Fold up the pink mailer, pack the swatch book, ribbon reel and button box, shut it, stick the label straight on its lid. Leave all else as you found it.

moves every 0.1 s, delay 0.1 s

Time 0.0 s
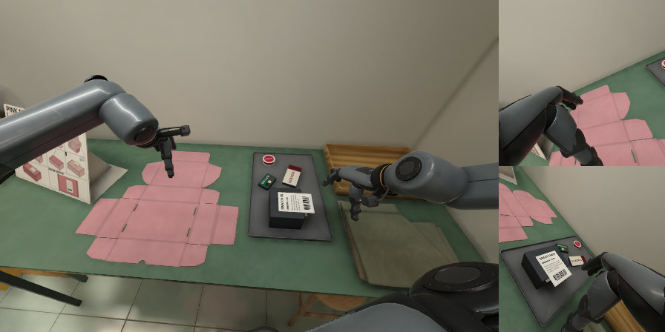C545 R562611330501600500471500596096t517487622i529606624m506607625r482607621e598499254 L441599358500600501529501404096t517513622i529394623m506393625r482393621e386552269

hold
Lm500502500
Lm500519499r501511502
Lm500544486r504542495
Li500501500m500556464r505564468
Lm500543457r504553450
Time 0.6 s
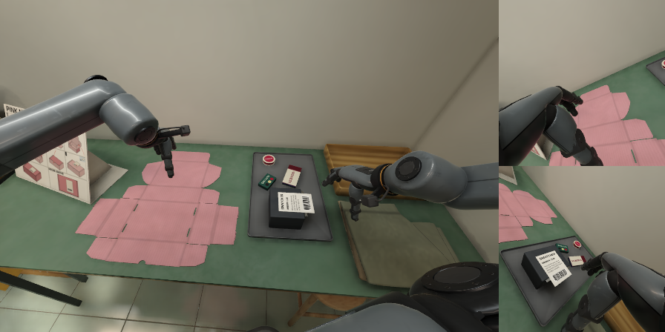C545 R562611330501600500471500596096t517487622i529606624m506607625r482607621e598499254 L441599358500600501529501404087t517513622i529394623m506425618r484420621e386552269

Lm500520468r501526455
hold
Lm500502493r500501493
Lm500500495r500500495
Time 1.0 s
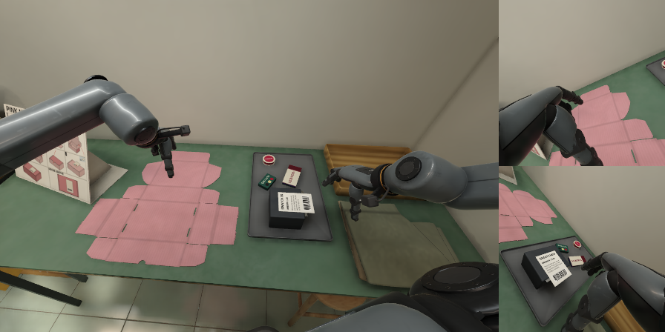C545 R562611330501600500471500596096t517487622i529606624m506607625r482607621e598499254 L441598358500600501529501404071t517513622i529395624m506456579r487460571e386552269

Rm500498500 Lm500500496r500499496
Rm500481499r501490501
Rm500456486r504458495
Ri500499500m500444464r505436468
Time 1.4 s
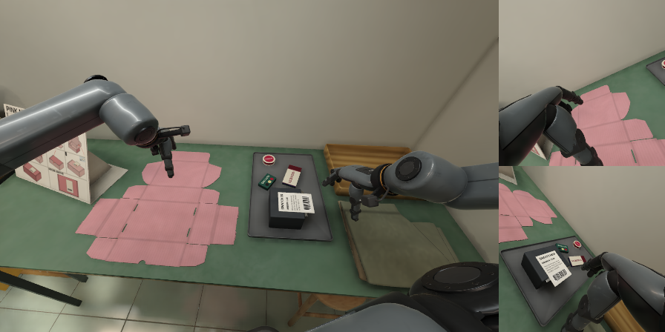C545 R562611330501600500471500596096t517487622i529606624m506596624r483601622e598499254 L441598358500600501529501404071t517513622i529395624m506456575r487460567e386552269

Rm500457457r504447448
Rm500480468r501474453
hold
Rm500498493r500500492
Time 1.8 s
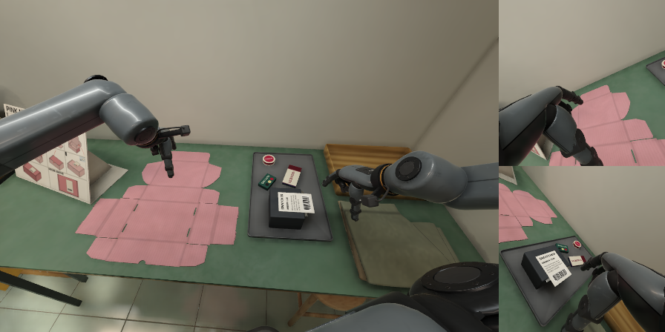C545 R562611330501600500471500596071t517487622i529605624m506545581r487540572e598499254 L441598358500600501529501404071t517513622i529395624m506456575r487460567e386552269

Rm500499495r500500497
Rm500500496
L502500499500500499500
L505501497499500497500
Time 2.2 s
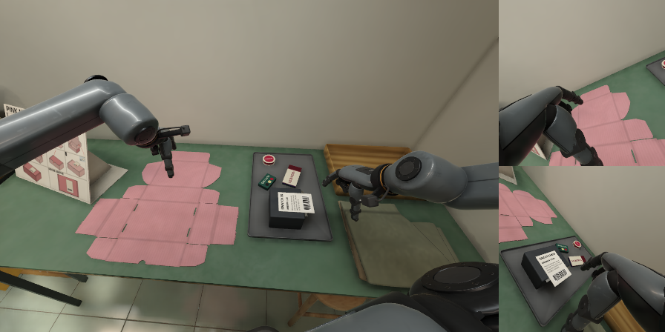C545 R562611330501600500471500596071t517487622i529605624m506544575r487540567e598499254 L441599358500600501529501404071t517513622i529395624m506456575r487460567e386552269

L508502495498500494500
L511503494497500492500e498500498
L513503492497500490500e499497498
L516502490496500488500e498498497
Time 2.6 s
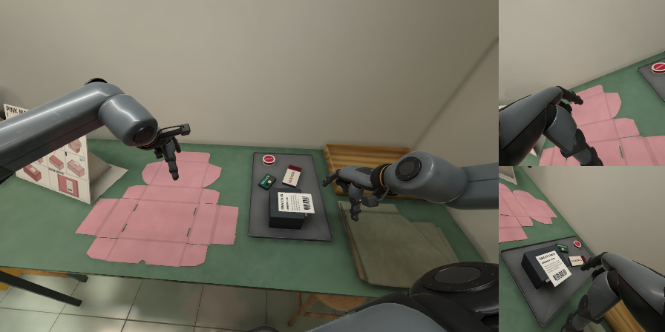C545 R562612330501600500471500596071t517487622i529605624m506544575r487540567e598499255 L445600356510599497529495404071t517513622i529395624m506456575r487460567e386552268

L519501488495499485500e496500495
L521500487494498483500e496500495
L523498486493498481500e496500495
L526494486492497478500e496502494
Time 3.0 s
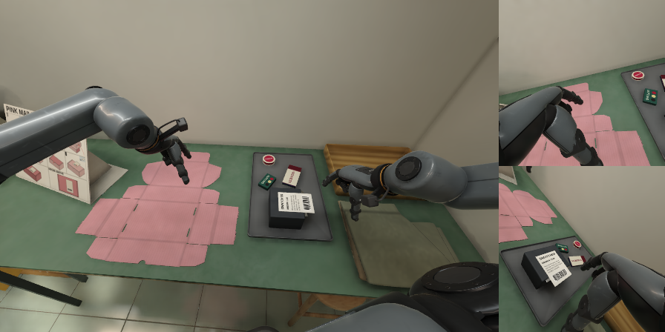C545 R562611330501600500471500596071t517487622i529605624m506544575r487540567e598499255 L455600350532594490528481406071t517513622i529395624m506456575r487460567e384551266

Re501499501 L526490486492496476500e496501494
L526487487491494475500e496500494
L525483488489492473500e496502494
L523477491488490471500e495501492
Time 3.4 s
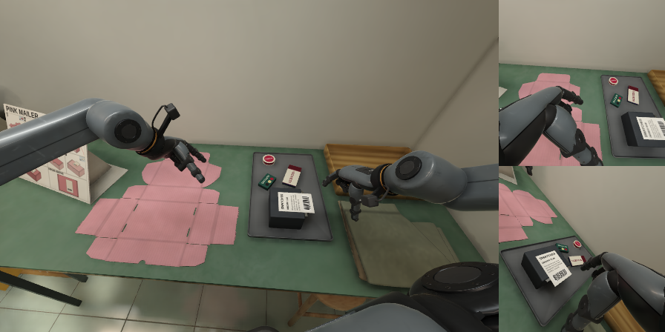C545 R562611330501600500471500596071t517487622i529605624m506544575r487540567e598499254 L467594344564575483524460412071t517513622i529395624m506456575r487460567e383552264

L520474494487489470500e495500492
L516470499487487469500e494500490
L510467504485484468500e494503489
L503465510483482467500e495503491
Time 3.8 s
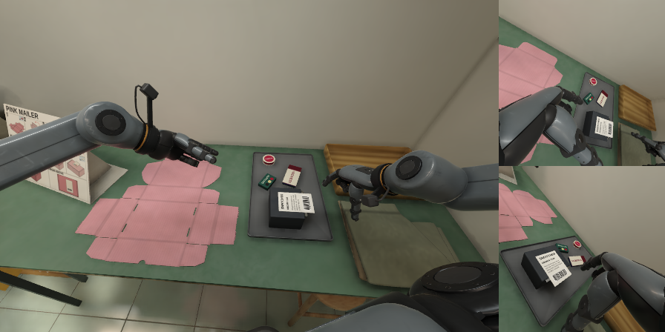C545 R562611330501600500471500596071t517487622i529605624m506544575r487540567e598499254 L476581342592536486515435426071t517513622i529395624m506456575r487460567e381551261

L495465516482480467500e495501491
L487468522481478467500e494500490
Re499501498 L478472527479476467500e495501489
L468477531478474467500e494501489
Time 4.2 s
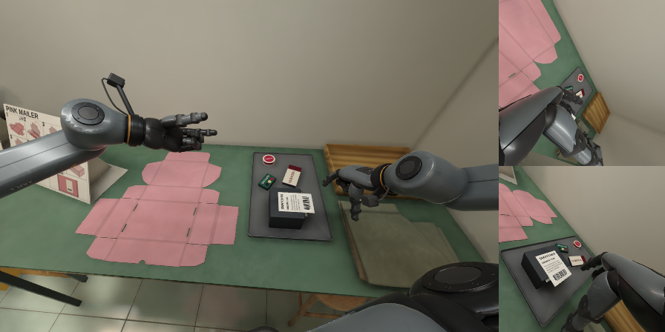C545 R562611330501600500471500596071t517487622i529605624m506544575r487540567e598499254 L473564351598488513497414449071t517513622i529395624m506456575r487460567e378551257

L459484534477473467500e495501487
L453492536475471466500e495502491
L453496538471468462500e497504493
L462499537468466457500
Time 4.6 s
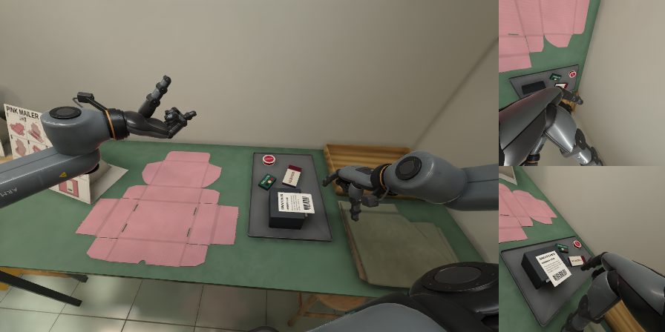C545 R562612330501600500471500596071t517487622i529605624m506544575r487540567e599499254 L454557368569458559466409475071t517513622i529395624m506456575r487460567e377552252

L479497530467467455500
L495495520469470454500
L504495510471473454500
L506500502471475455500
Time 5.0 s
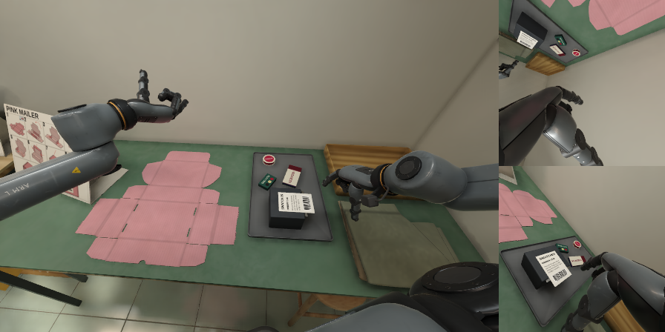C545 R562611330501600500471500596071t517487622i529605624m506544575r487540567e598499254 L444556381505472596421440487071t517513622i529395624m506456575r487460567e378557255

L507504495471476456500
L507508488471477458500
L505513483471478460500e511520510
L497524480469478463500e510523505
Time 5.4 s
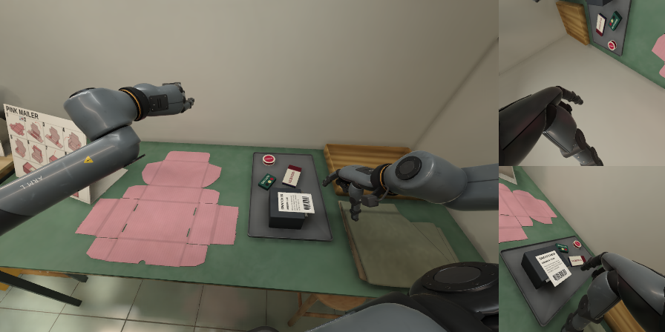C545 R562612330501600500471500596071t517487622i529605624m506544575r487540567e598499254 L445561378469524592405490471071t517513622i529395624m506456575r487460567e382567260

L485540478465480470500e507523499
L475551478466486480500e503521492
L470555479469494487500e499517487
L470553479474500490500e497512485
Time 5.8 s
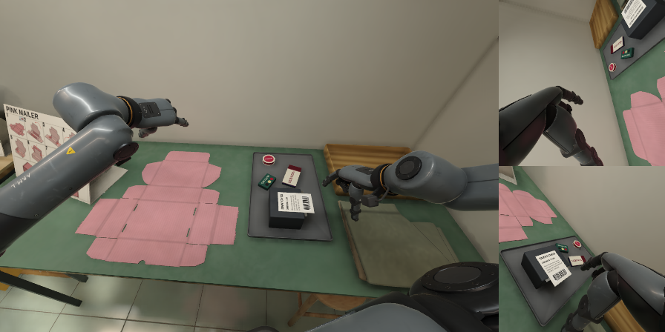C545 R562612330501600500471500596071t517487622i529605624m506544575r487540567e598499254 L438581367469575558415505448071t517513622i529395624m506456575r487460567e385576260

L474547477478503492500e496510484
L479541475480504492500e496508485
L484534475482505491500e497507487
L487528476484505490500e497507487
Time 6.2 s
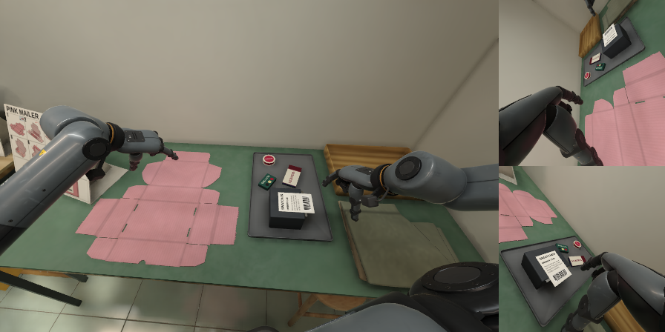C545 R562612330501600500471500596071t517487622i529605624m506544575r487540567e599499255 L428602356482593532413500451071t517513622i529395624m506456575r487460567e384581253

L490523477487505490500
L492519477489505490500
L494515480491505491500
L496511482493504491500
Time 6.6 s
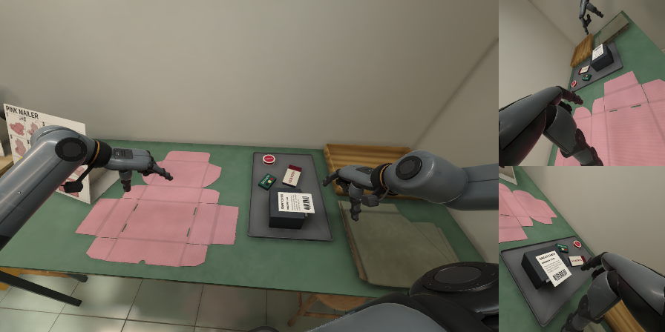C545 R562611330501600500471500596071t517487622i529605624m506544575r487540567e599499254 L425611345498599515410505458071t517513622i529395624m506456575r487460567e383584247

L497508485494503492500
L498506488495503494500
L499504491496503495500
L499503493497502496500
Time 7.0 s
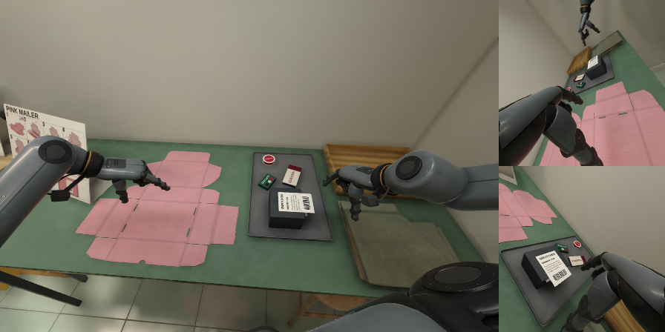C545 R562611330501600500471500596071t517487622i529605624m506544575r487540567e598499254 L424614339510599507408512462071t517513622i529395624m506456575r487460567e382585244

L499502496
hold
L500500499500500499500
hold
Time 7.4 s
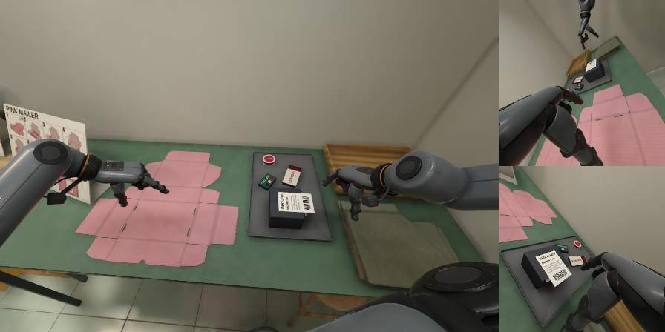C545 R562611330501600500471500596071t517487622i529605624m506544575r487540567e598499254 L424615337512599505408514463071t517513622i529395624m506456575r487460567e382586243

hold
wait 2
R499499503501499500500
R497498508502498501500
R495498513503497501500
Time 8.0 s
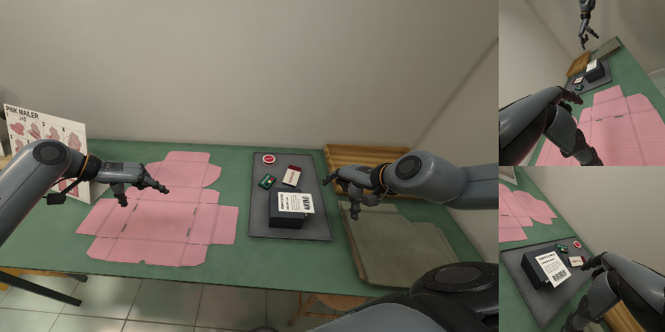C545 R562611332501600501470499595071t517487622i529605624m506544575r487540567e599499255 L424615337513599505408514463071t517513622i529395624m506456575r487460567e382586242

R493497518504497502500
R492496523505496502500
R490496527506495502500e516518513
R488495531507494502500e519523515
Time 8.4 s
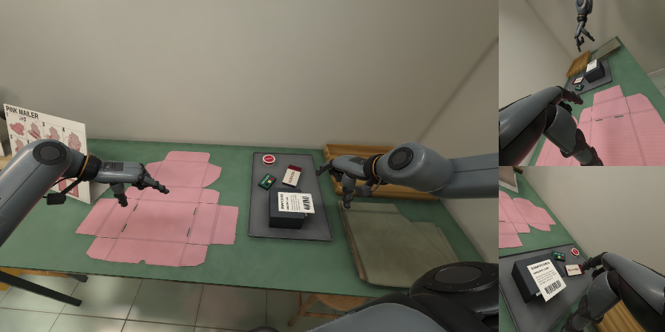C545 R559610340498600507465493593071t517487622i529605624m506544575r487540567e603503258 L424615337513599505408514463071t517513622i529395624m506456575r487460567e382586242

R488495534508495502500e519526517
R486495537509495502500e517529520
R484495540509494502500e516533523
R482496542508494502500e514536526
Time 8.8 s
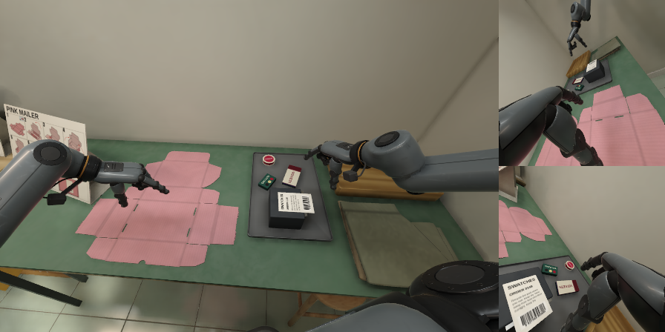C545 R553608356494598517458482589071t517487622i529605624m506544575r487540567e610514266 L424615337513599505408514463071t517513622i529395624m506456575r487460567e382586242

R479498541507495502500e511539529
R477500540507495502500
R473502538506494501500
R470505536504493501500
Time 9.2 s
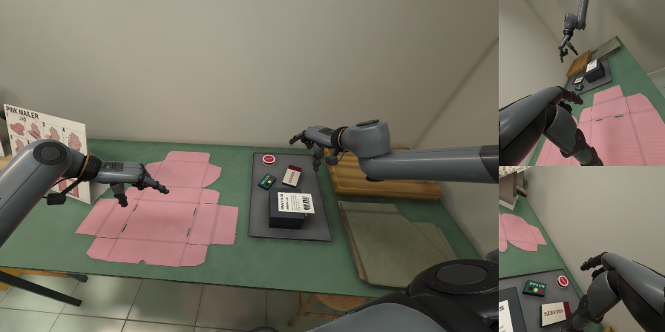C545 R544608373489596526451473583071t517487622i529605624m506544575r487540567e615530278 L424615337513599505408514463071t517513622i529395624m506456575r487460567e382586242

R464507532502492501500 L500500500
R459510527501491501500e487545534
R453513521499489501500e482547533
R449515513498487501500e477543532
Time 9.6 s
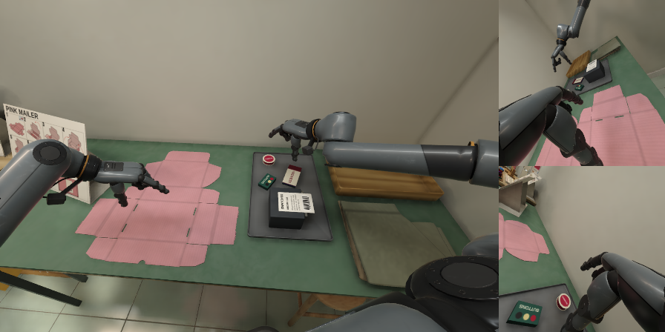C545 R528612386484596525441471575071t517487622i529605624m506544575r487540567e612548292 L424615337513599505408514463071t517513622i529395624m506456575r487460567e382586242

R451512507498486500500e475538527
R465512499498486495500e478534519
R482511493497486490500e484525511
R491510486496483488500e486524507
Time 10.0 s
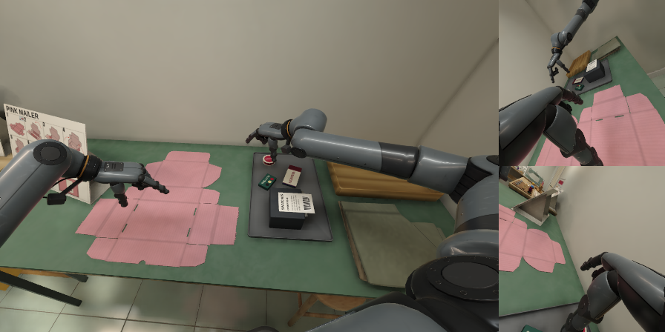C545 R511619388484597517426477563071t517487622i529605624m506544575r487540567e602565303 L424616337513599505408514463071t517513622i529395624m506456575r487460567e382586242

R494507482496481489500e488522504
R494505478496479491500e489519503
R493502477496477494500e489518502
R493500476496476497500e489517502
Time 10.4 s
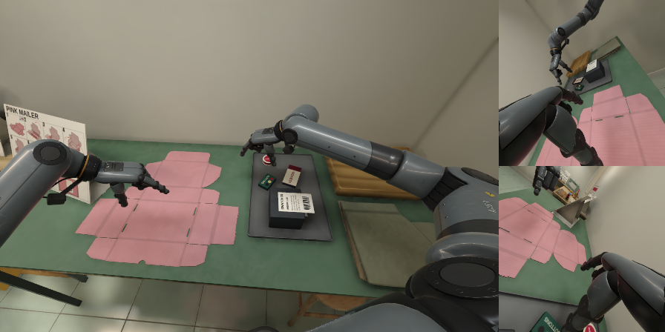C545 R508621379495600508408492539071t517487622i529605624m506544575r487540567e597575306 L424615337513599505408514463071t517513622i529395624m506456575r487460567e382586242

R494498477496477499500e490515501
R495497477497478501500e491514500
R496495480498479503500e492512500
R497495482499481503500e492511500
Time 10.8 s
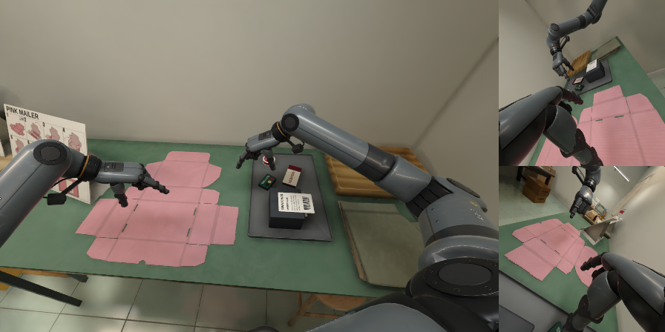C545 R506621369493600501400493506071t517487622i529605624m506544575r487540567e593582306 L424616337513599505408514463071t517513622i529395624m506456575r487460567e382586242

R497495485499484504500e493509500
R498496488499487504500e495507500
R499496492500491503500e496505500
R500497495500494501500e498503500
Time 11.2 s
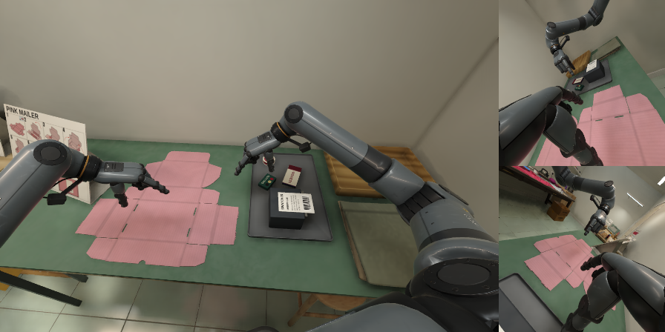C545 R505618363487599498402487483071t517487622i529605624m506544575r487540567e590586306 L424616337513599505408514463071t517513622i529395624m506456575r487460567e382586242

hold
R499500499
R499500500500500500500
R500500500
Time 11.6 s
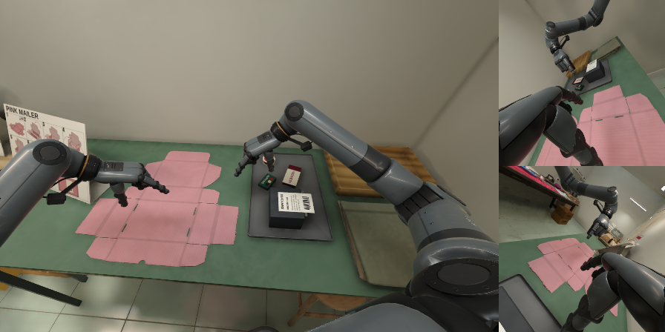C545 R504618362487599497403487479071t517487622i529605624m506544575r487540567e590586306 L424615337513599505408514463071t517513622i529395624m506456575r487460567e382586242

hold
B500500502
B498500508
B497500518
B495500530
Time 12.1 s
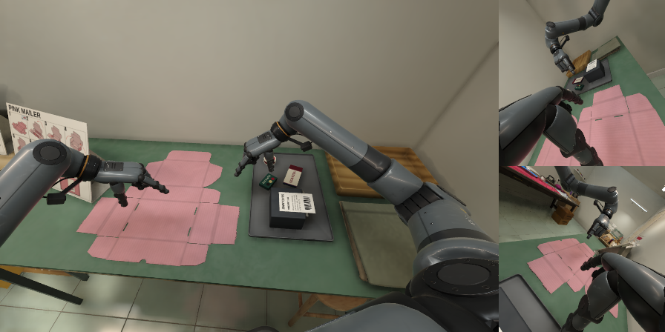C545 R504618362487599497403486479071t517487622i529605624m506544575r487540567e590586305 L424615337513599505408514463071t517513622i529395623m506456575r487460567e382586243

R498499499 B493500539
L498500499 B492500547
B491500554
B489499561
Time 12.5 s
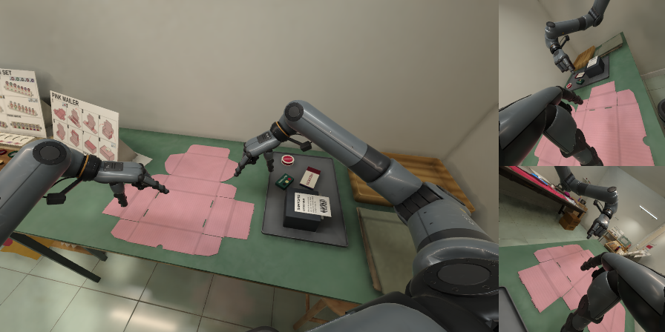C545 R504618362487599497403486479071t517487622i529605624m506544575r487540567e591586304 L424615337513599505408514463071t517513622i529395624m506456575r487460567e383586245

R499500499 L500500499 B488499567
B487499572
L499499499 B487499577
B486499580
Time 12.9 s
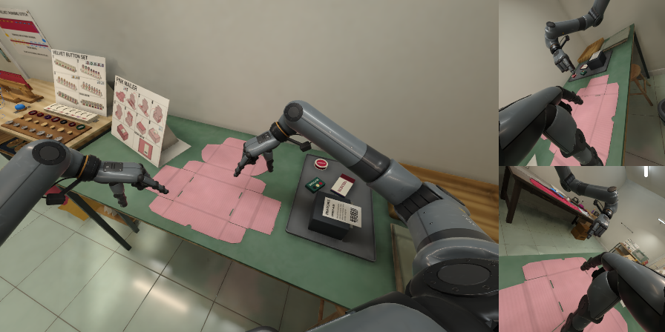C545 R504618362487599497403486479071t517487622i529605624m506544575r487540567e592586304 L423615337513599505408514463071t517513622i529395624m506456575r487460567e383586246

B486499582
L501500499 B485499583
R500499500 B485499582
B485499581
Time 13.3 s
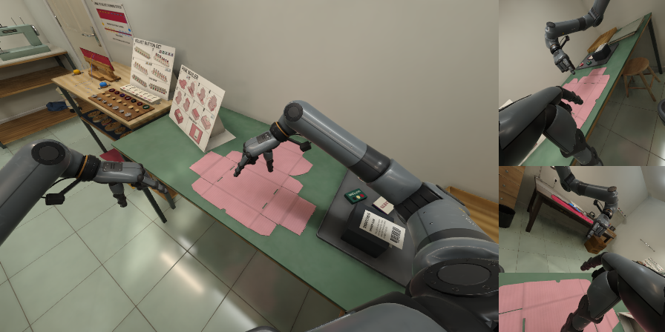C545 R504618362487599497403486479071t517487622i529605624m506544575r487540567e592586304 L423615337513599505408514463071t517513622i529395624m506456575r487460567e383586246

B486499579
B487499575
B488499570
R501500500 B489499564
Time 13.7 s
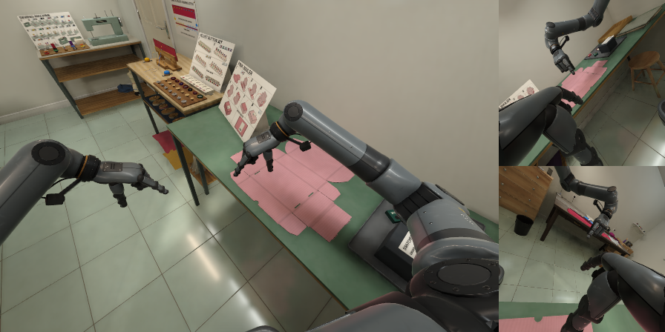C545 R504618362487599497403487479071t517487622i529605624m506544575r487540567e591586304 L423615337513599505408514463071t517513622i529395624m506456575r487460567e383586246

B490499556
B491499548
R502500500 B492499541
L501500501 B494499533
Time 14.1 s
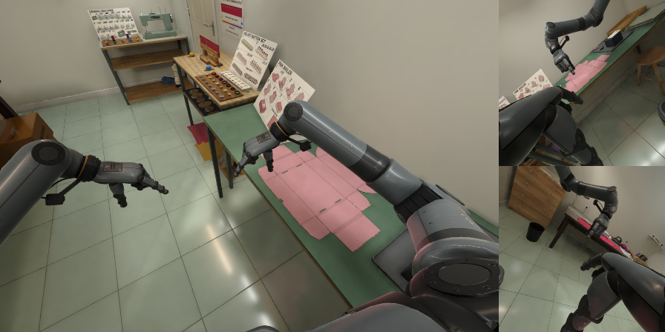C545 R504618362487599497403487479071t517487622i529605624m506544575r487540567e591586305 L423615337513599505408514463071t517513622i529395624m506456575r487460567e382586244

L501500501 B496499523
B498499513
R502501501 L502500501 B500500504
B505500500
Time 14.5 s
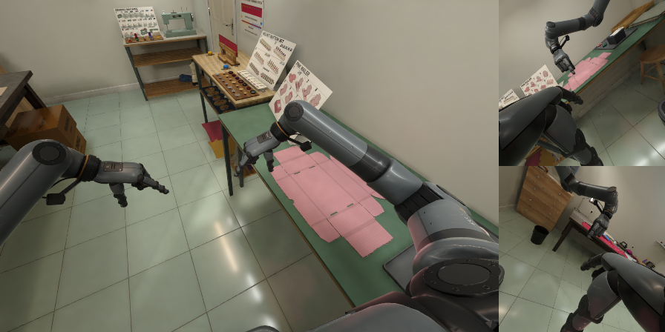C545 R504618362487599497403487479071t517487622i529605624m506544575r487540567e590586306 L424615337513599505408514463071t517513622i529395624m506456575r487460567e382586243

B512500500
R499500501 B520500501
B527500502
B534500503
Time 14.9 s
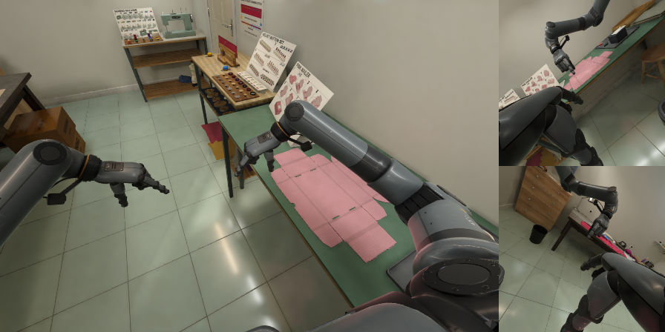C545 R504617362487599498403486479071t517487622i529605624m506544575r487540567e590586305 L424615338513599506408514463071t517513622i529395624m506456575r487460567e382586242

B540500504
B547500504
B553500503
B557500503
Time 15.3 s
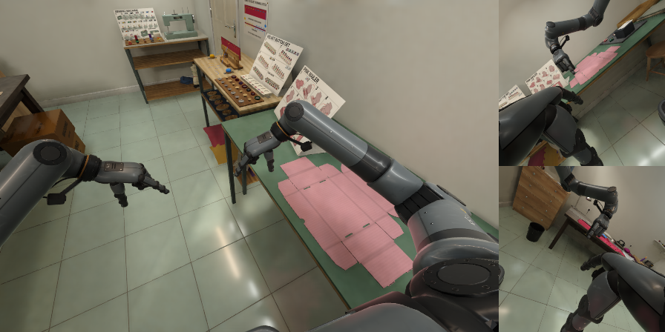C545 R504617362487599497403486479071t517487622i529605624m506544575r487540567e590586304 L424615338513599506408514463071t517513622i529395624m506456575r487460567e383586240

B561500503
B564500503
B566500502
B569500502
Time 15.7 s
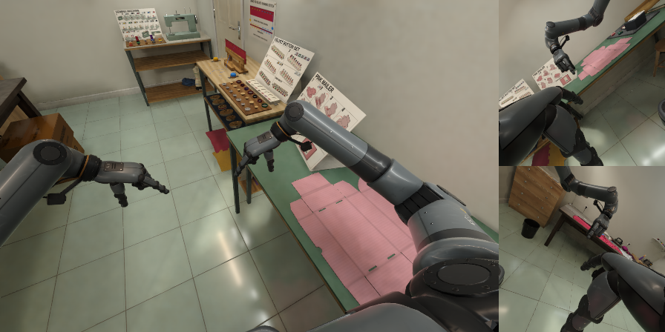C545 R504618362487599497403486479071t517487622i529605624m506544575r487540567e591586302 L424615337513599505408514463071t517513622i529395624m506456575r487460567e383586239

B570500503
B570500503
B569500503
B567500503
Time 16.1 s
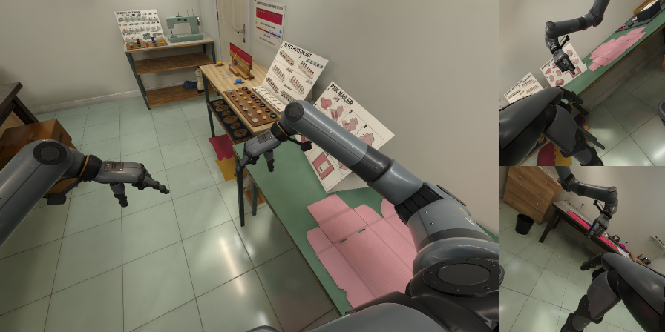C545 R504618362487599497403486479071t517487622i529605624m506544575r487540567e591586302 L424615337513599505408514463071t517513622i529395624m506456575r487460567e383586239

B565500503
B561500503
B557500502
B553500502
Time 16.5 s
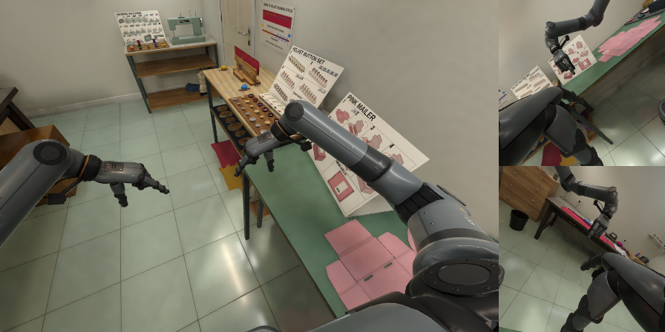C545 R504618362487599497403486479071t517487622i529605624m506544575r487540567e591586302 L424615337513599505408514463071t517513622i529395624m506456575r487460567e383586239

B548500502
B541500502
B534500501
B528500501
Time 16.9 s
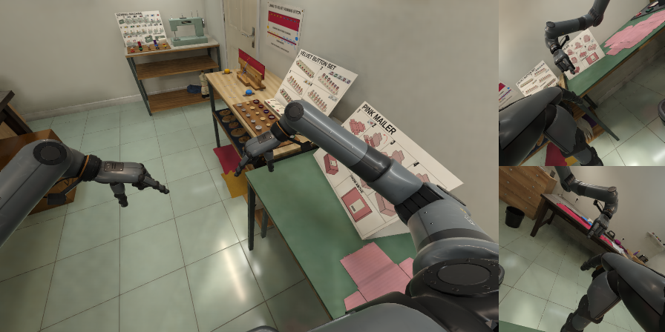C545 R504618362487599497403486479071t517487622i529605624m506544575r487540567e590586303 L424616337513599505408514463071t517513622i529395624m506456575r487460567e383586240

B521500501
B513500501
L500499499 B505500499
B500500495
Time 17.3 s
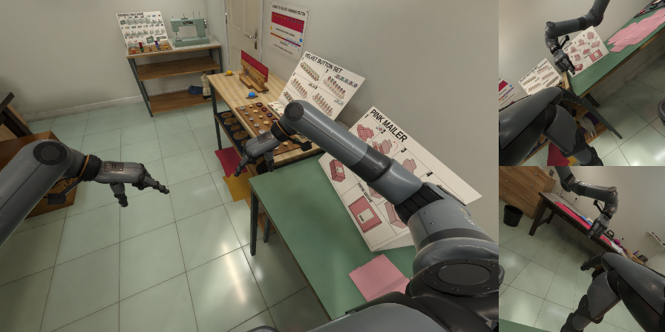C545 R504618362487599497403486479071t517487622i529605624m506544575r487540567e590586305 L424616337513599505408514463071t517513622i529395624m506456575r487460567e382586241

B497500488
B495500480
B493500472
R502500500 L502500501 B492501465
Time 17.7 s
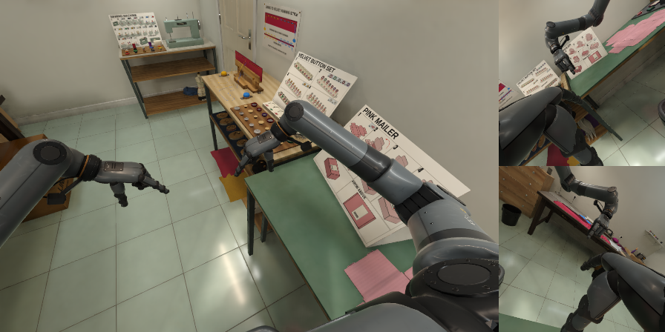C545 R504618362487599497403487479071t517487622i529605624m506544575r487540567e589586307 L424615337513599505408514463071t517513622i529395624m506456575r487460567e382586242

R502500500 B490501458
B488501453
B486501448
B484501442
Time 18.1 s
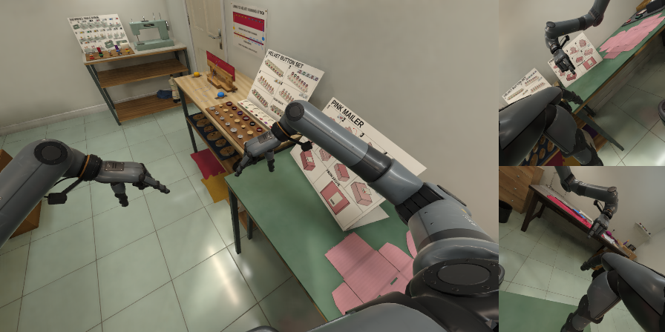C545 R505618362487599497403486479071t517487622i529605624m506544575r487540567e588586308 L424615337513599505408514463071t517513622i529395624m506456575r487460567e382586241

R501499499 B483501436
L501499500 B482501431
B481502427
B479502424
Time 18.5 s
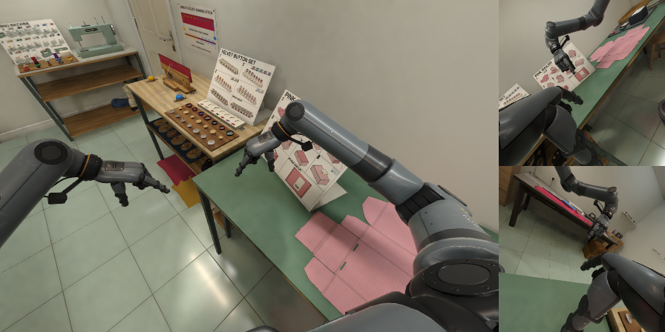C545 R505618362487599497403486479071t517487622i529605624m506544575r487540567e587586309 L424615338513599505408514463071t517513622i529395624m506456575r487460567e381586240

L500500499500501500500 B479502421
B478502419
R500500499 B478502417
L500500500 B477502417
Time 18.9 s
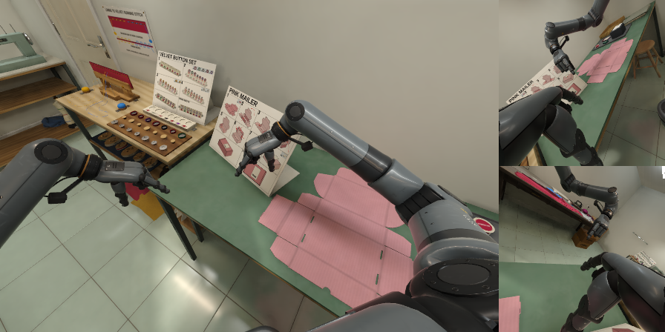C545 R505618362487599497403486479071t517487622i529605624m506544575r487540567e587586309 L424615338513599505408514464071t517513622i529395624m506456575r487460567e381586240

B477502416
B478502417
R500499499500501500500 B478502417
R500500500 B479502419
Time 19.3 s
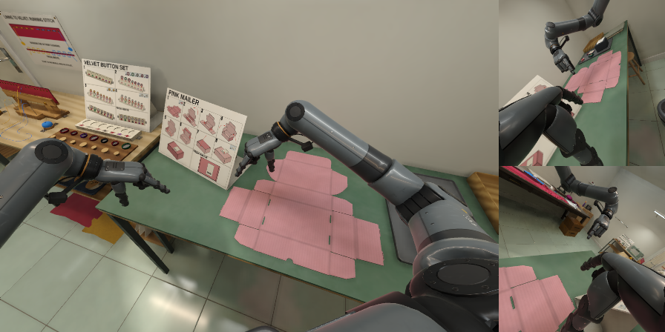C545 R505618362487599497403486480071t517487622i529605624m506544575r487540567e587586309 L424615338513599505408514464071t517513622i529395624m506456575r487460567e381586240

R500500500500500500500 B479502422
B480502425
B480502428
B481502432
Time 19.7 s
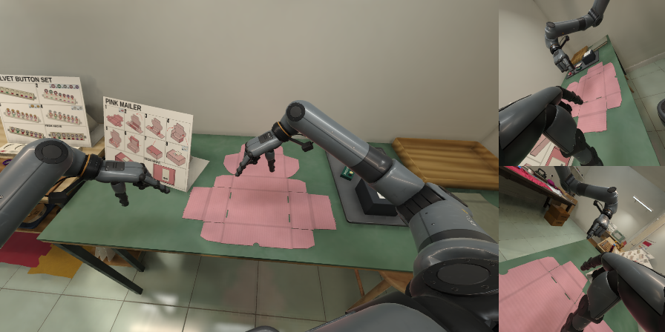C545 R505618362486599497403486480071t517487622i529605624m506544575r487540567e587586309 L424615338513599505408514464071t517513622i529395624m506456575r487460567e381586241

R499500500 B483502437
B485502443
R498500500 L499500500 B486502449
B488501455
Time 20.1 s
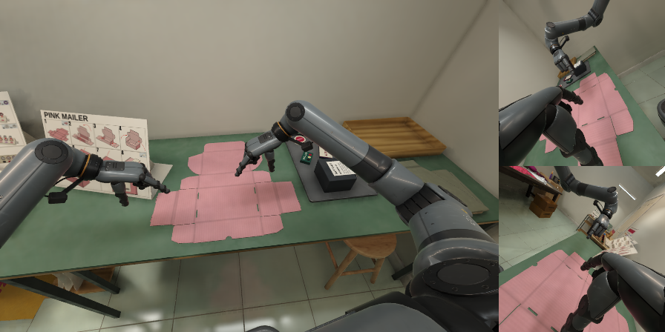C545 R505618362486599497403486480071t517487622i529605624m506544575r487540567e588586308 L424615338513599505408514464071t517513622i529395624m506456575r487460567e382586241

L499500499 B490501462
B491501468
B493501474
R499500500 L499500500 B496501481
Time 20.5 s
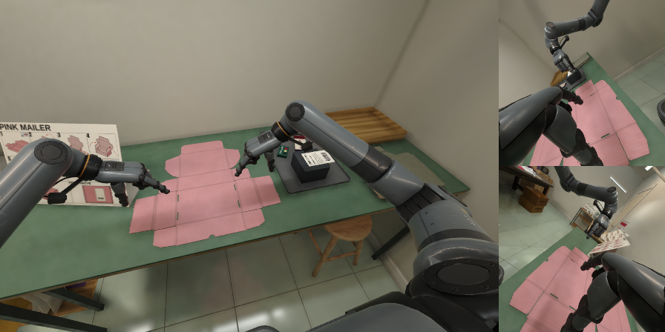C545 R505618362486599497403486480071t517487622i529605624m506544575r487540567e589586307 L424615338513599505408514464071t517513622i529395624m506456575r487460567e382586242

L499500500500499500500 B498501489
R498500501 L498500500
hold
hold
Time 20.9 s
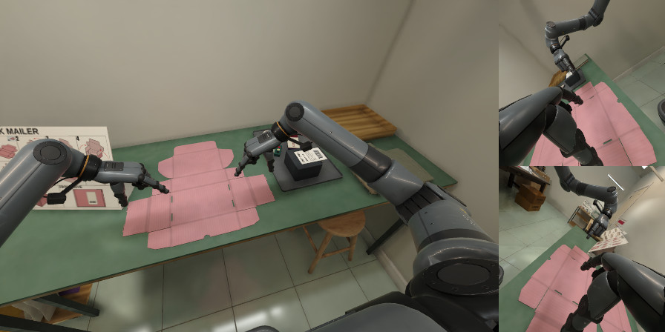C545 R504618362486599497403486480071t517487622i529605624m506544575r487540567e590586305 L424615337513599505408514463071t517513622i529395624m506456575r487460567e382586242

hold
B500500500
R500503500e500503500 L500503500e500503500
R500511500e500511500 L500511500e500511500
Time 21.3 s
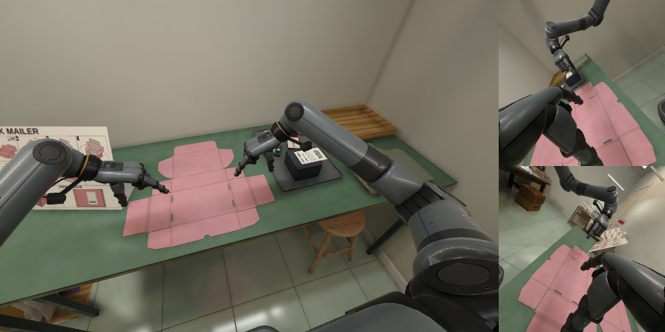C545 R504618362487599497403486480071t517487622i529605624m506544575r487540567e590586306 L424615337513599505408514463071t517513622i529395623m506456575r487460567e382586242

R500518500e500519500 L500519500e500518500
R500521500e500522500 L500522500e500522500
R500519500e500520500 L500519500e500520500
R500513500e500514500 L500512500e500514500
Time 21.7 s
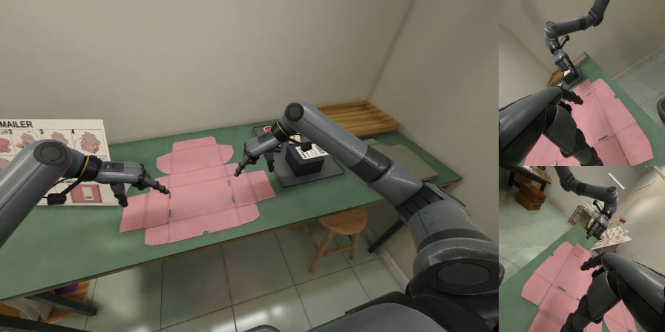C545 R504618362487599497403486480071t517487622i529605624m506544575r487540567e590585305 L424616337513599505408514463071t517513622i529395624m506456575r487460567e382585242

hold
hold
hold
hold
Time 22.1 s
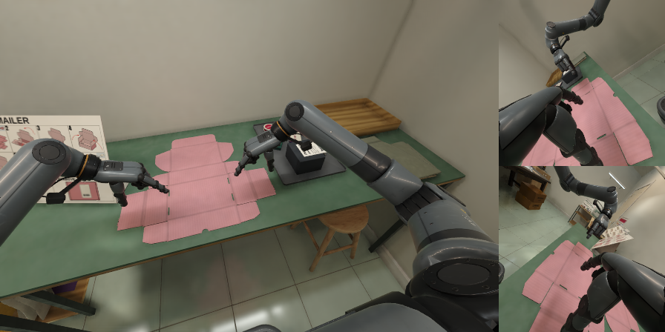C545 R504617362487599497403486480071t517487622i529605624m506544575r487540567e590587306 L424615337513599505408514463071t517513622i529395624m506456575r487460567e382586243

hold
R497504506501500500500t500502501i500498501 L497504506502499500500t500498501i500502501
R495507511502500501500i499495502 L493506513503498501500i500505502
R493508514503501501500t500504501 L492507517504497501500t500496501
R493508515t500503501i500494501 L492507517504497501500i500506501
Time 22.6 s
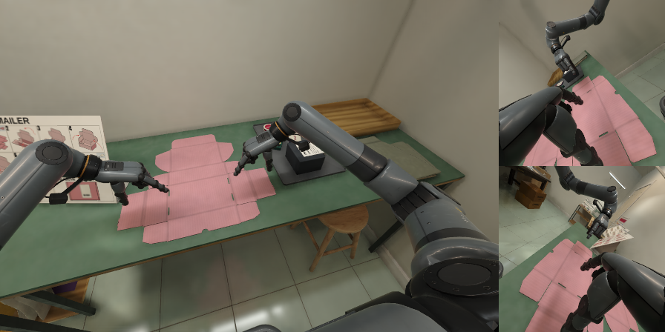C545 R503619365486599498403486480068t517489622i529604624m506544575r487540567e588587307 L422617340513599508409515462069t517511622i529396624m506456575r487460567e383587244

R494508514503500501500t500504501i500497500 L492508515504497501500t500496501i500503500
R494507514503500501500t500511502i500493501m500500499r500501499 L492508516504497501500t500489502i500507501m500500499r500500499
R494508514503501501500t500504500i500500499m500500501r500501500 L492507516504497501500t500496500i500500499m500501500r500501500
R494508515503501501500t500504500i500497500m500500501 L492507516505497501500t500495500i500503500m500500501r500501500
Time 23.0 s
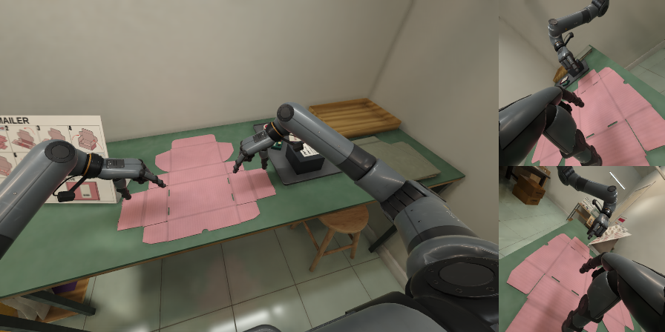C545 R500623371485599502403486480060t517494624i528597626m506544575r487540567e583588309 L419620348511598514410516459060t517506624i528403625m506456575r487460567e385588246

R494508514503500500500t500501499 L491507516505497501500t500498499m500500501r500500501
R494508514503500500500t500504500i500496500 L492507516504497500500t500496500i500504500
R493507514503501501500t500504500m500500499 L492507516504497500500t500496500r500499500
R494508514503501501500t500505498i500497500 L492508516504497501500t500495498i500503500
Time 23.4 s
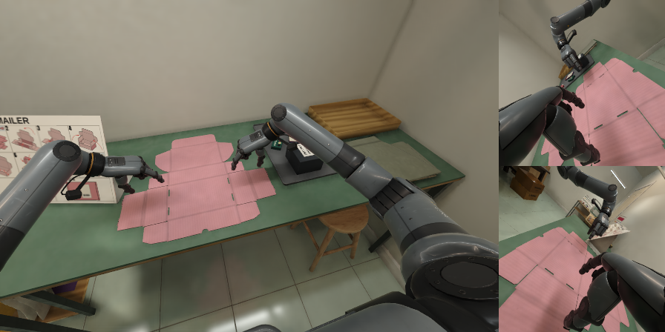C545 R498626377484599506403486480053t517499624i528594625m506544576r487541567e578589311 L415623355510597520412518456052t517500624i528406625m506456575r487460567e387589249

R494508514503501501500t500504497i500497498 L493507516504497501500t500495496i500503498
R494508514503501501500t500505494i500497497 L492507515504497501500t500495493i500503497
R493508514t500504493i500495494 L491507515504497501500t500496493i500505494
R493507514503500501500t500504493i500495493 L492507516504497501500t500496493i500505493
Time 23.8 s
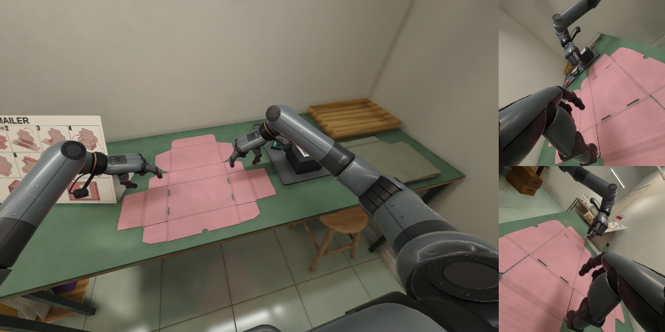C545 R495630384483598510403485480044t517505621i527589624m506544575r487541567e573589313 L411626362508596526414520453043t517494620i527411624m506456575r487459567e389590253

R493508514503500501500t500504493i500495493 L492507516505497501500t500496494i500505493
R494508514503501500500t500505493i500496493 L493508516505497501500t500495493i500504493
R494508514503501500500t500505494i500496493 L492508516504497501500i500504493
R494509514503501501500t500504500i500497500 L492508515504497501500t500497500i500503500m500500499
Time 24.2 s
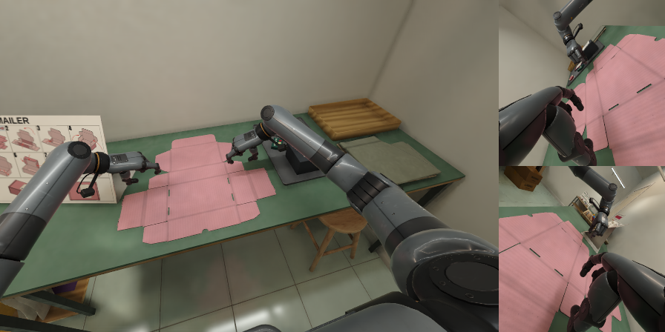C545 R492633390482597514403485480035t518511612i527582615m506544575r487541567e567589316 L408629369506594532416522451035t518488612i527418615m506456575r487459567e392591256

R495513511t500511498i499489497m500500498r500500498 L494513512503497501500t500489498i499511497m500500497r500500498
R496519508502500500500t500501500i500499500m500500501r500499500 L496519509502498501500t500499500i500502500m500500499r500501500
R497525504t500508497i499492496m500500499r500500498 L499525505t500492497i499509496m500500499r500500498
R498529501t501515495i499486493m500500497r500500497 L500528502501500500500t501486495i499514491m500500497r500500497
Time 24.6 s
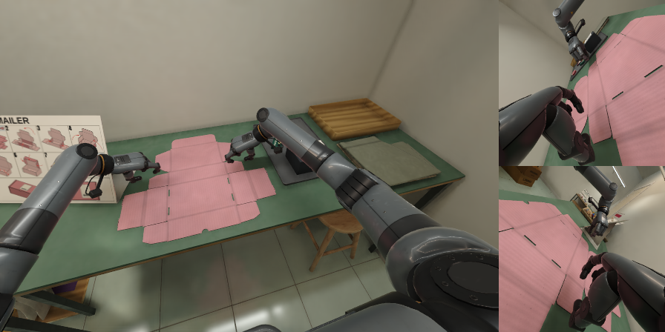C545 R490639395481597517403484480023t518520609i526574611m506544574r487541566e561589317 L405635375503593536417523449023t518480609i526426611m506456573r487460566e395592260

R499525500t502519493i499481489r500500497 L501524500t499503499i500497498m500500501r500500501
R500516500t500492500i501507500m500500502r500500502 L501516500m500500502
R501507499 L500508499t499512502i501488503
R500502499t498482504r500500503
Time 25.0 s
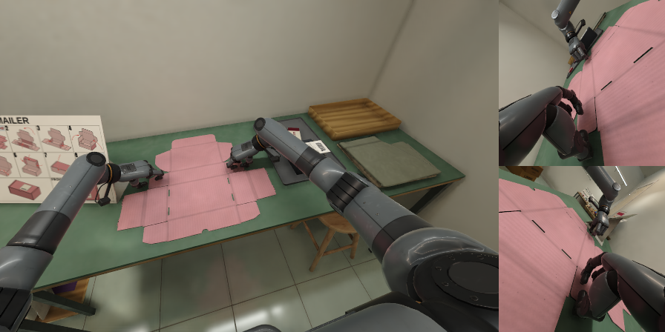C545 R489649395481597517403484480003t519533604i525561604m506544572r487540564e557590317 L405645376504593537417524449021t517479607i526427608m506456574r487460566e398594262

Rt499485502m500500501
Rt499487502
Rt500489501
Rt500490501
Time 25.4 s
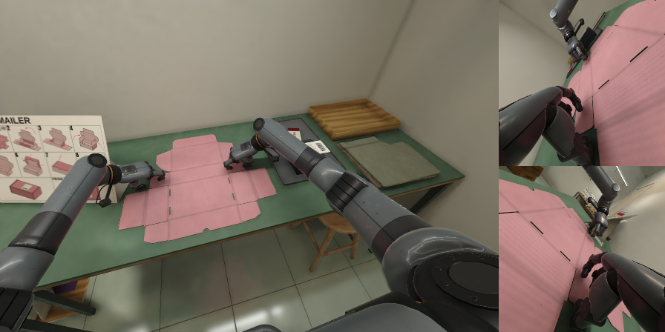C545 R489648396481597518403485480025t517519608i527577609m506544575r487540567e557590318 L405645376503593537417524449029t517485608i527423609m506456575r487460567e399594262

Rt501490500 L500501502
L501501503
hold
hold
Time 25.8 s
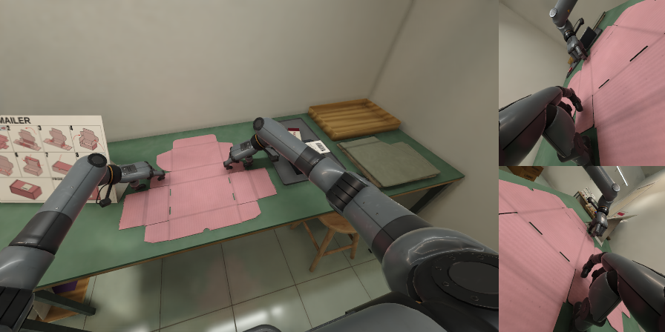C545 R488648396481597518403485480028t516515609i527577609m506544575r487540567e557590318 L405645376503593537417524449029t517485608i527423609m506456575r487460567e399594263

hold
Rt501493499 L500503502
L500505502t501499499
Rt502494498
Lt501500500
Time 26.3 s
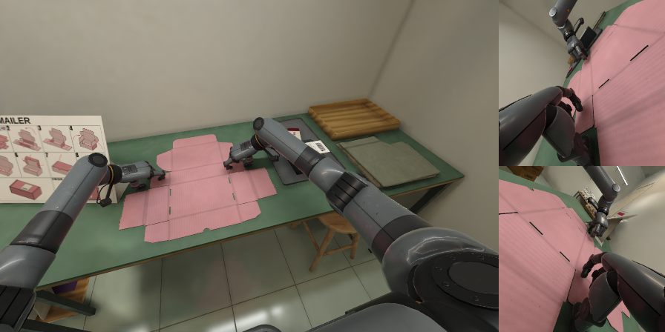C545 R489648396481597518403485480029t516514609i527577609m506544575r487540567e557590318 L405646376503593537417523449028t517484608i527423609m506456575r487460567e399594263

Rt502497498
Rt501500498
L502504501
R501503500t501500498 L506502503
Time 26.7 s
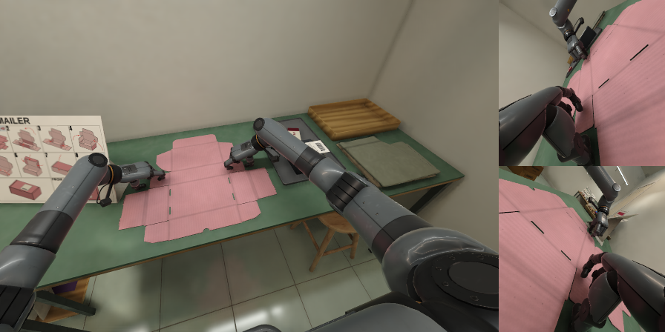C545 R489649396482597518403485480031t517513608i527577609m506544575r487540567e557590318 L405646376503593537417523449028t517484607i527423609m506456575r487460567e399594263

R500501500 L510501504
R497500499 L510500503
R495500496t501499499 L508501499499502500500
R496500492 L505501494498505500500t501501500
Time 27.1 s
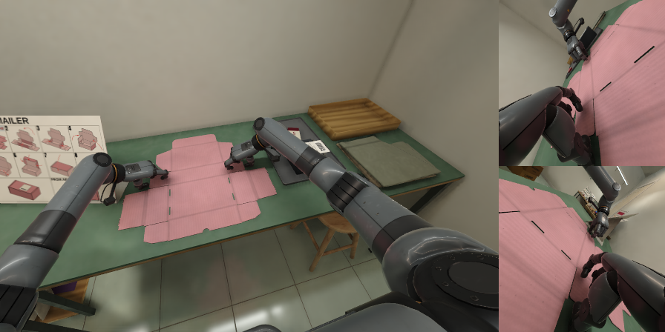C545 R489649395481597517403485480029t518515608i527577609m506544575r487540567e557590317 L408645377503593537417523449028t517484608i527423609m506456575r487460567e399595263

R498501488t500500498 L505501490497507500500t501500500
R499501487 L505501488497508501500
R499501488t500501498e514504494 L506502487496508501500t502499500
R499500488 L505502487496508501500
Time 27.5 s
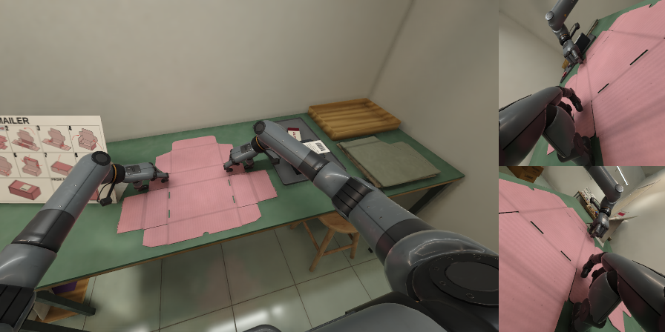C545 R489649392482597518403485480029t517514608i527577609m506544575r487540567e561593315 L409646373505594533413520456030t517486608i527423609m506456575r487460567e399594263

R499500487t501501498 L505501488496508500500
R499500487 L505501488496508500500t502498500e497495501
R499500487t501501498 L505502488496508500500e497495501
R498500491 L504502492498505500500
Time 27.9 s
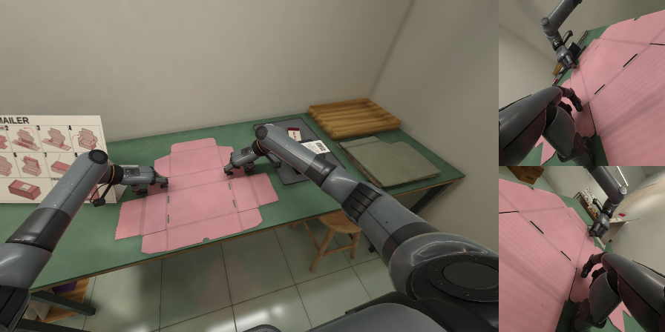C545 R490649387482597518403485480029t517515608i527577609m506544575r487540567e566594312 L411646367507596527408516465030t517486608i527423609m506456575r487460567e397592262

Lt501497499
Rt501501498
hold
R496499499 L503500501t501497498
R494495500t500501498 L503496501t501496498
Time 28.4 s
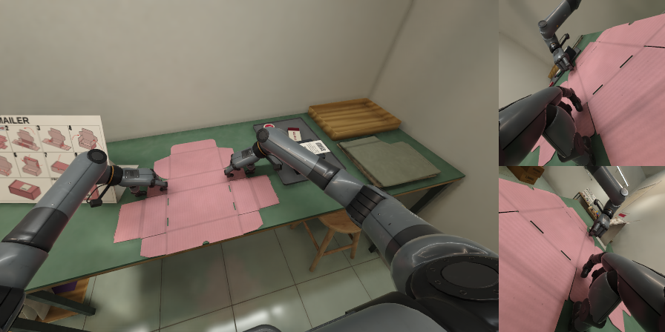C545 R490649385482597518403485480028t518515608i527577609m506544575r487540567e568595311 L411646365507597525406515469030t517486608i527423609m506456575r487460567e396592262

R491490501 L504491503
R488483501500499503500 L506485505501501498500
R486480500499499505500 L510481506501501496500
R483477498499499506500 L516478507502501495500t500496498
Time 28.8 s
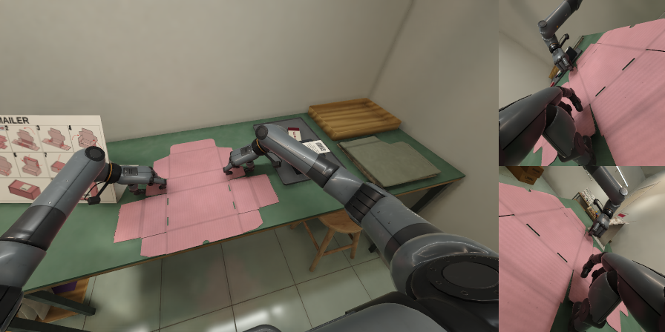C545 R489645386481597518403484480029t518514608i527577609m506544575r487540567e568594312 L411643366508597525406515469029t518485608i527423609m506456575r487460567e396591263

R478477495499498506500t500503498 L522477508502502494500
R470479492498498508500 L529479510503502492500
R465486491497498509500t500503498 L534487511503502490500t500496498
R462497491497497510500 L536499512502502490500
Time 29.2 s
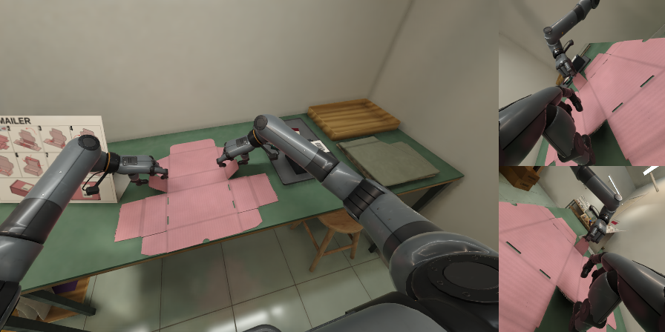C544 R481633386473595517405476479028t517516607i527577609m506544575r487540567e566593315 L417631369515595528407523471027t518483607i527423609m506456575r487460567e395590265

R463507492497497510500 L535508512502502490500t501500500
R468519492497498510500t501497501 L532519510503502490500t501503501
R473527494498499510500t501495501 L527527508504502490500t501505502
R484527496499499507500 L516527504503501493500t500504502
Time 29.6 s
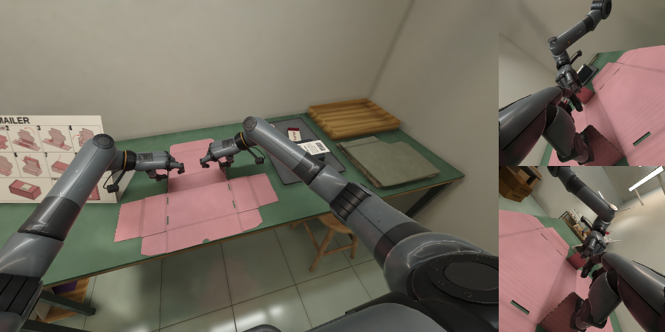C545 R467634381460591512410463476025t517519606i527577609m506544575r487540567e558596313 L432632372528591531410536475024t518480606i527423609m506456575r487460567e402593267

R496524497t500497501 L505524499t500504501
R504497500501500498500 L497497498500500502500t500503501
R508469502501501495500t500498500 L492469498498499505500t500502501e483489495
R515456502501502493500 L486456495497498507500
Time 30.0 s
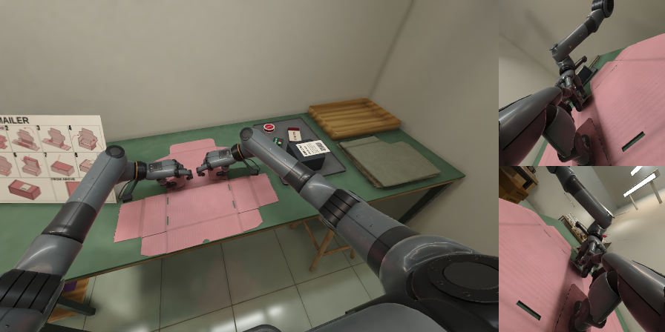C545 R463641379455589511412459476028t517515608i527577609m506544575r487540567e554598312 L436639373533589532412541477029t518485608i527423609m506456575r487460567e406596267

R522461500500502492500 L482461489496499507500
R529477492498501491500t500501500e529489502 L479477478494499506500t500499500
R534493483495500491500 L479493468491499505500
R538502476493500491500 L480502461489499505500
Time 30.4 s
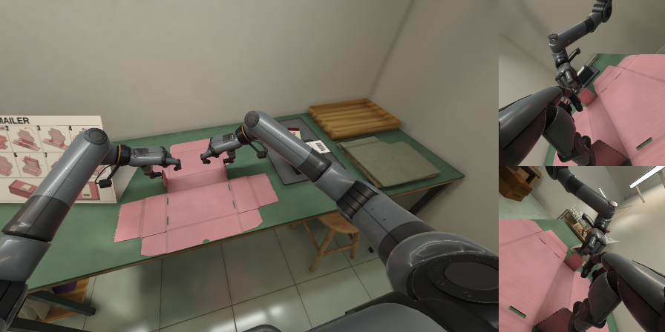C545 R472626379466593512407469478029t518515608i527577609m506544575r487540567e565593314 L428624368523593527409530472030t518486608i527423609m506456575r487460567e396590263

R538504473493501491500 L480503458489500504500
R539506472493501491500 L481505456489500504500
R537507471493500492500 L483507456490499504500
R530512468494500494500 L490512457492500503500
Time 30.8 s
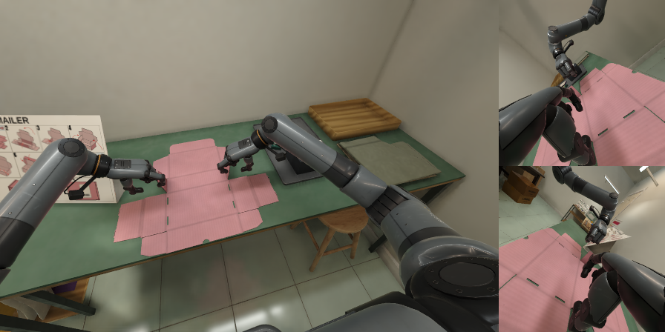C545 R489627368480598503404480482028t518516608i527577609m506544575r487540567e580592308 L419625349516598513407519467029t518485608i527423609m506456575r487460567e387590251

R524517464496500496500 L497516457495500501500
R518521461 L504520456497500500500e491502460
R514522460 L509521456
R513524458 L511523456
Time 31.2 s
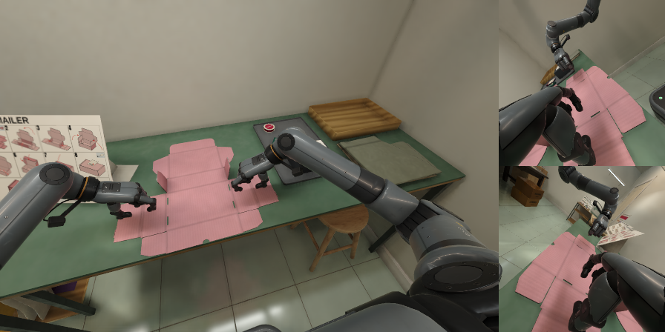C545 R500634352486599498403486483028t518516608i527577609m506544575r487540567e592594298 L417631330513599505407514465029t518485608i527423609m506456575r487460567e382590234

R512522461 L510521461
R507513476 L506513476
R503505492
hold
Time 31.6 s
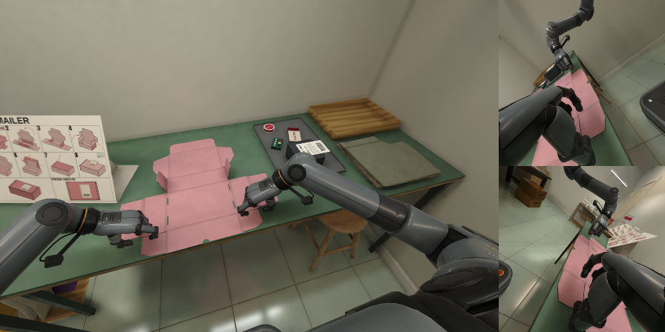C545 R505642337485599498403485483028t518516608i527577609m506544575r487540567e600595287 L421640315513599505407514466029t518485608i527423609m506456575r487460567e381591220

R500501501499500499500 L500501501
hold
hold
hold
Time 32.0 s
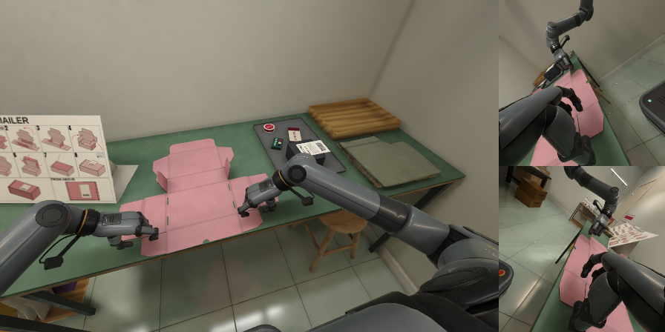C545 R505642337486599497402486483028t518516608i527577609m506544575r487540567e600595287 L421640315513599505407514466029t518485608i527423609m506456575r487460567e381591219

hold
L499500500
hold
hold
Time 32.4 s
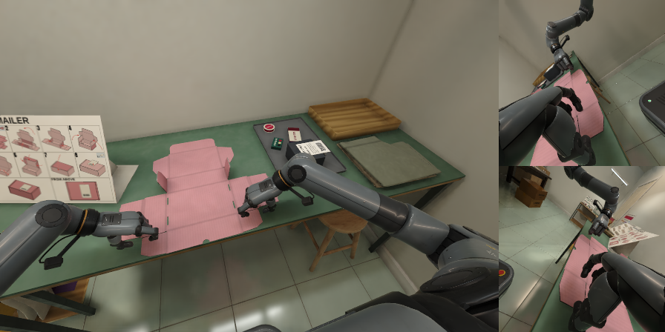C545 R505642337486599497402486483028t518516608i527577609m506544575r487540567e600595287 L421640315513599505407514466029t518485608i527423609m506456575r487460567e381591219

hold
hold
R497508502500499500500 L500508502
R495516503 L501516503500499500500
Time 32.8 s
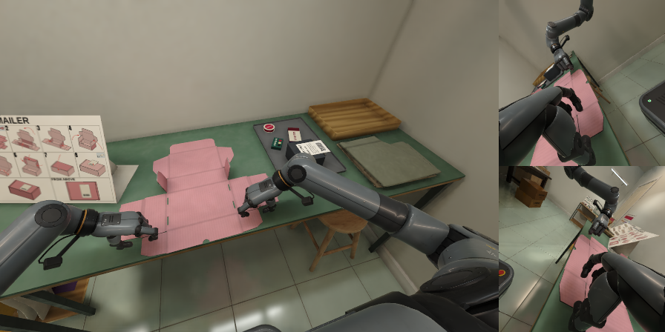C545 R505642337486599497402486483028t518516608i527577609m506544575r487540567e600595287 L421640315513599505407514466029t518485608i527423609m506456575r487460567e381591219

R495516503 L502516503
R496512501 L503513501
R496507499 L505507501
R495502498 L505502501
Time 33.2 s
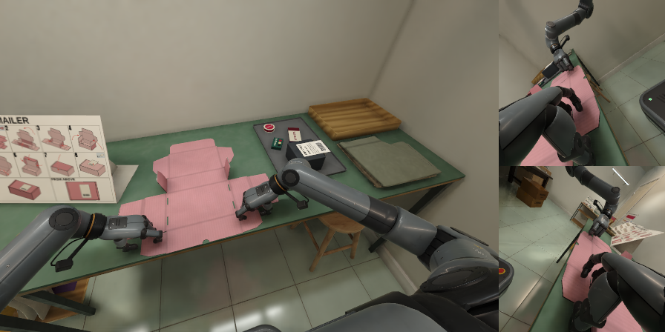C545 R503648338486599497403486482028t518516608i527577609m506544575r487540567e597598287 L422647315513599504407514465029t518485608i527423609m506456575r487460567e383593220

R494501498 L506499502
R494500498 L506499502
R494496498500499501500 L506495502t499499499
R493490498 L507489502501500499500
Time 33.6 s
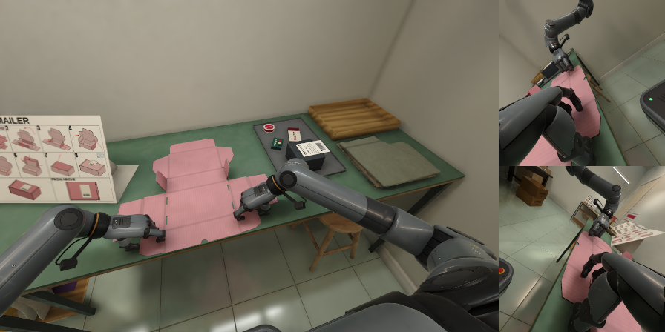C545 R501648338487599498403487482030t517514608i527577609m506544575r487540567e596598288 L424646316512599505407513465031t518487609i527423609m506456575r487460567e383594221

R492484497499500503500 L508483502501500498500t499496498
R489480495499500505500t500504498 L511481502501500496500t500495497
R485477494499500506500t500505497 L516478503502500494500t500494497
R479476492498499507500t500507497 L522477505502501493500t500493496
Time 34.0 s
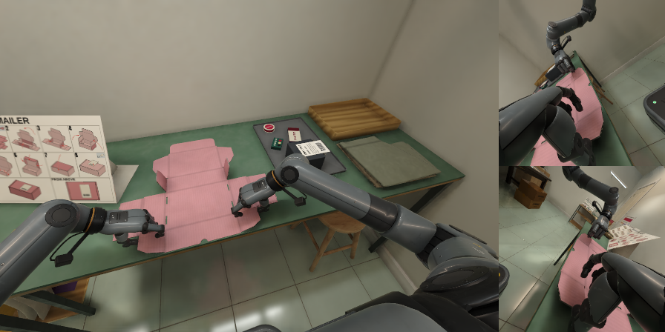C545 R499641337483599497403483482033t517511610i527577609m506544575r487540567e597597289 L425639317515599506408516464032t517488609i527423609m506456575r487460567e382593221

R472479490497499508500t500508496 L529481508502501491500t501493497
R465486489497499510500t501508497 L534488510503500490500t501494497
R462499489497500511500 L536499510503500489500
R464509490497500510500t503501500 L534508510503500489500t501501500
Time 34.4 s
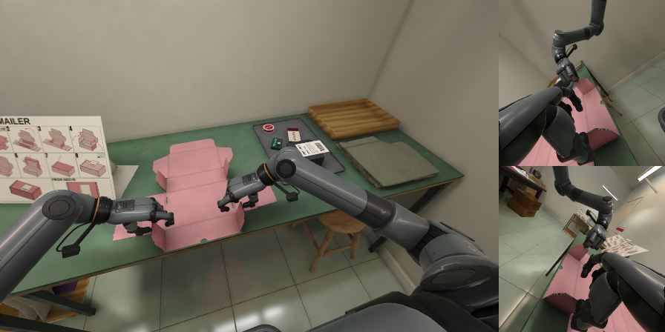C545 R488631335473596496406472482023t516521605i527577609m506544575r487540567e593599292 L437629321525596510410527466023t517479605i527423609m506456575r487460567e383594224

R468518490497500510500t502496501 L531517509503500489500t501504501
R474521493498500511500t501496501 L525521507504500490500t500504501
R486526495499501507500t501496501 L516526503503500494500t500504501
R496524498t500496501 L505525500t500504501
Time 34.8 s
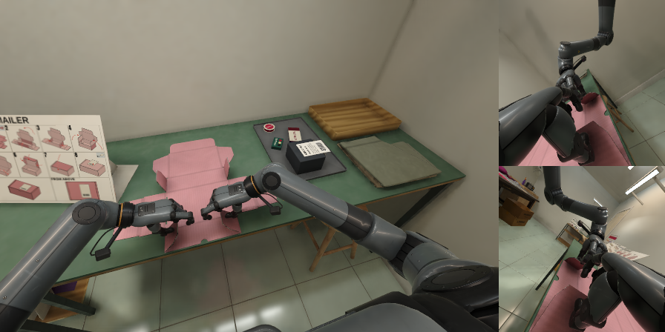C545 R475638330460591492410459483025t518519606i527577609m506544575r487540567e587606289 L449636323538591514415541468025t518481606i527423609m506456575r487460567e390602225

R504497501500500499500t500497501 L496497499500500502500t500504501
R509468503501500495500t500497501 L491467498498500505500
R516456505502500492500 L484456497497500507500e480475503
R523461509502500491500t499499500 L476462497497500508500
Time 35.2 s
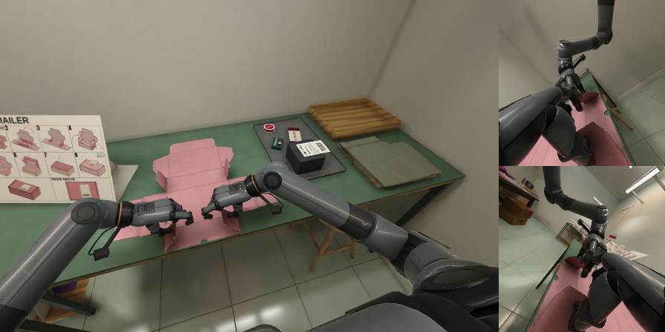C545 R478634331464593493409463483029t518515608i527577609m506544575r487540567e587605289 L447632323534593513413537467029t518485608i527423609m506456575r487460567e389601225

R528478519501500492500t499501500 L465479501497500508500t500499500
R532495529501500493500 L457494506497500507500
R535504534501500493500 L452503510497500507500
R536506534501500493500 L452506511497500507500
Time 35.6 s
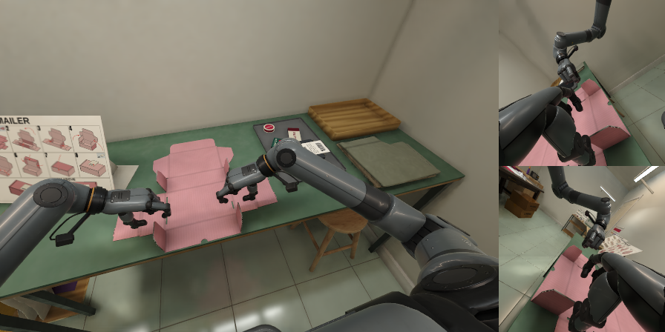C545 R491627340475597496405474482028t517516608i527577609m506544575r487540567e592597294 L431624324524597509410525465029t518485608i527423609m506456575r487460567e383592227

R536507534501499493500 L453508510497500507500
R535509534501500493500 L453509510498500506500
R530516534501500495500 L455515512498500504500
R527522534501500497500 L459522514499500503500
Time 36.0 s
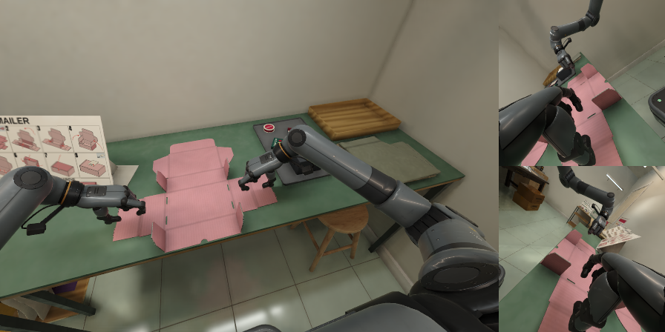C545 R507630355484599497403484482028t517516608i527577609m506544575r487540567e594592297 L410628329515599506408516465028t518484608i527423609m506456575r487460567e381589231

R524528534 L462529515
R521529531 L466529515
R512519519 L480519509500500501500
L493506503
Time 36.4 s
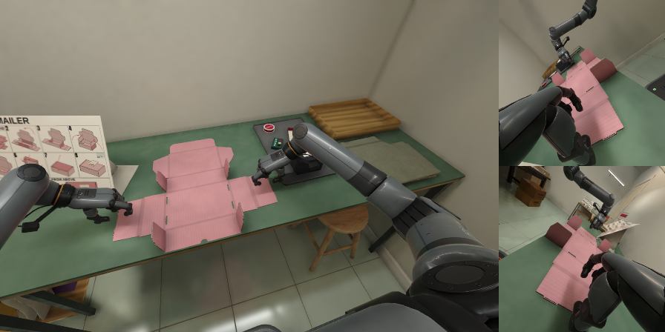C545 R517642368486599496403485482028t517516608i527577609m506544575r487540567e589593301 L394639334514599505408515465028t518484608i527423609m506456575r487460567e383589240

hold
hold
hold
R500501501
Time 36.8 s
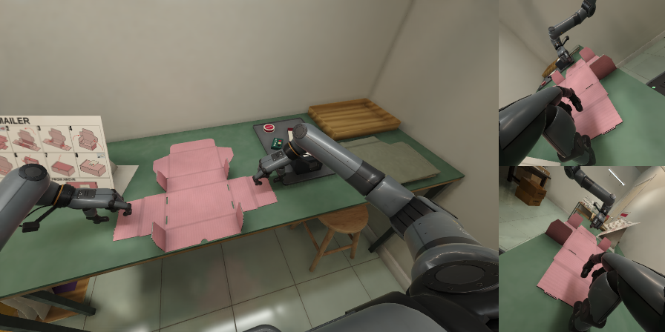C545 R517642369486599497403485482028t517516608i527577609m506544575r487540567e588593302 L394640335513599505407514465028t518484608i527423609m506456575r487460567e384589242

R499505500 L500505502
R497512497500501500500 L499512503500501500500
R496516496 L499516503
R496515497500501500500 L501514502
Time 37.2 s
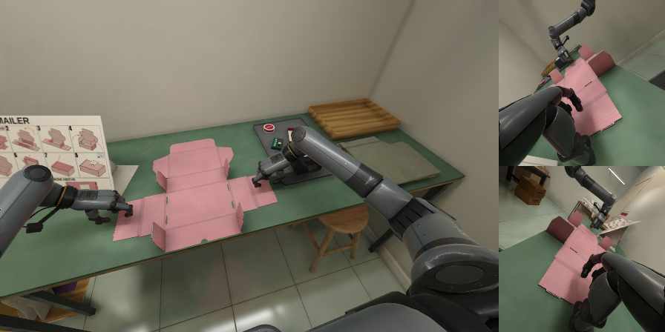C545 R516646368486599497403486482028t517516608i527577609m506544575r487540567e588594301 L393643336513599505407514465028t518484608i527423609m506456575r487460567e385590243

R495510498 L503510502
R495504498 L505504501
R494501498 L506500501
R494501498 L506500501
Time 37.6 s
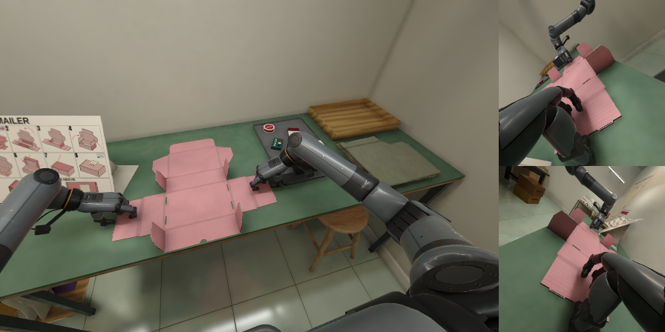C545 R514649368486599497403486483028t517516608i527577609m506544575r487540567e587596301 L395647336513599505407514465028t518484608i527423609m506456575r487460567e386592245

R494498498500500500500 L505497502
R494492498 L505492502
R494485498500500502500 L506485502500501498500t500498499
R492479497500500504500 L509480502501501497500
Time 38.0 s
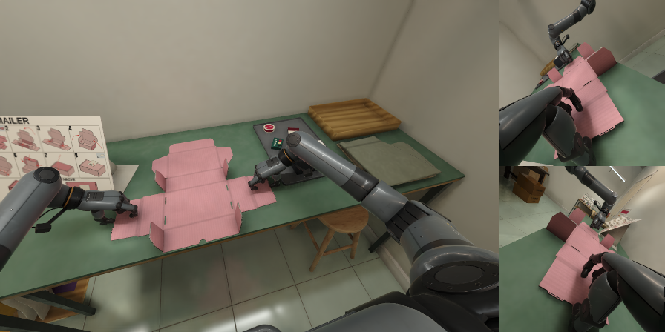C545 R513647367487599498402486483031t517513609i527577609m506544575r487540567e587595301 L396644336513599505407513465031t517487609i527423609m506456575r487460567e386591244

R488477495499499505500t500504498e502496503 L513477503502500495500t500496498
R482476494498499506500e500497504 L519476505502500494500e497497498
R474477492498499508500t501505497e496501503 L526478507502501493500t500494497
R467482490498499509500t501506497 L532482509503501491500
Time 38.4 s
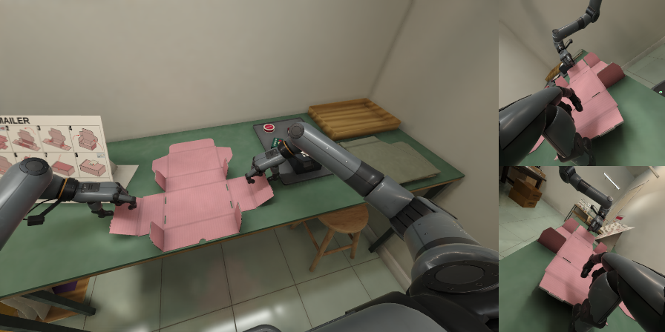C545 R509636367480598497403480483031t516513608i527577609m506544575r487540567e588593302 L400633338518598507408519466031t517487608i527423609m506456575r487460567e384589244

R463491489497500509500 L536492511503500490500t500495498
R462501490497500509500t502502499 L536501511502500490500
R473498492 L526498508
R491486496500500499500t502497501 L509486502499500500500t500503501
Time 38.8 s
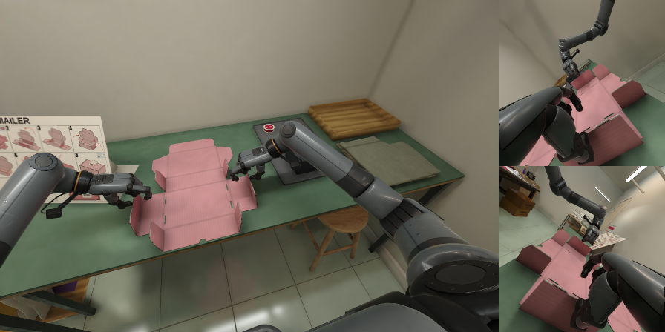C545 R494631363469595494406469483023t517520606i527577609m506544575r487540567e584596303 L415628342529595510411531467024t517480606i527423609m506456575r487460567e386592245

R504473497501500495500t501497501 L499473496498500506500t500503501
R508469492501500492500t500497501 L498468489498500508500t500503501
R506475491501500493500 L499476489498500507500t500502501
R503489495t499498501 L499490495
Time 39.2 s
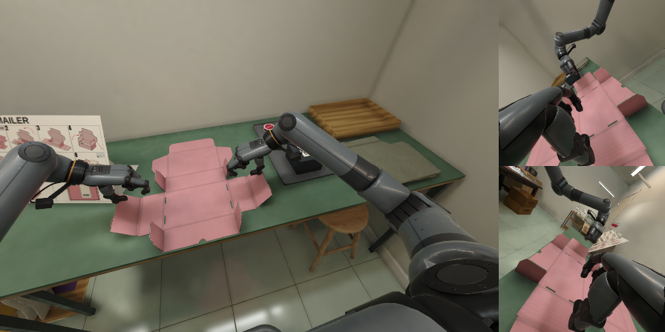C545 R496620360478597496404477483027t518517607i527577609m506544575r487540567e586592304 L415618339521597508408522467027t517483607i527423609m506456575r487460567e383588243

R500498500500500499500 L500498500
hold
L500500500500500500500
Lt500501501i500499502m500500501
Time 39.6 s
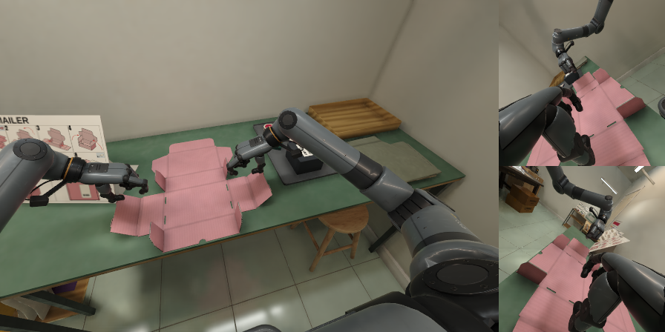C545 R496619359480598496404479483028t517515608i527577609m506544575r487540567e587590304 L415617338519598507408521466028t517484608i527423609m506456575r487460567e383587242

Lt500505507i500493509m500499511r500501505
Lt500514514i501482515m500485534r500499524
Lt500524513i502477512m500463545r499473549
Lt500523507m500442537r496445549
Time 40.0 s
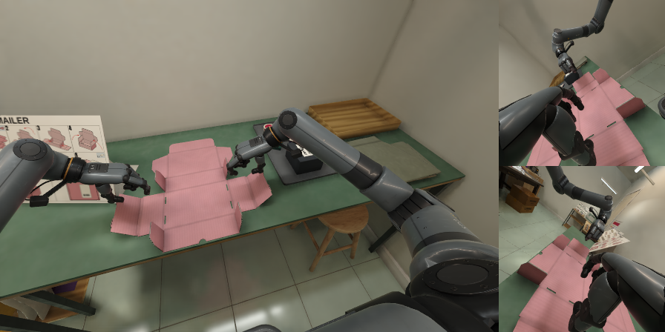C545 R496619360479598496404479483028t517515608i527577609m506544575r487540567e587591305 L415617338519598507408521466046t517493618i528409622m506451598r487462582e382587243

Lm500456518r495436529
Li500496499m500471503
Lt500503499i500496499m500487499r498482498
Lt500501500r499493499
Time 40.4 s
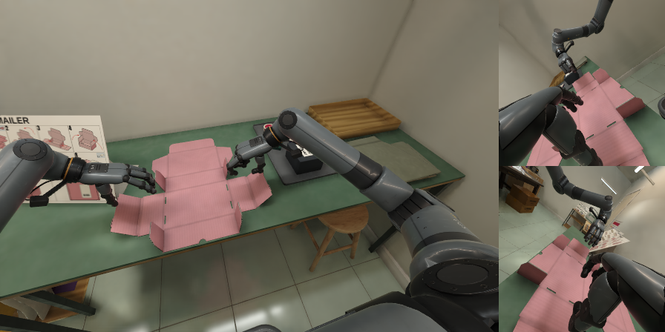C545 R496619360479598496404479483028t517515608i527577609m506544575r487540567e587591305 L414617338519598507408521466096t517512622i529396624m506398625r482397622e382587243

Lt500501500
Rt500499502i500503504m500500502
Rt500494510i501510512m500502517r500499509
Rt499484514i502521515m500521539r500508534
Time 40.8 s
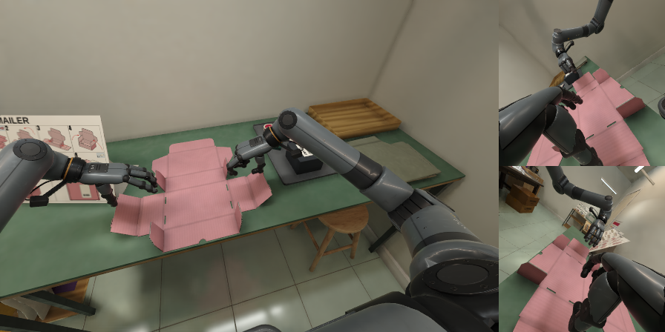C545 R496619360479598496404479483030t517515609i527579612m506544576r487540567e587591305 L414617338519598507408521466096t517513622i529394623m506393624r482393621e382587243

Rt500477512i502522511m500545546r498533552
Rt500479505i502517502m500555532r496559544
Ri501508499m500544512r495555522
Rt500494498m500525500r497536503
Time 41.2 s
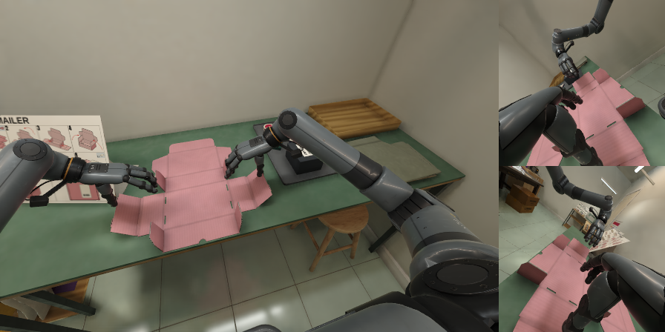C545 R496619360479598496404479483090t517491623i529603624m506590625r484580622e587591305 L415617338519598507408521466096t517513622i529394623m506393624r482393621e382587243

Rt500498499i500502500m500511499r498517498
hold
hold
hold
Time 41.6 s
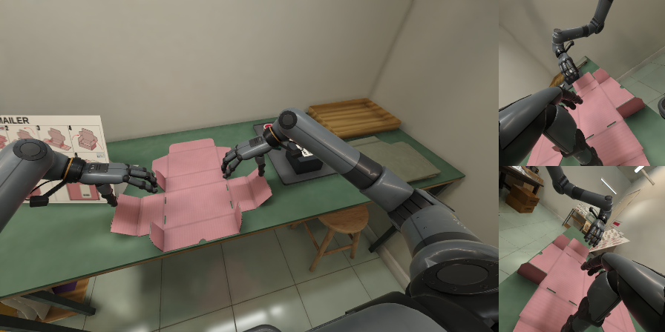C545 R496619360479598496404479483096t517488622i529606623m506607625r482607621e587591305 L415617338519598507408521466096t517513622i529394623m506393624r482393621e382587243

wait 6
R497501499501500497500t500502501i500497501m500497500r500498500 L499499505500500502500t500499500i500503501m500501500r500501500
R494502498501499494500t500505502r500497500 L498498510500501505500t500496501i499508502m500502500r500506500
R492503497501499493500i500495501m500495500r500495500 L498498512500501506500t500484504i499514504m500506501
R491504498502500492500t500509502i500496501m500499500r501494500 L499499512501501506500t500497501i500505501m500505500r500503499
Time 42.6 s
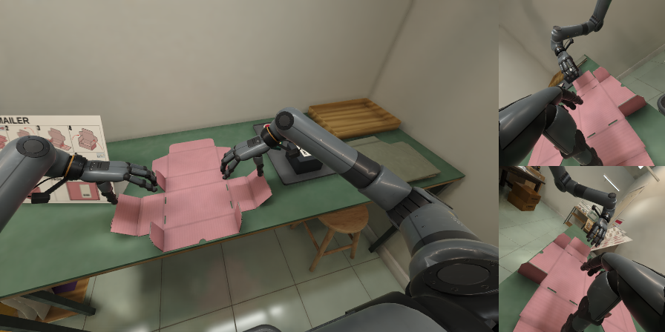C545 R495619359484599497403483483096t517489622i529604624m506605625r482605621e586590306 L414616341516598507407518467096t517512622i529397624m506394624r482395622e383586245

R491504497502500492500t500520503i499490503m500497501 L499499512501501505500t500497501m500505500r500503499
R492503497502499493500t500504500i500495500m500496500r500497500 L498498511501500505500t500499499i500499499m500504500r500504500
R492503497502499493500t500500499r500496500 L498499511500500506500i500501499m500505500r500505500
R491503497501500493500t500495498i500501498m500494499r500495500 L499499512500501506500t500494501i500503500m500502500r500505500
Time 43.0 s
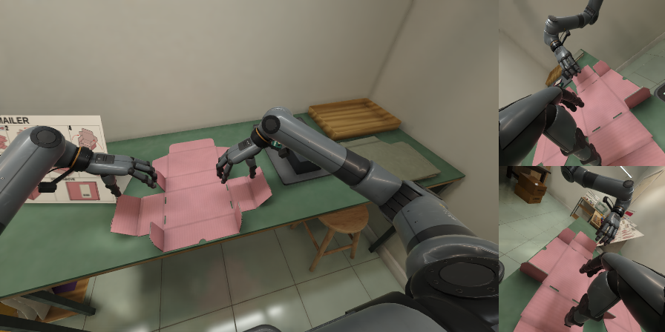C545 R492621358495600499402495482078t517504625i528596626m506601625r483599621e583588309 L413616346508599508406510468087t517505624i528402625m506400625r483400621e384584250

R491503497501500492500t500500499i500499499r500495500 L499499512501501505500t500481501i499510501m500506500r500505500
R492503498502499492500t500503500i500496500m500495500r500495500 L499500512501501504500t500497500i500503500m500504500
R492503498502499493500t500504500i499495500m500495500r500495500 L500500513500500504500i500503500m500505500r500504500
R492504497501500493500t500505500i499495500m500495500r500495500 L501501515500500503500t500505499i500500499m500505500r500505500
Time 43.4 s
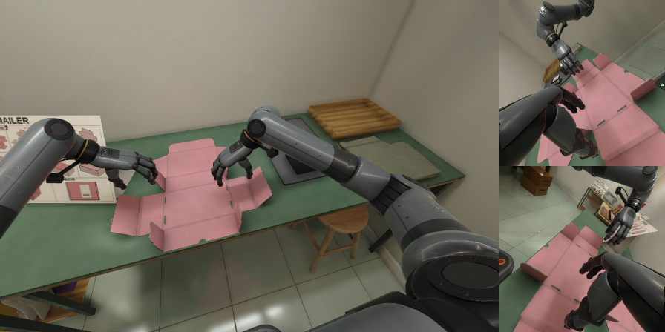C545 R488623357506600502402507481078t517500624i528594625m506596624r483593621e578587313 L412616351501600508405503469067t517491625i527410626m506406625r483406621e386582255

R491505497501500493500i500495500m500495500r500496500 L502502516t500500499i500502499m500505500r500505500
R491506497501499494500t500504500i500495500m500495500r500495500 L503503516501500501500i500503500m500505500r500505500
R490509497501499496500t500504500i500495500m500495500r500495500 L504503517t500498500i500505500m500505500r500504500
R490511497501500497500t500504500i500495500m500495500r500495500 L504504518500500501500t500496500i499505500m500505500r500505500
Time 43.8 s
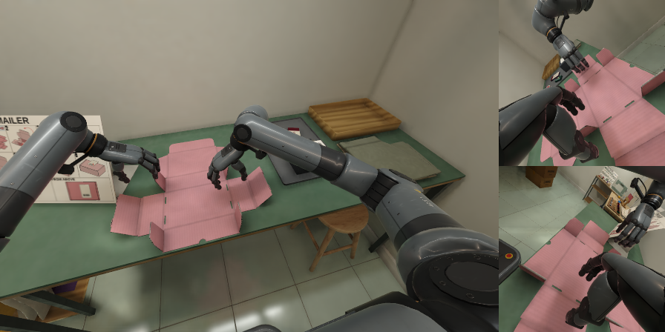C545 R485625356516599503403517480067t517505624i527588625m506589624r484588621e573586316 L413617358498600508405501469068t517495624i527411625m506411625r484412621e389581262

R489514497501500498500t500504500i500495500m500495500r500496500 L505504518t500496500m500505500r500505500
R488516497t500504500i500495500m500495500r500495500 L505504518t500494500i500505500m500505500r500505500
R489517497500500499500t500504500i500495500m500495500r500495500 L504504516t500496500i500505500m500505500r500504500
R489518497t500504500i500495500m500495500r500495500 L503506515t500496500i500505500m500505500r500505500
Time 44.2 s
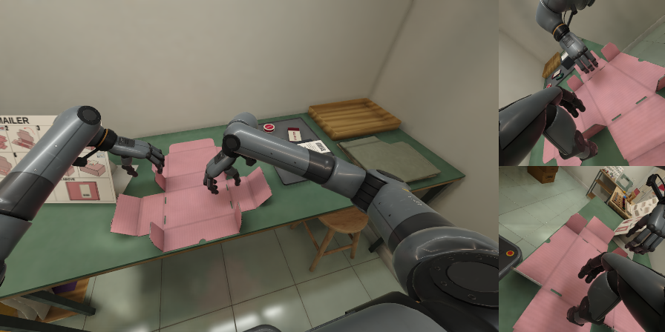C545 R480631355520598504404520480056t517510624i527582625m506583624r484582621e569587316 L415618365498600508405500469058t517491624i527416625m506417625r484418621e394579270

R488518497t500504500i500495500m500495500r500496500 L502508511t500496500i500505500m500505500r500504500
R488518497t500504500i500495500m500495500r500495500 L502510507t500496500i500505500m500505500r500505500
R491517497t500504500i500495500m500495500r500495500 L500512504t500496500i500505500m500505500r500504500
R494516498t500506500i500495500m500495500r500495500 L500513502t500494500i500505500m500505500r500505500
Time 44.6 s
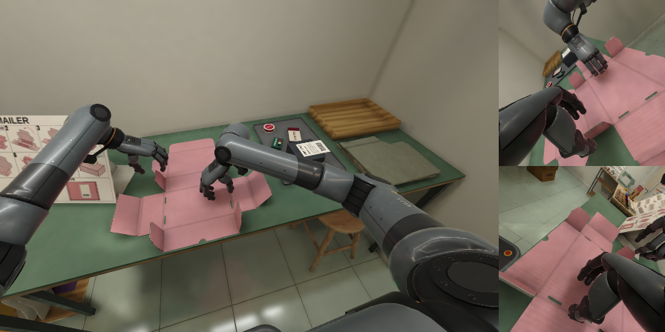C545 R476639354521598504404521480046t517514624i526576625m506577624r485576621e564590316 L416622370498600508405500469047t517487624i526423625m506423625r485423621e399578275

R496516499t500504500i500496500m500495500r500496500 L500514501t500496500i500505500m500504500r500505500
R497514499t500504500m500496500 L500514500t500495500i500505500m500505500r500505500
R499508500t500504500i500499500 L500514501t500495500i500504500m500504500r500504500
R501507501t500504499i500500501r500499500 L499515502i500505500m500505500r500505500
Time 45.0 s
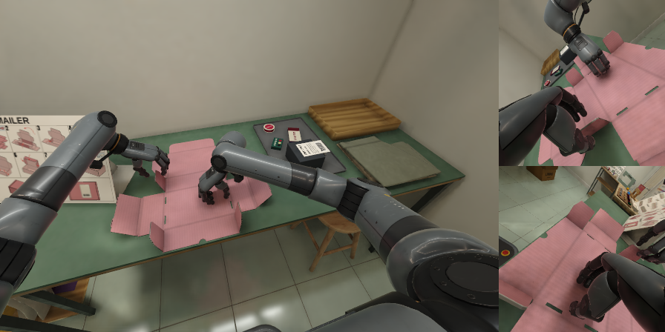C545 R473644353520598504404520480034t517519624i525568624m506571624r485571621e562592315 L416628371497600508405500469036t517482624i526429625m506429625r485429621e401580276

R502507501t501513497i500495499m500497499 L499515503t500495500i500504500m500504500r500504500
Rt501522494i499491498m500494499 L500514502t500495500
Rt499499501i500504501m500501501 L500508501t500495500
Ri501509502m500504502 L500503501t500492498i500505499m500503499
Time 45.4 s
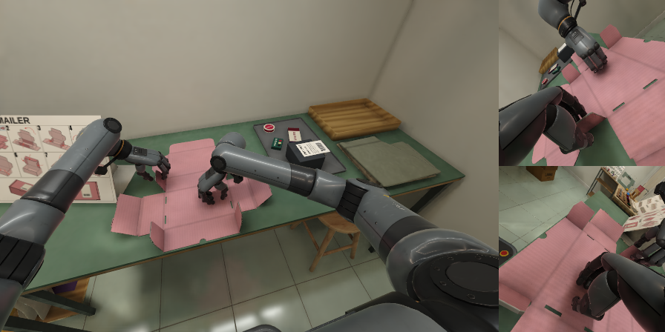C545 R472645353519598504404520480017t518532621i525563623m506567623r485570621e562593315 L416634372498600508405500469026t517476624i525434625m506434625r486433621e403581277

Ri501513503 Lt500498500i500501500m500501500
Ri501513503m500506503
Ri501513503m500506502 Lm500499500
Ri501514503 Li500499500m500499500
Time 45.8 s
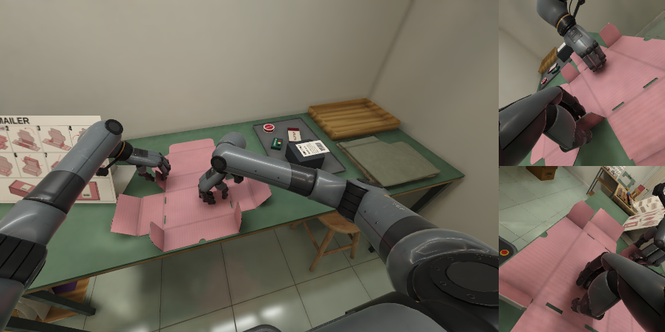C545 R473644354519598504404520480025t516524624i525564623m506568624r485570621e562592315 L415634372497600508405500469020t517472624i525436624m506435625r486434621e403581277

Ri501515503m500506503
Ri501515503 L498501501
Ri501516502m500506502
R499507500i501516502
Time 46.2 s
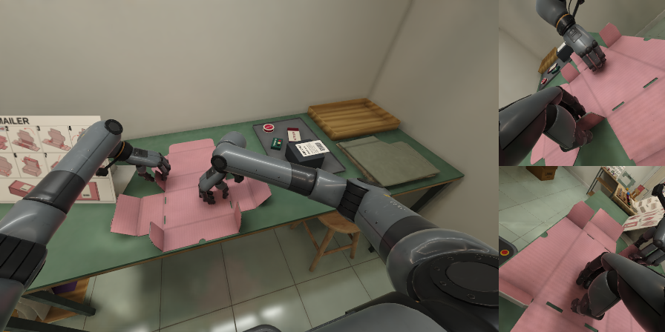C545 R473644354519598504404520480027t516524624i525566624m506569625r485570621e562592316 L415634372497600508405500469021t517472624i525435625m506435624r486434621e402581277

Ri502517502
Rm500506502
Ri502517502 Lt500494500i500504500m500505500r500505500
R500508500
Ri502518501 L499501502t500494500i500505500m500505500r500505500
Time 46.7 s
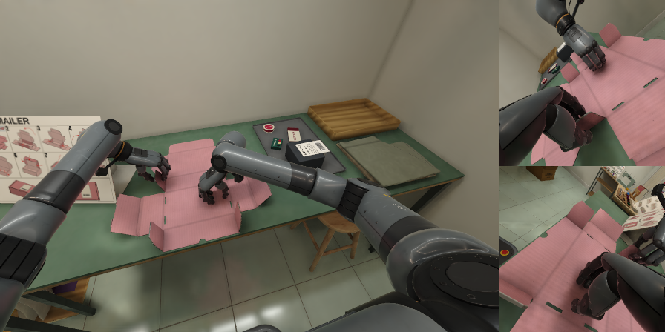C545 R473644354519598504404520480029t516524624i525568624m506570625r485570621e561592316 L415634372497600508405500469020t517472624i525435625m506435625r486435621e402581277

Lt500494500i500505500m500505500r500505500
Ri502518501 Lt500495500i500505500m500505500r500505500
Lt500495500i500505500m500505500r500505500
Lt500494500i500505500m500505500r500505500
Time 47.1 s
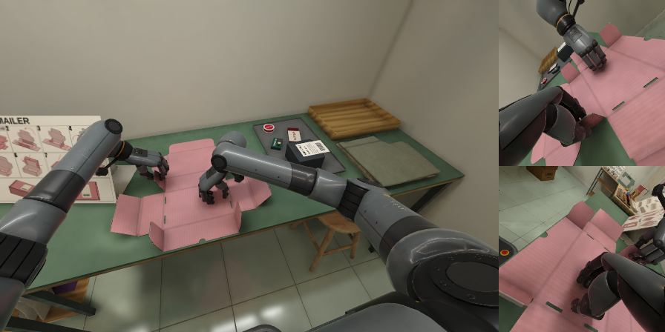C545 R473644354519598504404520480030t516524624i526570624m506571625r485570621e562592316 L415634372497600508405500469006t517464624i525442625m506442625r486441621e403581277

Rm500504501 Li500505500m500501500r500505500
Lt500495498i500502499m500502499r501506500
Lt501487495i500506497m500504498r500502499
Lt502480491i499509495m500506496r500504498
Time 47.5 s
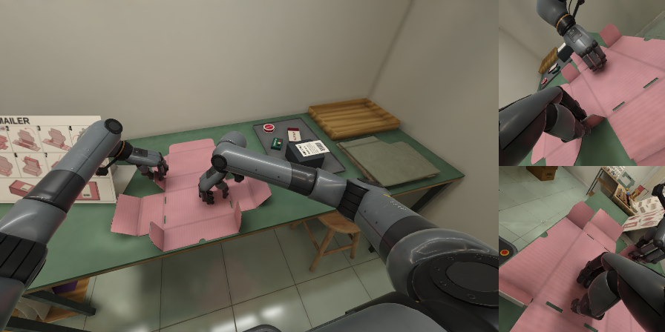C545 R473644354519598504404520480030t516523624i526570624m506571625r485570621e561592316 L415634372497600508405500469001t517462625i524445625m506444625r487446622e403581277

Lt503478491i499510496m500506497r500505498
Rm500503501 Li499510496m500507497r500504498
Ri501515502
Rm500502501
Lr500503499
hold
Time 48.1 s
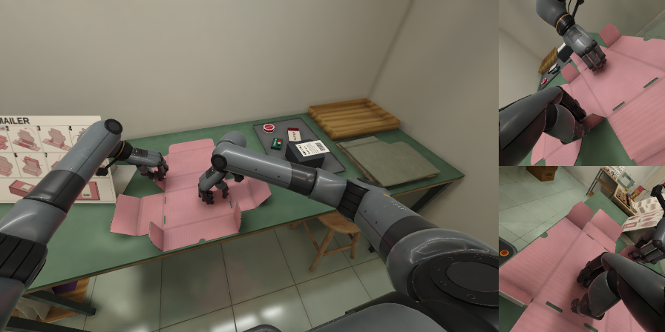C545 R473644354519598504404519480031t516523624i526571625m506572625r485570621e561592316 L415634372497600508405500469000t517460623i524446624m506445625r487446621e403581277

Ri501514502m500501500 L500500498503500501500e490504489
L503496492510500503500e476513471
Rm500500499 L506494486515500504500
Ri501514501m500498500 L507494483516500504500
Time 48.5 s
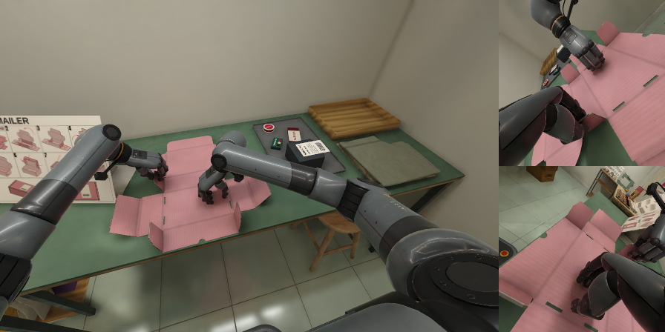C545 R472644354519598504404519480032t516523624i526571625m506573625r485570621e561592315 L416633370494598518405500469000t517460623i524446624m506445625r487445621e398583272

Rm500498500 L508495484516500503500
Rm500498500 L509496484517500503500t503481492i499511496r500504498
L509499483516500504500
Ri501512501 L509501481516500504500
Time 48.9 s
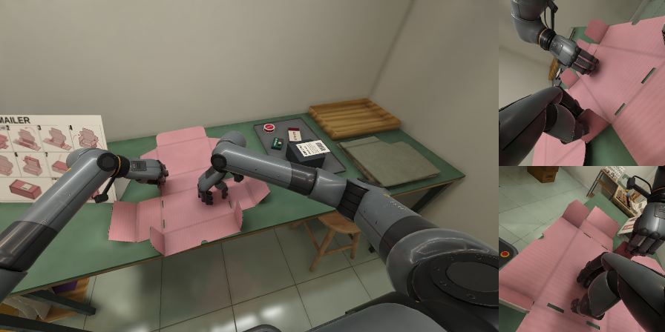C545 R472643353519598503404519479031t516523624i526572625m506570625r485570621e562592316 L419631363488590541405502469000t517459623i524445625m506445625r487445621e390591254

R503509502 L510504480515501503500
Ri501510501 L510509479512501502500
Ri501509501 L509513479507500502500
Ri501508501 L508519480
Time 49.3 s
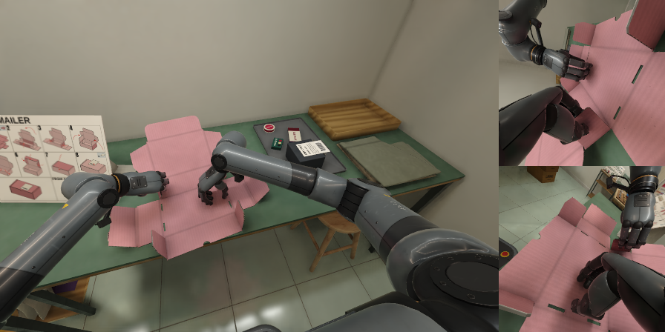C545 R473643353519598503404519479032t516523624i526574625m506570625r485570621e562592316 L422631356484579560405503470000t515460623i524445625m506446625r487446621e387596238

R502510503i501507500 L503516491
Ri501505500 L498506507496501498500t509480492r500503499
L494499521492501497500t506480492i499512495m500505497r500502499
Ri500504501 L493497527487500497500
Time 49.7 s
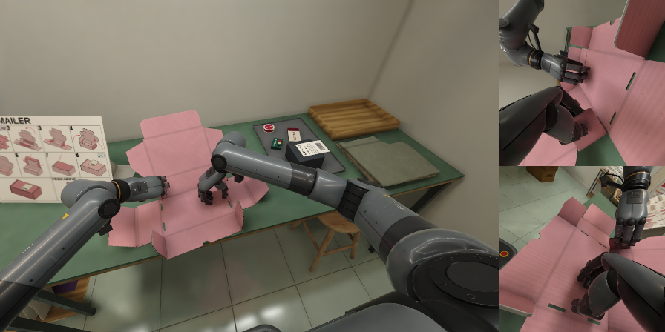C544 R472644354518598504404519480032t516523624i526574625m506570625r485570621e562592316 L422632355484579559405503470000t514460623i524445625m506446625r487446621e386597235

Ri500504501 L495496523488500497500t502490497i500506498m500503499r500502499
Ri500504501 L498496513493501498500t499500500i500499500m500501500r500501500
Ri500504501 L499497505t499501500i500498500m500499500r500500499
Ri500504501 L499498502499500499500t499501499i500497500m500498499r500499499
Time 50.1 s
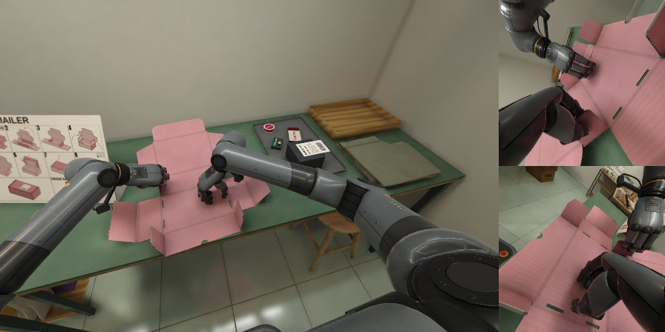C545 R472644354518598504404519480031t516523624i526572624m506570625r485570621e562592315 L420631361487587547405502470000t514461624i524444625m506445625r487445621e387593246

L500498502t500499499i500499500m500500499r500500499
Ri500503502 L500499502498500500500t500499499i500499500m500500499
L501489497496500499500t500505500i500495500m500495500r500495500
L503470490493500498500t502510500i501492500m500491500r499491500
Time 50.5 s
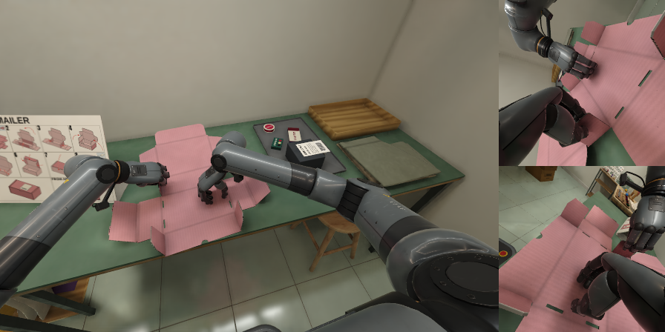C545 R472644354518598504404519480031t516523624i526571625m506570625r485570621e562592315 L420630361488588546405502470003t514462623i524443625m506444624r487444621e388592248

Ri500503501 L499462485491500496500t502507500i500495500m500494500r499494500
L492468482490501494500t502507500i501494500m500494500r499493500
Ri500503500 L480481481490502491500
L470492480491503487500t501503501m500496501
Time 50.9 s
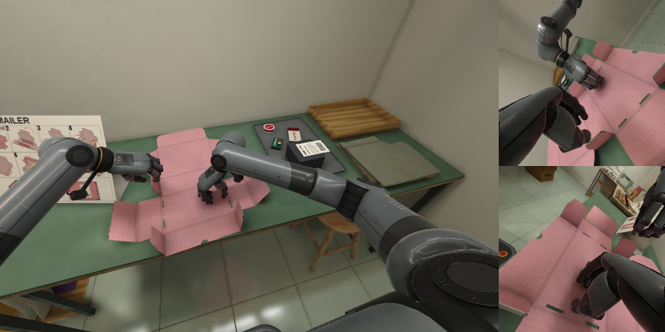C545 R472644354518598504404519480031t516523624i526571625m506570625r485570621e562592316 L419616354494594535405505470019t516471623i525435625m506436624r486435620e384586248

Ri500502500 L464499478491503484500t501503500i500498500r500497501
L463501477490503484500t501502500m500498500
L472501483492503488500t500501500
L486501493496501494500
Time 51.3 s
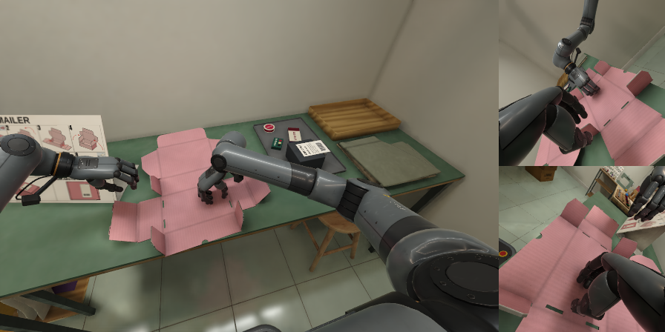C545 R472644354518598504404519480030t516523624i526571625m506570625r485570621e562592316 L405614344516596522406522473025t517474623i525432625m506432625r486432621e381584243

Ri500502501
L500501501
hold
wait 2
L501501501
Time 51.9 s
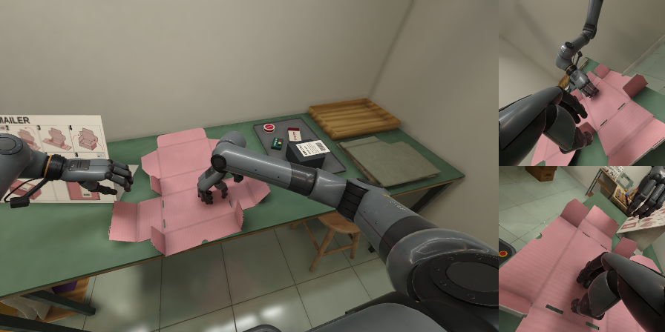C545 R472644354518598504404519480030t516523624i526570625m506570625r485570621e562592315 L403614343519596521407524473026t517474623i525432625m506432624r486432621e381584243

Ri500501501
L501501501
hold
Ri500501500
L498502499500500499500
L488511488499499494500
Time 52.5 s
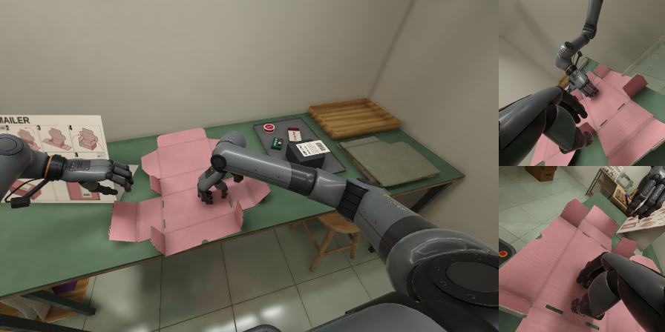C545 R472644354518598504404519480030t516523624i526570625m506570625r485570621e562592315 L404615343519596521407524473026t517474623i525432625m506432624r486432621e381584243

L477520477498498489500
L471524471498497486500
L471525470498497486500t500499500r500501500
L479526475498497487500
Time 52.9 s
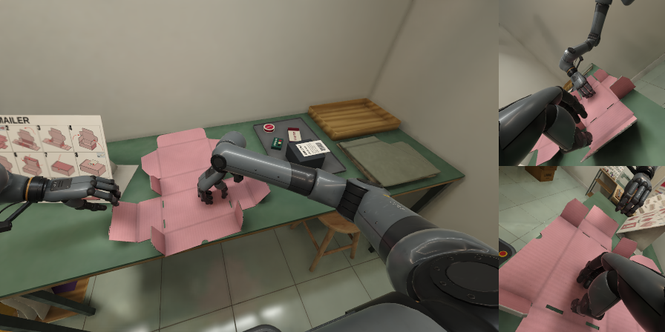C545 R472644354518598504404519480030t516523624i526570624m506570625r485570621e562592315 L394622332534592520413539469026t517474623i525432625m506432624r486432621e381587236

Ri500500501 L490526483498498490500t500498500i500502500m500502500r500502500
L505526495498499495500t501496500m500501500e505508499
L517523505t500498500m500502500r500503500e506507502
L521520508t500498500i500501500e506508503
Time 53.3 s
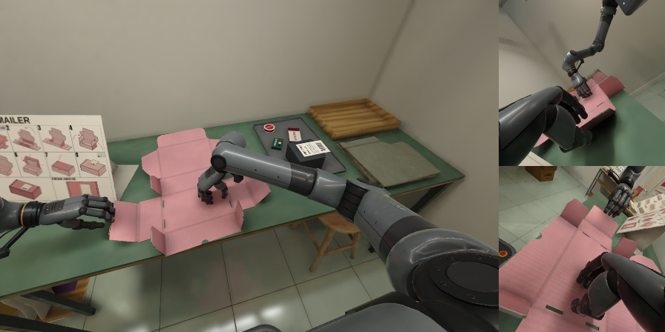C545 R472644354518598504404519480030t516523624i526570625m506570625r485570621e562593316 L393633327545588519419548466022t517472623i525434625m506433624r486433621e383592232

L518516507500500500500t501491498i500506499m500503500
L510510505t500499500i500501500m500500501
Lt501493498i500504499m500502499
Lt499504501i500499500m500501500
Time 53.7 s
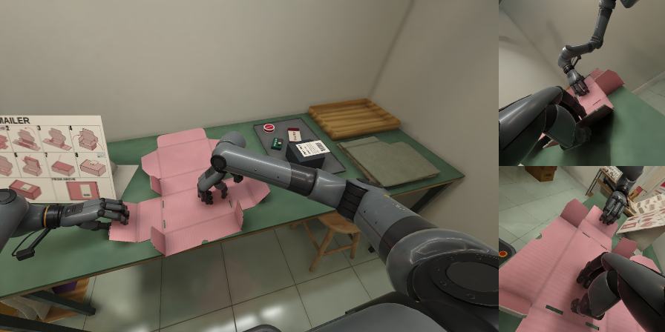C545 R472644354518598504404519480030t516523624i526570625m506570625r485570621e562593315 L399639329545588519419548466015t517467623i525437624m506435625r486435621e385595234

Ri500501500
Li500498501
hold
hold
L501500501
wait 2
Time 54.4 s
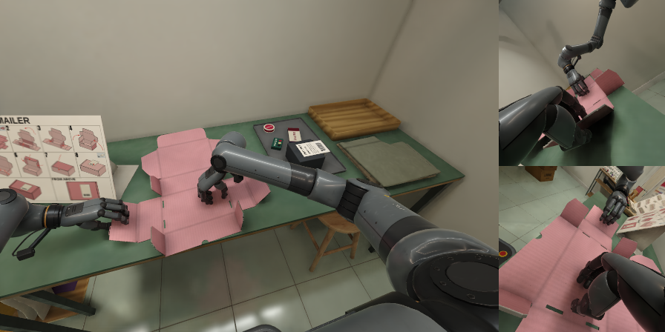C545 R472644354518598504404519480030t516523624i526570624m506570625r485570621e562592315 L399639329544588519419548466018t517470623i525436625m506436625r486436621e385595234

Ri500500501
hold
Lt500495500i499506500m500505500r501506500
L500500501
Lt500495500i499506500m500505500r501506500
Lt500496500i499507500m500505500r501506499
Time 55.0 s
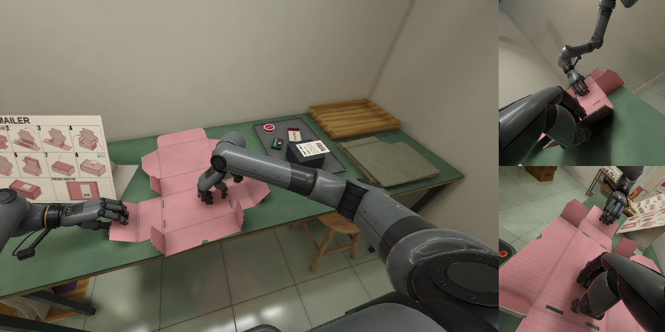C545 R472644354518598504404519480030t516523624i526570625m506570625r485570621e562592315 L399639329544588519419548466009t517466624i525441625m506440625r486441621e385595234

Lt500496500i499506500m500505500r501506500
Lt500496500i499506499m500505500r501506500
Lt500501500i500502499m500506500r500502500
Lt501489496i499508497m500503498r500503499
Lt503477490i499514494m500505496r500505498
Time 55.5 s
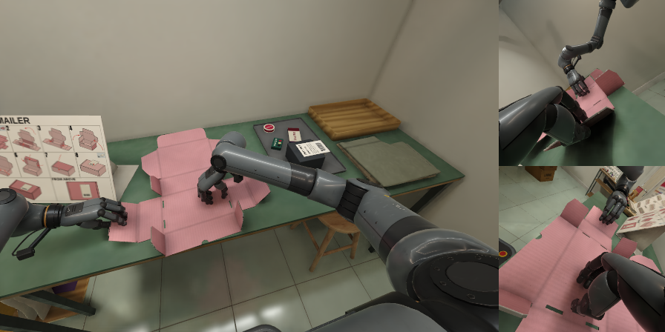C545 R472644354518598504404519480030t516523624i526570625m506570625r485570621e562592315 L399638329545587519419548466003t517465624i524445625m506445625r487446622e385595234

Lt504468485i499518492m500507495r500505498
Lt504471487r500506497
Lm500508496
Li499518492
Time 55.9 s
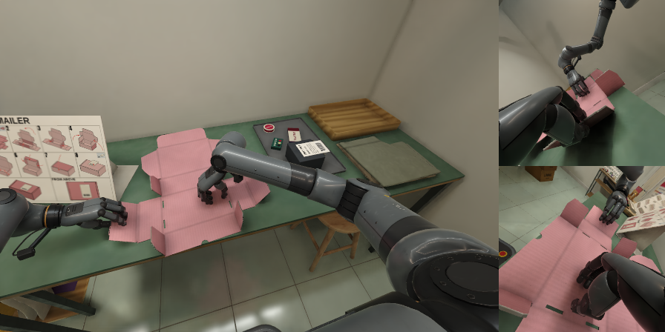C545 R472644354518598504404519480030t516523624i526570625m506570625r485570621e562592315 L399638329545587519419549467000t516461623i524447625m506445624r487446621e385595234

Ri500499500
hold
L502496502497500504500
L508487504495500511500
L512479506493499516500
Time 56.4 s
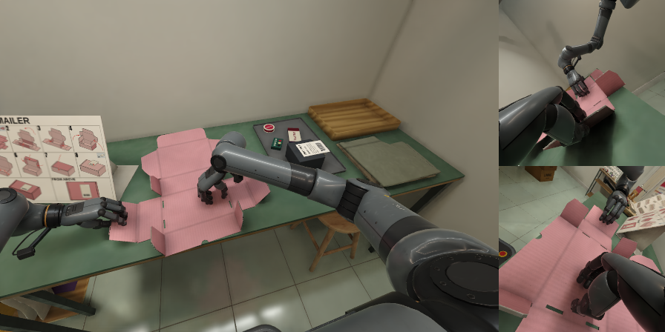C545 R472644354518598504404519480030t516523624i526570625m506570625r485570621e562593315 L399638329544588518418547466000t516461623i524447625m506445624r487446621e385595234

L514476506493499517500
L516476507494500516500
L518477508494500514500
L520478509494500513500
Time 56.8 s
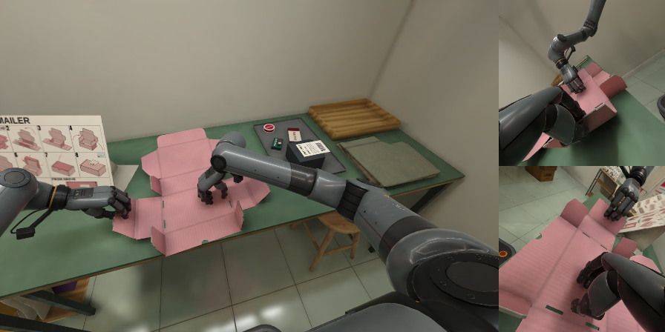C545 R472644354518598504404519480030t516523624i526570625m506570625r485570621e562593315 L404629331521597509410523463000t516461623i524447625m506446624r487446621e381588233

L522479509495500512500
L524482510496499511500
L526485511496499511500
L528489511495500511500
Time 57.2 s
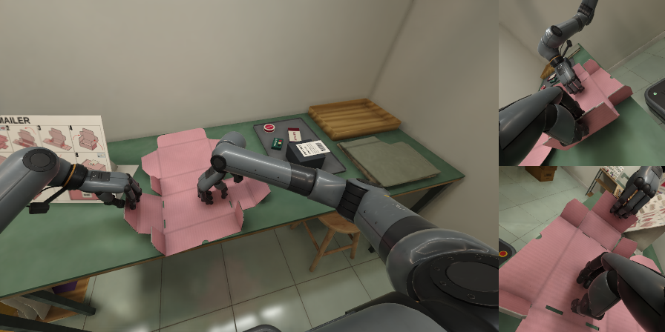C545 R472644354518598504404519480030t516523624i526570625m506570625r485570621e562592315 L413620334503600501408503462000t516460623i524447625m506446624r487446621e380583240

L529492512495500511500
L530496512495499511500
Ri500502501 L530499512496499510500t505474488r501508496
L529503512496500510500
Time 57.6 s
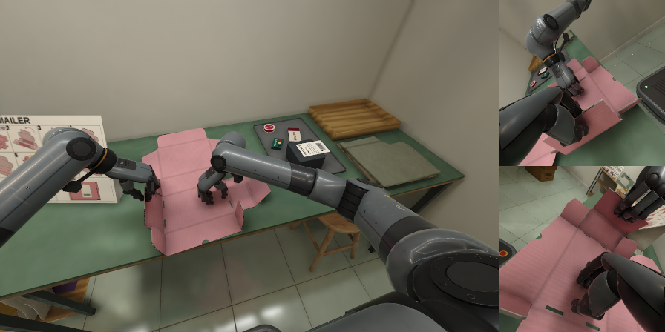C545 R472644354519598504404519480029t516523624i525568624m506570625r485570621e562593315 L424617338486599494409485462000t516460622i524447625m506446624r487445622e382580251

L529508511496500510500
Ri500503501 L528512511496500509500
L528514511496500509500
L514511506498499504500
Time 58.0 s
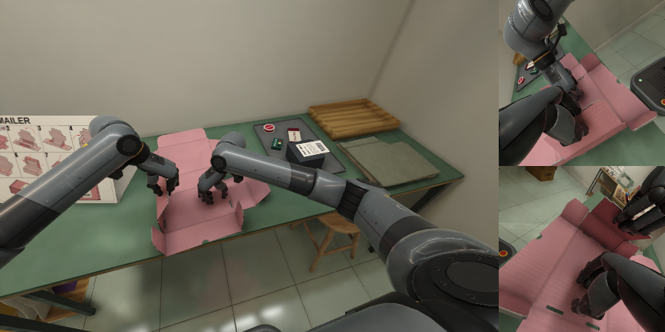C545 R472644354519598504404519480029t516523624i526569625m506570625r485570621e562593316 L436618343471595488412469463000t516460622i524447625m506446624r487445621e389579264

L489502497501499496500
Ri500502501 L469495489504500489500e477499469
L461494487505500487500
L461497487505499486500
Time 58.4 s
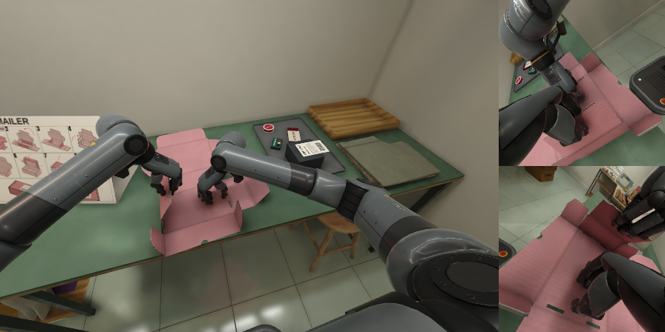C545 R472644354518598504404519480030t516523624i526570625m506570625r485570621e561593315 L435617342473596489412471463000t516460622i524447625m506446624r487444621e387579262

L463502488505499486500
Ri500505501 L465505488506500486500
L467508489506499486500
L474508492504499489500t503487495i499509496m500504498r500504498
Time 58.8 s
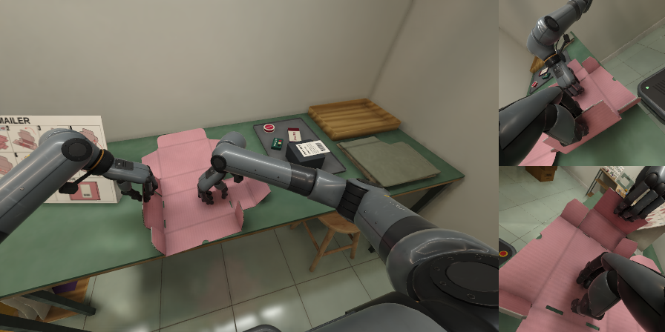C545 R472644354518598504404519480029t516523624i525569625m506570625r485570621e562593315 L420617336492600497408492462000t516460622i524447625m506446624r487445621e380580246

L487505497t500499500i500501500m500500501r500499500
Ri500505501 L496501500500500499500t500501500i500499500m500499500
L499499501500500499500t500501500i500498500m500498500r500498500
Ri500505501 L498498501t500499499i500500499m500500499r500499500
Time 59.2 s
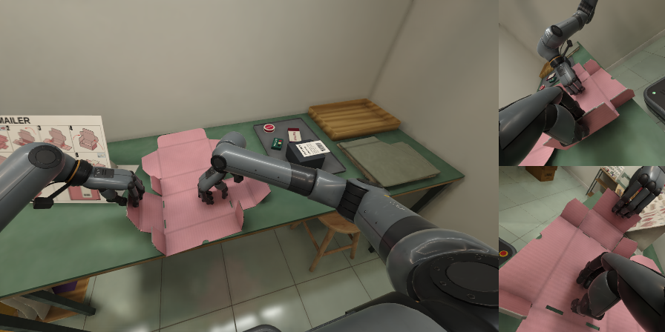C545 R472644354519598504404519480029t516523624i526569625m506570625r485570621e562592315 L414619334502600501408503462000t516462623i524446625m506445625r487444621e379581240

L497495500500500499500t500499499i500500499m500499499r500499500
Ri500505501 L494484499501500499500t500504500i500495500m500495500r500495500
L491467498501500498500t500511500i501488499m500490500r499491500
Ri501506501 L492465498501500497500m500492501
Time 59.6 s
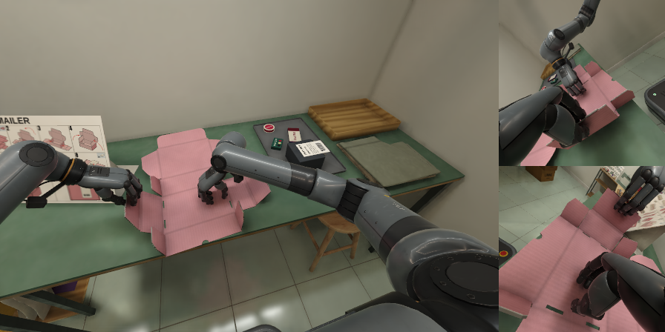C545 R472644354519598504404519480029t516523624i526569624m506570625r485570621e562592315 L412616334504600502408505462003t516463622i524444625m506443624r486442621e378580239

L496482500t501506501i501494500r500496500
Lt501501501m500499500
hold
L500501501t500499500i500501500
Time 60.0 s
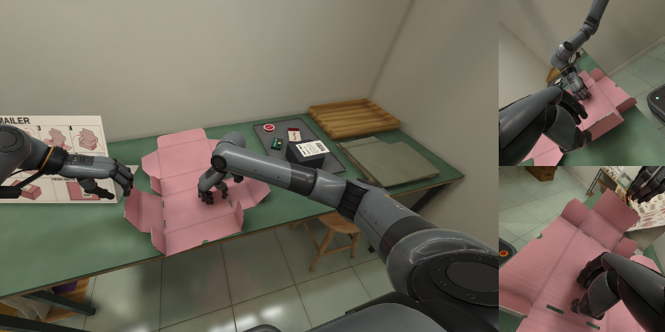C545 R472644354519598504404519480030t516523624i526570624m506570625r485570621e562592315 L410607333507600503408507462021t517472623i525434624m506435625r486435621e377577239

L510501496500499503500t500501500i500499500m500499500r500499500
L529502486502499507500t500501500i500499500
L542504478504500509500t500502500i500498500m500498500r500498500
Ri501507502 L544505476505500510500i500499500
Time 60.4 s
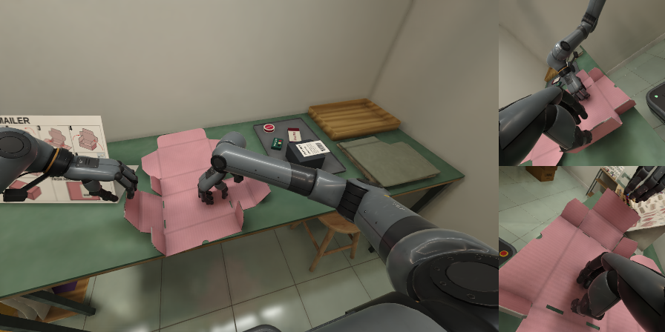C545 R472644354519598504404519480029t516523624i526569624m506570625r485570621e562592315 L416607330502600504408503461022t517472624i525434625m506434625r486434621e377577236

L536512474505499508500t500503500i500498500m500497500r500497500
L526522470505499505500
L517531470506500504500t500502500i500498500m500498500r500498500
L511535475507500505500
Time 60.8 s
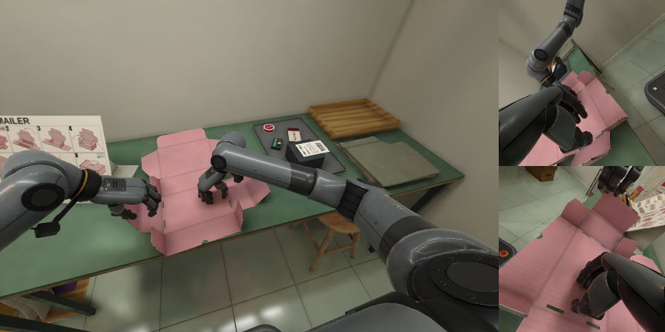C545 R472644354519598504404519480030t516523624i526570625m506570625r485570621e561592315 L430612318489599512409495460026t517475624i525432625m506431625r485431621e375577226

L506536484509500505500t500499500i500501500m500501500r500501500
L502535496511500505500t500499500i500501500
L500532502510500505500t500498500m500501500r500503500
L499526505509500504500t501491498i500504499m500502499
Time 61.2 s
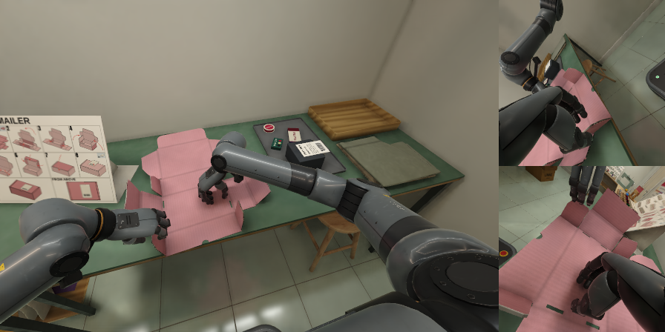C545 R472644354519598504404519480030t516523624i526570625m506570625r485570621e562592316 L433627312482595525409494459027t517475624i525432625m506432625r486431621e376580214

L498517505506500503500t500498500i500502500m500502500
L499508503503500501500t500493498i500504499
Lt499503501i500500501
hold
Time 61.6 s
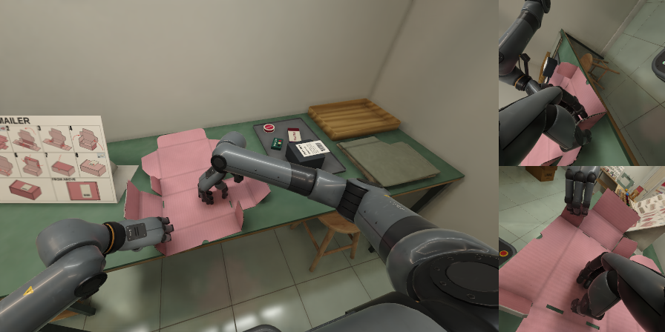C545 R472644354519598504404519480030t516523624i526570625m506570625r485570621e562592315 L433634313478591534409494458020t517470623i525435624m506433624r486434621e379585211

Lt500504501
Lt500497500i500504500m500505500r501506500
Lt500495500i499506500
Li499506500m500505500r501506500
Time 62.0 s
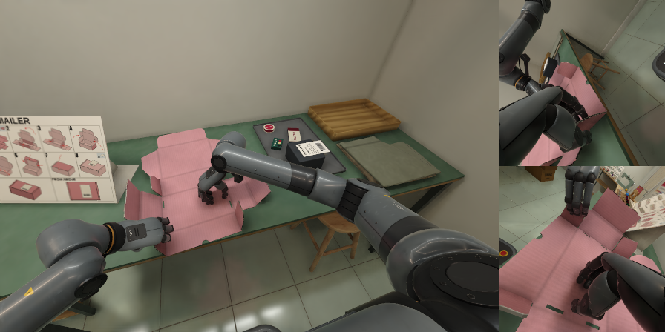C545 R472644354519598504404519480030t516523624i526570625m506570625r485570621e562592315 L433634313478591534409494458021t517472623i525435625m506435625r486435621e379585211

Lt500496500i499506500m500505500r501506500
Ri501507501 Lt500496500i499507499m500505500r501506500
Lt500496500i499507499m500505500r501506500
Lt500496500i499506500m500505500r501506499
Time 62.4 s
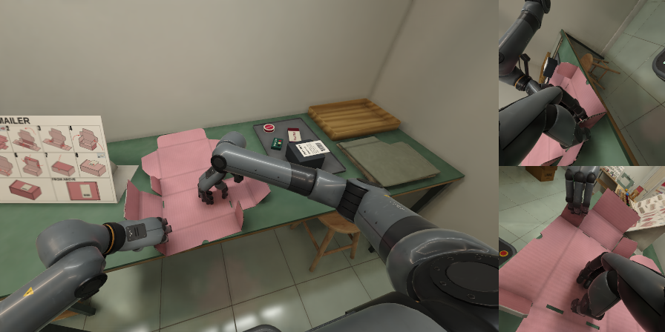C545 R472644354519598504404519480030t516523624i526570625m506570625r485570621e562592315 L433634313478591534409494458007t517466623i524443625m506441625r487443621e379585211

Lt500501500i500501500m500505500
Lt500499499i500502499m500500499r500504500
Lt502487495i499508496m500502498
Lt503474490i499514494m500505497r500502500
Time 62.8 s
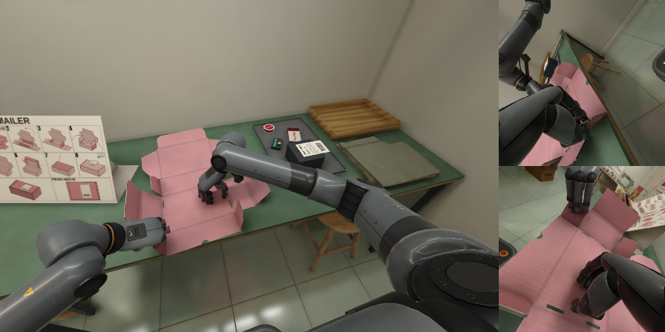C545 R472644354519598504404519480030t516523624i526570624m506570625r485570621e562592315 L433634313478591534409494458003t516466624i524445625m506446625r487449621e379584211

Lt504468485i498519491m500508496r500506497
Lr501507497
hold
Lt505471486
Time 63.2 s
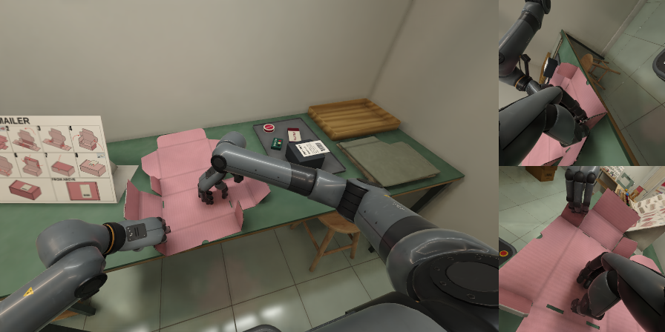C545 R472644354519598504404519480030t516523624i526570624m506570625r485570621e562592315 L433634313479591534409494458000t516461623i524446625m506447623r487449621e379585211

hold
Lr501508496
L498500503495499500500
Ri501507502 L498498508488498500500
L498497512483498500500
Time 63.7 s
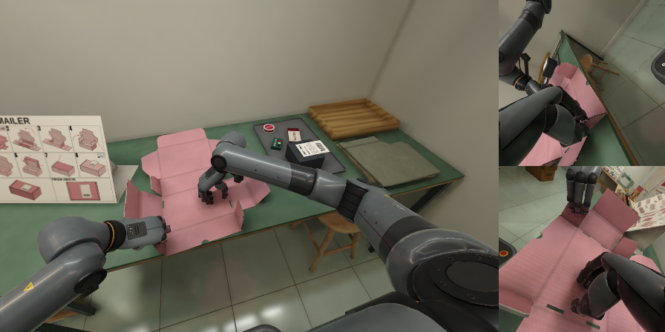C545 R472644354519598504404519480030t516523624i526570624m506570625r485570621e562592316 L433634314479593530409493459000t516462623i524446625m506447623r487449621e378584212

L497497513481498499500
L497498513481498497500
R502509500 L496499514481499495500
L496500515481499494500
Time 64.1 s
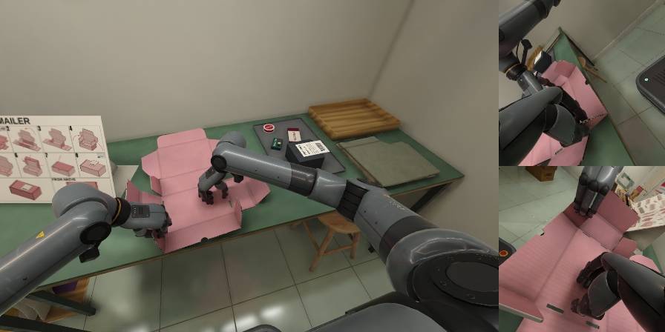C545 R472644354519598504404519480030t516523624i526570625m506570625r485570621e561592316 L433632317482598505409486461000t517462623i524447624m506447623r487449621e378585227

Ri501506501 L496501516482499494500
L496502516482499495500
L496504517481499495500
L495506518483499495500
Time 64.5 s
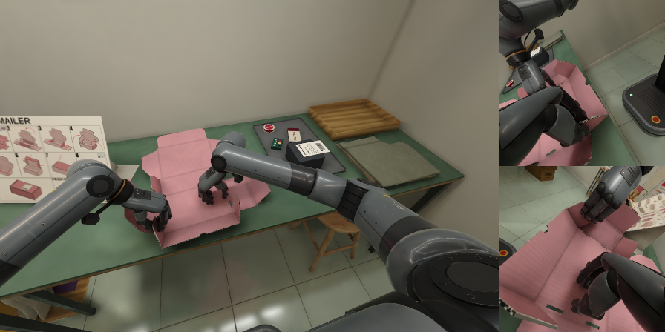C545 R472644354519598504404519480030t516523624i526570625m506570625r485570621e562593316 L432631322490598480408484465000t517462623i524448624m506447623r487449621e381585242

L495508519485499495500
L494511520490499497500
L493515522497499500500
L492518519505499503500i499515493r501510495
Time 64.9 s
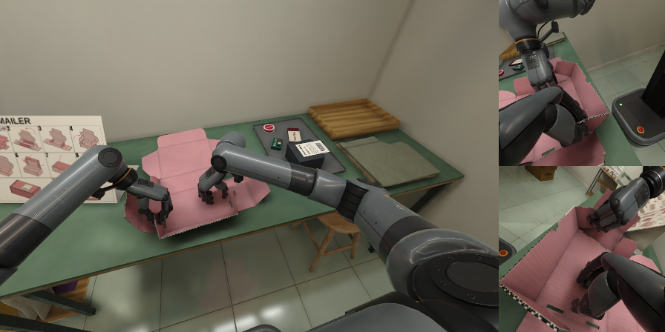C545 R472644354519598504404519480030t516523624i526570625m506570625r485570621e561593316 L430632329497593463407484467000t517462623i524449624m506447623r487448622e386586255

L494519514512499505500
Ri501507501 L496519507516499506500
L498518501517500507500
L500515498513500505500
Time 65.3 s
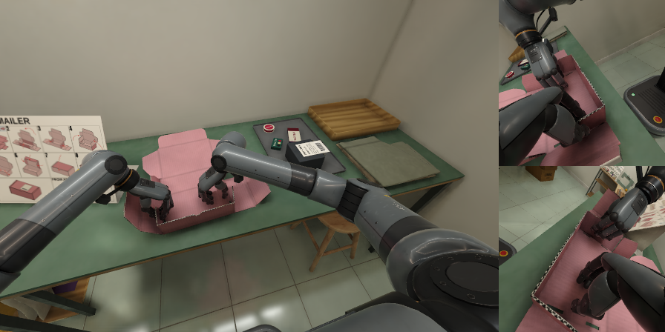C545 R472644354519598504404519480030t516523624i526570625m506570625r485570621e562593316 L428637334491598480408484464000t517462623i524449623m506448623r487451621e387587254

L501512497507500503500r500505497
Lt505469485i499515492r500503499
Ri501507501
hold
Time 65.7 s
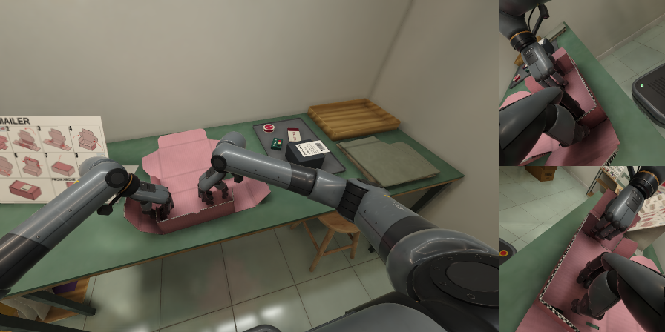C545 R472644354519598504404519480030t516523624i526570625m506570625r485570621e562593316 L428638335487599490409484462000t516462623i524449623m506448623r487450621e385588249

Li499515493r500506497
R501506500i501507501
R495489499500498498500
R488469498500495499500
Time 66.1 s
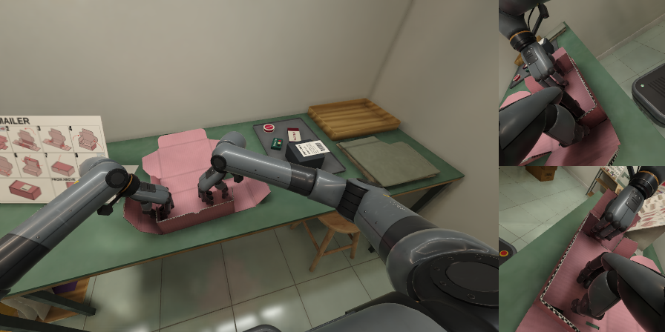C545 R472644354519598504404520480031t516523624i526571625m506570625r485570621e561592315 L428638335487599490409484462000t516462623i524449623m506448623r487450621e385588249

R486457501500495502500i500499500
R492459504499496505500i500495499 L499508496
R501468511497497510500i499494499
R510478518496499514500t501501500m500499500r500499500
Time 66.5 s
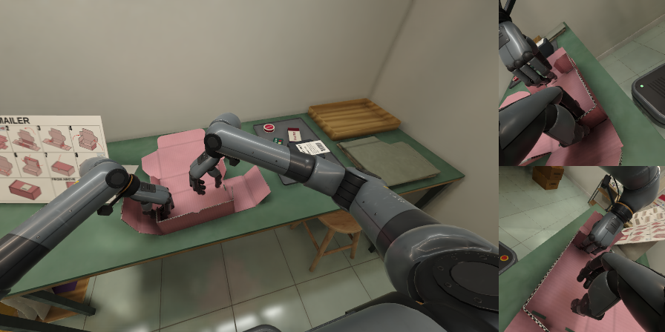C545 R468627354514599504405514473031t516523624i526573625m506570625r485570621e559588319 L429639334487599490409484462000t516462623i524449623m506448623r487450621e385588249

R515485523495500517500i500497500
R515487525495500516500
R513493532497500511500
R510501540499500505500t500501500
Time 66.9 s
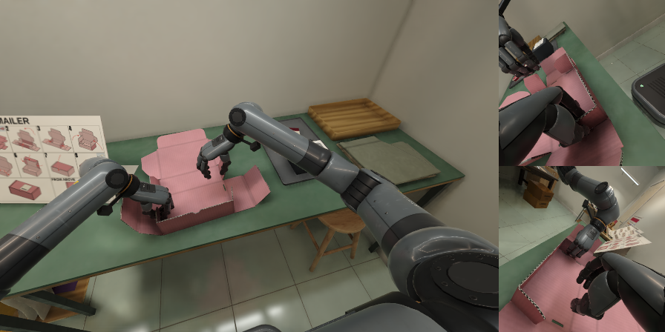C545 R473620364491600497404491473028t517524624i526569625m506569625r485569621e564588317 L428639334487599489409484462000t516462623i524449623m506448623r487450621e385588248

R507508542
R506512539500500498500t500502500i500498500m500498500r500498500
R504519525t500505499i500497500
R501524509t500502500i500498500
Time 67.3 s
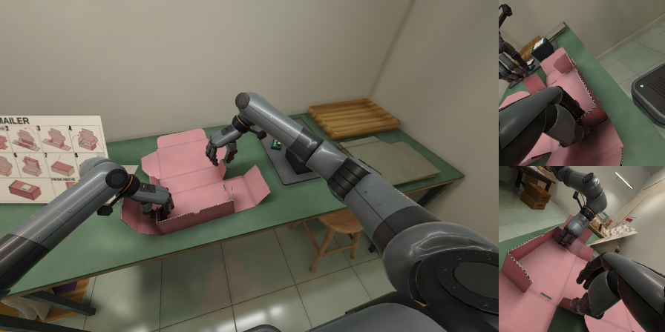C545 R477624380489599496405489472026t517525624i525568625m506568625r486568621e557583321 L428639334487599489409484462000t516462623i524449623m506448623r487450621e385588248

R500527501t500505499i500497499m500498499r500497500
R499525500t501514497i499492498m500496499r500498500
R499517500t500502500i500499500m500499500e500503499
Rt500507498i500496499m500498499
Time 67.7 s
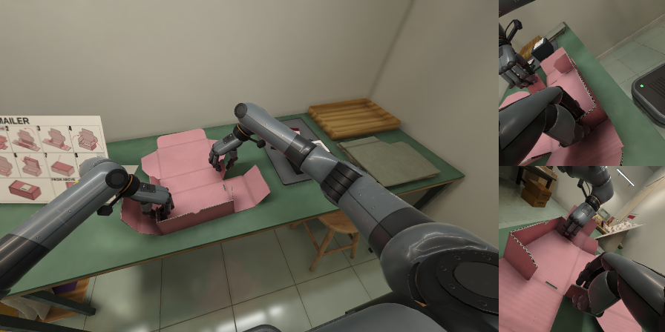C545 R477635381490599496405489472012t517534622i525562624m506565624r486566621e553585321 L428639334487599489409484462000t516462623i524449623m506448623r487450621e385588248

R500501501t499493502i500503501m500501501
hold
hold
hold
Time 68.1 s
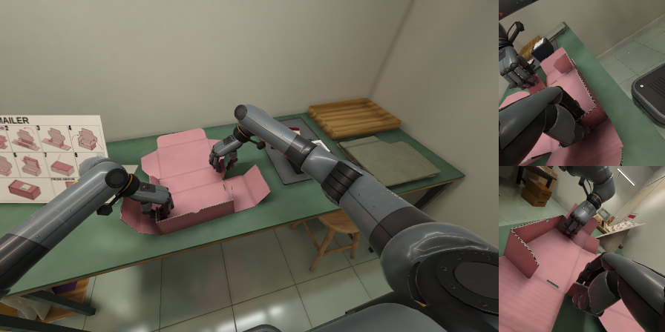C545 R477635381490599497404489472018t517530624i525564624m506565625r486566621e553585321 L428638334487599489409484462000t516462623i524449623m506448623r487450621e385588248

hold
R498501501
hold
hold
hold
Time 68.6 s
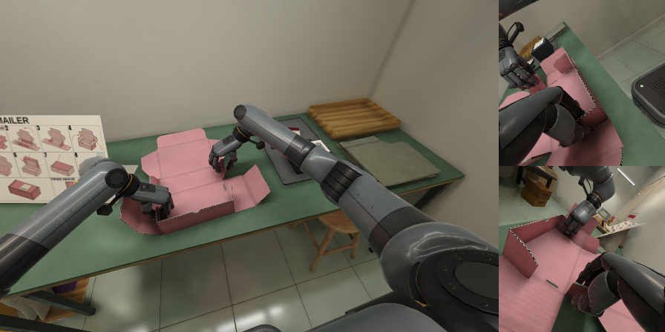C545 R477635381490599497404489472019t517529624i525565624m506566625r486566621e553585321 L428638334487599489409484462000t516462623i524449623m506448623r487450621e385588248

Rt500507500i500496500m500494500r500495500
hold
Ri500495500m500494500r500495500
Rt500506500i500495500m500494500r500495500
Rt500505500i500495500m500494500r500495500
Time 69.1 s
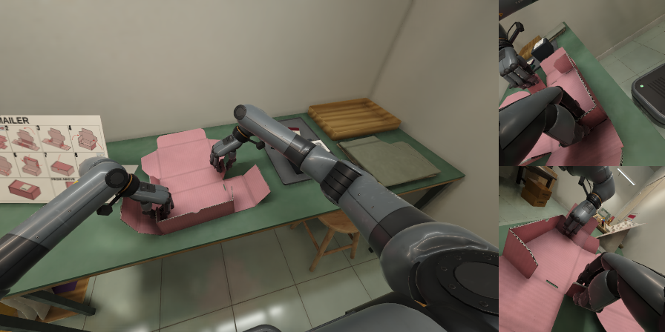C545 R477635381490599497404489472008t517536624i525560625m506559625r486560621e553585321 L428638334487599489409484462000t516462623i524449623m506448623r487450621e385588249

Rt500506500i500495500m500494500r500495500
Rt500501499i500495500m500499499r500499500
Ri500495500
Rt502515495i500495498m500495497r500497499
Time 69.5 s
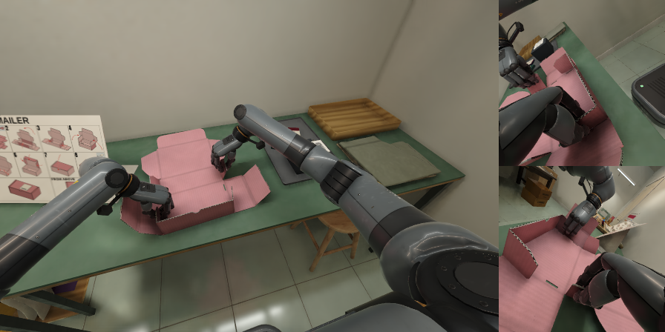C545 R477635381490599497405489472001t516537624i524554625m506556625r486558622e553585321 L428638334487599489409484462000t516462623i524449623m506448623r487450621e385588249

Rt503527490i499490495m500491497r500496498
Rt505536483i499484491m500488495r500494498
Lt506470486i499514494r501507496
Rm500487494
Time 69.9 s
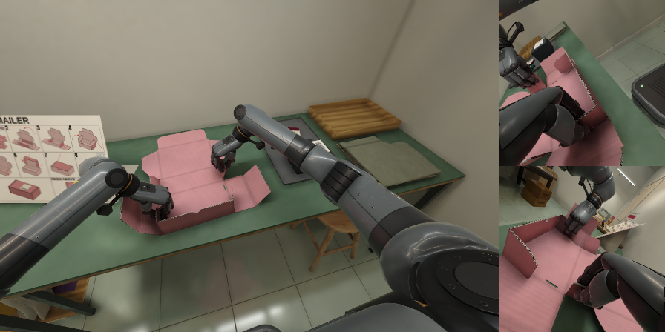C545 R477635381490599497405489472000t516541624i524553624m506556625r486558621e553585321 L428638334487599489409484462000t516462623i524449623m506448623r487450621e385588249

Rr501493497
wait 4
R501500501
hold
hold
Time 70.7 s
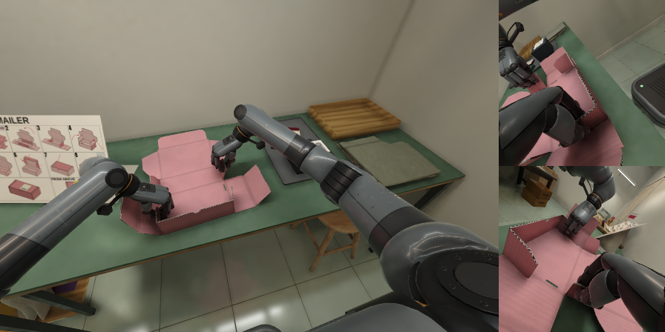C545 R477635381490599497405489472000t515541624i524553624m506555625r487557621e553585321 L428638334487599489409484462000t516462623i524449623m506448623r487451621e385588249

hold
R500501494508501502500
R500501488515501505500
R501502483517501506500
R501504483517500506500t507533484
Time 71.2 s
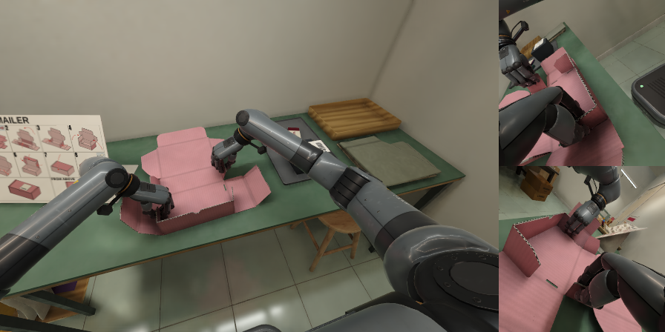C545 R477635379486599508405489471000t515541624i524553624m506555625r487557621e560589318 L429638334487599489409484462000t516462623i524449623m506448623r487451621e385588249

R501506484517500506500
R501508485517500507500 L499507499500500500500
R502510485517500507500
R504513486517500506500
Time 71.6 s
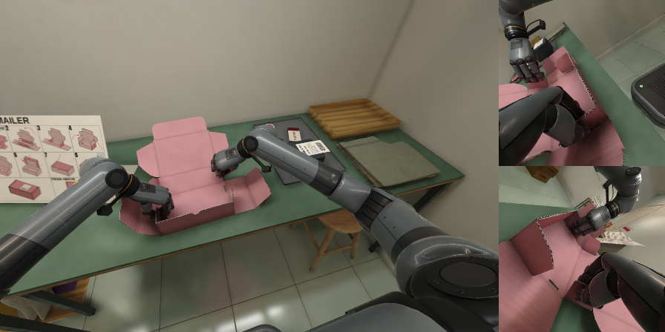C545 R477635374477591534406488468000t516541623i524554624m506555625r487557621e574596309 L428638334487599489409484462000t516462623i524449623m506448623r487450621e385588249

R504515487516500506500
R504518488516500506500
R503520489516501505500
R503522490514501504500t506533483m500489494r500495498
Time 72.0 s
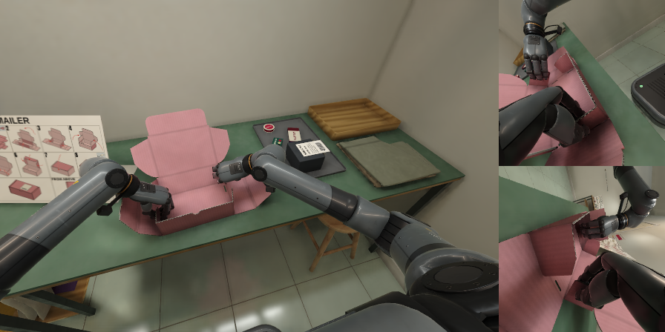C545 R478637370469576557407488465000t515541623i524554624m506555625r487557621e582603298 L428639334487599489409484463000t516462623i524449623m506448623r487450621e385588249

R501525491511502502500
R499525493508503500500
R499522497503502499500
R499517501500501499500
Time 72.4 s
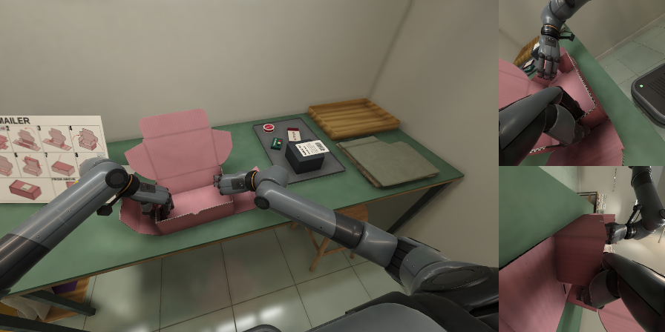C544 R478640366467561572407491465000t514542623i524555624m506555625r487557621e584609287 L428638335487599490409484462000t516462623i524449623m506448623r487450621e385588250

R500514503
hold
hold
R500514502495500498500
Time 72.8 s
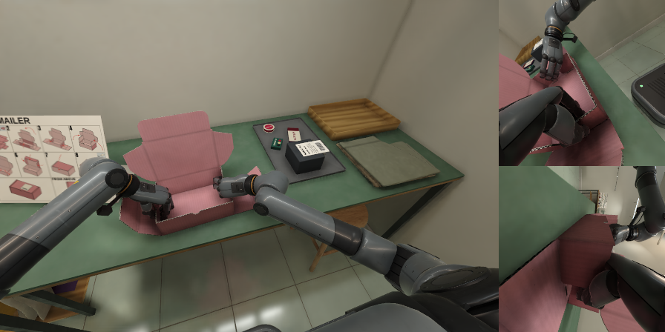C544 R478641365467559574407491465000t513542623i524555624m506556625r487557621e583611285 L428638335487599490409484462000t516462623i524449623m506448623r487451621e385588249

R500515501492501497500
R500515500491501497500
R500515499492501497500
hold
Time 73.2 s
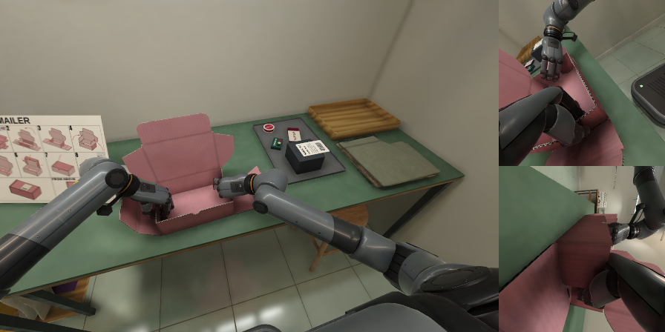C545 R478642364469564570406491467000t513543623i524555625m506556625r487557621e583610286 L428638334487599489409484462000t516462623i524449623m506448623r487451621e385588249

R499513500496500498500
hold
R500512501
Rt509531484r500497499 Lt504477490i499511495m500505497r500505498
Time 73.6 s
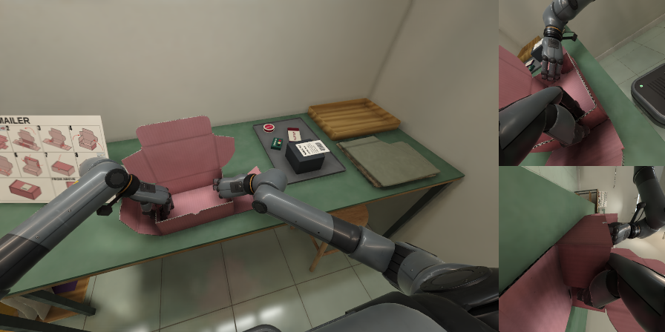C545 R478643364469565569406491467000t512543623i524556625m506556625r487556620e583610286 L428638334487599489409484462000t516462623i524449623m506448623r487451621e385588249

L499505500t501492497i500504498m500502499r500502499
L499503500t500501500i500499500m500499500r500499500
L499500500t500501500m500498500r500499500
L499496500m500499500
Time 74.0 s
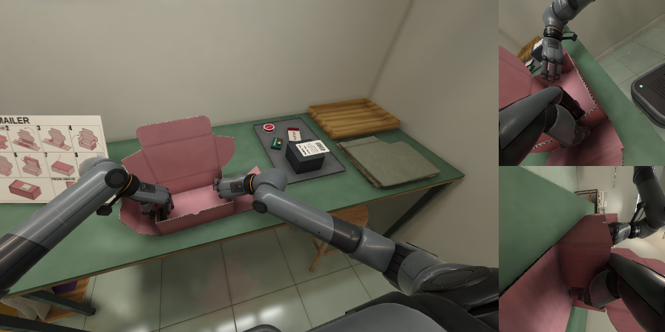C545 R478643364469566569406491467000t512543623i524556625m506556625r487557621e583610286 L428638334487599489409484462000t516464623i524448623m506447623r487450621e385588249

L499488501501500499500i500499500m500499500r500499500
L499477502502500497500t500502500i500497500m500497500r500497500e494490498
L499463502504501496500t501507500i501490500m500492501r499492500
L498453503505501494500t501504500i501493500m500495501r499491500
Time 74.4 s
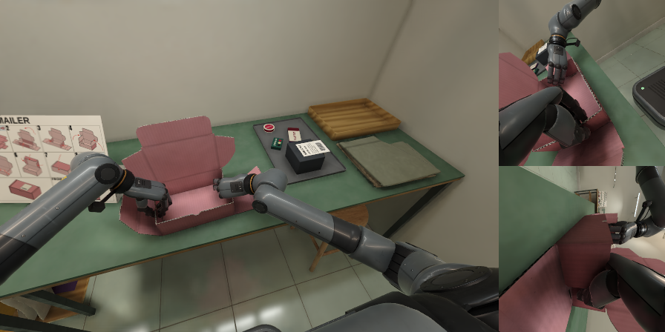C545 R478643364470566569406491467000t513543623i524556625m506556625r487557621e583610286 L428631334490599491408487462004t516466623i524446624m506445623r487448621e383586248

L493453503506500492500t501506500i501490501m500492501r499492500
L486459504508498489500t500501500i500496501m500496501r499493500
L476470505510496483500t500505500i501493500m500492500r499491500
L466480506511494478500t500502500i500497500m500497500r500495500
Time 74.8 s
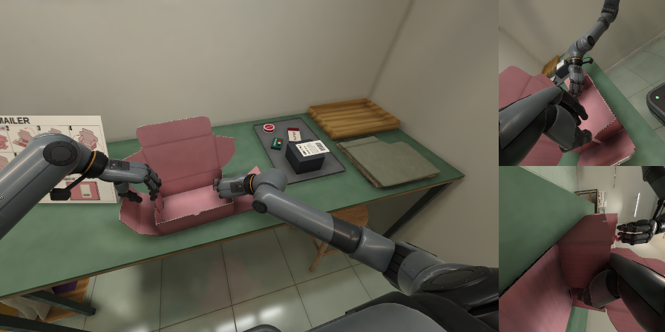C545 R478643364469566569406491467000t513543623i524556625m506556625r487557621e583610286 L425611335504600503408505461019t517471623i525436625m506436624r486437621e379581244

L461486507511492475500t500506500i501494500m500494500r499493500
L460488507511492475500t500502500i500498500m500497500r500497500
L461493506512492476500t500506500i501495500m500494500r499494500
L462501503511493478500
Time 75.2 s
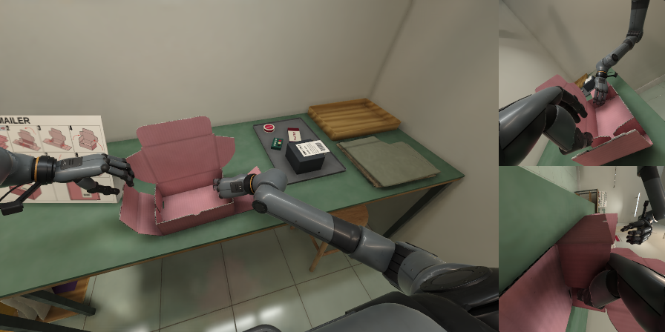C545 R478643364470566569406491467000t513543623i524556625m506556625r487557621e583610286 L410603338537590522421543456028t517476623i526431624m506431624r485430621e379586234

L463518498510494482500
L467532494508495487500
L481526495504497492500
L493511500
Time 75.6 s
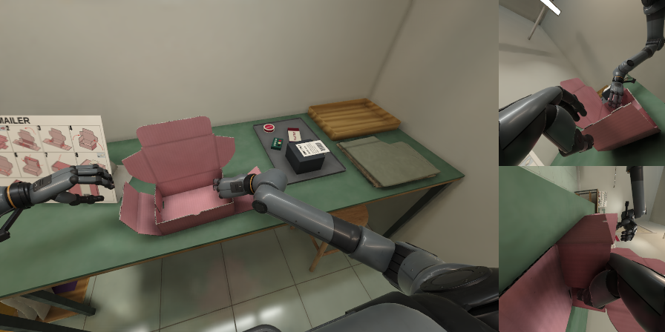C545 R478643364470566569406491467000t513543623i524556625m506556625r487557621e583610286 L396610336554575538438566458036t517480623i526428624m506427624r485427621e384595229

hold
hold
L500502501
hold
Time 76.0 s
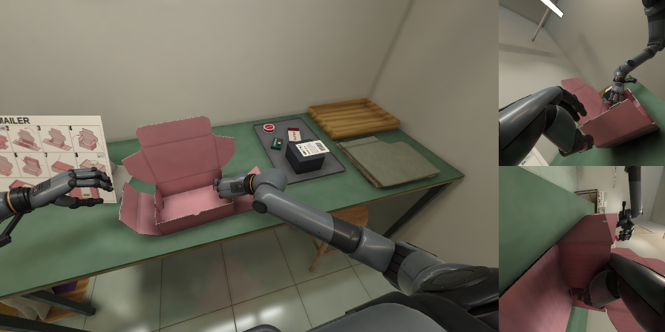C545 R478643364469566569406491467000t513543623i524556625m506556625r487557621e583610286 L396611336555574538439567458036t517480623i526428624m506427624r485427621e385596229

L501512502
L504532503
L510541504500502500500e508510505
L515535506500504500500
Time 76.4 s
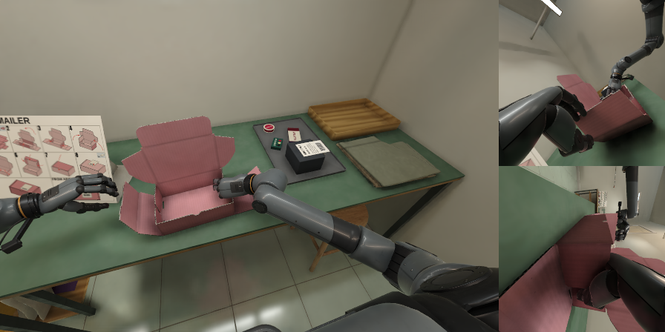C545 R478643364470566569406491467000t513543623i524556625m506556625r487557621e583610286 L397620336555574538439567458036t517480623i526428624m506427624r485426621e387598230

L521521508500507500500
L529507510500510501500
L532500512501511501500
L532503511502510501500
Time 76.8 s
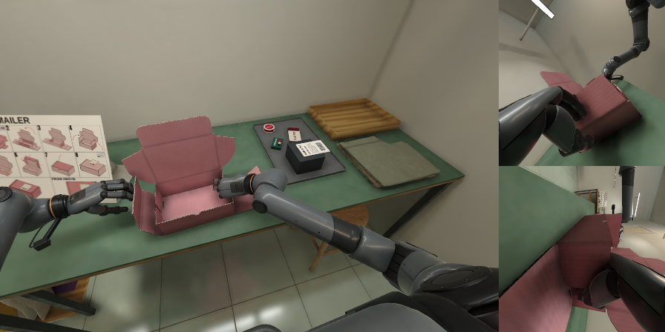C545 R478643364470566569406491467000t513543623i524556625m506556625r487557621e583610286 L408626339559574532434567466036t517480623i526428624m506427624r485426621e390601235

L531504510504508502500i500499500
L529501509506505504500
L527498508505502507500t500502500i500497500m500498500r500498500
L523499507503499512500i500495501e497498494
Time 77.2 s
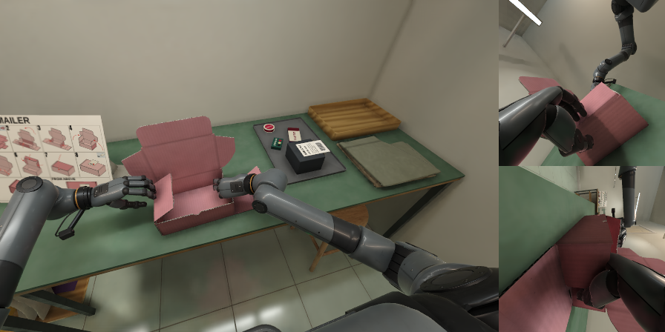C545 R478643364470566569406491467000t513543623i524556625m506556625r487557621e583610286 L421626343559575531428566478035t517480623i526429624m506427624r485426621e393602241

L518500506502498515500i500495501m500498500e492494492
L511502504501497516500i500496501
Rt510531484 L506504504499497517500t500501500m500499500r500499500
L504505504499497517500
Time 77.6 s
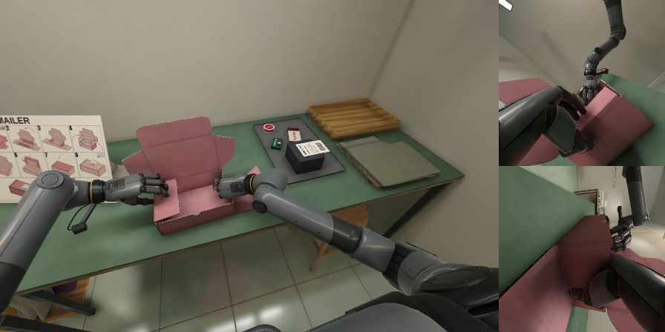C545 R478643364470566569406491467000t513543623i524556625m506556625r487557621e583610286 L427627344540585534416549477041t517481623i526422625m506425624r485425621e391601238

L503503504499497513500
L502502502i500501500
L500502502500500502500
Li500502499
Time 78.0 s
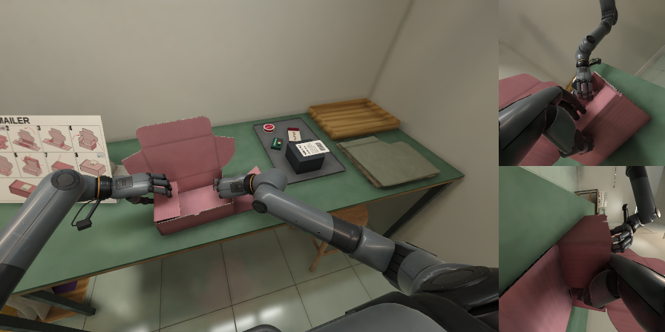C545 R478643364470566569406491467000t513543623i524556625m506556625r487557621e583610286 L427627345526590534410535473043t517482623i526421625m506424624r485424621e388598238

hold
L499502502500499501500i500501499r500501500
L500505501502498506500t501494500i500504500m500501500r500505500
L500508500505497512500
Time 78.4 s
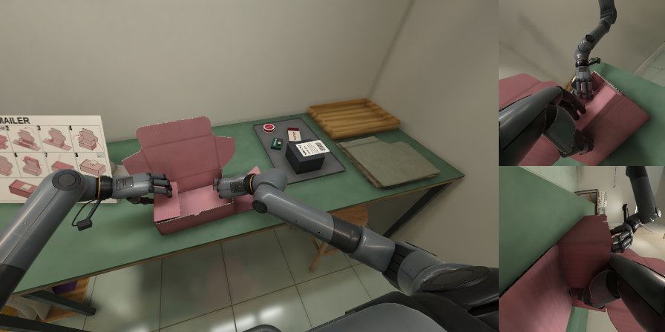C545 R478643364470566569406491467000t513543623i524556625m506556625r487557621e583610286 L427628345523591535410534473043t517482623i526421624m506424624r485424621e388598238

L500510500507496516500
L500510501507495516500t500496500i500505500m500502500r500502500
L500511501508494515500t500496500i500505500m500503500r500502500
L500512502510495514500r500502500
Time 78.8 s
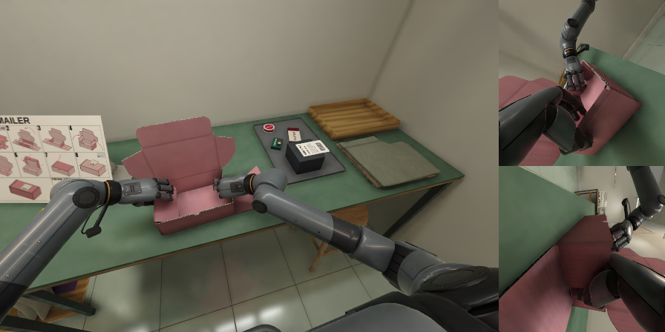C545 R478643364470566569406491467000t513543623i524556625m506556625r487557621e583610286 L427631345501589545406516470035t517477623i526425625m506426624r485429621e386597233

L500511502510496512500t500496499i500504499m500503499r500503500
L499510501509496511500t500496499i500504499m500503500r500503500
L498508501508496509500t500496499r500503500
L498508501508497507500t500496499i500503500m500502500
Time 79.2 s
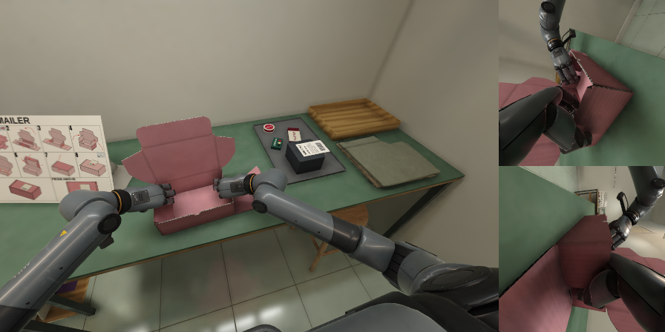C545 R478643364470566569406491467000t513543623i524556625m506556625r487557621e583610286 L426634345482581556406504465027t517473623i526429624m506430624r486432621e388600228

L498507502508497506500t501495499i500503500m500502500
L497507502508497506500t501495499i500504500m500502500r500501500
L496508501510500504500t501495499i500505499m500502499r500501500
L494510501511503502500t501494499i499507499m500502499
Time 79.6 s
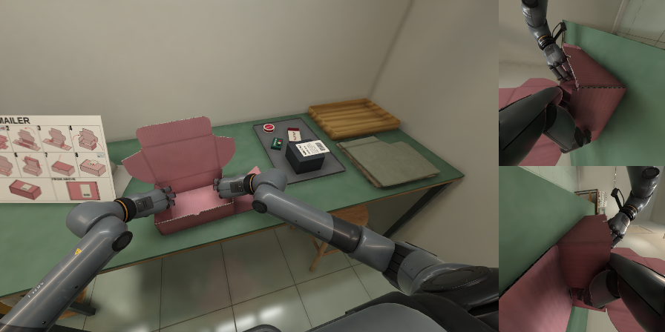C545 R478643364470566569406491467000t513543623i524556625m506556625r487557621e583610286 L425636345474571565408501462022t517470622i526429624m506432624r486434621e391604223

L494509501508502500500t501494499m500502500r500501500
L495507502503501500500t501494499i499508499m500502500r500501500
Lt501493499i499509499m500503500r500502500
Lt501492498i499510498m500504499
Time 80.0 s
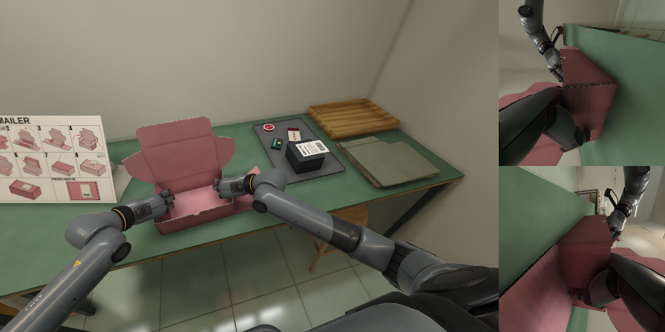C545 R478643364470566569406491467000t513543623i524556625m506556625r487557621e583610286 L425637345476564573406505465018t517467622i526431624m506434624r486435621e391604218

Lt501490497i499511498r500502500
Lt502489497i499512498m500504499r500502500
Lt502488497m500504499
Lt502487496i499512497m500505499
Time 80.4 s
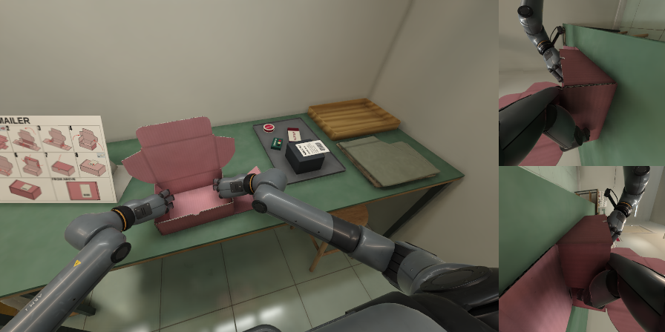C545 R478643364470566569406491467000t513543623i524556625m506556625r487557621e583610286 L425637345476564573406504465016t516466622i525433624m506435624r486438621e391604218

Lt503485495i499513496m500506498r500502500
Lt503484495i499514496
L497504503m500506498
Lt504483494i499514496m500506498
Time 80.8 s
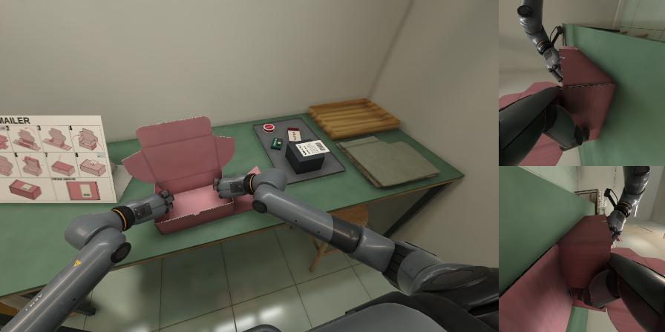C545 R478643364470566569406491467000t513543623i524556625m506556625r487557621e583610286 L424637345476564573406504465014t516465622i525434624m506436624r486439621e391604218

Lt504482494i499515496m500507498r500501500
L497507503t504481493i499516495m500508497
L497512503t504480492i499516495
L497517503t505478492i499516495m500508497r500504499
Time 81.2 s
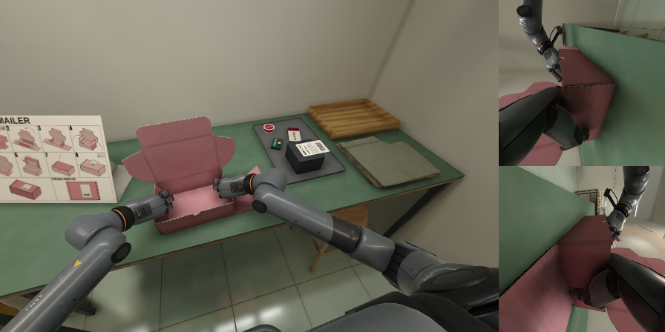C545 R478643364470566569406491467000t513543623i524556625m506556625r487557621e583610286 L424637345476563573406504465012t515465622i525435624m506437624r486439621e391604218

L497521502
L498522502t506477491
L498522502
Lt507475489i499511495r500504499
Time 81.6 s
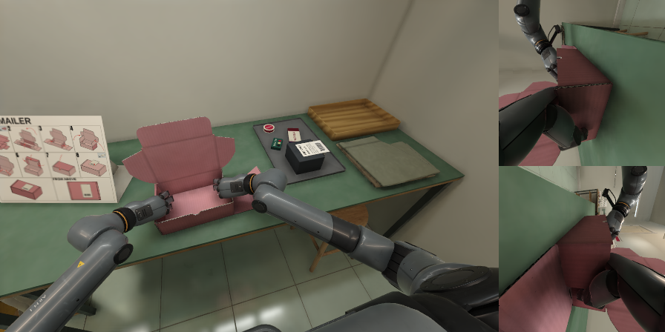C544 R478643365470566569406491467000t513543623i524556625m506556625r487557621e582610287 L424639346475563573407504465006t513463621i525441623m506440623r486441621e392605219

L498522503i499511496m500505498
R500511502497500499500i498480490 Lt504487496i500505498m500502499r500502499
L498522503t500501500i500499500m500499500r500499500
L498523503i500498500
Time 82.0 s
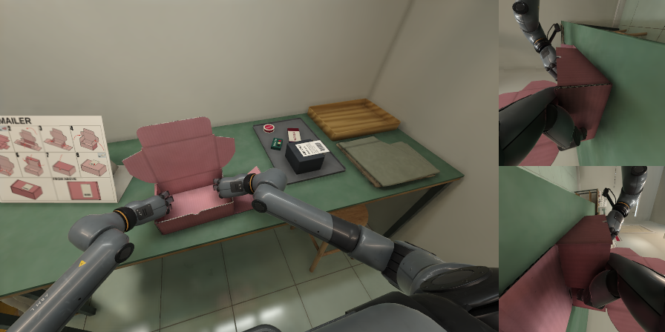C544 R478643365470566569406491468000t513543623i524556625m506556625r487557621e582610287 L424639346474564572407504464004t511463621i524443622m506442622r486441621e392605219

R499511501 Lt501501500i500496501m500497501r500498500
L496515503t502499500r500498500
L496505502i500499500m500498500
L496501503t506502502i500499502m500502502r500504500
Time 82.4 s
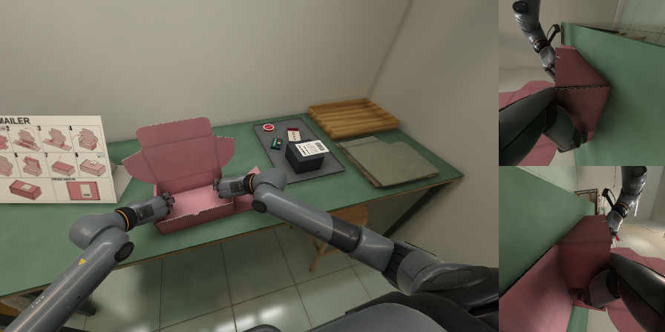C544 R478643364470566569406491467000t513543623i524556625m506556625r487557621e582610287 L424640345475567570407504464012t511468622i525440623m506439623r486439621e392605219

L497501503
R500511501 L497502502i500500501
Li500504500m500505500r500504500
Li500505500m500506500r500499500
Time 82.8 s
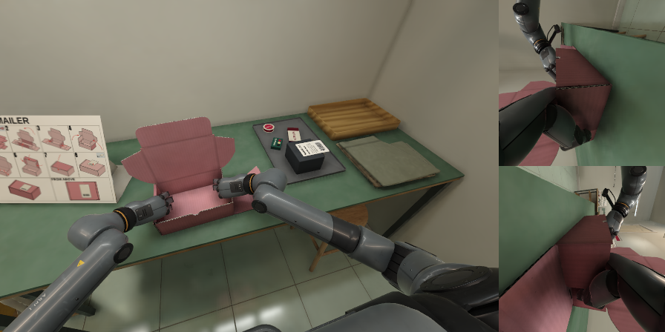C545 R478643364470566568406491468000t513543623i524556625m506556625r487557621e583610286 L424639345475565572407504465013t516470624i525439624m506441625r486442621e392605218

Lm500506500r500499500
Li500505500m500500499
Li500505500
Lt500498500i500501500m500503499
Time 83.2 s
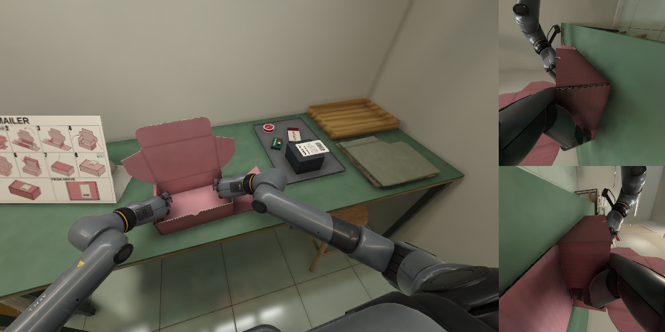C545 R478643364470566568406491468000t513543623i524556625m506556625r487557621e583610286 L424639345475564572406504465009t516470624i524445625m506444625r486441621e392605218

Lt501490498i500504498m500506499r500501500
Lt502479493i499510495m500509497r500503499
Lt504470487i499516492m500512494r500504498
Lt504469486i499517492m500513494r500504498
Li499517492
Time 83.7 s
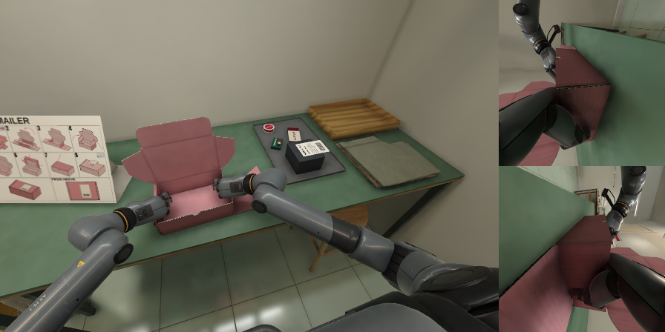C545 R478643364470566568406491468000t513543623i524556625m506556625r487557621e583610286 L424639345475564572406504465004t516466623i524446624m506445625r487443620e392605218

Lm500513494r500503499
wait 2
L497510502
L497515502t504477490i499513494m500510495r500502499
R500511502 L496516501t501492498i500504499m500503499r500501500
L496517501t501500500i500499500m500499500r500499500
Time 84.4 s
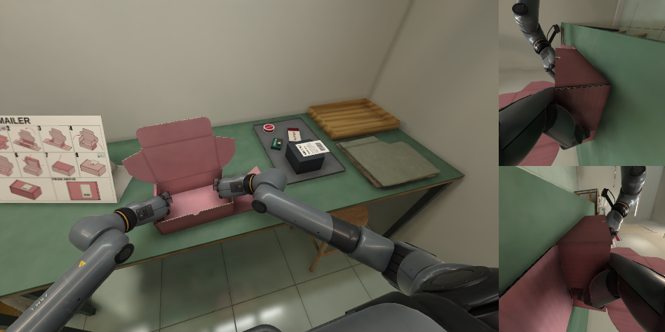C544 R478643364470566569406491468000t513543623i524556625m506556625r487557621e582611287 L424640346475564573407504465003t516466623i524446624m506445625r487443620e392605219

Lt500501500i500498500m500498500r500498500
L496517502t501499500i500499500m500499500r500499500
L496517502t501499500i500499500r500499500
L495517501t501502500i500497500m500497500r500496500
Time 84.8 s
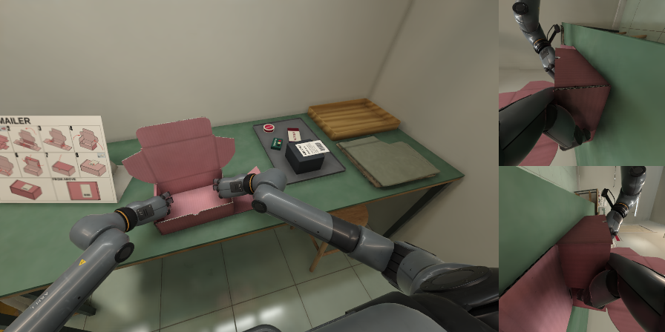C544 R478643364470566569406491468000t513543623i524556625m506556625r487557621e582610287 L424640346476566571407504464008t515468623i524445624m506443625r486442620e391605219

L495517502t501507499i501491500m500490499r499492500
L495518502t502507499r499494501
L495517502t501504500i501493500r500496501
Lt500499501m500498500
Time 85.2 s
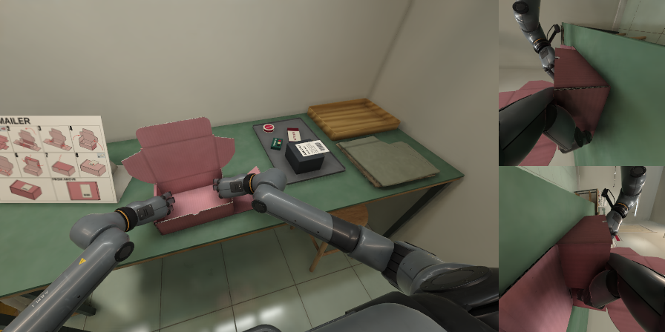C544 R478643364470566568406491468000t513543623i524556625m506556625r487557621e582610287 L424641346476567571407504464020t516473623i525438624m506436625r486436620e391604220

hold
hold
R499507502t505516494i499490496m500494498r500499500 L495508502t500499500i500499501r500499500
R499504502t501500500i500499500m500499500r500499500 L495497501502500501500m500499500
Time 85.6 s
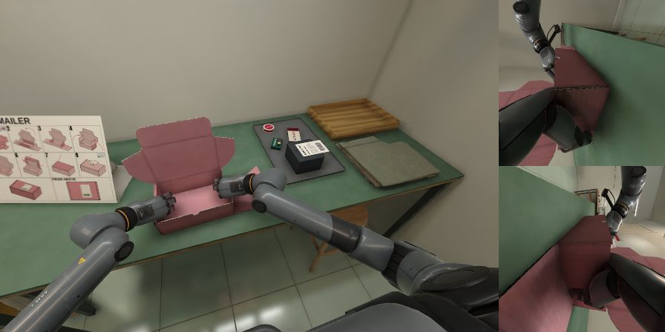C544 R478643364470566568406491468000t513543623i524556625m506556625r487557621e582610287 L424641346476567570407504465022t517473624i525435624m506434625r486435621e391604220

R500501502t500499500i500501500m500501500r500501500 L497480497496500498500
R500497501m500500499 L500463492488501495500t500502500i500499500r500498500e482478509
R501489499496499499500m500500499r500501500 L503460491481501494500m500499500e481474519
R502480498493499498500 L505466493478501493500i500498500m500499500r500498500
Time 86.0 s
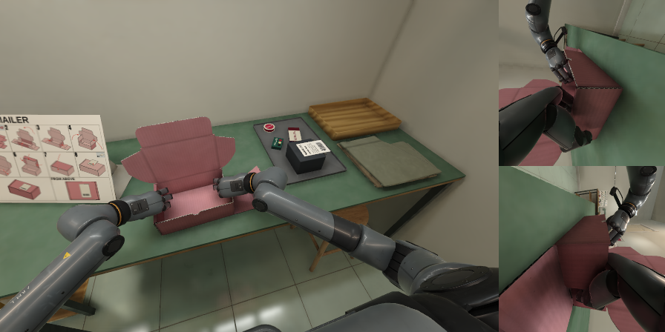C545 R479642363471568567406491468001t513540623i524557625m506557625r486558621e584610286 L425633342478574563407503464023t517473624i525434625m506433625r486433621e387599220

R503472497488499497500t500494500i501505500m500505500r499506500 L509473497477500494500m500499500
R503465495483499496500t502496500i500503500m500503500r500504500e501484522 L514479501475499495500t500501500i500498500m500498500r500499500
R505463495481499496500t503489500i501508500m500508500r499509499 L522488504475498498500r500499500
R508465496481499496500t503496500i500502500m500501500r500502500 L527495507475498502500t500502500i500498500m500498500r500498500
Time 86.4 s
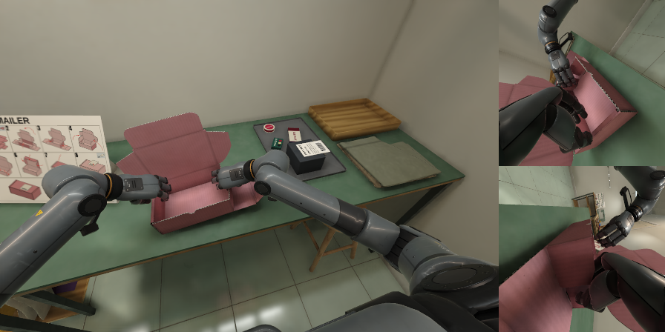C545 R480631361473579555406490468007t513536623i525560625m506560625r486562621e585604293 L429622340485593535407499463026t517474624i525432625m506432625r485431621e383591235

R516472499481498498500t502493500i501506500m500505500r500505500 L530499509476498503500
R524482504481498500500t501498500i500501500m500501500r500501500 L528504509479498503500
R530489507481498501500t501495500i500503500m500504500r500503500 L523518507485499502500
R533494508481498502500t500498500m500502500r500500501 L516532504491499501500
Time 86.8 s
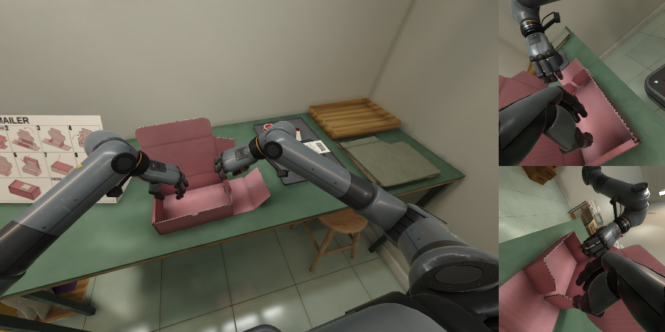C545 R486620360475592531406484470019t516529623i525565625m506565625r486567621e586596300 L440621342481598500409483463030t516476624i526430625m506430625r485430621e389587257

R535497509481497503500t500497500i500503500m500503500r500501500 L510542502
R535501510482497504500t500498500 L507543502
R539511512485498507500 L504536501
R541523514488499510500 L502524500
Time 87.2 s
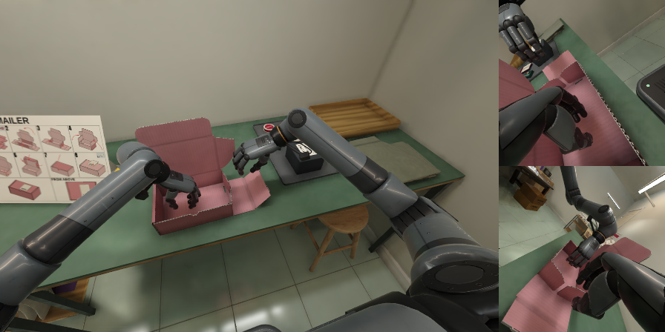C545 R501618363470595504408472472024t516527623i525568625m506568625r486568621e588593302 L446637343480598491409479464030t516476624i526430625m506430625r485430621e395592261

R539531514490499511500 L501512500
R531533511492499510500i500499500m500499500r500498500
R508532505495500506500t501505499i500497499m500498499 L498507499
R485530498497500502500t500502500i500497500m500497500 Li500495501
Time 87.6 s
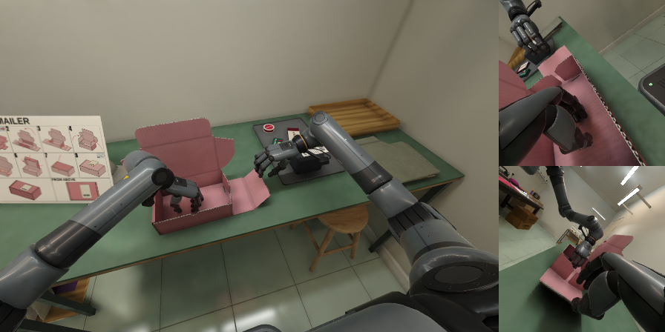C545 R516629368455589490414454476026t517526623i525568625m506568625r486568621e586596300 L446642344481598493409480464027t516476624i525434624m506431624r485430621e396594261

R477525494t501505499i500497499m500498499r500497500 Li501494501m500498501
R480519494t501514497i499492498m500496499 Li501493501
R488511497t500499501i500499500m500498500r500499500 Li501493502m500498501
Rt500503500i500498500m500499500r500499500 Li501492502
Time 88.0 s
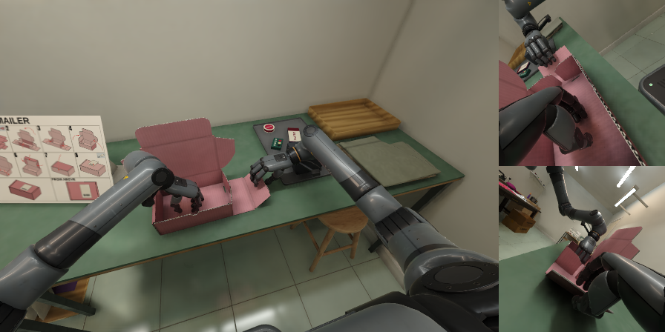C545 R510640365453588487415452477016t517532622i525563624m506565624r486565621e582601300 L447642344481598493409480464028t516476624i525433624m506431624r485430621e396594260

Rt501511496i499493498m500495499r500498500
Rt500497501i500502501m500500501r500500501 Li501491502m500498501
R500501501t499497501i500501501m500499500r500498500
Rt499491503i500505502m500497501r500495500 Li501490502
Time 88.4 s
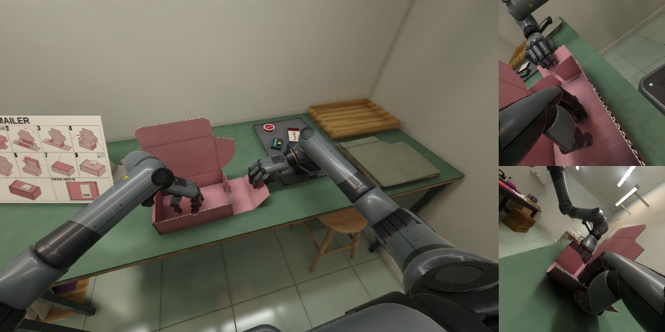C545 R508641365454588487415452477004t518539621i525558623m506561624r486563621e581601300 L446642344481598493409480464028t516476624i525433624m506431624r485430621e396594260

L498507499m500498501
Rm500496500r500495500 Li501489502
Ri500501500m500495500r500495500
Rm500495500r500495500 Li501489502
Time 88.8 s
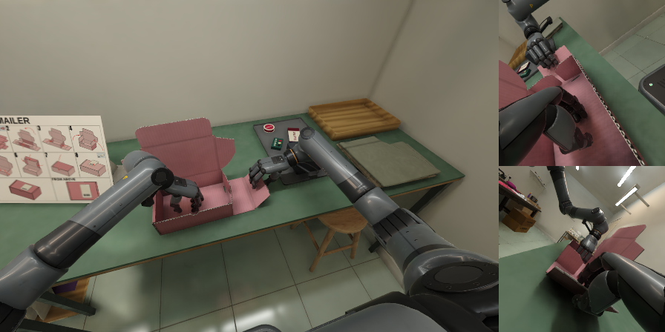C545 R509641365454588487415452477013t517531624i525563625m506558625r486559621e581601300 L446642344481598493409480464028t516476624i525433624m506430624r485430621e396594260

Rm500495500r500495500 Li501488502
Rt500502500i500499500m500500499r500498500
Rt501514496i499492498m500498498r500499500 Li501487502
Rt503525491i499486496m500495497
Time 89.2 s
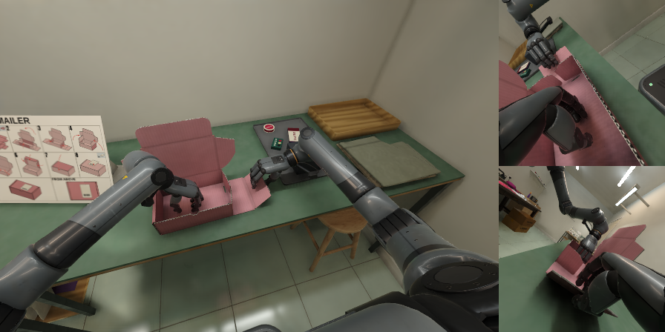C545 R509641365454588487415452477011t517531624i525563625m506554625r487553621e581601300 L446642344481598493409480464029t516476624i525432624m506430625r485430621e396594261

Rt504530487i499483494m500492497 Lm500499501
Rt503524489i499489495m500491496r500494497 Li501487501
R500501501i499491496m500489495r501492497 Li501486501
Rt503523490m500488495
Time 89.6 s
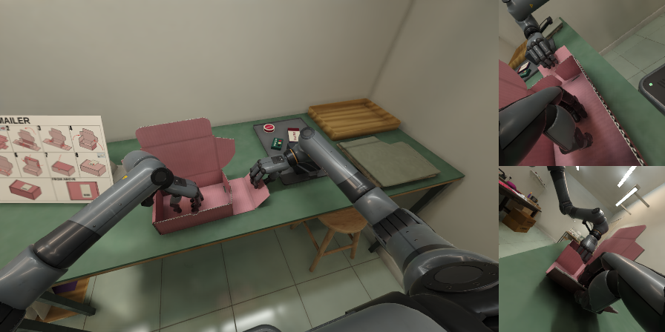C545 R508641365453588488415452477000t517539622i524554622m506555624r487555621e581601300 L446642344481598493409480464029t516476624i525432625m506429625r485430621e396594261

Rr501494497
Rt504524489m500489495r501493497 Li501487502
Lm500500501
R499500501500501498500
R494491499502501492500
R488481497503500485500
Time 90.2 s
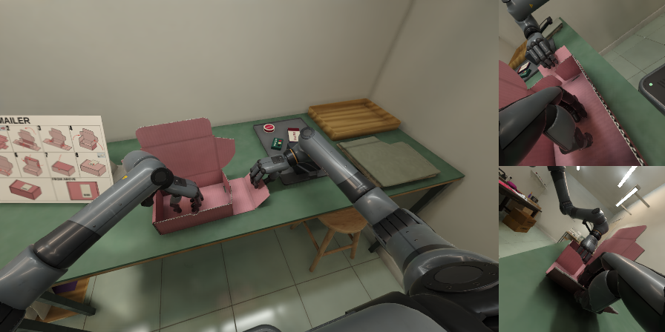C545 R508641365454588488415452477000t517539622i524553622m506554624r487554621e581601300 L446642344481598493409480464030t516476624i526431624m506429625r485430621e396594261

R483475495504500482500 Li501486502
R482474495504501482500 L499508499499500501500
R480475494504501484500
R478477493504500486500
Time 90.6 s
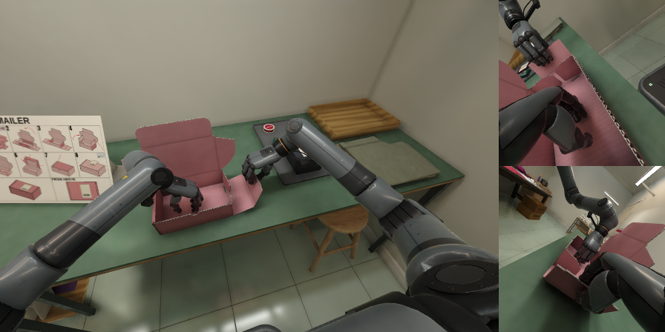C545 R503631363477597494406476474000t516539622i524553622m506554624r487554621e584595304 L446642344481598493409480464030t516476624i526431625m506430625r485430621e396594261

R476479493503500487500
R474482492503501488500 Li501485501
R471485491503501488500 Lm500501500
R470488490503501488500t504523490m500489494r501492496
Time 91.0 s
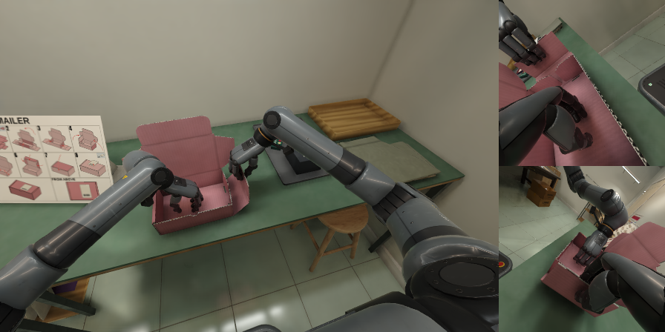C545 R494623361497600499404497474000t516539622i524553622m506553624r487554621e579590310 L446642344481598493409480465029t516476624i526431625m506430625r485430621e396594261

R469492490503500488500
R472496491502500490500
R495501499500501498500
R521506508499501506500 Lm500499500
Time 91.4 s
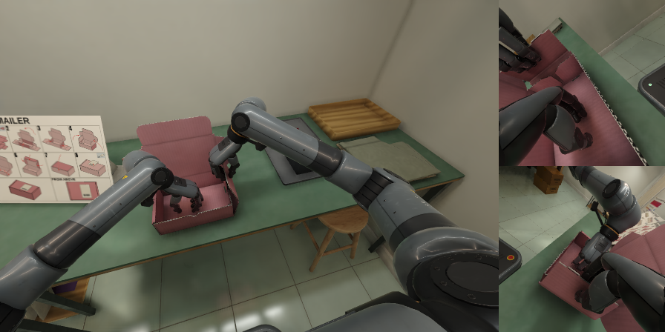C545 R482619357514599504405515474000t516539622i524553622m506553624r487554621e569586318 L446642344481598493409480465029t516476624i526430624m506431625r485430621e396594260

R535511512498500510500 L499508500
R533515512497500510500t503517493i500494497m500491495r500494497
R519511508498501506500t501506498i500498499m500497498r500498499 Li501487502
R507505505499501503500t500499500i500501500m500501500r500501500 Li501487502
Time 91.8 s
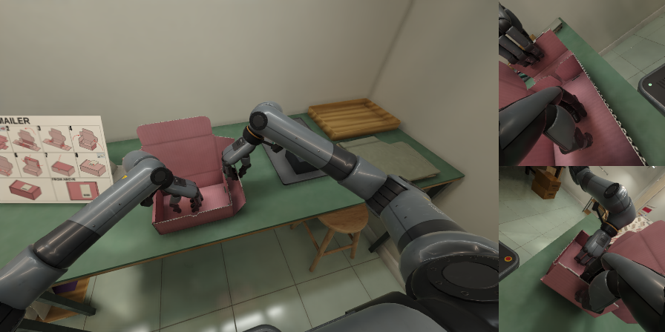C545 R492622360503600501404504473000t516539622i524553622m506553624r487554621e577588312 L446642344481598493409480465030t516476624i526430624m506430625r485430621e396594261

R501501503t500499500i500501500m500501500r500502500
R501500503r500501500
R502498503499500501500i500501500m500501500r500501500 Li501488502
R503492503t500498499i500503500m500503499r500503500
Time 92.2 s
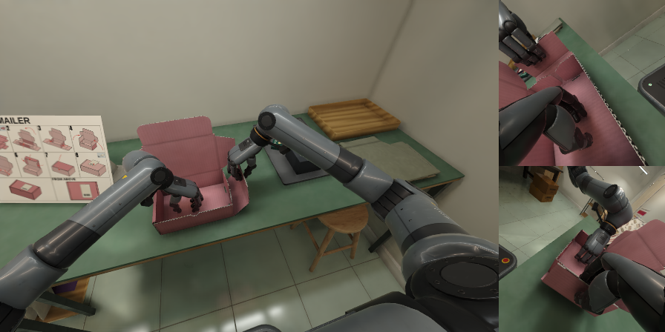C545 R495623361501600500403501474001t517537622i524555622m506555625r487556621e580589311 L446642344482598493409480465030t516476624i526429625m506430625r485430621e396594261

R505476503499500502500t500492500i501509501m500511499r499509500
R506462503499500503500t500491501i501510502m500510500
R504473502i501507502m500507501
R501491502t500497501i500502501
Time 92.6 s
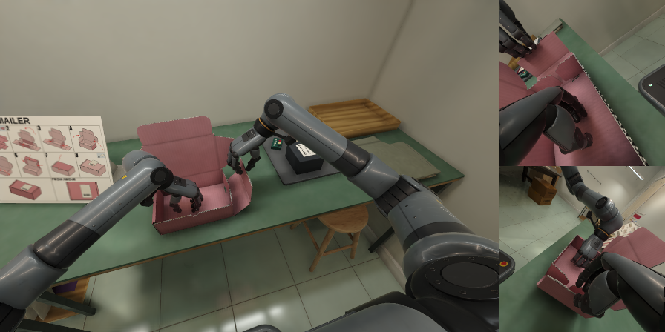C545 R497613361497600499404497474015t517531622i525562623m506564624r486563621e581586312 L446642344482598493409480465030t516476624i526430625m506430625r485430621e396594261

hold
Rm500499500 Li501488501
hold
hold
R500502502
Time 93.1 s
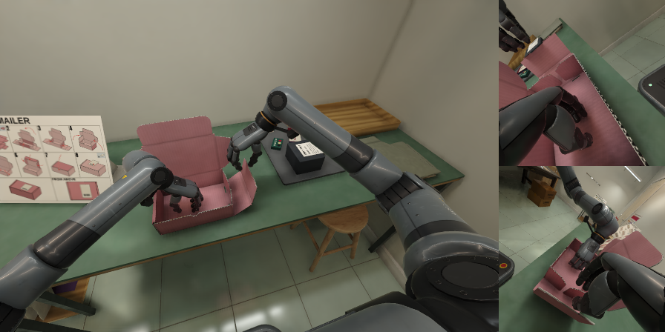C545 R497610362497600499404497474020t516528623i525564624m506565625r486565621e581585313 L446642344482598493409480465030t516476624i526430625m506430625r485430621e396594261

Ri500501500
R499502502
hold
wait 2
R505498507498505512500t500497500i500502500m500503499r500503500
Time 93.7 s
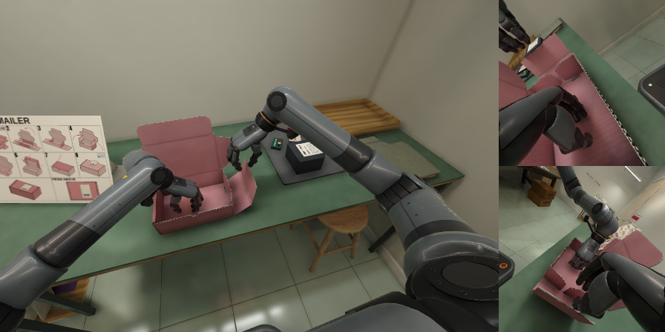C545 R497611362497600499404497474020t516528623i525565624m506565625r486565621e581585313 L446642344482598493409480465030t516476624i526430625m506430625r485430621e396594261

R509495512496509523500i500503500m500504499r500504500
R513495514496510526500t500495500i500505500m500505500r500505500e516518477
R513496515496510527500i500503500e512520476 Li501489501
R513500514496510526500t500495500i500505500m500505500r500504500
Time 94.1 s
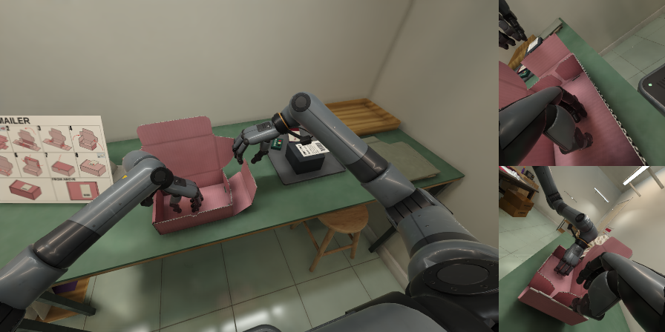C545 R500608366466594497407466486028t516525623i526569624m506569624r485569621e586591306 L446642344482598493409480465030t516476624i526430625m506430625r485430621e396594261

R515507513496509524500m500503500
R523522513497507521500
R528533512498505516500
R519526507499503509500 Li501489502
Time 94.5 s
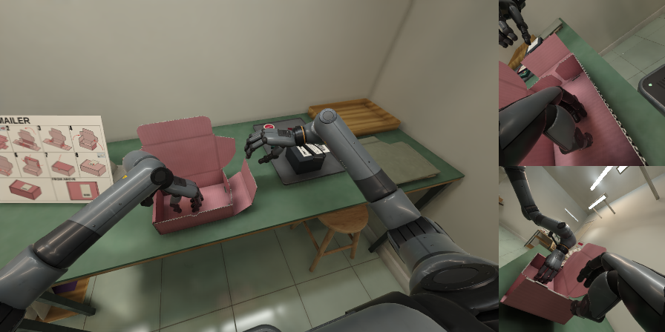C545 R507613370437578499422437498035t516521623i526573624m506573624r485573621e587601296 L446642344482598493409480465030t516476624i526430624m506430625r485430621e396594261

Li501489502
hold
R499501502
hold
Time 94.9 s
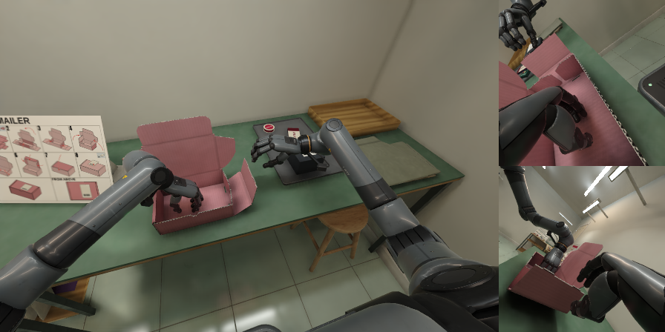C545 R510617371433574500426433500036t516521623i526573624m506573624r485573621e586604292 L446642344482598493409480465030t516476624i526430625m506430625r485430621e396594261

R500505502
R495522500
R489539498
R483539496500497500500
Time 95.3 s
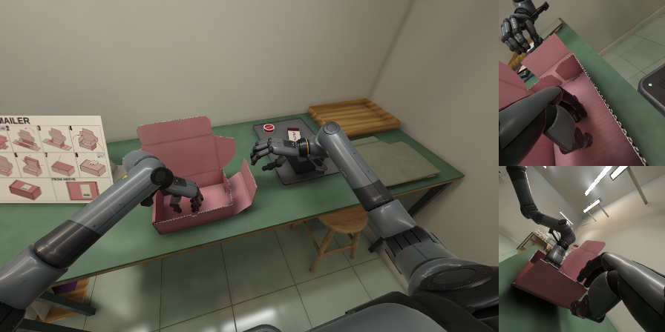C545 R509623371433574500426433500036t516521623i526573624m506573624r485573621e585605292 L446642344482598493409480465030t516476624i526430625m506430625r485430621e396594261

R478526495500494500500
R472509493500491500500
R467497491501490500500
R465496490502490500500e486497513
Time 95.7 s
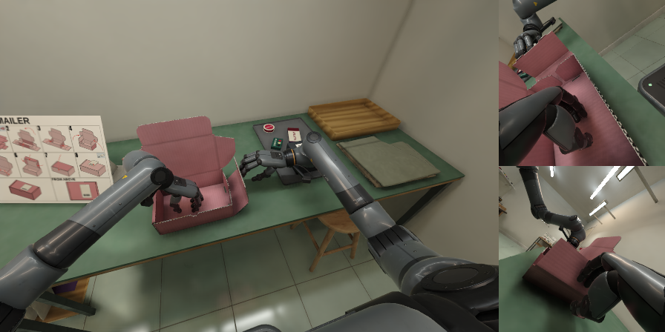C545 R499631367433574493427432492035t516521623i526573624m506573624r485573621e578608294 L446642344482598493409480465030t516476624i526430625m506430625r485430621e396594261

R465500490503492500500
R467501490505494500500
R469500489507496500500t501498500i500501500m500502500r500503499
R473498491509498496500
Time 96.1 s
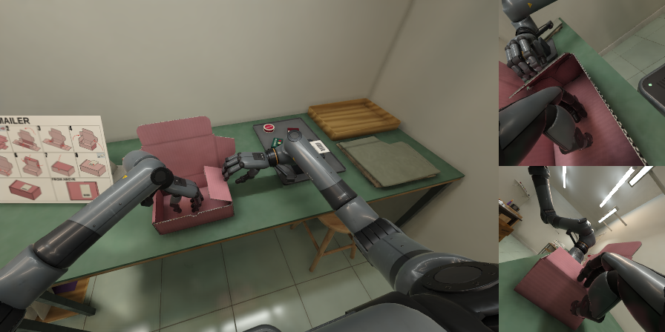C545 R485630363433574490429433480036t516521623i526573624m506573624r485573621e572608298 L446642344482598493409480465030t516476624i526430625m506430625r485430621e396594261

R477498492511501491500t500498500i500503501m500503500r500503500
R485499496511503487500
R490502498510503485500t500499500i500502500
R492504499509503485500i500501500m500501500
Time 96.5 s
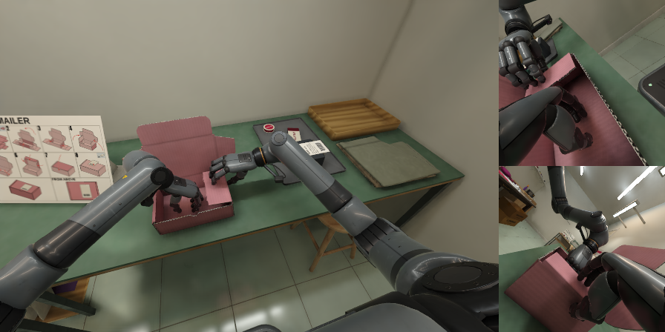C545 R477629360445583503420448471043t517516623i526576625m506576624r485576621e572608298 L446642344482598493409480464030t516476624i526430625m506430625r485430621e396594261

R492505500508504486500
R494504500506503491500 Li501488501
R497503501r500499500
Rt500509500i500496500m500498500r500495500
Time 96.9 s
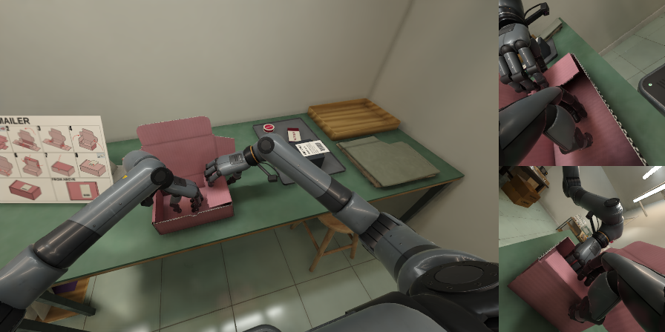C545 R476630360460590514411465470046t517514623i526578625m506576624r485576621e574605300 L446642344481598493409480464030t516476624i526430625m506430625r485430621e396594261

hold
R498504502500500500500
R498506501505502496500i500496499
R497509500511503493500
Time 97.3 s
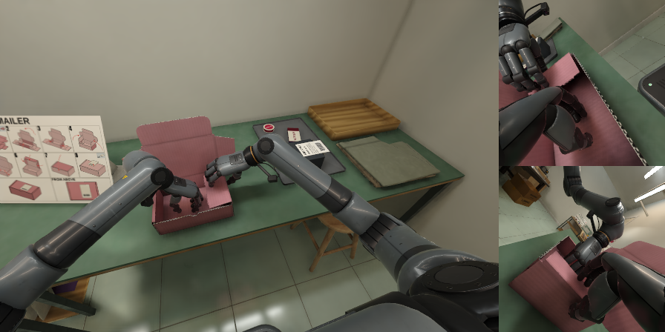C545 R476630360461591516411466470043t517516624i526576625m506574624r485571621e574605300 L446642344481598493409480464030t516476624i526430624m506430625r485430621e396594261

R497512500514504492500
R497513501515505492500
R498513501515506493500i500499500
R499514501515506494500t501507499i500499500
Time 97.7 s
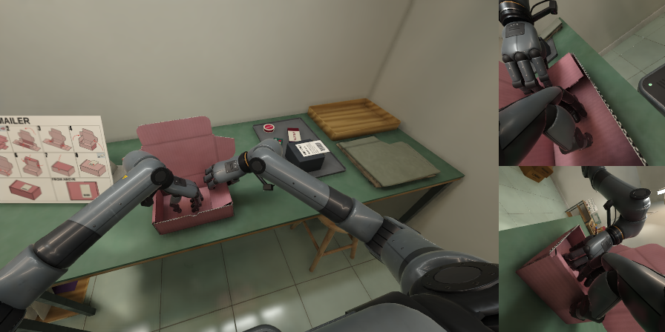C545 R476633360474589537406484471040t516518624i526574624m506574624r485571621e577605298 L446642344481598493409480464030t516476624i526430624m506430625r485430621e396594261

R499513502514505495500t502509499i500496500m500497500r500498500 Li501489502
R500511502513504496500t502510499i500495500r500497500
R500510502512504498500t502510498i500494499m500496499
R500509502511503499500t502512498i500494499m500496499r500497500
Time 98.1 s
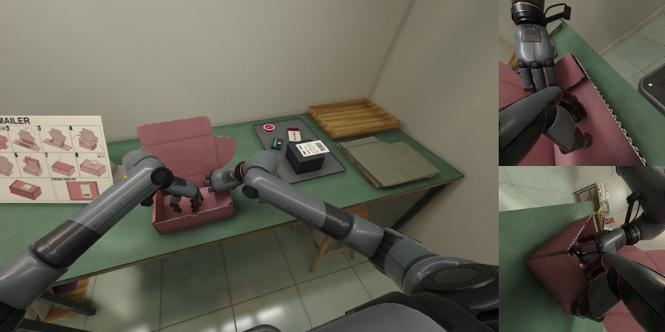C545 R476637361482581556403496476033t516522623i526571624m506572624r485569621e578609293 L446642344481598493409480464030t516476624i526430625m506430625r485430621e396594261

R500509502510503499500t502512498i500494499
R501509503509503500500t502512498m500497500
R502510504510500503500t503513498i500495500m500497500r500498500
R503510503510497506500t503514497i500495499r500498500
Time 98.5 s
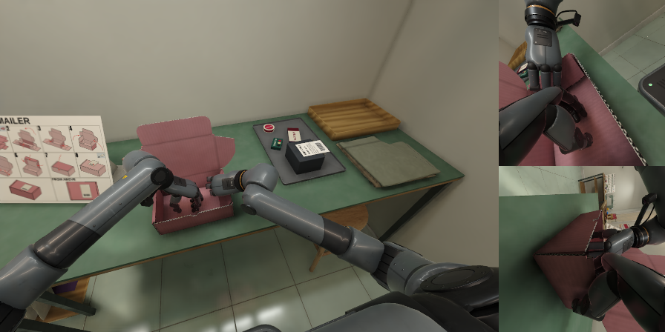C545 R477638362484571568402499479025t516526623i525567624m506568624r486567621e578613287 L446642344481598493409480464030t516476624i526430625m506430625r485430621e396594261

R503509504507497505500t503514497i500494499m500497500r500498500
Rt503515496i499492498m500497499r500497500
Rt503515496i499491498m500496499
Rt503515496i499490498
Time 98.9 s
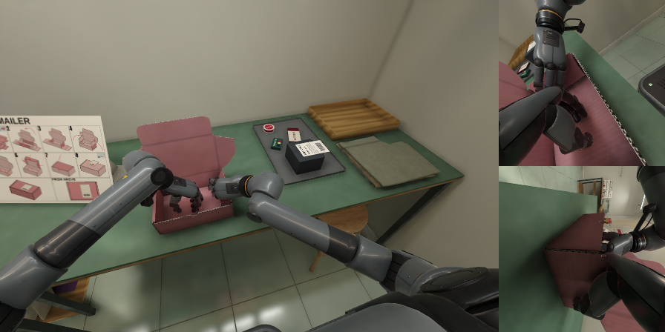C545 R478639362478564574403495475020t516529622i525567624m506564623r486564621e581613283 L446642344481598493409480464030t516476624i526430625m506430625r485430621e396594261

Rt504516496i499489498r500499500
Rt504518495i499489497m500498500r500499500
Rt505520494i499488496m500497499r500498500
Rt505521494i499487496m500496499
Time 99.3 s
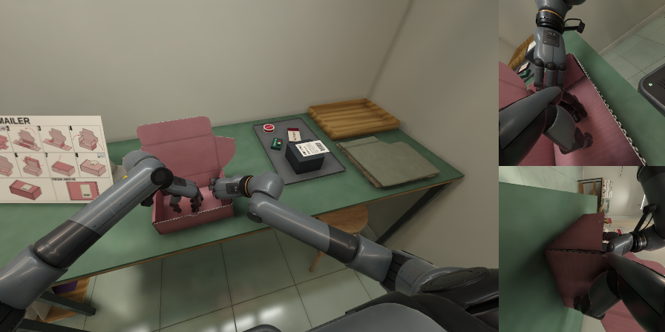C545 R478639362478564574403495475018t515530622i525565624m506562623r486562621e581613283 L446642344481598493409480464030t516476624i526430625m506430625r485430621e396594261

Rt505522493i499487496
Rt505523493i499486496m500496499
hold
Rt506524491i499485495
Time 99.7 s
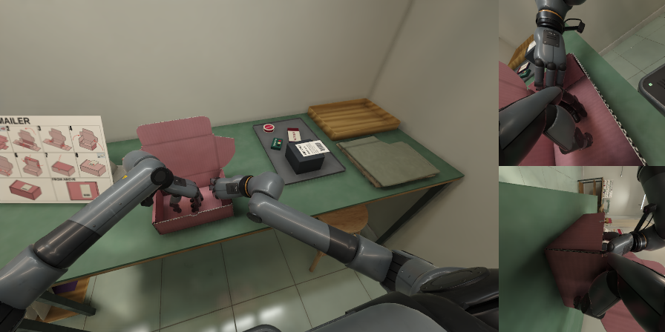C545 R478639362478564574403496475016t515531622i525565624m506562623r486561621e581613283 L446642344481598493409480464030t516476624i526430625m506430625r485430621e396594261

hold
R499510503t507526491i499484495m500495498
R498515503
R498519503t508526490i499484495m500494498
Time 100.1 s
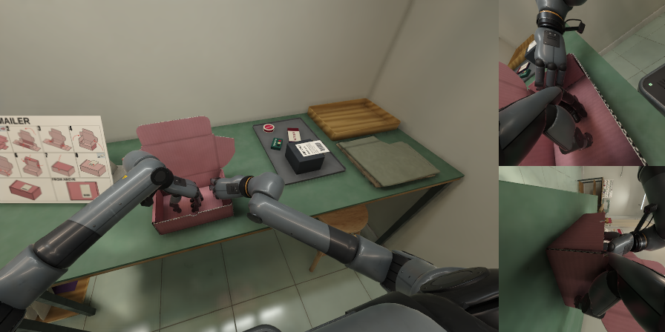C545 R478640362478563574403495475014t514532622i525564624m506561623r486561621e581613283 L446642344481598493409480464030t516476624i526430625m506430625r485430621e396594261

R498523503t506527489m500496498 Li501489501
R498523503t507527489
R499523503
hold
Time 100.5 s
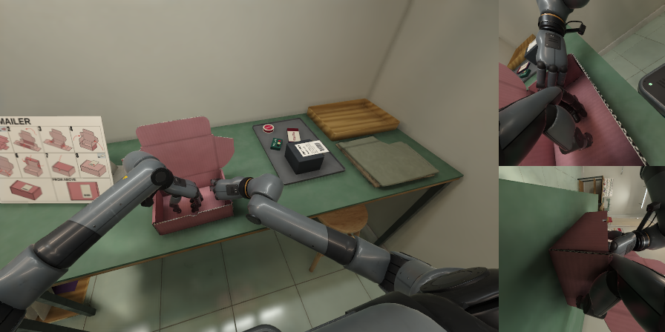C544 R478641363479564574403496476008t511533621i525558623m506559622r486561621e580614283 L446642344481598493409480464030t516476624i526430625m506430625r485430621e396594262

R498523503t508524491i499491497
Rt508518495i500495498m500500501
R498523503t507512497i500498499m500501501
R498524503t503505499i500499500
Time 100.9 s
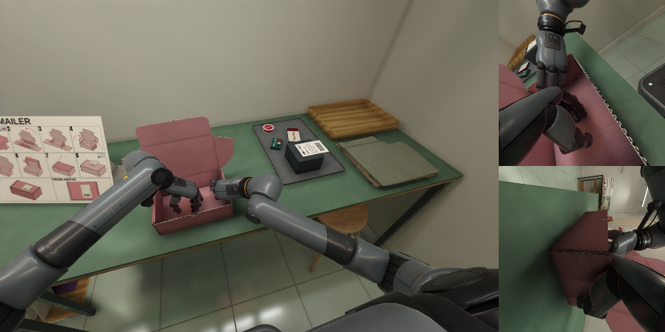C544 R478641363480564574403496477008t510533621i524557623m506559622r486561621e579614283 L446642344481598493409480464030t516476624i526430624m506430625r485430621e396594262

R499523504t500501499i500501500m500500499
R500516504t500501499i500502500m500501499r500501500
R501506504t507500501i500505502m500502502r500498500 Li501490502
R501503505t508499502i500502502m500501503r500495500
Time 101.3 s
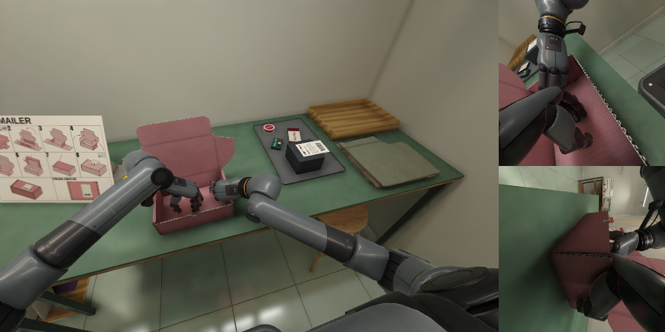C544 R478642362480567572403496476014t509528622i525558622m506559622r486561621e580613284 L446642344481598493409480464030t516476624i526430624m506430625r485430621e396594261

Ri500506502
R501504504m500497501r501494500 L498508501
Rm500495500r500497500
R502505504501501500500t501506499i500497499m500499499r500499499
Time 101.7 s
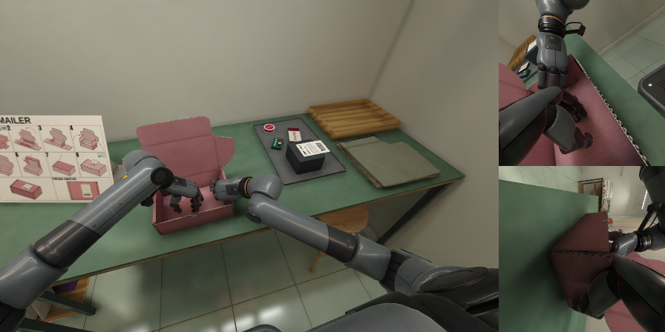C545 R478641362478565573403496475019t516526624i525564625m506560625r487556622e581613284 L446642344482598493409480465030t516476624i526430625m506430625r485430621e396594261

Rt502519495i499490497m500497498r500500499
Rt504530489i499483494m500495496r500499499
R501505503t504533487i499483494m500492496r500494497
Ri499489496r501493497 Li501489501
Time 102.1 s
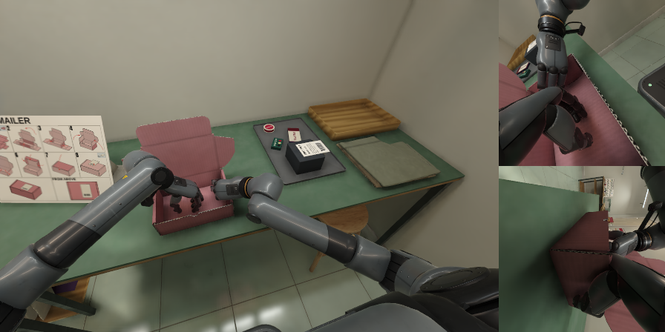C545 R478641362480565573403497476006t516532623i524554622m506556623r487557621e581613283 L446642344482598493409480465029t516476624i526431625m506430625r485430621e396594261

R499505502t504530487m500495499
R499505502 L498508501
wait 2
R499510502
R499516502t504529488i500494498m500496498 Li501488502
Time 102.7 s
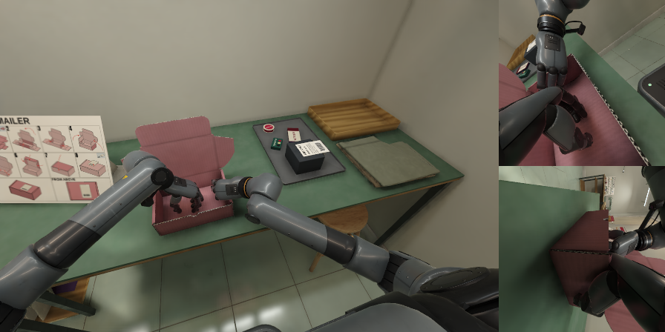C545 R478642362481565573403497477004t516533623i524552621m506554623r487555621e580614283 L446642344481598493409480465029t516476624i526431624m506430625r485430621e396594261

R500518502t503526490i500497499m500497499
R500518503t504522492i500495498r500498499
R500519503t502509498i500498499m500499500r500499500 Li501488501
R500519503t501500500i500500499m500500499r500500501
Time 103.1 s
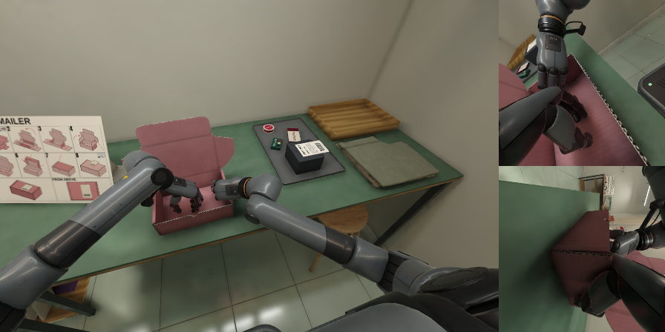C544 R478642363481565573403497477004t515532623i524552622m506554623r487555621e579614283 L446642344481598493409480464030t516476624i526430625m506430625r485430621e396594262

R500519503t501500500i500501500m500501500r500501500
hold
R501518504t502502499
R502518504t502501499i500504500m500504500r500503500
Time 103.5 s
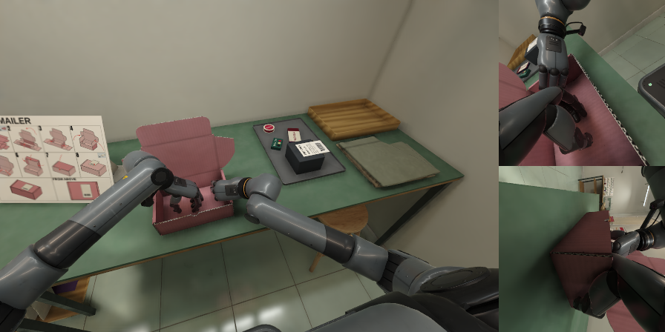C544 R477643362480566572403496476009t513528623i524553621m506555623r487556621e580614284 L446642344481598493409480464030t516476624i526430624m506430625r485430621e396594261

R502512504t503500500i501507502m500509501r499509500
R502503504t504503500i501507503m500502502r500501500
R502501505t503502500i500503503m500498502r500496500 Li501489502
R502501504m500497501r500496500 Li501489502
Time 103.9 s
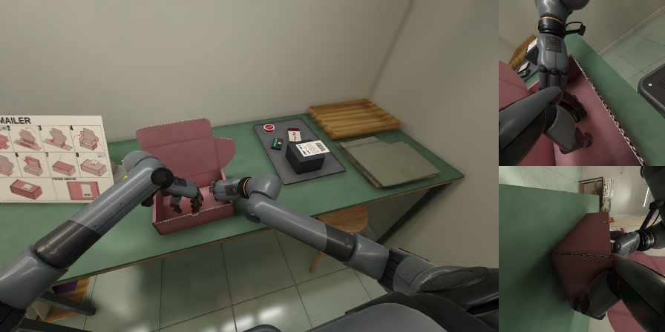C545 R478643362480567571403497476017t515526623i525559623m506561624r486562621e581613284 L446642344482598493409480465030t516476624i526430624m506430625r485430621e396594261

R501502503t500502500i500496500m500495500r500495500
Ri500495500m500495500r500496500
Rt500501500i500495500m500495500r500496500
Ri500495500m500496500r500496500
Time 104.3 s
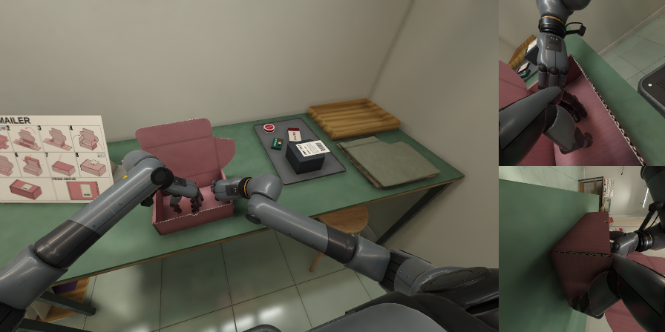C545 R478642362479565573403496476012t517527624i524557625m506555625r487555621e581613283 L446642344482598493409480465030t516476624i526430625m506430625r485430621e396594261

Rt500506499i500498499m500499499r500495500
Rt501519495i499493496m500496497r500498499
Rt503530489i499488493m500493495r500495498
Rt504534486i499486493m500491495r501494497
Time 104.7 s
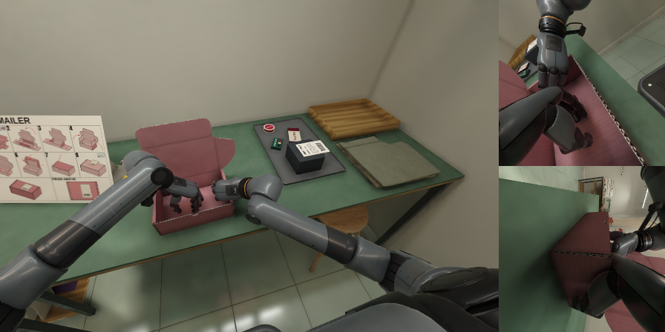C545 R478642362479565573403496476007t517528624i524552623m506552624r487552622e581613283 L446642344482598493409480465030t516476624i526430625m506430625r485430621e396594261

Ri499488494
Ri499488494m500491496
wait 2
R501510503
R501515503t503525492i499491496m500493497r500495498
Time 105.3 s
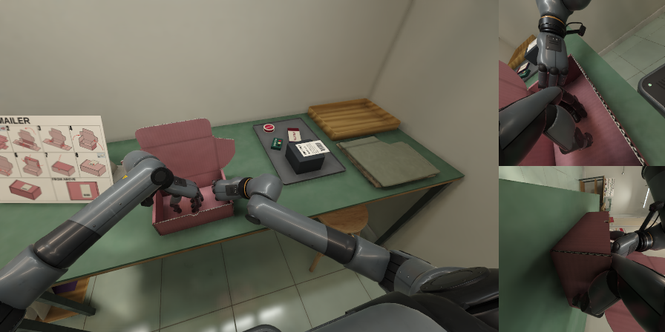C545 R478642362480565573403497476004t517530623i524550622m506552624r487553621e581613283 L446642344482598493409480465030t516476624i526430625m506430625r485430621e396594261

R501517503t501509498i500497499m500498499r500498499
Rt501500500i500501500m500501500r500501500
R502518504t501499500i500502500m500502500r500502500
R502518504t501501500i500501500m500501500r500501500
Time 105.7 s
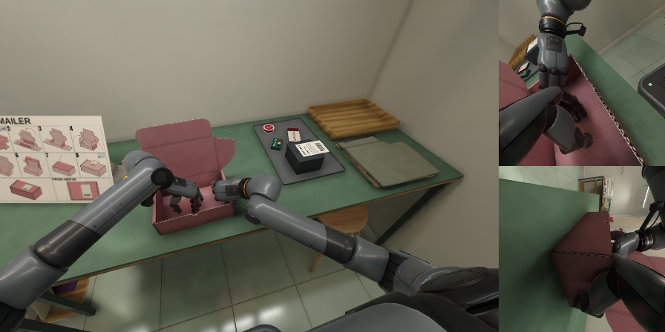C544 R477642362479565573403496476006t516528624i524550622m506552624r487553621e580613284 L446642344481598493409480464030t516476624i526430625m506430625r485430621e396594262

Rt501502499i500501500m500501500r500501500
R502517504t501499499i500504500m500504500r500503500
R502517504t501496499i501511501m500512500r499508499
R502518505t502497500i501512502r499508499 Li501489501
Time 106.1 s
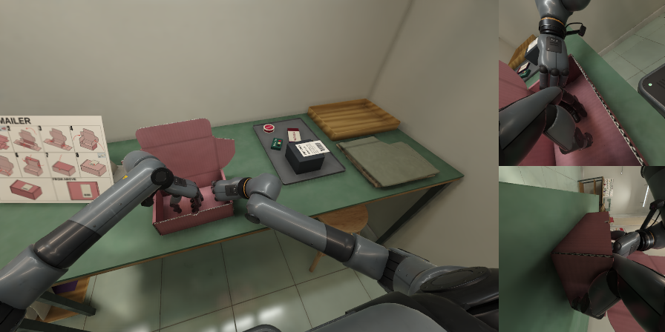C544 R477643362480567572403496476010t516526623i524552622m506554624r487555621e580613285 L446642344481598493409480464030t516476624i526430625m506430625r485430621e396594262

R503517505i501510502m500509500r499509500
Rt501500500
hold
Rt500502500i500501500
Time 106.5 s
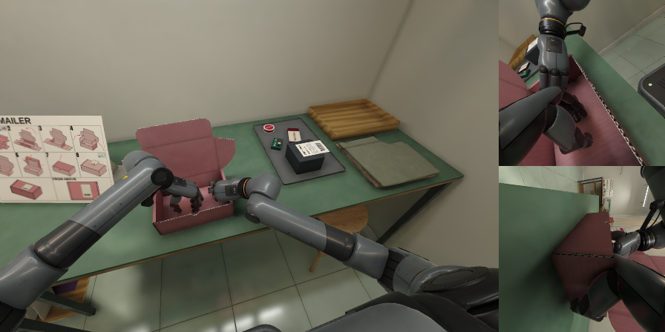C544 R477643362479567571403496476025t517523623i525564624m506565624r486565621e580613285 L446642344481598493409480464030t516476624i526430625m506430625r485430621e396594262

R503516505i500499500m500498500r500498500 L498507502
R502512504t500505500m500500501r500495500 L494500503
R502508503t500513497i500494498m500498499 L490493504499501501500
R501504503t502523494i499490497m500496498 L488486505i501494501
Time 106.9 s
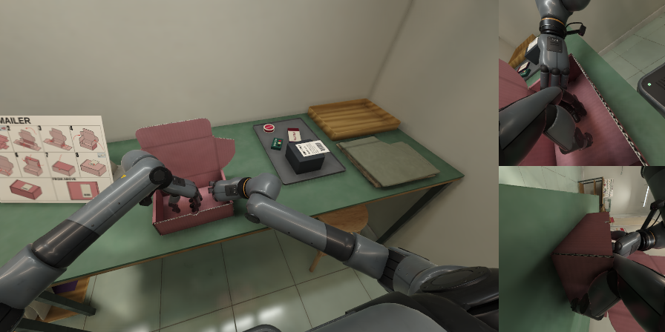C545 R477643361480567571403496476022t517525623i525564624m506565624r486563621e580613284 L445641344481598492409480465033t516476624i526423626m506430625r485430621e396593261

R500501502t503531488i499485494m500492496 L488483504i499505500
R500501501i499489496m500494498 L493489502i499509499
Rt503523490i499488496m500494499r500494498 Li499509499
hold
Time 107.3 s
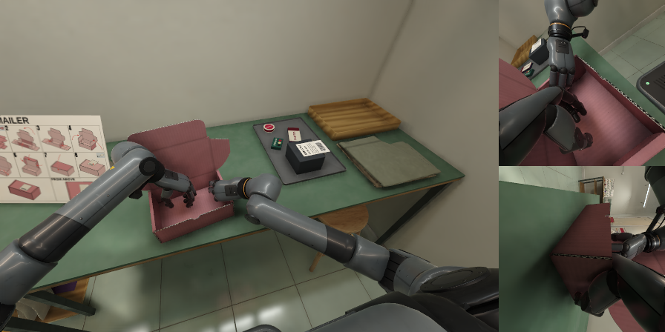C545 R477642361479566572403497476005t517537621i524557622m506561622r486563621e581613283 L441636344481598492409479465032t516476624i526426625m506430625r485430621e394591261

R501502501t503524490i499487496m500493499
Rt503523491i499489496
Rt502518493i499492497m500496499
Rt502513496i500495498m500498499r500497499 L499501500
Rt501508498i500498500m500499500r500498499 L499501499
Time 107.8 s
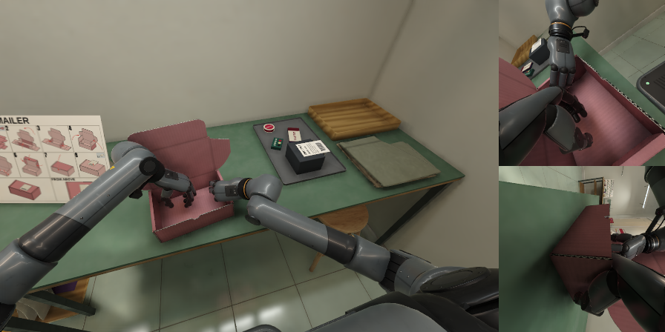C545 R477642361479565573403496475005t517536622i524556623m506559623r486562621e581613282 L441636344480598492409479465030t516476624i526430625m506430625r485430621e394591261

Rt501504499i500499500m500501500
Rt500502499i500501500r500499500
Rt500501500i500501500m500501500
Rt500501500i500502500
Rt501507498i500497499m500499500r500497499
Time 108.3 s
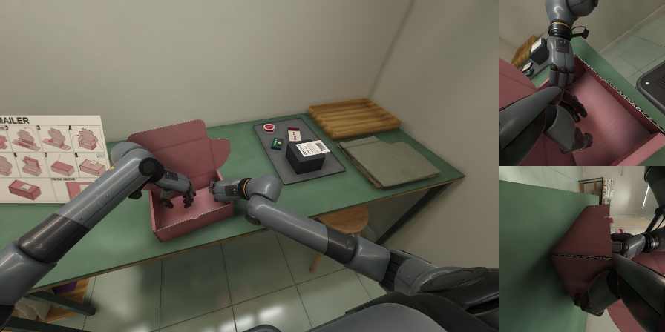C545 R477642361479565573403496475008t517534622i524558623m506561624r486562621e581613282 L441636344480598492409479465030t516476624i526430625m506430625r485430621e394591260

Rt501516494i499492497m500496498r500496499
Rt502521492i499490496m500494498r500495498
hold
Ri499490496m500494498
Rt503520492i499490497
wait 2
R505503510 L504500510500501500500
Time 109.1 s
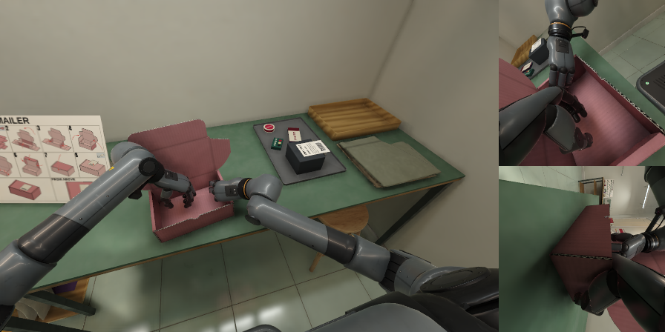C545 R477642361479565573403496475005t517536622i524556623m506559623r486561621e581613282 L441636344480598492409479465030t516476624i526430625m506430625r485430621e394591260

R509503519501502501500e500498504 L507500520500502500500
R512503524e500497505 L509500524500502500500
R512502524501502501500e501495507 L510501524
R512502524502502500500e502494509 L510501523500502500500
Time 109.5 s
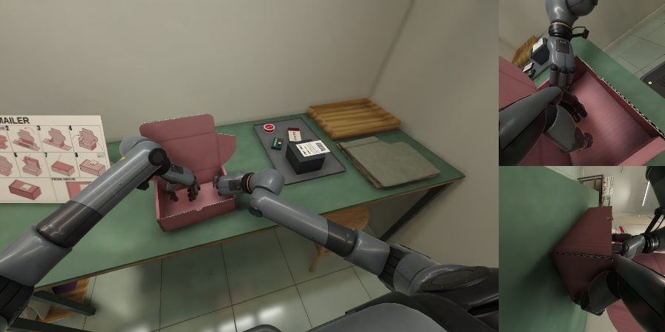C545 R480642367480565573403496477005t517536622i524556624m506558623r486560621e581612285 L444636352480598492408479467030t516476624i526430625m506430625r485430621e398589266

R512502523502502500500 L509500523
R512502524501502501500 L509500523501502500500
R512502524501502501500 L509500523
R512502524 L509501523501501501500
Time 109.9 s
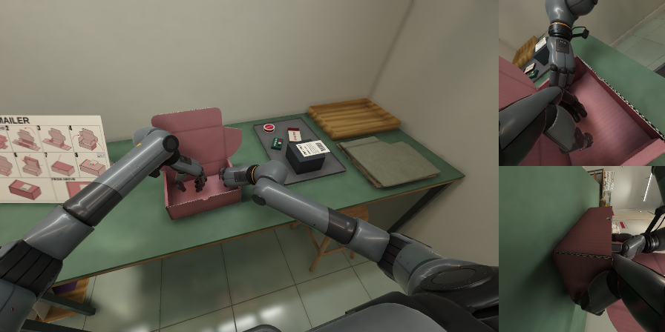C545 R485642377482566573402496480005t517536622i524556624m506558623r486560621e582609290 L448636362480598493407479470030t516476624i526430625m506430625r485430621e406587276

R511502521502502501500 L508500521500502501500
R508502514 L505500513500501500500
L502500505
Rr500498500
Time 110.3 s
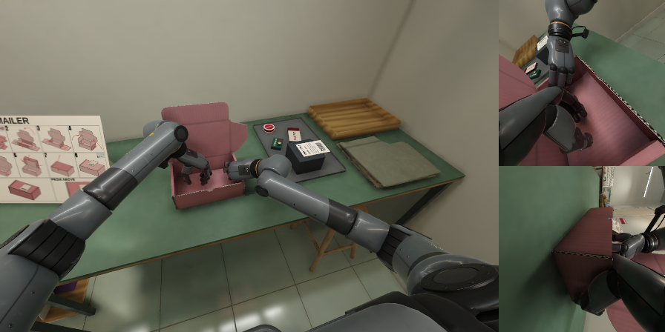C545 R488642383483565574402496482005t518536622i524556624m506558623r486560620e582606293 L451636369480598493407479471030t516476624i526430625m506430625r485430621e414583283

R501502502501500500500
R502503502
L500500500
L500500498
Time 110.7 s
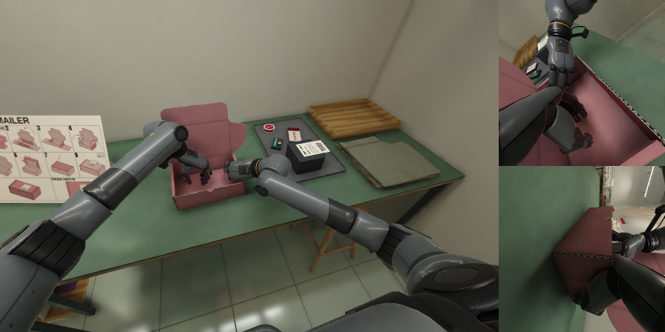C545 R488642383484565574402496482005t518536622i524556624m506558623r486560621e582606293 L451636369480598494407479471030t516476624i526430625m506430625r485430621e414583283

R502501501t502516494i499492497m500497499 L499500496500499500500
Rt500505499i500497499m500499500r500499500 L499500495500498500500
Rt500499500i500501500m500501500r500501500 L500500494500498500500
Rt500499500m500501500r500502500 L500500494500498500500
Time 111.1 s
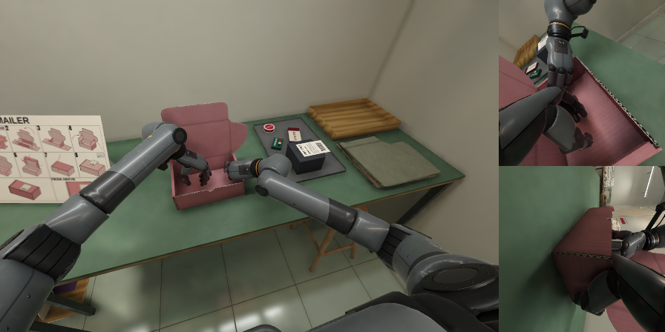C545 R488642383484565574402496482006t517535623i524556624m506559624r486560621e582606293 L451636367480598493407479469030t516476624i526430625m506430625r485430621e412584281

R502500501t500501500m500500499r500501500 L500500495
R502499501t500501500m500501500 L500499495500499500500
R502496500t500499499i500503500m500503500r500502500 L500496495500498500500
R502485495t500496499i500504500m500505500r500505500 L500484497
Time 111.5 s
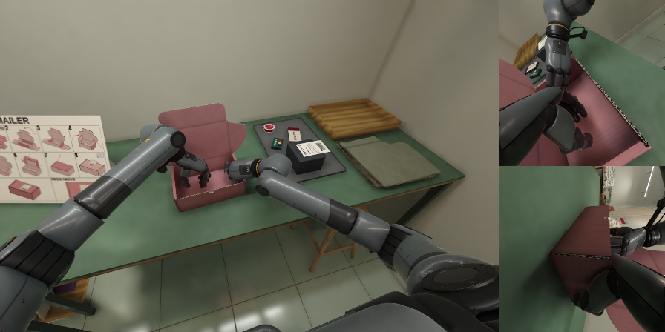C545 R488642383484565574402496482009t518533623i524557624m506560623r486562621e582606293 L451635364480598493408479467030t516476624i526430625m506430625r485430621e410585279

R503475489500499500500t500498499i500502500m500502500r500503500 L499473498
R504471486494498499500t500496500i500505500m500503500r500504500 L494469494
R504472486488496497500t500497501i501506501m500503501 L488471489
R503474487485496496500t499497501 L483474486501500499500
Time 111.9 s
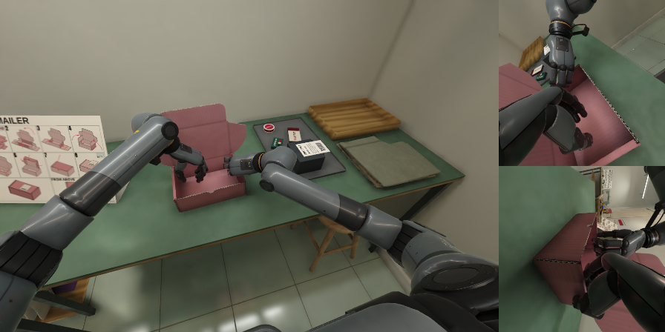C545 R490632379483569570402496480016t517530622i525562624m506564624r486566621e586603293 L448624362480598493408479466030t516476624i526430625m506430625r485430621e406583278

R504476487484496496500t499497501i500504501m500503501r500502500e506478517 L481477485503500499500
R507478489485497496500 L480482484507501498500
R510480491486498496500t500497500i500503500m500503500r500502500 L481487482512502497500
R511482492487499496500t500498500m500502500 L481492482515502496500e473508461
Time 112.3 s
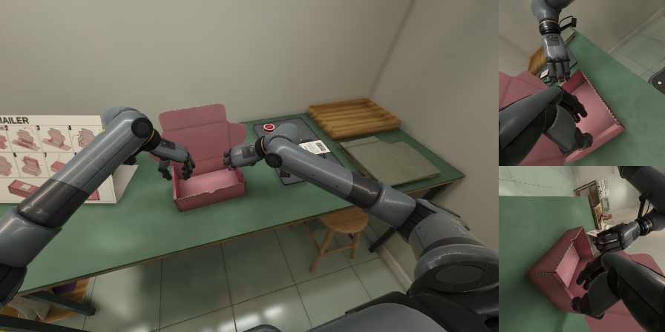C545 R492623373484583553403497476024t517527623i525567625m506567625r486568621e590593300 L441615356482598502407484466030t516476624i526430625m506430625r485430621e397583270

R511483493487499496500t500498500i500502500m500502500 L480494482517501496500
R511484493487500496500t500498500i500502500r500501500 L480494482517501496500
R510485494488500497500i500501500m500501500 L482495483516502496500
R507490496493500498500 L488497490510501498500
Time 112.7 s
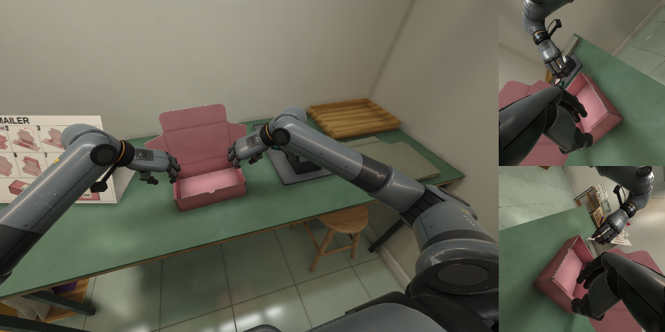C545 R497616369489592537403498476029t517524623i526570625m506570625r485570621e591587304 L433612349488596527406498466030t516476624i526430625m506430625r485430621e387587252

L496499497503500499500
hold
hold
hold
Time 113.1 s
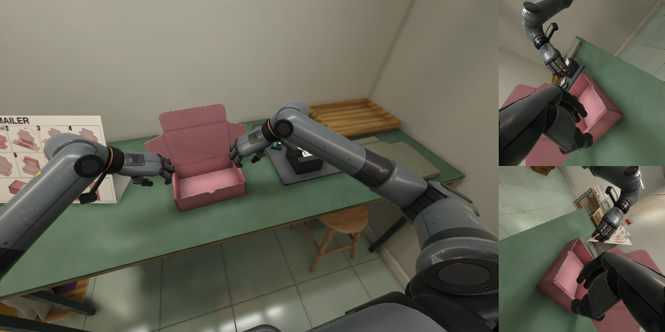C545 R498615368490594533403498476030t517524623i526570625m506570625r485570621e591585305 L431612348490594533406502466030t516476624i526430625m506430625r485430621e384588245

hold
R500499499
R500498498 L500499499
hold
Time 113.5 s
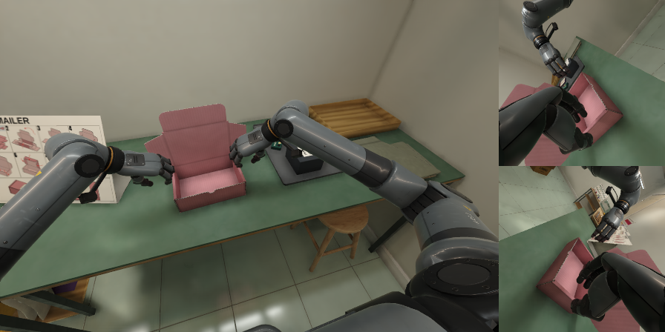C545 R498614368490594533403498476030t517524623i526570625m506570625r485570621e592585305 L431612348490594532406502466030t516476624i526430625m506430625r485430621e384588245

hold
R503500501t500499500i500501500m500501500r500501500 L499500497
R513500508499502500500t500497500i500503500m500503500r500503500 L492502485498499500500
R525501516498503500500 L485503472496498499500
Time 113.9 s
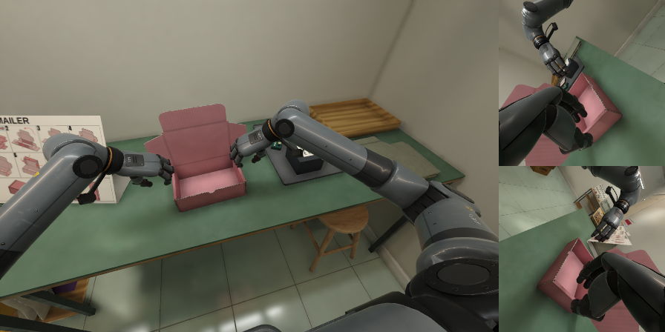C545 R499614368490594533403498476031t517523623i526570625m506570625r485571621e592585305 L430612346490594532406502466030t516476624i526430625m506430625r485430621e384588245

R530500518498504500500t500495501i500504500m500504500r500504500 L482503465495497498500
R531500518499504499500t500497501 L481502464495497498500
R531500519499504499500t500495500i500505500m500505500r500505500 L481503464494497499500
R531501520498504500500t500499500i500502500m500502500r500502500 L481503465494497499500
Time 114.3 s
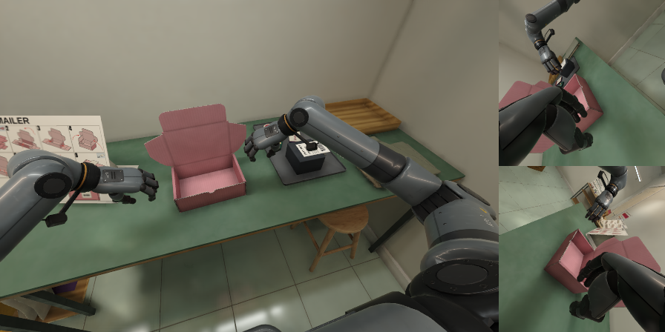C545 R512614376493595531402498482039t516519624i526574625m506575625r485575621e595582303 L422613332491596526408501462030t516476624i526430625m506430625r485430621e380586232

R531501520498504500500t500495500i501505500m500506500r499506500 L481504465494496499500
R531500519499504499500t500498500i500502500m500501500r500502500 L481504465494496499500
R531501519499504499500t500493500i501506500m500506500r499506500 L480503464494497499500
R531501519499504499500t500498500i500501500m500501500r500501500 L480503464494497499500
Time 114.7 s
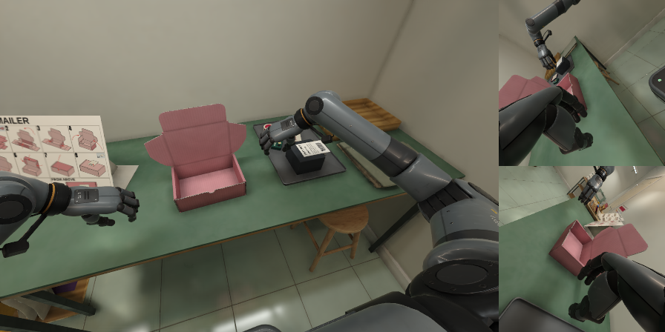C545 R526615384495596529401498488047t516515624i526579625m506579625r485579621e597580303 L414615316491598517410499457030t516476624i526430625m506430625r485430621e377582216

R530501519498504499500t500493500i501506500m500506500r499506500 L481503464494497499500
R530500519498504499500t500498500i500502500m500502500r500502500 L481503464494497498500
R531500519499504499500t500493500i501507500m500507500r499507500 L480504465495497498500
R531500519499504499500t501498500i500502500m500502500r500502500 L480504465495497499500
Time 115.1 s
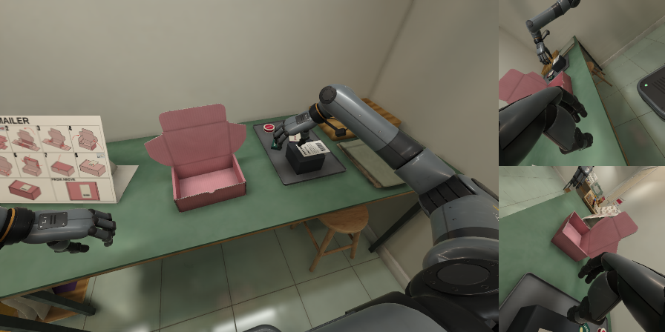C545 R539615393497596527400499494057t516510624i527583625m506584625r484584621e597579304 L406616300493599509412498453030t516476624i526430625m506430625r485430621e378578201

R530500519499504499500t501493500i501507500m500507500r499507500 L481503465494497499500
R530501519499504499500t500497500i500503500m500503500r500502499 L481503465494497499500
R531501519499504499500t500493500i501507500m500507500r499507499 L480504465494497499500
R529501517499504499500 L481504467494497499500
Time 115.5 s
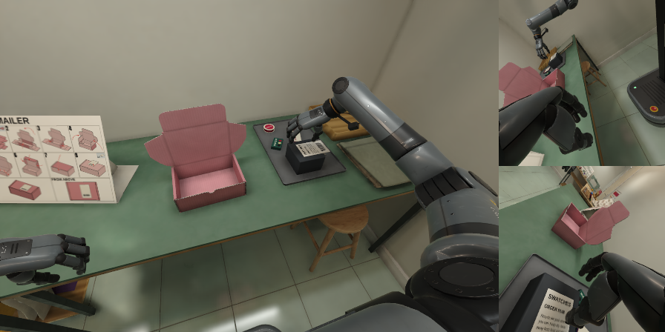C545 R553615401499597525400499499069t517504624i527589625m506590625r484589621e595576307 L398618285494600502414496449030t516476624i526430625m506430625r485430621e383577188

R517500511 L488502479496498499500
R506500504500501500500
hold
hold
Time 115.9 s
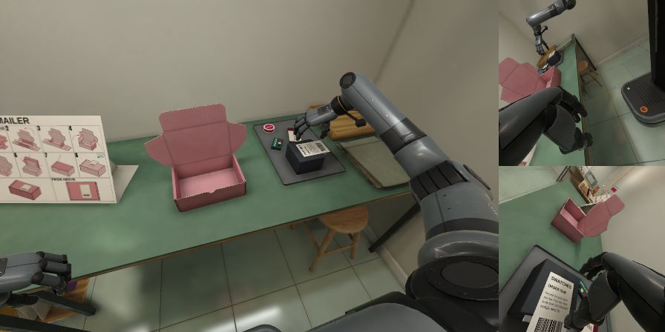C545 R559615405500597524400499502077t517500624i528594625m506594625r483594621e593575309 L394618277496600498415495448030t516476624i526430625m506430625r485430621e387577182

hold
hold
B503500500
B514500498
B528500496
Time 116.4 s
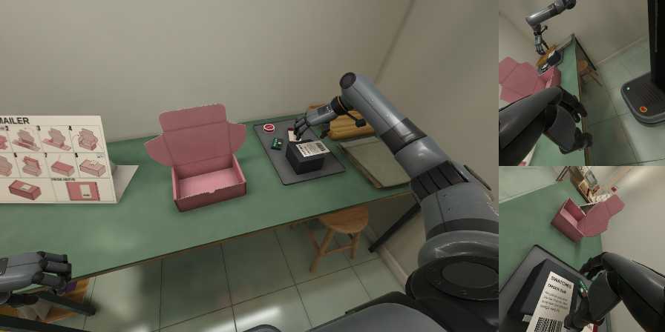C545 R559615405500597524400500502077t517500624i528594625m506594625r483594621e593575310 L394618278495600497415495448030t516476624i526430625m506430625r485430621e386577182

B542500494
B552500492
B558499491
B559499491
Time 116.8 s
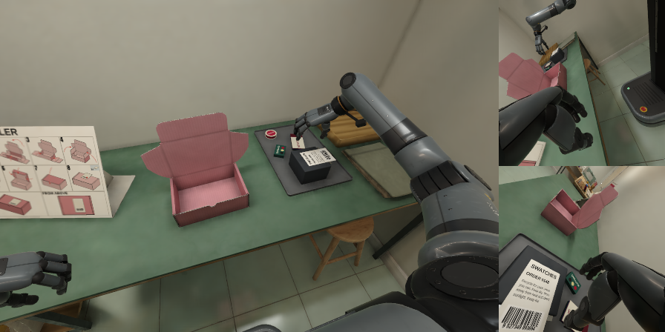C545 R559615405500597525400500502077t517500624i528594625m506594625r483594621e593575309 L394618278495600498415495448030t516476624i526430625m506430625r485430621e386577182

B557499492
R500499499 B550500495
B540500496
B527500497
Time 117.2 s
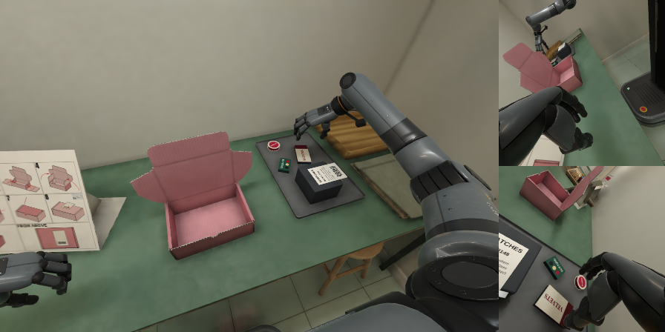C545 R559616404500597524400500502077t517500624i528594625m506594625r483594621e593575308 L394618277495600497415495448030t516476624i526430625m506430625r485430621e386577181

B512500498
hold
hold
R500499499500500500500
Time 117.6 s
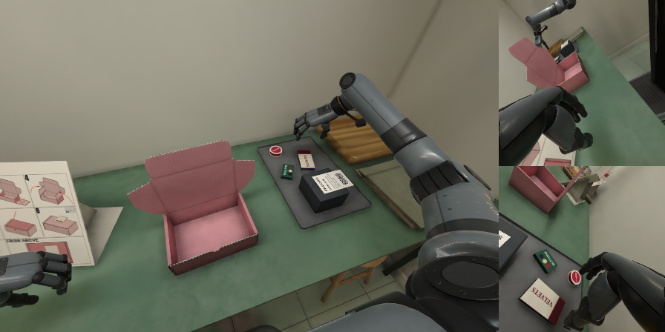C545 R559616404500597524400500502077t517500624i528594625m506594625r483594621e593575309 L394618277495600497415495448030t516476624i526430625m506430625r485430621e386577182

hold
hold
hold
hold
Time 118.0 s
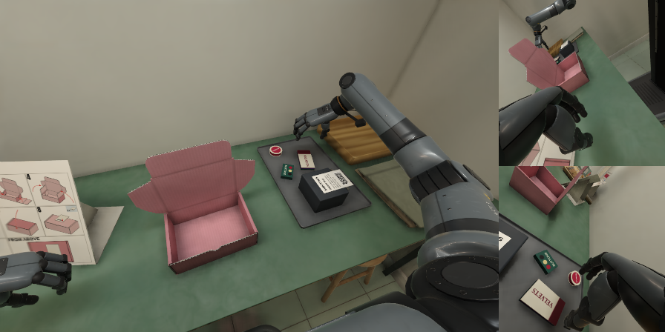C545 R559616404500597524400500502077t517500624i528594625m506594625r483594621e593575309 L394618277495600497415495448030t516476624i526430625m506430625r485430621e387577181

hold
hold
R501519500
R502537500500501500500
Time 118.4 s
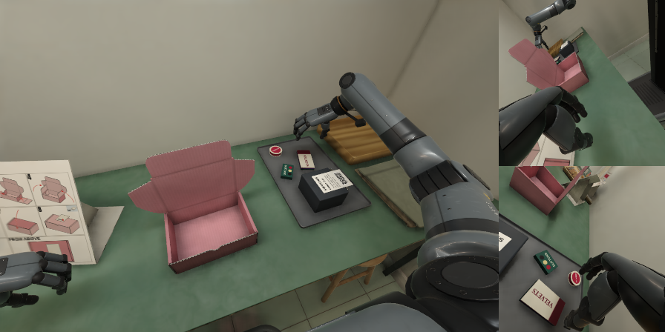C545 R559615405500597524400500502077t517500624i528594625m506594625r483594621e593575309 L394618278495600497415495448030t516476624i526430625m506430625r485430621e386577182

R502545499
R501539500
R501525500
R501508499
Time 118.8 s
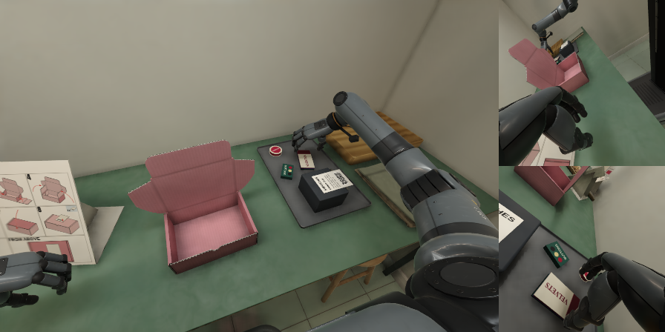C545 R560632404500597524400499503077t517500624i528594625m506594625r483594621e590581309 L394618277495600497415495448030t516476624i526430625m506430625r485430621e386577182

R500500499
hold
hold
hold
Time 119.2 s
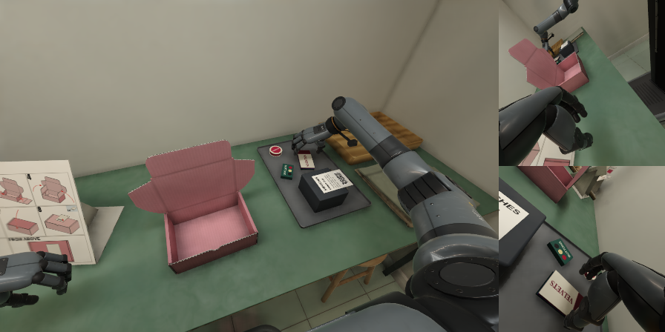C545 R560634404500597524400500503077t517500624i528594625m506594625r483594621e590581308 L394618278495600497415495448030t516476624i526430625m506430625r485430621e386577182

R500500501
hold
hold
R500500500
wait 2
R499514502500501500500
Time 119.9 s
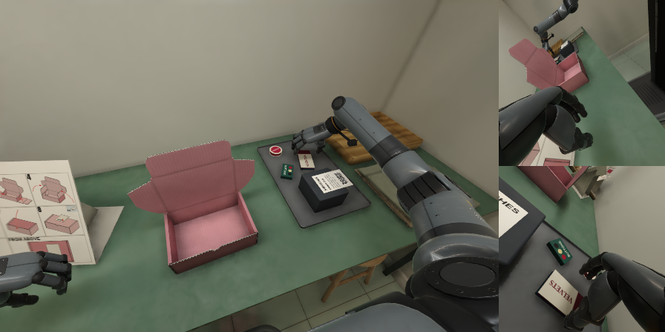C545 R560634404500597524400500503077t517500624i528594625m506594625r483594621e590581309 L394618277495600497415495448030t516476624i526430625m506430625r485430621e386577182

R499527504
R499527503
R500520501
R500510500
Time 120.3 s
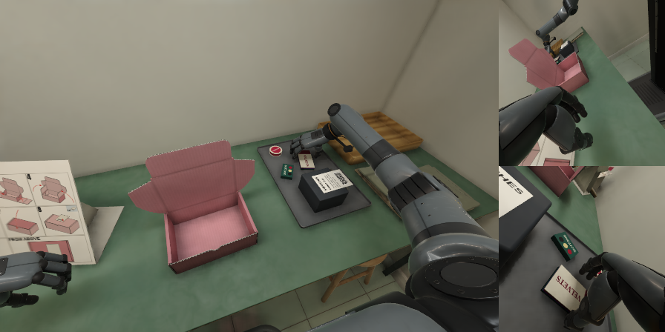C545 R560643405500597524400499504077t517500624i528594625m506594625r483594621e586584310 L394618277495600497415495448030t516476624i526430625m506430625r485430621e386577182

R500503499
Rt500504500i500495500m500495500r501494500
hold
Rm500495500r501494500
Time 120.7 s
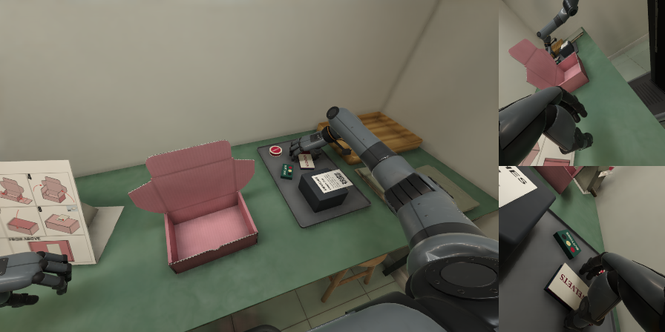C545 R559645406500597524400499504076t517500624i528593625m506593625r483593621e585584310 L394618278495600497415495448030t516476624i526430625m506430625r485430621e386577182

Rt500504500i499494500m500495500r501494500
Rt500504500m500495500r501494500
Rt500504500i499494500m500495500r500495500
R502503500t500504500i499494500m500495500r500495500
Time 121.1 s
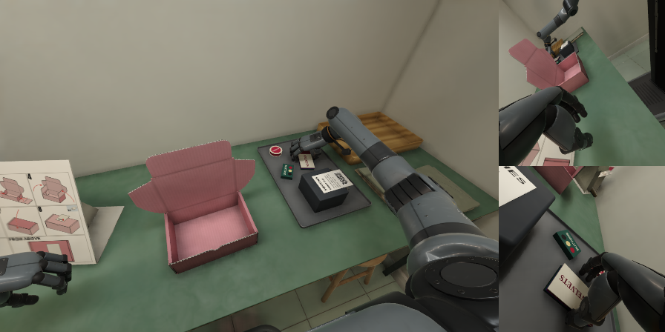C545 R559645406500597524400499504068t516504624i528591624m506586625r484585621e585584310 L394618278495600497415495448030t516476624i526430625m506430625r485430621e386577182

Rt500504500i499494501m500495500r500495500
Rt500504500i499493501m500495500r500495500
Rt501504500m500495500r500495500
Rt500504500i500495500m500495500r500495500
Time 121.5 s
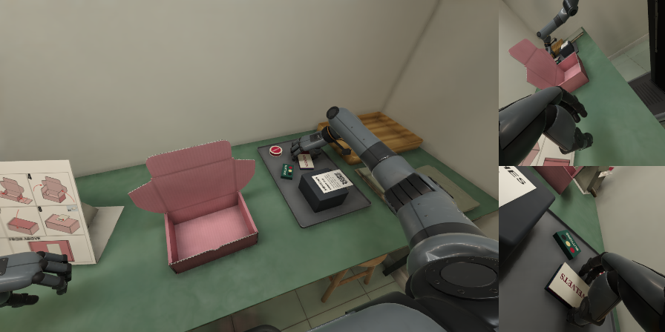C545 R559644406500597524400499504060t516508624i527588625m506580625r485579621e585584310 L394618278495600497415495448030t516476624i526430625m506430625r485430621e386577182

Rt500499500m500500499r500495500
Rr500496500
Ri500495500r500496500
Rr500496500
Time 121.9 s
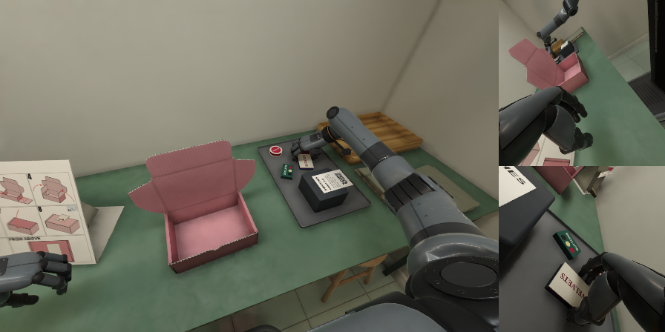C545 R559644406499597524400498504059t517507624i527587625m506579624r485573621e585584310 L394618278495600497415495448030t516476624i526430625m506430625r485430621e386577182

Rm500500501r500501500
Ri500495500r500501500
hold
hold
Ri499495500
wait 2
Ri500499500
Rt500507500i500496500m500498499r500503500
Rt501513500i499493500m500496499
Rt501517499i499490500m500494499
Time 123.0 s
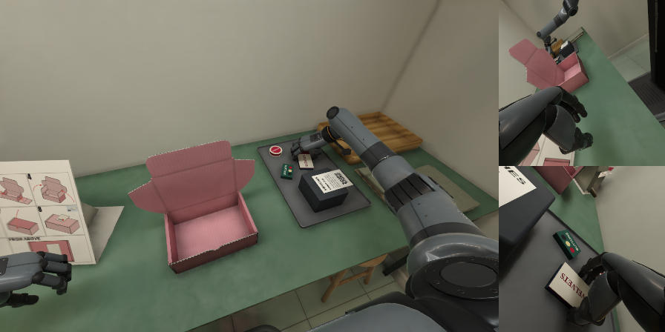C545 R559644406499597524400498504057t516509624i527585624m506579625r485574621e585584310 L394618278495600497415495448030t516476624i526430625m506430625r485430621e386577182

R502500500r500499500
R502493500t501515498i499491499m500489498
R502478500m500488498
R501459500t500515498r500498500
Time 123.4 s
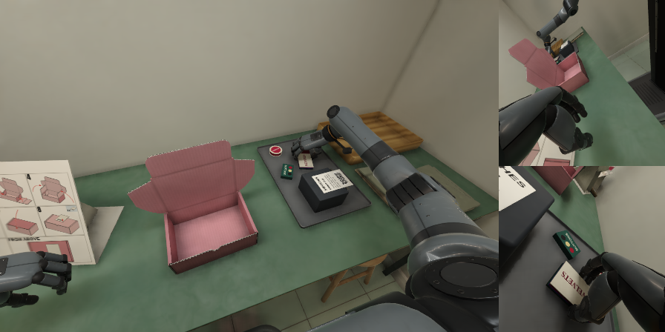C545 R560642405500597524400499504051t517512624i527580625m506580625r485575621e586584310 L394618277495600497415495448030t516476624i526430625m506430625r485430621e386577182

R500450499e514482499
R500447499
R500459499
R500481500t501517498i500494500r500498500
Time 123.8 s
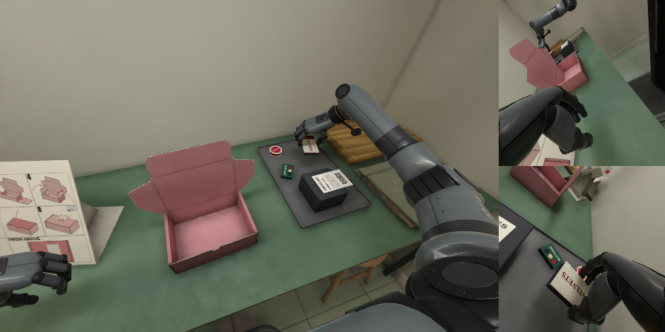C545 R560622406501597525400500504051t516512624i526579624m506579625r485573621e591578309 L394618278495600497415495448030t516476624i526430625m506430625r485430621e386577182

hold
hold
hold
R490499480
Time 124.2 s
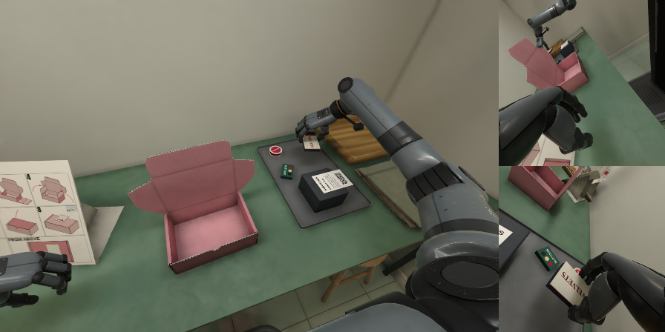C545 R560619405501597524400500504051t516512624i526579625m506579625r485571621e592576309 L394618277495600497415495448030t516476624i526430625m506430625r485430621e386577182

R480499459
R477500449
R476499449
R476500451499499501500
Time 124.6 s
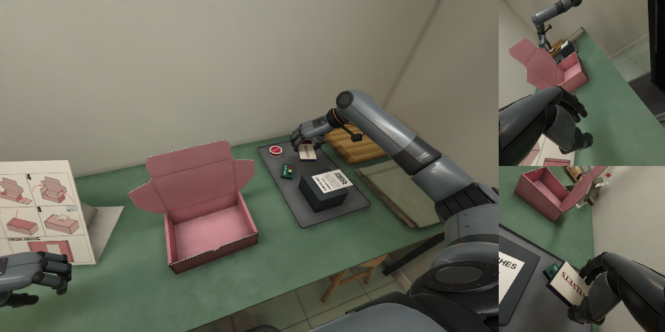C545 R551619389501597525400500504051t516512624i526579625m506579625r485571621e602578299 L394618278495600497415495448030t516476624i526430625m506430625r485430621e386577182

R476501452
R477500451e519492473
R476500451
R475500452500499500500
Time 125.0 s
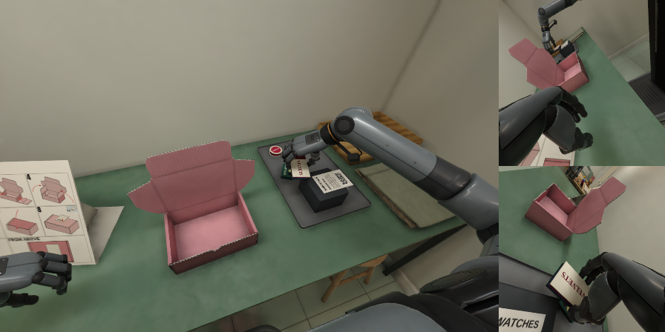C545 R541619368501597524400500504051t516512624i526579625m506579625r485571621e611577286 L394618277495600497415495448030t516476624i526430625m506430625r485430621e386577182

R473500455499498500500
R468501460499497500500
R464502465499497500500
R459501470500496501500
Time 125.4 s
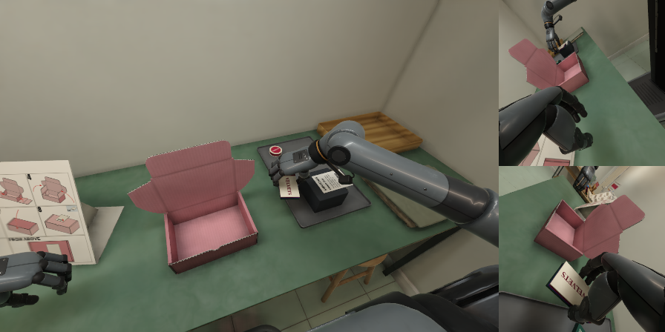C545 R528619350500597524400500501051t516512624i526579625m506579625r485571621e615575279 L394618278495600497415495448030t516476624i526430625m506430625r485430621e386577182

R454501474500494501500
R452502478500494500500
R450502479500494500500
R450501479500494500500
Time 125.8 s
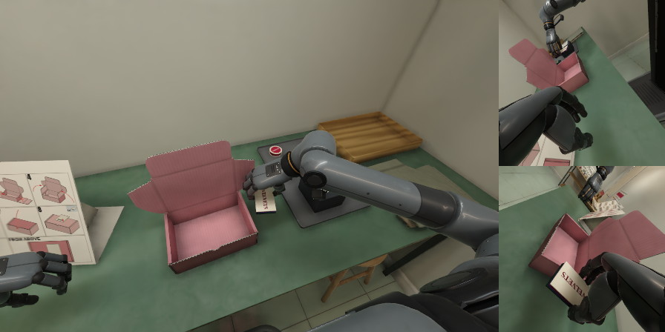C545 R508620339499597524400500493051t516512624i526579625m506579625r485571621e610580286 L394618277495600497415495448030t516476624i526430625m506430625r485430621e386577182

R450501478500493501500
R450501478500493501500
R450502479500494500500
R450502479500494500500
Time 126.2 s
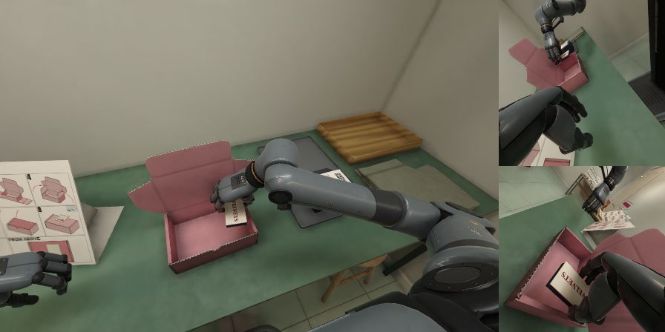C545 R486621330496597524401500484051t516512624i526579625m506579625r485571621e596590297 L394618277495600497415495448030t516476624i526430625m506430625r485430621e386577182

R451502479500494501500
R454504480500494501500
R460509483500495501500
R474522489500497501500
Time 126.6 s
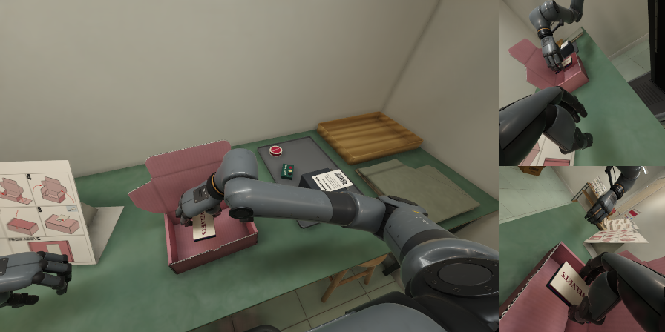C545 R466623321494597523403500475051t516512624i527579625m506579625r485571621e578596306 L394618277495600497415495448030t516476624i526430625m506430625r485430621e386577182

R488534495
R498541499
R501542500500499500500
R501532500
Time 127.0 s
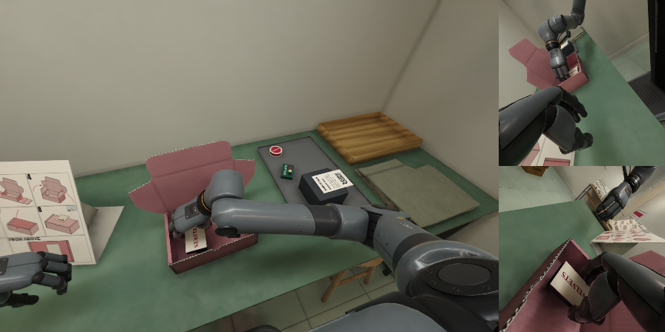C545 R460637319493597523404500474051t516512624i527579625m506579625r485571621e572602304 L394618277495600497415495448030t516476624i526430625m506430625r485430621e386577182

R500521500t500512499i500495499m500492498
R500510500t500504500i500498500m500497500
Rt500499500i500501500m500501500r500501500
Ri500502500m500502500r500502500
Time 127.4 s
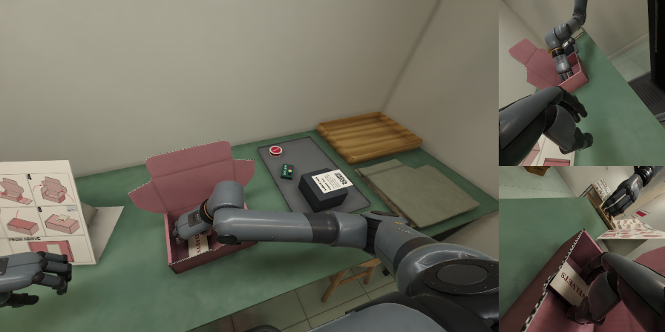C545 R460644319493597523404499473052t516510624i526579624m506579625r485571621e573604302 L394618278495600497415495448030t516476624i526430625m506430625r485430621e386577182

Rt500499500i500503500m500502500r500503500
Rt500499500i500504500m500503500r500504500
Rt500495500i501508501m500507500r499509500
Rt501492500i501512501m500509500r498518500
Rt501495500i501514500m500506499r499516500
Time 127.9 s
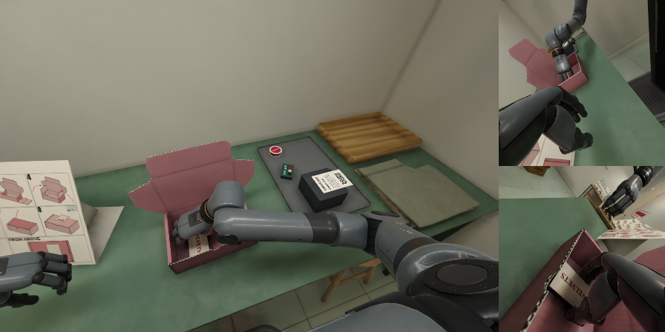C545 R460644319492597523404499473057t516508624i527580624m506583625r485575620e573604301 L394618278495600497415495448030t516476624i526430625m506430625r485430621e386577182

Rt501498500i501513499r499509500
Rt500501500i501510499
hold
hold
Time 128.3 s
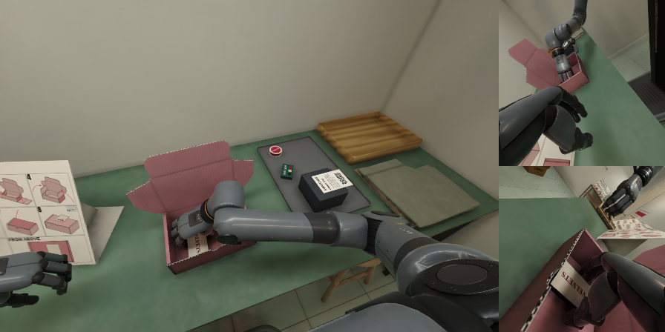C545 R460645319492597523404499473071t517503624i528592624m506589624r484590621e573604301 L394618278495600497415495448030t516476624i526430625m506430625r485430621e386577182

Rt500501500
Rt500507500i500496500m500498500
R500500500t500513500i499492501m500497500
R500490500t501515500i499489501m500496500e498500501
R501476501t501510500
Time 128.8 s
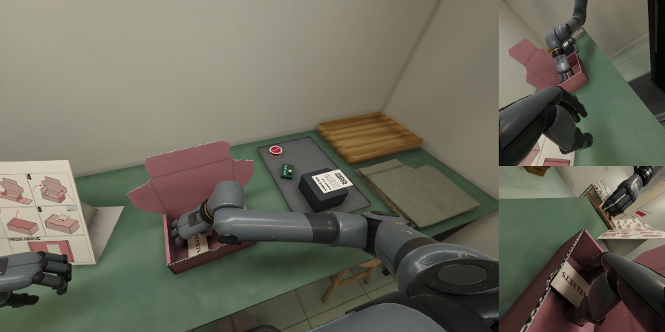C545 R461644319493597523404499473061t517511624i528591625m506587624r484590621e573604301 L394618277495600497415495448030t516476624i526430625m506430625r485430621e386577182

R501460500t500501500i500497500m500499500
R503452500t500493500m500501500r500498500
R512458504499502500500t499486500i501506499m500505500r500501500
R523470510497503500500t500492499i500501499m500501500r500496500
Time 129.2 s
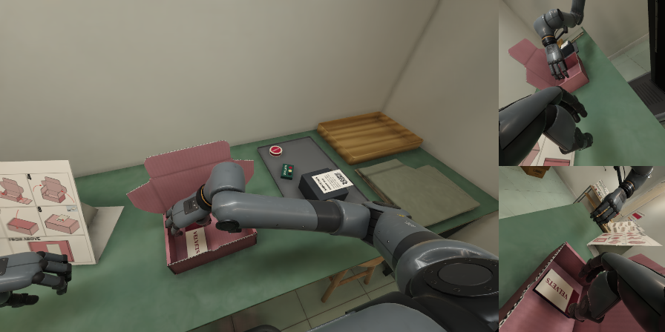C545 R461627320493597523404499473055t517514624i527585625m506586624r484589621e572600305 L394618277495600497415495448030t516476624i526430625m506430625r485430621e386577182

R536483517496504500500t500491500i501505500m500505500r500502500
R546494521495506499500t500496500i500502500m500502500r500501500
R551498522495506499500t500494500i500505500m500504500r500505500
R550498521495506500500t500498500i500502500r500502500
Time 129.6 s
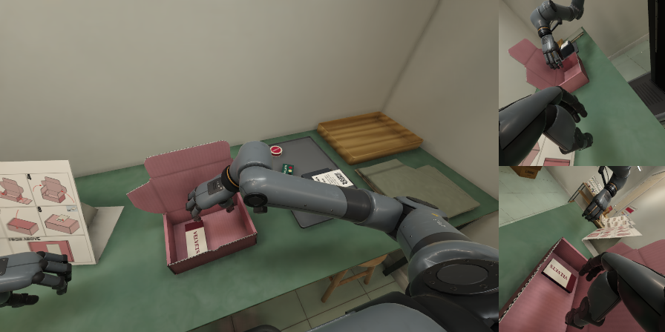C545 R478621326495598518402499480070t517503624i527590625m506590624r484590621e584594304 L394618277495600497415495448030t516476624i526430625m506430625r485430621e386577182

R550498522495506500500t500497500i500503500m500503500r500503500e535484479
R549499522494506499500i500502500r500502500
R550499522494506499500t500498500i500502500m500502500r500503500
R550498523495506499500t500498500i500502500m500502500
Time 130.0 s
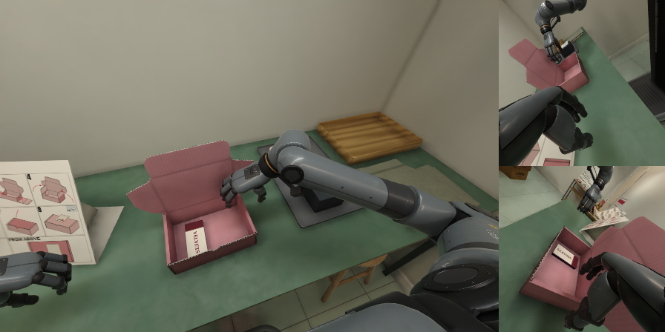C545 R500620335496599510401497489076t517500624i528593625m506593624r483593621e600587295 L394618277495600497415495448030t516476624i526430625m506430625r485430621e386577182

R550498523495507499500
R548499523495507499500t500498500i500502500m500502500r500501500
R542499526496509499500r500501500
R535499531496512500500
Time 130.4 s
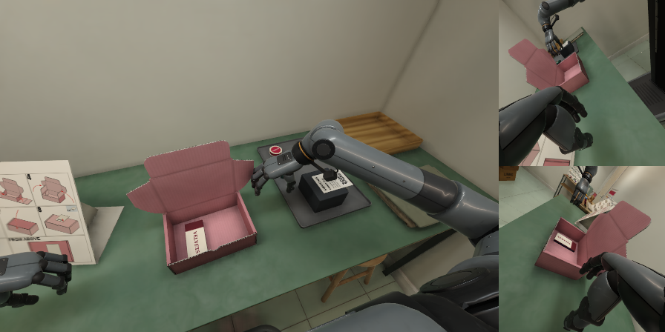C545 R521619345497600503400497499081t517498624i528595625m506595624r483595621e610579287 L394618278495600497415495448030t516476624i526430625m506430625r485430621e386577182

R526500538497516500500
R516500543498519500500
R507500548499523500500
R501500551499525499500
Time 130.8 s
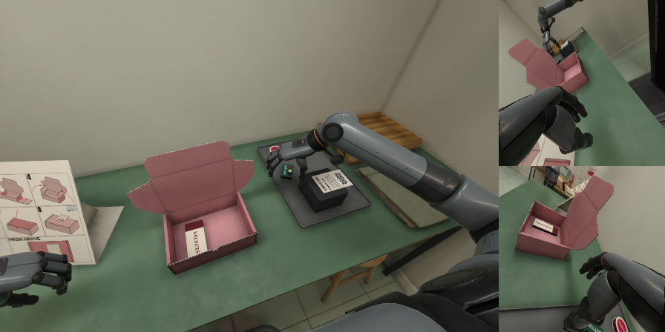C545 R531619362497600500403497525082t517497624i528596625m506596624r483595621e610578287 L394618277495600497415495448030t516476624i526430625m506430625r485430621e386577182

R499501554500527499500
R498501554501527500500
R498501554501527500500
R498500554501527500500
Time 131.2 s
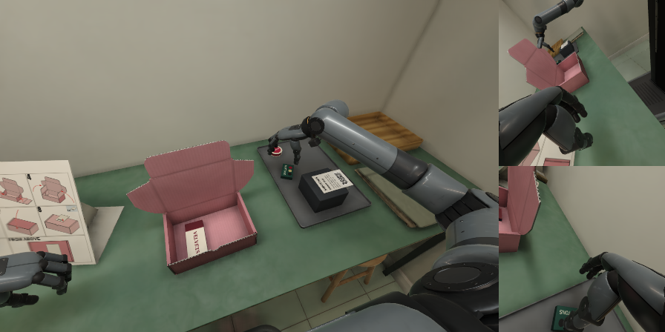C545 R531620384498600500420499560082t517497624i528596625m506596624r483595621e602581297 L394618277495600497415495448030t516476624i526430625m506430625r485430621e386577182

R497500555501527500500
R497501553501527500500
R497505550501525500500
R498512543501521499500
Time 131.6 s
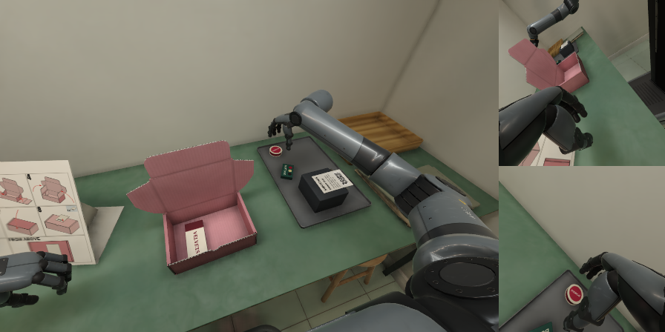C545 R531621408498600500450499587082t517497624i528596625m506596624r483595621e589583308 L394618277495600497415495448030t516476624i526430625m506430625r485430621e386577182

R498528526501513499500
R498540510
R499531501
R499512499
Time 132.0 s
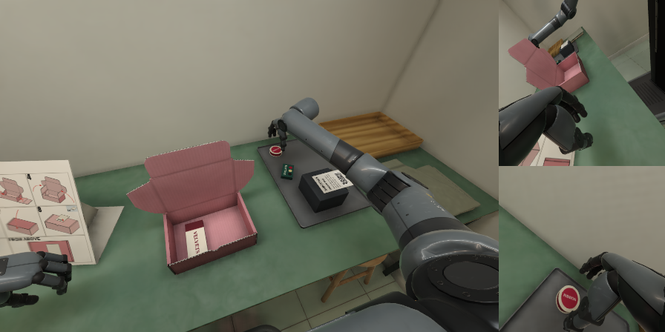C545 R531633417499600500465500594082t517497624i528596625m506596624r483595621e578586313 L394618277495600497415495448030t516476624i526430625m506430625r485430621e386577182

hold
hold
hold
R502515500500501500500
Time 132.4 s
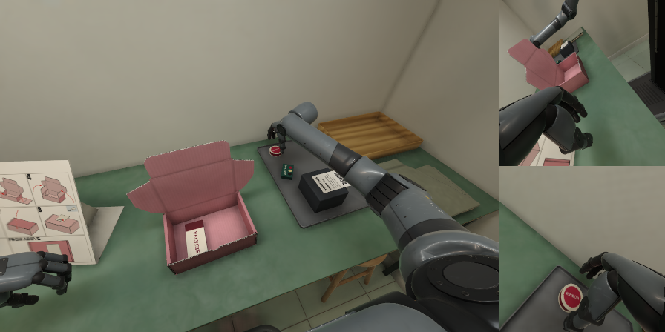C545 R530634417499600501464499593082t517497624i528596625m506596624r483595621e577587313 L394618278495600497415495448030t516476624i526430625m506430625r485430621e386577182

R503528500
R502529500
R501520501
R500511500
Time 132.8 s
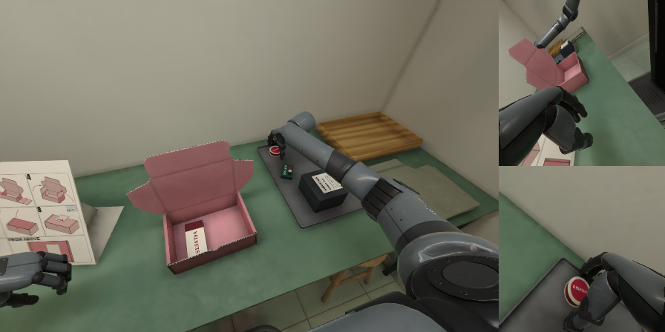C545 R531644417499600501465499594082t517497624i528596625m506596624r483595621e575590312 L394618277495600497415495448030t516476624i526430625m506430625r485430621e386577182

hold
hold
Rt500503500i500498500m500497500r500497500
Rt500505500i500495500m500495500r501494500
Rm500495500
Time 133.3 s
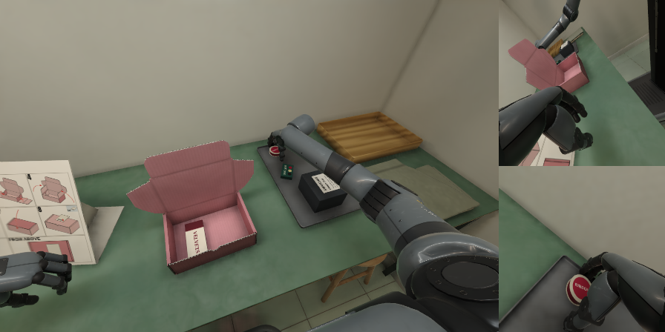C545 R531645417499600501465498594080t516497623i528594625m506593624r483594621e575591312 L394618278495600497415495448030t516476624i526430625m506430625r485430621e386577182

R500502500t500506500i500495500m500495500r501494500
Rt501507500i500495500m500495500r501494500
Ri500495500m500495500
Rt500507500i500495500m500495500r500495500
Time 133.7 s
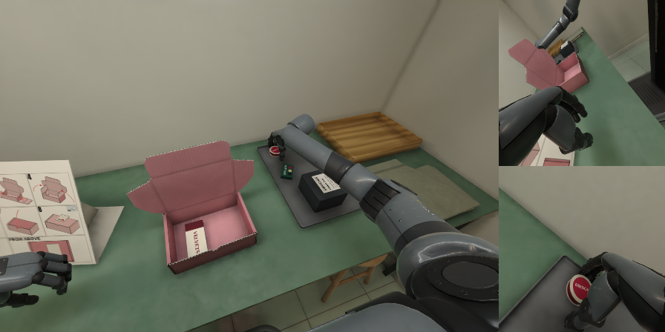C545 R531645417499600501465499594070t516501623i527588625m506586624r484586621e575590312 L394618278495600497415495448030t516476624i526430625m506430625r485430621e386577182

Rt500508501i500495500m500495500r500495500
Ri500495500m500495500r500495500
Rt500507501i500495500m500495500r500495500
Ri500495500m500495500r500495500
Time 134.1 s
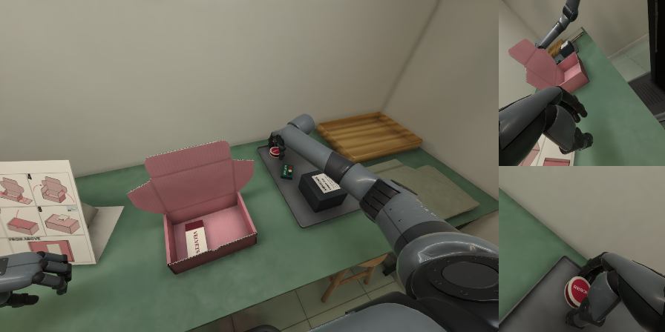C545 R531645417499600501465499594060t516505624i527582625m506580624r484581621e575590312 L394618278495600497415495448030t516476624i526430625m506430625r485430621e386577182

Ri500495500m500495500r500495500
Ri500495500m500495500r500495500
Ri500495500m500495500r500495500
Ri500495500m500495500r500495500
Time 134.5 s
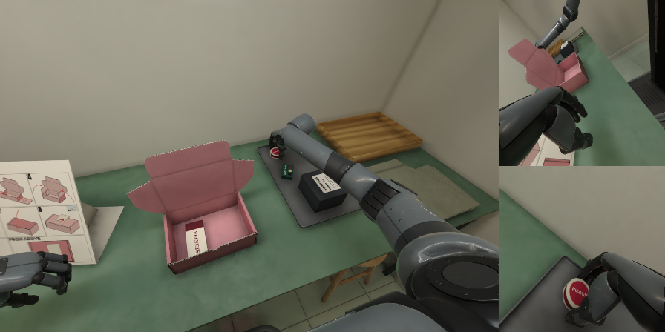C545 R531645417499600501465499594053t516506624i526576625m506575624r485575621e575590312 L394618278495600497415495448030t516476624i526430625m506430625r485430621e386577182

Rt501500500i500498500m500495500r500495500
Rt501506500i500498500m500499500
Rt501513500i500495499m500499499
R500502500t501519499i499492498m500498499
R500495500
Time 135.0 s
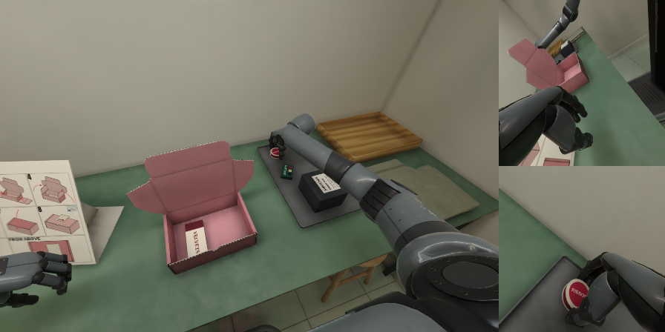C545 R531645417499600501465499594051t516506624i526574625m506572625r485569621e575590312 L394618278495600497415495448030t516476624i526430625m506430625r485430621e386577182

R500485500t501519499i499490499m500494499r500497500
R501468500i499489498
R500453500m500493498
R500446500t502517499
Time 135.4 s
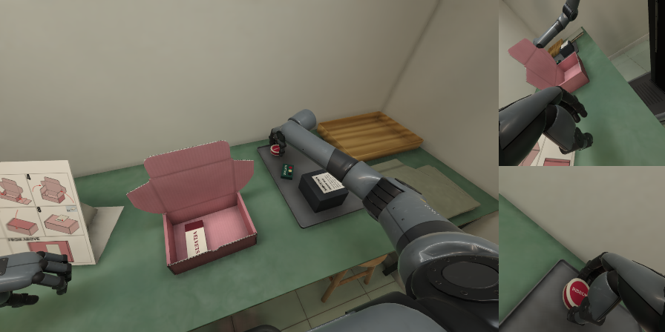C545 R531638417499600501465499594049t516509624i526574625m506573625r486567621e577589312 L394618277495600497415495448030t516476624i526430625m506430625r485430621e386577182

R500450499e509481506
R500469500
hold
hold
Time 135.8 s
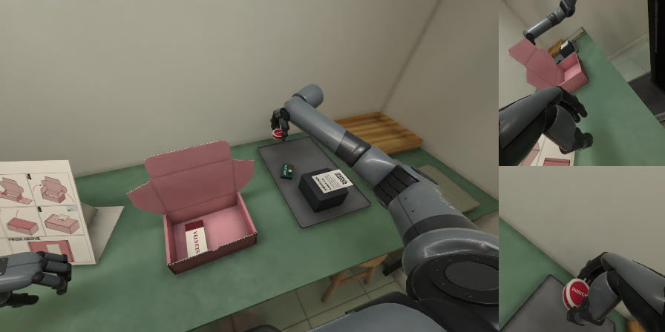C545 R531619417499600501465498594048t516508624i526574625m506573625r486566621e580582315 L394618278495600497415495448030t516476624i526430625m506430625r485430621e386577182

R500500500
R500499496500498500500
R500499477501489500500
R500500457501479500500
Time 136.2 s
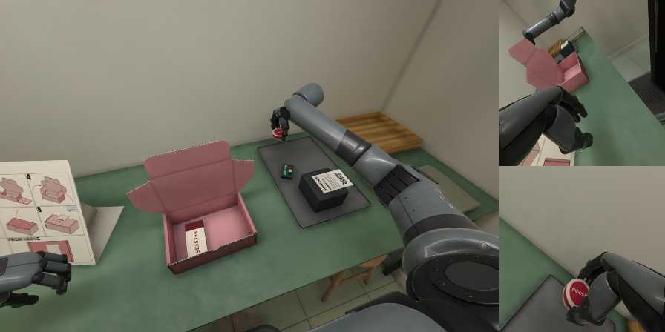C545 R531619416499600501464499593048t516508624i526574625m506573625r486566621e581582314 L394618277495600497415495448030t516476624i526430625m506430625r485430621e386577182

R501500448500474500500
R501500446500473500500
R500500446500473500500
R500501446499473500500
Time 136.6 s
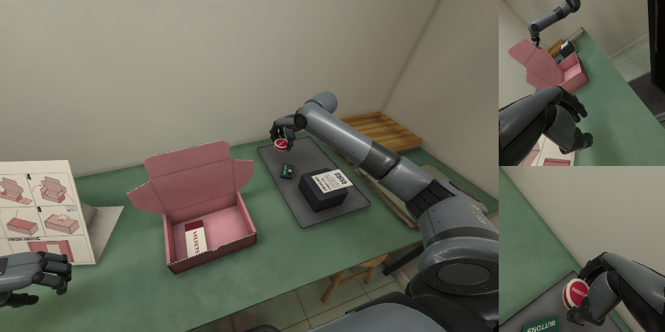C545 R531619397499600502435498576048t516508624i526574625m506573625r486566621e595583304 L393618278495600497415495448030t516476624i526430625m506430625r485430621e386577182

R500500446499473500500
R500500446499474500500
R500500447499474500500
R498501447499473500500
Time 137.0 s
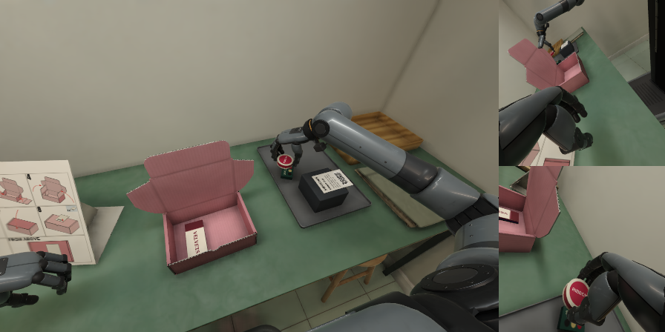C545 R531619373498600502411498545048t516508624i526574625m506573625r486566621e606580293 L394618277495600497415495448030t516476624i526430625m506430625r485430621e386577182

R493501449499475500500
R487501453499478500500
R478501458499482500500
R470502462499485500500
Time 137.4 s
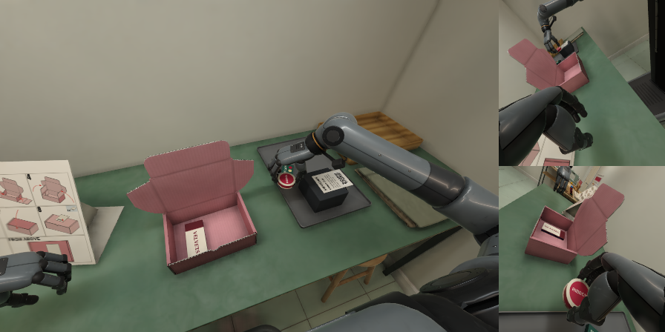C545 R528619352498600501401498510048t516508624i526574625m506573625r486566621e611578286 L394618278495600497415495448030t516476624i526430625m506430625r485430621e386577182

R462502467500488500500
R457503470500491500500
R454502471499492500500
R455502472499492500500
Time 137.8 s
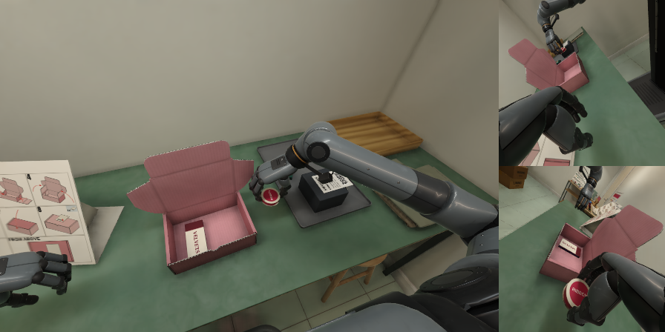C545 R512620337498600500400498492048t516508624i526574625m506573625r486566621e607582289 L394618277495600497415495448030t516476624i526430625m506430625r485430621e386577182

R454502471500492500500
R455503472500492501500
R459506474500492501500
R466512478500494500500
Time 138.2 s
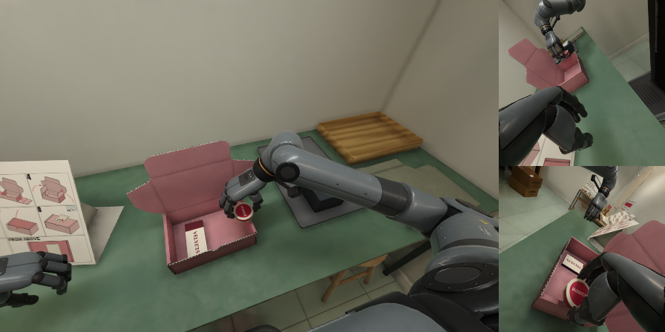C545 R492621325498600499402498480048t516508624i526574625m506573625r486566621e596588298 L394618277495600497415495448030t516476624i526430625m506430625r485430621e386577182

R478524486500496500500
R490535494
R498541499
R500541500
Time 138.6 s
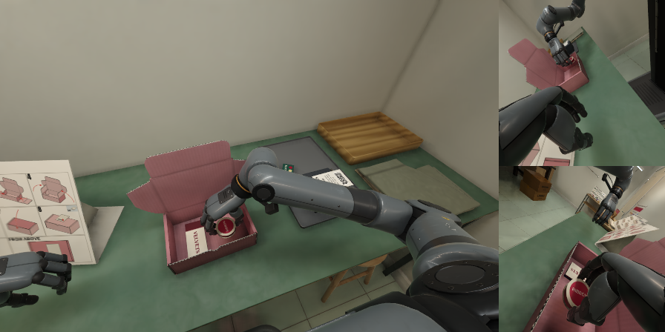C545 R482631319499600499404499473048t516508624i526574625m506573625r486566621e589595300 L394618277495600497415495448030t516476624i526430625m506430625r485430621e387577182

R500532500
R500520500t501513499i499492499m500495499
R501510500t500504500i500497500m500498500
R501504500t500499500i500501500m500501500r500501500
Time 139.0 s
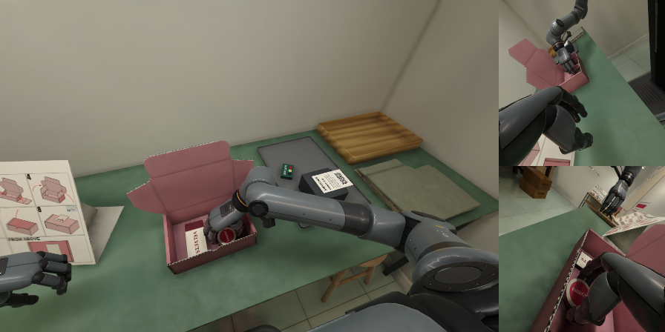C545 R482644318498600499404498473049t516508624i526574625m506572625r486566621e588598297 L394618277495600497415495448030t516476624i526430625m506430625r485430621e386577182

Rt500499500i500501500m500502500r500502500
Rt500498500i500502500m500502500r500503500
Rt500497500i500502500m500502500r500503500
R502504500500500501500t500494500i501507500m500507500r499507500
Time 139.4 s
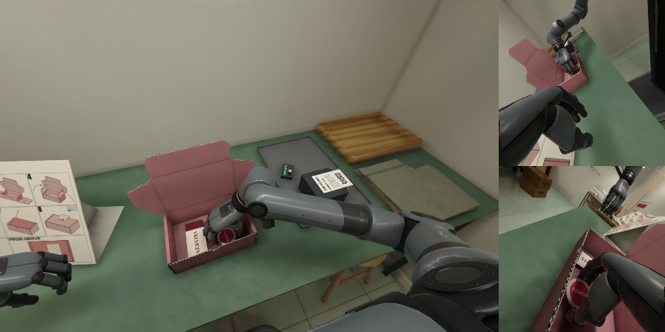C545 R482645319499600499404499473052t516507624i526576625m506575625r486568621e588599297 L394618278495600497415495448030t516476624i526430625m506430625r485430621e386577182

Rt500489500i501515500m500514500r499517500
Rt501489500i501512500r498518500
Rt501489499r499514500
Ri500501500
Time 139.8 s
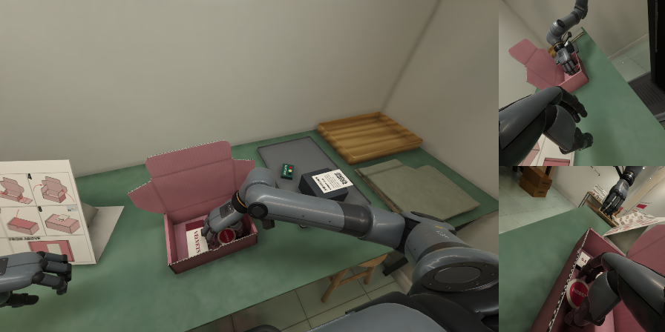C545 R482645319498600500404498473070t516501624i527589625m506587625r484583621e588599297 L394618278495600497415495448030t516476624i526430625m506430625r485430621e387577182

Rt501495499r500503500
Rt501496499m500501500
Rt501497499
Rt501499500
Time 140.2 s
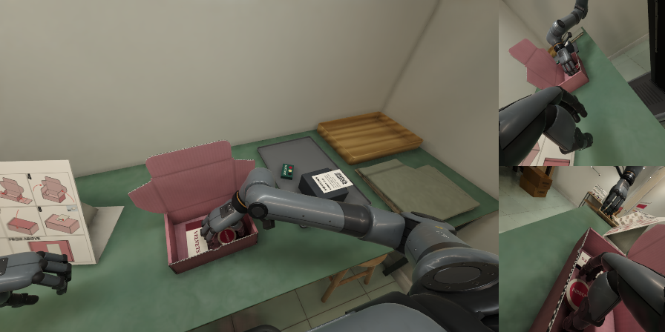C545 R482645319498600500404498473077t517496623i527590625m506589625r484590621e588599297 L394618278495600497415495448030t516476624i526430625m506430625r485430621e386577182

Rm500502500
Rt501500500m500502499
R502495500t501501500
R502483500t501500500i500502500r500501500
R500466500t500506500i500500499
R500454500t500506501i500499500m500498501
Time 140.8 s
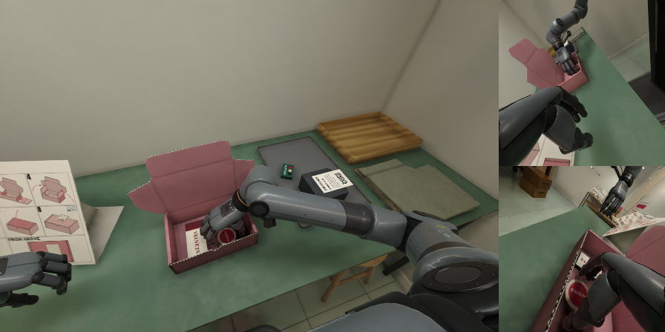C545 R482642318498600500404498473077t517497623i527590625m506591624r484590621e588598297 L394618277495600497415495448030t516476624i526430625m506430625r485430621e386577182

R506454503500501500500t499504501i500499500m500499501
R516463508501502500500t499504500i500498500m500498500
R528477516503505500500t500508500i500496500m500498500
R538489523505507500500t500499500i500501500m500499500r500499500
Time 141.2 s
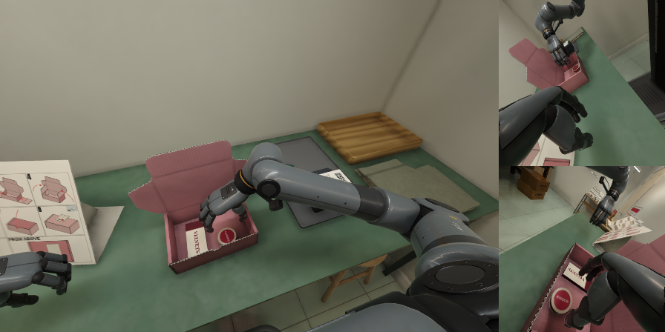C545 R485624320498600501403498475071t517502624i527589625m506590625r484590621e592591301 L394618278496600497415495448030t516476624i526430625m506430625r485430621e387577182

R544496526506508500500t500499500i500501500m500501500
R546498527506508500500t500498500m500501500
R546498527506508500500
R545498528506508500500t500499500r500499500
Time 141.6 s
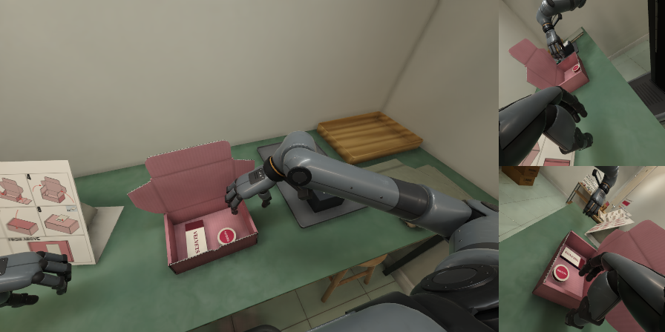C545 R503620331498600509401499486069t517504624i527589625m506589624r484590621e605583292 L394618277495600497415495448030t516476624i526430625m506430625r485430621e386577182

R544498529506508500500t500501500m500499500
R542498531506509500500t500506500i500496500m500498500
R537499534505509500500t500501500i500499500m500499500
R531500538503509499500t500506500i500496500m500497500
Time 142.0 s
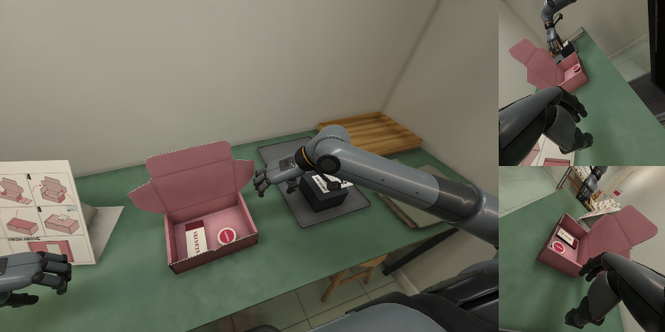C545 R522619344499598518400499498067t517505624i527588625m506589625r484589621e614574282 L394618278495600497415495448030t516476624i526430625m506430625r485430621e386577182

R524501543502508499500t500498500i500502500m500501500
R517501548502508500500m500501500
R512501551501509500500
R510501551500509499500
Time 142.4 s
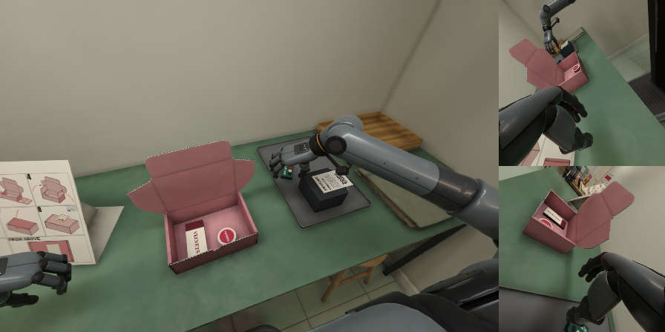C545 R533620362501598522401499510064t517507624i527587625m506588625r484589621e613575284 L394618278495600497415495448030t516476624i526430625m506430625r485430621e386577182

R508507546500508499500
R506517537501507500500
R504517523501504500500
R501508509
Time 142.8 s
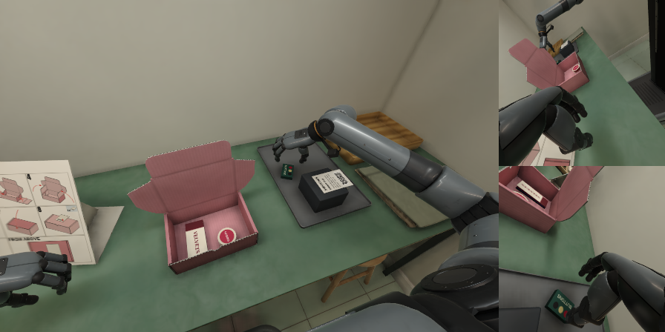C545 R537623382505598521403500522066t517505624i527588625m506589624r484589621e605579294 L394618277495600497415495448030t516476624i526430625m506430625r485430621e386577182

hold
hold
hold
hold
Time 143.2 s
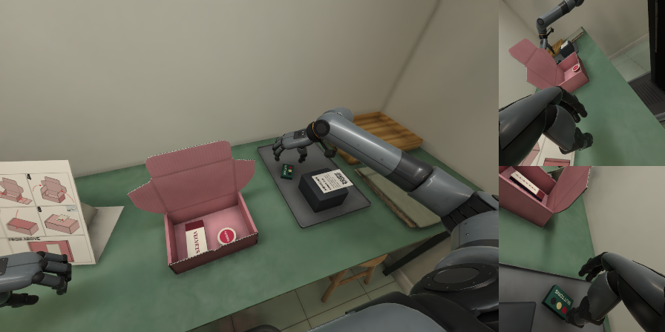C545 R537625384505598522403500523066t517505624i527588625m506589624r484589621e604580295 L394618278495600497415495448030t516476624i526430625m506430625r485430621e386577182

R499520500500501500500
R498538500500502500500
R498541500
R499532500
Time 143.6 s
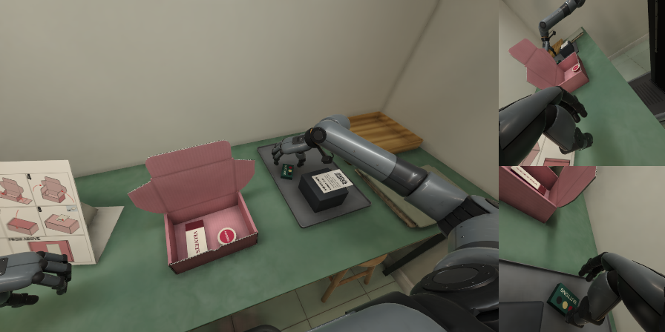C545 R537633384505598521403500525066t517505624i527588625m506589624r484589621e603584294 L394618278495600497415495448030t516476624i526430625m506430625r485430621e386577182

R499524499
R500518499
R500509500
R500503500
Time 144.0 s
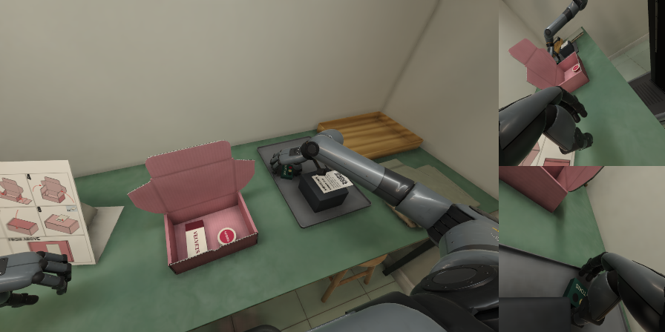C545 R537644384505598521403500525066t517505624i527588625m506589624r484589621e600588294 L394618277495600497415495448030t516476624i526430625m506430625r485430621e386577182

hold
Rt500501500i500498500m500497500r500497500
Rt500503500i500495500m500495500r500495500
hold
R501503500m500495500r500495500
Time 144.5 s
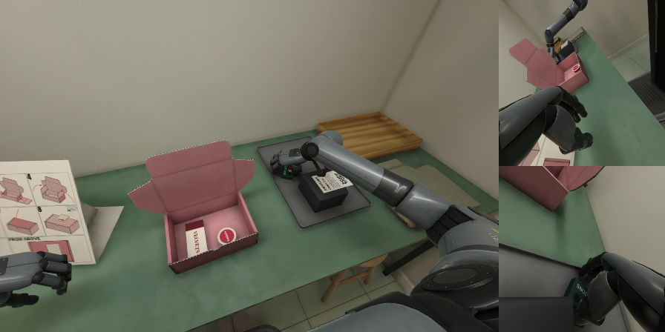C545 R537644384505597522403499525064t517506624i527587625m506585625r484585621e600588294 L394618278495600497415495448030t516476624i526430625m506430625r485430621e386577182

Rt500503500i500495500m500495500r500495500
Rt500503500m500495500r500495500
Rt500504500i500495500m500495500r500495500
Ri499495500m500495500r500495500
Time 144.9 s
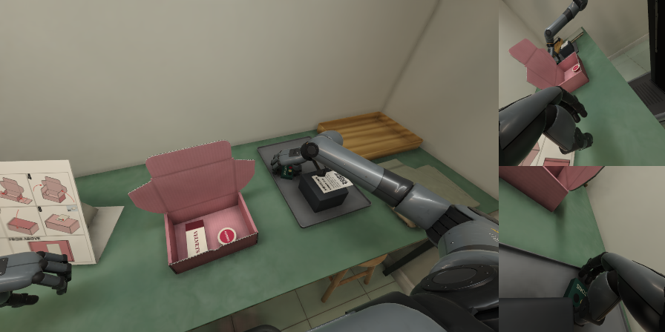C545 R537644384505597522403499525058t516508624i527585625m506580625r484580621e600588294 L394618278495600497415495448030t516476624i526430625m506430625r485430621e386577182

Rt501504500m500495500r500495500
Rt501504500i499495500m500495500r500495500
Rt500504500i499495500m500495500r500495500
Rt500505500m500495500r500495500
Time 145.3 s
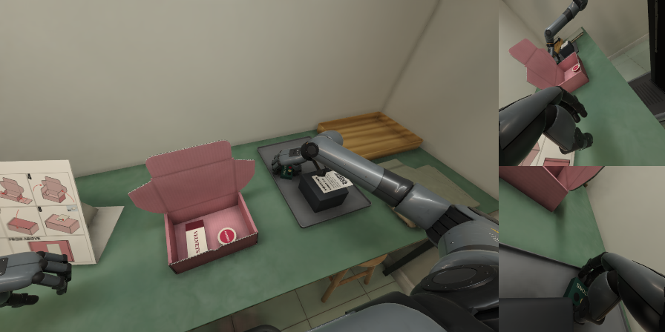C545 R537644384505597522403499525051t517511624i527583625m506574625r485574621e600588294 L394618278495600497415495448030t516476624i526430625m506430625r485430621e386577182

Rt500505500i500495500m500495500r500495500
Rt501500500m500500499r500495500
Ri500495500m500501500r500495500
Ri500495500r500495500
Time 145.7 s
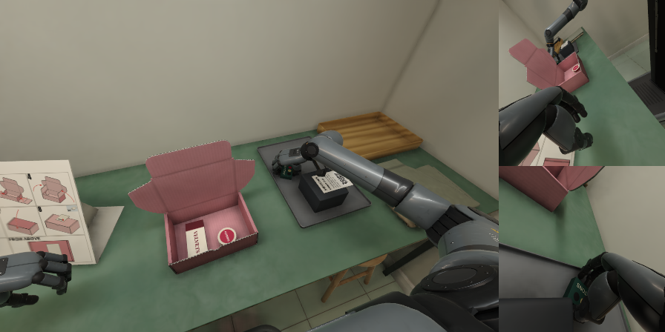C545 R537644384505597522403499525048t517512624i527581625m506572625r486568621e601588294 L394618278495600497415495448030t516476624i526430625m506430625r485430621e386577182

Rr500501500
Ri500495500r500501500
Ri500495500
hold
Ri500495500
Ri500495500
Ri499495500
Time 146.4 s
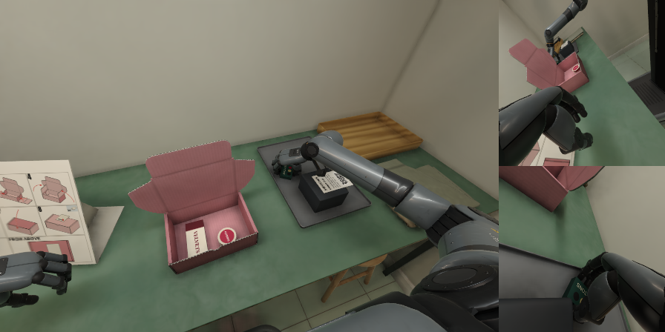C545 R536644384504597522403499525046t517512624i526576625m506572625r486568621e601588294 L394618278495600497415495448030t516476624i526430625m506430625r485430621e386577182

Ri499494500
hold
Ri499494500
Ri499493500
hold
Ri499492499
Rt500505500i500495499m500499500r500499500
Rt500511499i499493498m500497499
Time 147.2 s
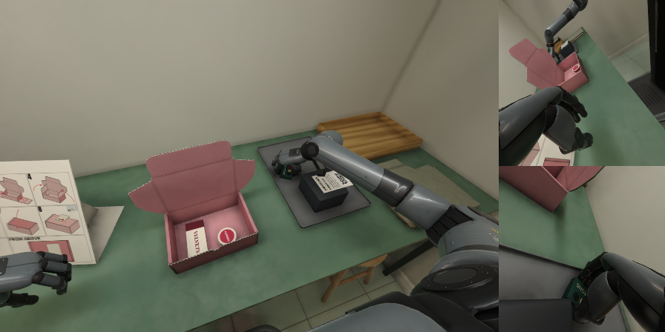C545 R536644384504597522403499525044t517511624i526571626m506572625r486568621e601588294 L394618278495600497415495448030t516476624i526430625m506430625r485430621e386577182

Rt501518498i499490498m500495499r500498499
R502503499t501518497i499489497m500495498r500497499
R502496499t501518497i499487497m500494498
R502487500r500498500
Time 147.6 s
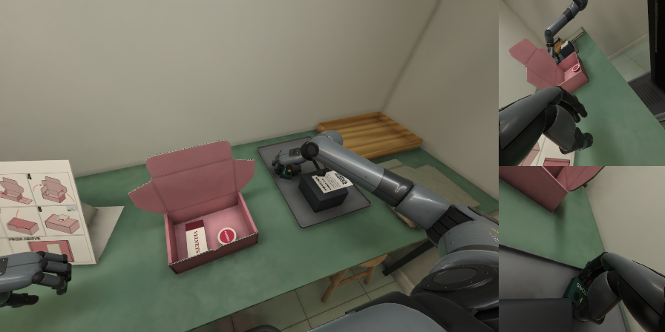C545 R536644384504597522403499525040t517514624i526571625m506571625r486567621e601588294 L394618278495600497415495448030t516476624i526430625m506430625r485430621e386577182

R501468500t501515498i499488498m500495499r500499500
R500454499t501513498i499490498m500496499
R500448499t501514498
R500451500t502516498i499489497
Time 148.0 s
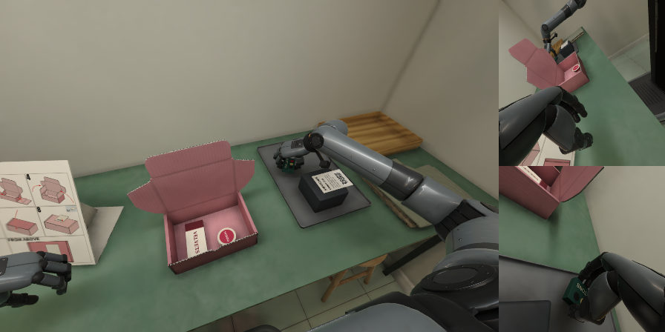C545 R537632384505597522403500525040t517514623i526570625m506571625r486566621e603583294 L394618277495600497415495448030t516476624i526430625m506430625r485430621e386577182

R500469500t502518498m500495499r500498500
Rt502516498m500496499r500499500
Rt502515498i499491498
Rt502514499r500499500
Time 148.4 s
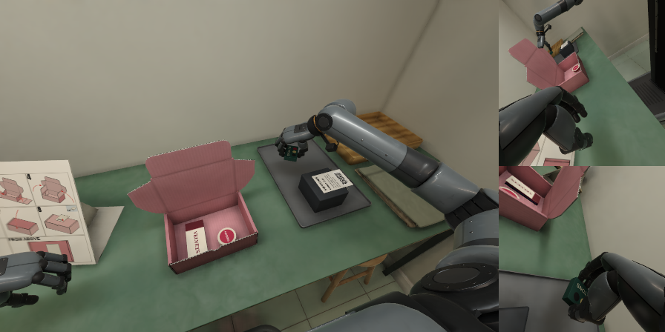C545 R537619384506597522403500525040t517514623i526569625m506570625r486566621e605579295 L394618277495600497415495448030t516476624i526430625m506430625r485430621e386577182

R499500497500499500500
R496500478500495500500
R492500458500492500500
R491500448500490500500t502515498r500498499
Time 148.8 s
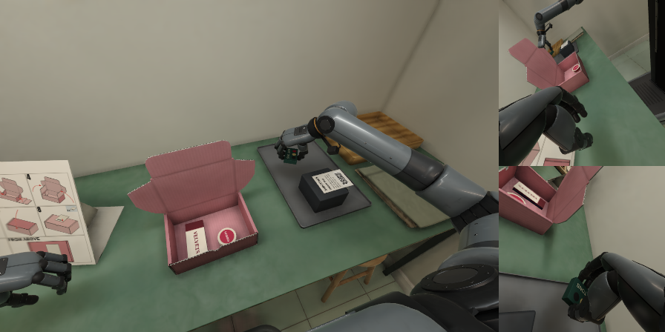C545 R536619377504597522402500520040t517513624i526570625m506570625r486566621e606578293 L394618277495600497415495448030t516476624i526430625m506430625r485430621e386577182

R489500447500490500500t502517498i499490498
R487501450500490500500t502518497i499489497
R483501454499490500500t502519497i499488497m500495499
R476502460499489500500r500499500
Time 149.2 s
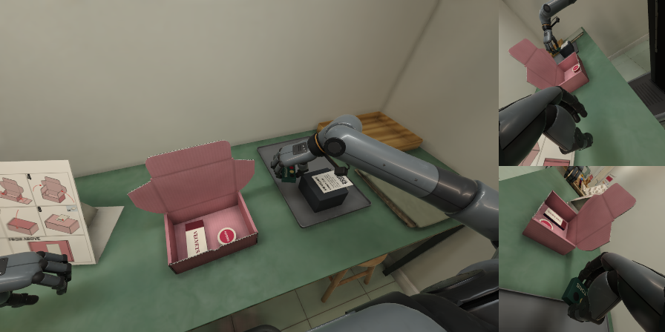C545 R530619356501597523400500506039t517514624i526570625m506570625r486565621e613575283 L394618278495600497415495448030t516476624i526430625m506430625r485430621e386577182

R469502466499490500500
R461502473499491500500t501516498i499489498m500496499
R455502479500491500500t501514498i499491498m500497499
R451503482500491500500
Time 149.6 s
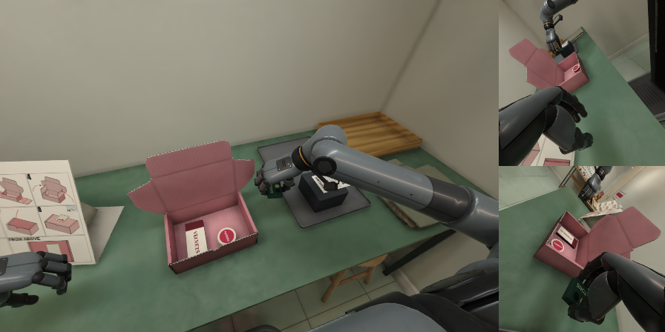C545 R516620343498598522400500492039t517514624i526570625m506570625r486565621e612577284 L394618278495600497415495448030t516476624i526430625m506430625r485430621e386577182

R449503483500491500500t501515498i499490497m500496498
R449502484500491501500t502517497i499489497
R450503485500491501500t502519497i499488497m500495498r500498500
R455506486500492500500
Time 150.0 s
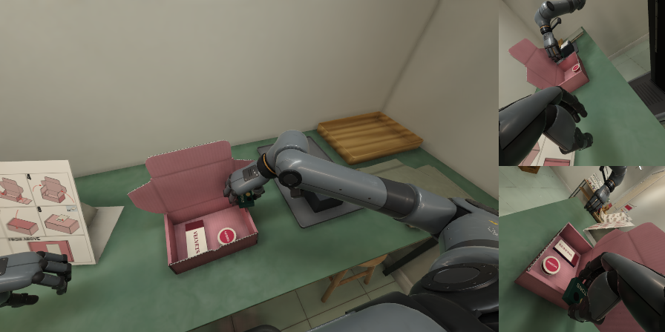C545 R494621336495598522402500478039t517514624i526570625m506570624r486565621e600585296 L394618277495600497415495448030t516476624i526430625m506430625r485430621e386577182

R461511488500493500500
R475523493500495501500r500498499
R489534498500497501500
R497541501
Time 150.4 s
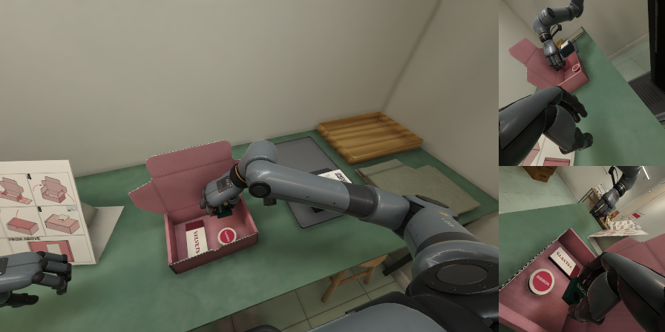C545 R480629332493598521405500469039t517514624i526570625m506570624r486565621e588592303 L394618277495600497415495448030t516476624i526430625m506430625r485430621e387577182

R500541502500499501500
R500531502
R500520501t501514498i499491498m500497499r500499500
R500509500t500505500i500497500m500499500
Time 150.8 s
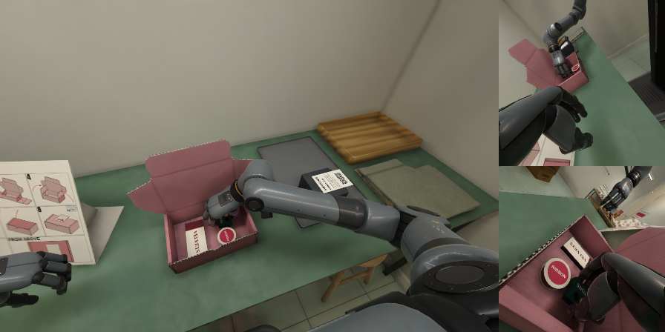C545 R479644332493598520405499468039t518514624i526570625m506570624r486565621e586597300 L394618277495600497415495448030t516476624i526430625m506430625r485430621e386577182

R501504500t500499500i500501500m500501500r500501500
Rt500499500i500502500m500502500r500502500
R501504500500500499500t500499500i500503500m500503500r500503500
Rt500499500i500504500m500503500r500504500
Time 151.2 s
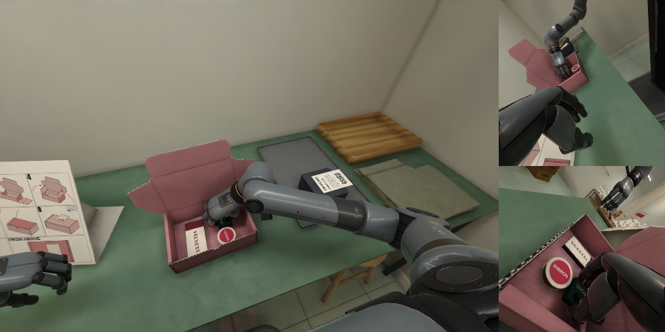C545 R479644332492597521405499468043t517511624i526570625m506571624r486566621e586598299 L394618278495600497415495448030t516476624i526430625m506430625r485430621e386577182

Rt500496500i501509500m500507500r499508500
Rt500493500i502518500m500511500r499513501
Rt500494500i502520500r499513501
Rt500499500i502520500r499510500
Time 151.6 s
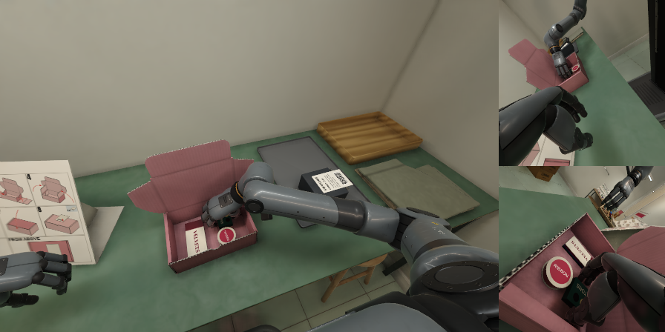C545 R479644332492597521405499468056t517506624i526576624m506580625r485576621e586598299 L393618278495600497415495448030t516476624i526430625m506430625r485430621e386577182

Rt500503500i501515499
Rt500505500
Rt500504500i500502500r500501500
Rt500510500i499491501m500498500
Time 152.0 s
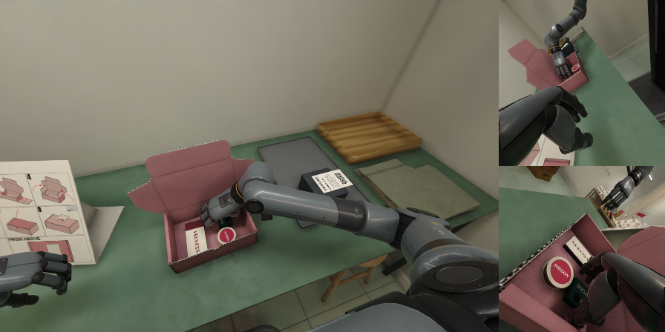C545 R479645332492597521405499468066t517505624i528593623m506584624r484584621e586598299 L394618278495600497415495448030t516476624i526430625m506430625r485430621e386577182

Rt501515499i499486501m500496499
R501500500t501517499i499484500
R502490500
R502476500t500504500i500493500
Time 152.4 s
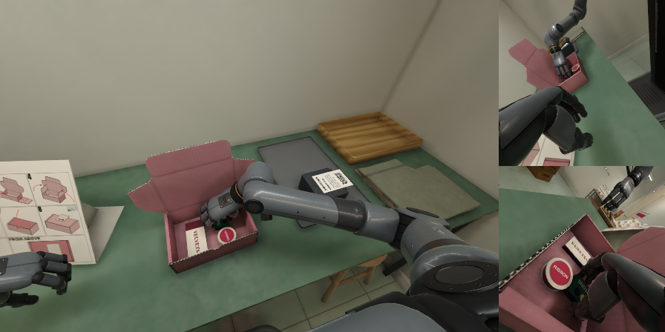C545 R479644332492597521405499468044t517520623i527581624m506580624r484584621e586598299 L394618278495600497415495448030t516476624i526430625m506430625r485430621e386577182

R501459499500501500500t500499500i500499500m500501500
R503451497t500495501i500500501m500501501r500499500
R510455498498502499500t500491500i500503500m500503501r500499500
R517465499496503499500t500494500i500501500m500500501r500497500
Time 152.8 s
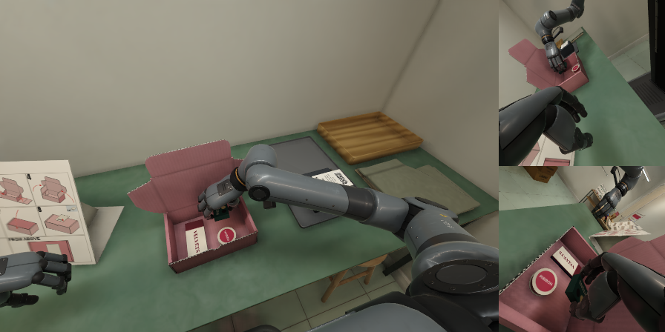C545 R480627332492597521405499469046t517517623i527580625m506581624r484584621e588593302 L394618277495600497415495448030t516476624i526430625m506430625r485430621e386577182

R526476500493504498500
R533483500492504498500t500503500i500497500m500497500e521487490
R536487500492504498500i500498500m500499500r500496500
R536487500491504498500t500508500i500496500m500499500r501494500
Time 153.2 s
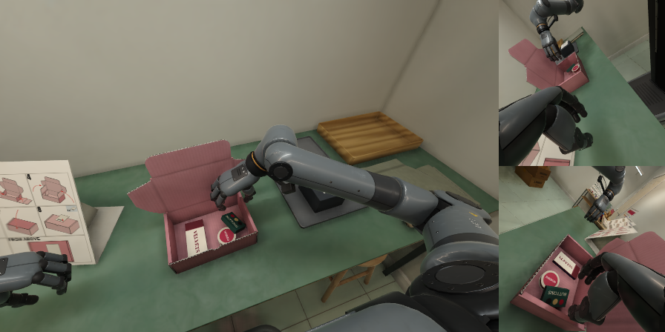C545 R492617331496599512403499475050t517514623i527580624m506580625r484581621e595586301 L394618277495600497415495448030t516476624i526430625m506430625r485430621e386577182

R536487501491505497500t500504500i500496500m500495500r500496500
R533488501492505497500t500503500i500498500m500498500r500497500
R521493500495503498500t501508499i500495500m500496500
Rt500499500i500499500m500499500
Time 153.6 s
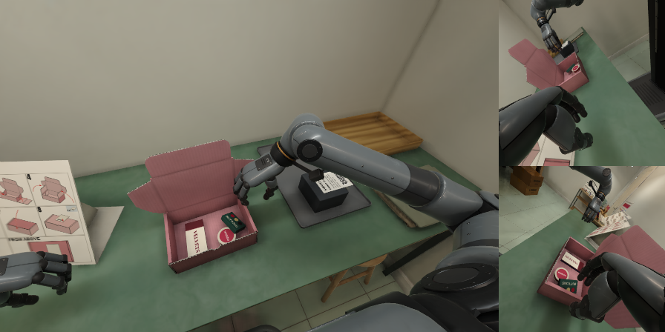C545 R506611331499600501402500482041t517519623i526576625m506577625r485576621e604580295 L394618277495600497415495448030t516476624i526430625m506430625r485430621e386577182

R501500500499500500500t500505500i500496500m500497500
Rt499496500i500501500m500499500
Rt500497500
hold
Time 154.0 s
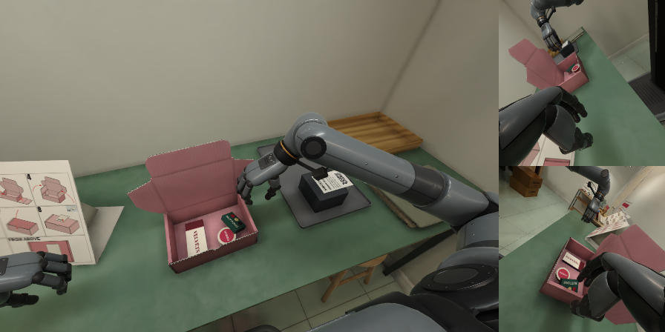C545 R507611331499600500402499482036t517521623i526574625m506575625r485576621e606579294 L394618277495600497415495448030t516476624i526430625m506430625r485430621e386577182

hold
hold
R501501500
hold
hold
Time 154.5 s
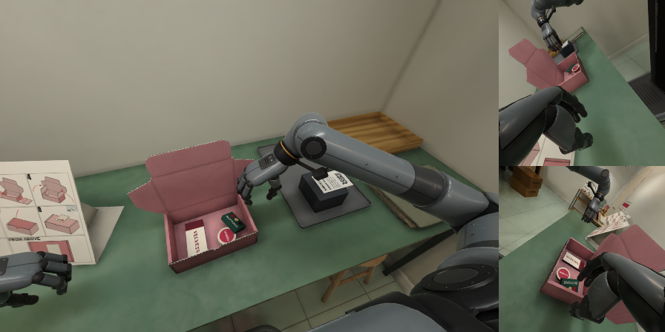C545 R507612331499600500402499482040t517518623i526575625m506575625r485576621e606579294 L394618277495600497415495448030t516476624i526430625m506430625r485430621e386577182

hold
B497500500
B486500501
B472500503
B458500504
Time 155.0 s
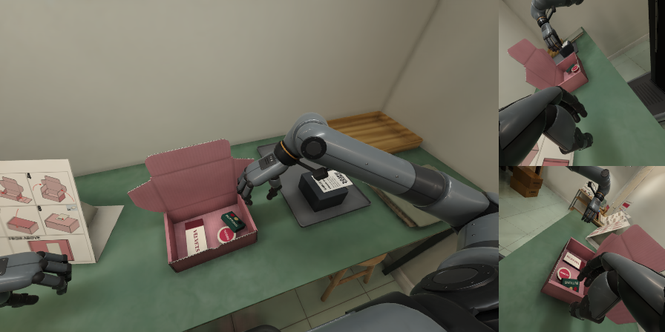C545 R507612330500600499402499482040t517518623i526575625m506575625r485576621e606579292 L394619277496600497415494448030t516476624i526430625m506430625r485430621e387577180

B448500505
B442500505
B440500506
B442500506
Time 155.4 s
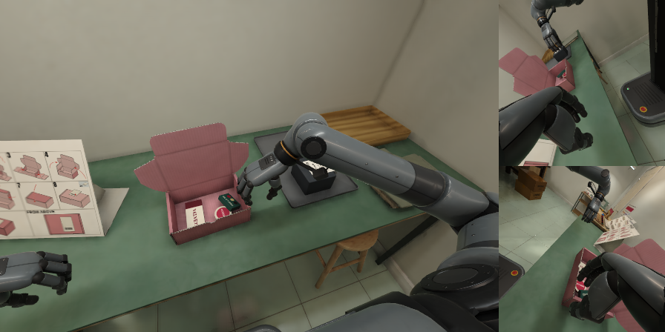C545 R507611331499600500402499482040t517518623i526575625m506575625r485576621e605579294 L394618278495600497415495448030t516476624i526430625m506430625r485430621e386577182

B448500505
B459500504
B472500503
B486500501
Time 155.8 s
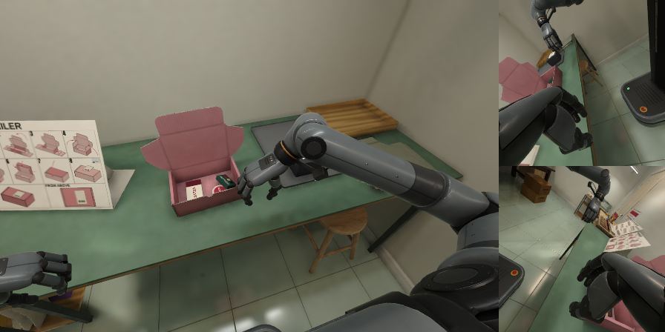C544 R507611331499600500402499482040t517518623i526575625m506575625r485576621e605579295 L393618278495600498415495448030t516476624i526430625m506430625r485430621e386577183

hold
hold
hold
hold
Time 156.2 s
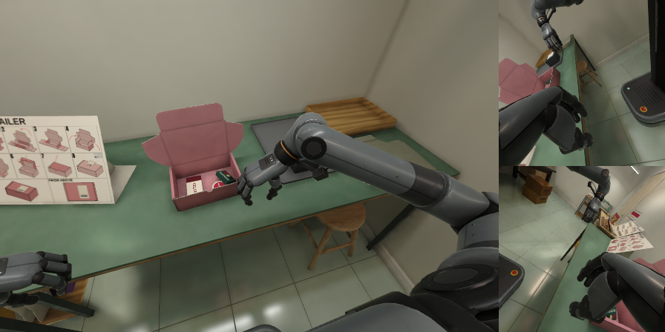C545 R507612330499600500402499482040t517518623i526575625m506575625r485576621e606579293 L394618277495600497415495448030t516476624i526430625m506430625r485430621e387577181

hold
hold
hold
hold
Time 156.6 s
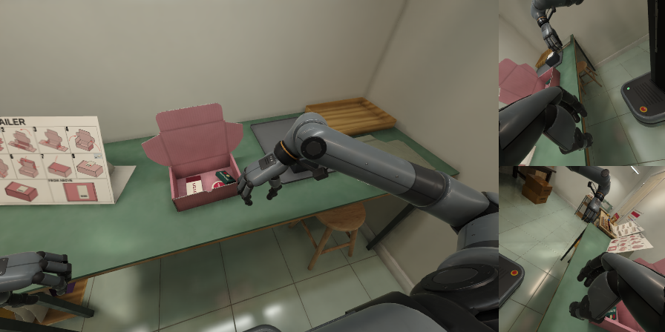C545 R507611331499600500402499482040t517518623i526575625m506575625r485576621e605579294 L394618278495600497415495448030t516476624i526430625m506430625r485430621e386577182

hold
R499497512496506502500t500501500 L502495515499494496500
R498494525492512504500r500499500 L503492531498488492500
R498494532491514506500i500499500 L503491538497486490500
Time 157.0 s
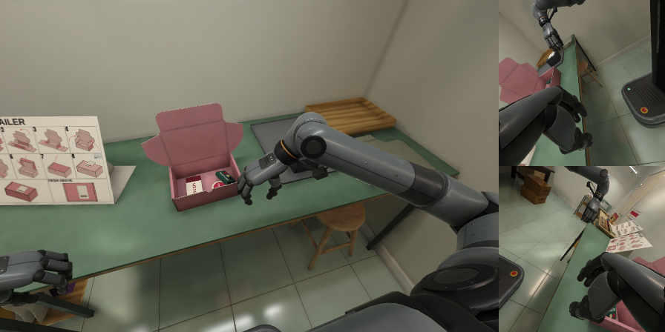C545 R507611333498600498401498485040t517518623i526575625m506575625r485576621e605579295 L394618280498600497417496445030t516476624i526430625m506430625r485430621e385577185

R498494532491515506500i500501500 L503491538497486490500
R498493530491515505500t500504500i500498500m500499500 L504489537497485490500
R499493528491514505500t500501500i500499500r500499500 L504489536498485490500
R499494529491514506500t500504500i500497500 L504490537498485489500
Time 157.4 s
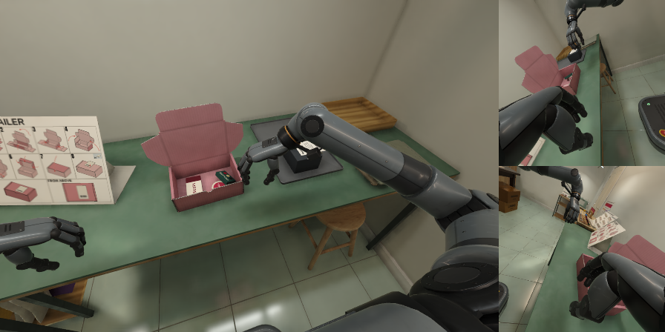C545 R506608345489598485401490508038t517520623i526575625m506575625r485575621e602581297 L396613296513599493430504428030t516476624i526430625m506430625r485430621e379577196

R498494530491515506500t500499500i500499500 L504491537498486489500
R498494530491515505500 L504491537498486490500
R498494529491514505500m500499500r500499500 L504491536498485490500
R499494528491514505500 L503491536497485490500e497502523
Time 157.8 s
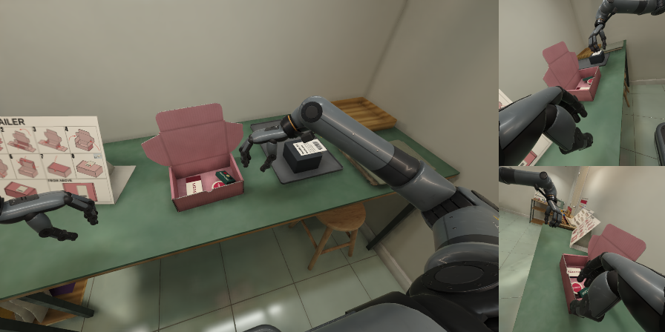C545 R505606358476594476406485531036t517521623i526573624m506574625r485574621e598583300 L398609311530595493448510415030t516476624i526430625m506430625r485430621e377579208

R499494528491515505500 L504491536497485490500t500501500
R499494529491515506500t500504500i500498500m500499500 L504490537498485490500
R499494529492514506500t500499500i500501500m500500501 L505491536498485490500
R498494529492514505500t500504500i500498500m500499500 L505491536498485490500
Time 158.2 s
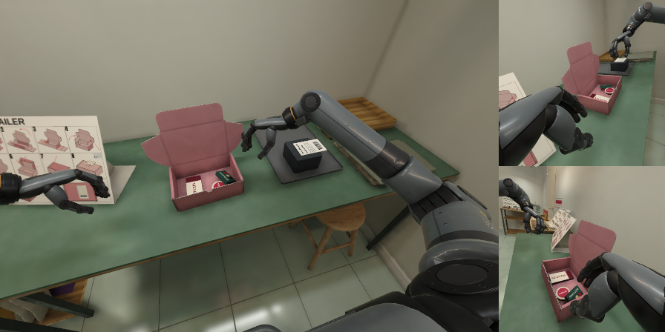C545 R504603370463588469417484553035t517521623i526573624m506573624r485573621e594584304 L400605327545589497469512406031t516477624i526430625m506430625r485430621e376580219

R498494528491515505500t500499500i500501500r500499500 L504491536498485490500
R498494528491515505500i500499500 L504491536498486490500
R499495528491515505500t500499500 L504491535498486490500
R499494528491515506500 L505491535497485490500
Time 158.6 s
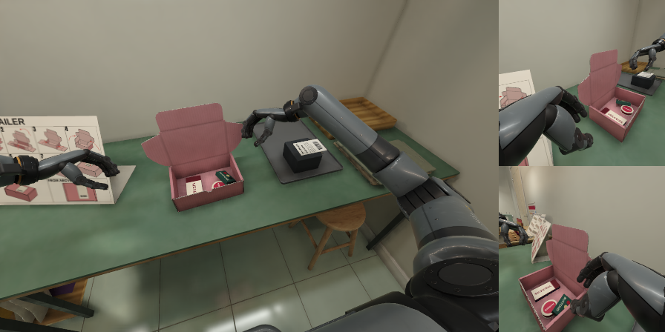C545 R502600382450580468432486572034t517522623i526572625m506572625r485572621e590584307 L402600343558582505492511401031t516477624i526430625m506430625r485430621e377582229

R499494527491514506500t500499500i500501500 L505491536497485490500m500499500r500499500
R499494528491514505500t500504500i500498500m500499500 L505491536498485490500
R498495528491515505500t500501500i500499500r500499500 L505492535498485490500
R498495527492515505500t500504500i500498500 L505492535498485490500
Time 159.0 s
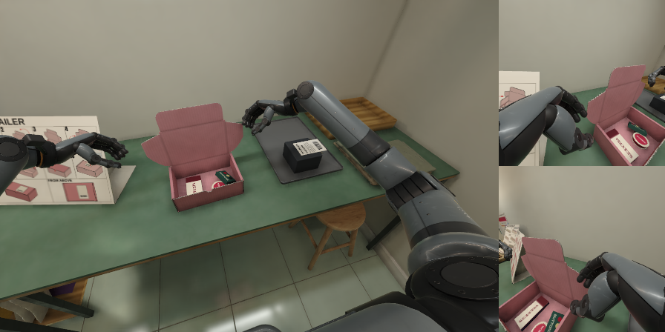C545 R501597395437571469450493586034t517522623i526572625m506572625r485572621e585583311 L404596359567573514514506401031t516477624i526430625m506429625r485429621e380583239

R498494526492514505500t500499500i500501500 L505491534498486491500
R499496516495509503500i500501500 L504494521498491494500
L502498507
hold
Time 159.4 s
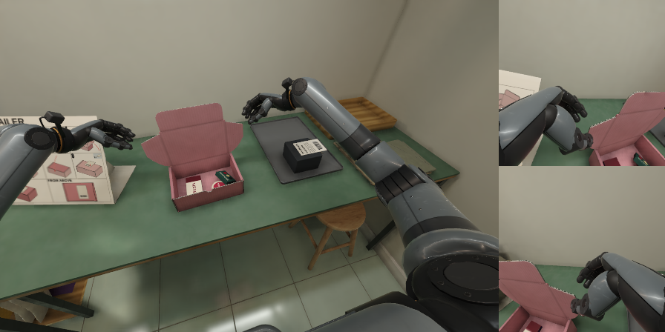C545 R500595405427564474467500594031t517523623i526571625m506571625r485571621e581582314 L406592372572565524532500405032t516477624i526430625m506429625r485429621e383583248

R500499499
R500500500i500499500
hold
hold
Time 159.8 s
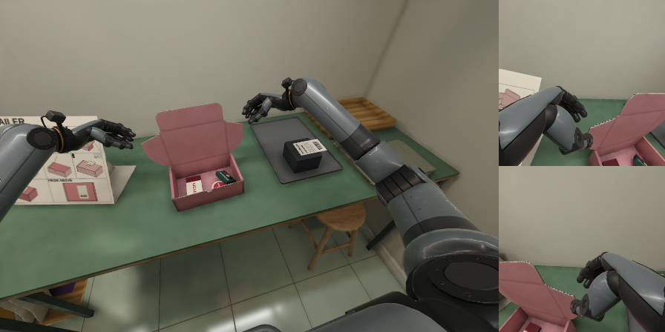C545 R500595405427564475467500595032t517522623i526571625m506571625r485571621e581582314 L407592372572564525533500405032t516477624i526430625m506429625r485429621e383584248

L501500500
L501501501
hold
hold
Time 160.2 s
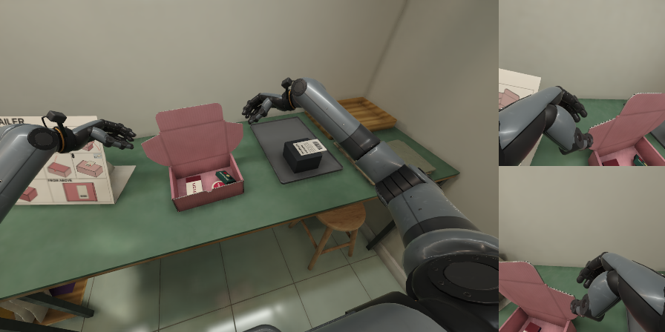C545 R500595405427564475467500595032t517522623i526571624m506571625r485571621e581582314 L407593372572564525533500405032t516477624i526430625m506429625r485429621e383584249

hold
hold
R489509499498500499500r500497500e495499503 L503500490502509506500
R478518498497499499500t500505500i500498500m500499500r500495500e489501505 L507501480503518512500m500501500r500501500
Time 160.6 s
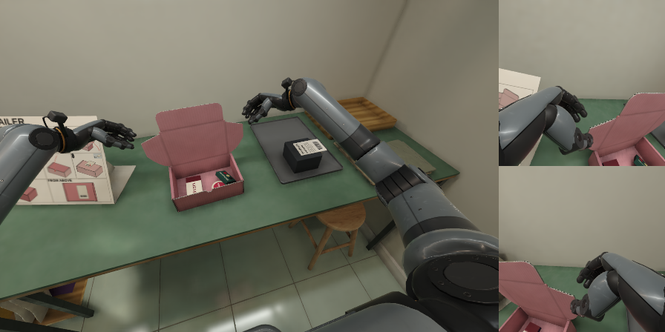C545 R500596405427564475467500595032t517522623i526571624m506571625r485571621e581582314 L407593372572565524531500405032t516477624i526430625m506429625r485429621e383584249

R476519496498499499500t500501500m500498500r500498500 L508502476503522515500
R482515495t500504500i500496500m500495500r500495500 L508502476503523515500t500499500
R485512495t500504500i500496500m500495500r500496500 L510501476503524515500
R488512495t500504500i500496500m500495500r500495500 L512502477502523515500
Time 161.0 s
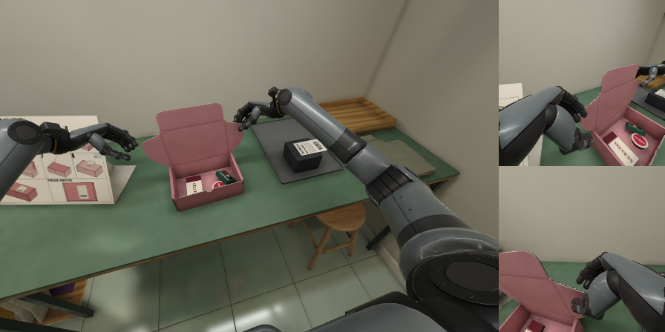C545 R491603403428564472466503594026t517525623i525568625m506568625r486566621e577583315 L410594361561579506498509400031t516477624i526430625m506430625r485429621e381581247

R493508497t500503500i500496500m500495500r500495500 L517505483502523515500
Rt500503500i500496500m500495500r500495500 L523509490502523514500
Rt500503500i500496500m500495500r500495500 L531513498503523514500
Rt500504500i500495500m500495500r500495500 L537516505503523515500
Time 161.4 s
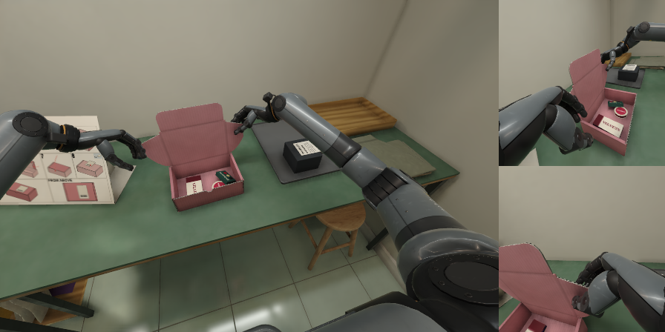C545 R488606402428564473467503594016t517530623i525563625m506562625r486560621e575585315 L418598355541591491463508407030t516476624i526430625m506430625r485430621e381579249

Rt500504500i500495500m500495500r500495500 L540517508503523515500
Rt500504500i500495500m500495500r500495500 L541517508503522515500e516495530
Rt500504500i500495500m500495500r500495500 L541518507503522515500
Rt500499500i500495500m500495500 L540518506503522514500
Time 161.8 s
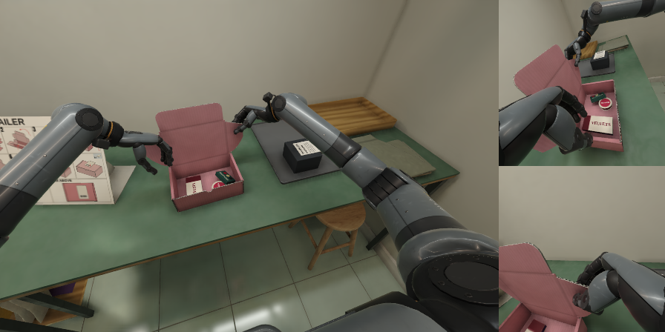C545 R488606402428564473467503594006t517534624i524557625m506556625r487554621e575585315 L434606357516598486433500426030t516476624i526430625m506430625r485430621e387578261

Ri500495500m500496500 L540519506503523514500
Rt500505499i500498499m500499499r500497500 L540519507503522514500
Rt501514496i500495497m500497498r500499500 L538521507503519513500
Rt502520493i499492496m500496497r500497500 L535525506503516511500
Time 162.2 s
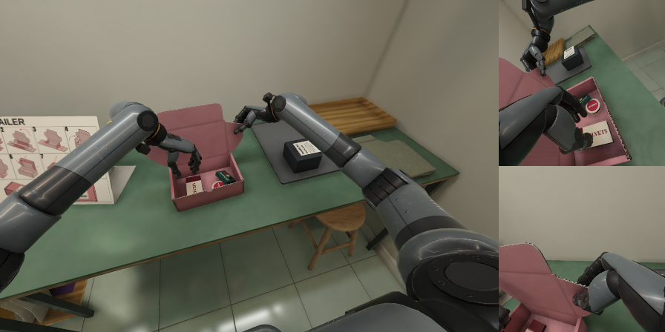C545 R488606402428564473467503594001t517535623i524552624m506552624r487551622e575585315 L451615361490599488414486451030t516476624i526430625m506430625r485430621e398577274

Rt502518494r500495498 L529535506502510507500
Rm500495498 L521541506501504503500
Rt502516495r500495498 L514538504
L508530503
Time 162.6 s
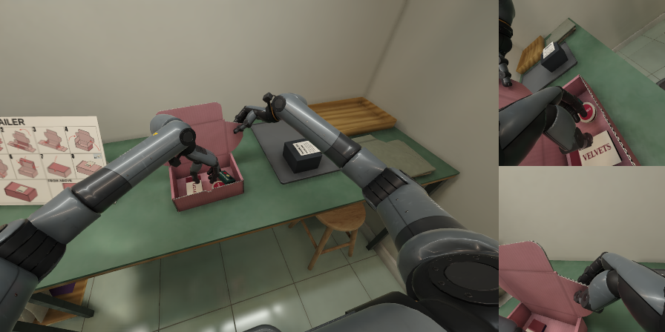C545 R488606402428564473467503594000t517537623i524552624m506552624r487551622e575585315 L461630363480598492410478462030t516476624i526430625m506430625r485430621e408580281

Rt502516494 L504522501
L501514500
L500507499
hold
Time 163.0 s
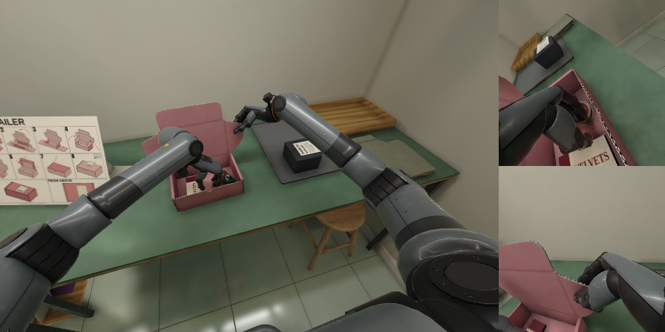C545 R488606402428564473466503594000t517538623i524552624m506552624r487550622e575585315 L463638364480598492410479462030t516476624i526431625m506430625r485430621e412583281

Li500499500
L499502500
hold
hold
Li500498500
R499499500
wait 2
L494502497i500497501
L488502495
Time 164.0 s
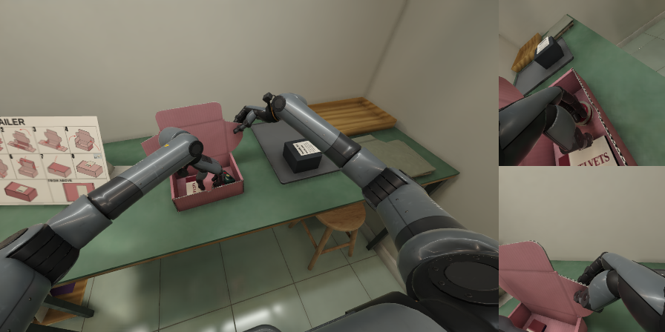C545 R488606402428564473466503594000t517538623i524552624m506552624r487550622e575585315 L463638364481598493410479462030t516477624i526431624m506430625r485430621e412584281

L485502494
L484502494
L489496496i500501500
L495486498e493492500
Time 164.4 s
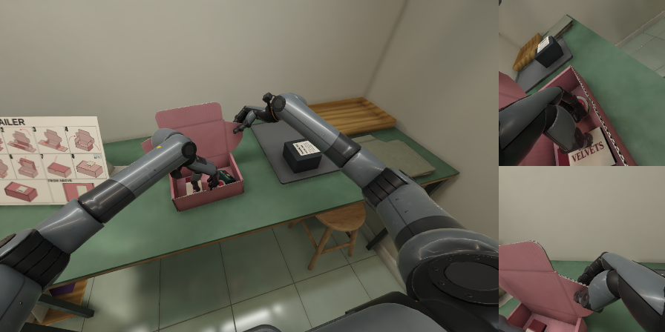C545 R488606402428564473466503594000t517538623i524552624m506552624r487550622e575585315 L458638362481598493410480462031t516477624i526428625m506430625r485430621e408584279

L497473499i500501500e492487502
L495464498i500501500
L493459497i500501500
L493461497
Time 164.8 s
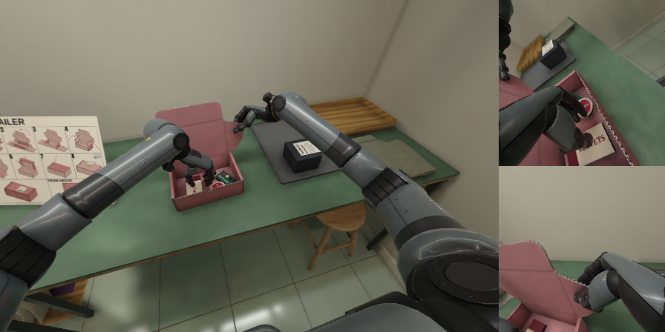C545 R488606402428564473466503594000t517538623i524552624m506552624r487550622e575585315 L456628361480598493410479462031t516477624i526429625m506430625r485430621e404580278

L496475498
hold
hold
hold
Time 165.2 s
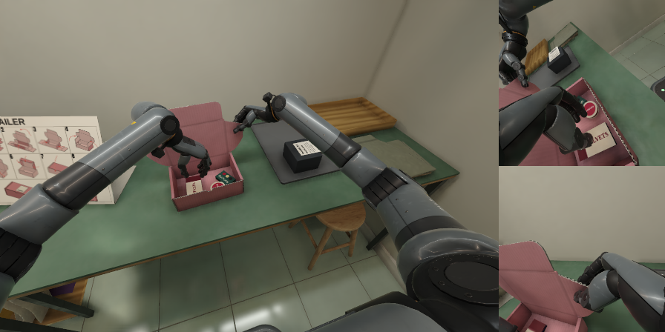C545 R488606402428564473466503594000t517538623i524552624m506552624r487550622e575585315 L454617361480598493410479462030t516477624i526430625m506430625r485430621e402576279

L483492498498491494500
L467484495497482488500
L459481493497477485500
L460482493496477485500
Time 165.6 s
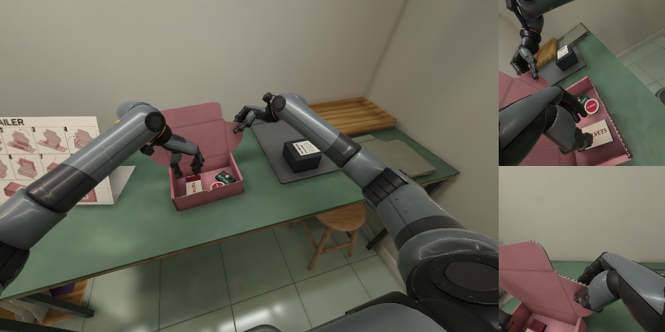C545 R488606402428564473466503594000t517538623i524552624m506552624r487550622e575585315 L448614360490599488414486451030t516476624i526430625m506430625r485430621e397577274

L460482493496477486500
L461482493496477486500
L461482493496478486500e480498471
L461482493496478486500
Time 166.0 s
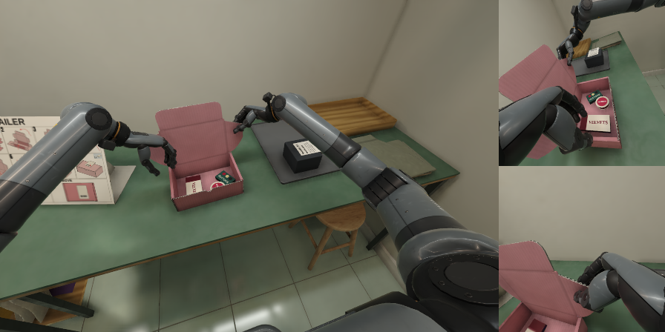C545 R488606402428564472466503594000t517538623i524552624m506552624r487550622e575585315 L432606357517597484434499424030t516476624i526430625m506430625r485430621e388578262

Rr500495498 L461482493497477486500
L464484495497478486500
L469487501496478486500
L476491509496477486500
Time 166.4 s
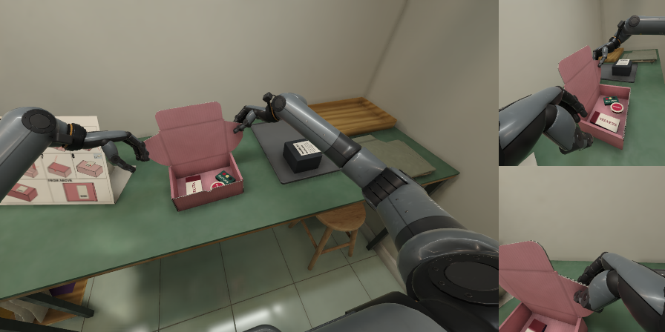C545 R488606402428564473466503594000t517538623i524552624m506552624r487550622e575585315 L416598354541590490464506407030t516476624i526430625m506430625r485430621e381578250

L483495518496477486500
L488497523497477486500t500501500m500499500r500499500
L492498525497478486500
L492499526497478486500
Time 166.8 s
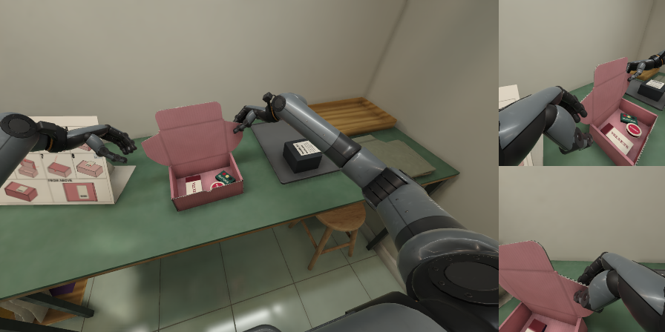C545 R488606402428564473466503594000t517537623i524552624m506552624r487550622e575585315 L409594361561579503498505400030t516477624i526430625m506430625r485429621e381579248

L494500525497478487500
L498502523497481489500t500498500i500502500m500503500r500503500
L507509517498487493500t501494499i500504499m500502499
L516515512500494497500t500497500i500503500m500503500
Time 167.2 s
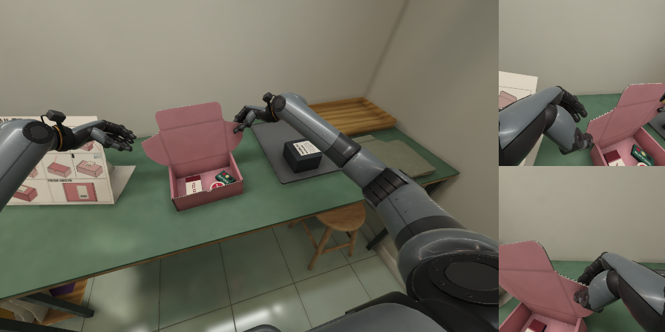C545 R488606402428564473466503594000t517537623i524552624m506552624r487550622e575585315 L406594372572566520529497404031t516477624i526430625m506429625r485429621e383581251

L519516507t500498500i500502500m500501500r500503500
L517514505t500495499i500503500m500502500r500505500e504505503
L515513504500500500500t500497500i500504500m500504500
L513511504t500498500i500502500m500501500
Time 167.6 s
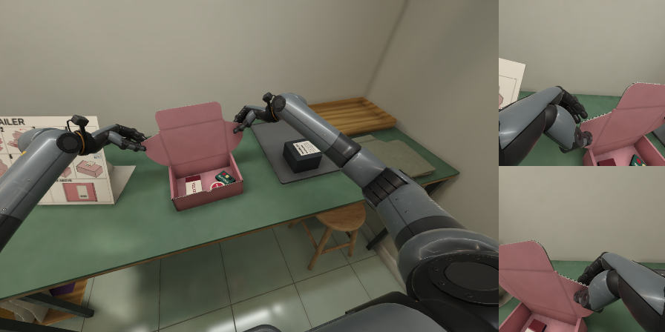C545 R488606402428564473466503594000t517537623i524552624m506552624r487550622e575585315 L413600377573564523534495406024t517473623i525433625m506432625r486433621e385585252

L508507502t501493498i500505498m500503499
Lt500501500i500501500m500501500
Lt500495499i500504499m500502499
Lt501491498i500506499m500503499
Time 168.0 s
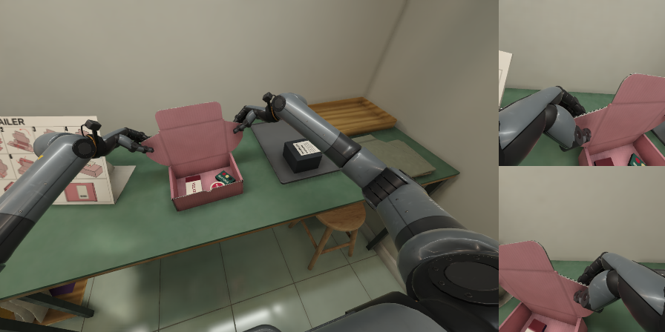C545 R488606402428564473466503594000t517537623i524552624m506552624r487550622e575585315 L417603378573564523534495406014t517467622i525438624m506435624r486436621e387586253

Lt500502500i500499500m500500501
Lt500498500i500501500m500502500
Lt499506502i500496501m500500501
L500499499
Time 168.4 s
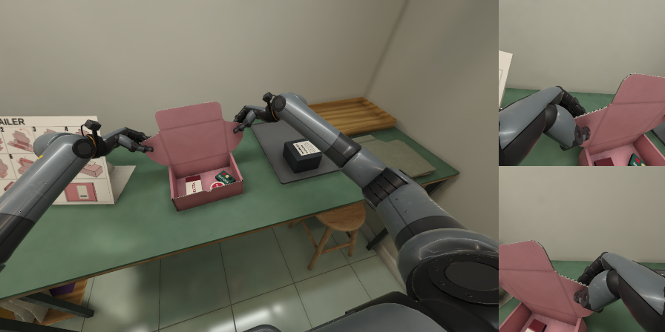C545 R488606402428564473466503594000t517537623i524552624m506552624r487550622e575585315 L417603378573564523534495406012t517466622i525439624m506436624r486436621e387586253

hold
hold
hold
Rt503523490i499488494m500494496r500494497 Lt500495500i500504500m500505500r501506500
Rt503525489i499487494m500493496
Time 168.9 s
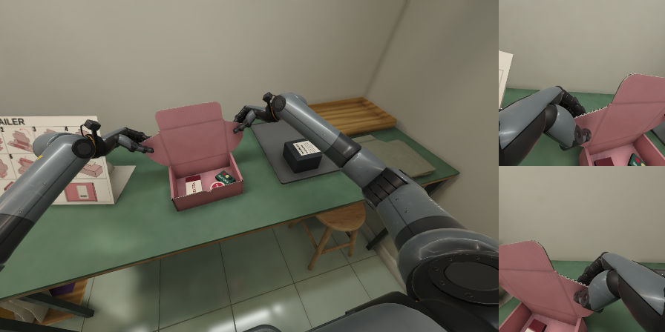C545 R488606402428564473466503594000t517537623i524552624m506551624r487550622e575585315 L417603378573564523534495406015t517469623i525437624m506437625r486436621e387586253

Rt504526489i499486494m500492496 Lm500505500r501506500
Lt500496500i500504500m500505500r501506500
Lt500496500i500504500m500506500r501506500
Li500504500m500506499r500506499
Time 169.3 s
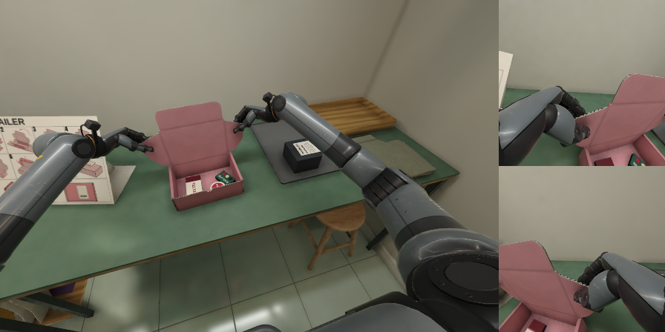C545 R488606402428564473466503594000t517538623i524552624m506551624r487549621e575585315 L417603378573564523534495406004t517463623i524442624m506443625r487444622e387586253

Lt500496500i500505500m500502499
Lt500501500i500505500m500500499r500501499
Lt501494498i500502499m500502499r500501499
Lt502483493i499507496m500506498r500502499
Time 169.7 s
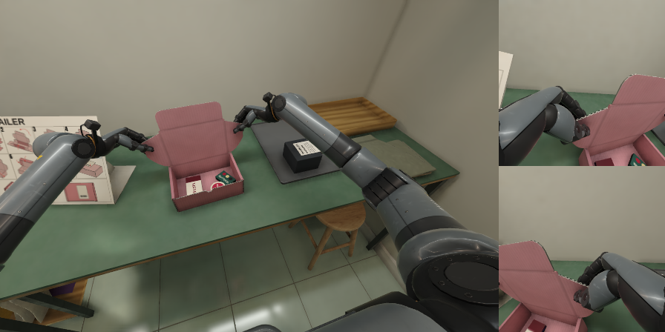C545 R488606402428564473466503594000t517538623i524552624m506551624r487549621e575585315 L417603378573564523534495406001t516463624i524446625m506446624r487447621e387586253

Lt504472488i499512494m500509497r500503499
Lt504472487i499514493m500509496
Lr500504498
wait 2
L499499500t502486495i499507497m500505498r500502499
L499499500499500499500t500500501i500501500m500501500r500500501
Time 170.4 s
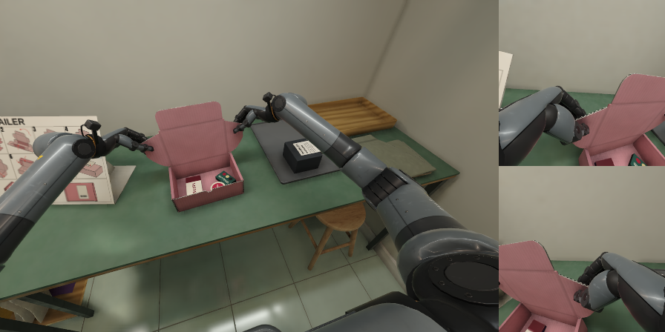C545 R488606402428564473466503594000t517538623i524552624m506551624r487549621e575585315 L417603378573564523534496406000t517460623i524446624m506447625r487448621e387586253

Lt500501500i500499500m500499500r500499500
L499499500499500500500t500499500i500500499
L499499499499500500500t500499499i500499500r500499500
L498498499499499499500t500498499i500501500m500501500r500501500
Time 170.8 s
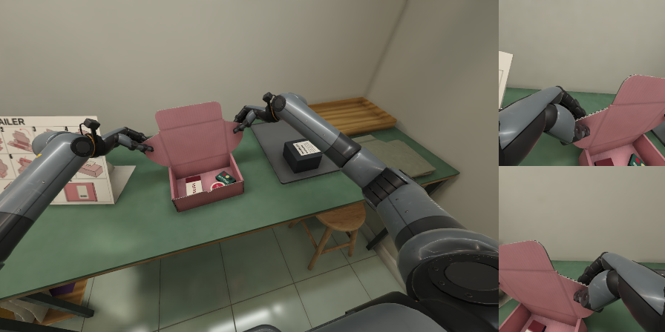C545 R488606402428564473466503594000t517538623i524552624m506551624r487549621e575585315 L416603378573564522534494406001t516463624i524445624m506445625r487446621e387586254

L491492497t500504499i500495500m500495499r499494500
L484486495499500500500t500502499i500497500r500495500
L479482493t501509499i501492500m500489499r499491500
L479481491500502502500t500504500i500496500m500496500r500496500
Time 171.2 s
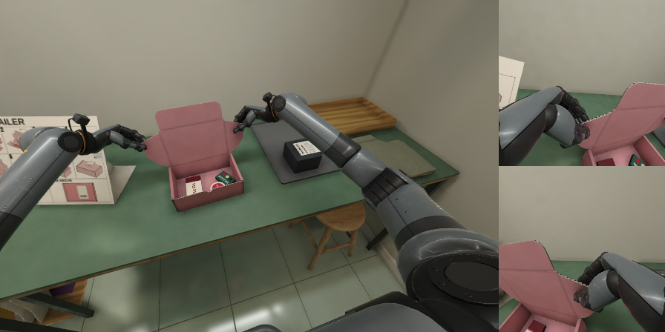C545 R488606402428564473466503594000t517538623i524552624m506551624r487549621e575585315 L412599376574564522534493406007t516465623i525441624m506441624r486442621e385584253

Rm500493496 L489486484504509506500t500508501i501492501m500493501r499492500
L501493477507515510500t500504501m500497501r500495500
Rt503526488 L508499472508519512500t500507500i501492500m500493500r499492500
L511499470509521514500t500502500i500498500m500498500r500498500
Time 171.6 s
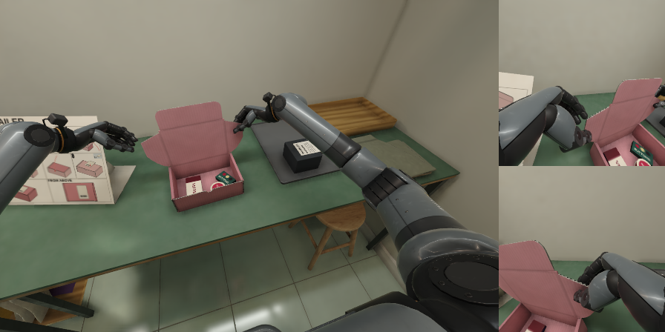C545 R488606402428564473466503594000t517538623i524552624m506551624r487549621e575585315 L408594368569570516520502402022t517472624i525433625m506434625r486434621e382581249

L513500470509522515500t500505500i500496500m500495500r500495500
L515501471509522515500t500503500i500498500m500498500r500498500
L521503478509521513500t500504500i500497500m500497500r500496500
L529507488508520512500t500502500r500498500
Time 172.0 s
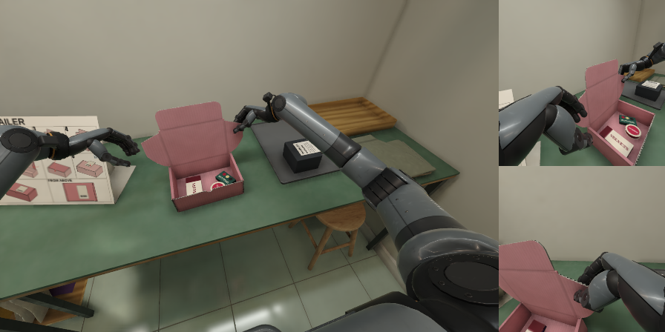C545 R488606402428564473466503594000t517538623i524552624m506551624r487549621e575585315 L414595356555583507487517402031t517477623i526429625m506429625r485429621e380581242

L540511499507519512500t500502500m500498500r500498500
L548513508506517511500i500499500
L552513513506516511500i500499500
L551513513506516511500t500501500i500499500m500499500r500499500e515501530
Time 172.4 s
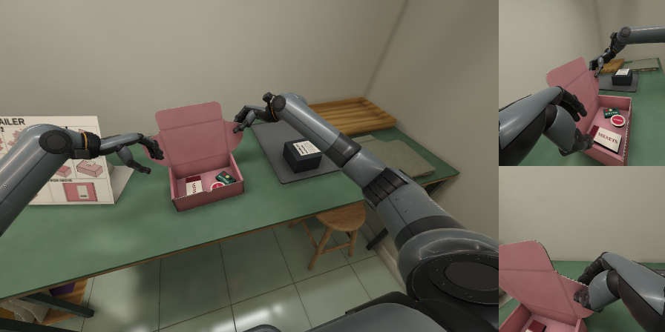C545 R488606402428564473466503594000t517538623i524552624m506551624r487549621e575585315 L431600356542591502458522412035t516479623i526428625m506427625r485427621e382583247

L551513512506516510500i500499500e516500530
L550513512506515510500t500501500i500499500m500499500r500499500
L552514512507515510500
L551513512507515510500t500501500i500499500m500499500r500499500
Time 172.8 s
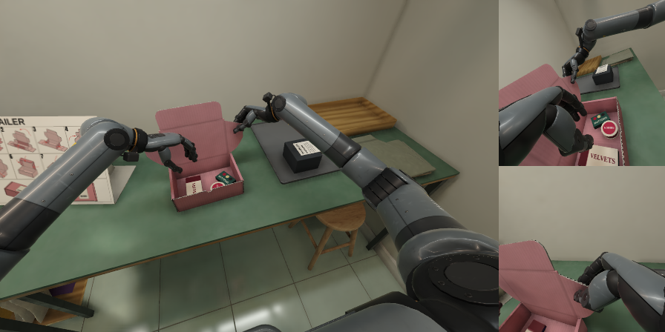C545 R488606402428564473466503594000t517538623i524552624m506551624r487549621e575585315 L452606361527596502435520427036t516480623i526427625m506426625r485426621e390584261

L551514511507516511500
L550513511507516511500t500502500i500499500m500499500r500499500
L551514511506515510500
L549515511506515510500
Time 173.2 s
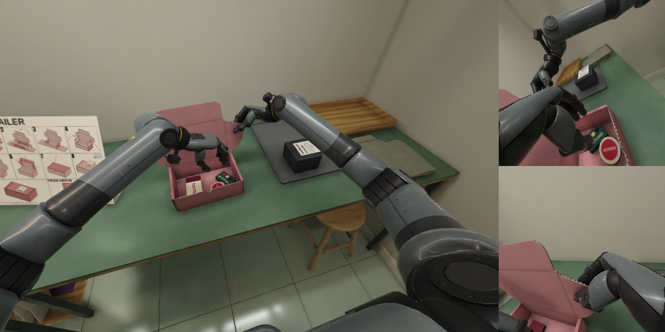C545 R488606402428564473466503594000t517538623i524552624m506551624r487549621e575585315 L474613367512599507417514446039t516481623i526426625m506426625r485425621e401583274

L540522509506512509500
L529531507505508506500
L516541503
L505547501501501500500
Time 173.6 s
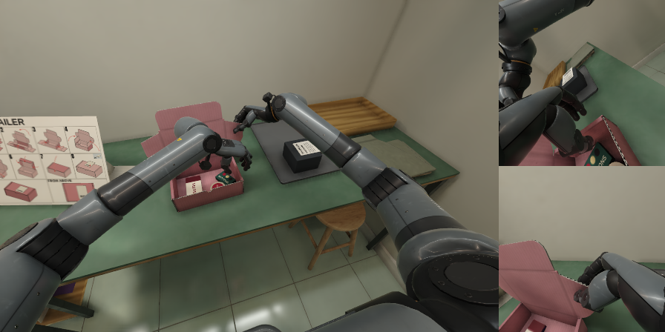C545 R488606402428564473466503594000t517538623i524552624m506551624r487549621e575585315 L489624371503599513408507461040t516482623i526425625m506425625r485425621e415583283

L500540501
L501529502500500500500
L500517504
L498511504
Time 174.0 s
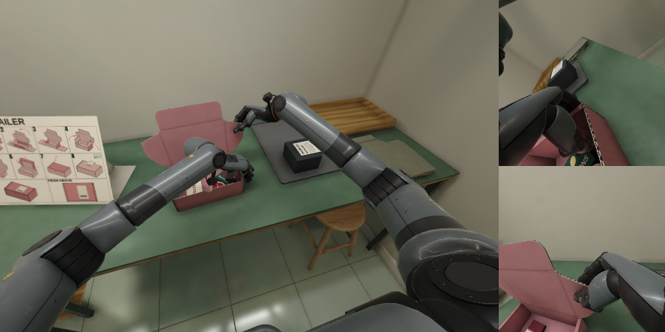C545 R488606402428564473466503594000t517538623i524552624m506551624r487549621e575585315 L490640372502599513408507462040t516482623i526425625m506425625r485425621e420588282

L494505507
L492502509
L491499510
L492497509
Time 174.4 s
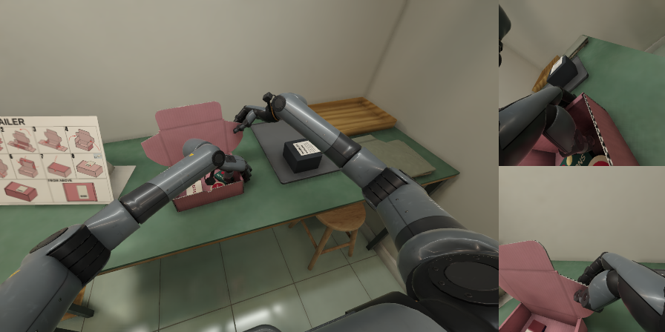C545 R488606402428564473466503594000t517538623i524552624m506551624r487549621e575585315 L488642375503599513408507462040t516482623i526425625m506425625r485425621e422588283

L496489504
L500480498e491492501
L500470495
L500462494
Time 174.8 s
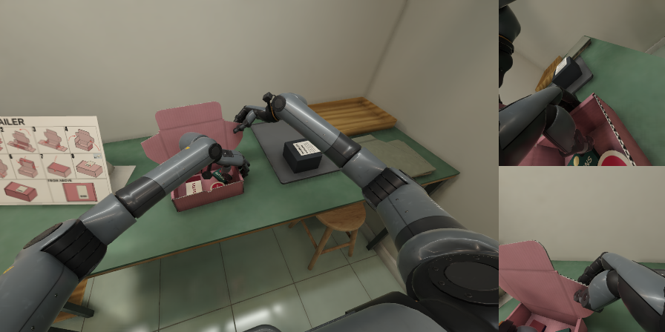C545 R488606402428564473466503594000t517538623i524552624m506551624r487549621e575585315 L486636376503599513408507462040t516482623i526425625m506425625r485425621e421586284

L499455495
L498456496
L499472498
hold
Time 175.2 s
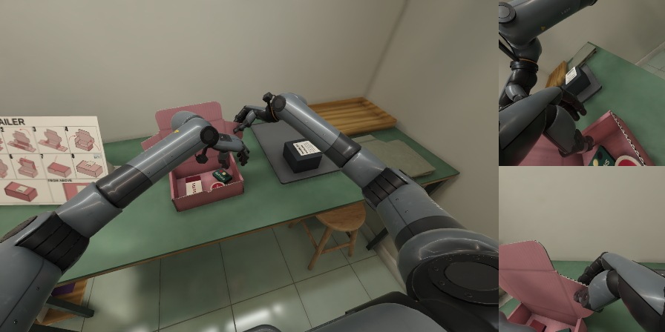C545 R488606402428564473466503594000t517538623i524552624m506551624r487549621e575585315 L486618374502599513408507462040t516482623i526425625m506425625r485425621e416580285

L500499500
hold
L496499498499499499500t500499500i500501500r500501500
L475493493497492495500m500501500
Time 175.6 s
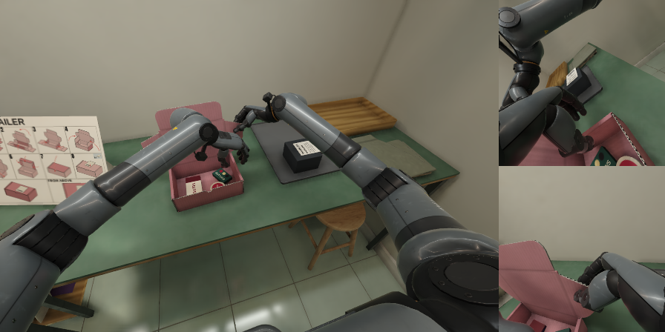C545 R488606402428564473466503594000t517538623i524552624m506551624r487549621e575585315 L486617374503599513408507462040t516482623i526425625m506425625r485425621e416579285

L451486487494485490500
Ri499485493m500494497r500494497 L439483483492482487500t501496500i500502500m500502500r500501500e455506466
L439483483492481487500t500498500r500501500
L439483483491481487500t501496500i500503500r500501500
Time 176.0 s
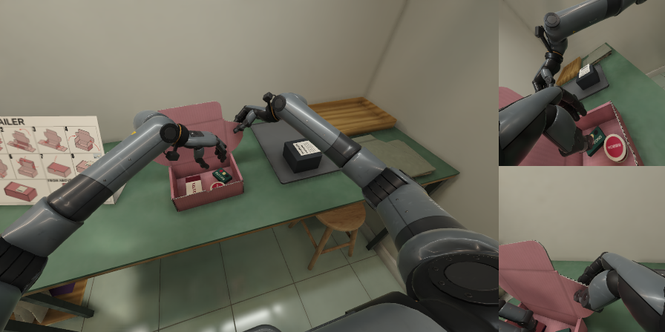C545 R488606402428564473466503594000t517538623i524552624m506551624r487549621e576585315 L466611368515599506420516442036t517479623i526427625m506427625r485426621e403582276

L440484483491481487500t501491499i500506499m500503499r500502500
L439483483491481487500t500499500i500501500m500501500
L440483483492481487500t500495499i500503499m500503499r500502500
L439483482492481487500t499504501i500498501m500501501
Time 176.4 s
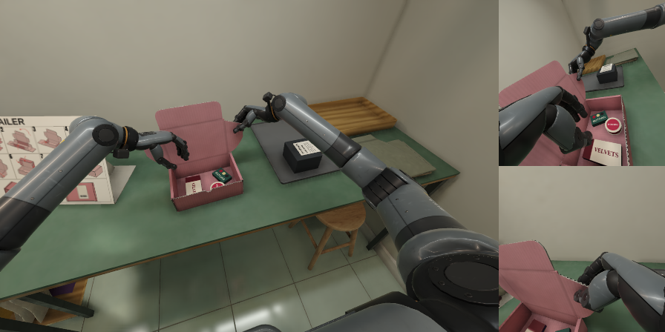C545 R488606402428564472466503594000t517538623i524552624m506551624r487549621e575585315 L441603361533594502444521420028t517474623i526431624m506429624r485428621e388583259

L441485483491481488500i500499500m500499500r500501500
L445485487491481487500t500503501m500500501e484490471
L452487494491481487500
L466491508491480487500m500501500
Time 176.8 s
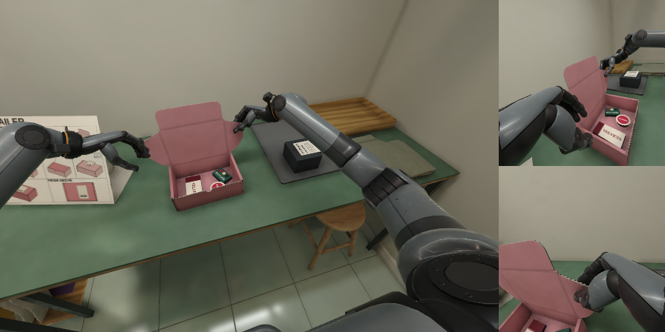C545 R488605402428564473466503594000t517538623i524552624m506551624r487549621e575585315 L417597355550586503473518405031t517477624i526430624m506429625r485429621e380580245

L479495521491478486500
L488498529491478485500
L490499531491478485500
L492499531491478486500
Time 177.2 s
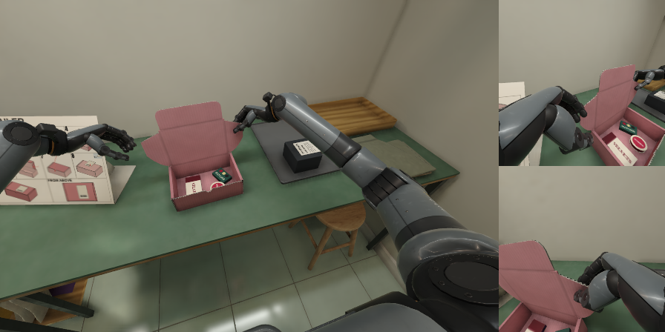C545 R488606402428564473466503594000t517538623i524552624m506551624r487549621e575585315 L408594364566574510508506400031t517477624i526430624m506430625r485429621e380579245

L494500528492479487500t500498500i500502500m500502500r500502500
L504507522495485492500t500495499i500501500m500501500
L515514515497492496500t500497500m500502500r500502500
L520516509r500503500
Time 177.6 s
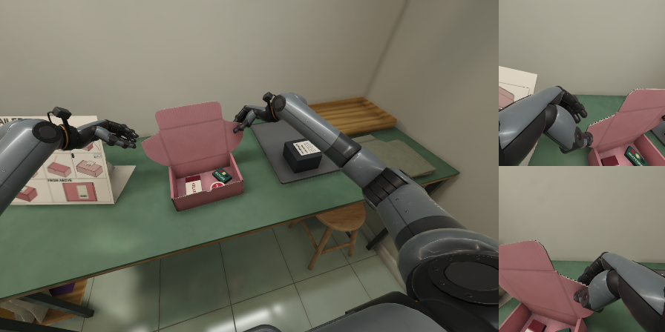C545 R488606402428564473467503594000t517538623i524552624m506551624r487549621e575585315 L408595375574564520532493406027t517474623i526431624m506431625r485431621e383580252

L519515506t500492498i500504499m500503499r500505500
L516514504t500499500i500501500m500502500r500502500
L514512503t500497500i500503500m500505500r500503500
L508507502i500502501r500502500
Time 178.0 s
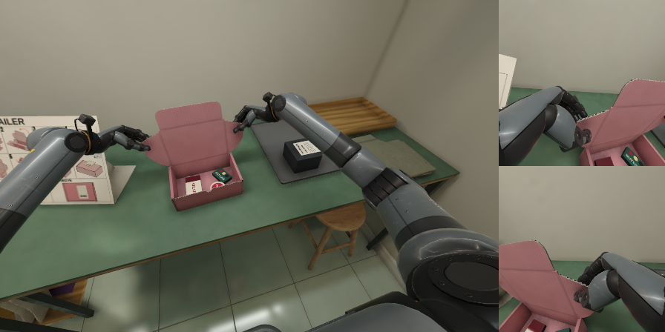C545 R488606402428564473466503594000t517538623i524552624m506551624r487549621e575585315 L416602378574564521534492406020t517470623i525433624m506433624r486434621e385583254

Li500503500
L501500500i500499500m500501500
Lt501489497i500505499m500503499
Lt500498500i500502500m500503500r500503500
Lt500497500i500503500m500505500r500505500
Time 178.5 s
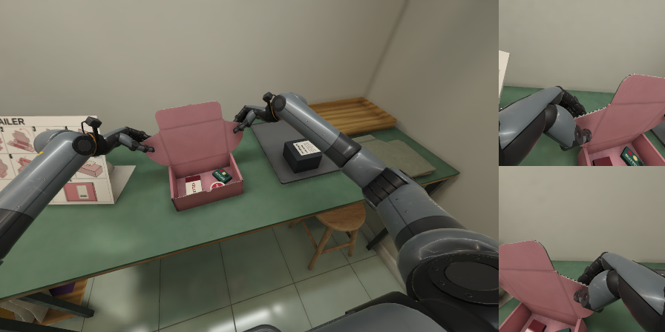C545 R488606402428564473466503594000t517538623i524552624m506551624r487549621e575585315 L417603378574564521534492406015t517468623i525435624m506437624r486436621e386584255

Li500503501r500505500
Lt500498500m500505500r500505500
Lt500498500i500504500m500505500r500505500
Lt500497501i499506500m500499500r500505500
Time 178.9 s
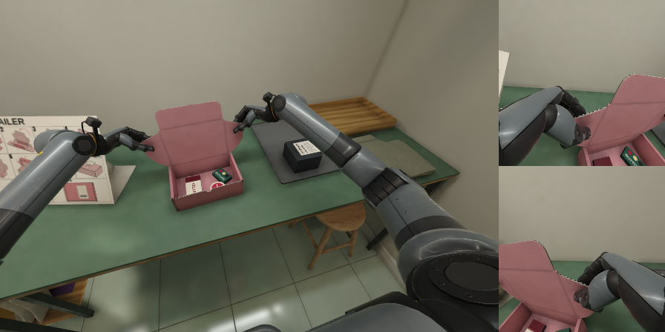C545 R488606402428564473466503594000t517538623i524552624m506551624r487549621e575585315 L417603378574564521534492406008t517465623i525439625m506442625r486442621e386584254

Li499506500m500498500r500505500
Lt500497500i499506500
Lt500495500i500505500r500501499
Lt501490497i500506498m500503499r500503499
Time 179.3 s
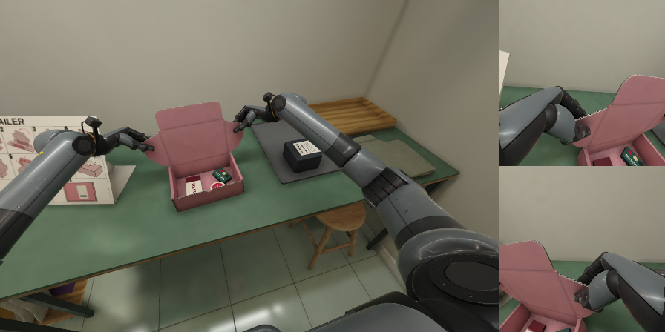C545 R488606402428564473466503594000t517538623i524552624m506551624r487549621e575585315 L417603378574564521534492406003t517463624i524445625m506442625r487447622e386584254

Lt502480492i499511495m500506498r500504498
Lt504472486i499516492m500509496
Lr500505498
Lt504473487i499518492m500506497
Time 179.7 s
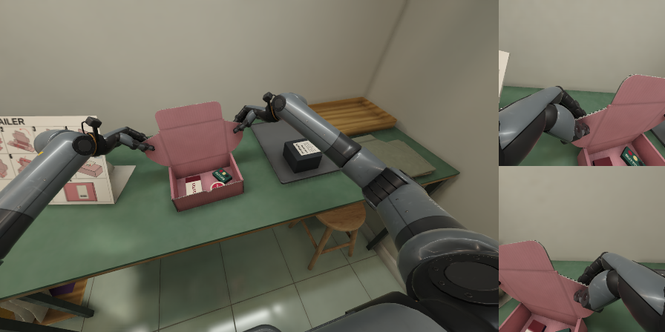C545 R488606402428564473466503594000t517538623i524552624m506551624r487549621e575585315 L417603378574564521533492406000t517460623i524446625m506446623r487447621e386584254

R501500498500504500500 L500500498500496500500
R502500494500511500500 L501500494501489501500
R502500491500515500500 L504500490502484502500
R502500489500517500500 L505500488502483501500e499512481
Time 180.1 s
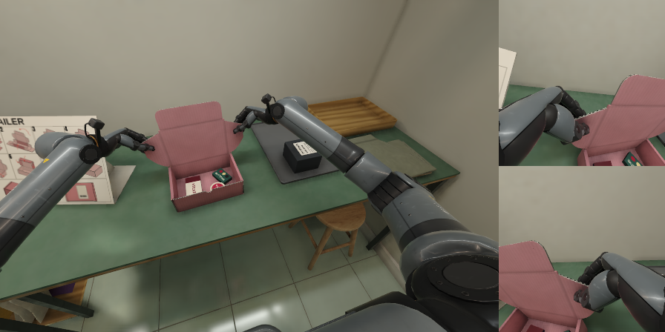C545 R488606401426564480476503597000t517538623i524552624m506551624r487549621e578586313 L418603377570565529543494410000t517460623i524446625m506446623r487447621e386585252

R501500490501518500500 L505500490502482501500e504516484
R500500490501518500500 L506500491502482501500
R499501490500518501500 L507500492503482501500
R498501490500518501500 L507500493502482501500
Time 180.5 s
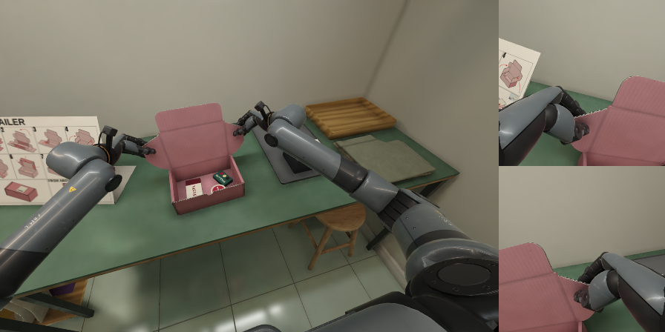C545 R489606398424565501503501600000t517538623i524552624m506551624r487550621e583592306 L419603373558565549565498424000t517460623i524447625m506446623r487446621e387593245

R497501490500518501500 L508501493502482500500
R497502491500518501500 L508501494502482500500
R496502492500518501500 L509501495501482500500e519517506
R495503492499518501500 L509501496501481500500e519514510
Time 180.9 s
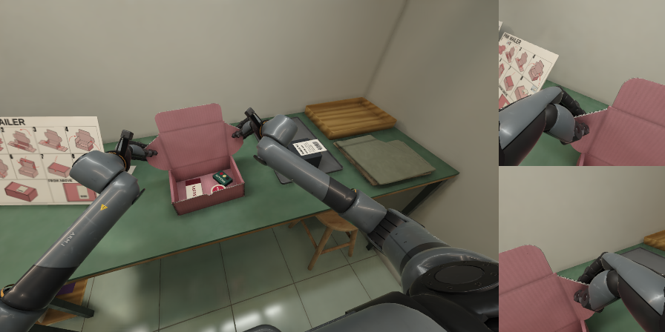C545 R489605395427564523529499596000t517538623i524552624m506551624r487550621e579602300 L421603371542564564583501444000t517460623i524446625m506446623r487446621e394602244

R494503492499518501500 L510501497501481499500e520512512
R494503492499518501500 L510501498500482499500
R492504491500518501500e476510497 L511502498500482499500t505474488r500506497
R489504490500518501500e474509498 L516502499501482500500
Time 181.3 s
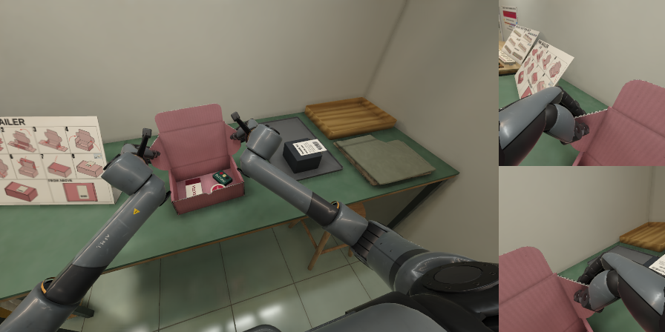C545 R488605392435563542553499585000t517538623i524552624m506551624r487549621e570609297 L424603369523563574595501469000t517460623i524446625m506446623r487446621e402607248

R484504488501515501500e474508498 L520502500503485500500
R480506487503510502500e478508496 L524503502505490501500
R482508486507505503500t504525489i499483492r500497499e490508491 L523505500507496502500i498520491m500505498r500502499
R489511486511498504500t503525489i499483493r500499500e508509485 L518508495511503504500
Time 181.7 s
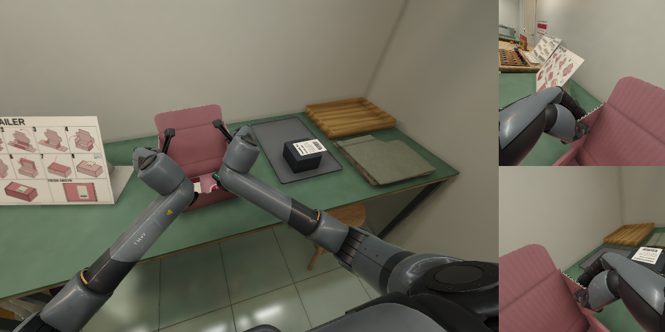C545 R484605388444559558570496571000t518538623i524555625m506552624r488545619e561612296 L430603369506559581599504490000t519459623i524442626m506446623r487451619e411610254

R494514485514493505500t502526488i499483492m500492496e520508479 L514511491514507506500
R497516485515491505500e524507477 L512514489515509507500t501475488i498522491
R497519485515491505500e523505478 L512516489515510507500
R497521486515491504500e521504480 L512518490515510507500
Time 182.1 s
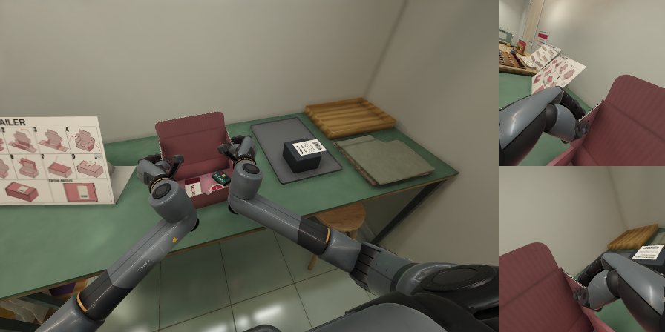C545 R485608382438541567567484572000t520540623i524557625m506553624r488545620e568616288 L432607364505541591598516488000t520458623i525440627m506445624r487451619e409612247

R497523487513492503500e517502483 L512520491513509506500
R498527488509493503500e513501486 L511523491509507505500
R499530489506494502500e511501489 L510525491505506503500
R499533490503495500500e509500491 L508528492503505502500
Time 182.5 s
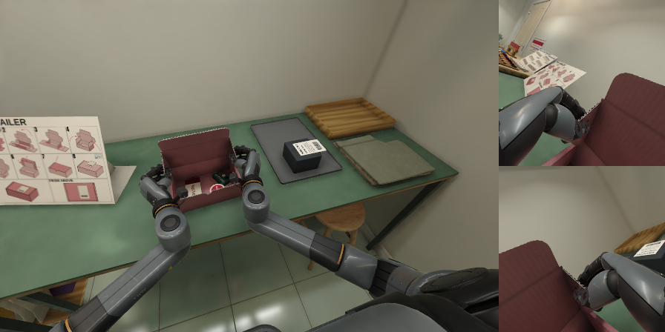C544 R487614377433524570565473571000t519540623i524558625m506554625r487546620e575617280 L434613358507524597595527486000t519457623i525440627m506444624r487451619e405613238

R500531494500496499500e506500494 L505526495
R499523499498497499500e505499498 L503519499
L501512503497503500500
R498511504
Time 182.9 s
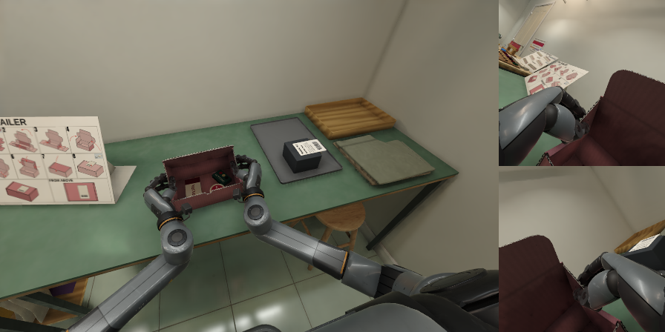C544 R488620373432519571565470570000t521541622i525559625m506555626r488546620e577617277 L435618355508519598595529487000t519458623i525439627m506444625r487451619e405614235

hold
L500507504t501486494i499514495m500505498
L500505504t500499500i500501500m500501500
L500503504t500501500i500499500m500499500r500499500
L500501504t500501500i500499500m500498500r500498500
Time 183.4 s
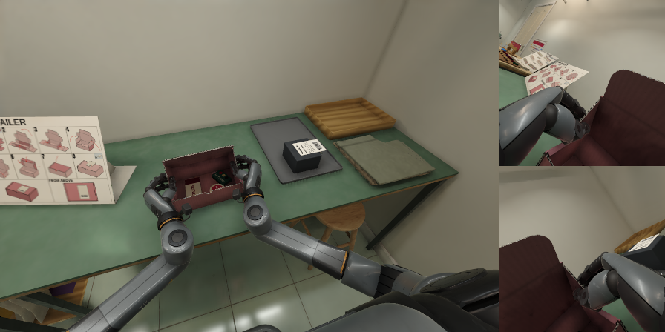C544 R488620373432519571565470570000t521541622i525559625m506555626r488546620e577617277 L435618355508519598595529487002t519459623i525438627m506443625r487451619e405614235

L500499504i500501500m500499500r500499500
L500498504i500500499m500499500r500498500
L500497502t500503499i500497499m500496500r500495500
L502496496t499510500i501492499m500492500r499491501
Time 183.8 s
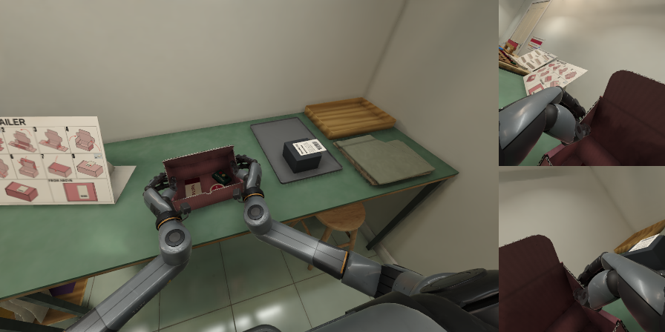C545 R488620373432519571565470570000t521541622i525559625m506555626r488546620e577617277 L436617355510521597594529484006t519461623i525436627m506442625r487449619e404614234

L504497487t499506500i500499498m500496500
L507499478t498508501i500498498m500495500r499490502
L509500473i500502499r499493501
L509500471i500501500m500498500r499494501e496499481
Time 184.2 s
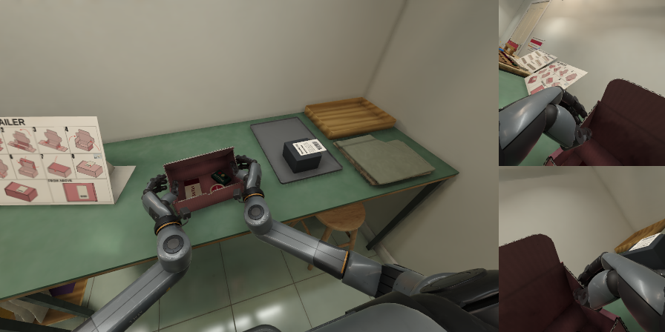C545 R488620373431519570564471571000t521541622i525559625m506555626r488546620e578617277 L438616348510522597594529483018t518469623i525433625m506436625r486440620e403614229

L511496469498502505500t499500500i500503500m500501500r500499500e492495481
L514488467494504515500e487491482
L517481470491506523500t500499500m500501500r500502500e485489487
L518477478490506526500t501495499i500502499m500501499e487489495
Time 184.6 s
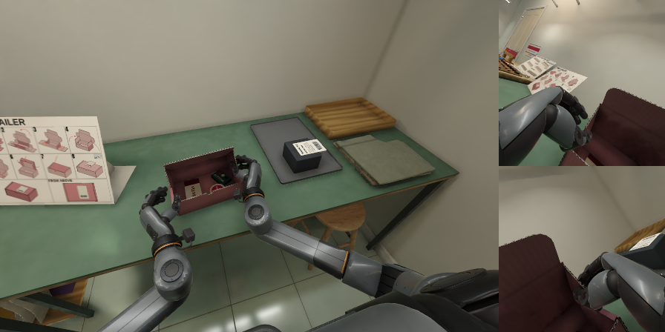C545 R488620373431520570564471571000t521541622i525559625m506555626r488546620e578617277 L443613334511527596590538479020t517471624i525434625m506435625r486435621e400612220

R499508502 L519473489490507527500t500498500i500501500m500502500e490491505
L518470499490507526500m500501500r500502500e492493516
L518469505490507526500t500497499i500502500m500501500r500503500e495495523
L519468507490507526500t500498500i500503500m500503500e498495528
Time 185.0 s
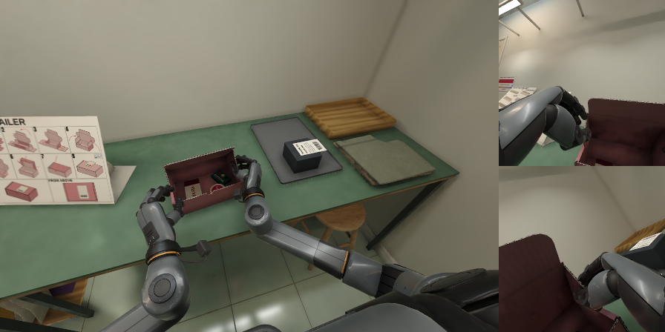C545 R488620373431520569564471572000t521541622i525559625m506554625r488546620e578617277 L451602328505544590567565464016t517469623i525436624m506437624r486437621e395608222

L520469511490506526500t500496500i500504500m500505500r500504500e501495535
L519472518490506525500i500504500e504495542
L521475528491506524500t500497500i500504500m500505500r500505500e508493550
L522478539492506522500t500496500i500504500m500505500r500505500e513489555
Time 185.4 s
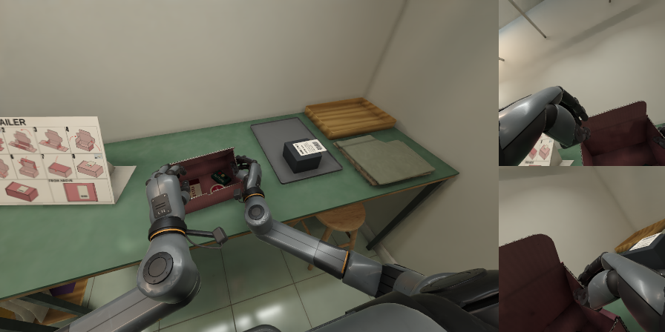C545 R488620373431520569564471572000t521541622i525559625m506554625r488546620e578617277 L459589332494557582535578448009t517465623i525439624m506441625r486441621e396606237

L518484537493505517500i500504500m500505500r500505500
L509493520t500497500i500504500m500505500r500505500
L501498506499500502500t500496500i500505500m500504500
Li500505500
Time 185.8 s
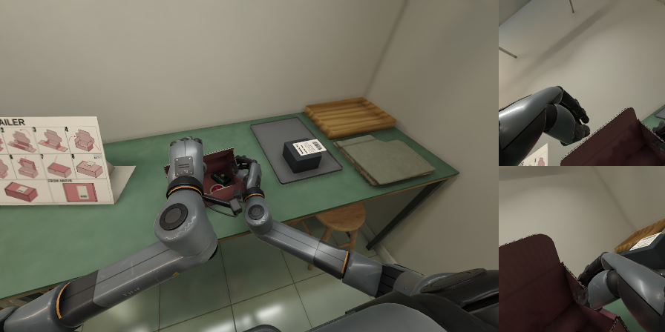C545 R488620373431520569563471572000t521541622i525559625m506554625r488546620e578617277 L466582344484562577513578439000t517462623i524444625m506446625r487447621e400602254

Lt500499500i500501500
L501505504501499500500t501494498i500503499m500502499
L504512510502496500500t501492497i500504498m500503499
R499506502t500513495i499488496m500494497 L505515512502495500500
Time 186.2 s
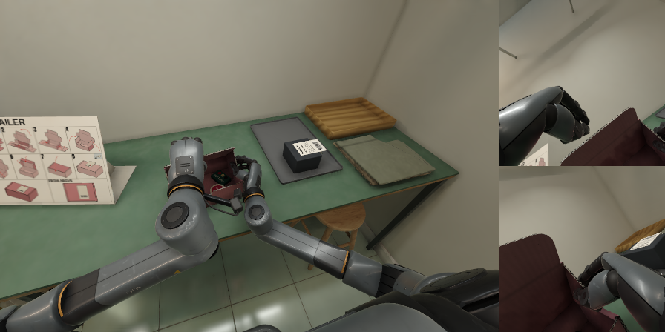C545 R488620373431520569563471572000t521541622i525559625m506554625r488546620e578617277 L466583345483561577513579440000t517459623i524447625m506449625r487449621e401603255

R499505502t500501500i500499500m500499500r500499500 L503510509t500497499i500502499m500501499
R499503502t500499500i500501500m500501500r500501500 L501506505
R499501502t500499500i500501500m500502500r500502500 L499504503500500500500
R500499501t500501500i500499500m500501500r500501500 L499503502m500501500
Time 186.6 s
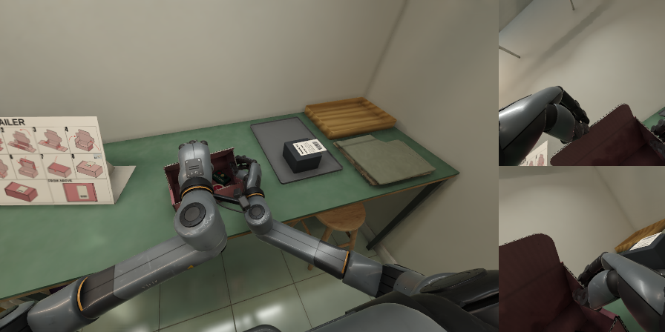C545 R488621373430521569563471572002t521539623i525560626m506555626r488546620e578617276 L468587348479560577516580442000t517458623i524447624m506449624r487449621e405604257

R501498499t500500499i500500499m500501500r500501500 L499503502
R502497496t499496500i500504500m500505500r500505500 Lm500502500r500504500
R504496492t497489500i501507498m500510499r499510500 L499503501m500501500r500499500
R507497486t497493500i500503499m500506499r499508500 Lr500499500
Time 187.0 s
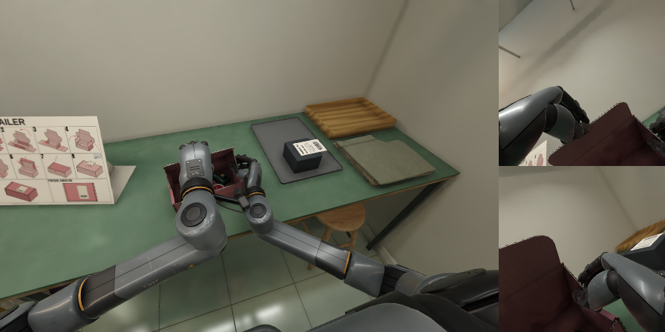C545 R488620372430522568562472573005t521538622i525562625m506557626r487548620e579617276 L468588349479560577515580442000t517458623i524447624m506449624r487449621e405604256

R510498481t498493501i500502500m500506500r499510500 L499503502r500498500
R511499477t499496501m500503500r499510501
R512499475t499497501r499509501
R519497482500498499500t499497500i500502499m500504499r499508501e524490487
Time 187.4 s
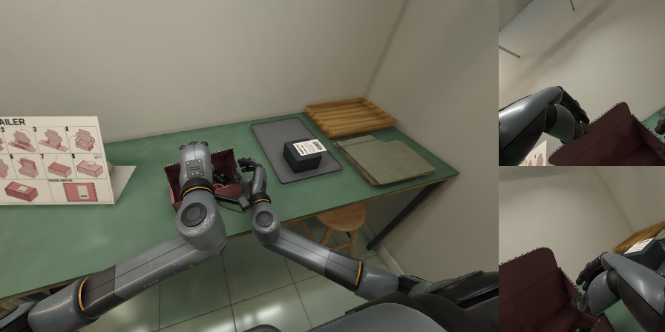C545 R492618364430523568562472573020t518529623i525566625m506565625r486560620e584616270 L467588349479560578515580442000t517458623i524447624m506449624r487448621e405605256

R532492498499495497500m500503500e533481489
R538488514497492494500t499497500i500503500m500503500r500504500e532479488
R532486525496488491500t500496500i500504500m500503500r500504500e525481494
R518486534496485489500t500495500i500505500m500504500r500505500e517481513
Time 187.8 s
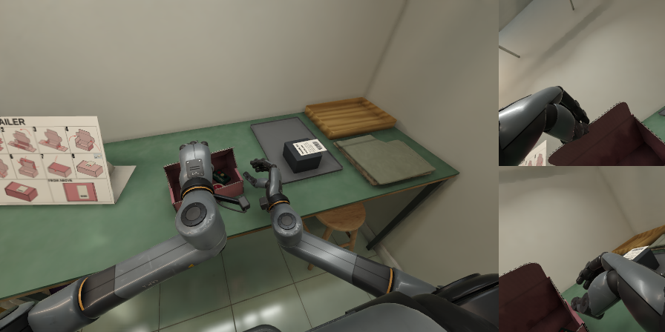C545 R504615362427528563555471578026t517526623i525568624m506569625r486568621e596610264 L467588349479560578515580442000t517458623i524447624m506449624r487448621e405604256

R499485543495481487500e515471544
R486486549494479486500t500496500i500503500m500503500r500503500e514452569
R482487550494479485500i500502500m500503500r500502500e508439574
R481489547494481485500t500497500i500503500m500503500r500503500e497435569
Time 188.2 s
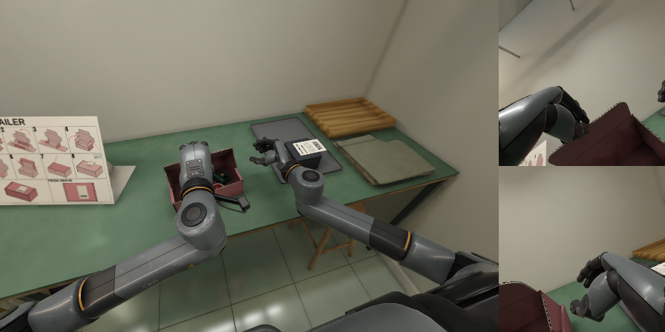C545 R504610378419545538526470592035t517521623i526573624m506572625r485573621e603597280 L467588349479560578515580442000t517458623i524447624m506449625r487448621e405604257

R474495538495483486500e485443560
R465502531495484487500t500497500i500503500m500503500r500503500e473450555
R457509523495485488500m500502500
R452513519496485488500t500497500i500502500m500502500r500502500
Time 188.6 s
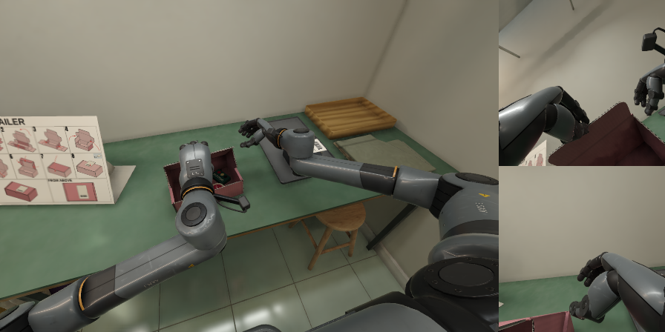C545 R493609394423563511494476597041t517518623i526576624m506576625r485576621e597573306 L467588349479560577515580442000t517458623i524447624m506449625r487448621e405604256

R450515517496486488500
R450515517496486488500t500498500i500502500m500502500r500502500
R451516516496486487500
R452516513497487488500t500498500i500502500m500502500r500502500
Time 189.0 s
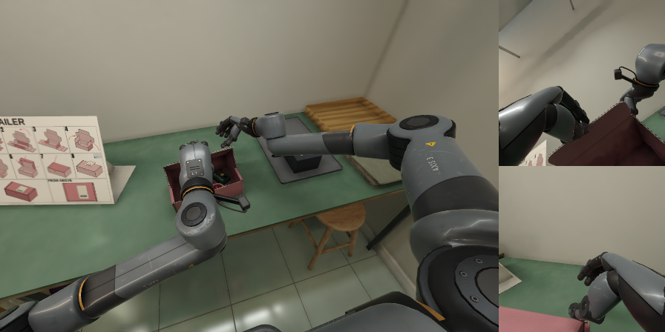C545 R473616400433574490469485594046t517516623i526578624m506578625r485578621e573556325 L467588349479560577515580442000t517458623i524447624m506449625r487448621e405604256

R453519506498489489500 L499502501500500500500
R456524496498490491500
R462525490498491493500
R472523487499494494500
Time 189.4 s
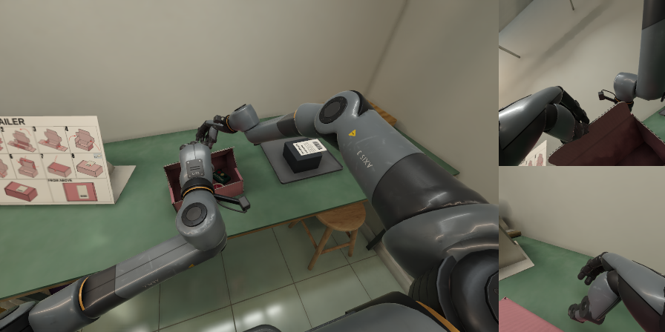C545 R454625402448581475451496587049t517514623i527579624m506580625r484580621e541552329 L468588349479560578515580442000t517458623i524447624m506449625r487448621e405605256

R487518485499497496500
R499512486
R502505492
R501502497
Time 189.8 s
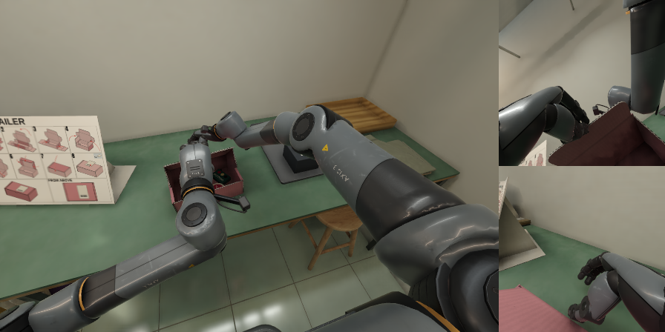C545 R447632396454584470446501584049t517514623i527579624m506580625r484580621e533556328 L468588349479560578515580442000t517458623i524447624m506449625r487448621e405604256

Rt500497500
R500502499t500496500
L500503500500499500500
R499502500500499500500t500495500 L501507497502496501500e505502502
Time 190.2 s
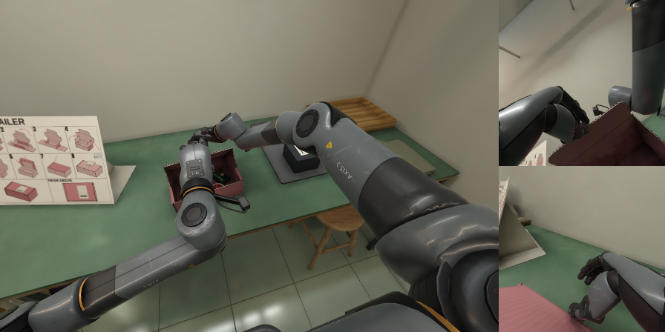C545 R447632396454584470446501584046t517517623i527579624m506580625r484580621e534555328 L468588349479559578515580443000t517458623i524447624m506449624r487448621e405604256

R497502501t500494500 L502511495504493501500e509504502
R497502501 L502513495504491501500
R497501501501499500500 L502515495504491501500
R498501501 L502518494505494502500
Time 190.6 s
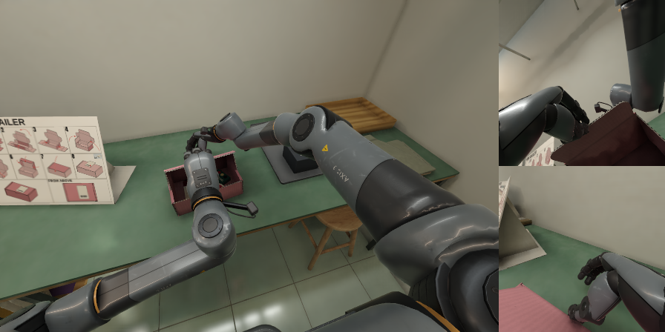C545 R446633396455584470445500583050t517513623i527579624m506580625r484580621e532556328 L468592347470555578520584449000t517458623i524447624m506449624r487448621e408607257

R498501501500500500500 L502521494507496503500t501494498i500504498m500502499r500502500
L501523494508498503500t501495499i500504499r500504500
Rt500496501 L501525495507499503500
L501526496506500503500m500502500e499501497
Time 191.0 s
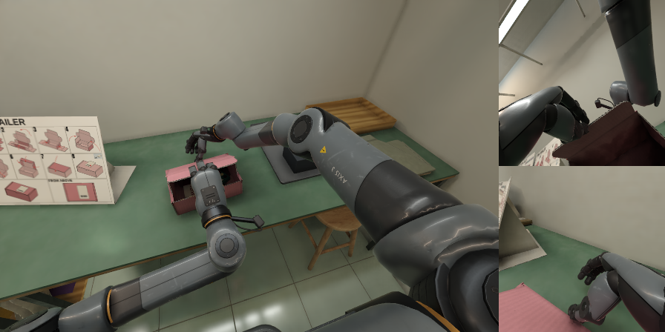C545 R446632397455584470444500583049t517514623i527579624m506580625r484580621e532557327 L470599343464544582518590460000t517458623i524447624m506449624r487451621e411609256

L501525497504500502500
L499525500500500500500
Rt499491500 L498524503497500499500
R499504498 L497520507496500498500t500498499i500501499m500499500r500497500
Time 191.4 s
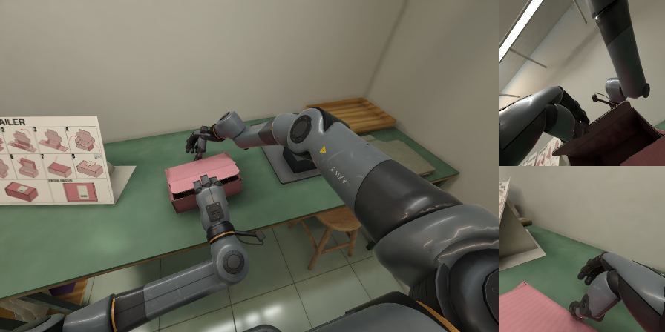C545 R446632397455584470445500583043t517520624i527579624m506580625r484580621e532557327 L471608341463540584516592463000t517458623i524447625m506450624r487453621e411611254

Rt500486500 L495517509496500498500t500502500i500498500m500495501r500495500
Rt500484500 L494514512496500499500t500507500i501493500m500490501r499491501
Rt500481500 L493511514t500505500i500496500m500493501r499491501
Rt500478500 L493509515t500511501i501493500m500491501r499486502
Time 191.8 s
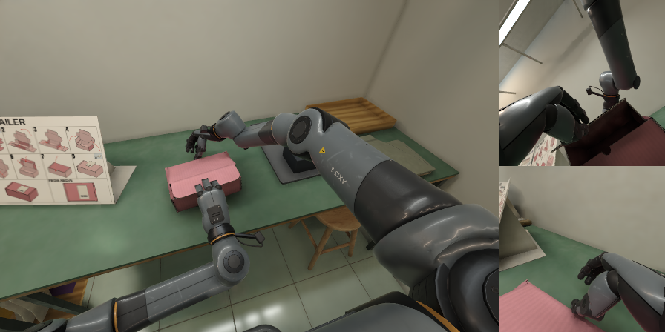C545 R446632397455584470445500583041t517522623i527579624m506580625r484580621e531557327 L471614342464545582518589459001t517461623i524444624m506444624r487452618e412612252

R499505497t500478499 L495507513501500500500i500497500m500496500r498482504
Rt500478499 L496506510504500501500t500508500i501494500m500494500r499483504
Rt499483499 L496507508506500502500t500502500i500496500
Rt499485499 L495509509505500502500t501503500i501494500m500494501r500497500
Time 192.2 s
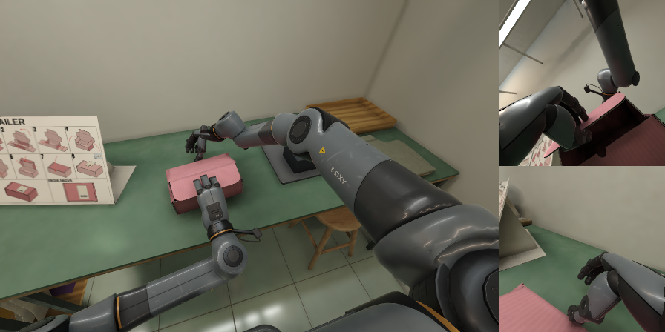C545 R446632397455584470445500583052t517511623i527580624m506580625r484580621e531557327 L469616346463541583517591462018t516472624i525438624m506437624r486435621e413611253

Rt499490499 L495509510503501502500i500495501m500496501
Rt499496499 Lt500501500
Rt499499500 L499502502500500500500i500499500
Rt499501500
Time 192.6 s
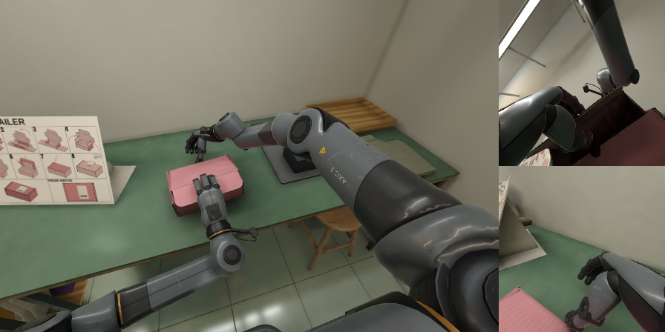C545 R446633396455584470445500583060t517503623i527579624m506580625r484580621e532557327 L468619349462537585515593466025t517473624i525431625m506431625r486433621e413611254

Rt499503500 Li500501499m500501500
Rt499504500 Li500502500r500501500
Rt499506500 Lm500502500
Rt500507500 Li500503500
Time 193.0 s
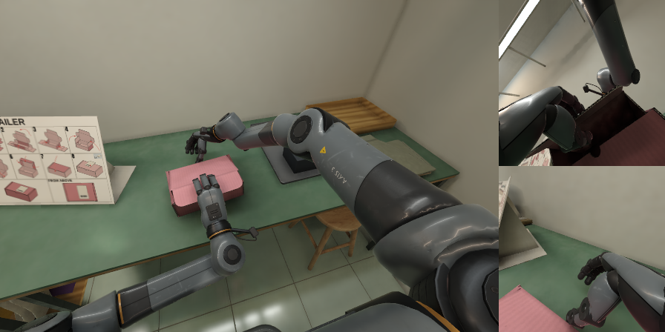C545 R446633396455584470444500583056t516506623i527579624m506580625r484580621e532557327 L468619349462537585515593466025t517473624i525431625m506431625r486433621e413611254

Rt501506500 L501497499497500499500m500502500
L502491495493501497500i500503499m500502499e495498498
L503486491490501495500m500502499e494499496
L504484489489501495500i500501500
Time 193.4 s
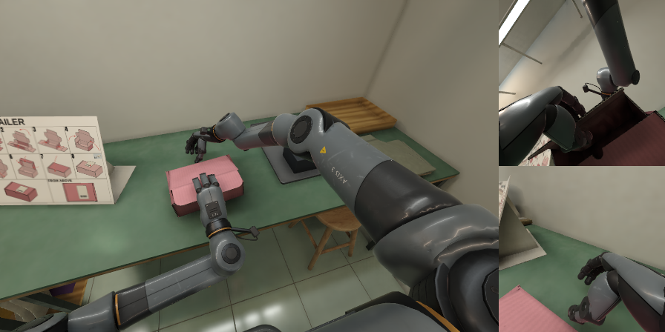C545 R446633396455584470444500583050t517513623i527579624m506580625r484580621e532557327 L468616347464544582517590460023t517473624i525434624m506434625r486434621e412611254

L504484490489501495500t500499500
L503483493489500495500
L502482495488500495500t500497499r500501500
L501482496488500495500t500499500i500501500
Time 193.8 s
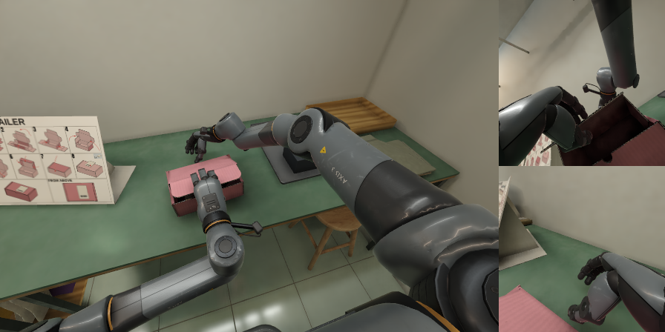C545 R446633396455584470444500583050t517513623i527579624m506580625r484580621e532557327 L470610343469560574524580445022t517472624i525434625m506434624r486434621e412611252

L501485497490500496500
L501493498
hold
L500500500
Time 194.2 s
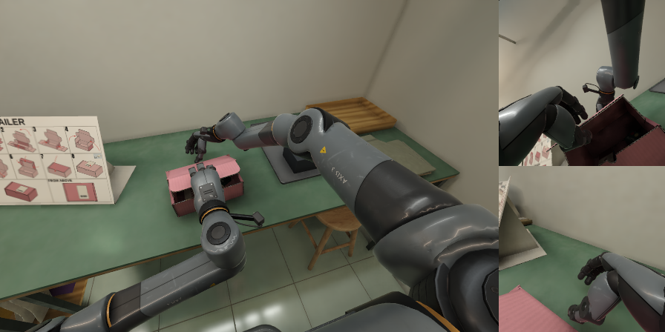C545 R446633396455584470444500583050t517513623i527579624m506580625r484580621e532557327 L470606342472569566527572436020t517471624i525435625m506434624r486435621e414612252

hold
R501500499 L501498498498500499500t500499500i500501500m500499501r500502500
R502500498500501500500 L502496494494500497500t501495499i500503499m500501500e504500502
R502500497 L503494493493500497500t500498500i500502500r500502500
R502499498 L502494495495500498500t500497500i500503500m500505500r500503500
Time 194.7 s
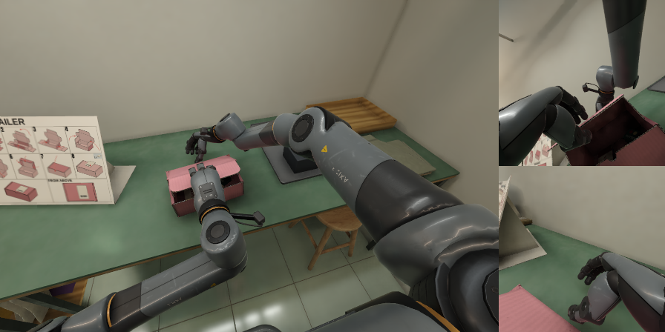C545 R446633396455584470445500583050t517513623i527579624m506580625r484580621e533556327 L471605341473573563528569433019t517470624i525436625m506434625r486436621e414612252

R501499499 L501496498496499499500t500497500i500503500r500505500
R500500499 L500497500497499499500t500496500i500505500m500505500
L500497500498500499500t500496500i500505500m500505500r500505500
R501500499 L500497499498500499500t500496500i500504500m500505500r500505500
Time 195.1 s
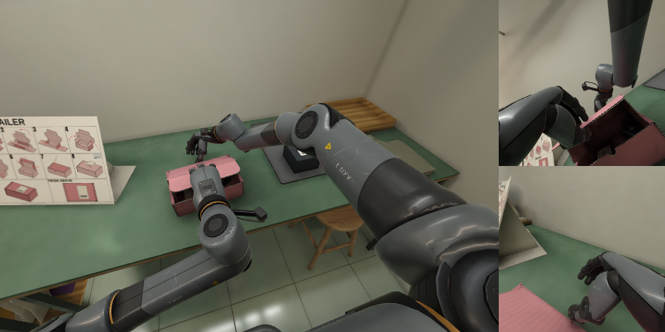C545 R447633395454584470445500584050t517513623i527579624m506580625r484580621e534556328 L471603339475577558531564429011t517466623i525440624m506439625r486441621e416613254

L500497499t500496500i500505500m500505500r500505500
Lt500496500i500505500m500505500r500505500
Lt500496500i500505500m500505500
Lt500496500m500504500
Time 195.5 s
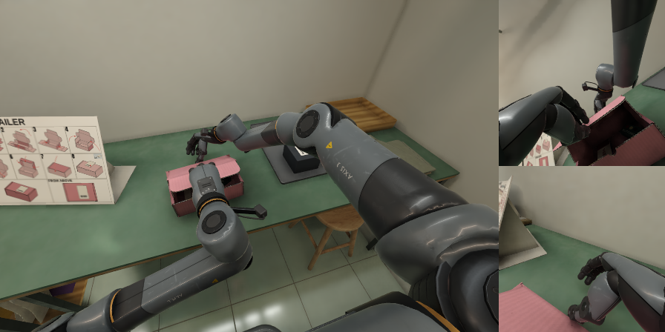C545 R447633395454584470445500584050t517513623i527579624m506580625r484580621e534555328 L471602339475578557531562428000t517462623i524445625m506445625r487446621e417613254

Lt500498499i500502499m500501499
R500500499 L500501500503500501500t501491497i499506498m500503499
L501503499508501503500t502482493i499511496m500505498
L500505499512500505500t501489497i499508498m500503499
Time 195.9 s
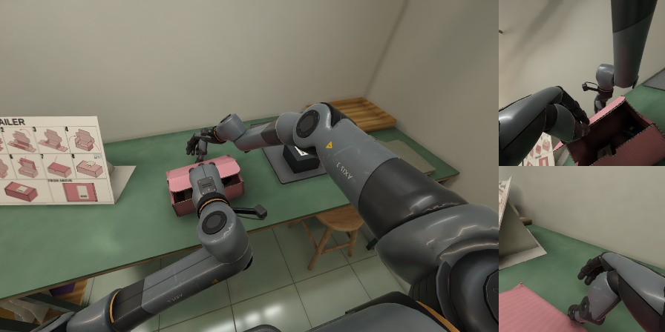C545 R447633395454584470445500584050t517513623i527579624m506580625r484580621e534555328 L471602339475577558531563429000t517459623i524448625m506448624r487448621e417613254

L500506499513500506500t501498500i500503499m500500499
L500508499513500506500m500500499r500504500
L501509499513500506500t501495498i500505498e491496500
L500509500513500505500m500502500
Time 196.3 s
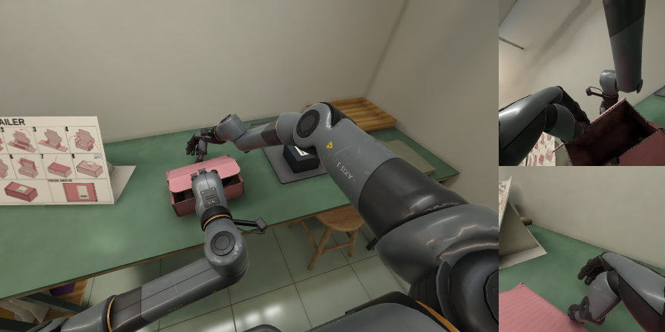C545 R447633395454584470445500584050t517513623i527579624m506580625r484580621e534555328 L471604339469563572525578442000t517458623i524449625m506449624r487449621e413612252

L500509501514500505500
L499510502513500506500
L498511504513500506500r500501499
Rt500498501 L497511506513500506500
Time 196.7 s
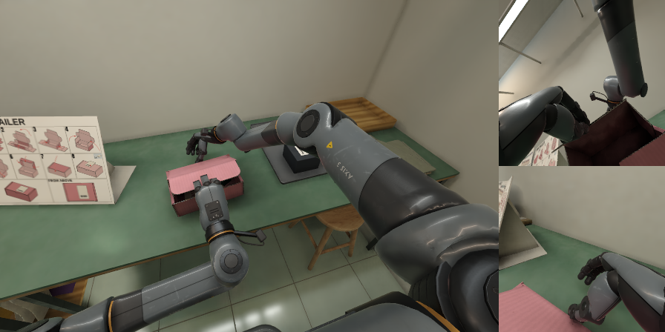C545 R447633395454584470445500584048t517515623i527579624m506580625r484580621e534555328 L471607339465544582517590459000t516458623i524449625m506449624r487452621e411611252

L496512508512500505500
R500501499 L495512510510500504500
Rt499494500 L494512512507500503500
L493512514504500502500
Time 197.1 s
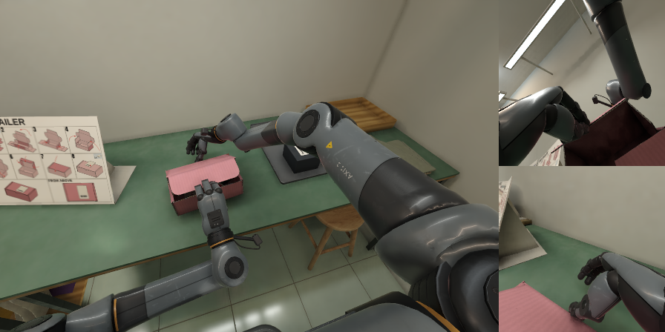C545 R447633395454584470445500584045t517518624i527579624m506580625r484580621e534555328 L471611342462526589510597476000t516458623i524450625m506449624r487452620e411610254

Rt499492500 L493512515
Rt500491500 L495509512
Rt500491500
Rt500490500
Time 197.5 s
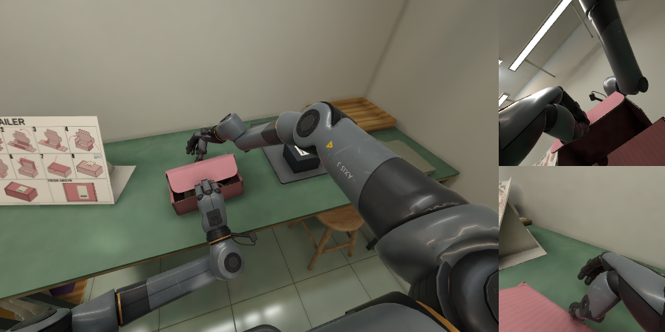C545 R447633395454584470445500584046t517517624i527579624m506580625r484580621e534555328 L469615346462522590508598480000t516459623i524449625m506449624r487453620e413610255

Lt502493498r500497500
Rt500491500 Lt502492498
Lt502491497i500505498m500502499
L498500502t502491497
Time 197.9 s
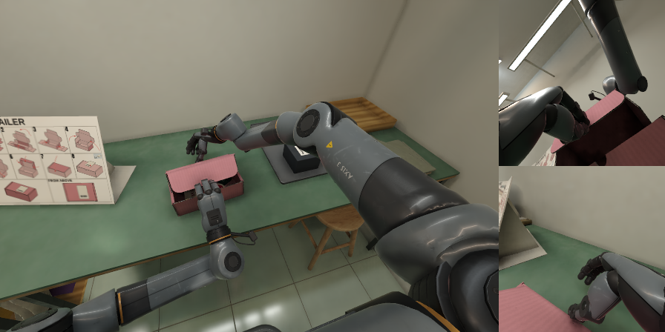C545 R447633395454584470445500584049t517514624i527579624m506580625r484580621e534555328 L469616347462522590508598480000t516459623i524449625m506449624r487451620e413610255

R500501499500501500500t500493499 L498504503497499498500t502494498i500504498m500501499r500499500
R500501500 L498508505493500497500t501499499i500500499m500498500r500497500
R500501501 L498509504492500496500t501507501i501491501m500493501r499492501e499500499
Rt500495500 L499508503492500496500t501504501i500497500m500496501r500496501
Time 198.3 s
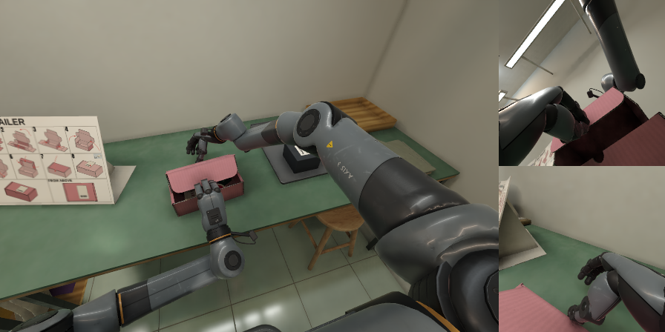C545 R447633395454584470446500584051t517512623i527579624m506580625r484580621e534555328 L468617347462527589510596475000t516458623i524448625m506448624r487449620e413610255

Rt500496500 L499506502492500497500t501508501i501493500m500491501r499492501
Rt500497500 L499505502492500497500t500503500i500498500m500496500r500498500
Rt500498500 L499504502492500497500t500507500i501492500m500491500r499493500
Rt500499500 L500505501492500497500t500502500i500497500m500498500r500499500
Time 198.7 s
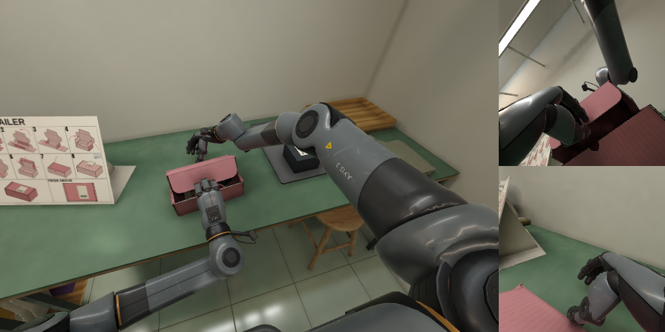C545 R447633395454584470446500584053t517510623i527579624m506580625r484580621e534555328 L468621348464539585515592464007t517465624i525441625m506440625r486441621e412611254

L500506501490500496500t500507500i501492499m500495500r499494500
Rt500500501 L500507502488500495500t500502500i500496499m500500499r500498500
L499508503487500494500t500507500i501491499m500495500r499493500
Rt500501500 L500510504487500494500t500503500i501495500m500498500r500497500
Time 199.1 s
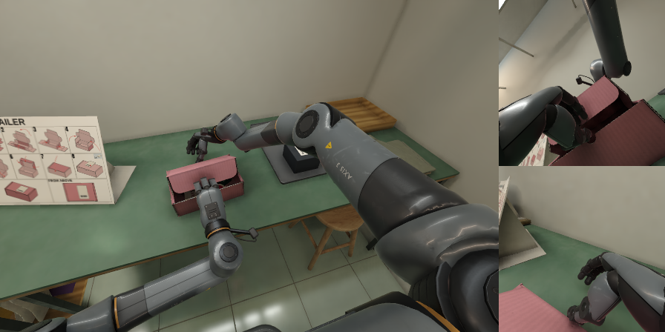C545 R447633395454584470446500584052t517511623i527579624m506580625r484580621e534555328 L468623348467553578520585451018t517470624i525434624m506436625r486436621e412612252

L499513504489499495500t500504500i501494500m500496500r500496500
L500515504491500497500i500496501e502501501
L499515503493500497500e501500501
Rt499499500 L499514502494500497500i500503501
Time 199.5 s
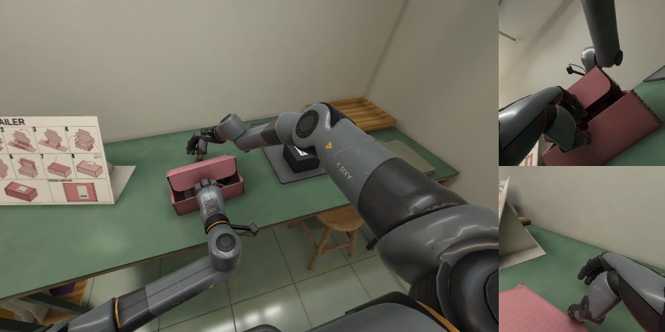C545 R447633395454584470446500584049t517514624i527579624m506580625r484580621e534555328 L468629349471567568526574438027t517474624i526428624m506433624r486432621e413613251

L499509501496500498500m500498501
Li500504500m500499501
hold
Lm500501500
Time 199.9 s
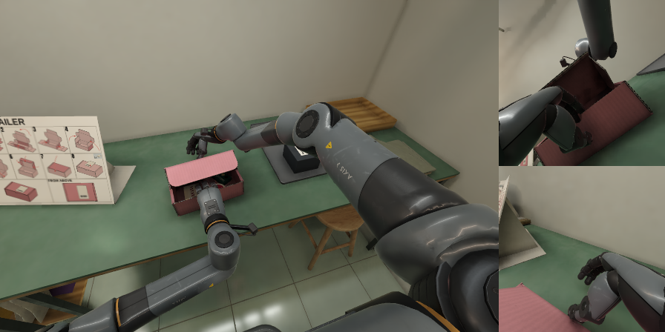C545 R447633395454584470446500584050t517513624i527580624m506580625r484580621e534555328 L468633350473572564528570434027t517474624i526431625m506431625r486432621e414613250

hold
hold
R501481503501500500500t500499500i500501500m500501500r500501500 L500501500r500502500
R503461504503500501500t500497500i500502500m500502500r500502500 L500501499t501493498i500503499m500502499
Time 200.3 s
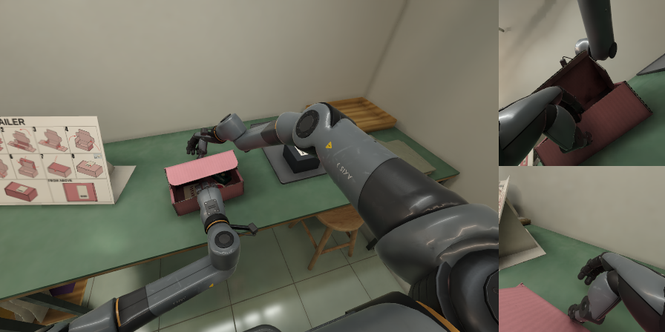C545 R447633395454584470446500584050t517513624i527579624m506580625r484580621e534555328 L468633349473572564528570434026t517474624i525432624m506432625r486432621e414613250

R510453495505500501500t500498500 Lt500498500i500501500m500502500
R517455482506500501500t500498500i500502500m500502500r500502500 L501500499t500495499i500502500m500502500
R520456476507500501500 Lt501488497i500506499m500504499
R522458474507500500500t500498500i500502500m500502500r500502500 Lt500502501i500500501m500501500
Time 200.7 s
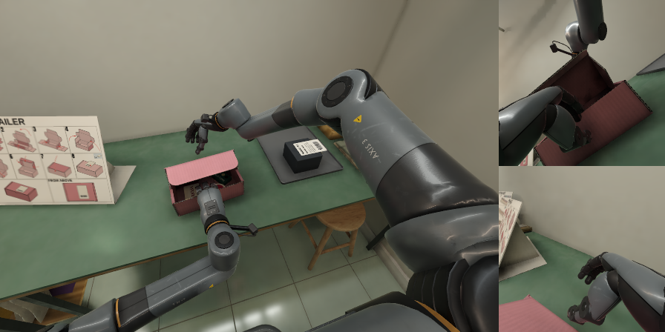C545 R451616393453585476446494584053t517511624i527581624m506582625r484582621e545539329 L468634349473572564528570434021t517471623i525433624m506434625r486434621e414613250

R523465471506500499500t500499500 Li500500501m500499500
R525471467505500498500t500498500i500502500m500502500r500502500 Lt499508502i500498501
R529478463503500497500r500502500
R531484462501500496500i500502500m500502500
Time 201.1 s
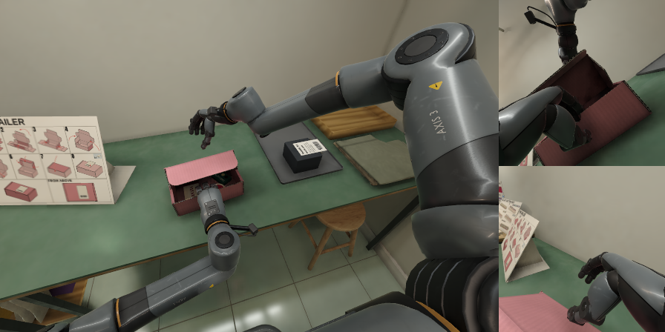C545 R461600381454588486447486584057t516510624i527583624m506583625r484583621e564525323 L468634349473572564528570434021t517471624i525434625m506434624r486434621e414613250

R526494467497500495500
R518504473494499493500
R511514481490499492500
R506519487488500491500
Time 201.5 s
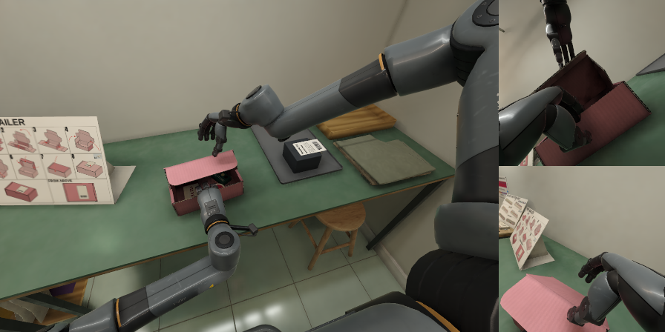C545 R471596367460590484446491584059t516509624i527585624m506585625r484585621e572513315 L468634349473572564528570434022t517472624i525434625m506434624r486434621e414613251

R503513494492500494500
hold
R502500500499500499500
hold
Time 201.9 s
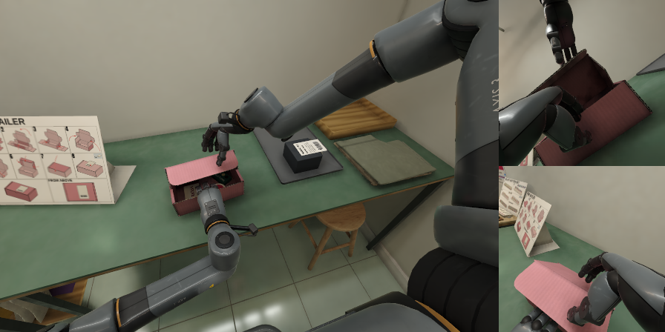C545 R473601363467590473446505584060t516509624i527585624m506585625r484585621e565507314 L468634349473572564528570434022t517472624i525434625m506434624r486434621e414613250

hold
R499506501504500503500
R500510502508500506500
R501512503509500506500
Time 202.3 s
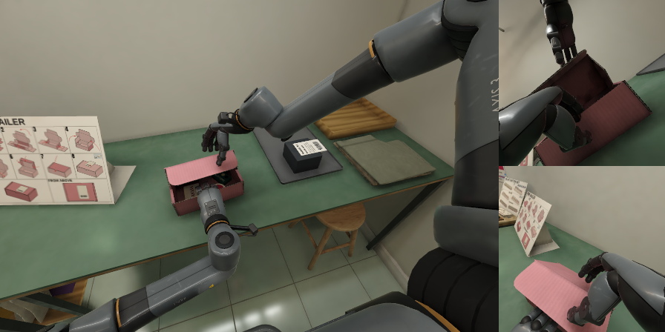C545 R473602363466591475446503584060t516509624i527585624m506585625r484585621e567509315 L468634349473572564528570434022t517472624i525434625m506434624r486434621e414613251

R501510505508500505500
R499510507505501504500
R497509508502501502500
R496510508500500500500
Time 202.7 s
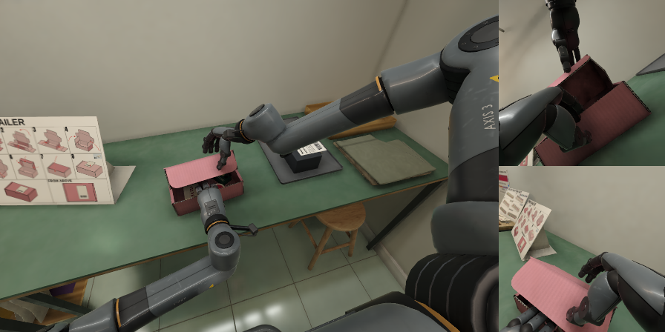C545 R473606365459590485446490584061t517508624i527585624m506585625r484585621e576523318 L468634349473572564528570434022t517472624i525434625m506434624r486434621e414613250

R496510508498500499500
R497511507496500498500
R497510507496500497500t499503500
hold
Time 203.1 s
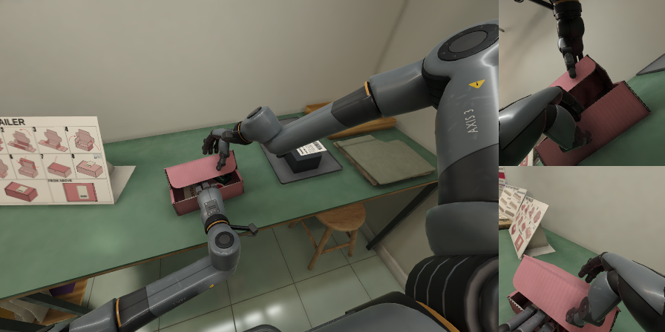C545 R471610368461590482446493584062t517506623i527585624m506585625r484585621e572524321 L468634349473572564528570434022t517472624i525433625m506434624r486433621e414613251

R499502502499500499500t499504500
R500501501t499505500 Li500502499
Rt499505500 Lr500501499
R499501501501500500500t498506500
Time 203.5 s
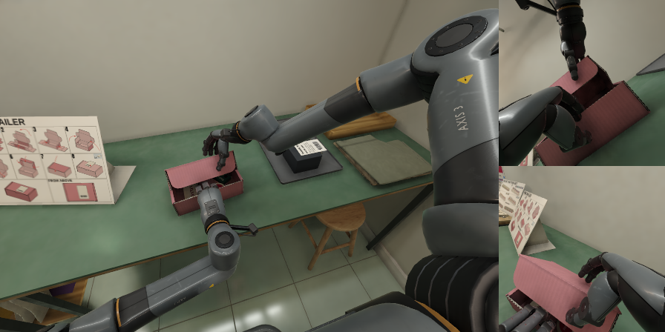C545 R471612369463590479446497584062t517506623i527585624m506585625r484585621e569522321 L468634350473572564528570434023t517472624i525433625m506434624r486433621e414613251

R497504502502499501500
R496508502504498503500t498506500
R499511500507499505500t499507500 Li500502500
R502512497509500506500
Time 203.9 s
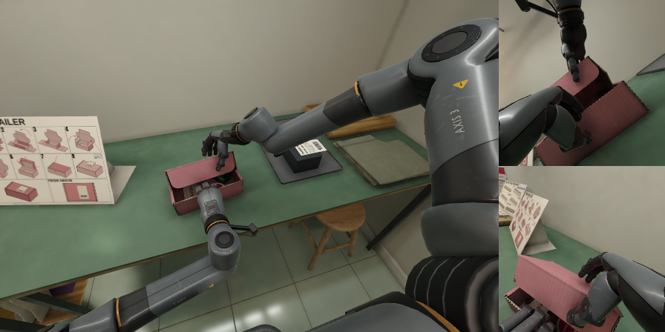C545 R470613369462590481445494583062t516507623i527585624m506585625r484585621e570526322 L468634350473572564528570434023t517472624i525433624m506434624r486433621e414613251

R504513494511500508500
R504513493512500508500e531554492
R504513494512501508500
R504512495511501508500t500505500 Li500504499
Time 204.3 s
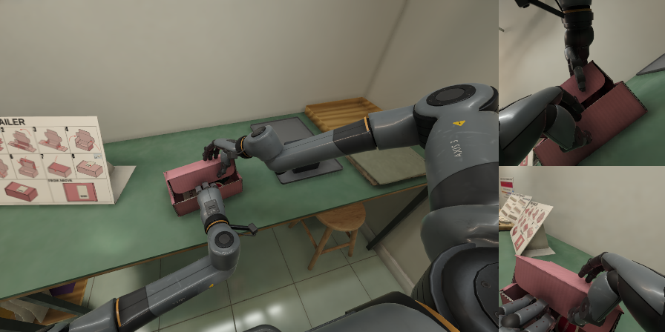C545 R471618367453588494446477581059t516509623i527585624m506585625r484586621e582546321 L468634350473572564528570434023t517472624i525433625m506434624r486434621e414613251

R503508497507500506500t500504501 Lr500500501
hold
hold
R500501501t500502500r500497500 Li500504499
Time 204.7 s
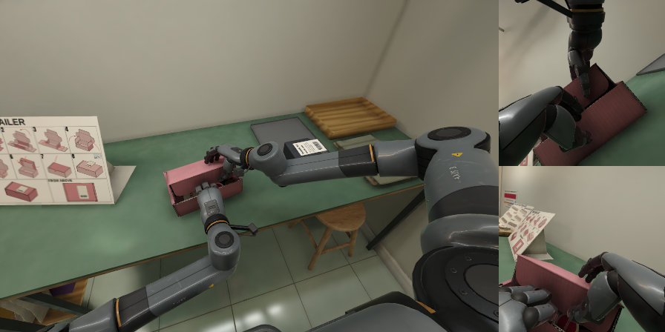C545 R472620366447585503448464577058t517511624i527585624m506585625r484587621e588560317 L468634350473572564528570434022t517472624i525433625m506434624r486433621e414613250

Rt500499500i500502500m500502500r500500499 Lm500499501
R501501498497500498500t500498500 Lr500500499
R501501496495499496500t500497500i500503500m500503500r500501500
R501501496494499496500t500494499i500503500m500503500r500502501 Li500504499
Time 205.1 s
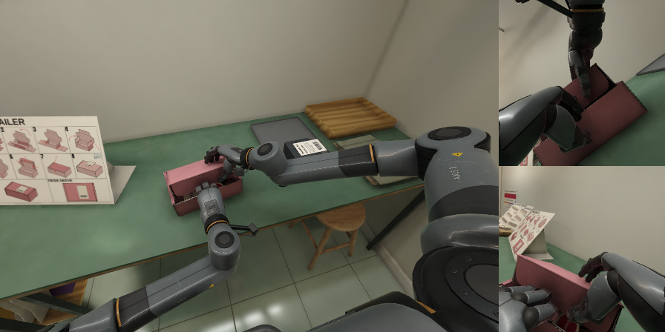C545 R472621366448585502447466578060t517510624i527586624m506587625r484588620e588559317 L468634349473572564528570434022t517472624i525434625m506435625r486434621e414613250

R501501495493499496500r500500501
R501501495493499496500t500493499i500504500m500504500r500502501
R501501496493500495500t500497500i500502500m500502500r500499501 Lm500497501
R501502496492500495500t500495500i500505500m500506500r500502501
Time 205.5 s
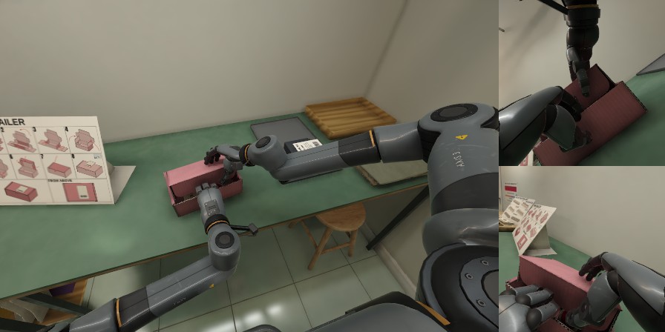C545 R473620364452588494445475580070t517504623i527590624m506591625r483594621e585549319 L468634349473572564528570434021t517472624i525434624m506436624r486434621e414613250

R502502496493500496500 Lm500496501
R502503497495500497500m500503500 Li500504500
Rm500499500
Rr500495500 Lm500495501
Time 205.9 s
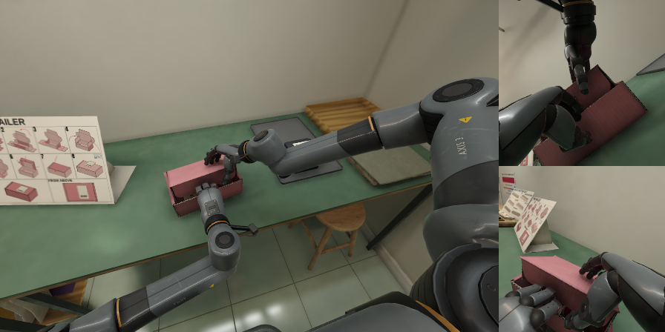C545 R473620363457590488444484581079t516499623i528594624m506597625r483599621e582541321 L468634349473572564528570434021t517472624i525434624m506436625r486434621e414613251

Rr501494500
Rr501493501
R500505497499500497500r501492501
R501507496499501495500r501492501
R501508495499501494500m500498500r501491501 Li500503499m500495501
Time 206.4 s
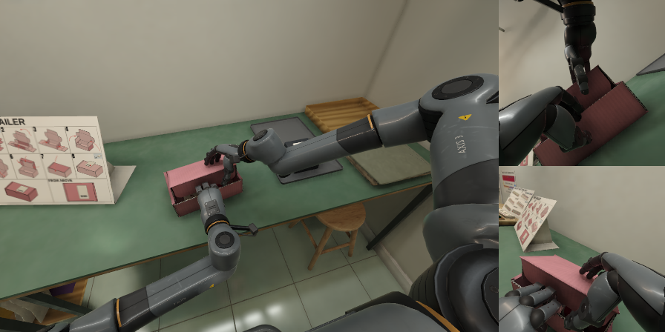C545 R473620363459590488443485581079t516499623i528594624m506596624r483599620e581539321 L468634349473572564528570434021t517472624i525434625m506435625r486434621e414613250

R501508495499501493500r501491501
R501507496r501490501 Lm500494501
hold
R502506498498500499500r501489501 Li500502499
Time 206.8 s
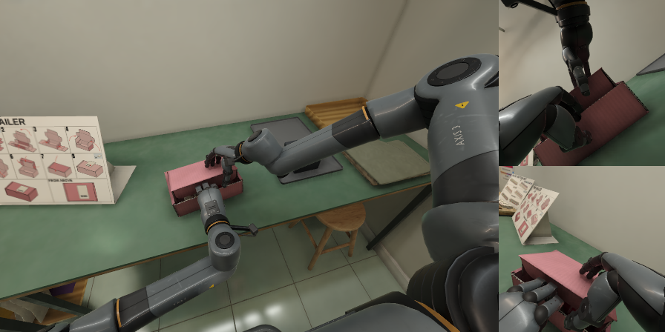C545 R474621362465593490443488582079t516499623i528594624m506596624r483598620e577534322 L468634349473572564528570434021t517472624i525435625m506435624r486434621e414613251

hold
Rr501488501 Lm500493501
Li500501500
L500497500501499501500
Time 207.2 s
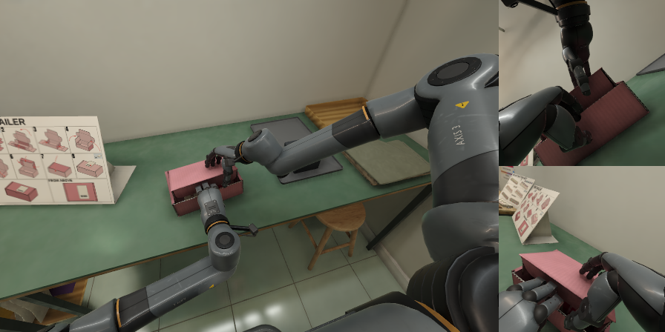C545 R474621362466593490443488581079t516499623i528594624m506595624r483597620e577534322 L468634349473572564528570434021t517473624i525435624m506435624r486434621e414613251

Rr501488501 L500492499505498503500
R501506497m500499501 L501489498508498504500
Rm500499501r501488502 L502488495509498504500i500501500m500494502
L504489492508498503500r500501500
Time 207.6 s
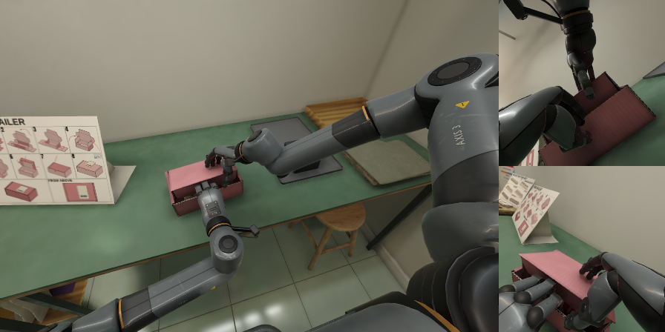C545 R474621362466594491443487581079t516499623i528594624m506595625r483596621e577534322 L468630348469565569527576441022t517473624i525435624m506434624r486433621e415614251

R501507497497502499500 L505492489506499503500i500499500
R501507497496502499500r501488501 L506494486
R501505497496502499500m500501499r501493500 L507494485e499501497
R501504497496502498500r500497500 L507493485499500499500m500503499
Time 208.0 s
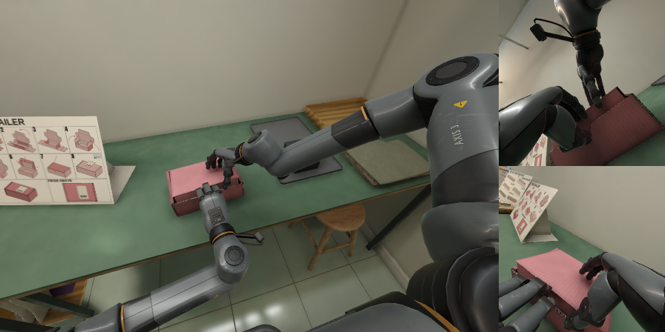C545 R474623361466594489445490583078t516499623i528594624m506594625r484588622e577534322 L470626343466559573525581447024t517473624i525434624m506429626r486434621e415614250

R500505497495501497500r500499500 L507492486497500499500m500505499
R500506498495500497500r500500499 L506492487496500499500m500505499
R500506498495500497500r500501500 L506492488496500498500
R500505499495500498500r500501500 L504494491497500498500
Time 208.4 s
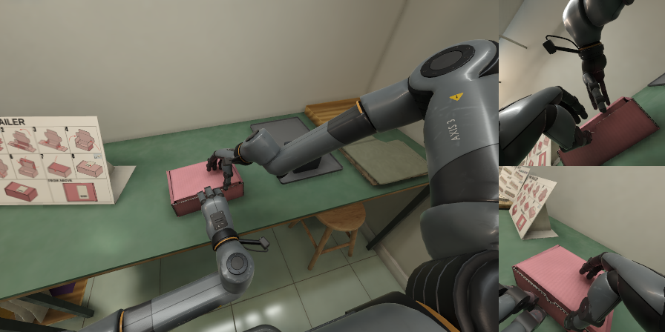C545 R475624361470594484445496584079t516499623i528594624m506595624r484590621e573530322 L473623337467562571526578444022t517473624i525434624m506433625r486434621e416615248

Rr500501500 L502497495
Rr500502500
Rr500502500
Rr500503500
Rr500504500
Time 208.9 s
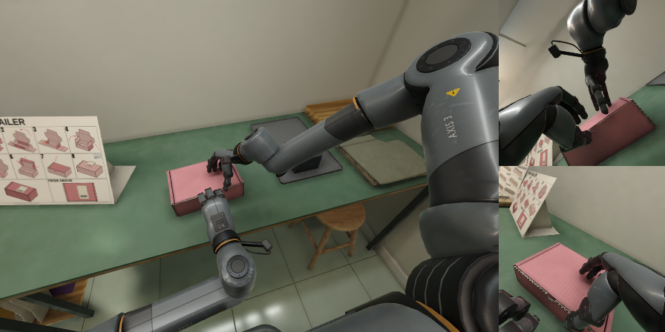C545 R475625360471594482445500584079t516499623i528594624m506595624r483592621e571528323 L474622335468564570527577442022t517473624i525434624m506434625r486434621e416616247

hold
Rr500505500 L500501502
hold
Rr500505500
Rr500505500
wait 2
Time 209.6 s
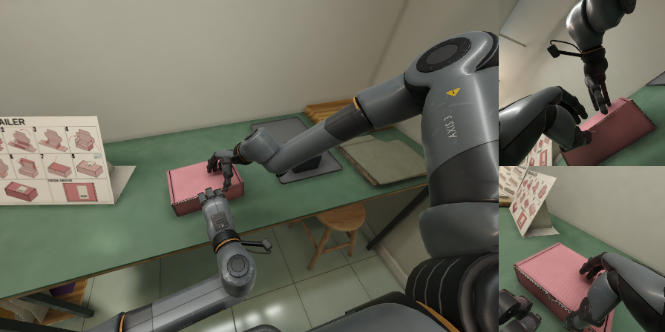C545 R475625360471594482445500584079t516499623i528594624m506595624r483595621e571528323 L474622335468564570527577442022t517473624i525434624m506434625r486434621e416616247

R499505500
R499508500
hold
hold
hold
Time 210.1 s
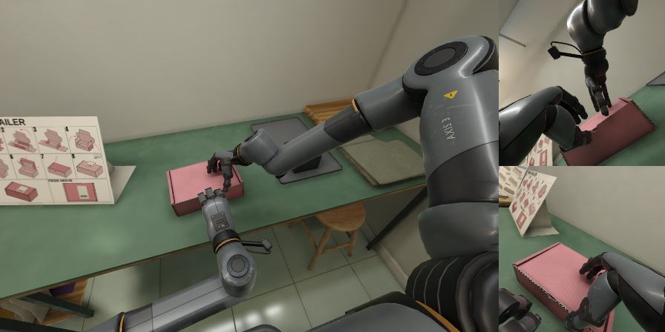C545 R475626361471594482445499584079t516499623i528594624m506595624r483596621e571530323 L474622335468564570527577442022t517473624i525434624m506434625r486434621e416616248

R499497501t500502500i500498500m500497500r500499500 L498497501497501499500i500499500r500499500
R500489501t500506501i500496501m500498501r501494500 L497493501495502498500t500501500m500499500
R499482500499500500500t501515501i499492501m500496500 L497491500494502497500
R499479499t501518501i499490501m500495500r501493500 L498490499494502497500t500502500i500499500r500499500
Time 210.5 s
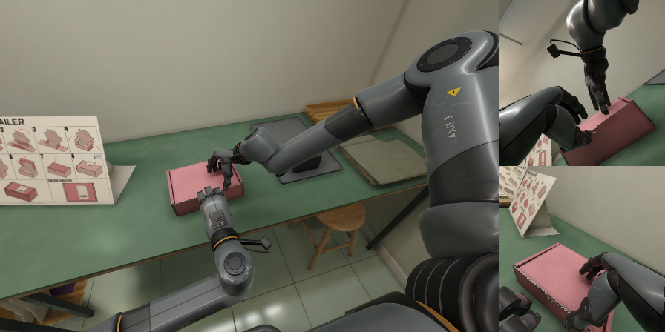C545 R475624360471594481445500584076t516501623i528593625m506593624r483595621e571527322 L474621335469567568527574439023t517473624i525434624m506434625r486433621e415616246

R500479499t500502500i500497500r500498500 L498490499494502498500t500501500m500499500
R503481500500499500500t500498499i500498499m500495500r500495500 L497491500493502498500t500501500i500499500r500499500e495497502
R508484500502495501500i500499499m500495500 L492491502490502496500i500499500r500499500e493496501
R514488499503491503500t500504499i500499500m500499500r500495500 L487490503487502495500t500501500i500499500m500499500r500499500
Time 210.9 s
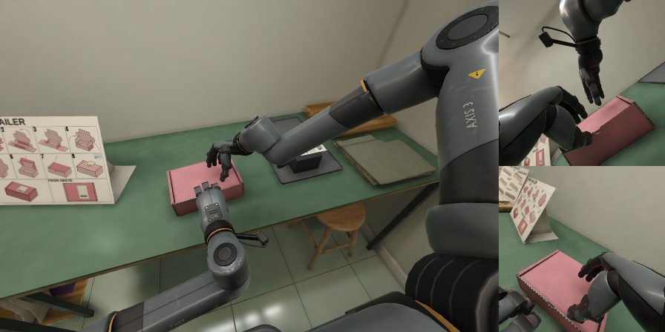C545 R475615361471594481445500584060t517510624i527586625m506588624r484588621e570519319 L473617335474574562528567431025t517474624i525433624m506432625r486432621e414615247

R523492498504487504500t500501500i500498500m500498500r500498500 L481490505484502494500i500499500r500499500
R531495497506484505500t500504500i500495500m500495500r500495500 L477489507481502493500t500501500i500499500m500499500r500499500
R535497497507481506500i500496500m500495500 L474489508479502493500t500501500
R536498498507480506500t500504500i500495500m500495500r500495500 L472490508479503493500t500501500i500499500m500499500r500499500e495493510
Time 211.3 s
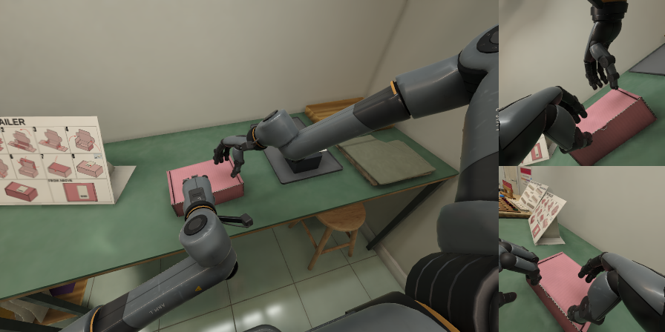C545 R484611359469594482431491572055t517512624i527583625m506584625r484583621e583522315 L465614337484589543531546417027t516475624i525432624m506431625r485431621e411614247

R536499498507480506500t499500500i500499500m500499500r500496500 L471491506479504493500e493492510
R535499497507481506500t500506500i500496500m500498500r500495500e527519483 L470492502480505493500t500501500i500499500r500499500e493492508
R535499497507481506500t500501500i500498500m500498500r500498500e522516485 L470493496483508495500
R535500497506481506500t500504500i500495500m500495500r500496500e514509489 L469494490487512497500
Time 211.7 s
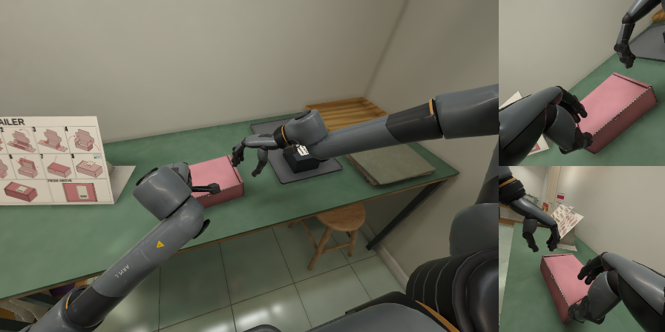C545 R499610358466593484415477548048t517515624i526579625m506580625r485578621e597530307 L453610338495599514529514405029t516476624i526431625m506430625r485430621e409611250

R533500498506482506500t500503500m500495500 L467497483491515499500
R532500498506482506500t500504500i500495500m500495500r500496500 L465499477494518499500
R531501498506482506500t500501500i500499500m500499500 L465501472496521500500
R531502498506483505500t500506499i500496499m500498499r500497500 L465501469497522501500
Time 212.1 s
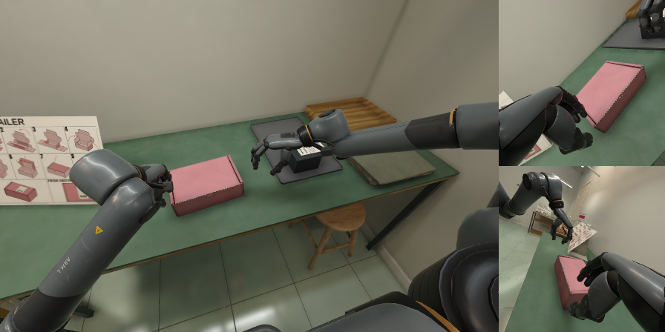C545 R514610357463591483408466520039t517519624i526574625m506575625r485574621e602534303 L439608330499600499507499400029t516476624i526430625m506430625r485430621e400608241

R532502498506483505500t500501500i500497500m500498500 L465502468497523501500
R531501498506482505500t500502500i500498500m500499500r500497500 L465502469497523500500
R531501498506482505500t501509499i500495500m500497500 L464502469498524500500e493494463
R530502498506483505500t500504500i500496500m500496500r500497500 L464502469498523500500e496495468
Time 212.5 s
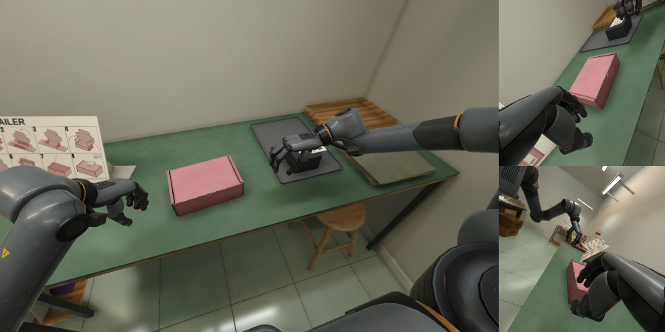C545 R528610356460590482410458493033t517522623i526571625m506573624r485571621e603536303 L424609317497600496473495404029t516476624i526430625m506430625r485430621e393605223

R531502498506483505500t500503500m500495500 L464502468497523501500e496493473
R528502499506483505500t499498500i500499500m500501500r500498500 L467501470497522501500
R517502500504489503500t500507499i500496499m500499500 L479501482498514500500
Rt500500501i500501500m500498500
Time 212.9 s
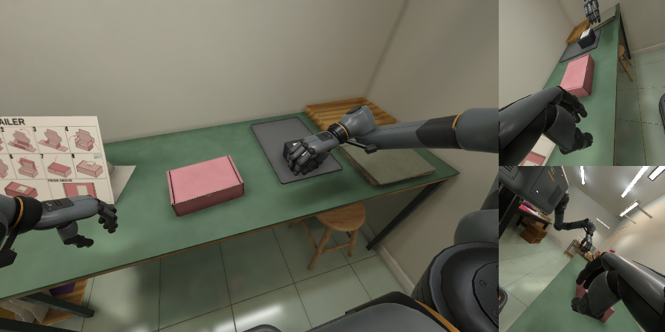C545 R541611355457588480418453467025t517526623i525567625m506569624r486568621e602538304 L409610304495600495442493419029t516476624i526430625m506430625r485430621e391603210

Rt501505499i500497499 L499501500
R500500500t500497501i500502501m500499501
Rm500499500
B500500495
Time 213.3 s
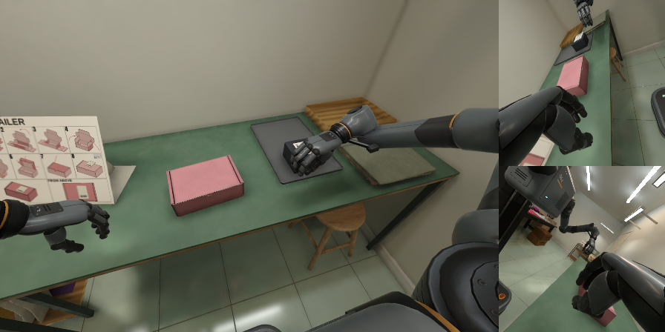C545 R542611355457588479420453463020t517530623i525565624m506567624r486567621e601539305 L407610302495600494438492422029t516476624i526430625m506430625r485430621e391602209

R499500500 B501500487
B502500477
R501500500 L501500501 B503500467
R502500500 B504500459
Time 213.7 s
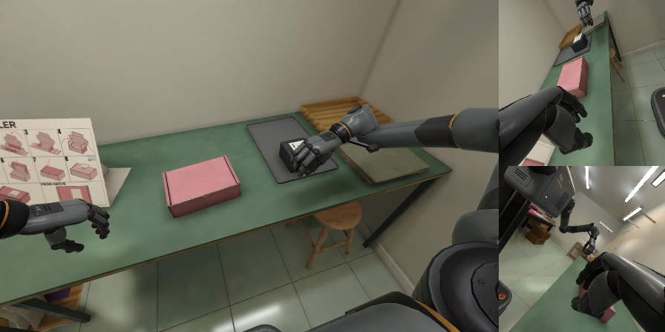C545 R542611355458588479420453463023t517527624i525567625m506567624r486567621e602539305 L407610302495600494439492421029t516476624i526430625m506430625r485430621e391602210

B505500451
L501500500 B505500445
B506500438
R501500500 L501500500 B507500432
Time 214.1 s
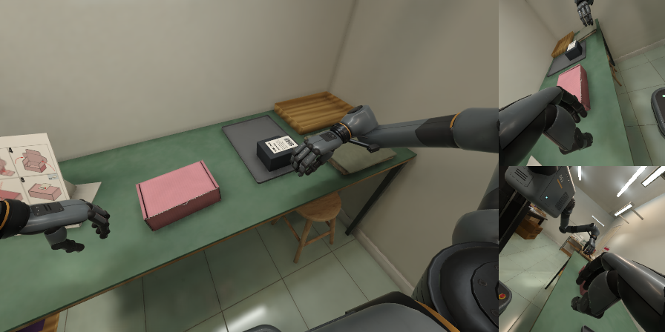C545 R542611355458588479420453463023t517527624i525567625m506567624r486567621e602539305 L407610302495600494439492421029t516476624i526430625m506430625r485430621e391602210

B507500427
L501500501 B507499423
R501500499 B507499420
B508499417
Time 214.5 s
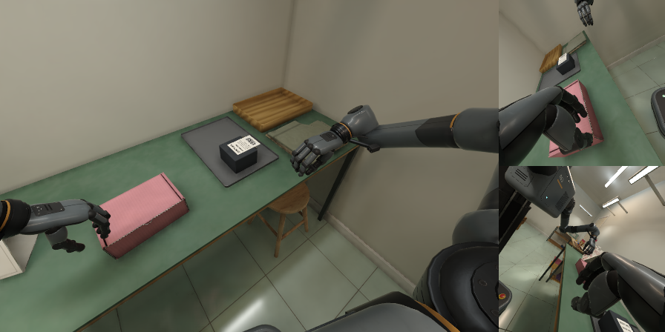C545 R543611355458588479420453463023t517527624i525567625m506567624r486567621e602539305 L408610302495600494439492421029t516476624i526430625m506430625r485430621e391602210

B508499417
B508499417
B508499419
B507499421
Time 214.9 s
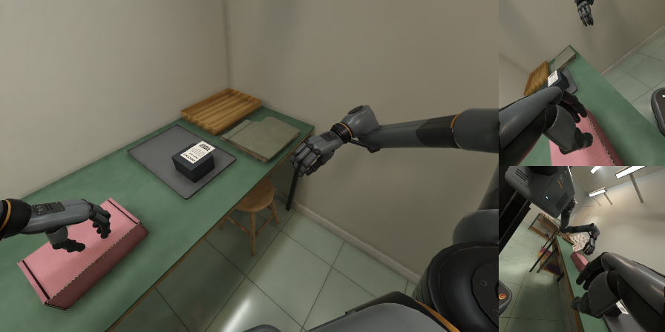C545 R543611354458588479420453463023t517527624i525567625m506567624r486567621e602539305 L408610302495600494439492421029t516476624i526430625m506430625r485430621e391602210

B507499425
B507499429
B506499434
R499500500 B505499441
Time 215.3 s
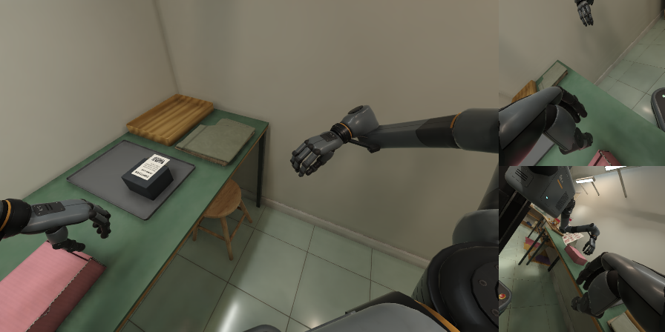C545 R543611355458588479420453463023t517527624i525567625m506567624r486567621e601539305 L408610302495600494439492421029t516476624i526430625m506430625r485430621e391602210

B505499448
B504500456
R499500500 L499500499 B503500465
B503500473
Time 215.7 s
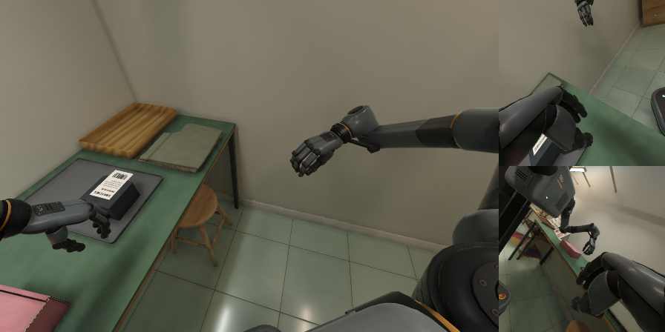C545 R543611354457588479420453463023t517527624i525567625m506567624r486567621e601539305 L407610302495600494439492421029t516476624i526430625m506430625r485430621e391602210

B502500481
R499500500 B501500490
R498500500 L499500499 B501500500
B504500511
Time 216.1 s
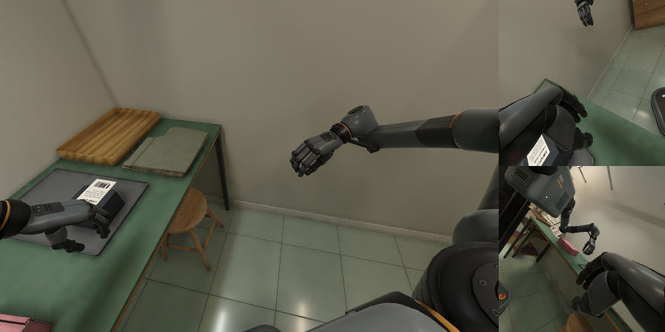C545 R542612354457588479420453463023t517527624i525567625m506567624r486567621e601539305 L407610302495600494439492421029t516476624i526430625m506430625r485430621e391602210

B508500522
B512500533
L498501501 B516500542
R499500501 B519501550
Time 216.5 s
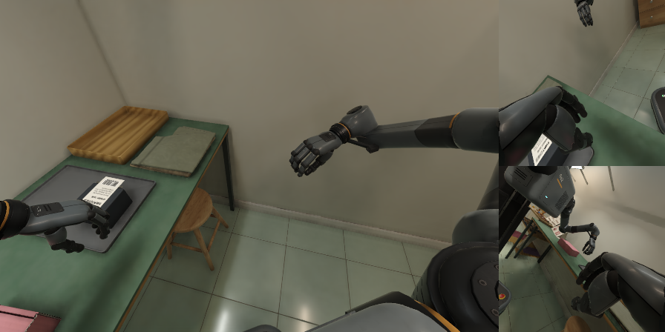C545 R542611355457588479420453463023t517527624i525567625m506567624r486567621e601539305 L407610302495600494439492421029t516476624i526430625m506430625r485430621e391602210

R498500501 B522501558
L499500499 B525501565
B528502572
B530502578
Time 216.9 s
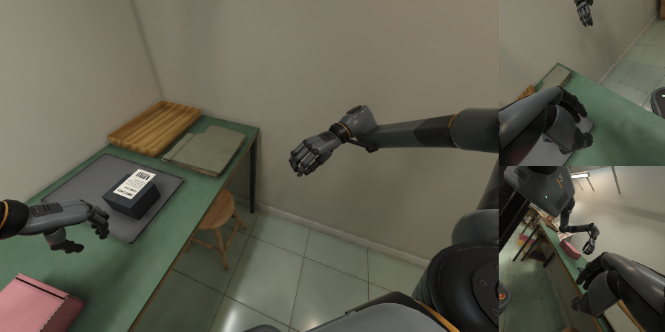C545 R542611355457588479420453463023t517527624i525567625m506567624r486567621e601539305 L407610302495600494439492421029t516476624i526430625m506430625r485430621e391602210

B531502580
B532503582
B532503585
R499499500 L499500499500499500500 B532503584
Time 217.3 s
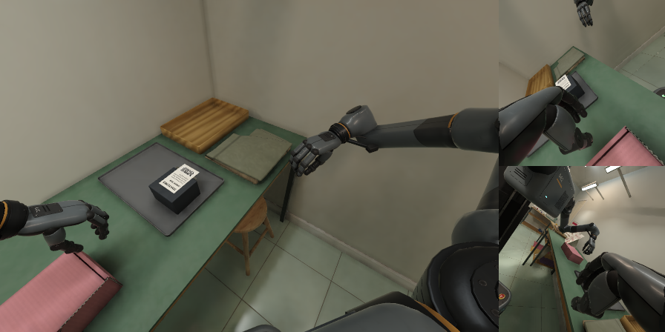C545 R542612355458588479420453463023t517527624i525567625m506567624r486567621e601539305 L407610302495600494439492421029t516476624i526430625m506430625r485430621e391602209

B531503579
L500500499500500500500 B530503576
B529503572
B527502565
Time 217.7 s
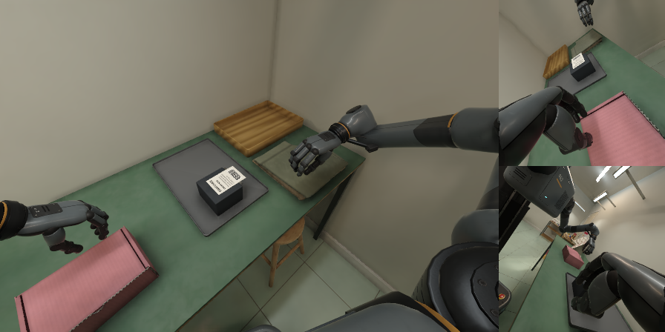C545 R542611355458588479420453463023t517527624i525567625m506567624r486567621e601539305 L407610301495600494439492421029t516476624i526430625m506430625r485430621e391602209

R500500499 L500500500 B524502557
B520502550
B517501544
R501499498 L501499499 B514501534
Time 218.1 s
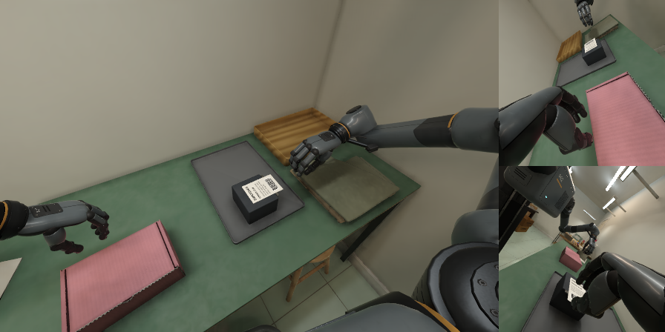C545 R542612355458588479420453463023t517527624i525567625m506567624r486567621e601539305 L407610301495600493439492421029t516476624i526430625m506430625r485430621e391602209

L501499500 B510501525
R502500500 B506501516
R502499499 L501499500
R502499498
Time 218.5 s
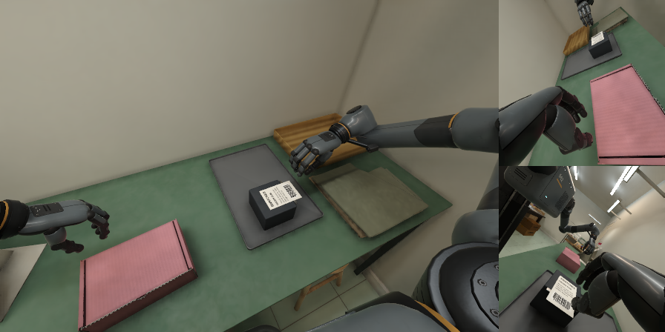C545 R542612355458588479420453463023t517527624i525567625m506567624r486567621e602539305 L407610302495600493439492421029t516476624i526430625m506430625r485430621e391602209

hold
hold
hold
hold
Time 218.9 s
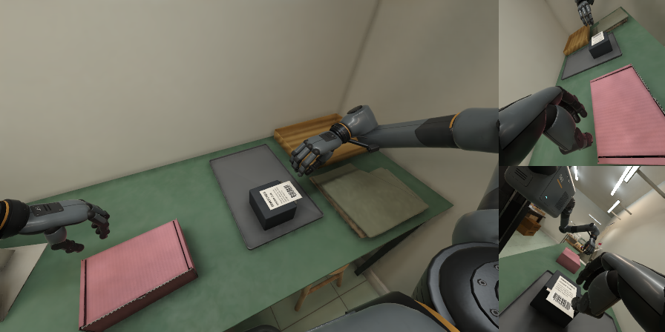C545 R542611355458588479420453463023t517527624i525567625m506567624r486567621e601539305 L407610302495600494439492421029t516476624i526430625m506430625r485430621e391602210

hold
R501501499500500501500 B500500500
R503508499497501507500
R505515499494501514500
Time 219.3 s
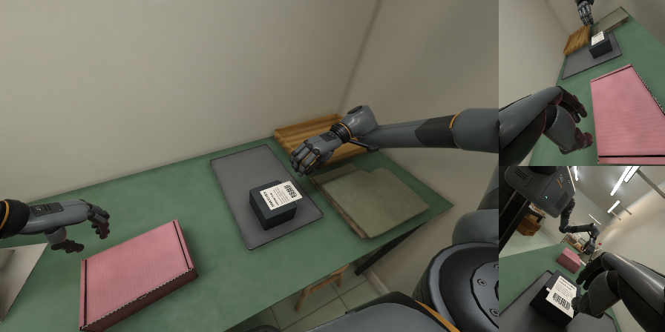C545 R542612355457588479420452463023t517527624i525567625m506567624r486567621e601539305 L407610302495600494439492421029t516476624i526430625m506430625r485430621e391602210

R506520499492501518500
R506521498492501518500
R505521497493501517500
R504521497494501516500t500501500i500499500m500499500r500499500
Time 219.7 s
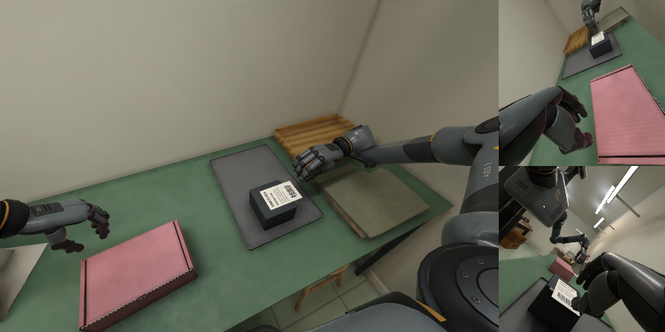C545 R544618353438573472433431471023t517527624i525567625m506567624r486567621e599549309 L407610302495600494439492421029t516476624i526430625m506430625r485430621e391602209

R499521497495501513500
R494521496496501509500
R489515495497500505500
R485507493
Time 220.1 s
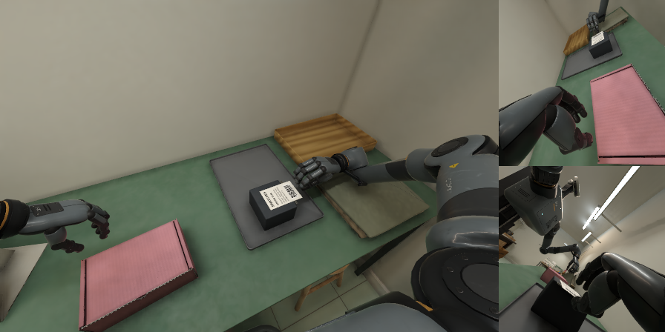C545 R543627352424556467448417478022t517528624i525566625m506566624r486566621e594563312 L407610302495600494439492421029t516476624i526430625m506430625r485430621e391602210

R483502492
R485500493e500494502
R491500496
hold
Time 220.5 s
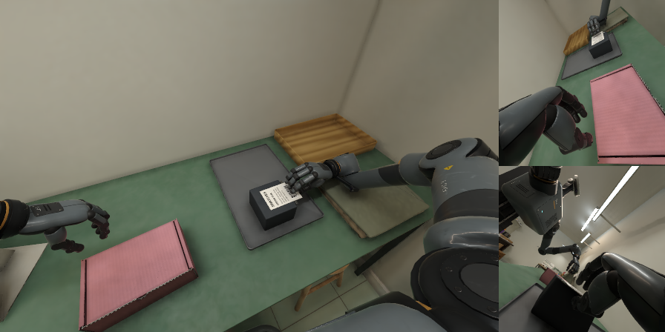C545 R537629349423555467450416478022t517528624i525566625m506566624r486566621e593563313 L407610302495600494439492421029t516476624i526430625m506430625r485430621e391602210

hold
Rt500503500i500496500m500498500r500497500
Rt500505500i499494500m500495500r500495500
Rt500505500i499494500
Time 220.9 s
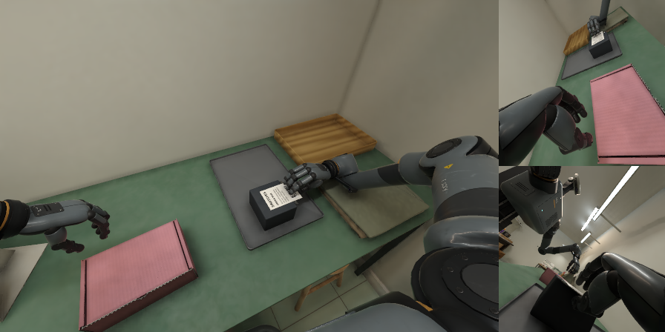C545 R536629349423555467449416478019t517529624i525564625m506565624r486565621e593563313 L407610302495600494439492421029t516476624i526430625m506430625r485430621e391602210

Rt500505500i499493500m500495500r500495500
Rt500505500i499493500m500495500r500495500
Rt500505500i499493499m500495500r500495500
Rt500505500i499494499m500495500r500495500
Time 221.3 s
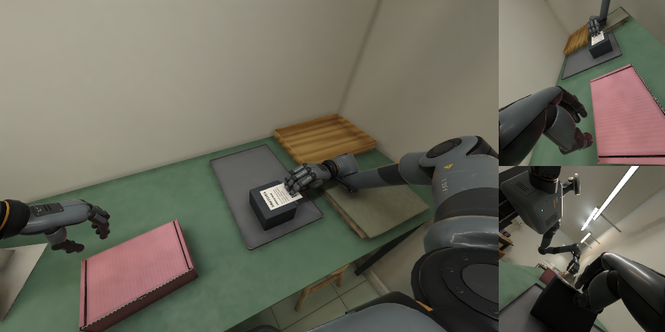C545 R536629349423555467449416478006t517535624i524556625m506559624r486559621e593563313 L407610302495600494439492421029t516476624i526430625m506430625r485430621e391602210

Rt500505500i500498499m500495500r500495500
Rt500500499m500495500r500495500
Rt500503499i500496499m500500499r501494500
Rt501507497i499493498m500499498
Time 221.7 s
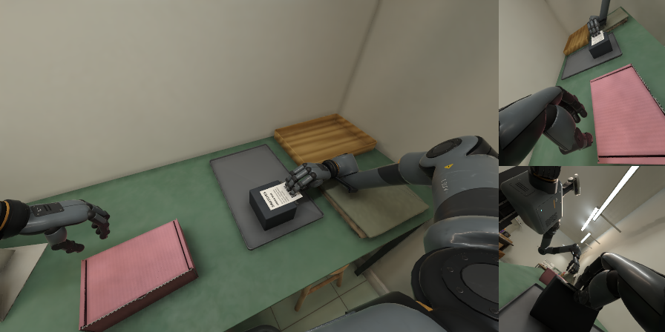C545 R536629349423555467450416478001t517537624i524555625m506555625r487553621e593563313 L407610302495600494439492421029t516476624i526430625m506430625r485430621e391602210

Rt501512496i499492497m500499498r500498499
R500500500m500498499r500497499
R497495499500500500500r500496498
R494489498499500501500t501509497r500497499
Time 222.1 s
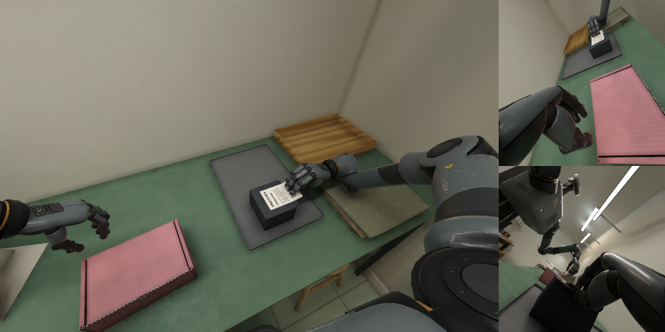C545 R536628349423555467450416478000t517539623i524554625m506555624r487552622e593563313 L407610302495600494439492421029t516476624i526430625m506430625r485430621e391602210

R492483496r500496498
R489479495499500502500i500495499
R486475494r500498499
R485472493499500502500
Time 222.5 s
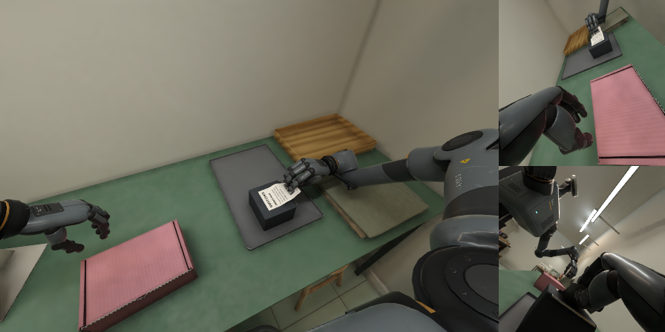C545 R532621347422553466451415479000t516540623i524552625m506554624r487549620e596558311 L407610302495600494439492421029t516476624i526430625m506430625r485430621e391602210

R486470494r500501500
R487469494499500502500t502504499i500497498
R489465494e507479492
R492465495r500501501
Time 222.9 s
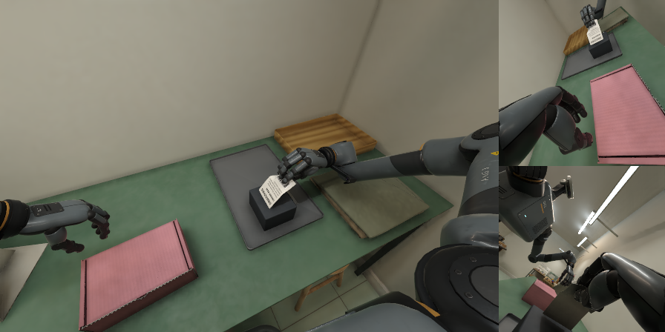C545 R526607344421551466453414480000t517540623i524552625m506554624r487549620e600551308 L407610302495600493439492421029t516476624i526430625m506430625r485430621e391602210

R495477498t501505499i500496499
R499492499
hold
Rr500499500
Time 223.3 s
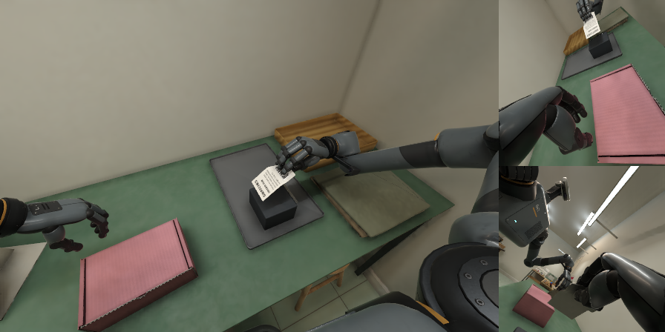C545 R524598344421551466453414480000t517540623i524553625m506554624r487550621e602544306 L407609302495600494439492421029t516476624i526430625m506430625r485430621e391602210

Rm500498499
hold
B496500502
R500500500 B486500509
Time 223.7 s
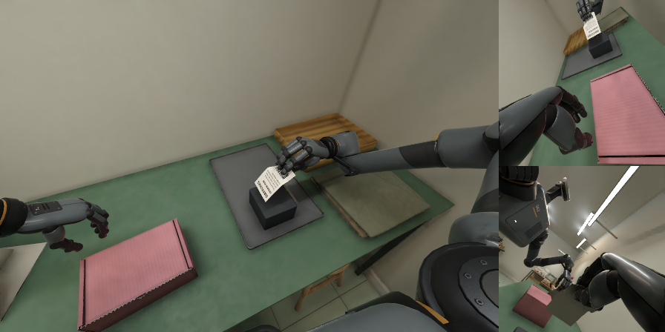C545 R524599344421551466453414480000t517540623i524553625m506554624r487550621e602544306 L407609302495600494439492421029t516476624i526430625m506430625r485430621e391602210

B472500519
B459499530
R500497495 L500498494 B449498537
R499498497 B442498540
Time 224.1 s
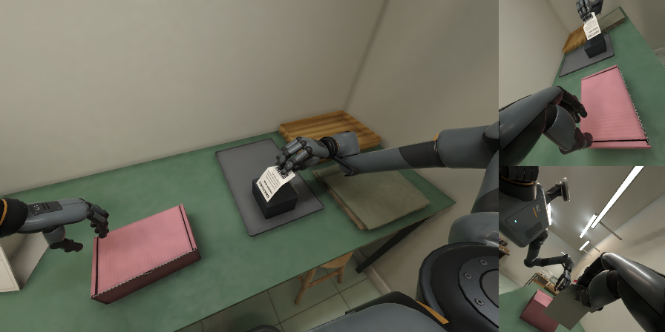C545 R524599343421550466453414481000t517540623i524553625m506554624r487549621e602544306 L407609302495600493439491421029t516476624i526430625m506430625r485430621e390602214

B440498539
B443498537
L501499500 B451498532
B461498525
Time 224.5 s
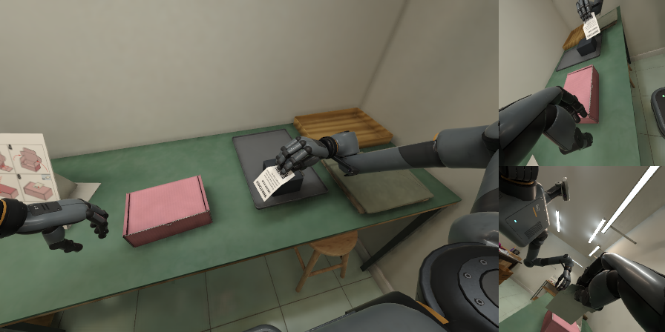C545 R524598344421551466453414480000t517540623i524553625m506554624r487549621e602544308 L407609302495600494439492421029t516476624i526430625m506430625r485430621e390602215

B474499516
R500501503 L500501504
hold
hold
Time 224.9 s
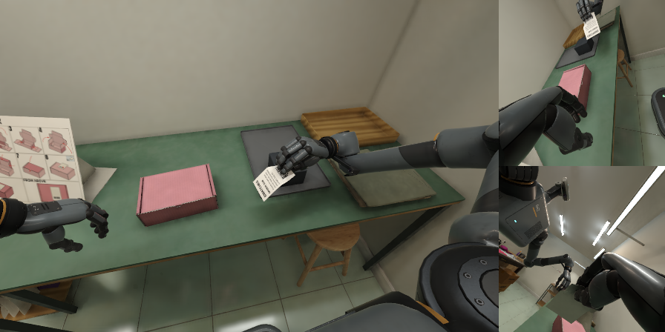C544 R524598344421551466453414480000t517540623i524553625m506554624r487549621e602544307 L407608302495600494439492421029t516476624i526430625m506430625r485430621e391602211

hold
hold
hold
hold
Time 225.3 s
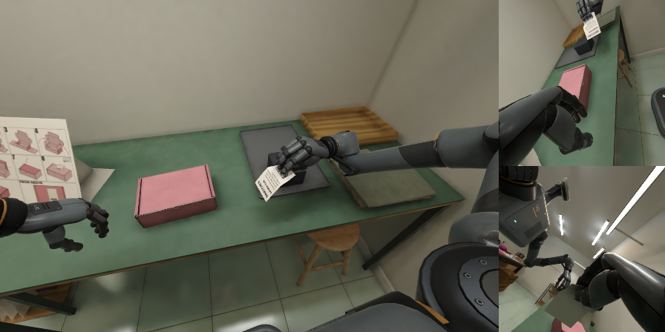C545 R524598344421551466453414480000t517540623i524553625m506554624r487549621e602544306 L407609302495600494439492421029t516476624i526430625m506430625r485430621e391602211

L500501501
hold
hold
R485500499500509500500 L501500507500502500500
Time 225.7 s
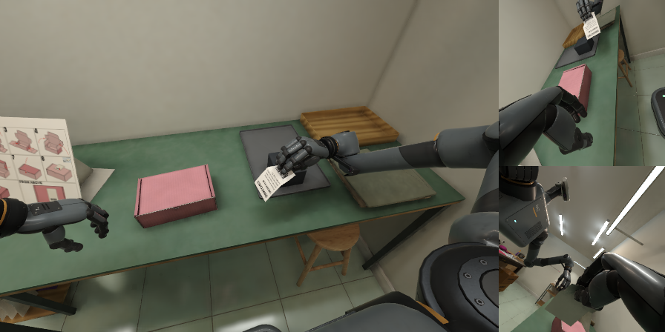C545 R524599344421551466453414480000t517540623i524553625m506554624r487549621e602544305 L407609302495600494439492421029t516476624i526430625m506430625r485430621e391602210

R469501500500519501500 L502501515499504501500
R463501500500523501500 L502501518499505501500
R463501500500523501500t502506498m500497498r500499499 L502501518499505501500
R463501499500523501500i500495498 L503501517500504501500
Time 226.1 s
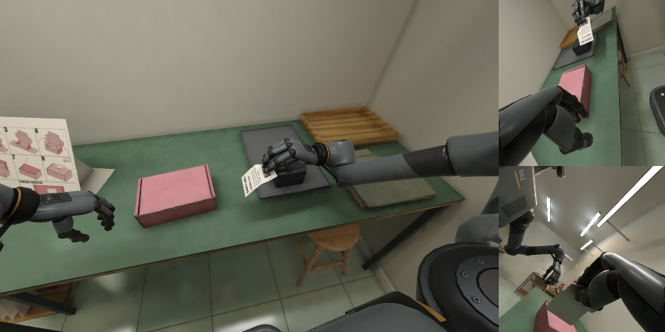C545 R511599345414550487451413493000t517540623i524553625m506554624r487549621e605543302 L408609308493599493435490425029t516476624i526430625m506430625r485430621e389601216

R462501499500524501500t502507498 L503501517500504501500
R462501500501524501500i500494498m500497499e500502500 L502502518499505501500
R463501500501523501500e495505506 L502502518499505501500
R462502500500523501500e492508511 L503501518500505501500
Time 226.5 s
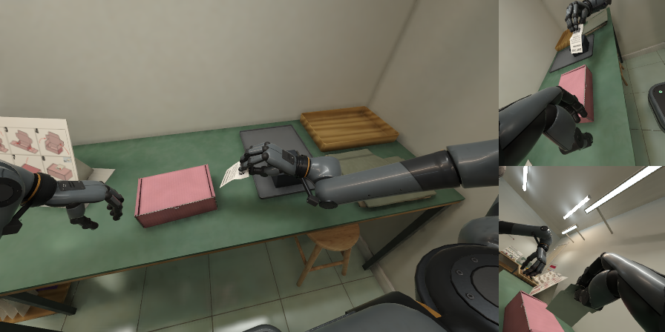C545 R495599346414548517453412508000t517540623i524553625m506553623r487548620e606544300 L409610316491599491430488430029t516476624i526430625m506430625r485430621e387599225

R462503499500523500500e485511518 L503501518500505501500
R461504497500523500500 L503500520499505501500
R460504498500524500500 L503499521499505501500
R460506499500524499500 L503499522500506502500
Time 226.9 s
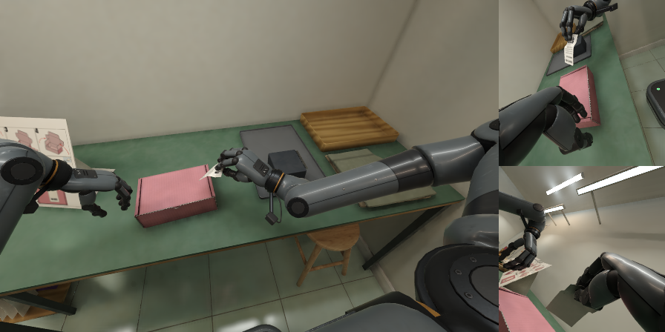C545 R479600347423546544460411523000t517540623i524552625m506553623r487548620e600548308 L410610324489599491425486435029t516476624i526430625m506430625r485430621e387597234

R460506499500523499500 L503499524500506502500
R460506500501523500500 L503498525499507501500
R460507500501523500500e438536523 L503497525499507501500
R459508500500523500500e433536516 L504496526499507502500
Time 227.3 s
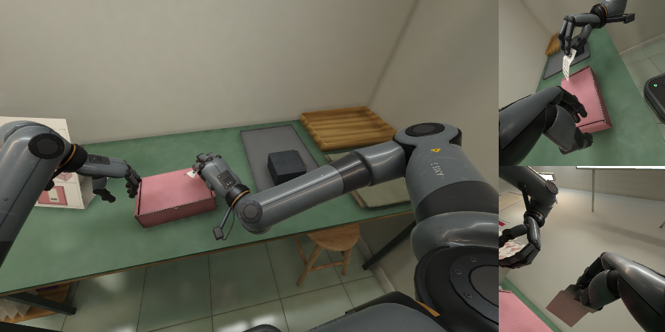C545 R462602348442545568470411534000t517540623i524552625m506553623r487548620e581561321 L411609334486599490419483444029t516476624i526430625m506430625r485430621e388593246

R458507499501523500500 L504496527499507502500
R458507499501523500500 L504496527500507502500
R462506499501521501500e439542485 L504496525500506501500
R476504499500514500500e463531485 L502497515500504501500
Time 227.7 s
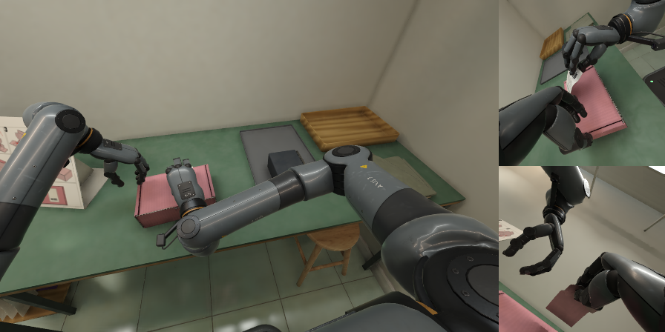C545 R445606349467544583483410541000t517540623i524552625m506553623r487548620e552577324 L413608346482598491414480453029t516476624i526430625m506430625r485430621e391588258

R492502499
hold
Rt501505498i500496498m500498499r500501501
L500500500
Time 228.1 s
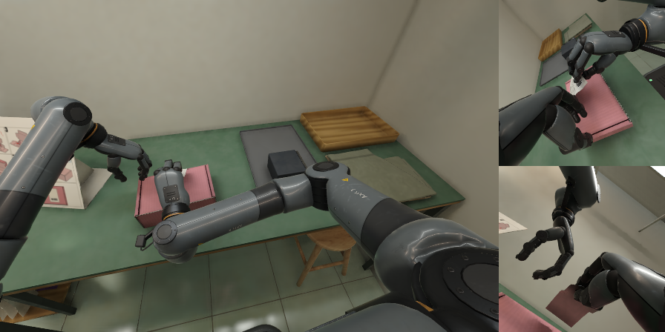C545 R441606349475544586486410542000t517540623i524552625m506553623r487548620e542585321 L413607349481598491413479455029t516476624i526430625m506430625r485430621e392586263

hold
R501502501500498500500i500496499r500499500 L500501502
R503506503501496500500 L502503505
R504509505501495500500 L504504507
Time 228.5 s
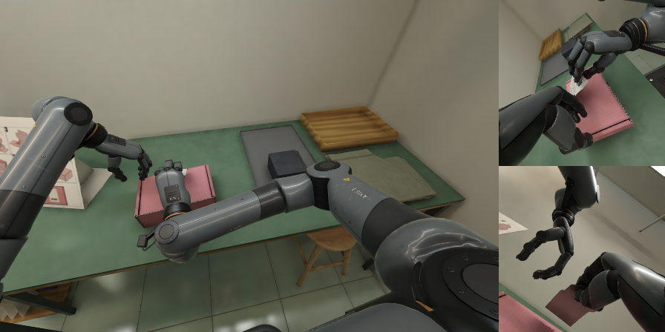C545 R442607349473544585485410542000t517540623i524553625m506553623r487549621e543585321 L413608349481598491413479455029t516476624i526430625m506430625r485430621e393586263

R504509506500494499500 L504505508
R503507504500495499500 L502504506
R501504502 L501502502
hold
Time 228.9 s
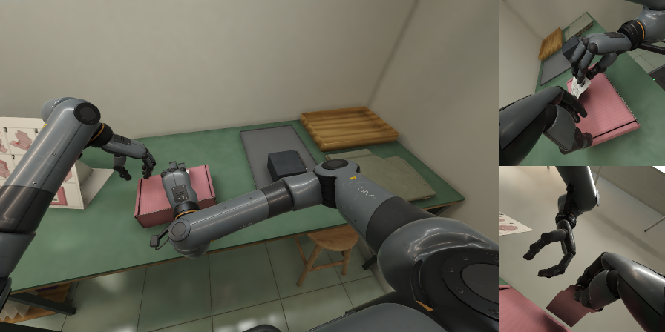C545 R443611351467544584482410540000t517540623i524552625m506553623r487549621e547584321 L414610352481598491413479455029t516476624i526430625m506430625r485430621e394586265

hold
hold
hold
R501505499
R501510497 L502500501
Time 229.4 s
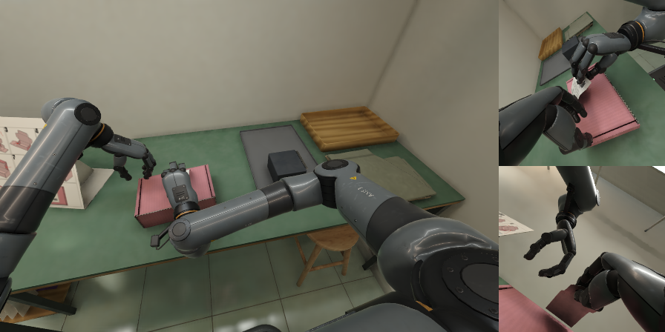C545 R443611351467544584482410540000t517540623i524552625m506553623r487549621e548584321 L415610352481598491413479455029t516476624i526430625m506430625r485430621e394586265

R501511496 L509502503
R501509496 L518504506
R501507496 L523505507
R501507496 L524505508
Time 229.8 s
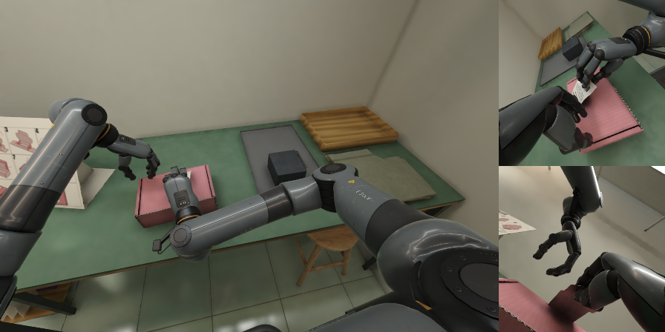C545 R443615350467544584482410540000t517540623i524552625m506553623r487549621e547586320 L418611353481598491413479455029t516476624i526430625m506430625r485430621e396586266

R501508496e497502499 L523508507
R500509497 L522510507
R499510498 L523512507
R500511498 L522513508
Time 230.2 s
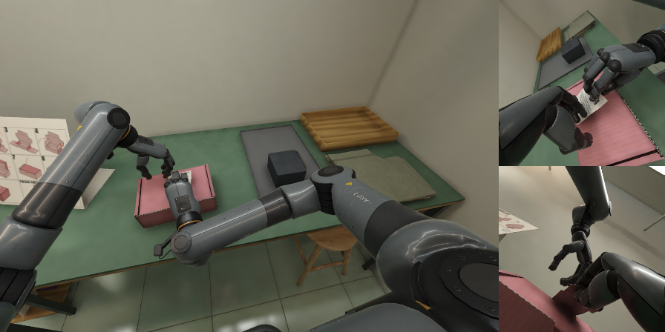C545 R443618348467544584482410540000t517540623i524552625m506553623r487549621e546587319 L428614356481598491413479455029t516476624i526430625m506430625r485430621e400588270

R500508499 L518514506
R500505499 L511514504
L505515501
Rt501504499i500497499m500499500 L501515500
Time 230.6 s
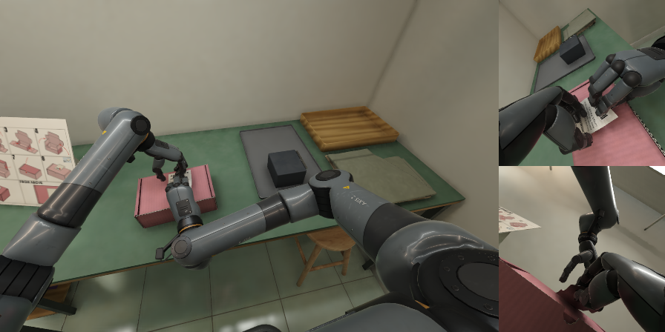C545 R443622347467544584482410540000t517540623i524552625m506553623r487548621e545589318 L436620359481598491413479455029t516476624i526430625m506430625r485430621e404590272

Rt500502500i500499500 L500510499
Rt500501500i500501500m500501500r500501500
Rt500501499i500502500m500502500r500502500 L498506499i500496502
Rt501502499i500502500m500503500 L498505499
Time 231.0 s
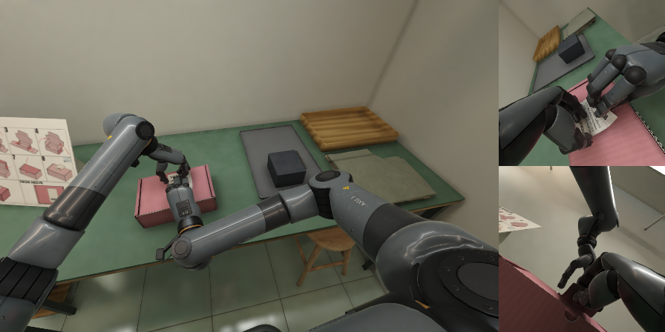C545 R443622347467544583482410540000t516536624i524552625m506553623r487549621e545589318 L436623360482598491413480454028t516476624i525433624m506430625r485430621e404591271

Ri500502500m500501500r500502500 Li500495502
Rt501502499i500502500m500501500r500502500 Li501494501
Rt500502498i500503500m500502500r500503500 Li501493501
Rr500502500
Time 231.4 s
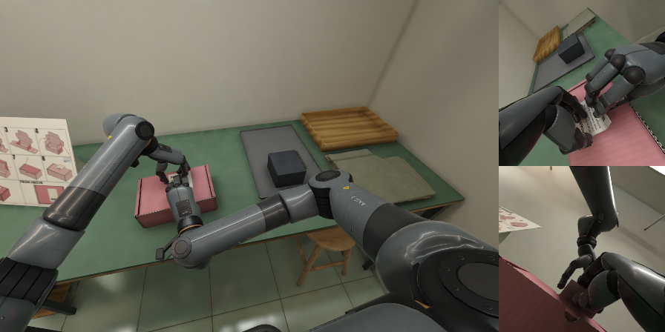C545 R443622348467544584482410540004t517534624i524554625m506555623r487551621e545589318 L436623360482598491413480455028t516476624i525433624m506430625r485430621e404591271

Rm500501500 Li501492502
Rt500502498i500503500m500502500r500502500
Rt501500499i500505500m500503501r499508500 Li501492502
Rm500504501r499508500 Li501491501
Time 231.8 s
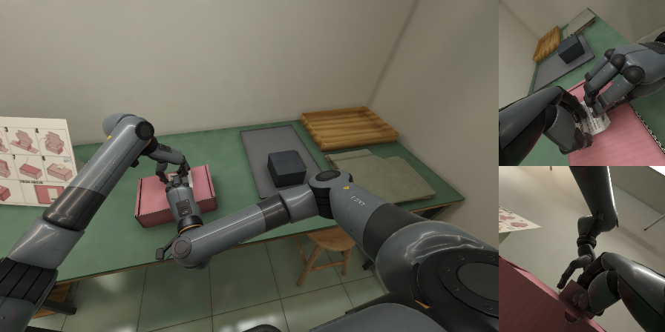C545 R443622348467544584482410540008t516533623i524557625m506557623r487553621e545589318 L436623359482598491413480455028t516476624i525432624m506430625r485430621e404591271

Rt500499501
Rt500499501m500502500r500503500
R502501497m500501500
R503500493 Lm500499500
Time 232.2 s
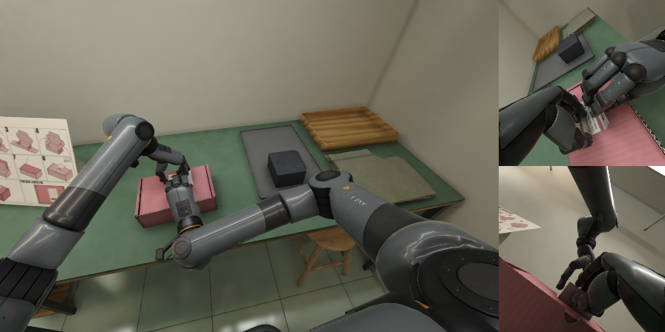C545 R443622347467544584482410540012t517533623i525562625m506561624r486561621e546589319 L436623359482598491413480455029t516476624i526430624m506431625r485430621e404591271

R503499491
R503499490t500499501m500501501r500501500 Li501493501
R504499489
R504499488t500499500m500501500e500500500
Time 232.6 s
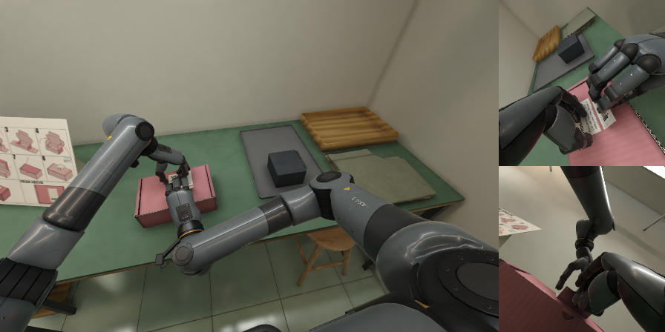C545 R444621343467544584482410540013t517532623i525562625m506561624r486562621e546590318 L436623359482598491413480455029t516476624i526430624m506430625r485430621e404591271

R505498485e499500500
R505497483e500501499
R504499488
hold
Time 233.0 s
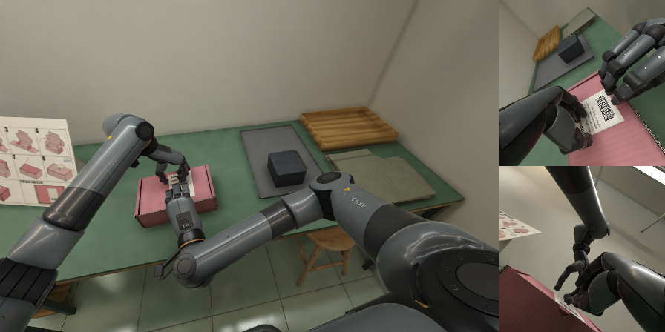C545 R446620337467544583482410540014t517531623i525562625m506562624r486563621e547590318 L436623359482598491413480455030t516476624i526430624m506430625r485430621e404591271

hold
Li501493502
hold
hold
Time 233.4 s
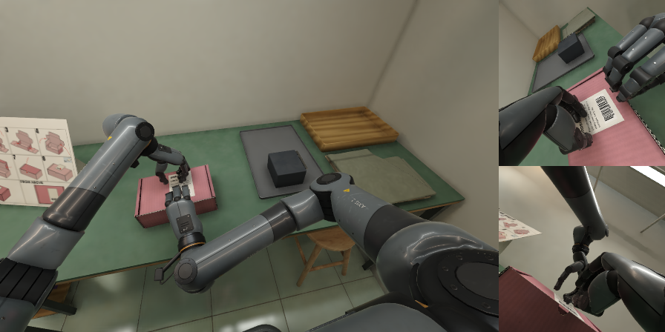C545 R447620336467544584482410540014t517531623i525562625m506562624r486563621e547591318 L436623359482598491413480455030t516476624i526430625m506430625r485430621e404591271

hold
R500501502
Li501492501
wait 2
R510497503498498499500t500498500i500503500m500502500r500502500 L500502498
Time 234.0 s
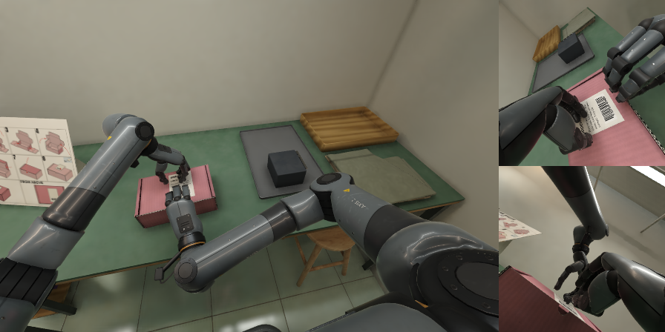C545 R447620336467544584482410540014t517531623i525562625m506562624r486563621e547591318 L436623360482598491413480455029t516476624i526430625m506430625r485430621e404591271

R519494505496496499500t500497500m500503500r500503500 L501500496i501492500
R523492505495495499500t500495500i500505500m500505500r500505500 L502498495
R524491505495495499500t500498500i500502500m500502500r500502500 L502497494
R525491506495495498500t500495500i500505500m500505500r500505500e532477506 L502496491i500501500
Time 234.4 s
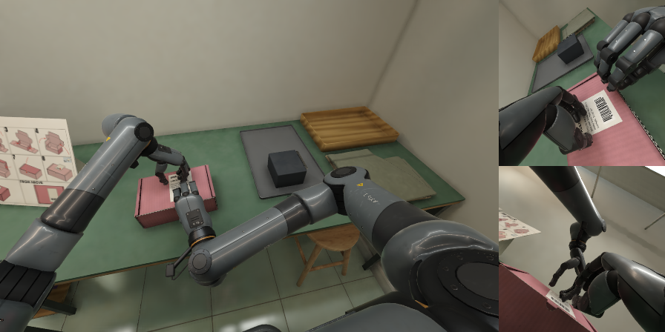C545 R453618337464549580478413543020t517528623i525565625m506565624r486565621e556586319 L437623358482598491413480455033t516476624i526424625m506430625r485430621e404591270

R526492507495494498500t500498500i500502500m500502500r500502500e534472505 L503497487i499506500
R529492508496493498500t500494500i501506500m500506500r500506500 L505500483i499507500
R531491509496493497500t500498500i500502500m500502500r500502500 L507501481
R531492509495493497500t500494500i501506500m500506500r499506500 L507501480
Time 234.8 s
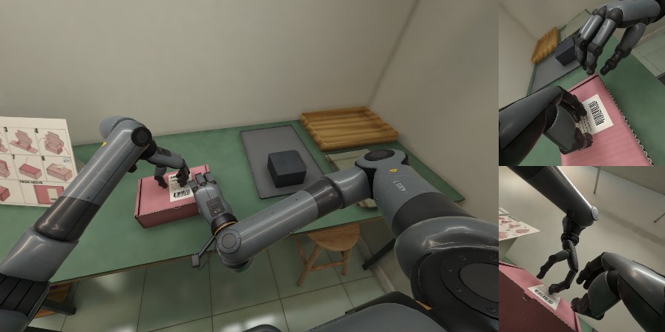C545 R465615339458555572472416547028t517525623i525569625m506569624r485569621e572575321 L438622353481598491413479454031t516476624i526428625m506430625r485430621e402593266

R530491510495493498500t500498500i500502500m500502500r500501500 L506501481
R528492509496493498500t500494500i501506500m500506500r499506500 L505503484
R526493509497492497500t500498500i500502500m500501500r500501500 L503505488
R524495508497492498500t500493500i501506500m500506500r499506500 L502506493
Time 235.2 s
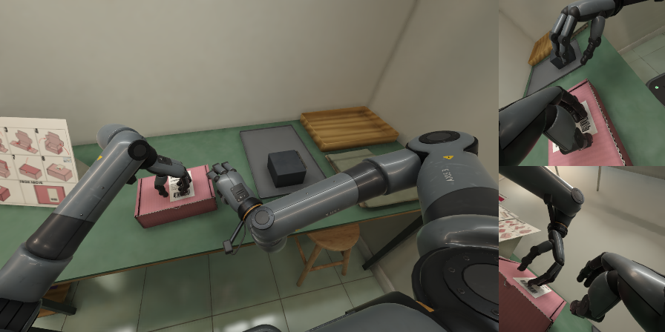C545 R477612343453561564463421549037t517520623i526574625m506574624r485574621e588561317 L441622345481598491413479454030t516476624i526430625m506430625r485430621e400597261

R521496507498493498500 L501507496
R513498505499496499500 L501506498
Rr500502500 Li500498500
hold
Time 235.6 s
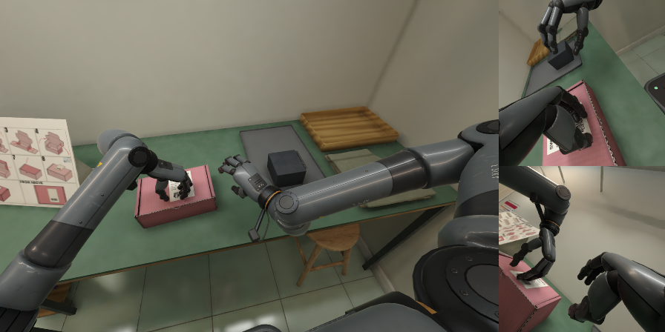C545 R486610346449564557457424548049t517514623i526579625m506580625r485579621e598551310 L441624343482598492413480454029t516476624i525432625m506430624r485430621e399598259

hold
Li500496500
hold
Rt500498500i500503500m500502500r500502500 L499497499i500496501
L499484499i500496501
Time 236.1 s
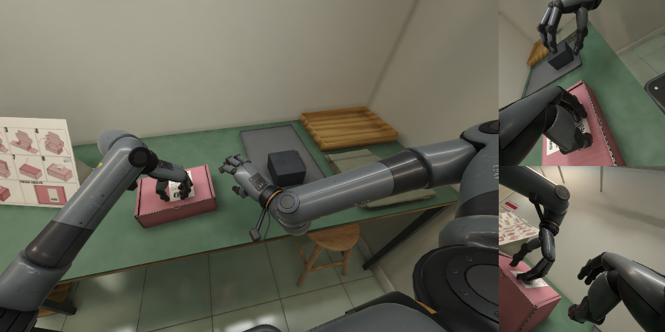C545 R486610346449564557457424548050t517513623i527579625m506580624r484580621e598551310 L441624343482598492413480454028t516476624i525432624m506431624r485430621e400598259

Rt500496500i500504500m500504500r500504500 L497473498t500501500i500497501m500498501r500499500
L494472494500499500500i500499500m500499500
Rt500496500i500504500m500504500r500504500 L489478489500497499500t500504500i500498500m500497500r500496500
L484485484500496499500
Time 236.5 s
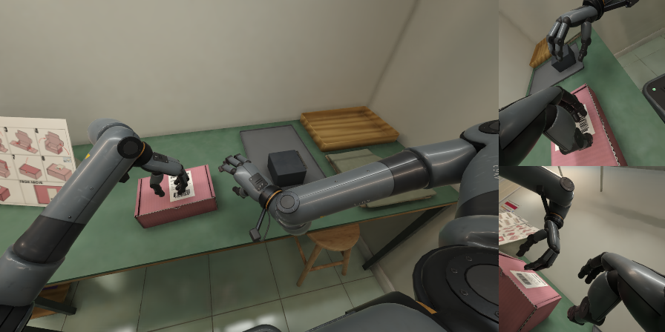C545 R486610346449565557457424548056t517510623i527583625m506583624r484584621e598551309 L440615341481598491414480454032t516477624i526427625m506429625r485429621e398596260

Rt500496500i500504500m500504500r500504500 L480490482500496499500t501505500i500497500m500495500r500495500
L479491481500496499500t501504500i500497500
Rt500496500i500503500m500504500r500504500 L479490481500495499500t500504500i500496500m500496500r500496500
L480490481501495499500t500504500i500496500m500496500r500496500
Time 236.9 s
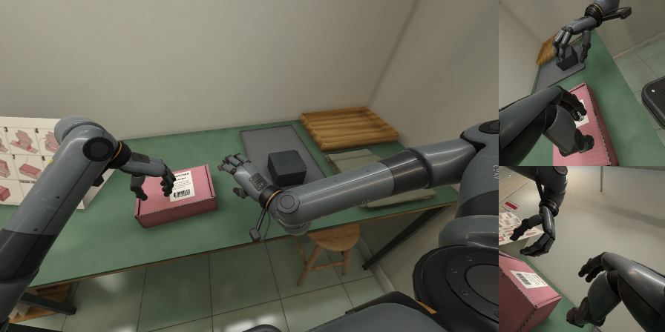C545 R486610346449565557457424548064t516506623i527587625m506587624r484587621e598551309 L432610334484598491416481449040t517481624i526425625m506424625r485424621e393596253

Rt500496500i500504500m500504500r500504500 L479490480501495499500t500504500i500496500m500496500r500496500
L479491480500495499500t500505500i500496500m500496500r500496500e494503480
Rt500496500i500504500m500504500r500504500 L479491481500496499500i500497500m500497500r500497500e494502481
L479491481500496499500t500505500i500495500m500495500r500495500e487492477
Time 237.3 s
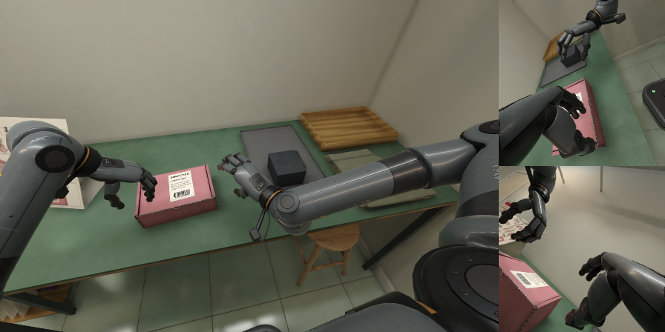C545 R486610346449564557457424548072t516503624i528591625m506591624r483591621e598551309 L423605326486599491420484442049t517486624i527420625m506420625r484420621e389597243

Rt500496500i500503500m500504500r500503500 L480490481500495499500t500504500e483486474
Rr500502500 L479490480500495499500t500505500i500495500m500495500r500495500
Rt501496500i500504500m500503500r500503500 L479490480500495499500
Rm500502500r500503500 L479490481500495499500t500505500i500495500m500495500r500495500
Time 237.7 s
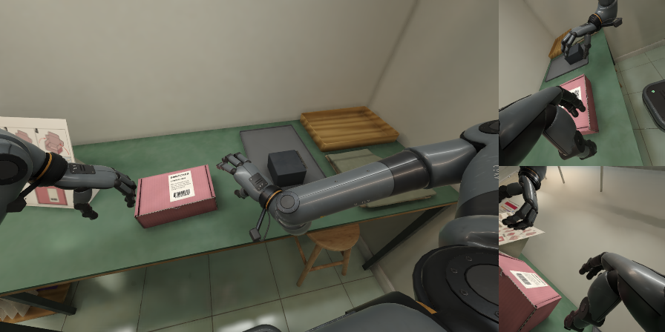C545 R486610346449564557457424548080t516498623i528594625m506595625r483595621e598551309 L414601317488599491424485437059t517491624i527415625m506415625r484415621e384593232

L484493485500497499500t500504500
hold
hold
hold
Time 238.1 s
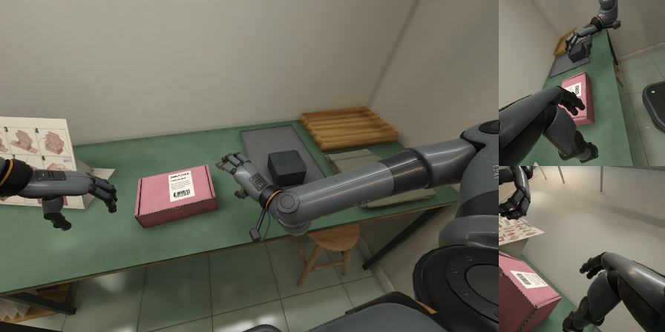C545 R486610346449564557457424548085t517496623i528597625m506597625r483598621e598551310 L408598311490599492427487433069t517496624i527411625m506410625r484410621e383593226

L500500500
hold
hold
R500499498 L500499499
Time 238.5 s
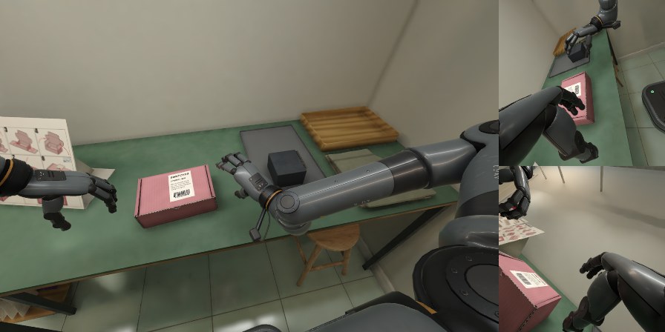C545 R486610346449565557457424548085t517496623i528597625m506597625r483598621e598551309 L408598311490599491427486433069t517496624i527410625m506410625r484410621e383593226

hold
hold
hold
hold
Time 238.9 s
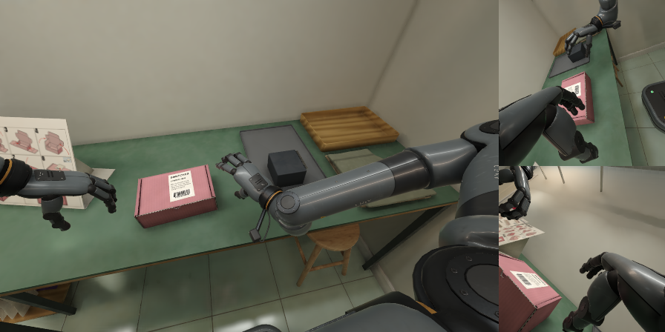C545 R486610345449565557457424548085t517496623i528597625m506597625r483598621e598551309 L408598311490599491427486433069t517496624i527410625m506410625r484410621e383593226

hold
hold
hold
hold
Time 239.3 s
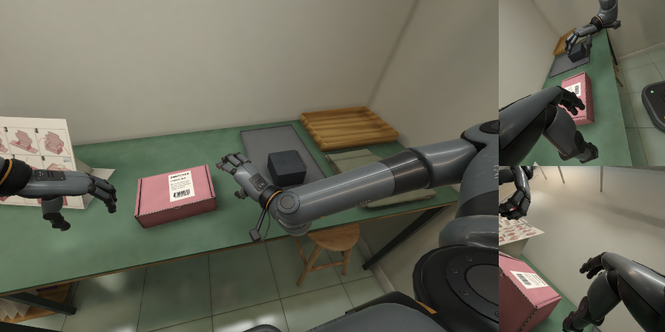C545 R486610345449565557457424548085t517496623i528597625m506597625r483598621e598551309 L408598311490599491427486433069t517496624i527410625m506410625r484410621e383593226

hold
hold
hold
hold
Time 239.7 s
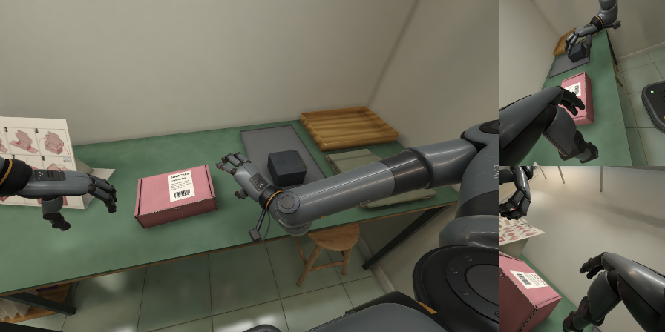C545 R486610345449565557457424548085t517496623i528597625m506597625r483598621e598551309 L408598311490599491427486433069t517496624i527410625m506410625r484410621e383593226

done
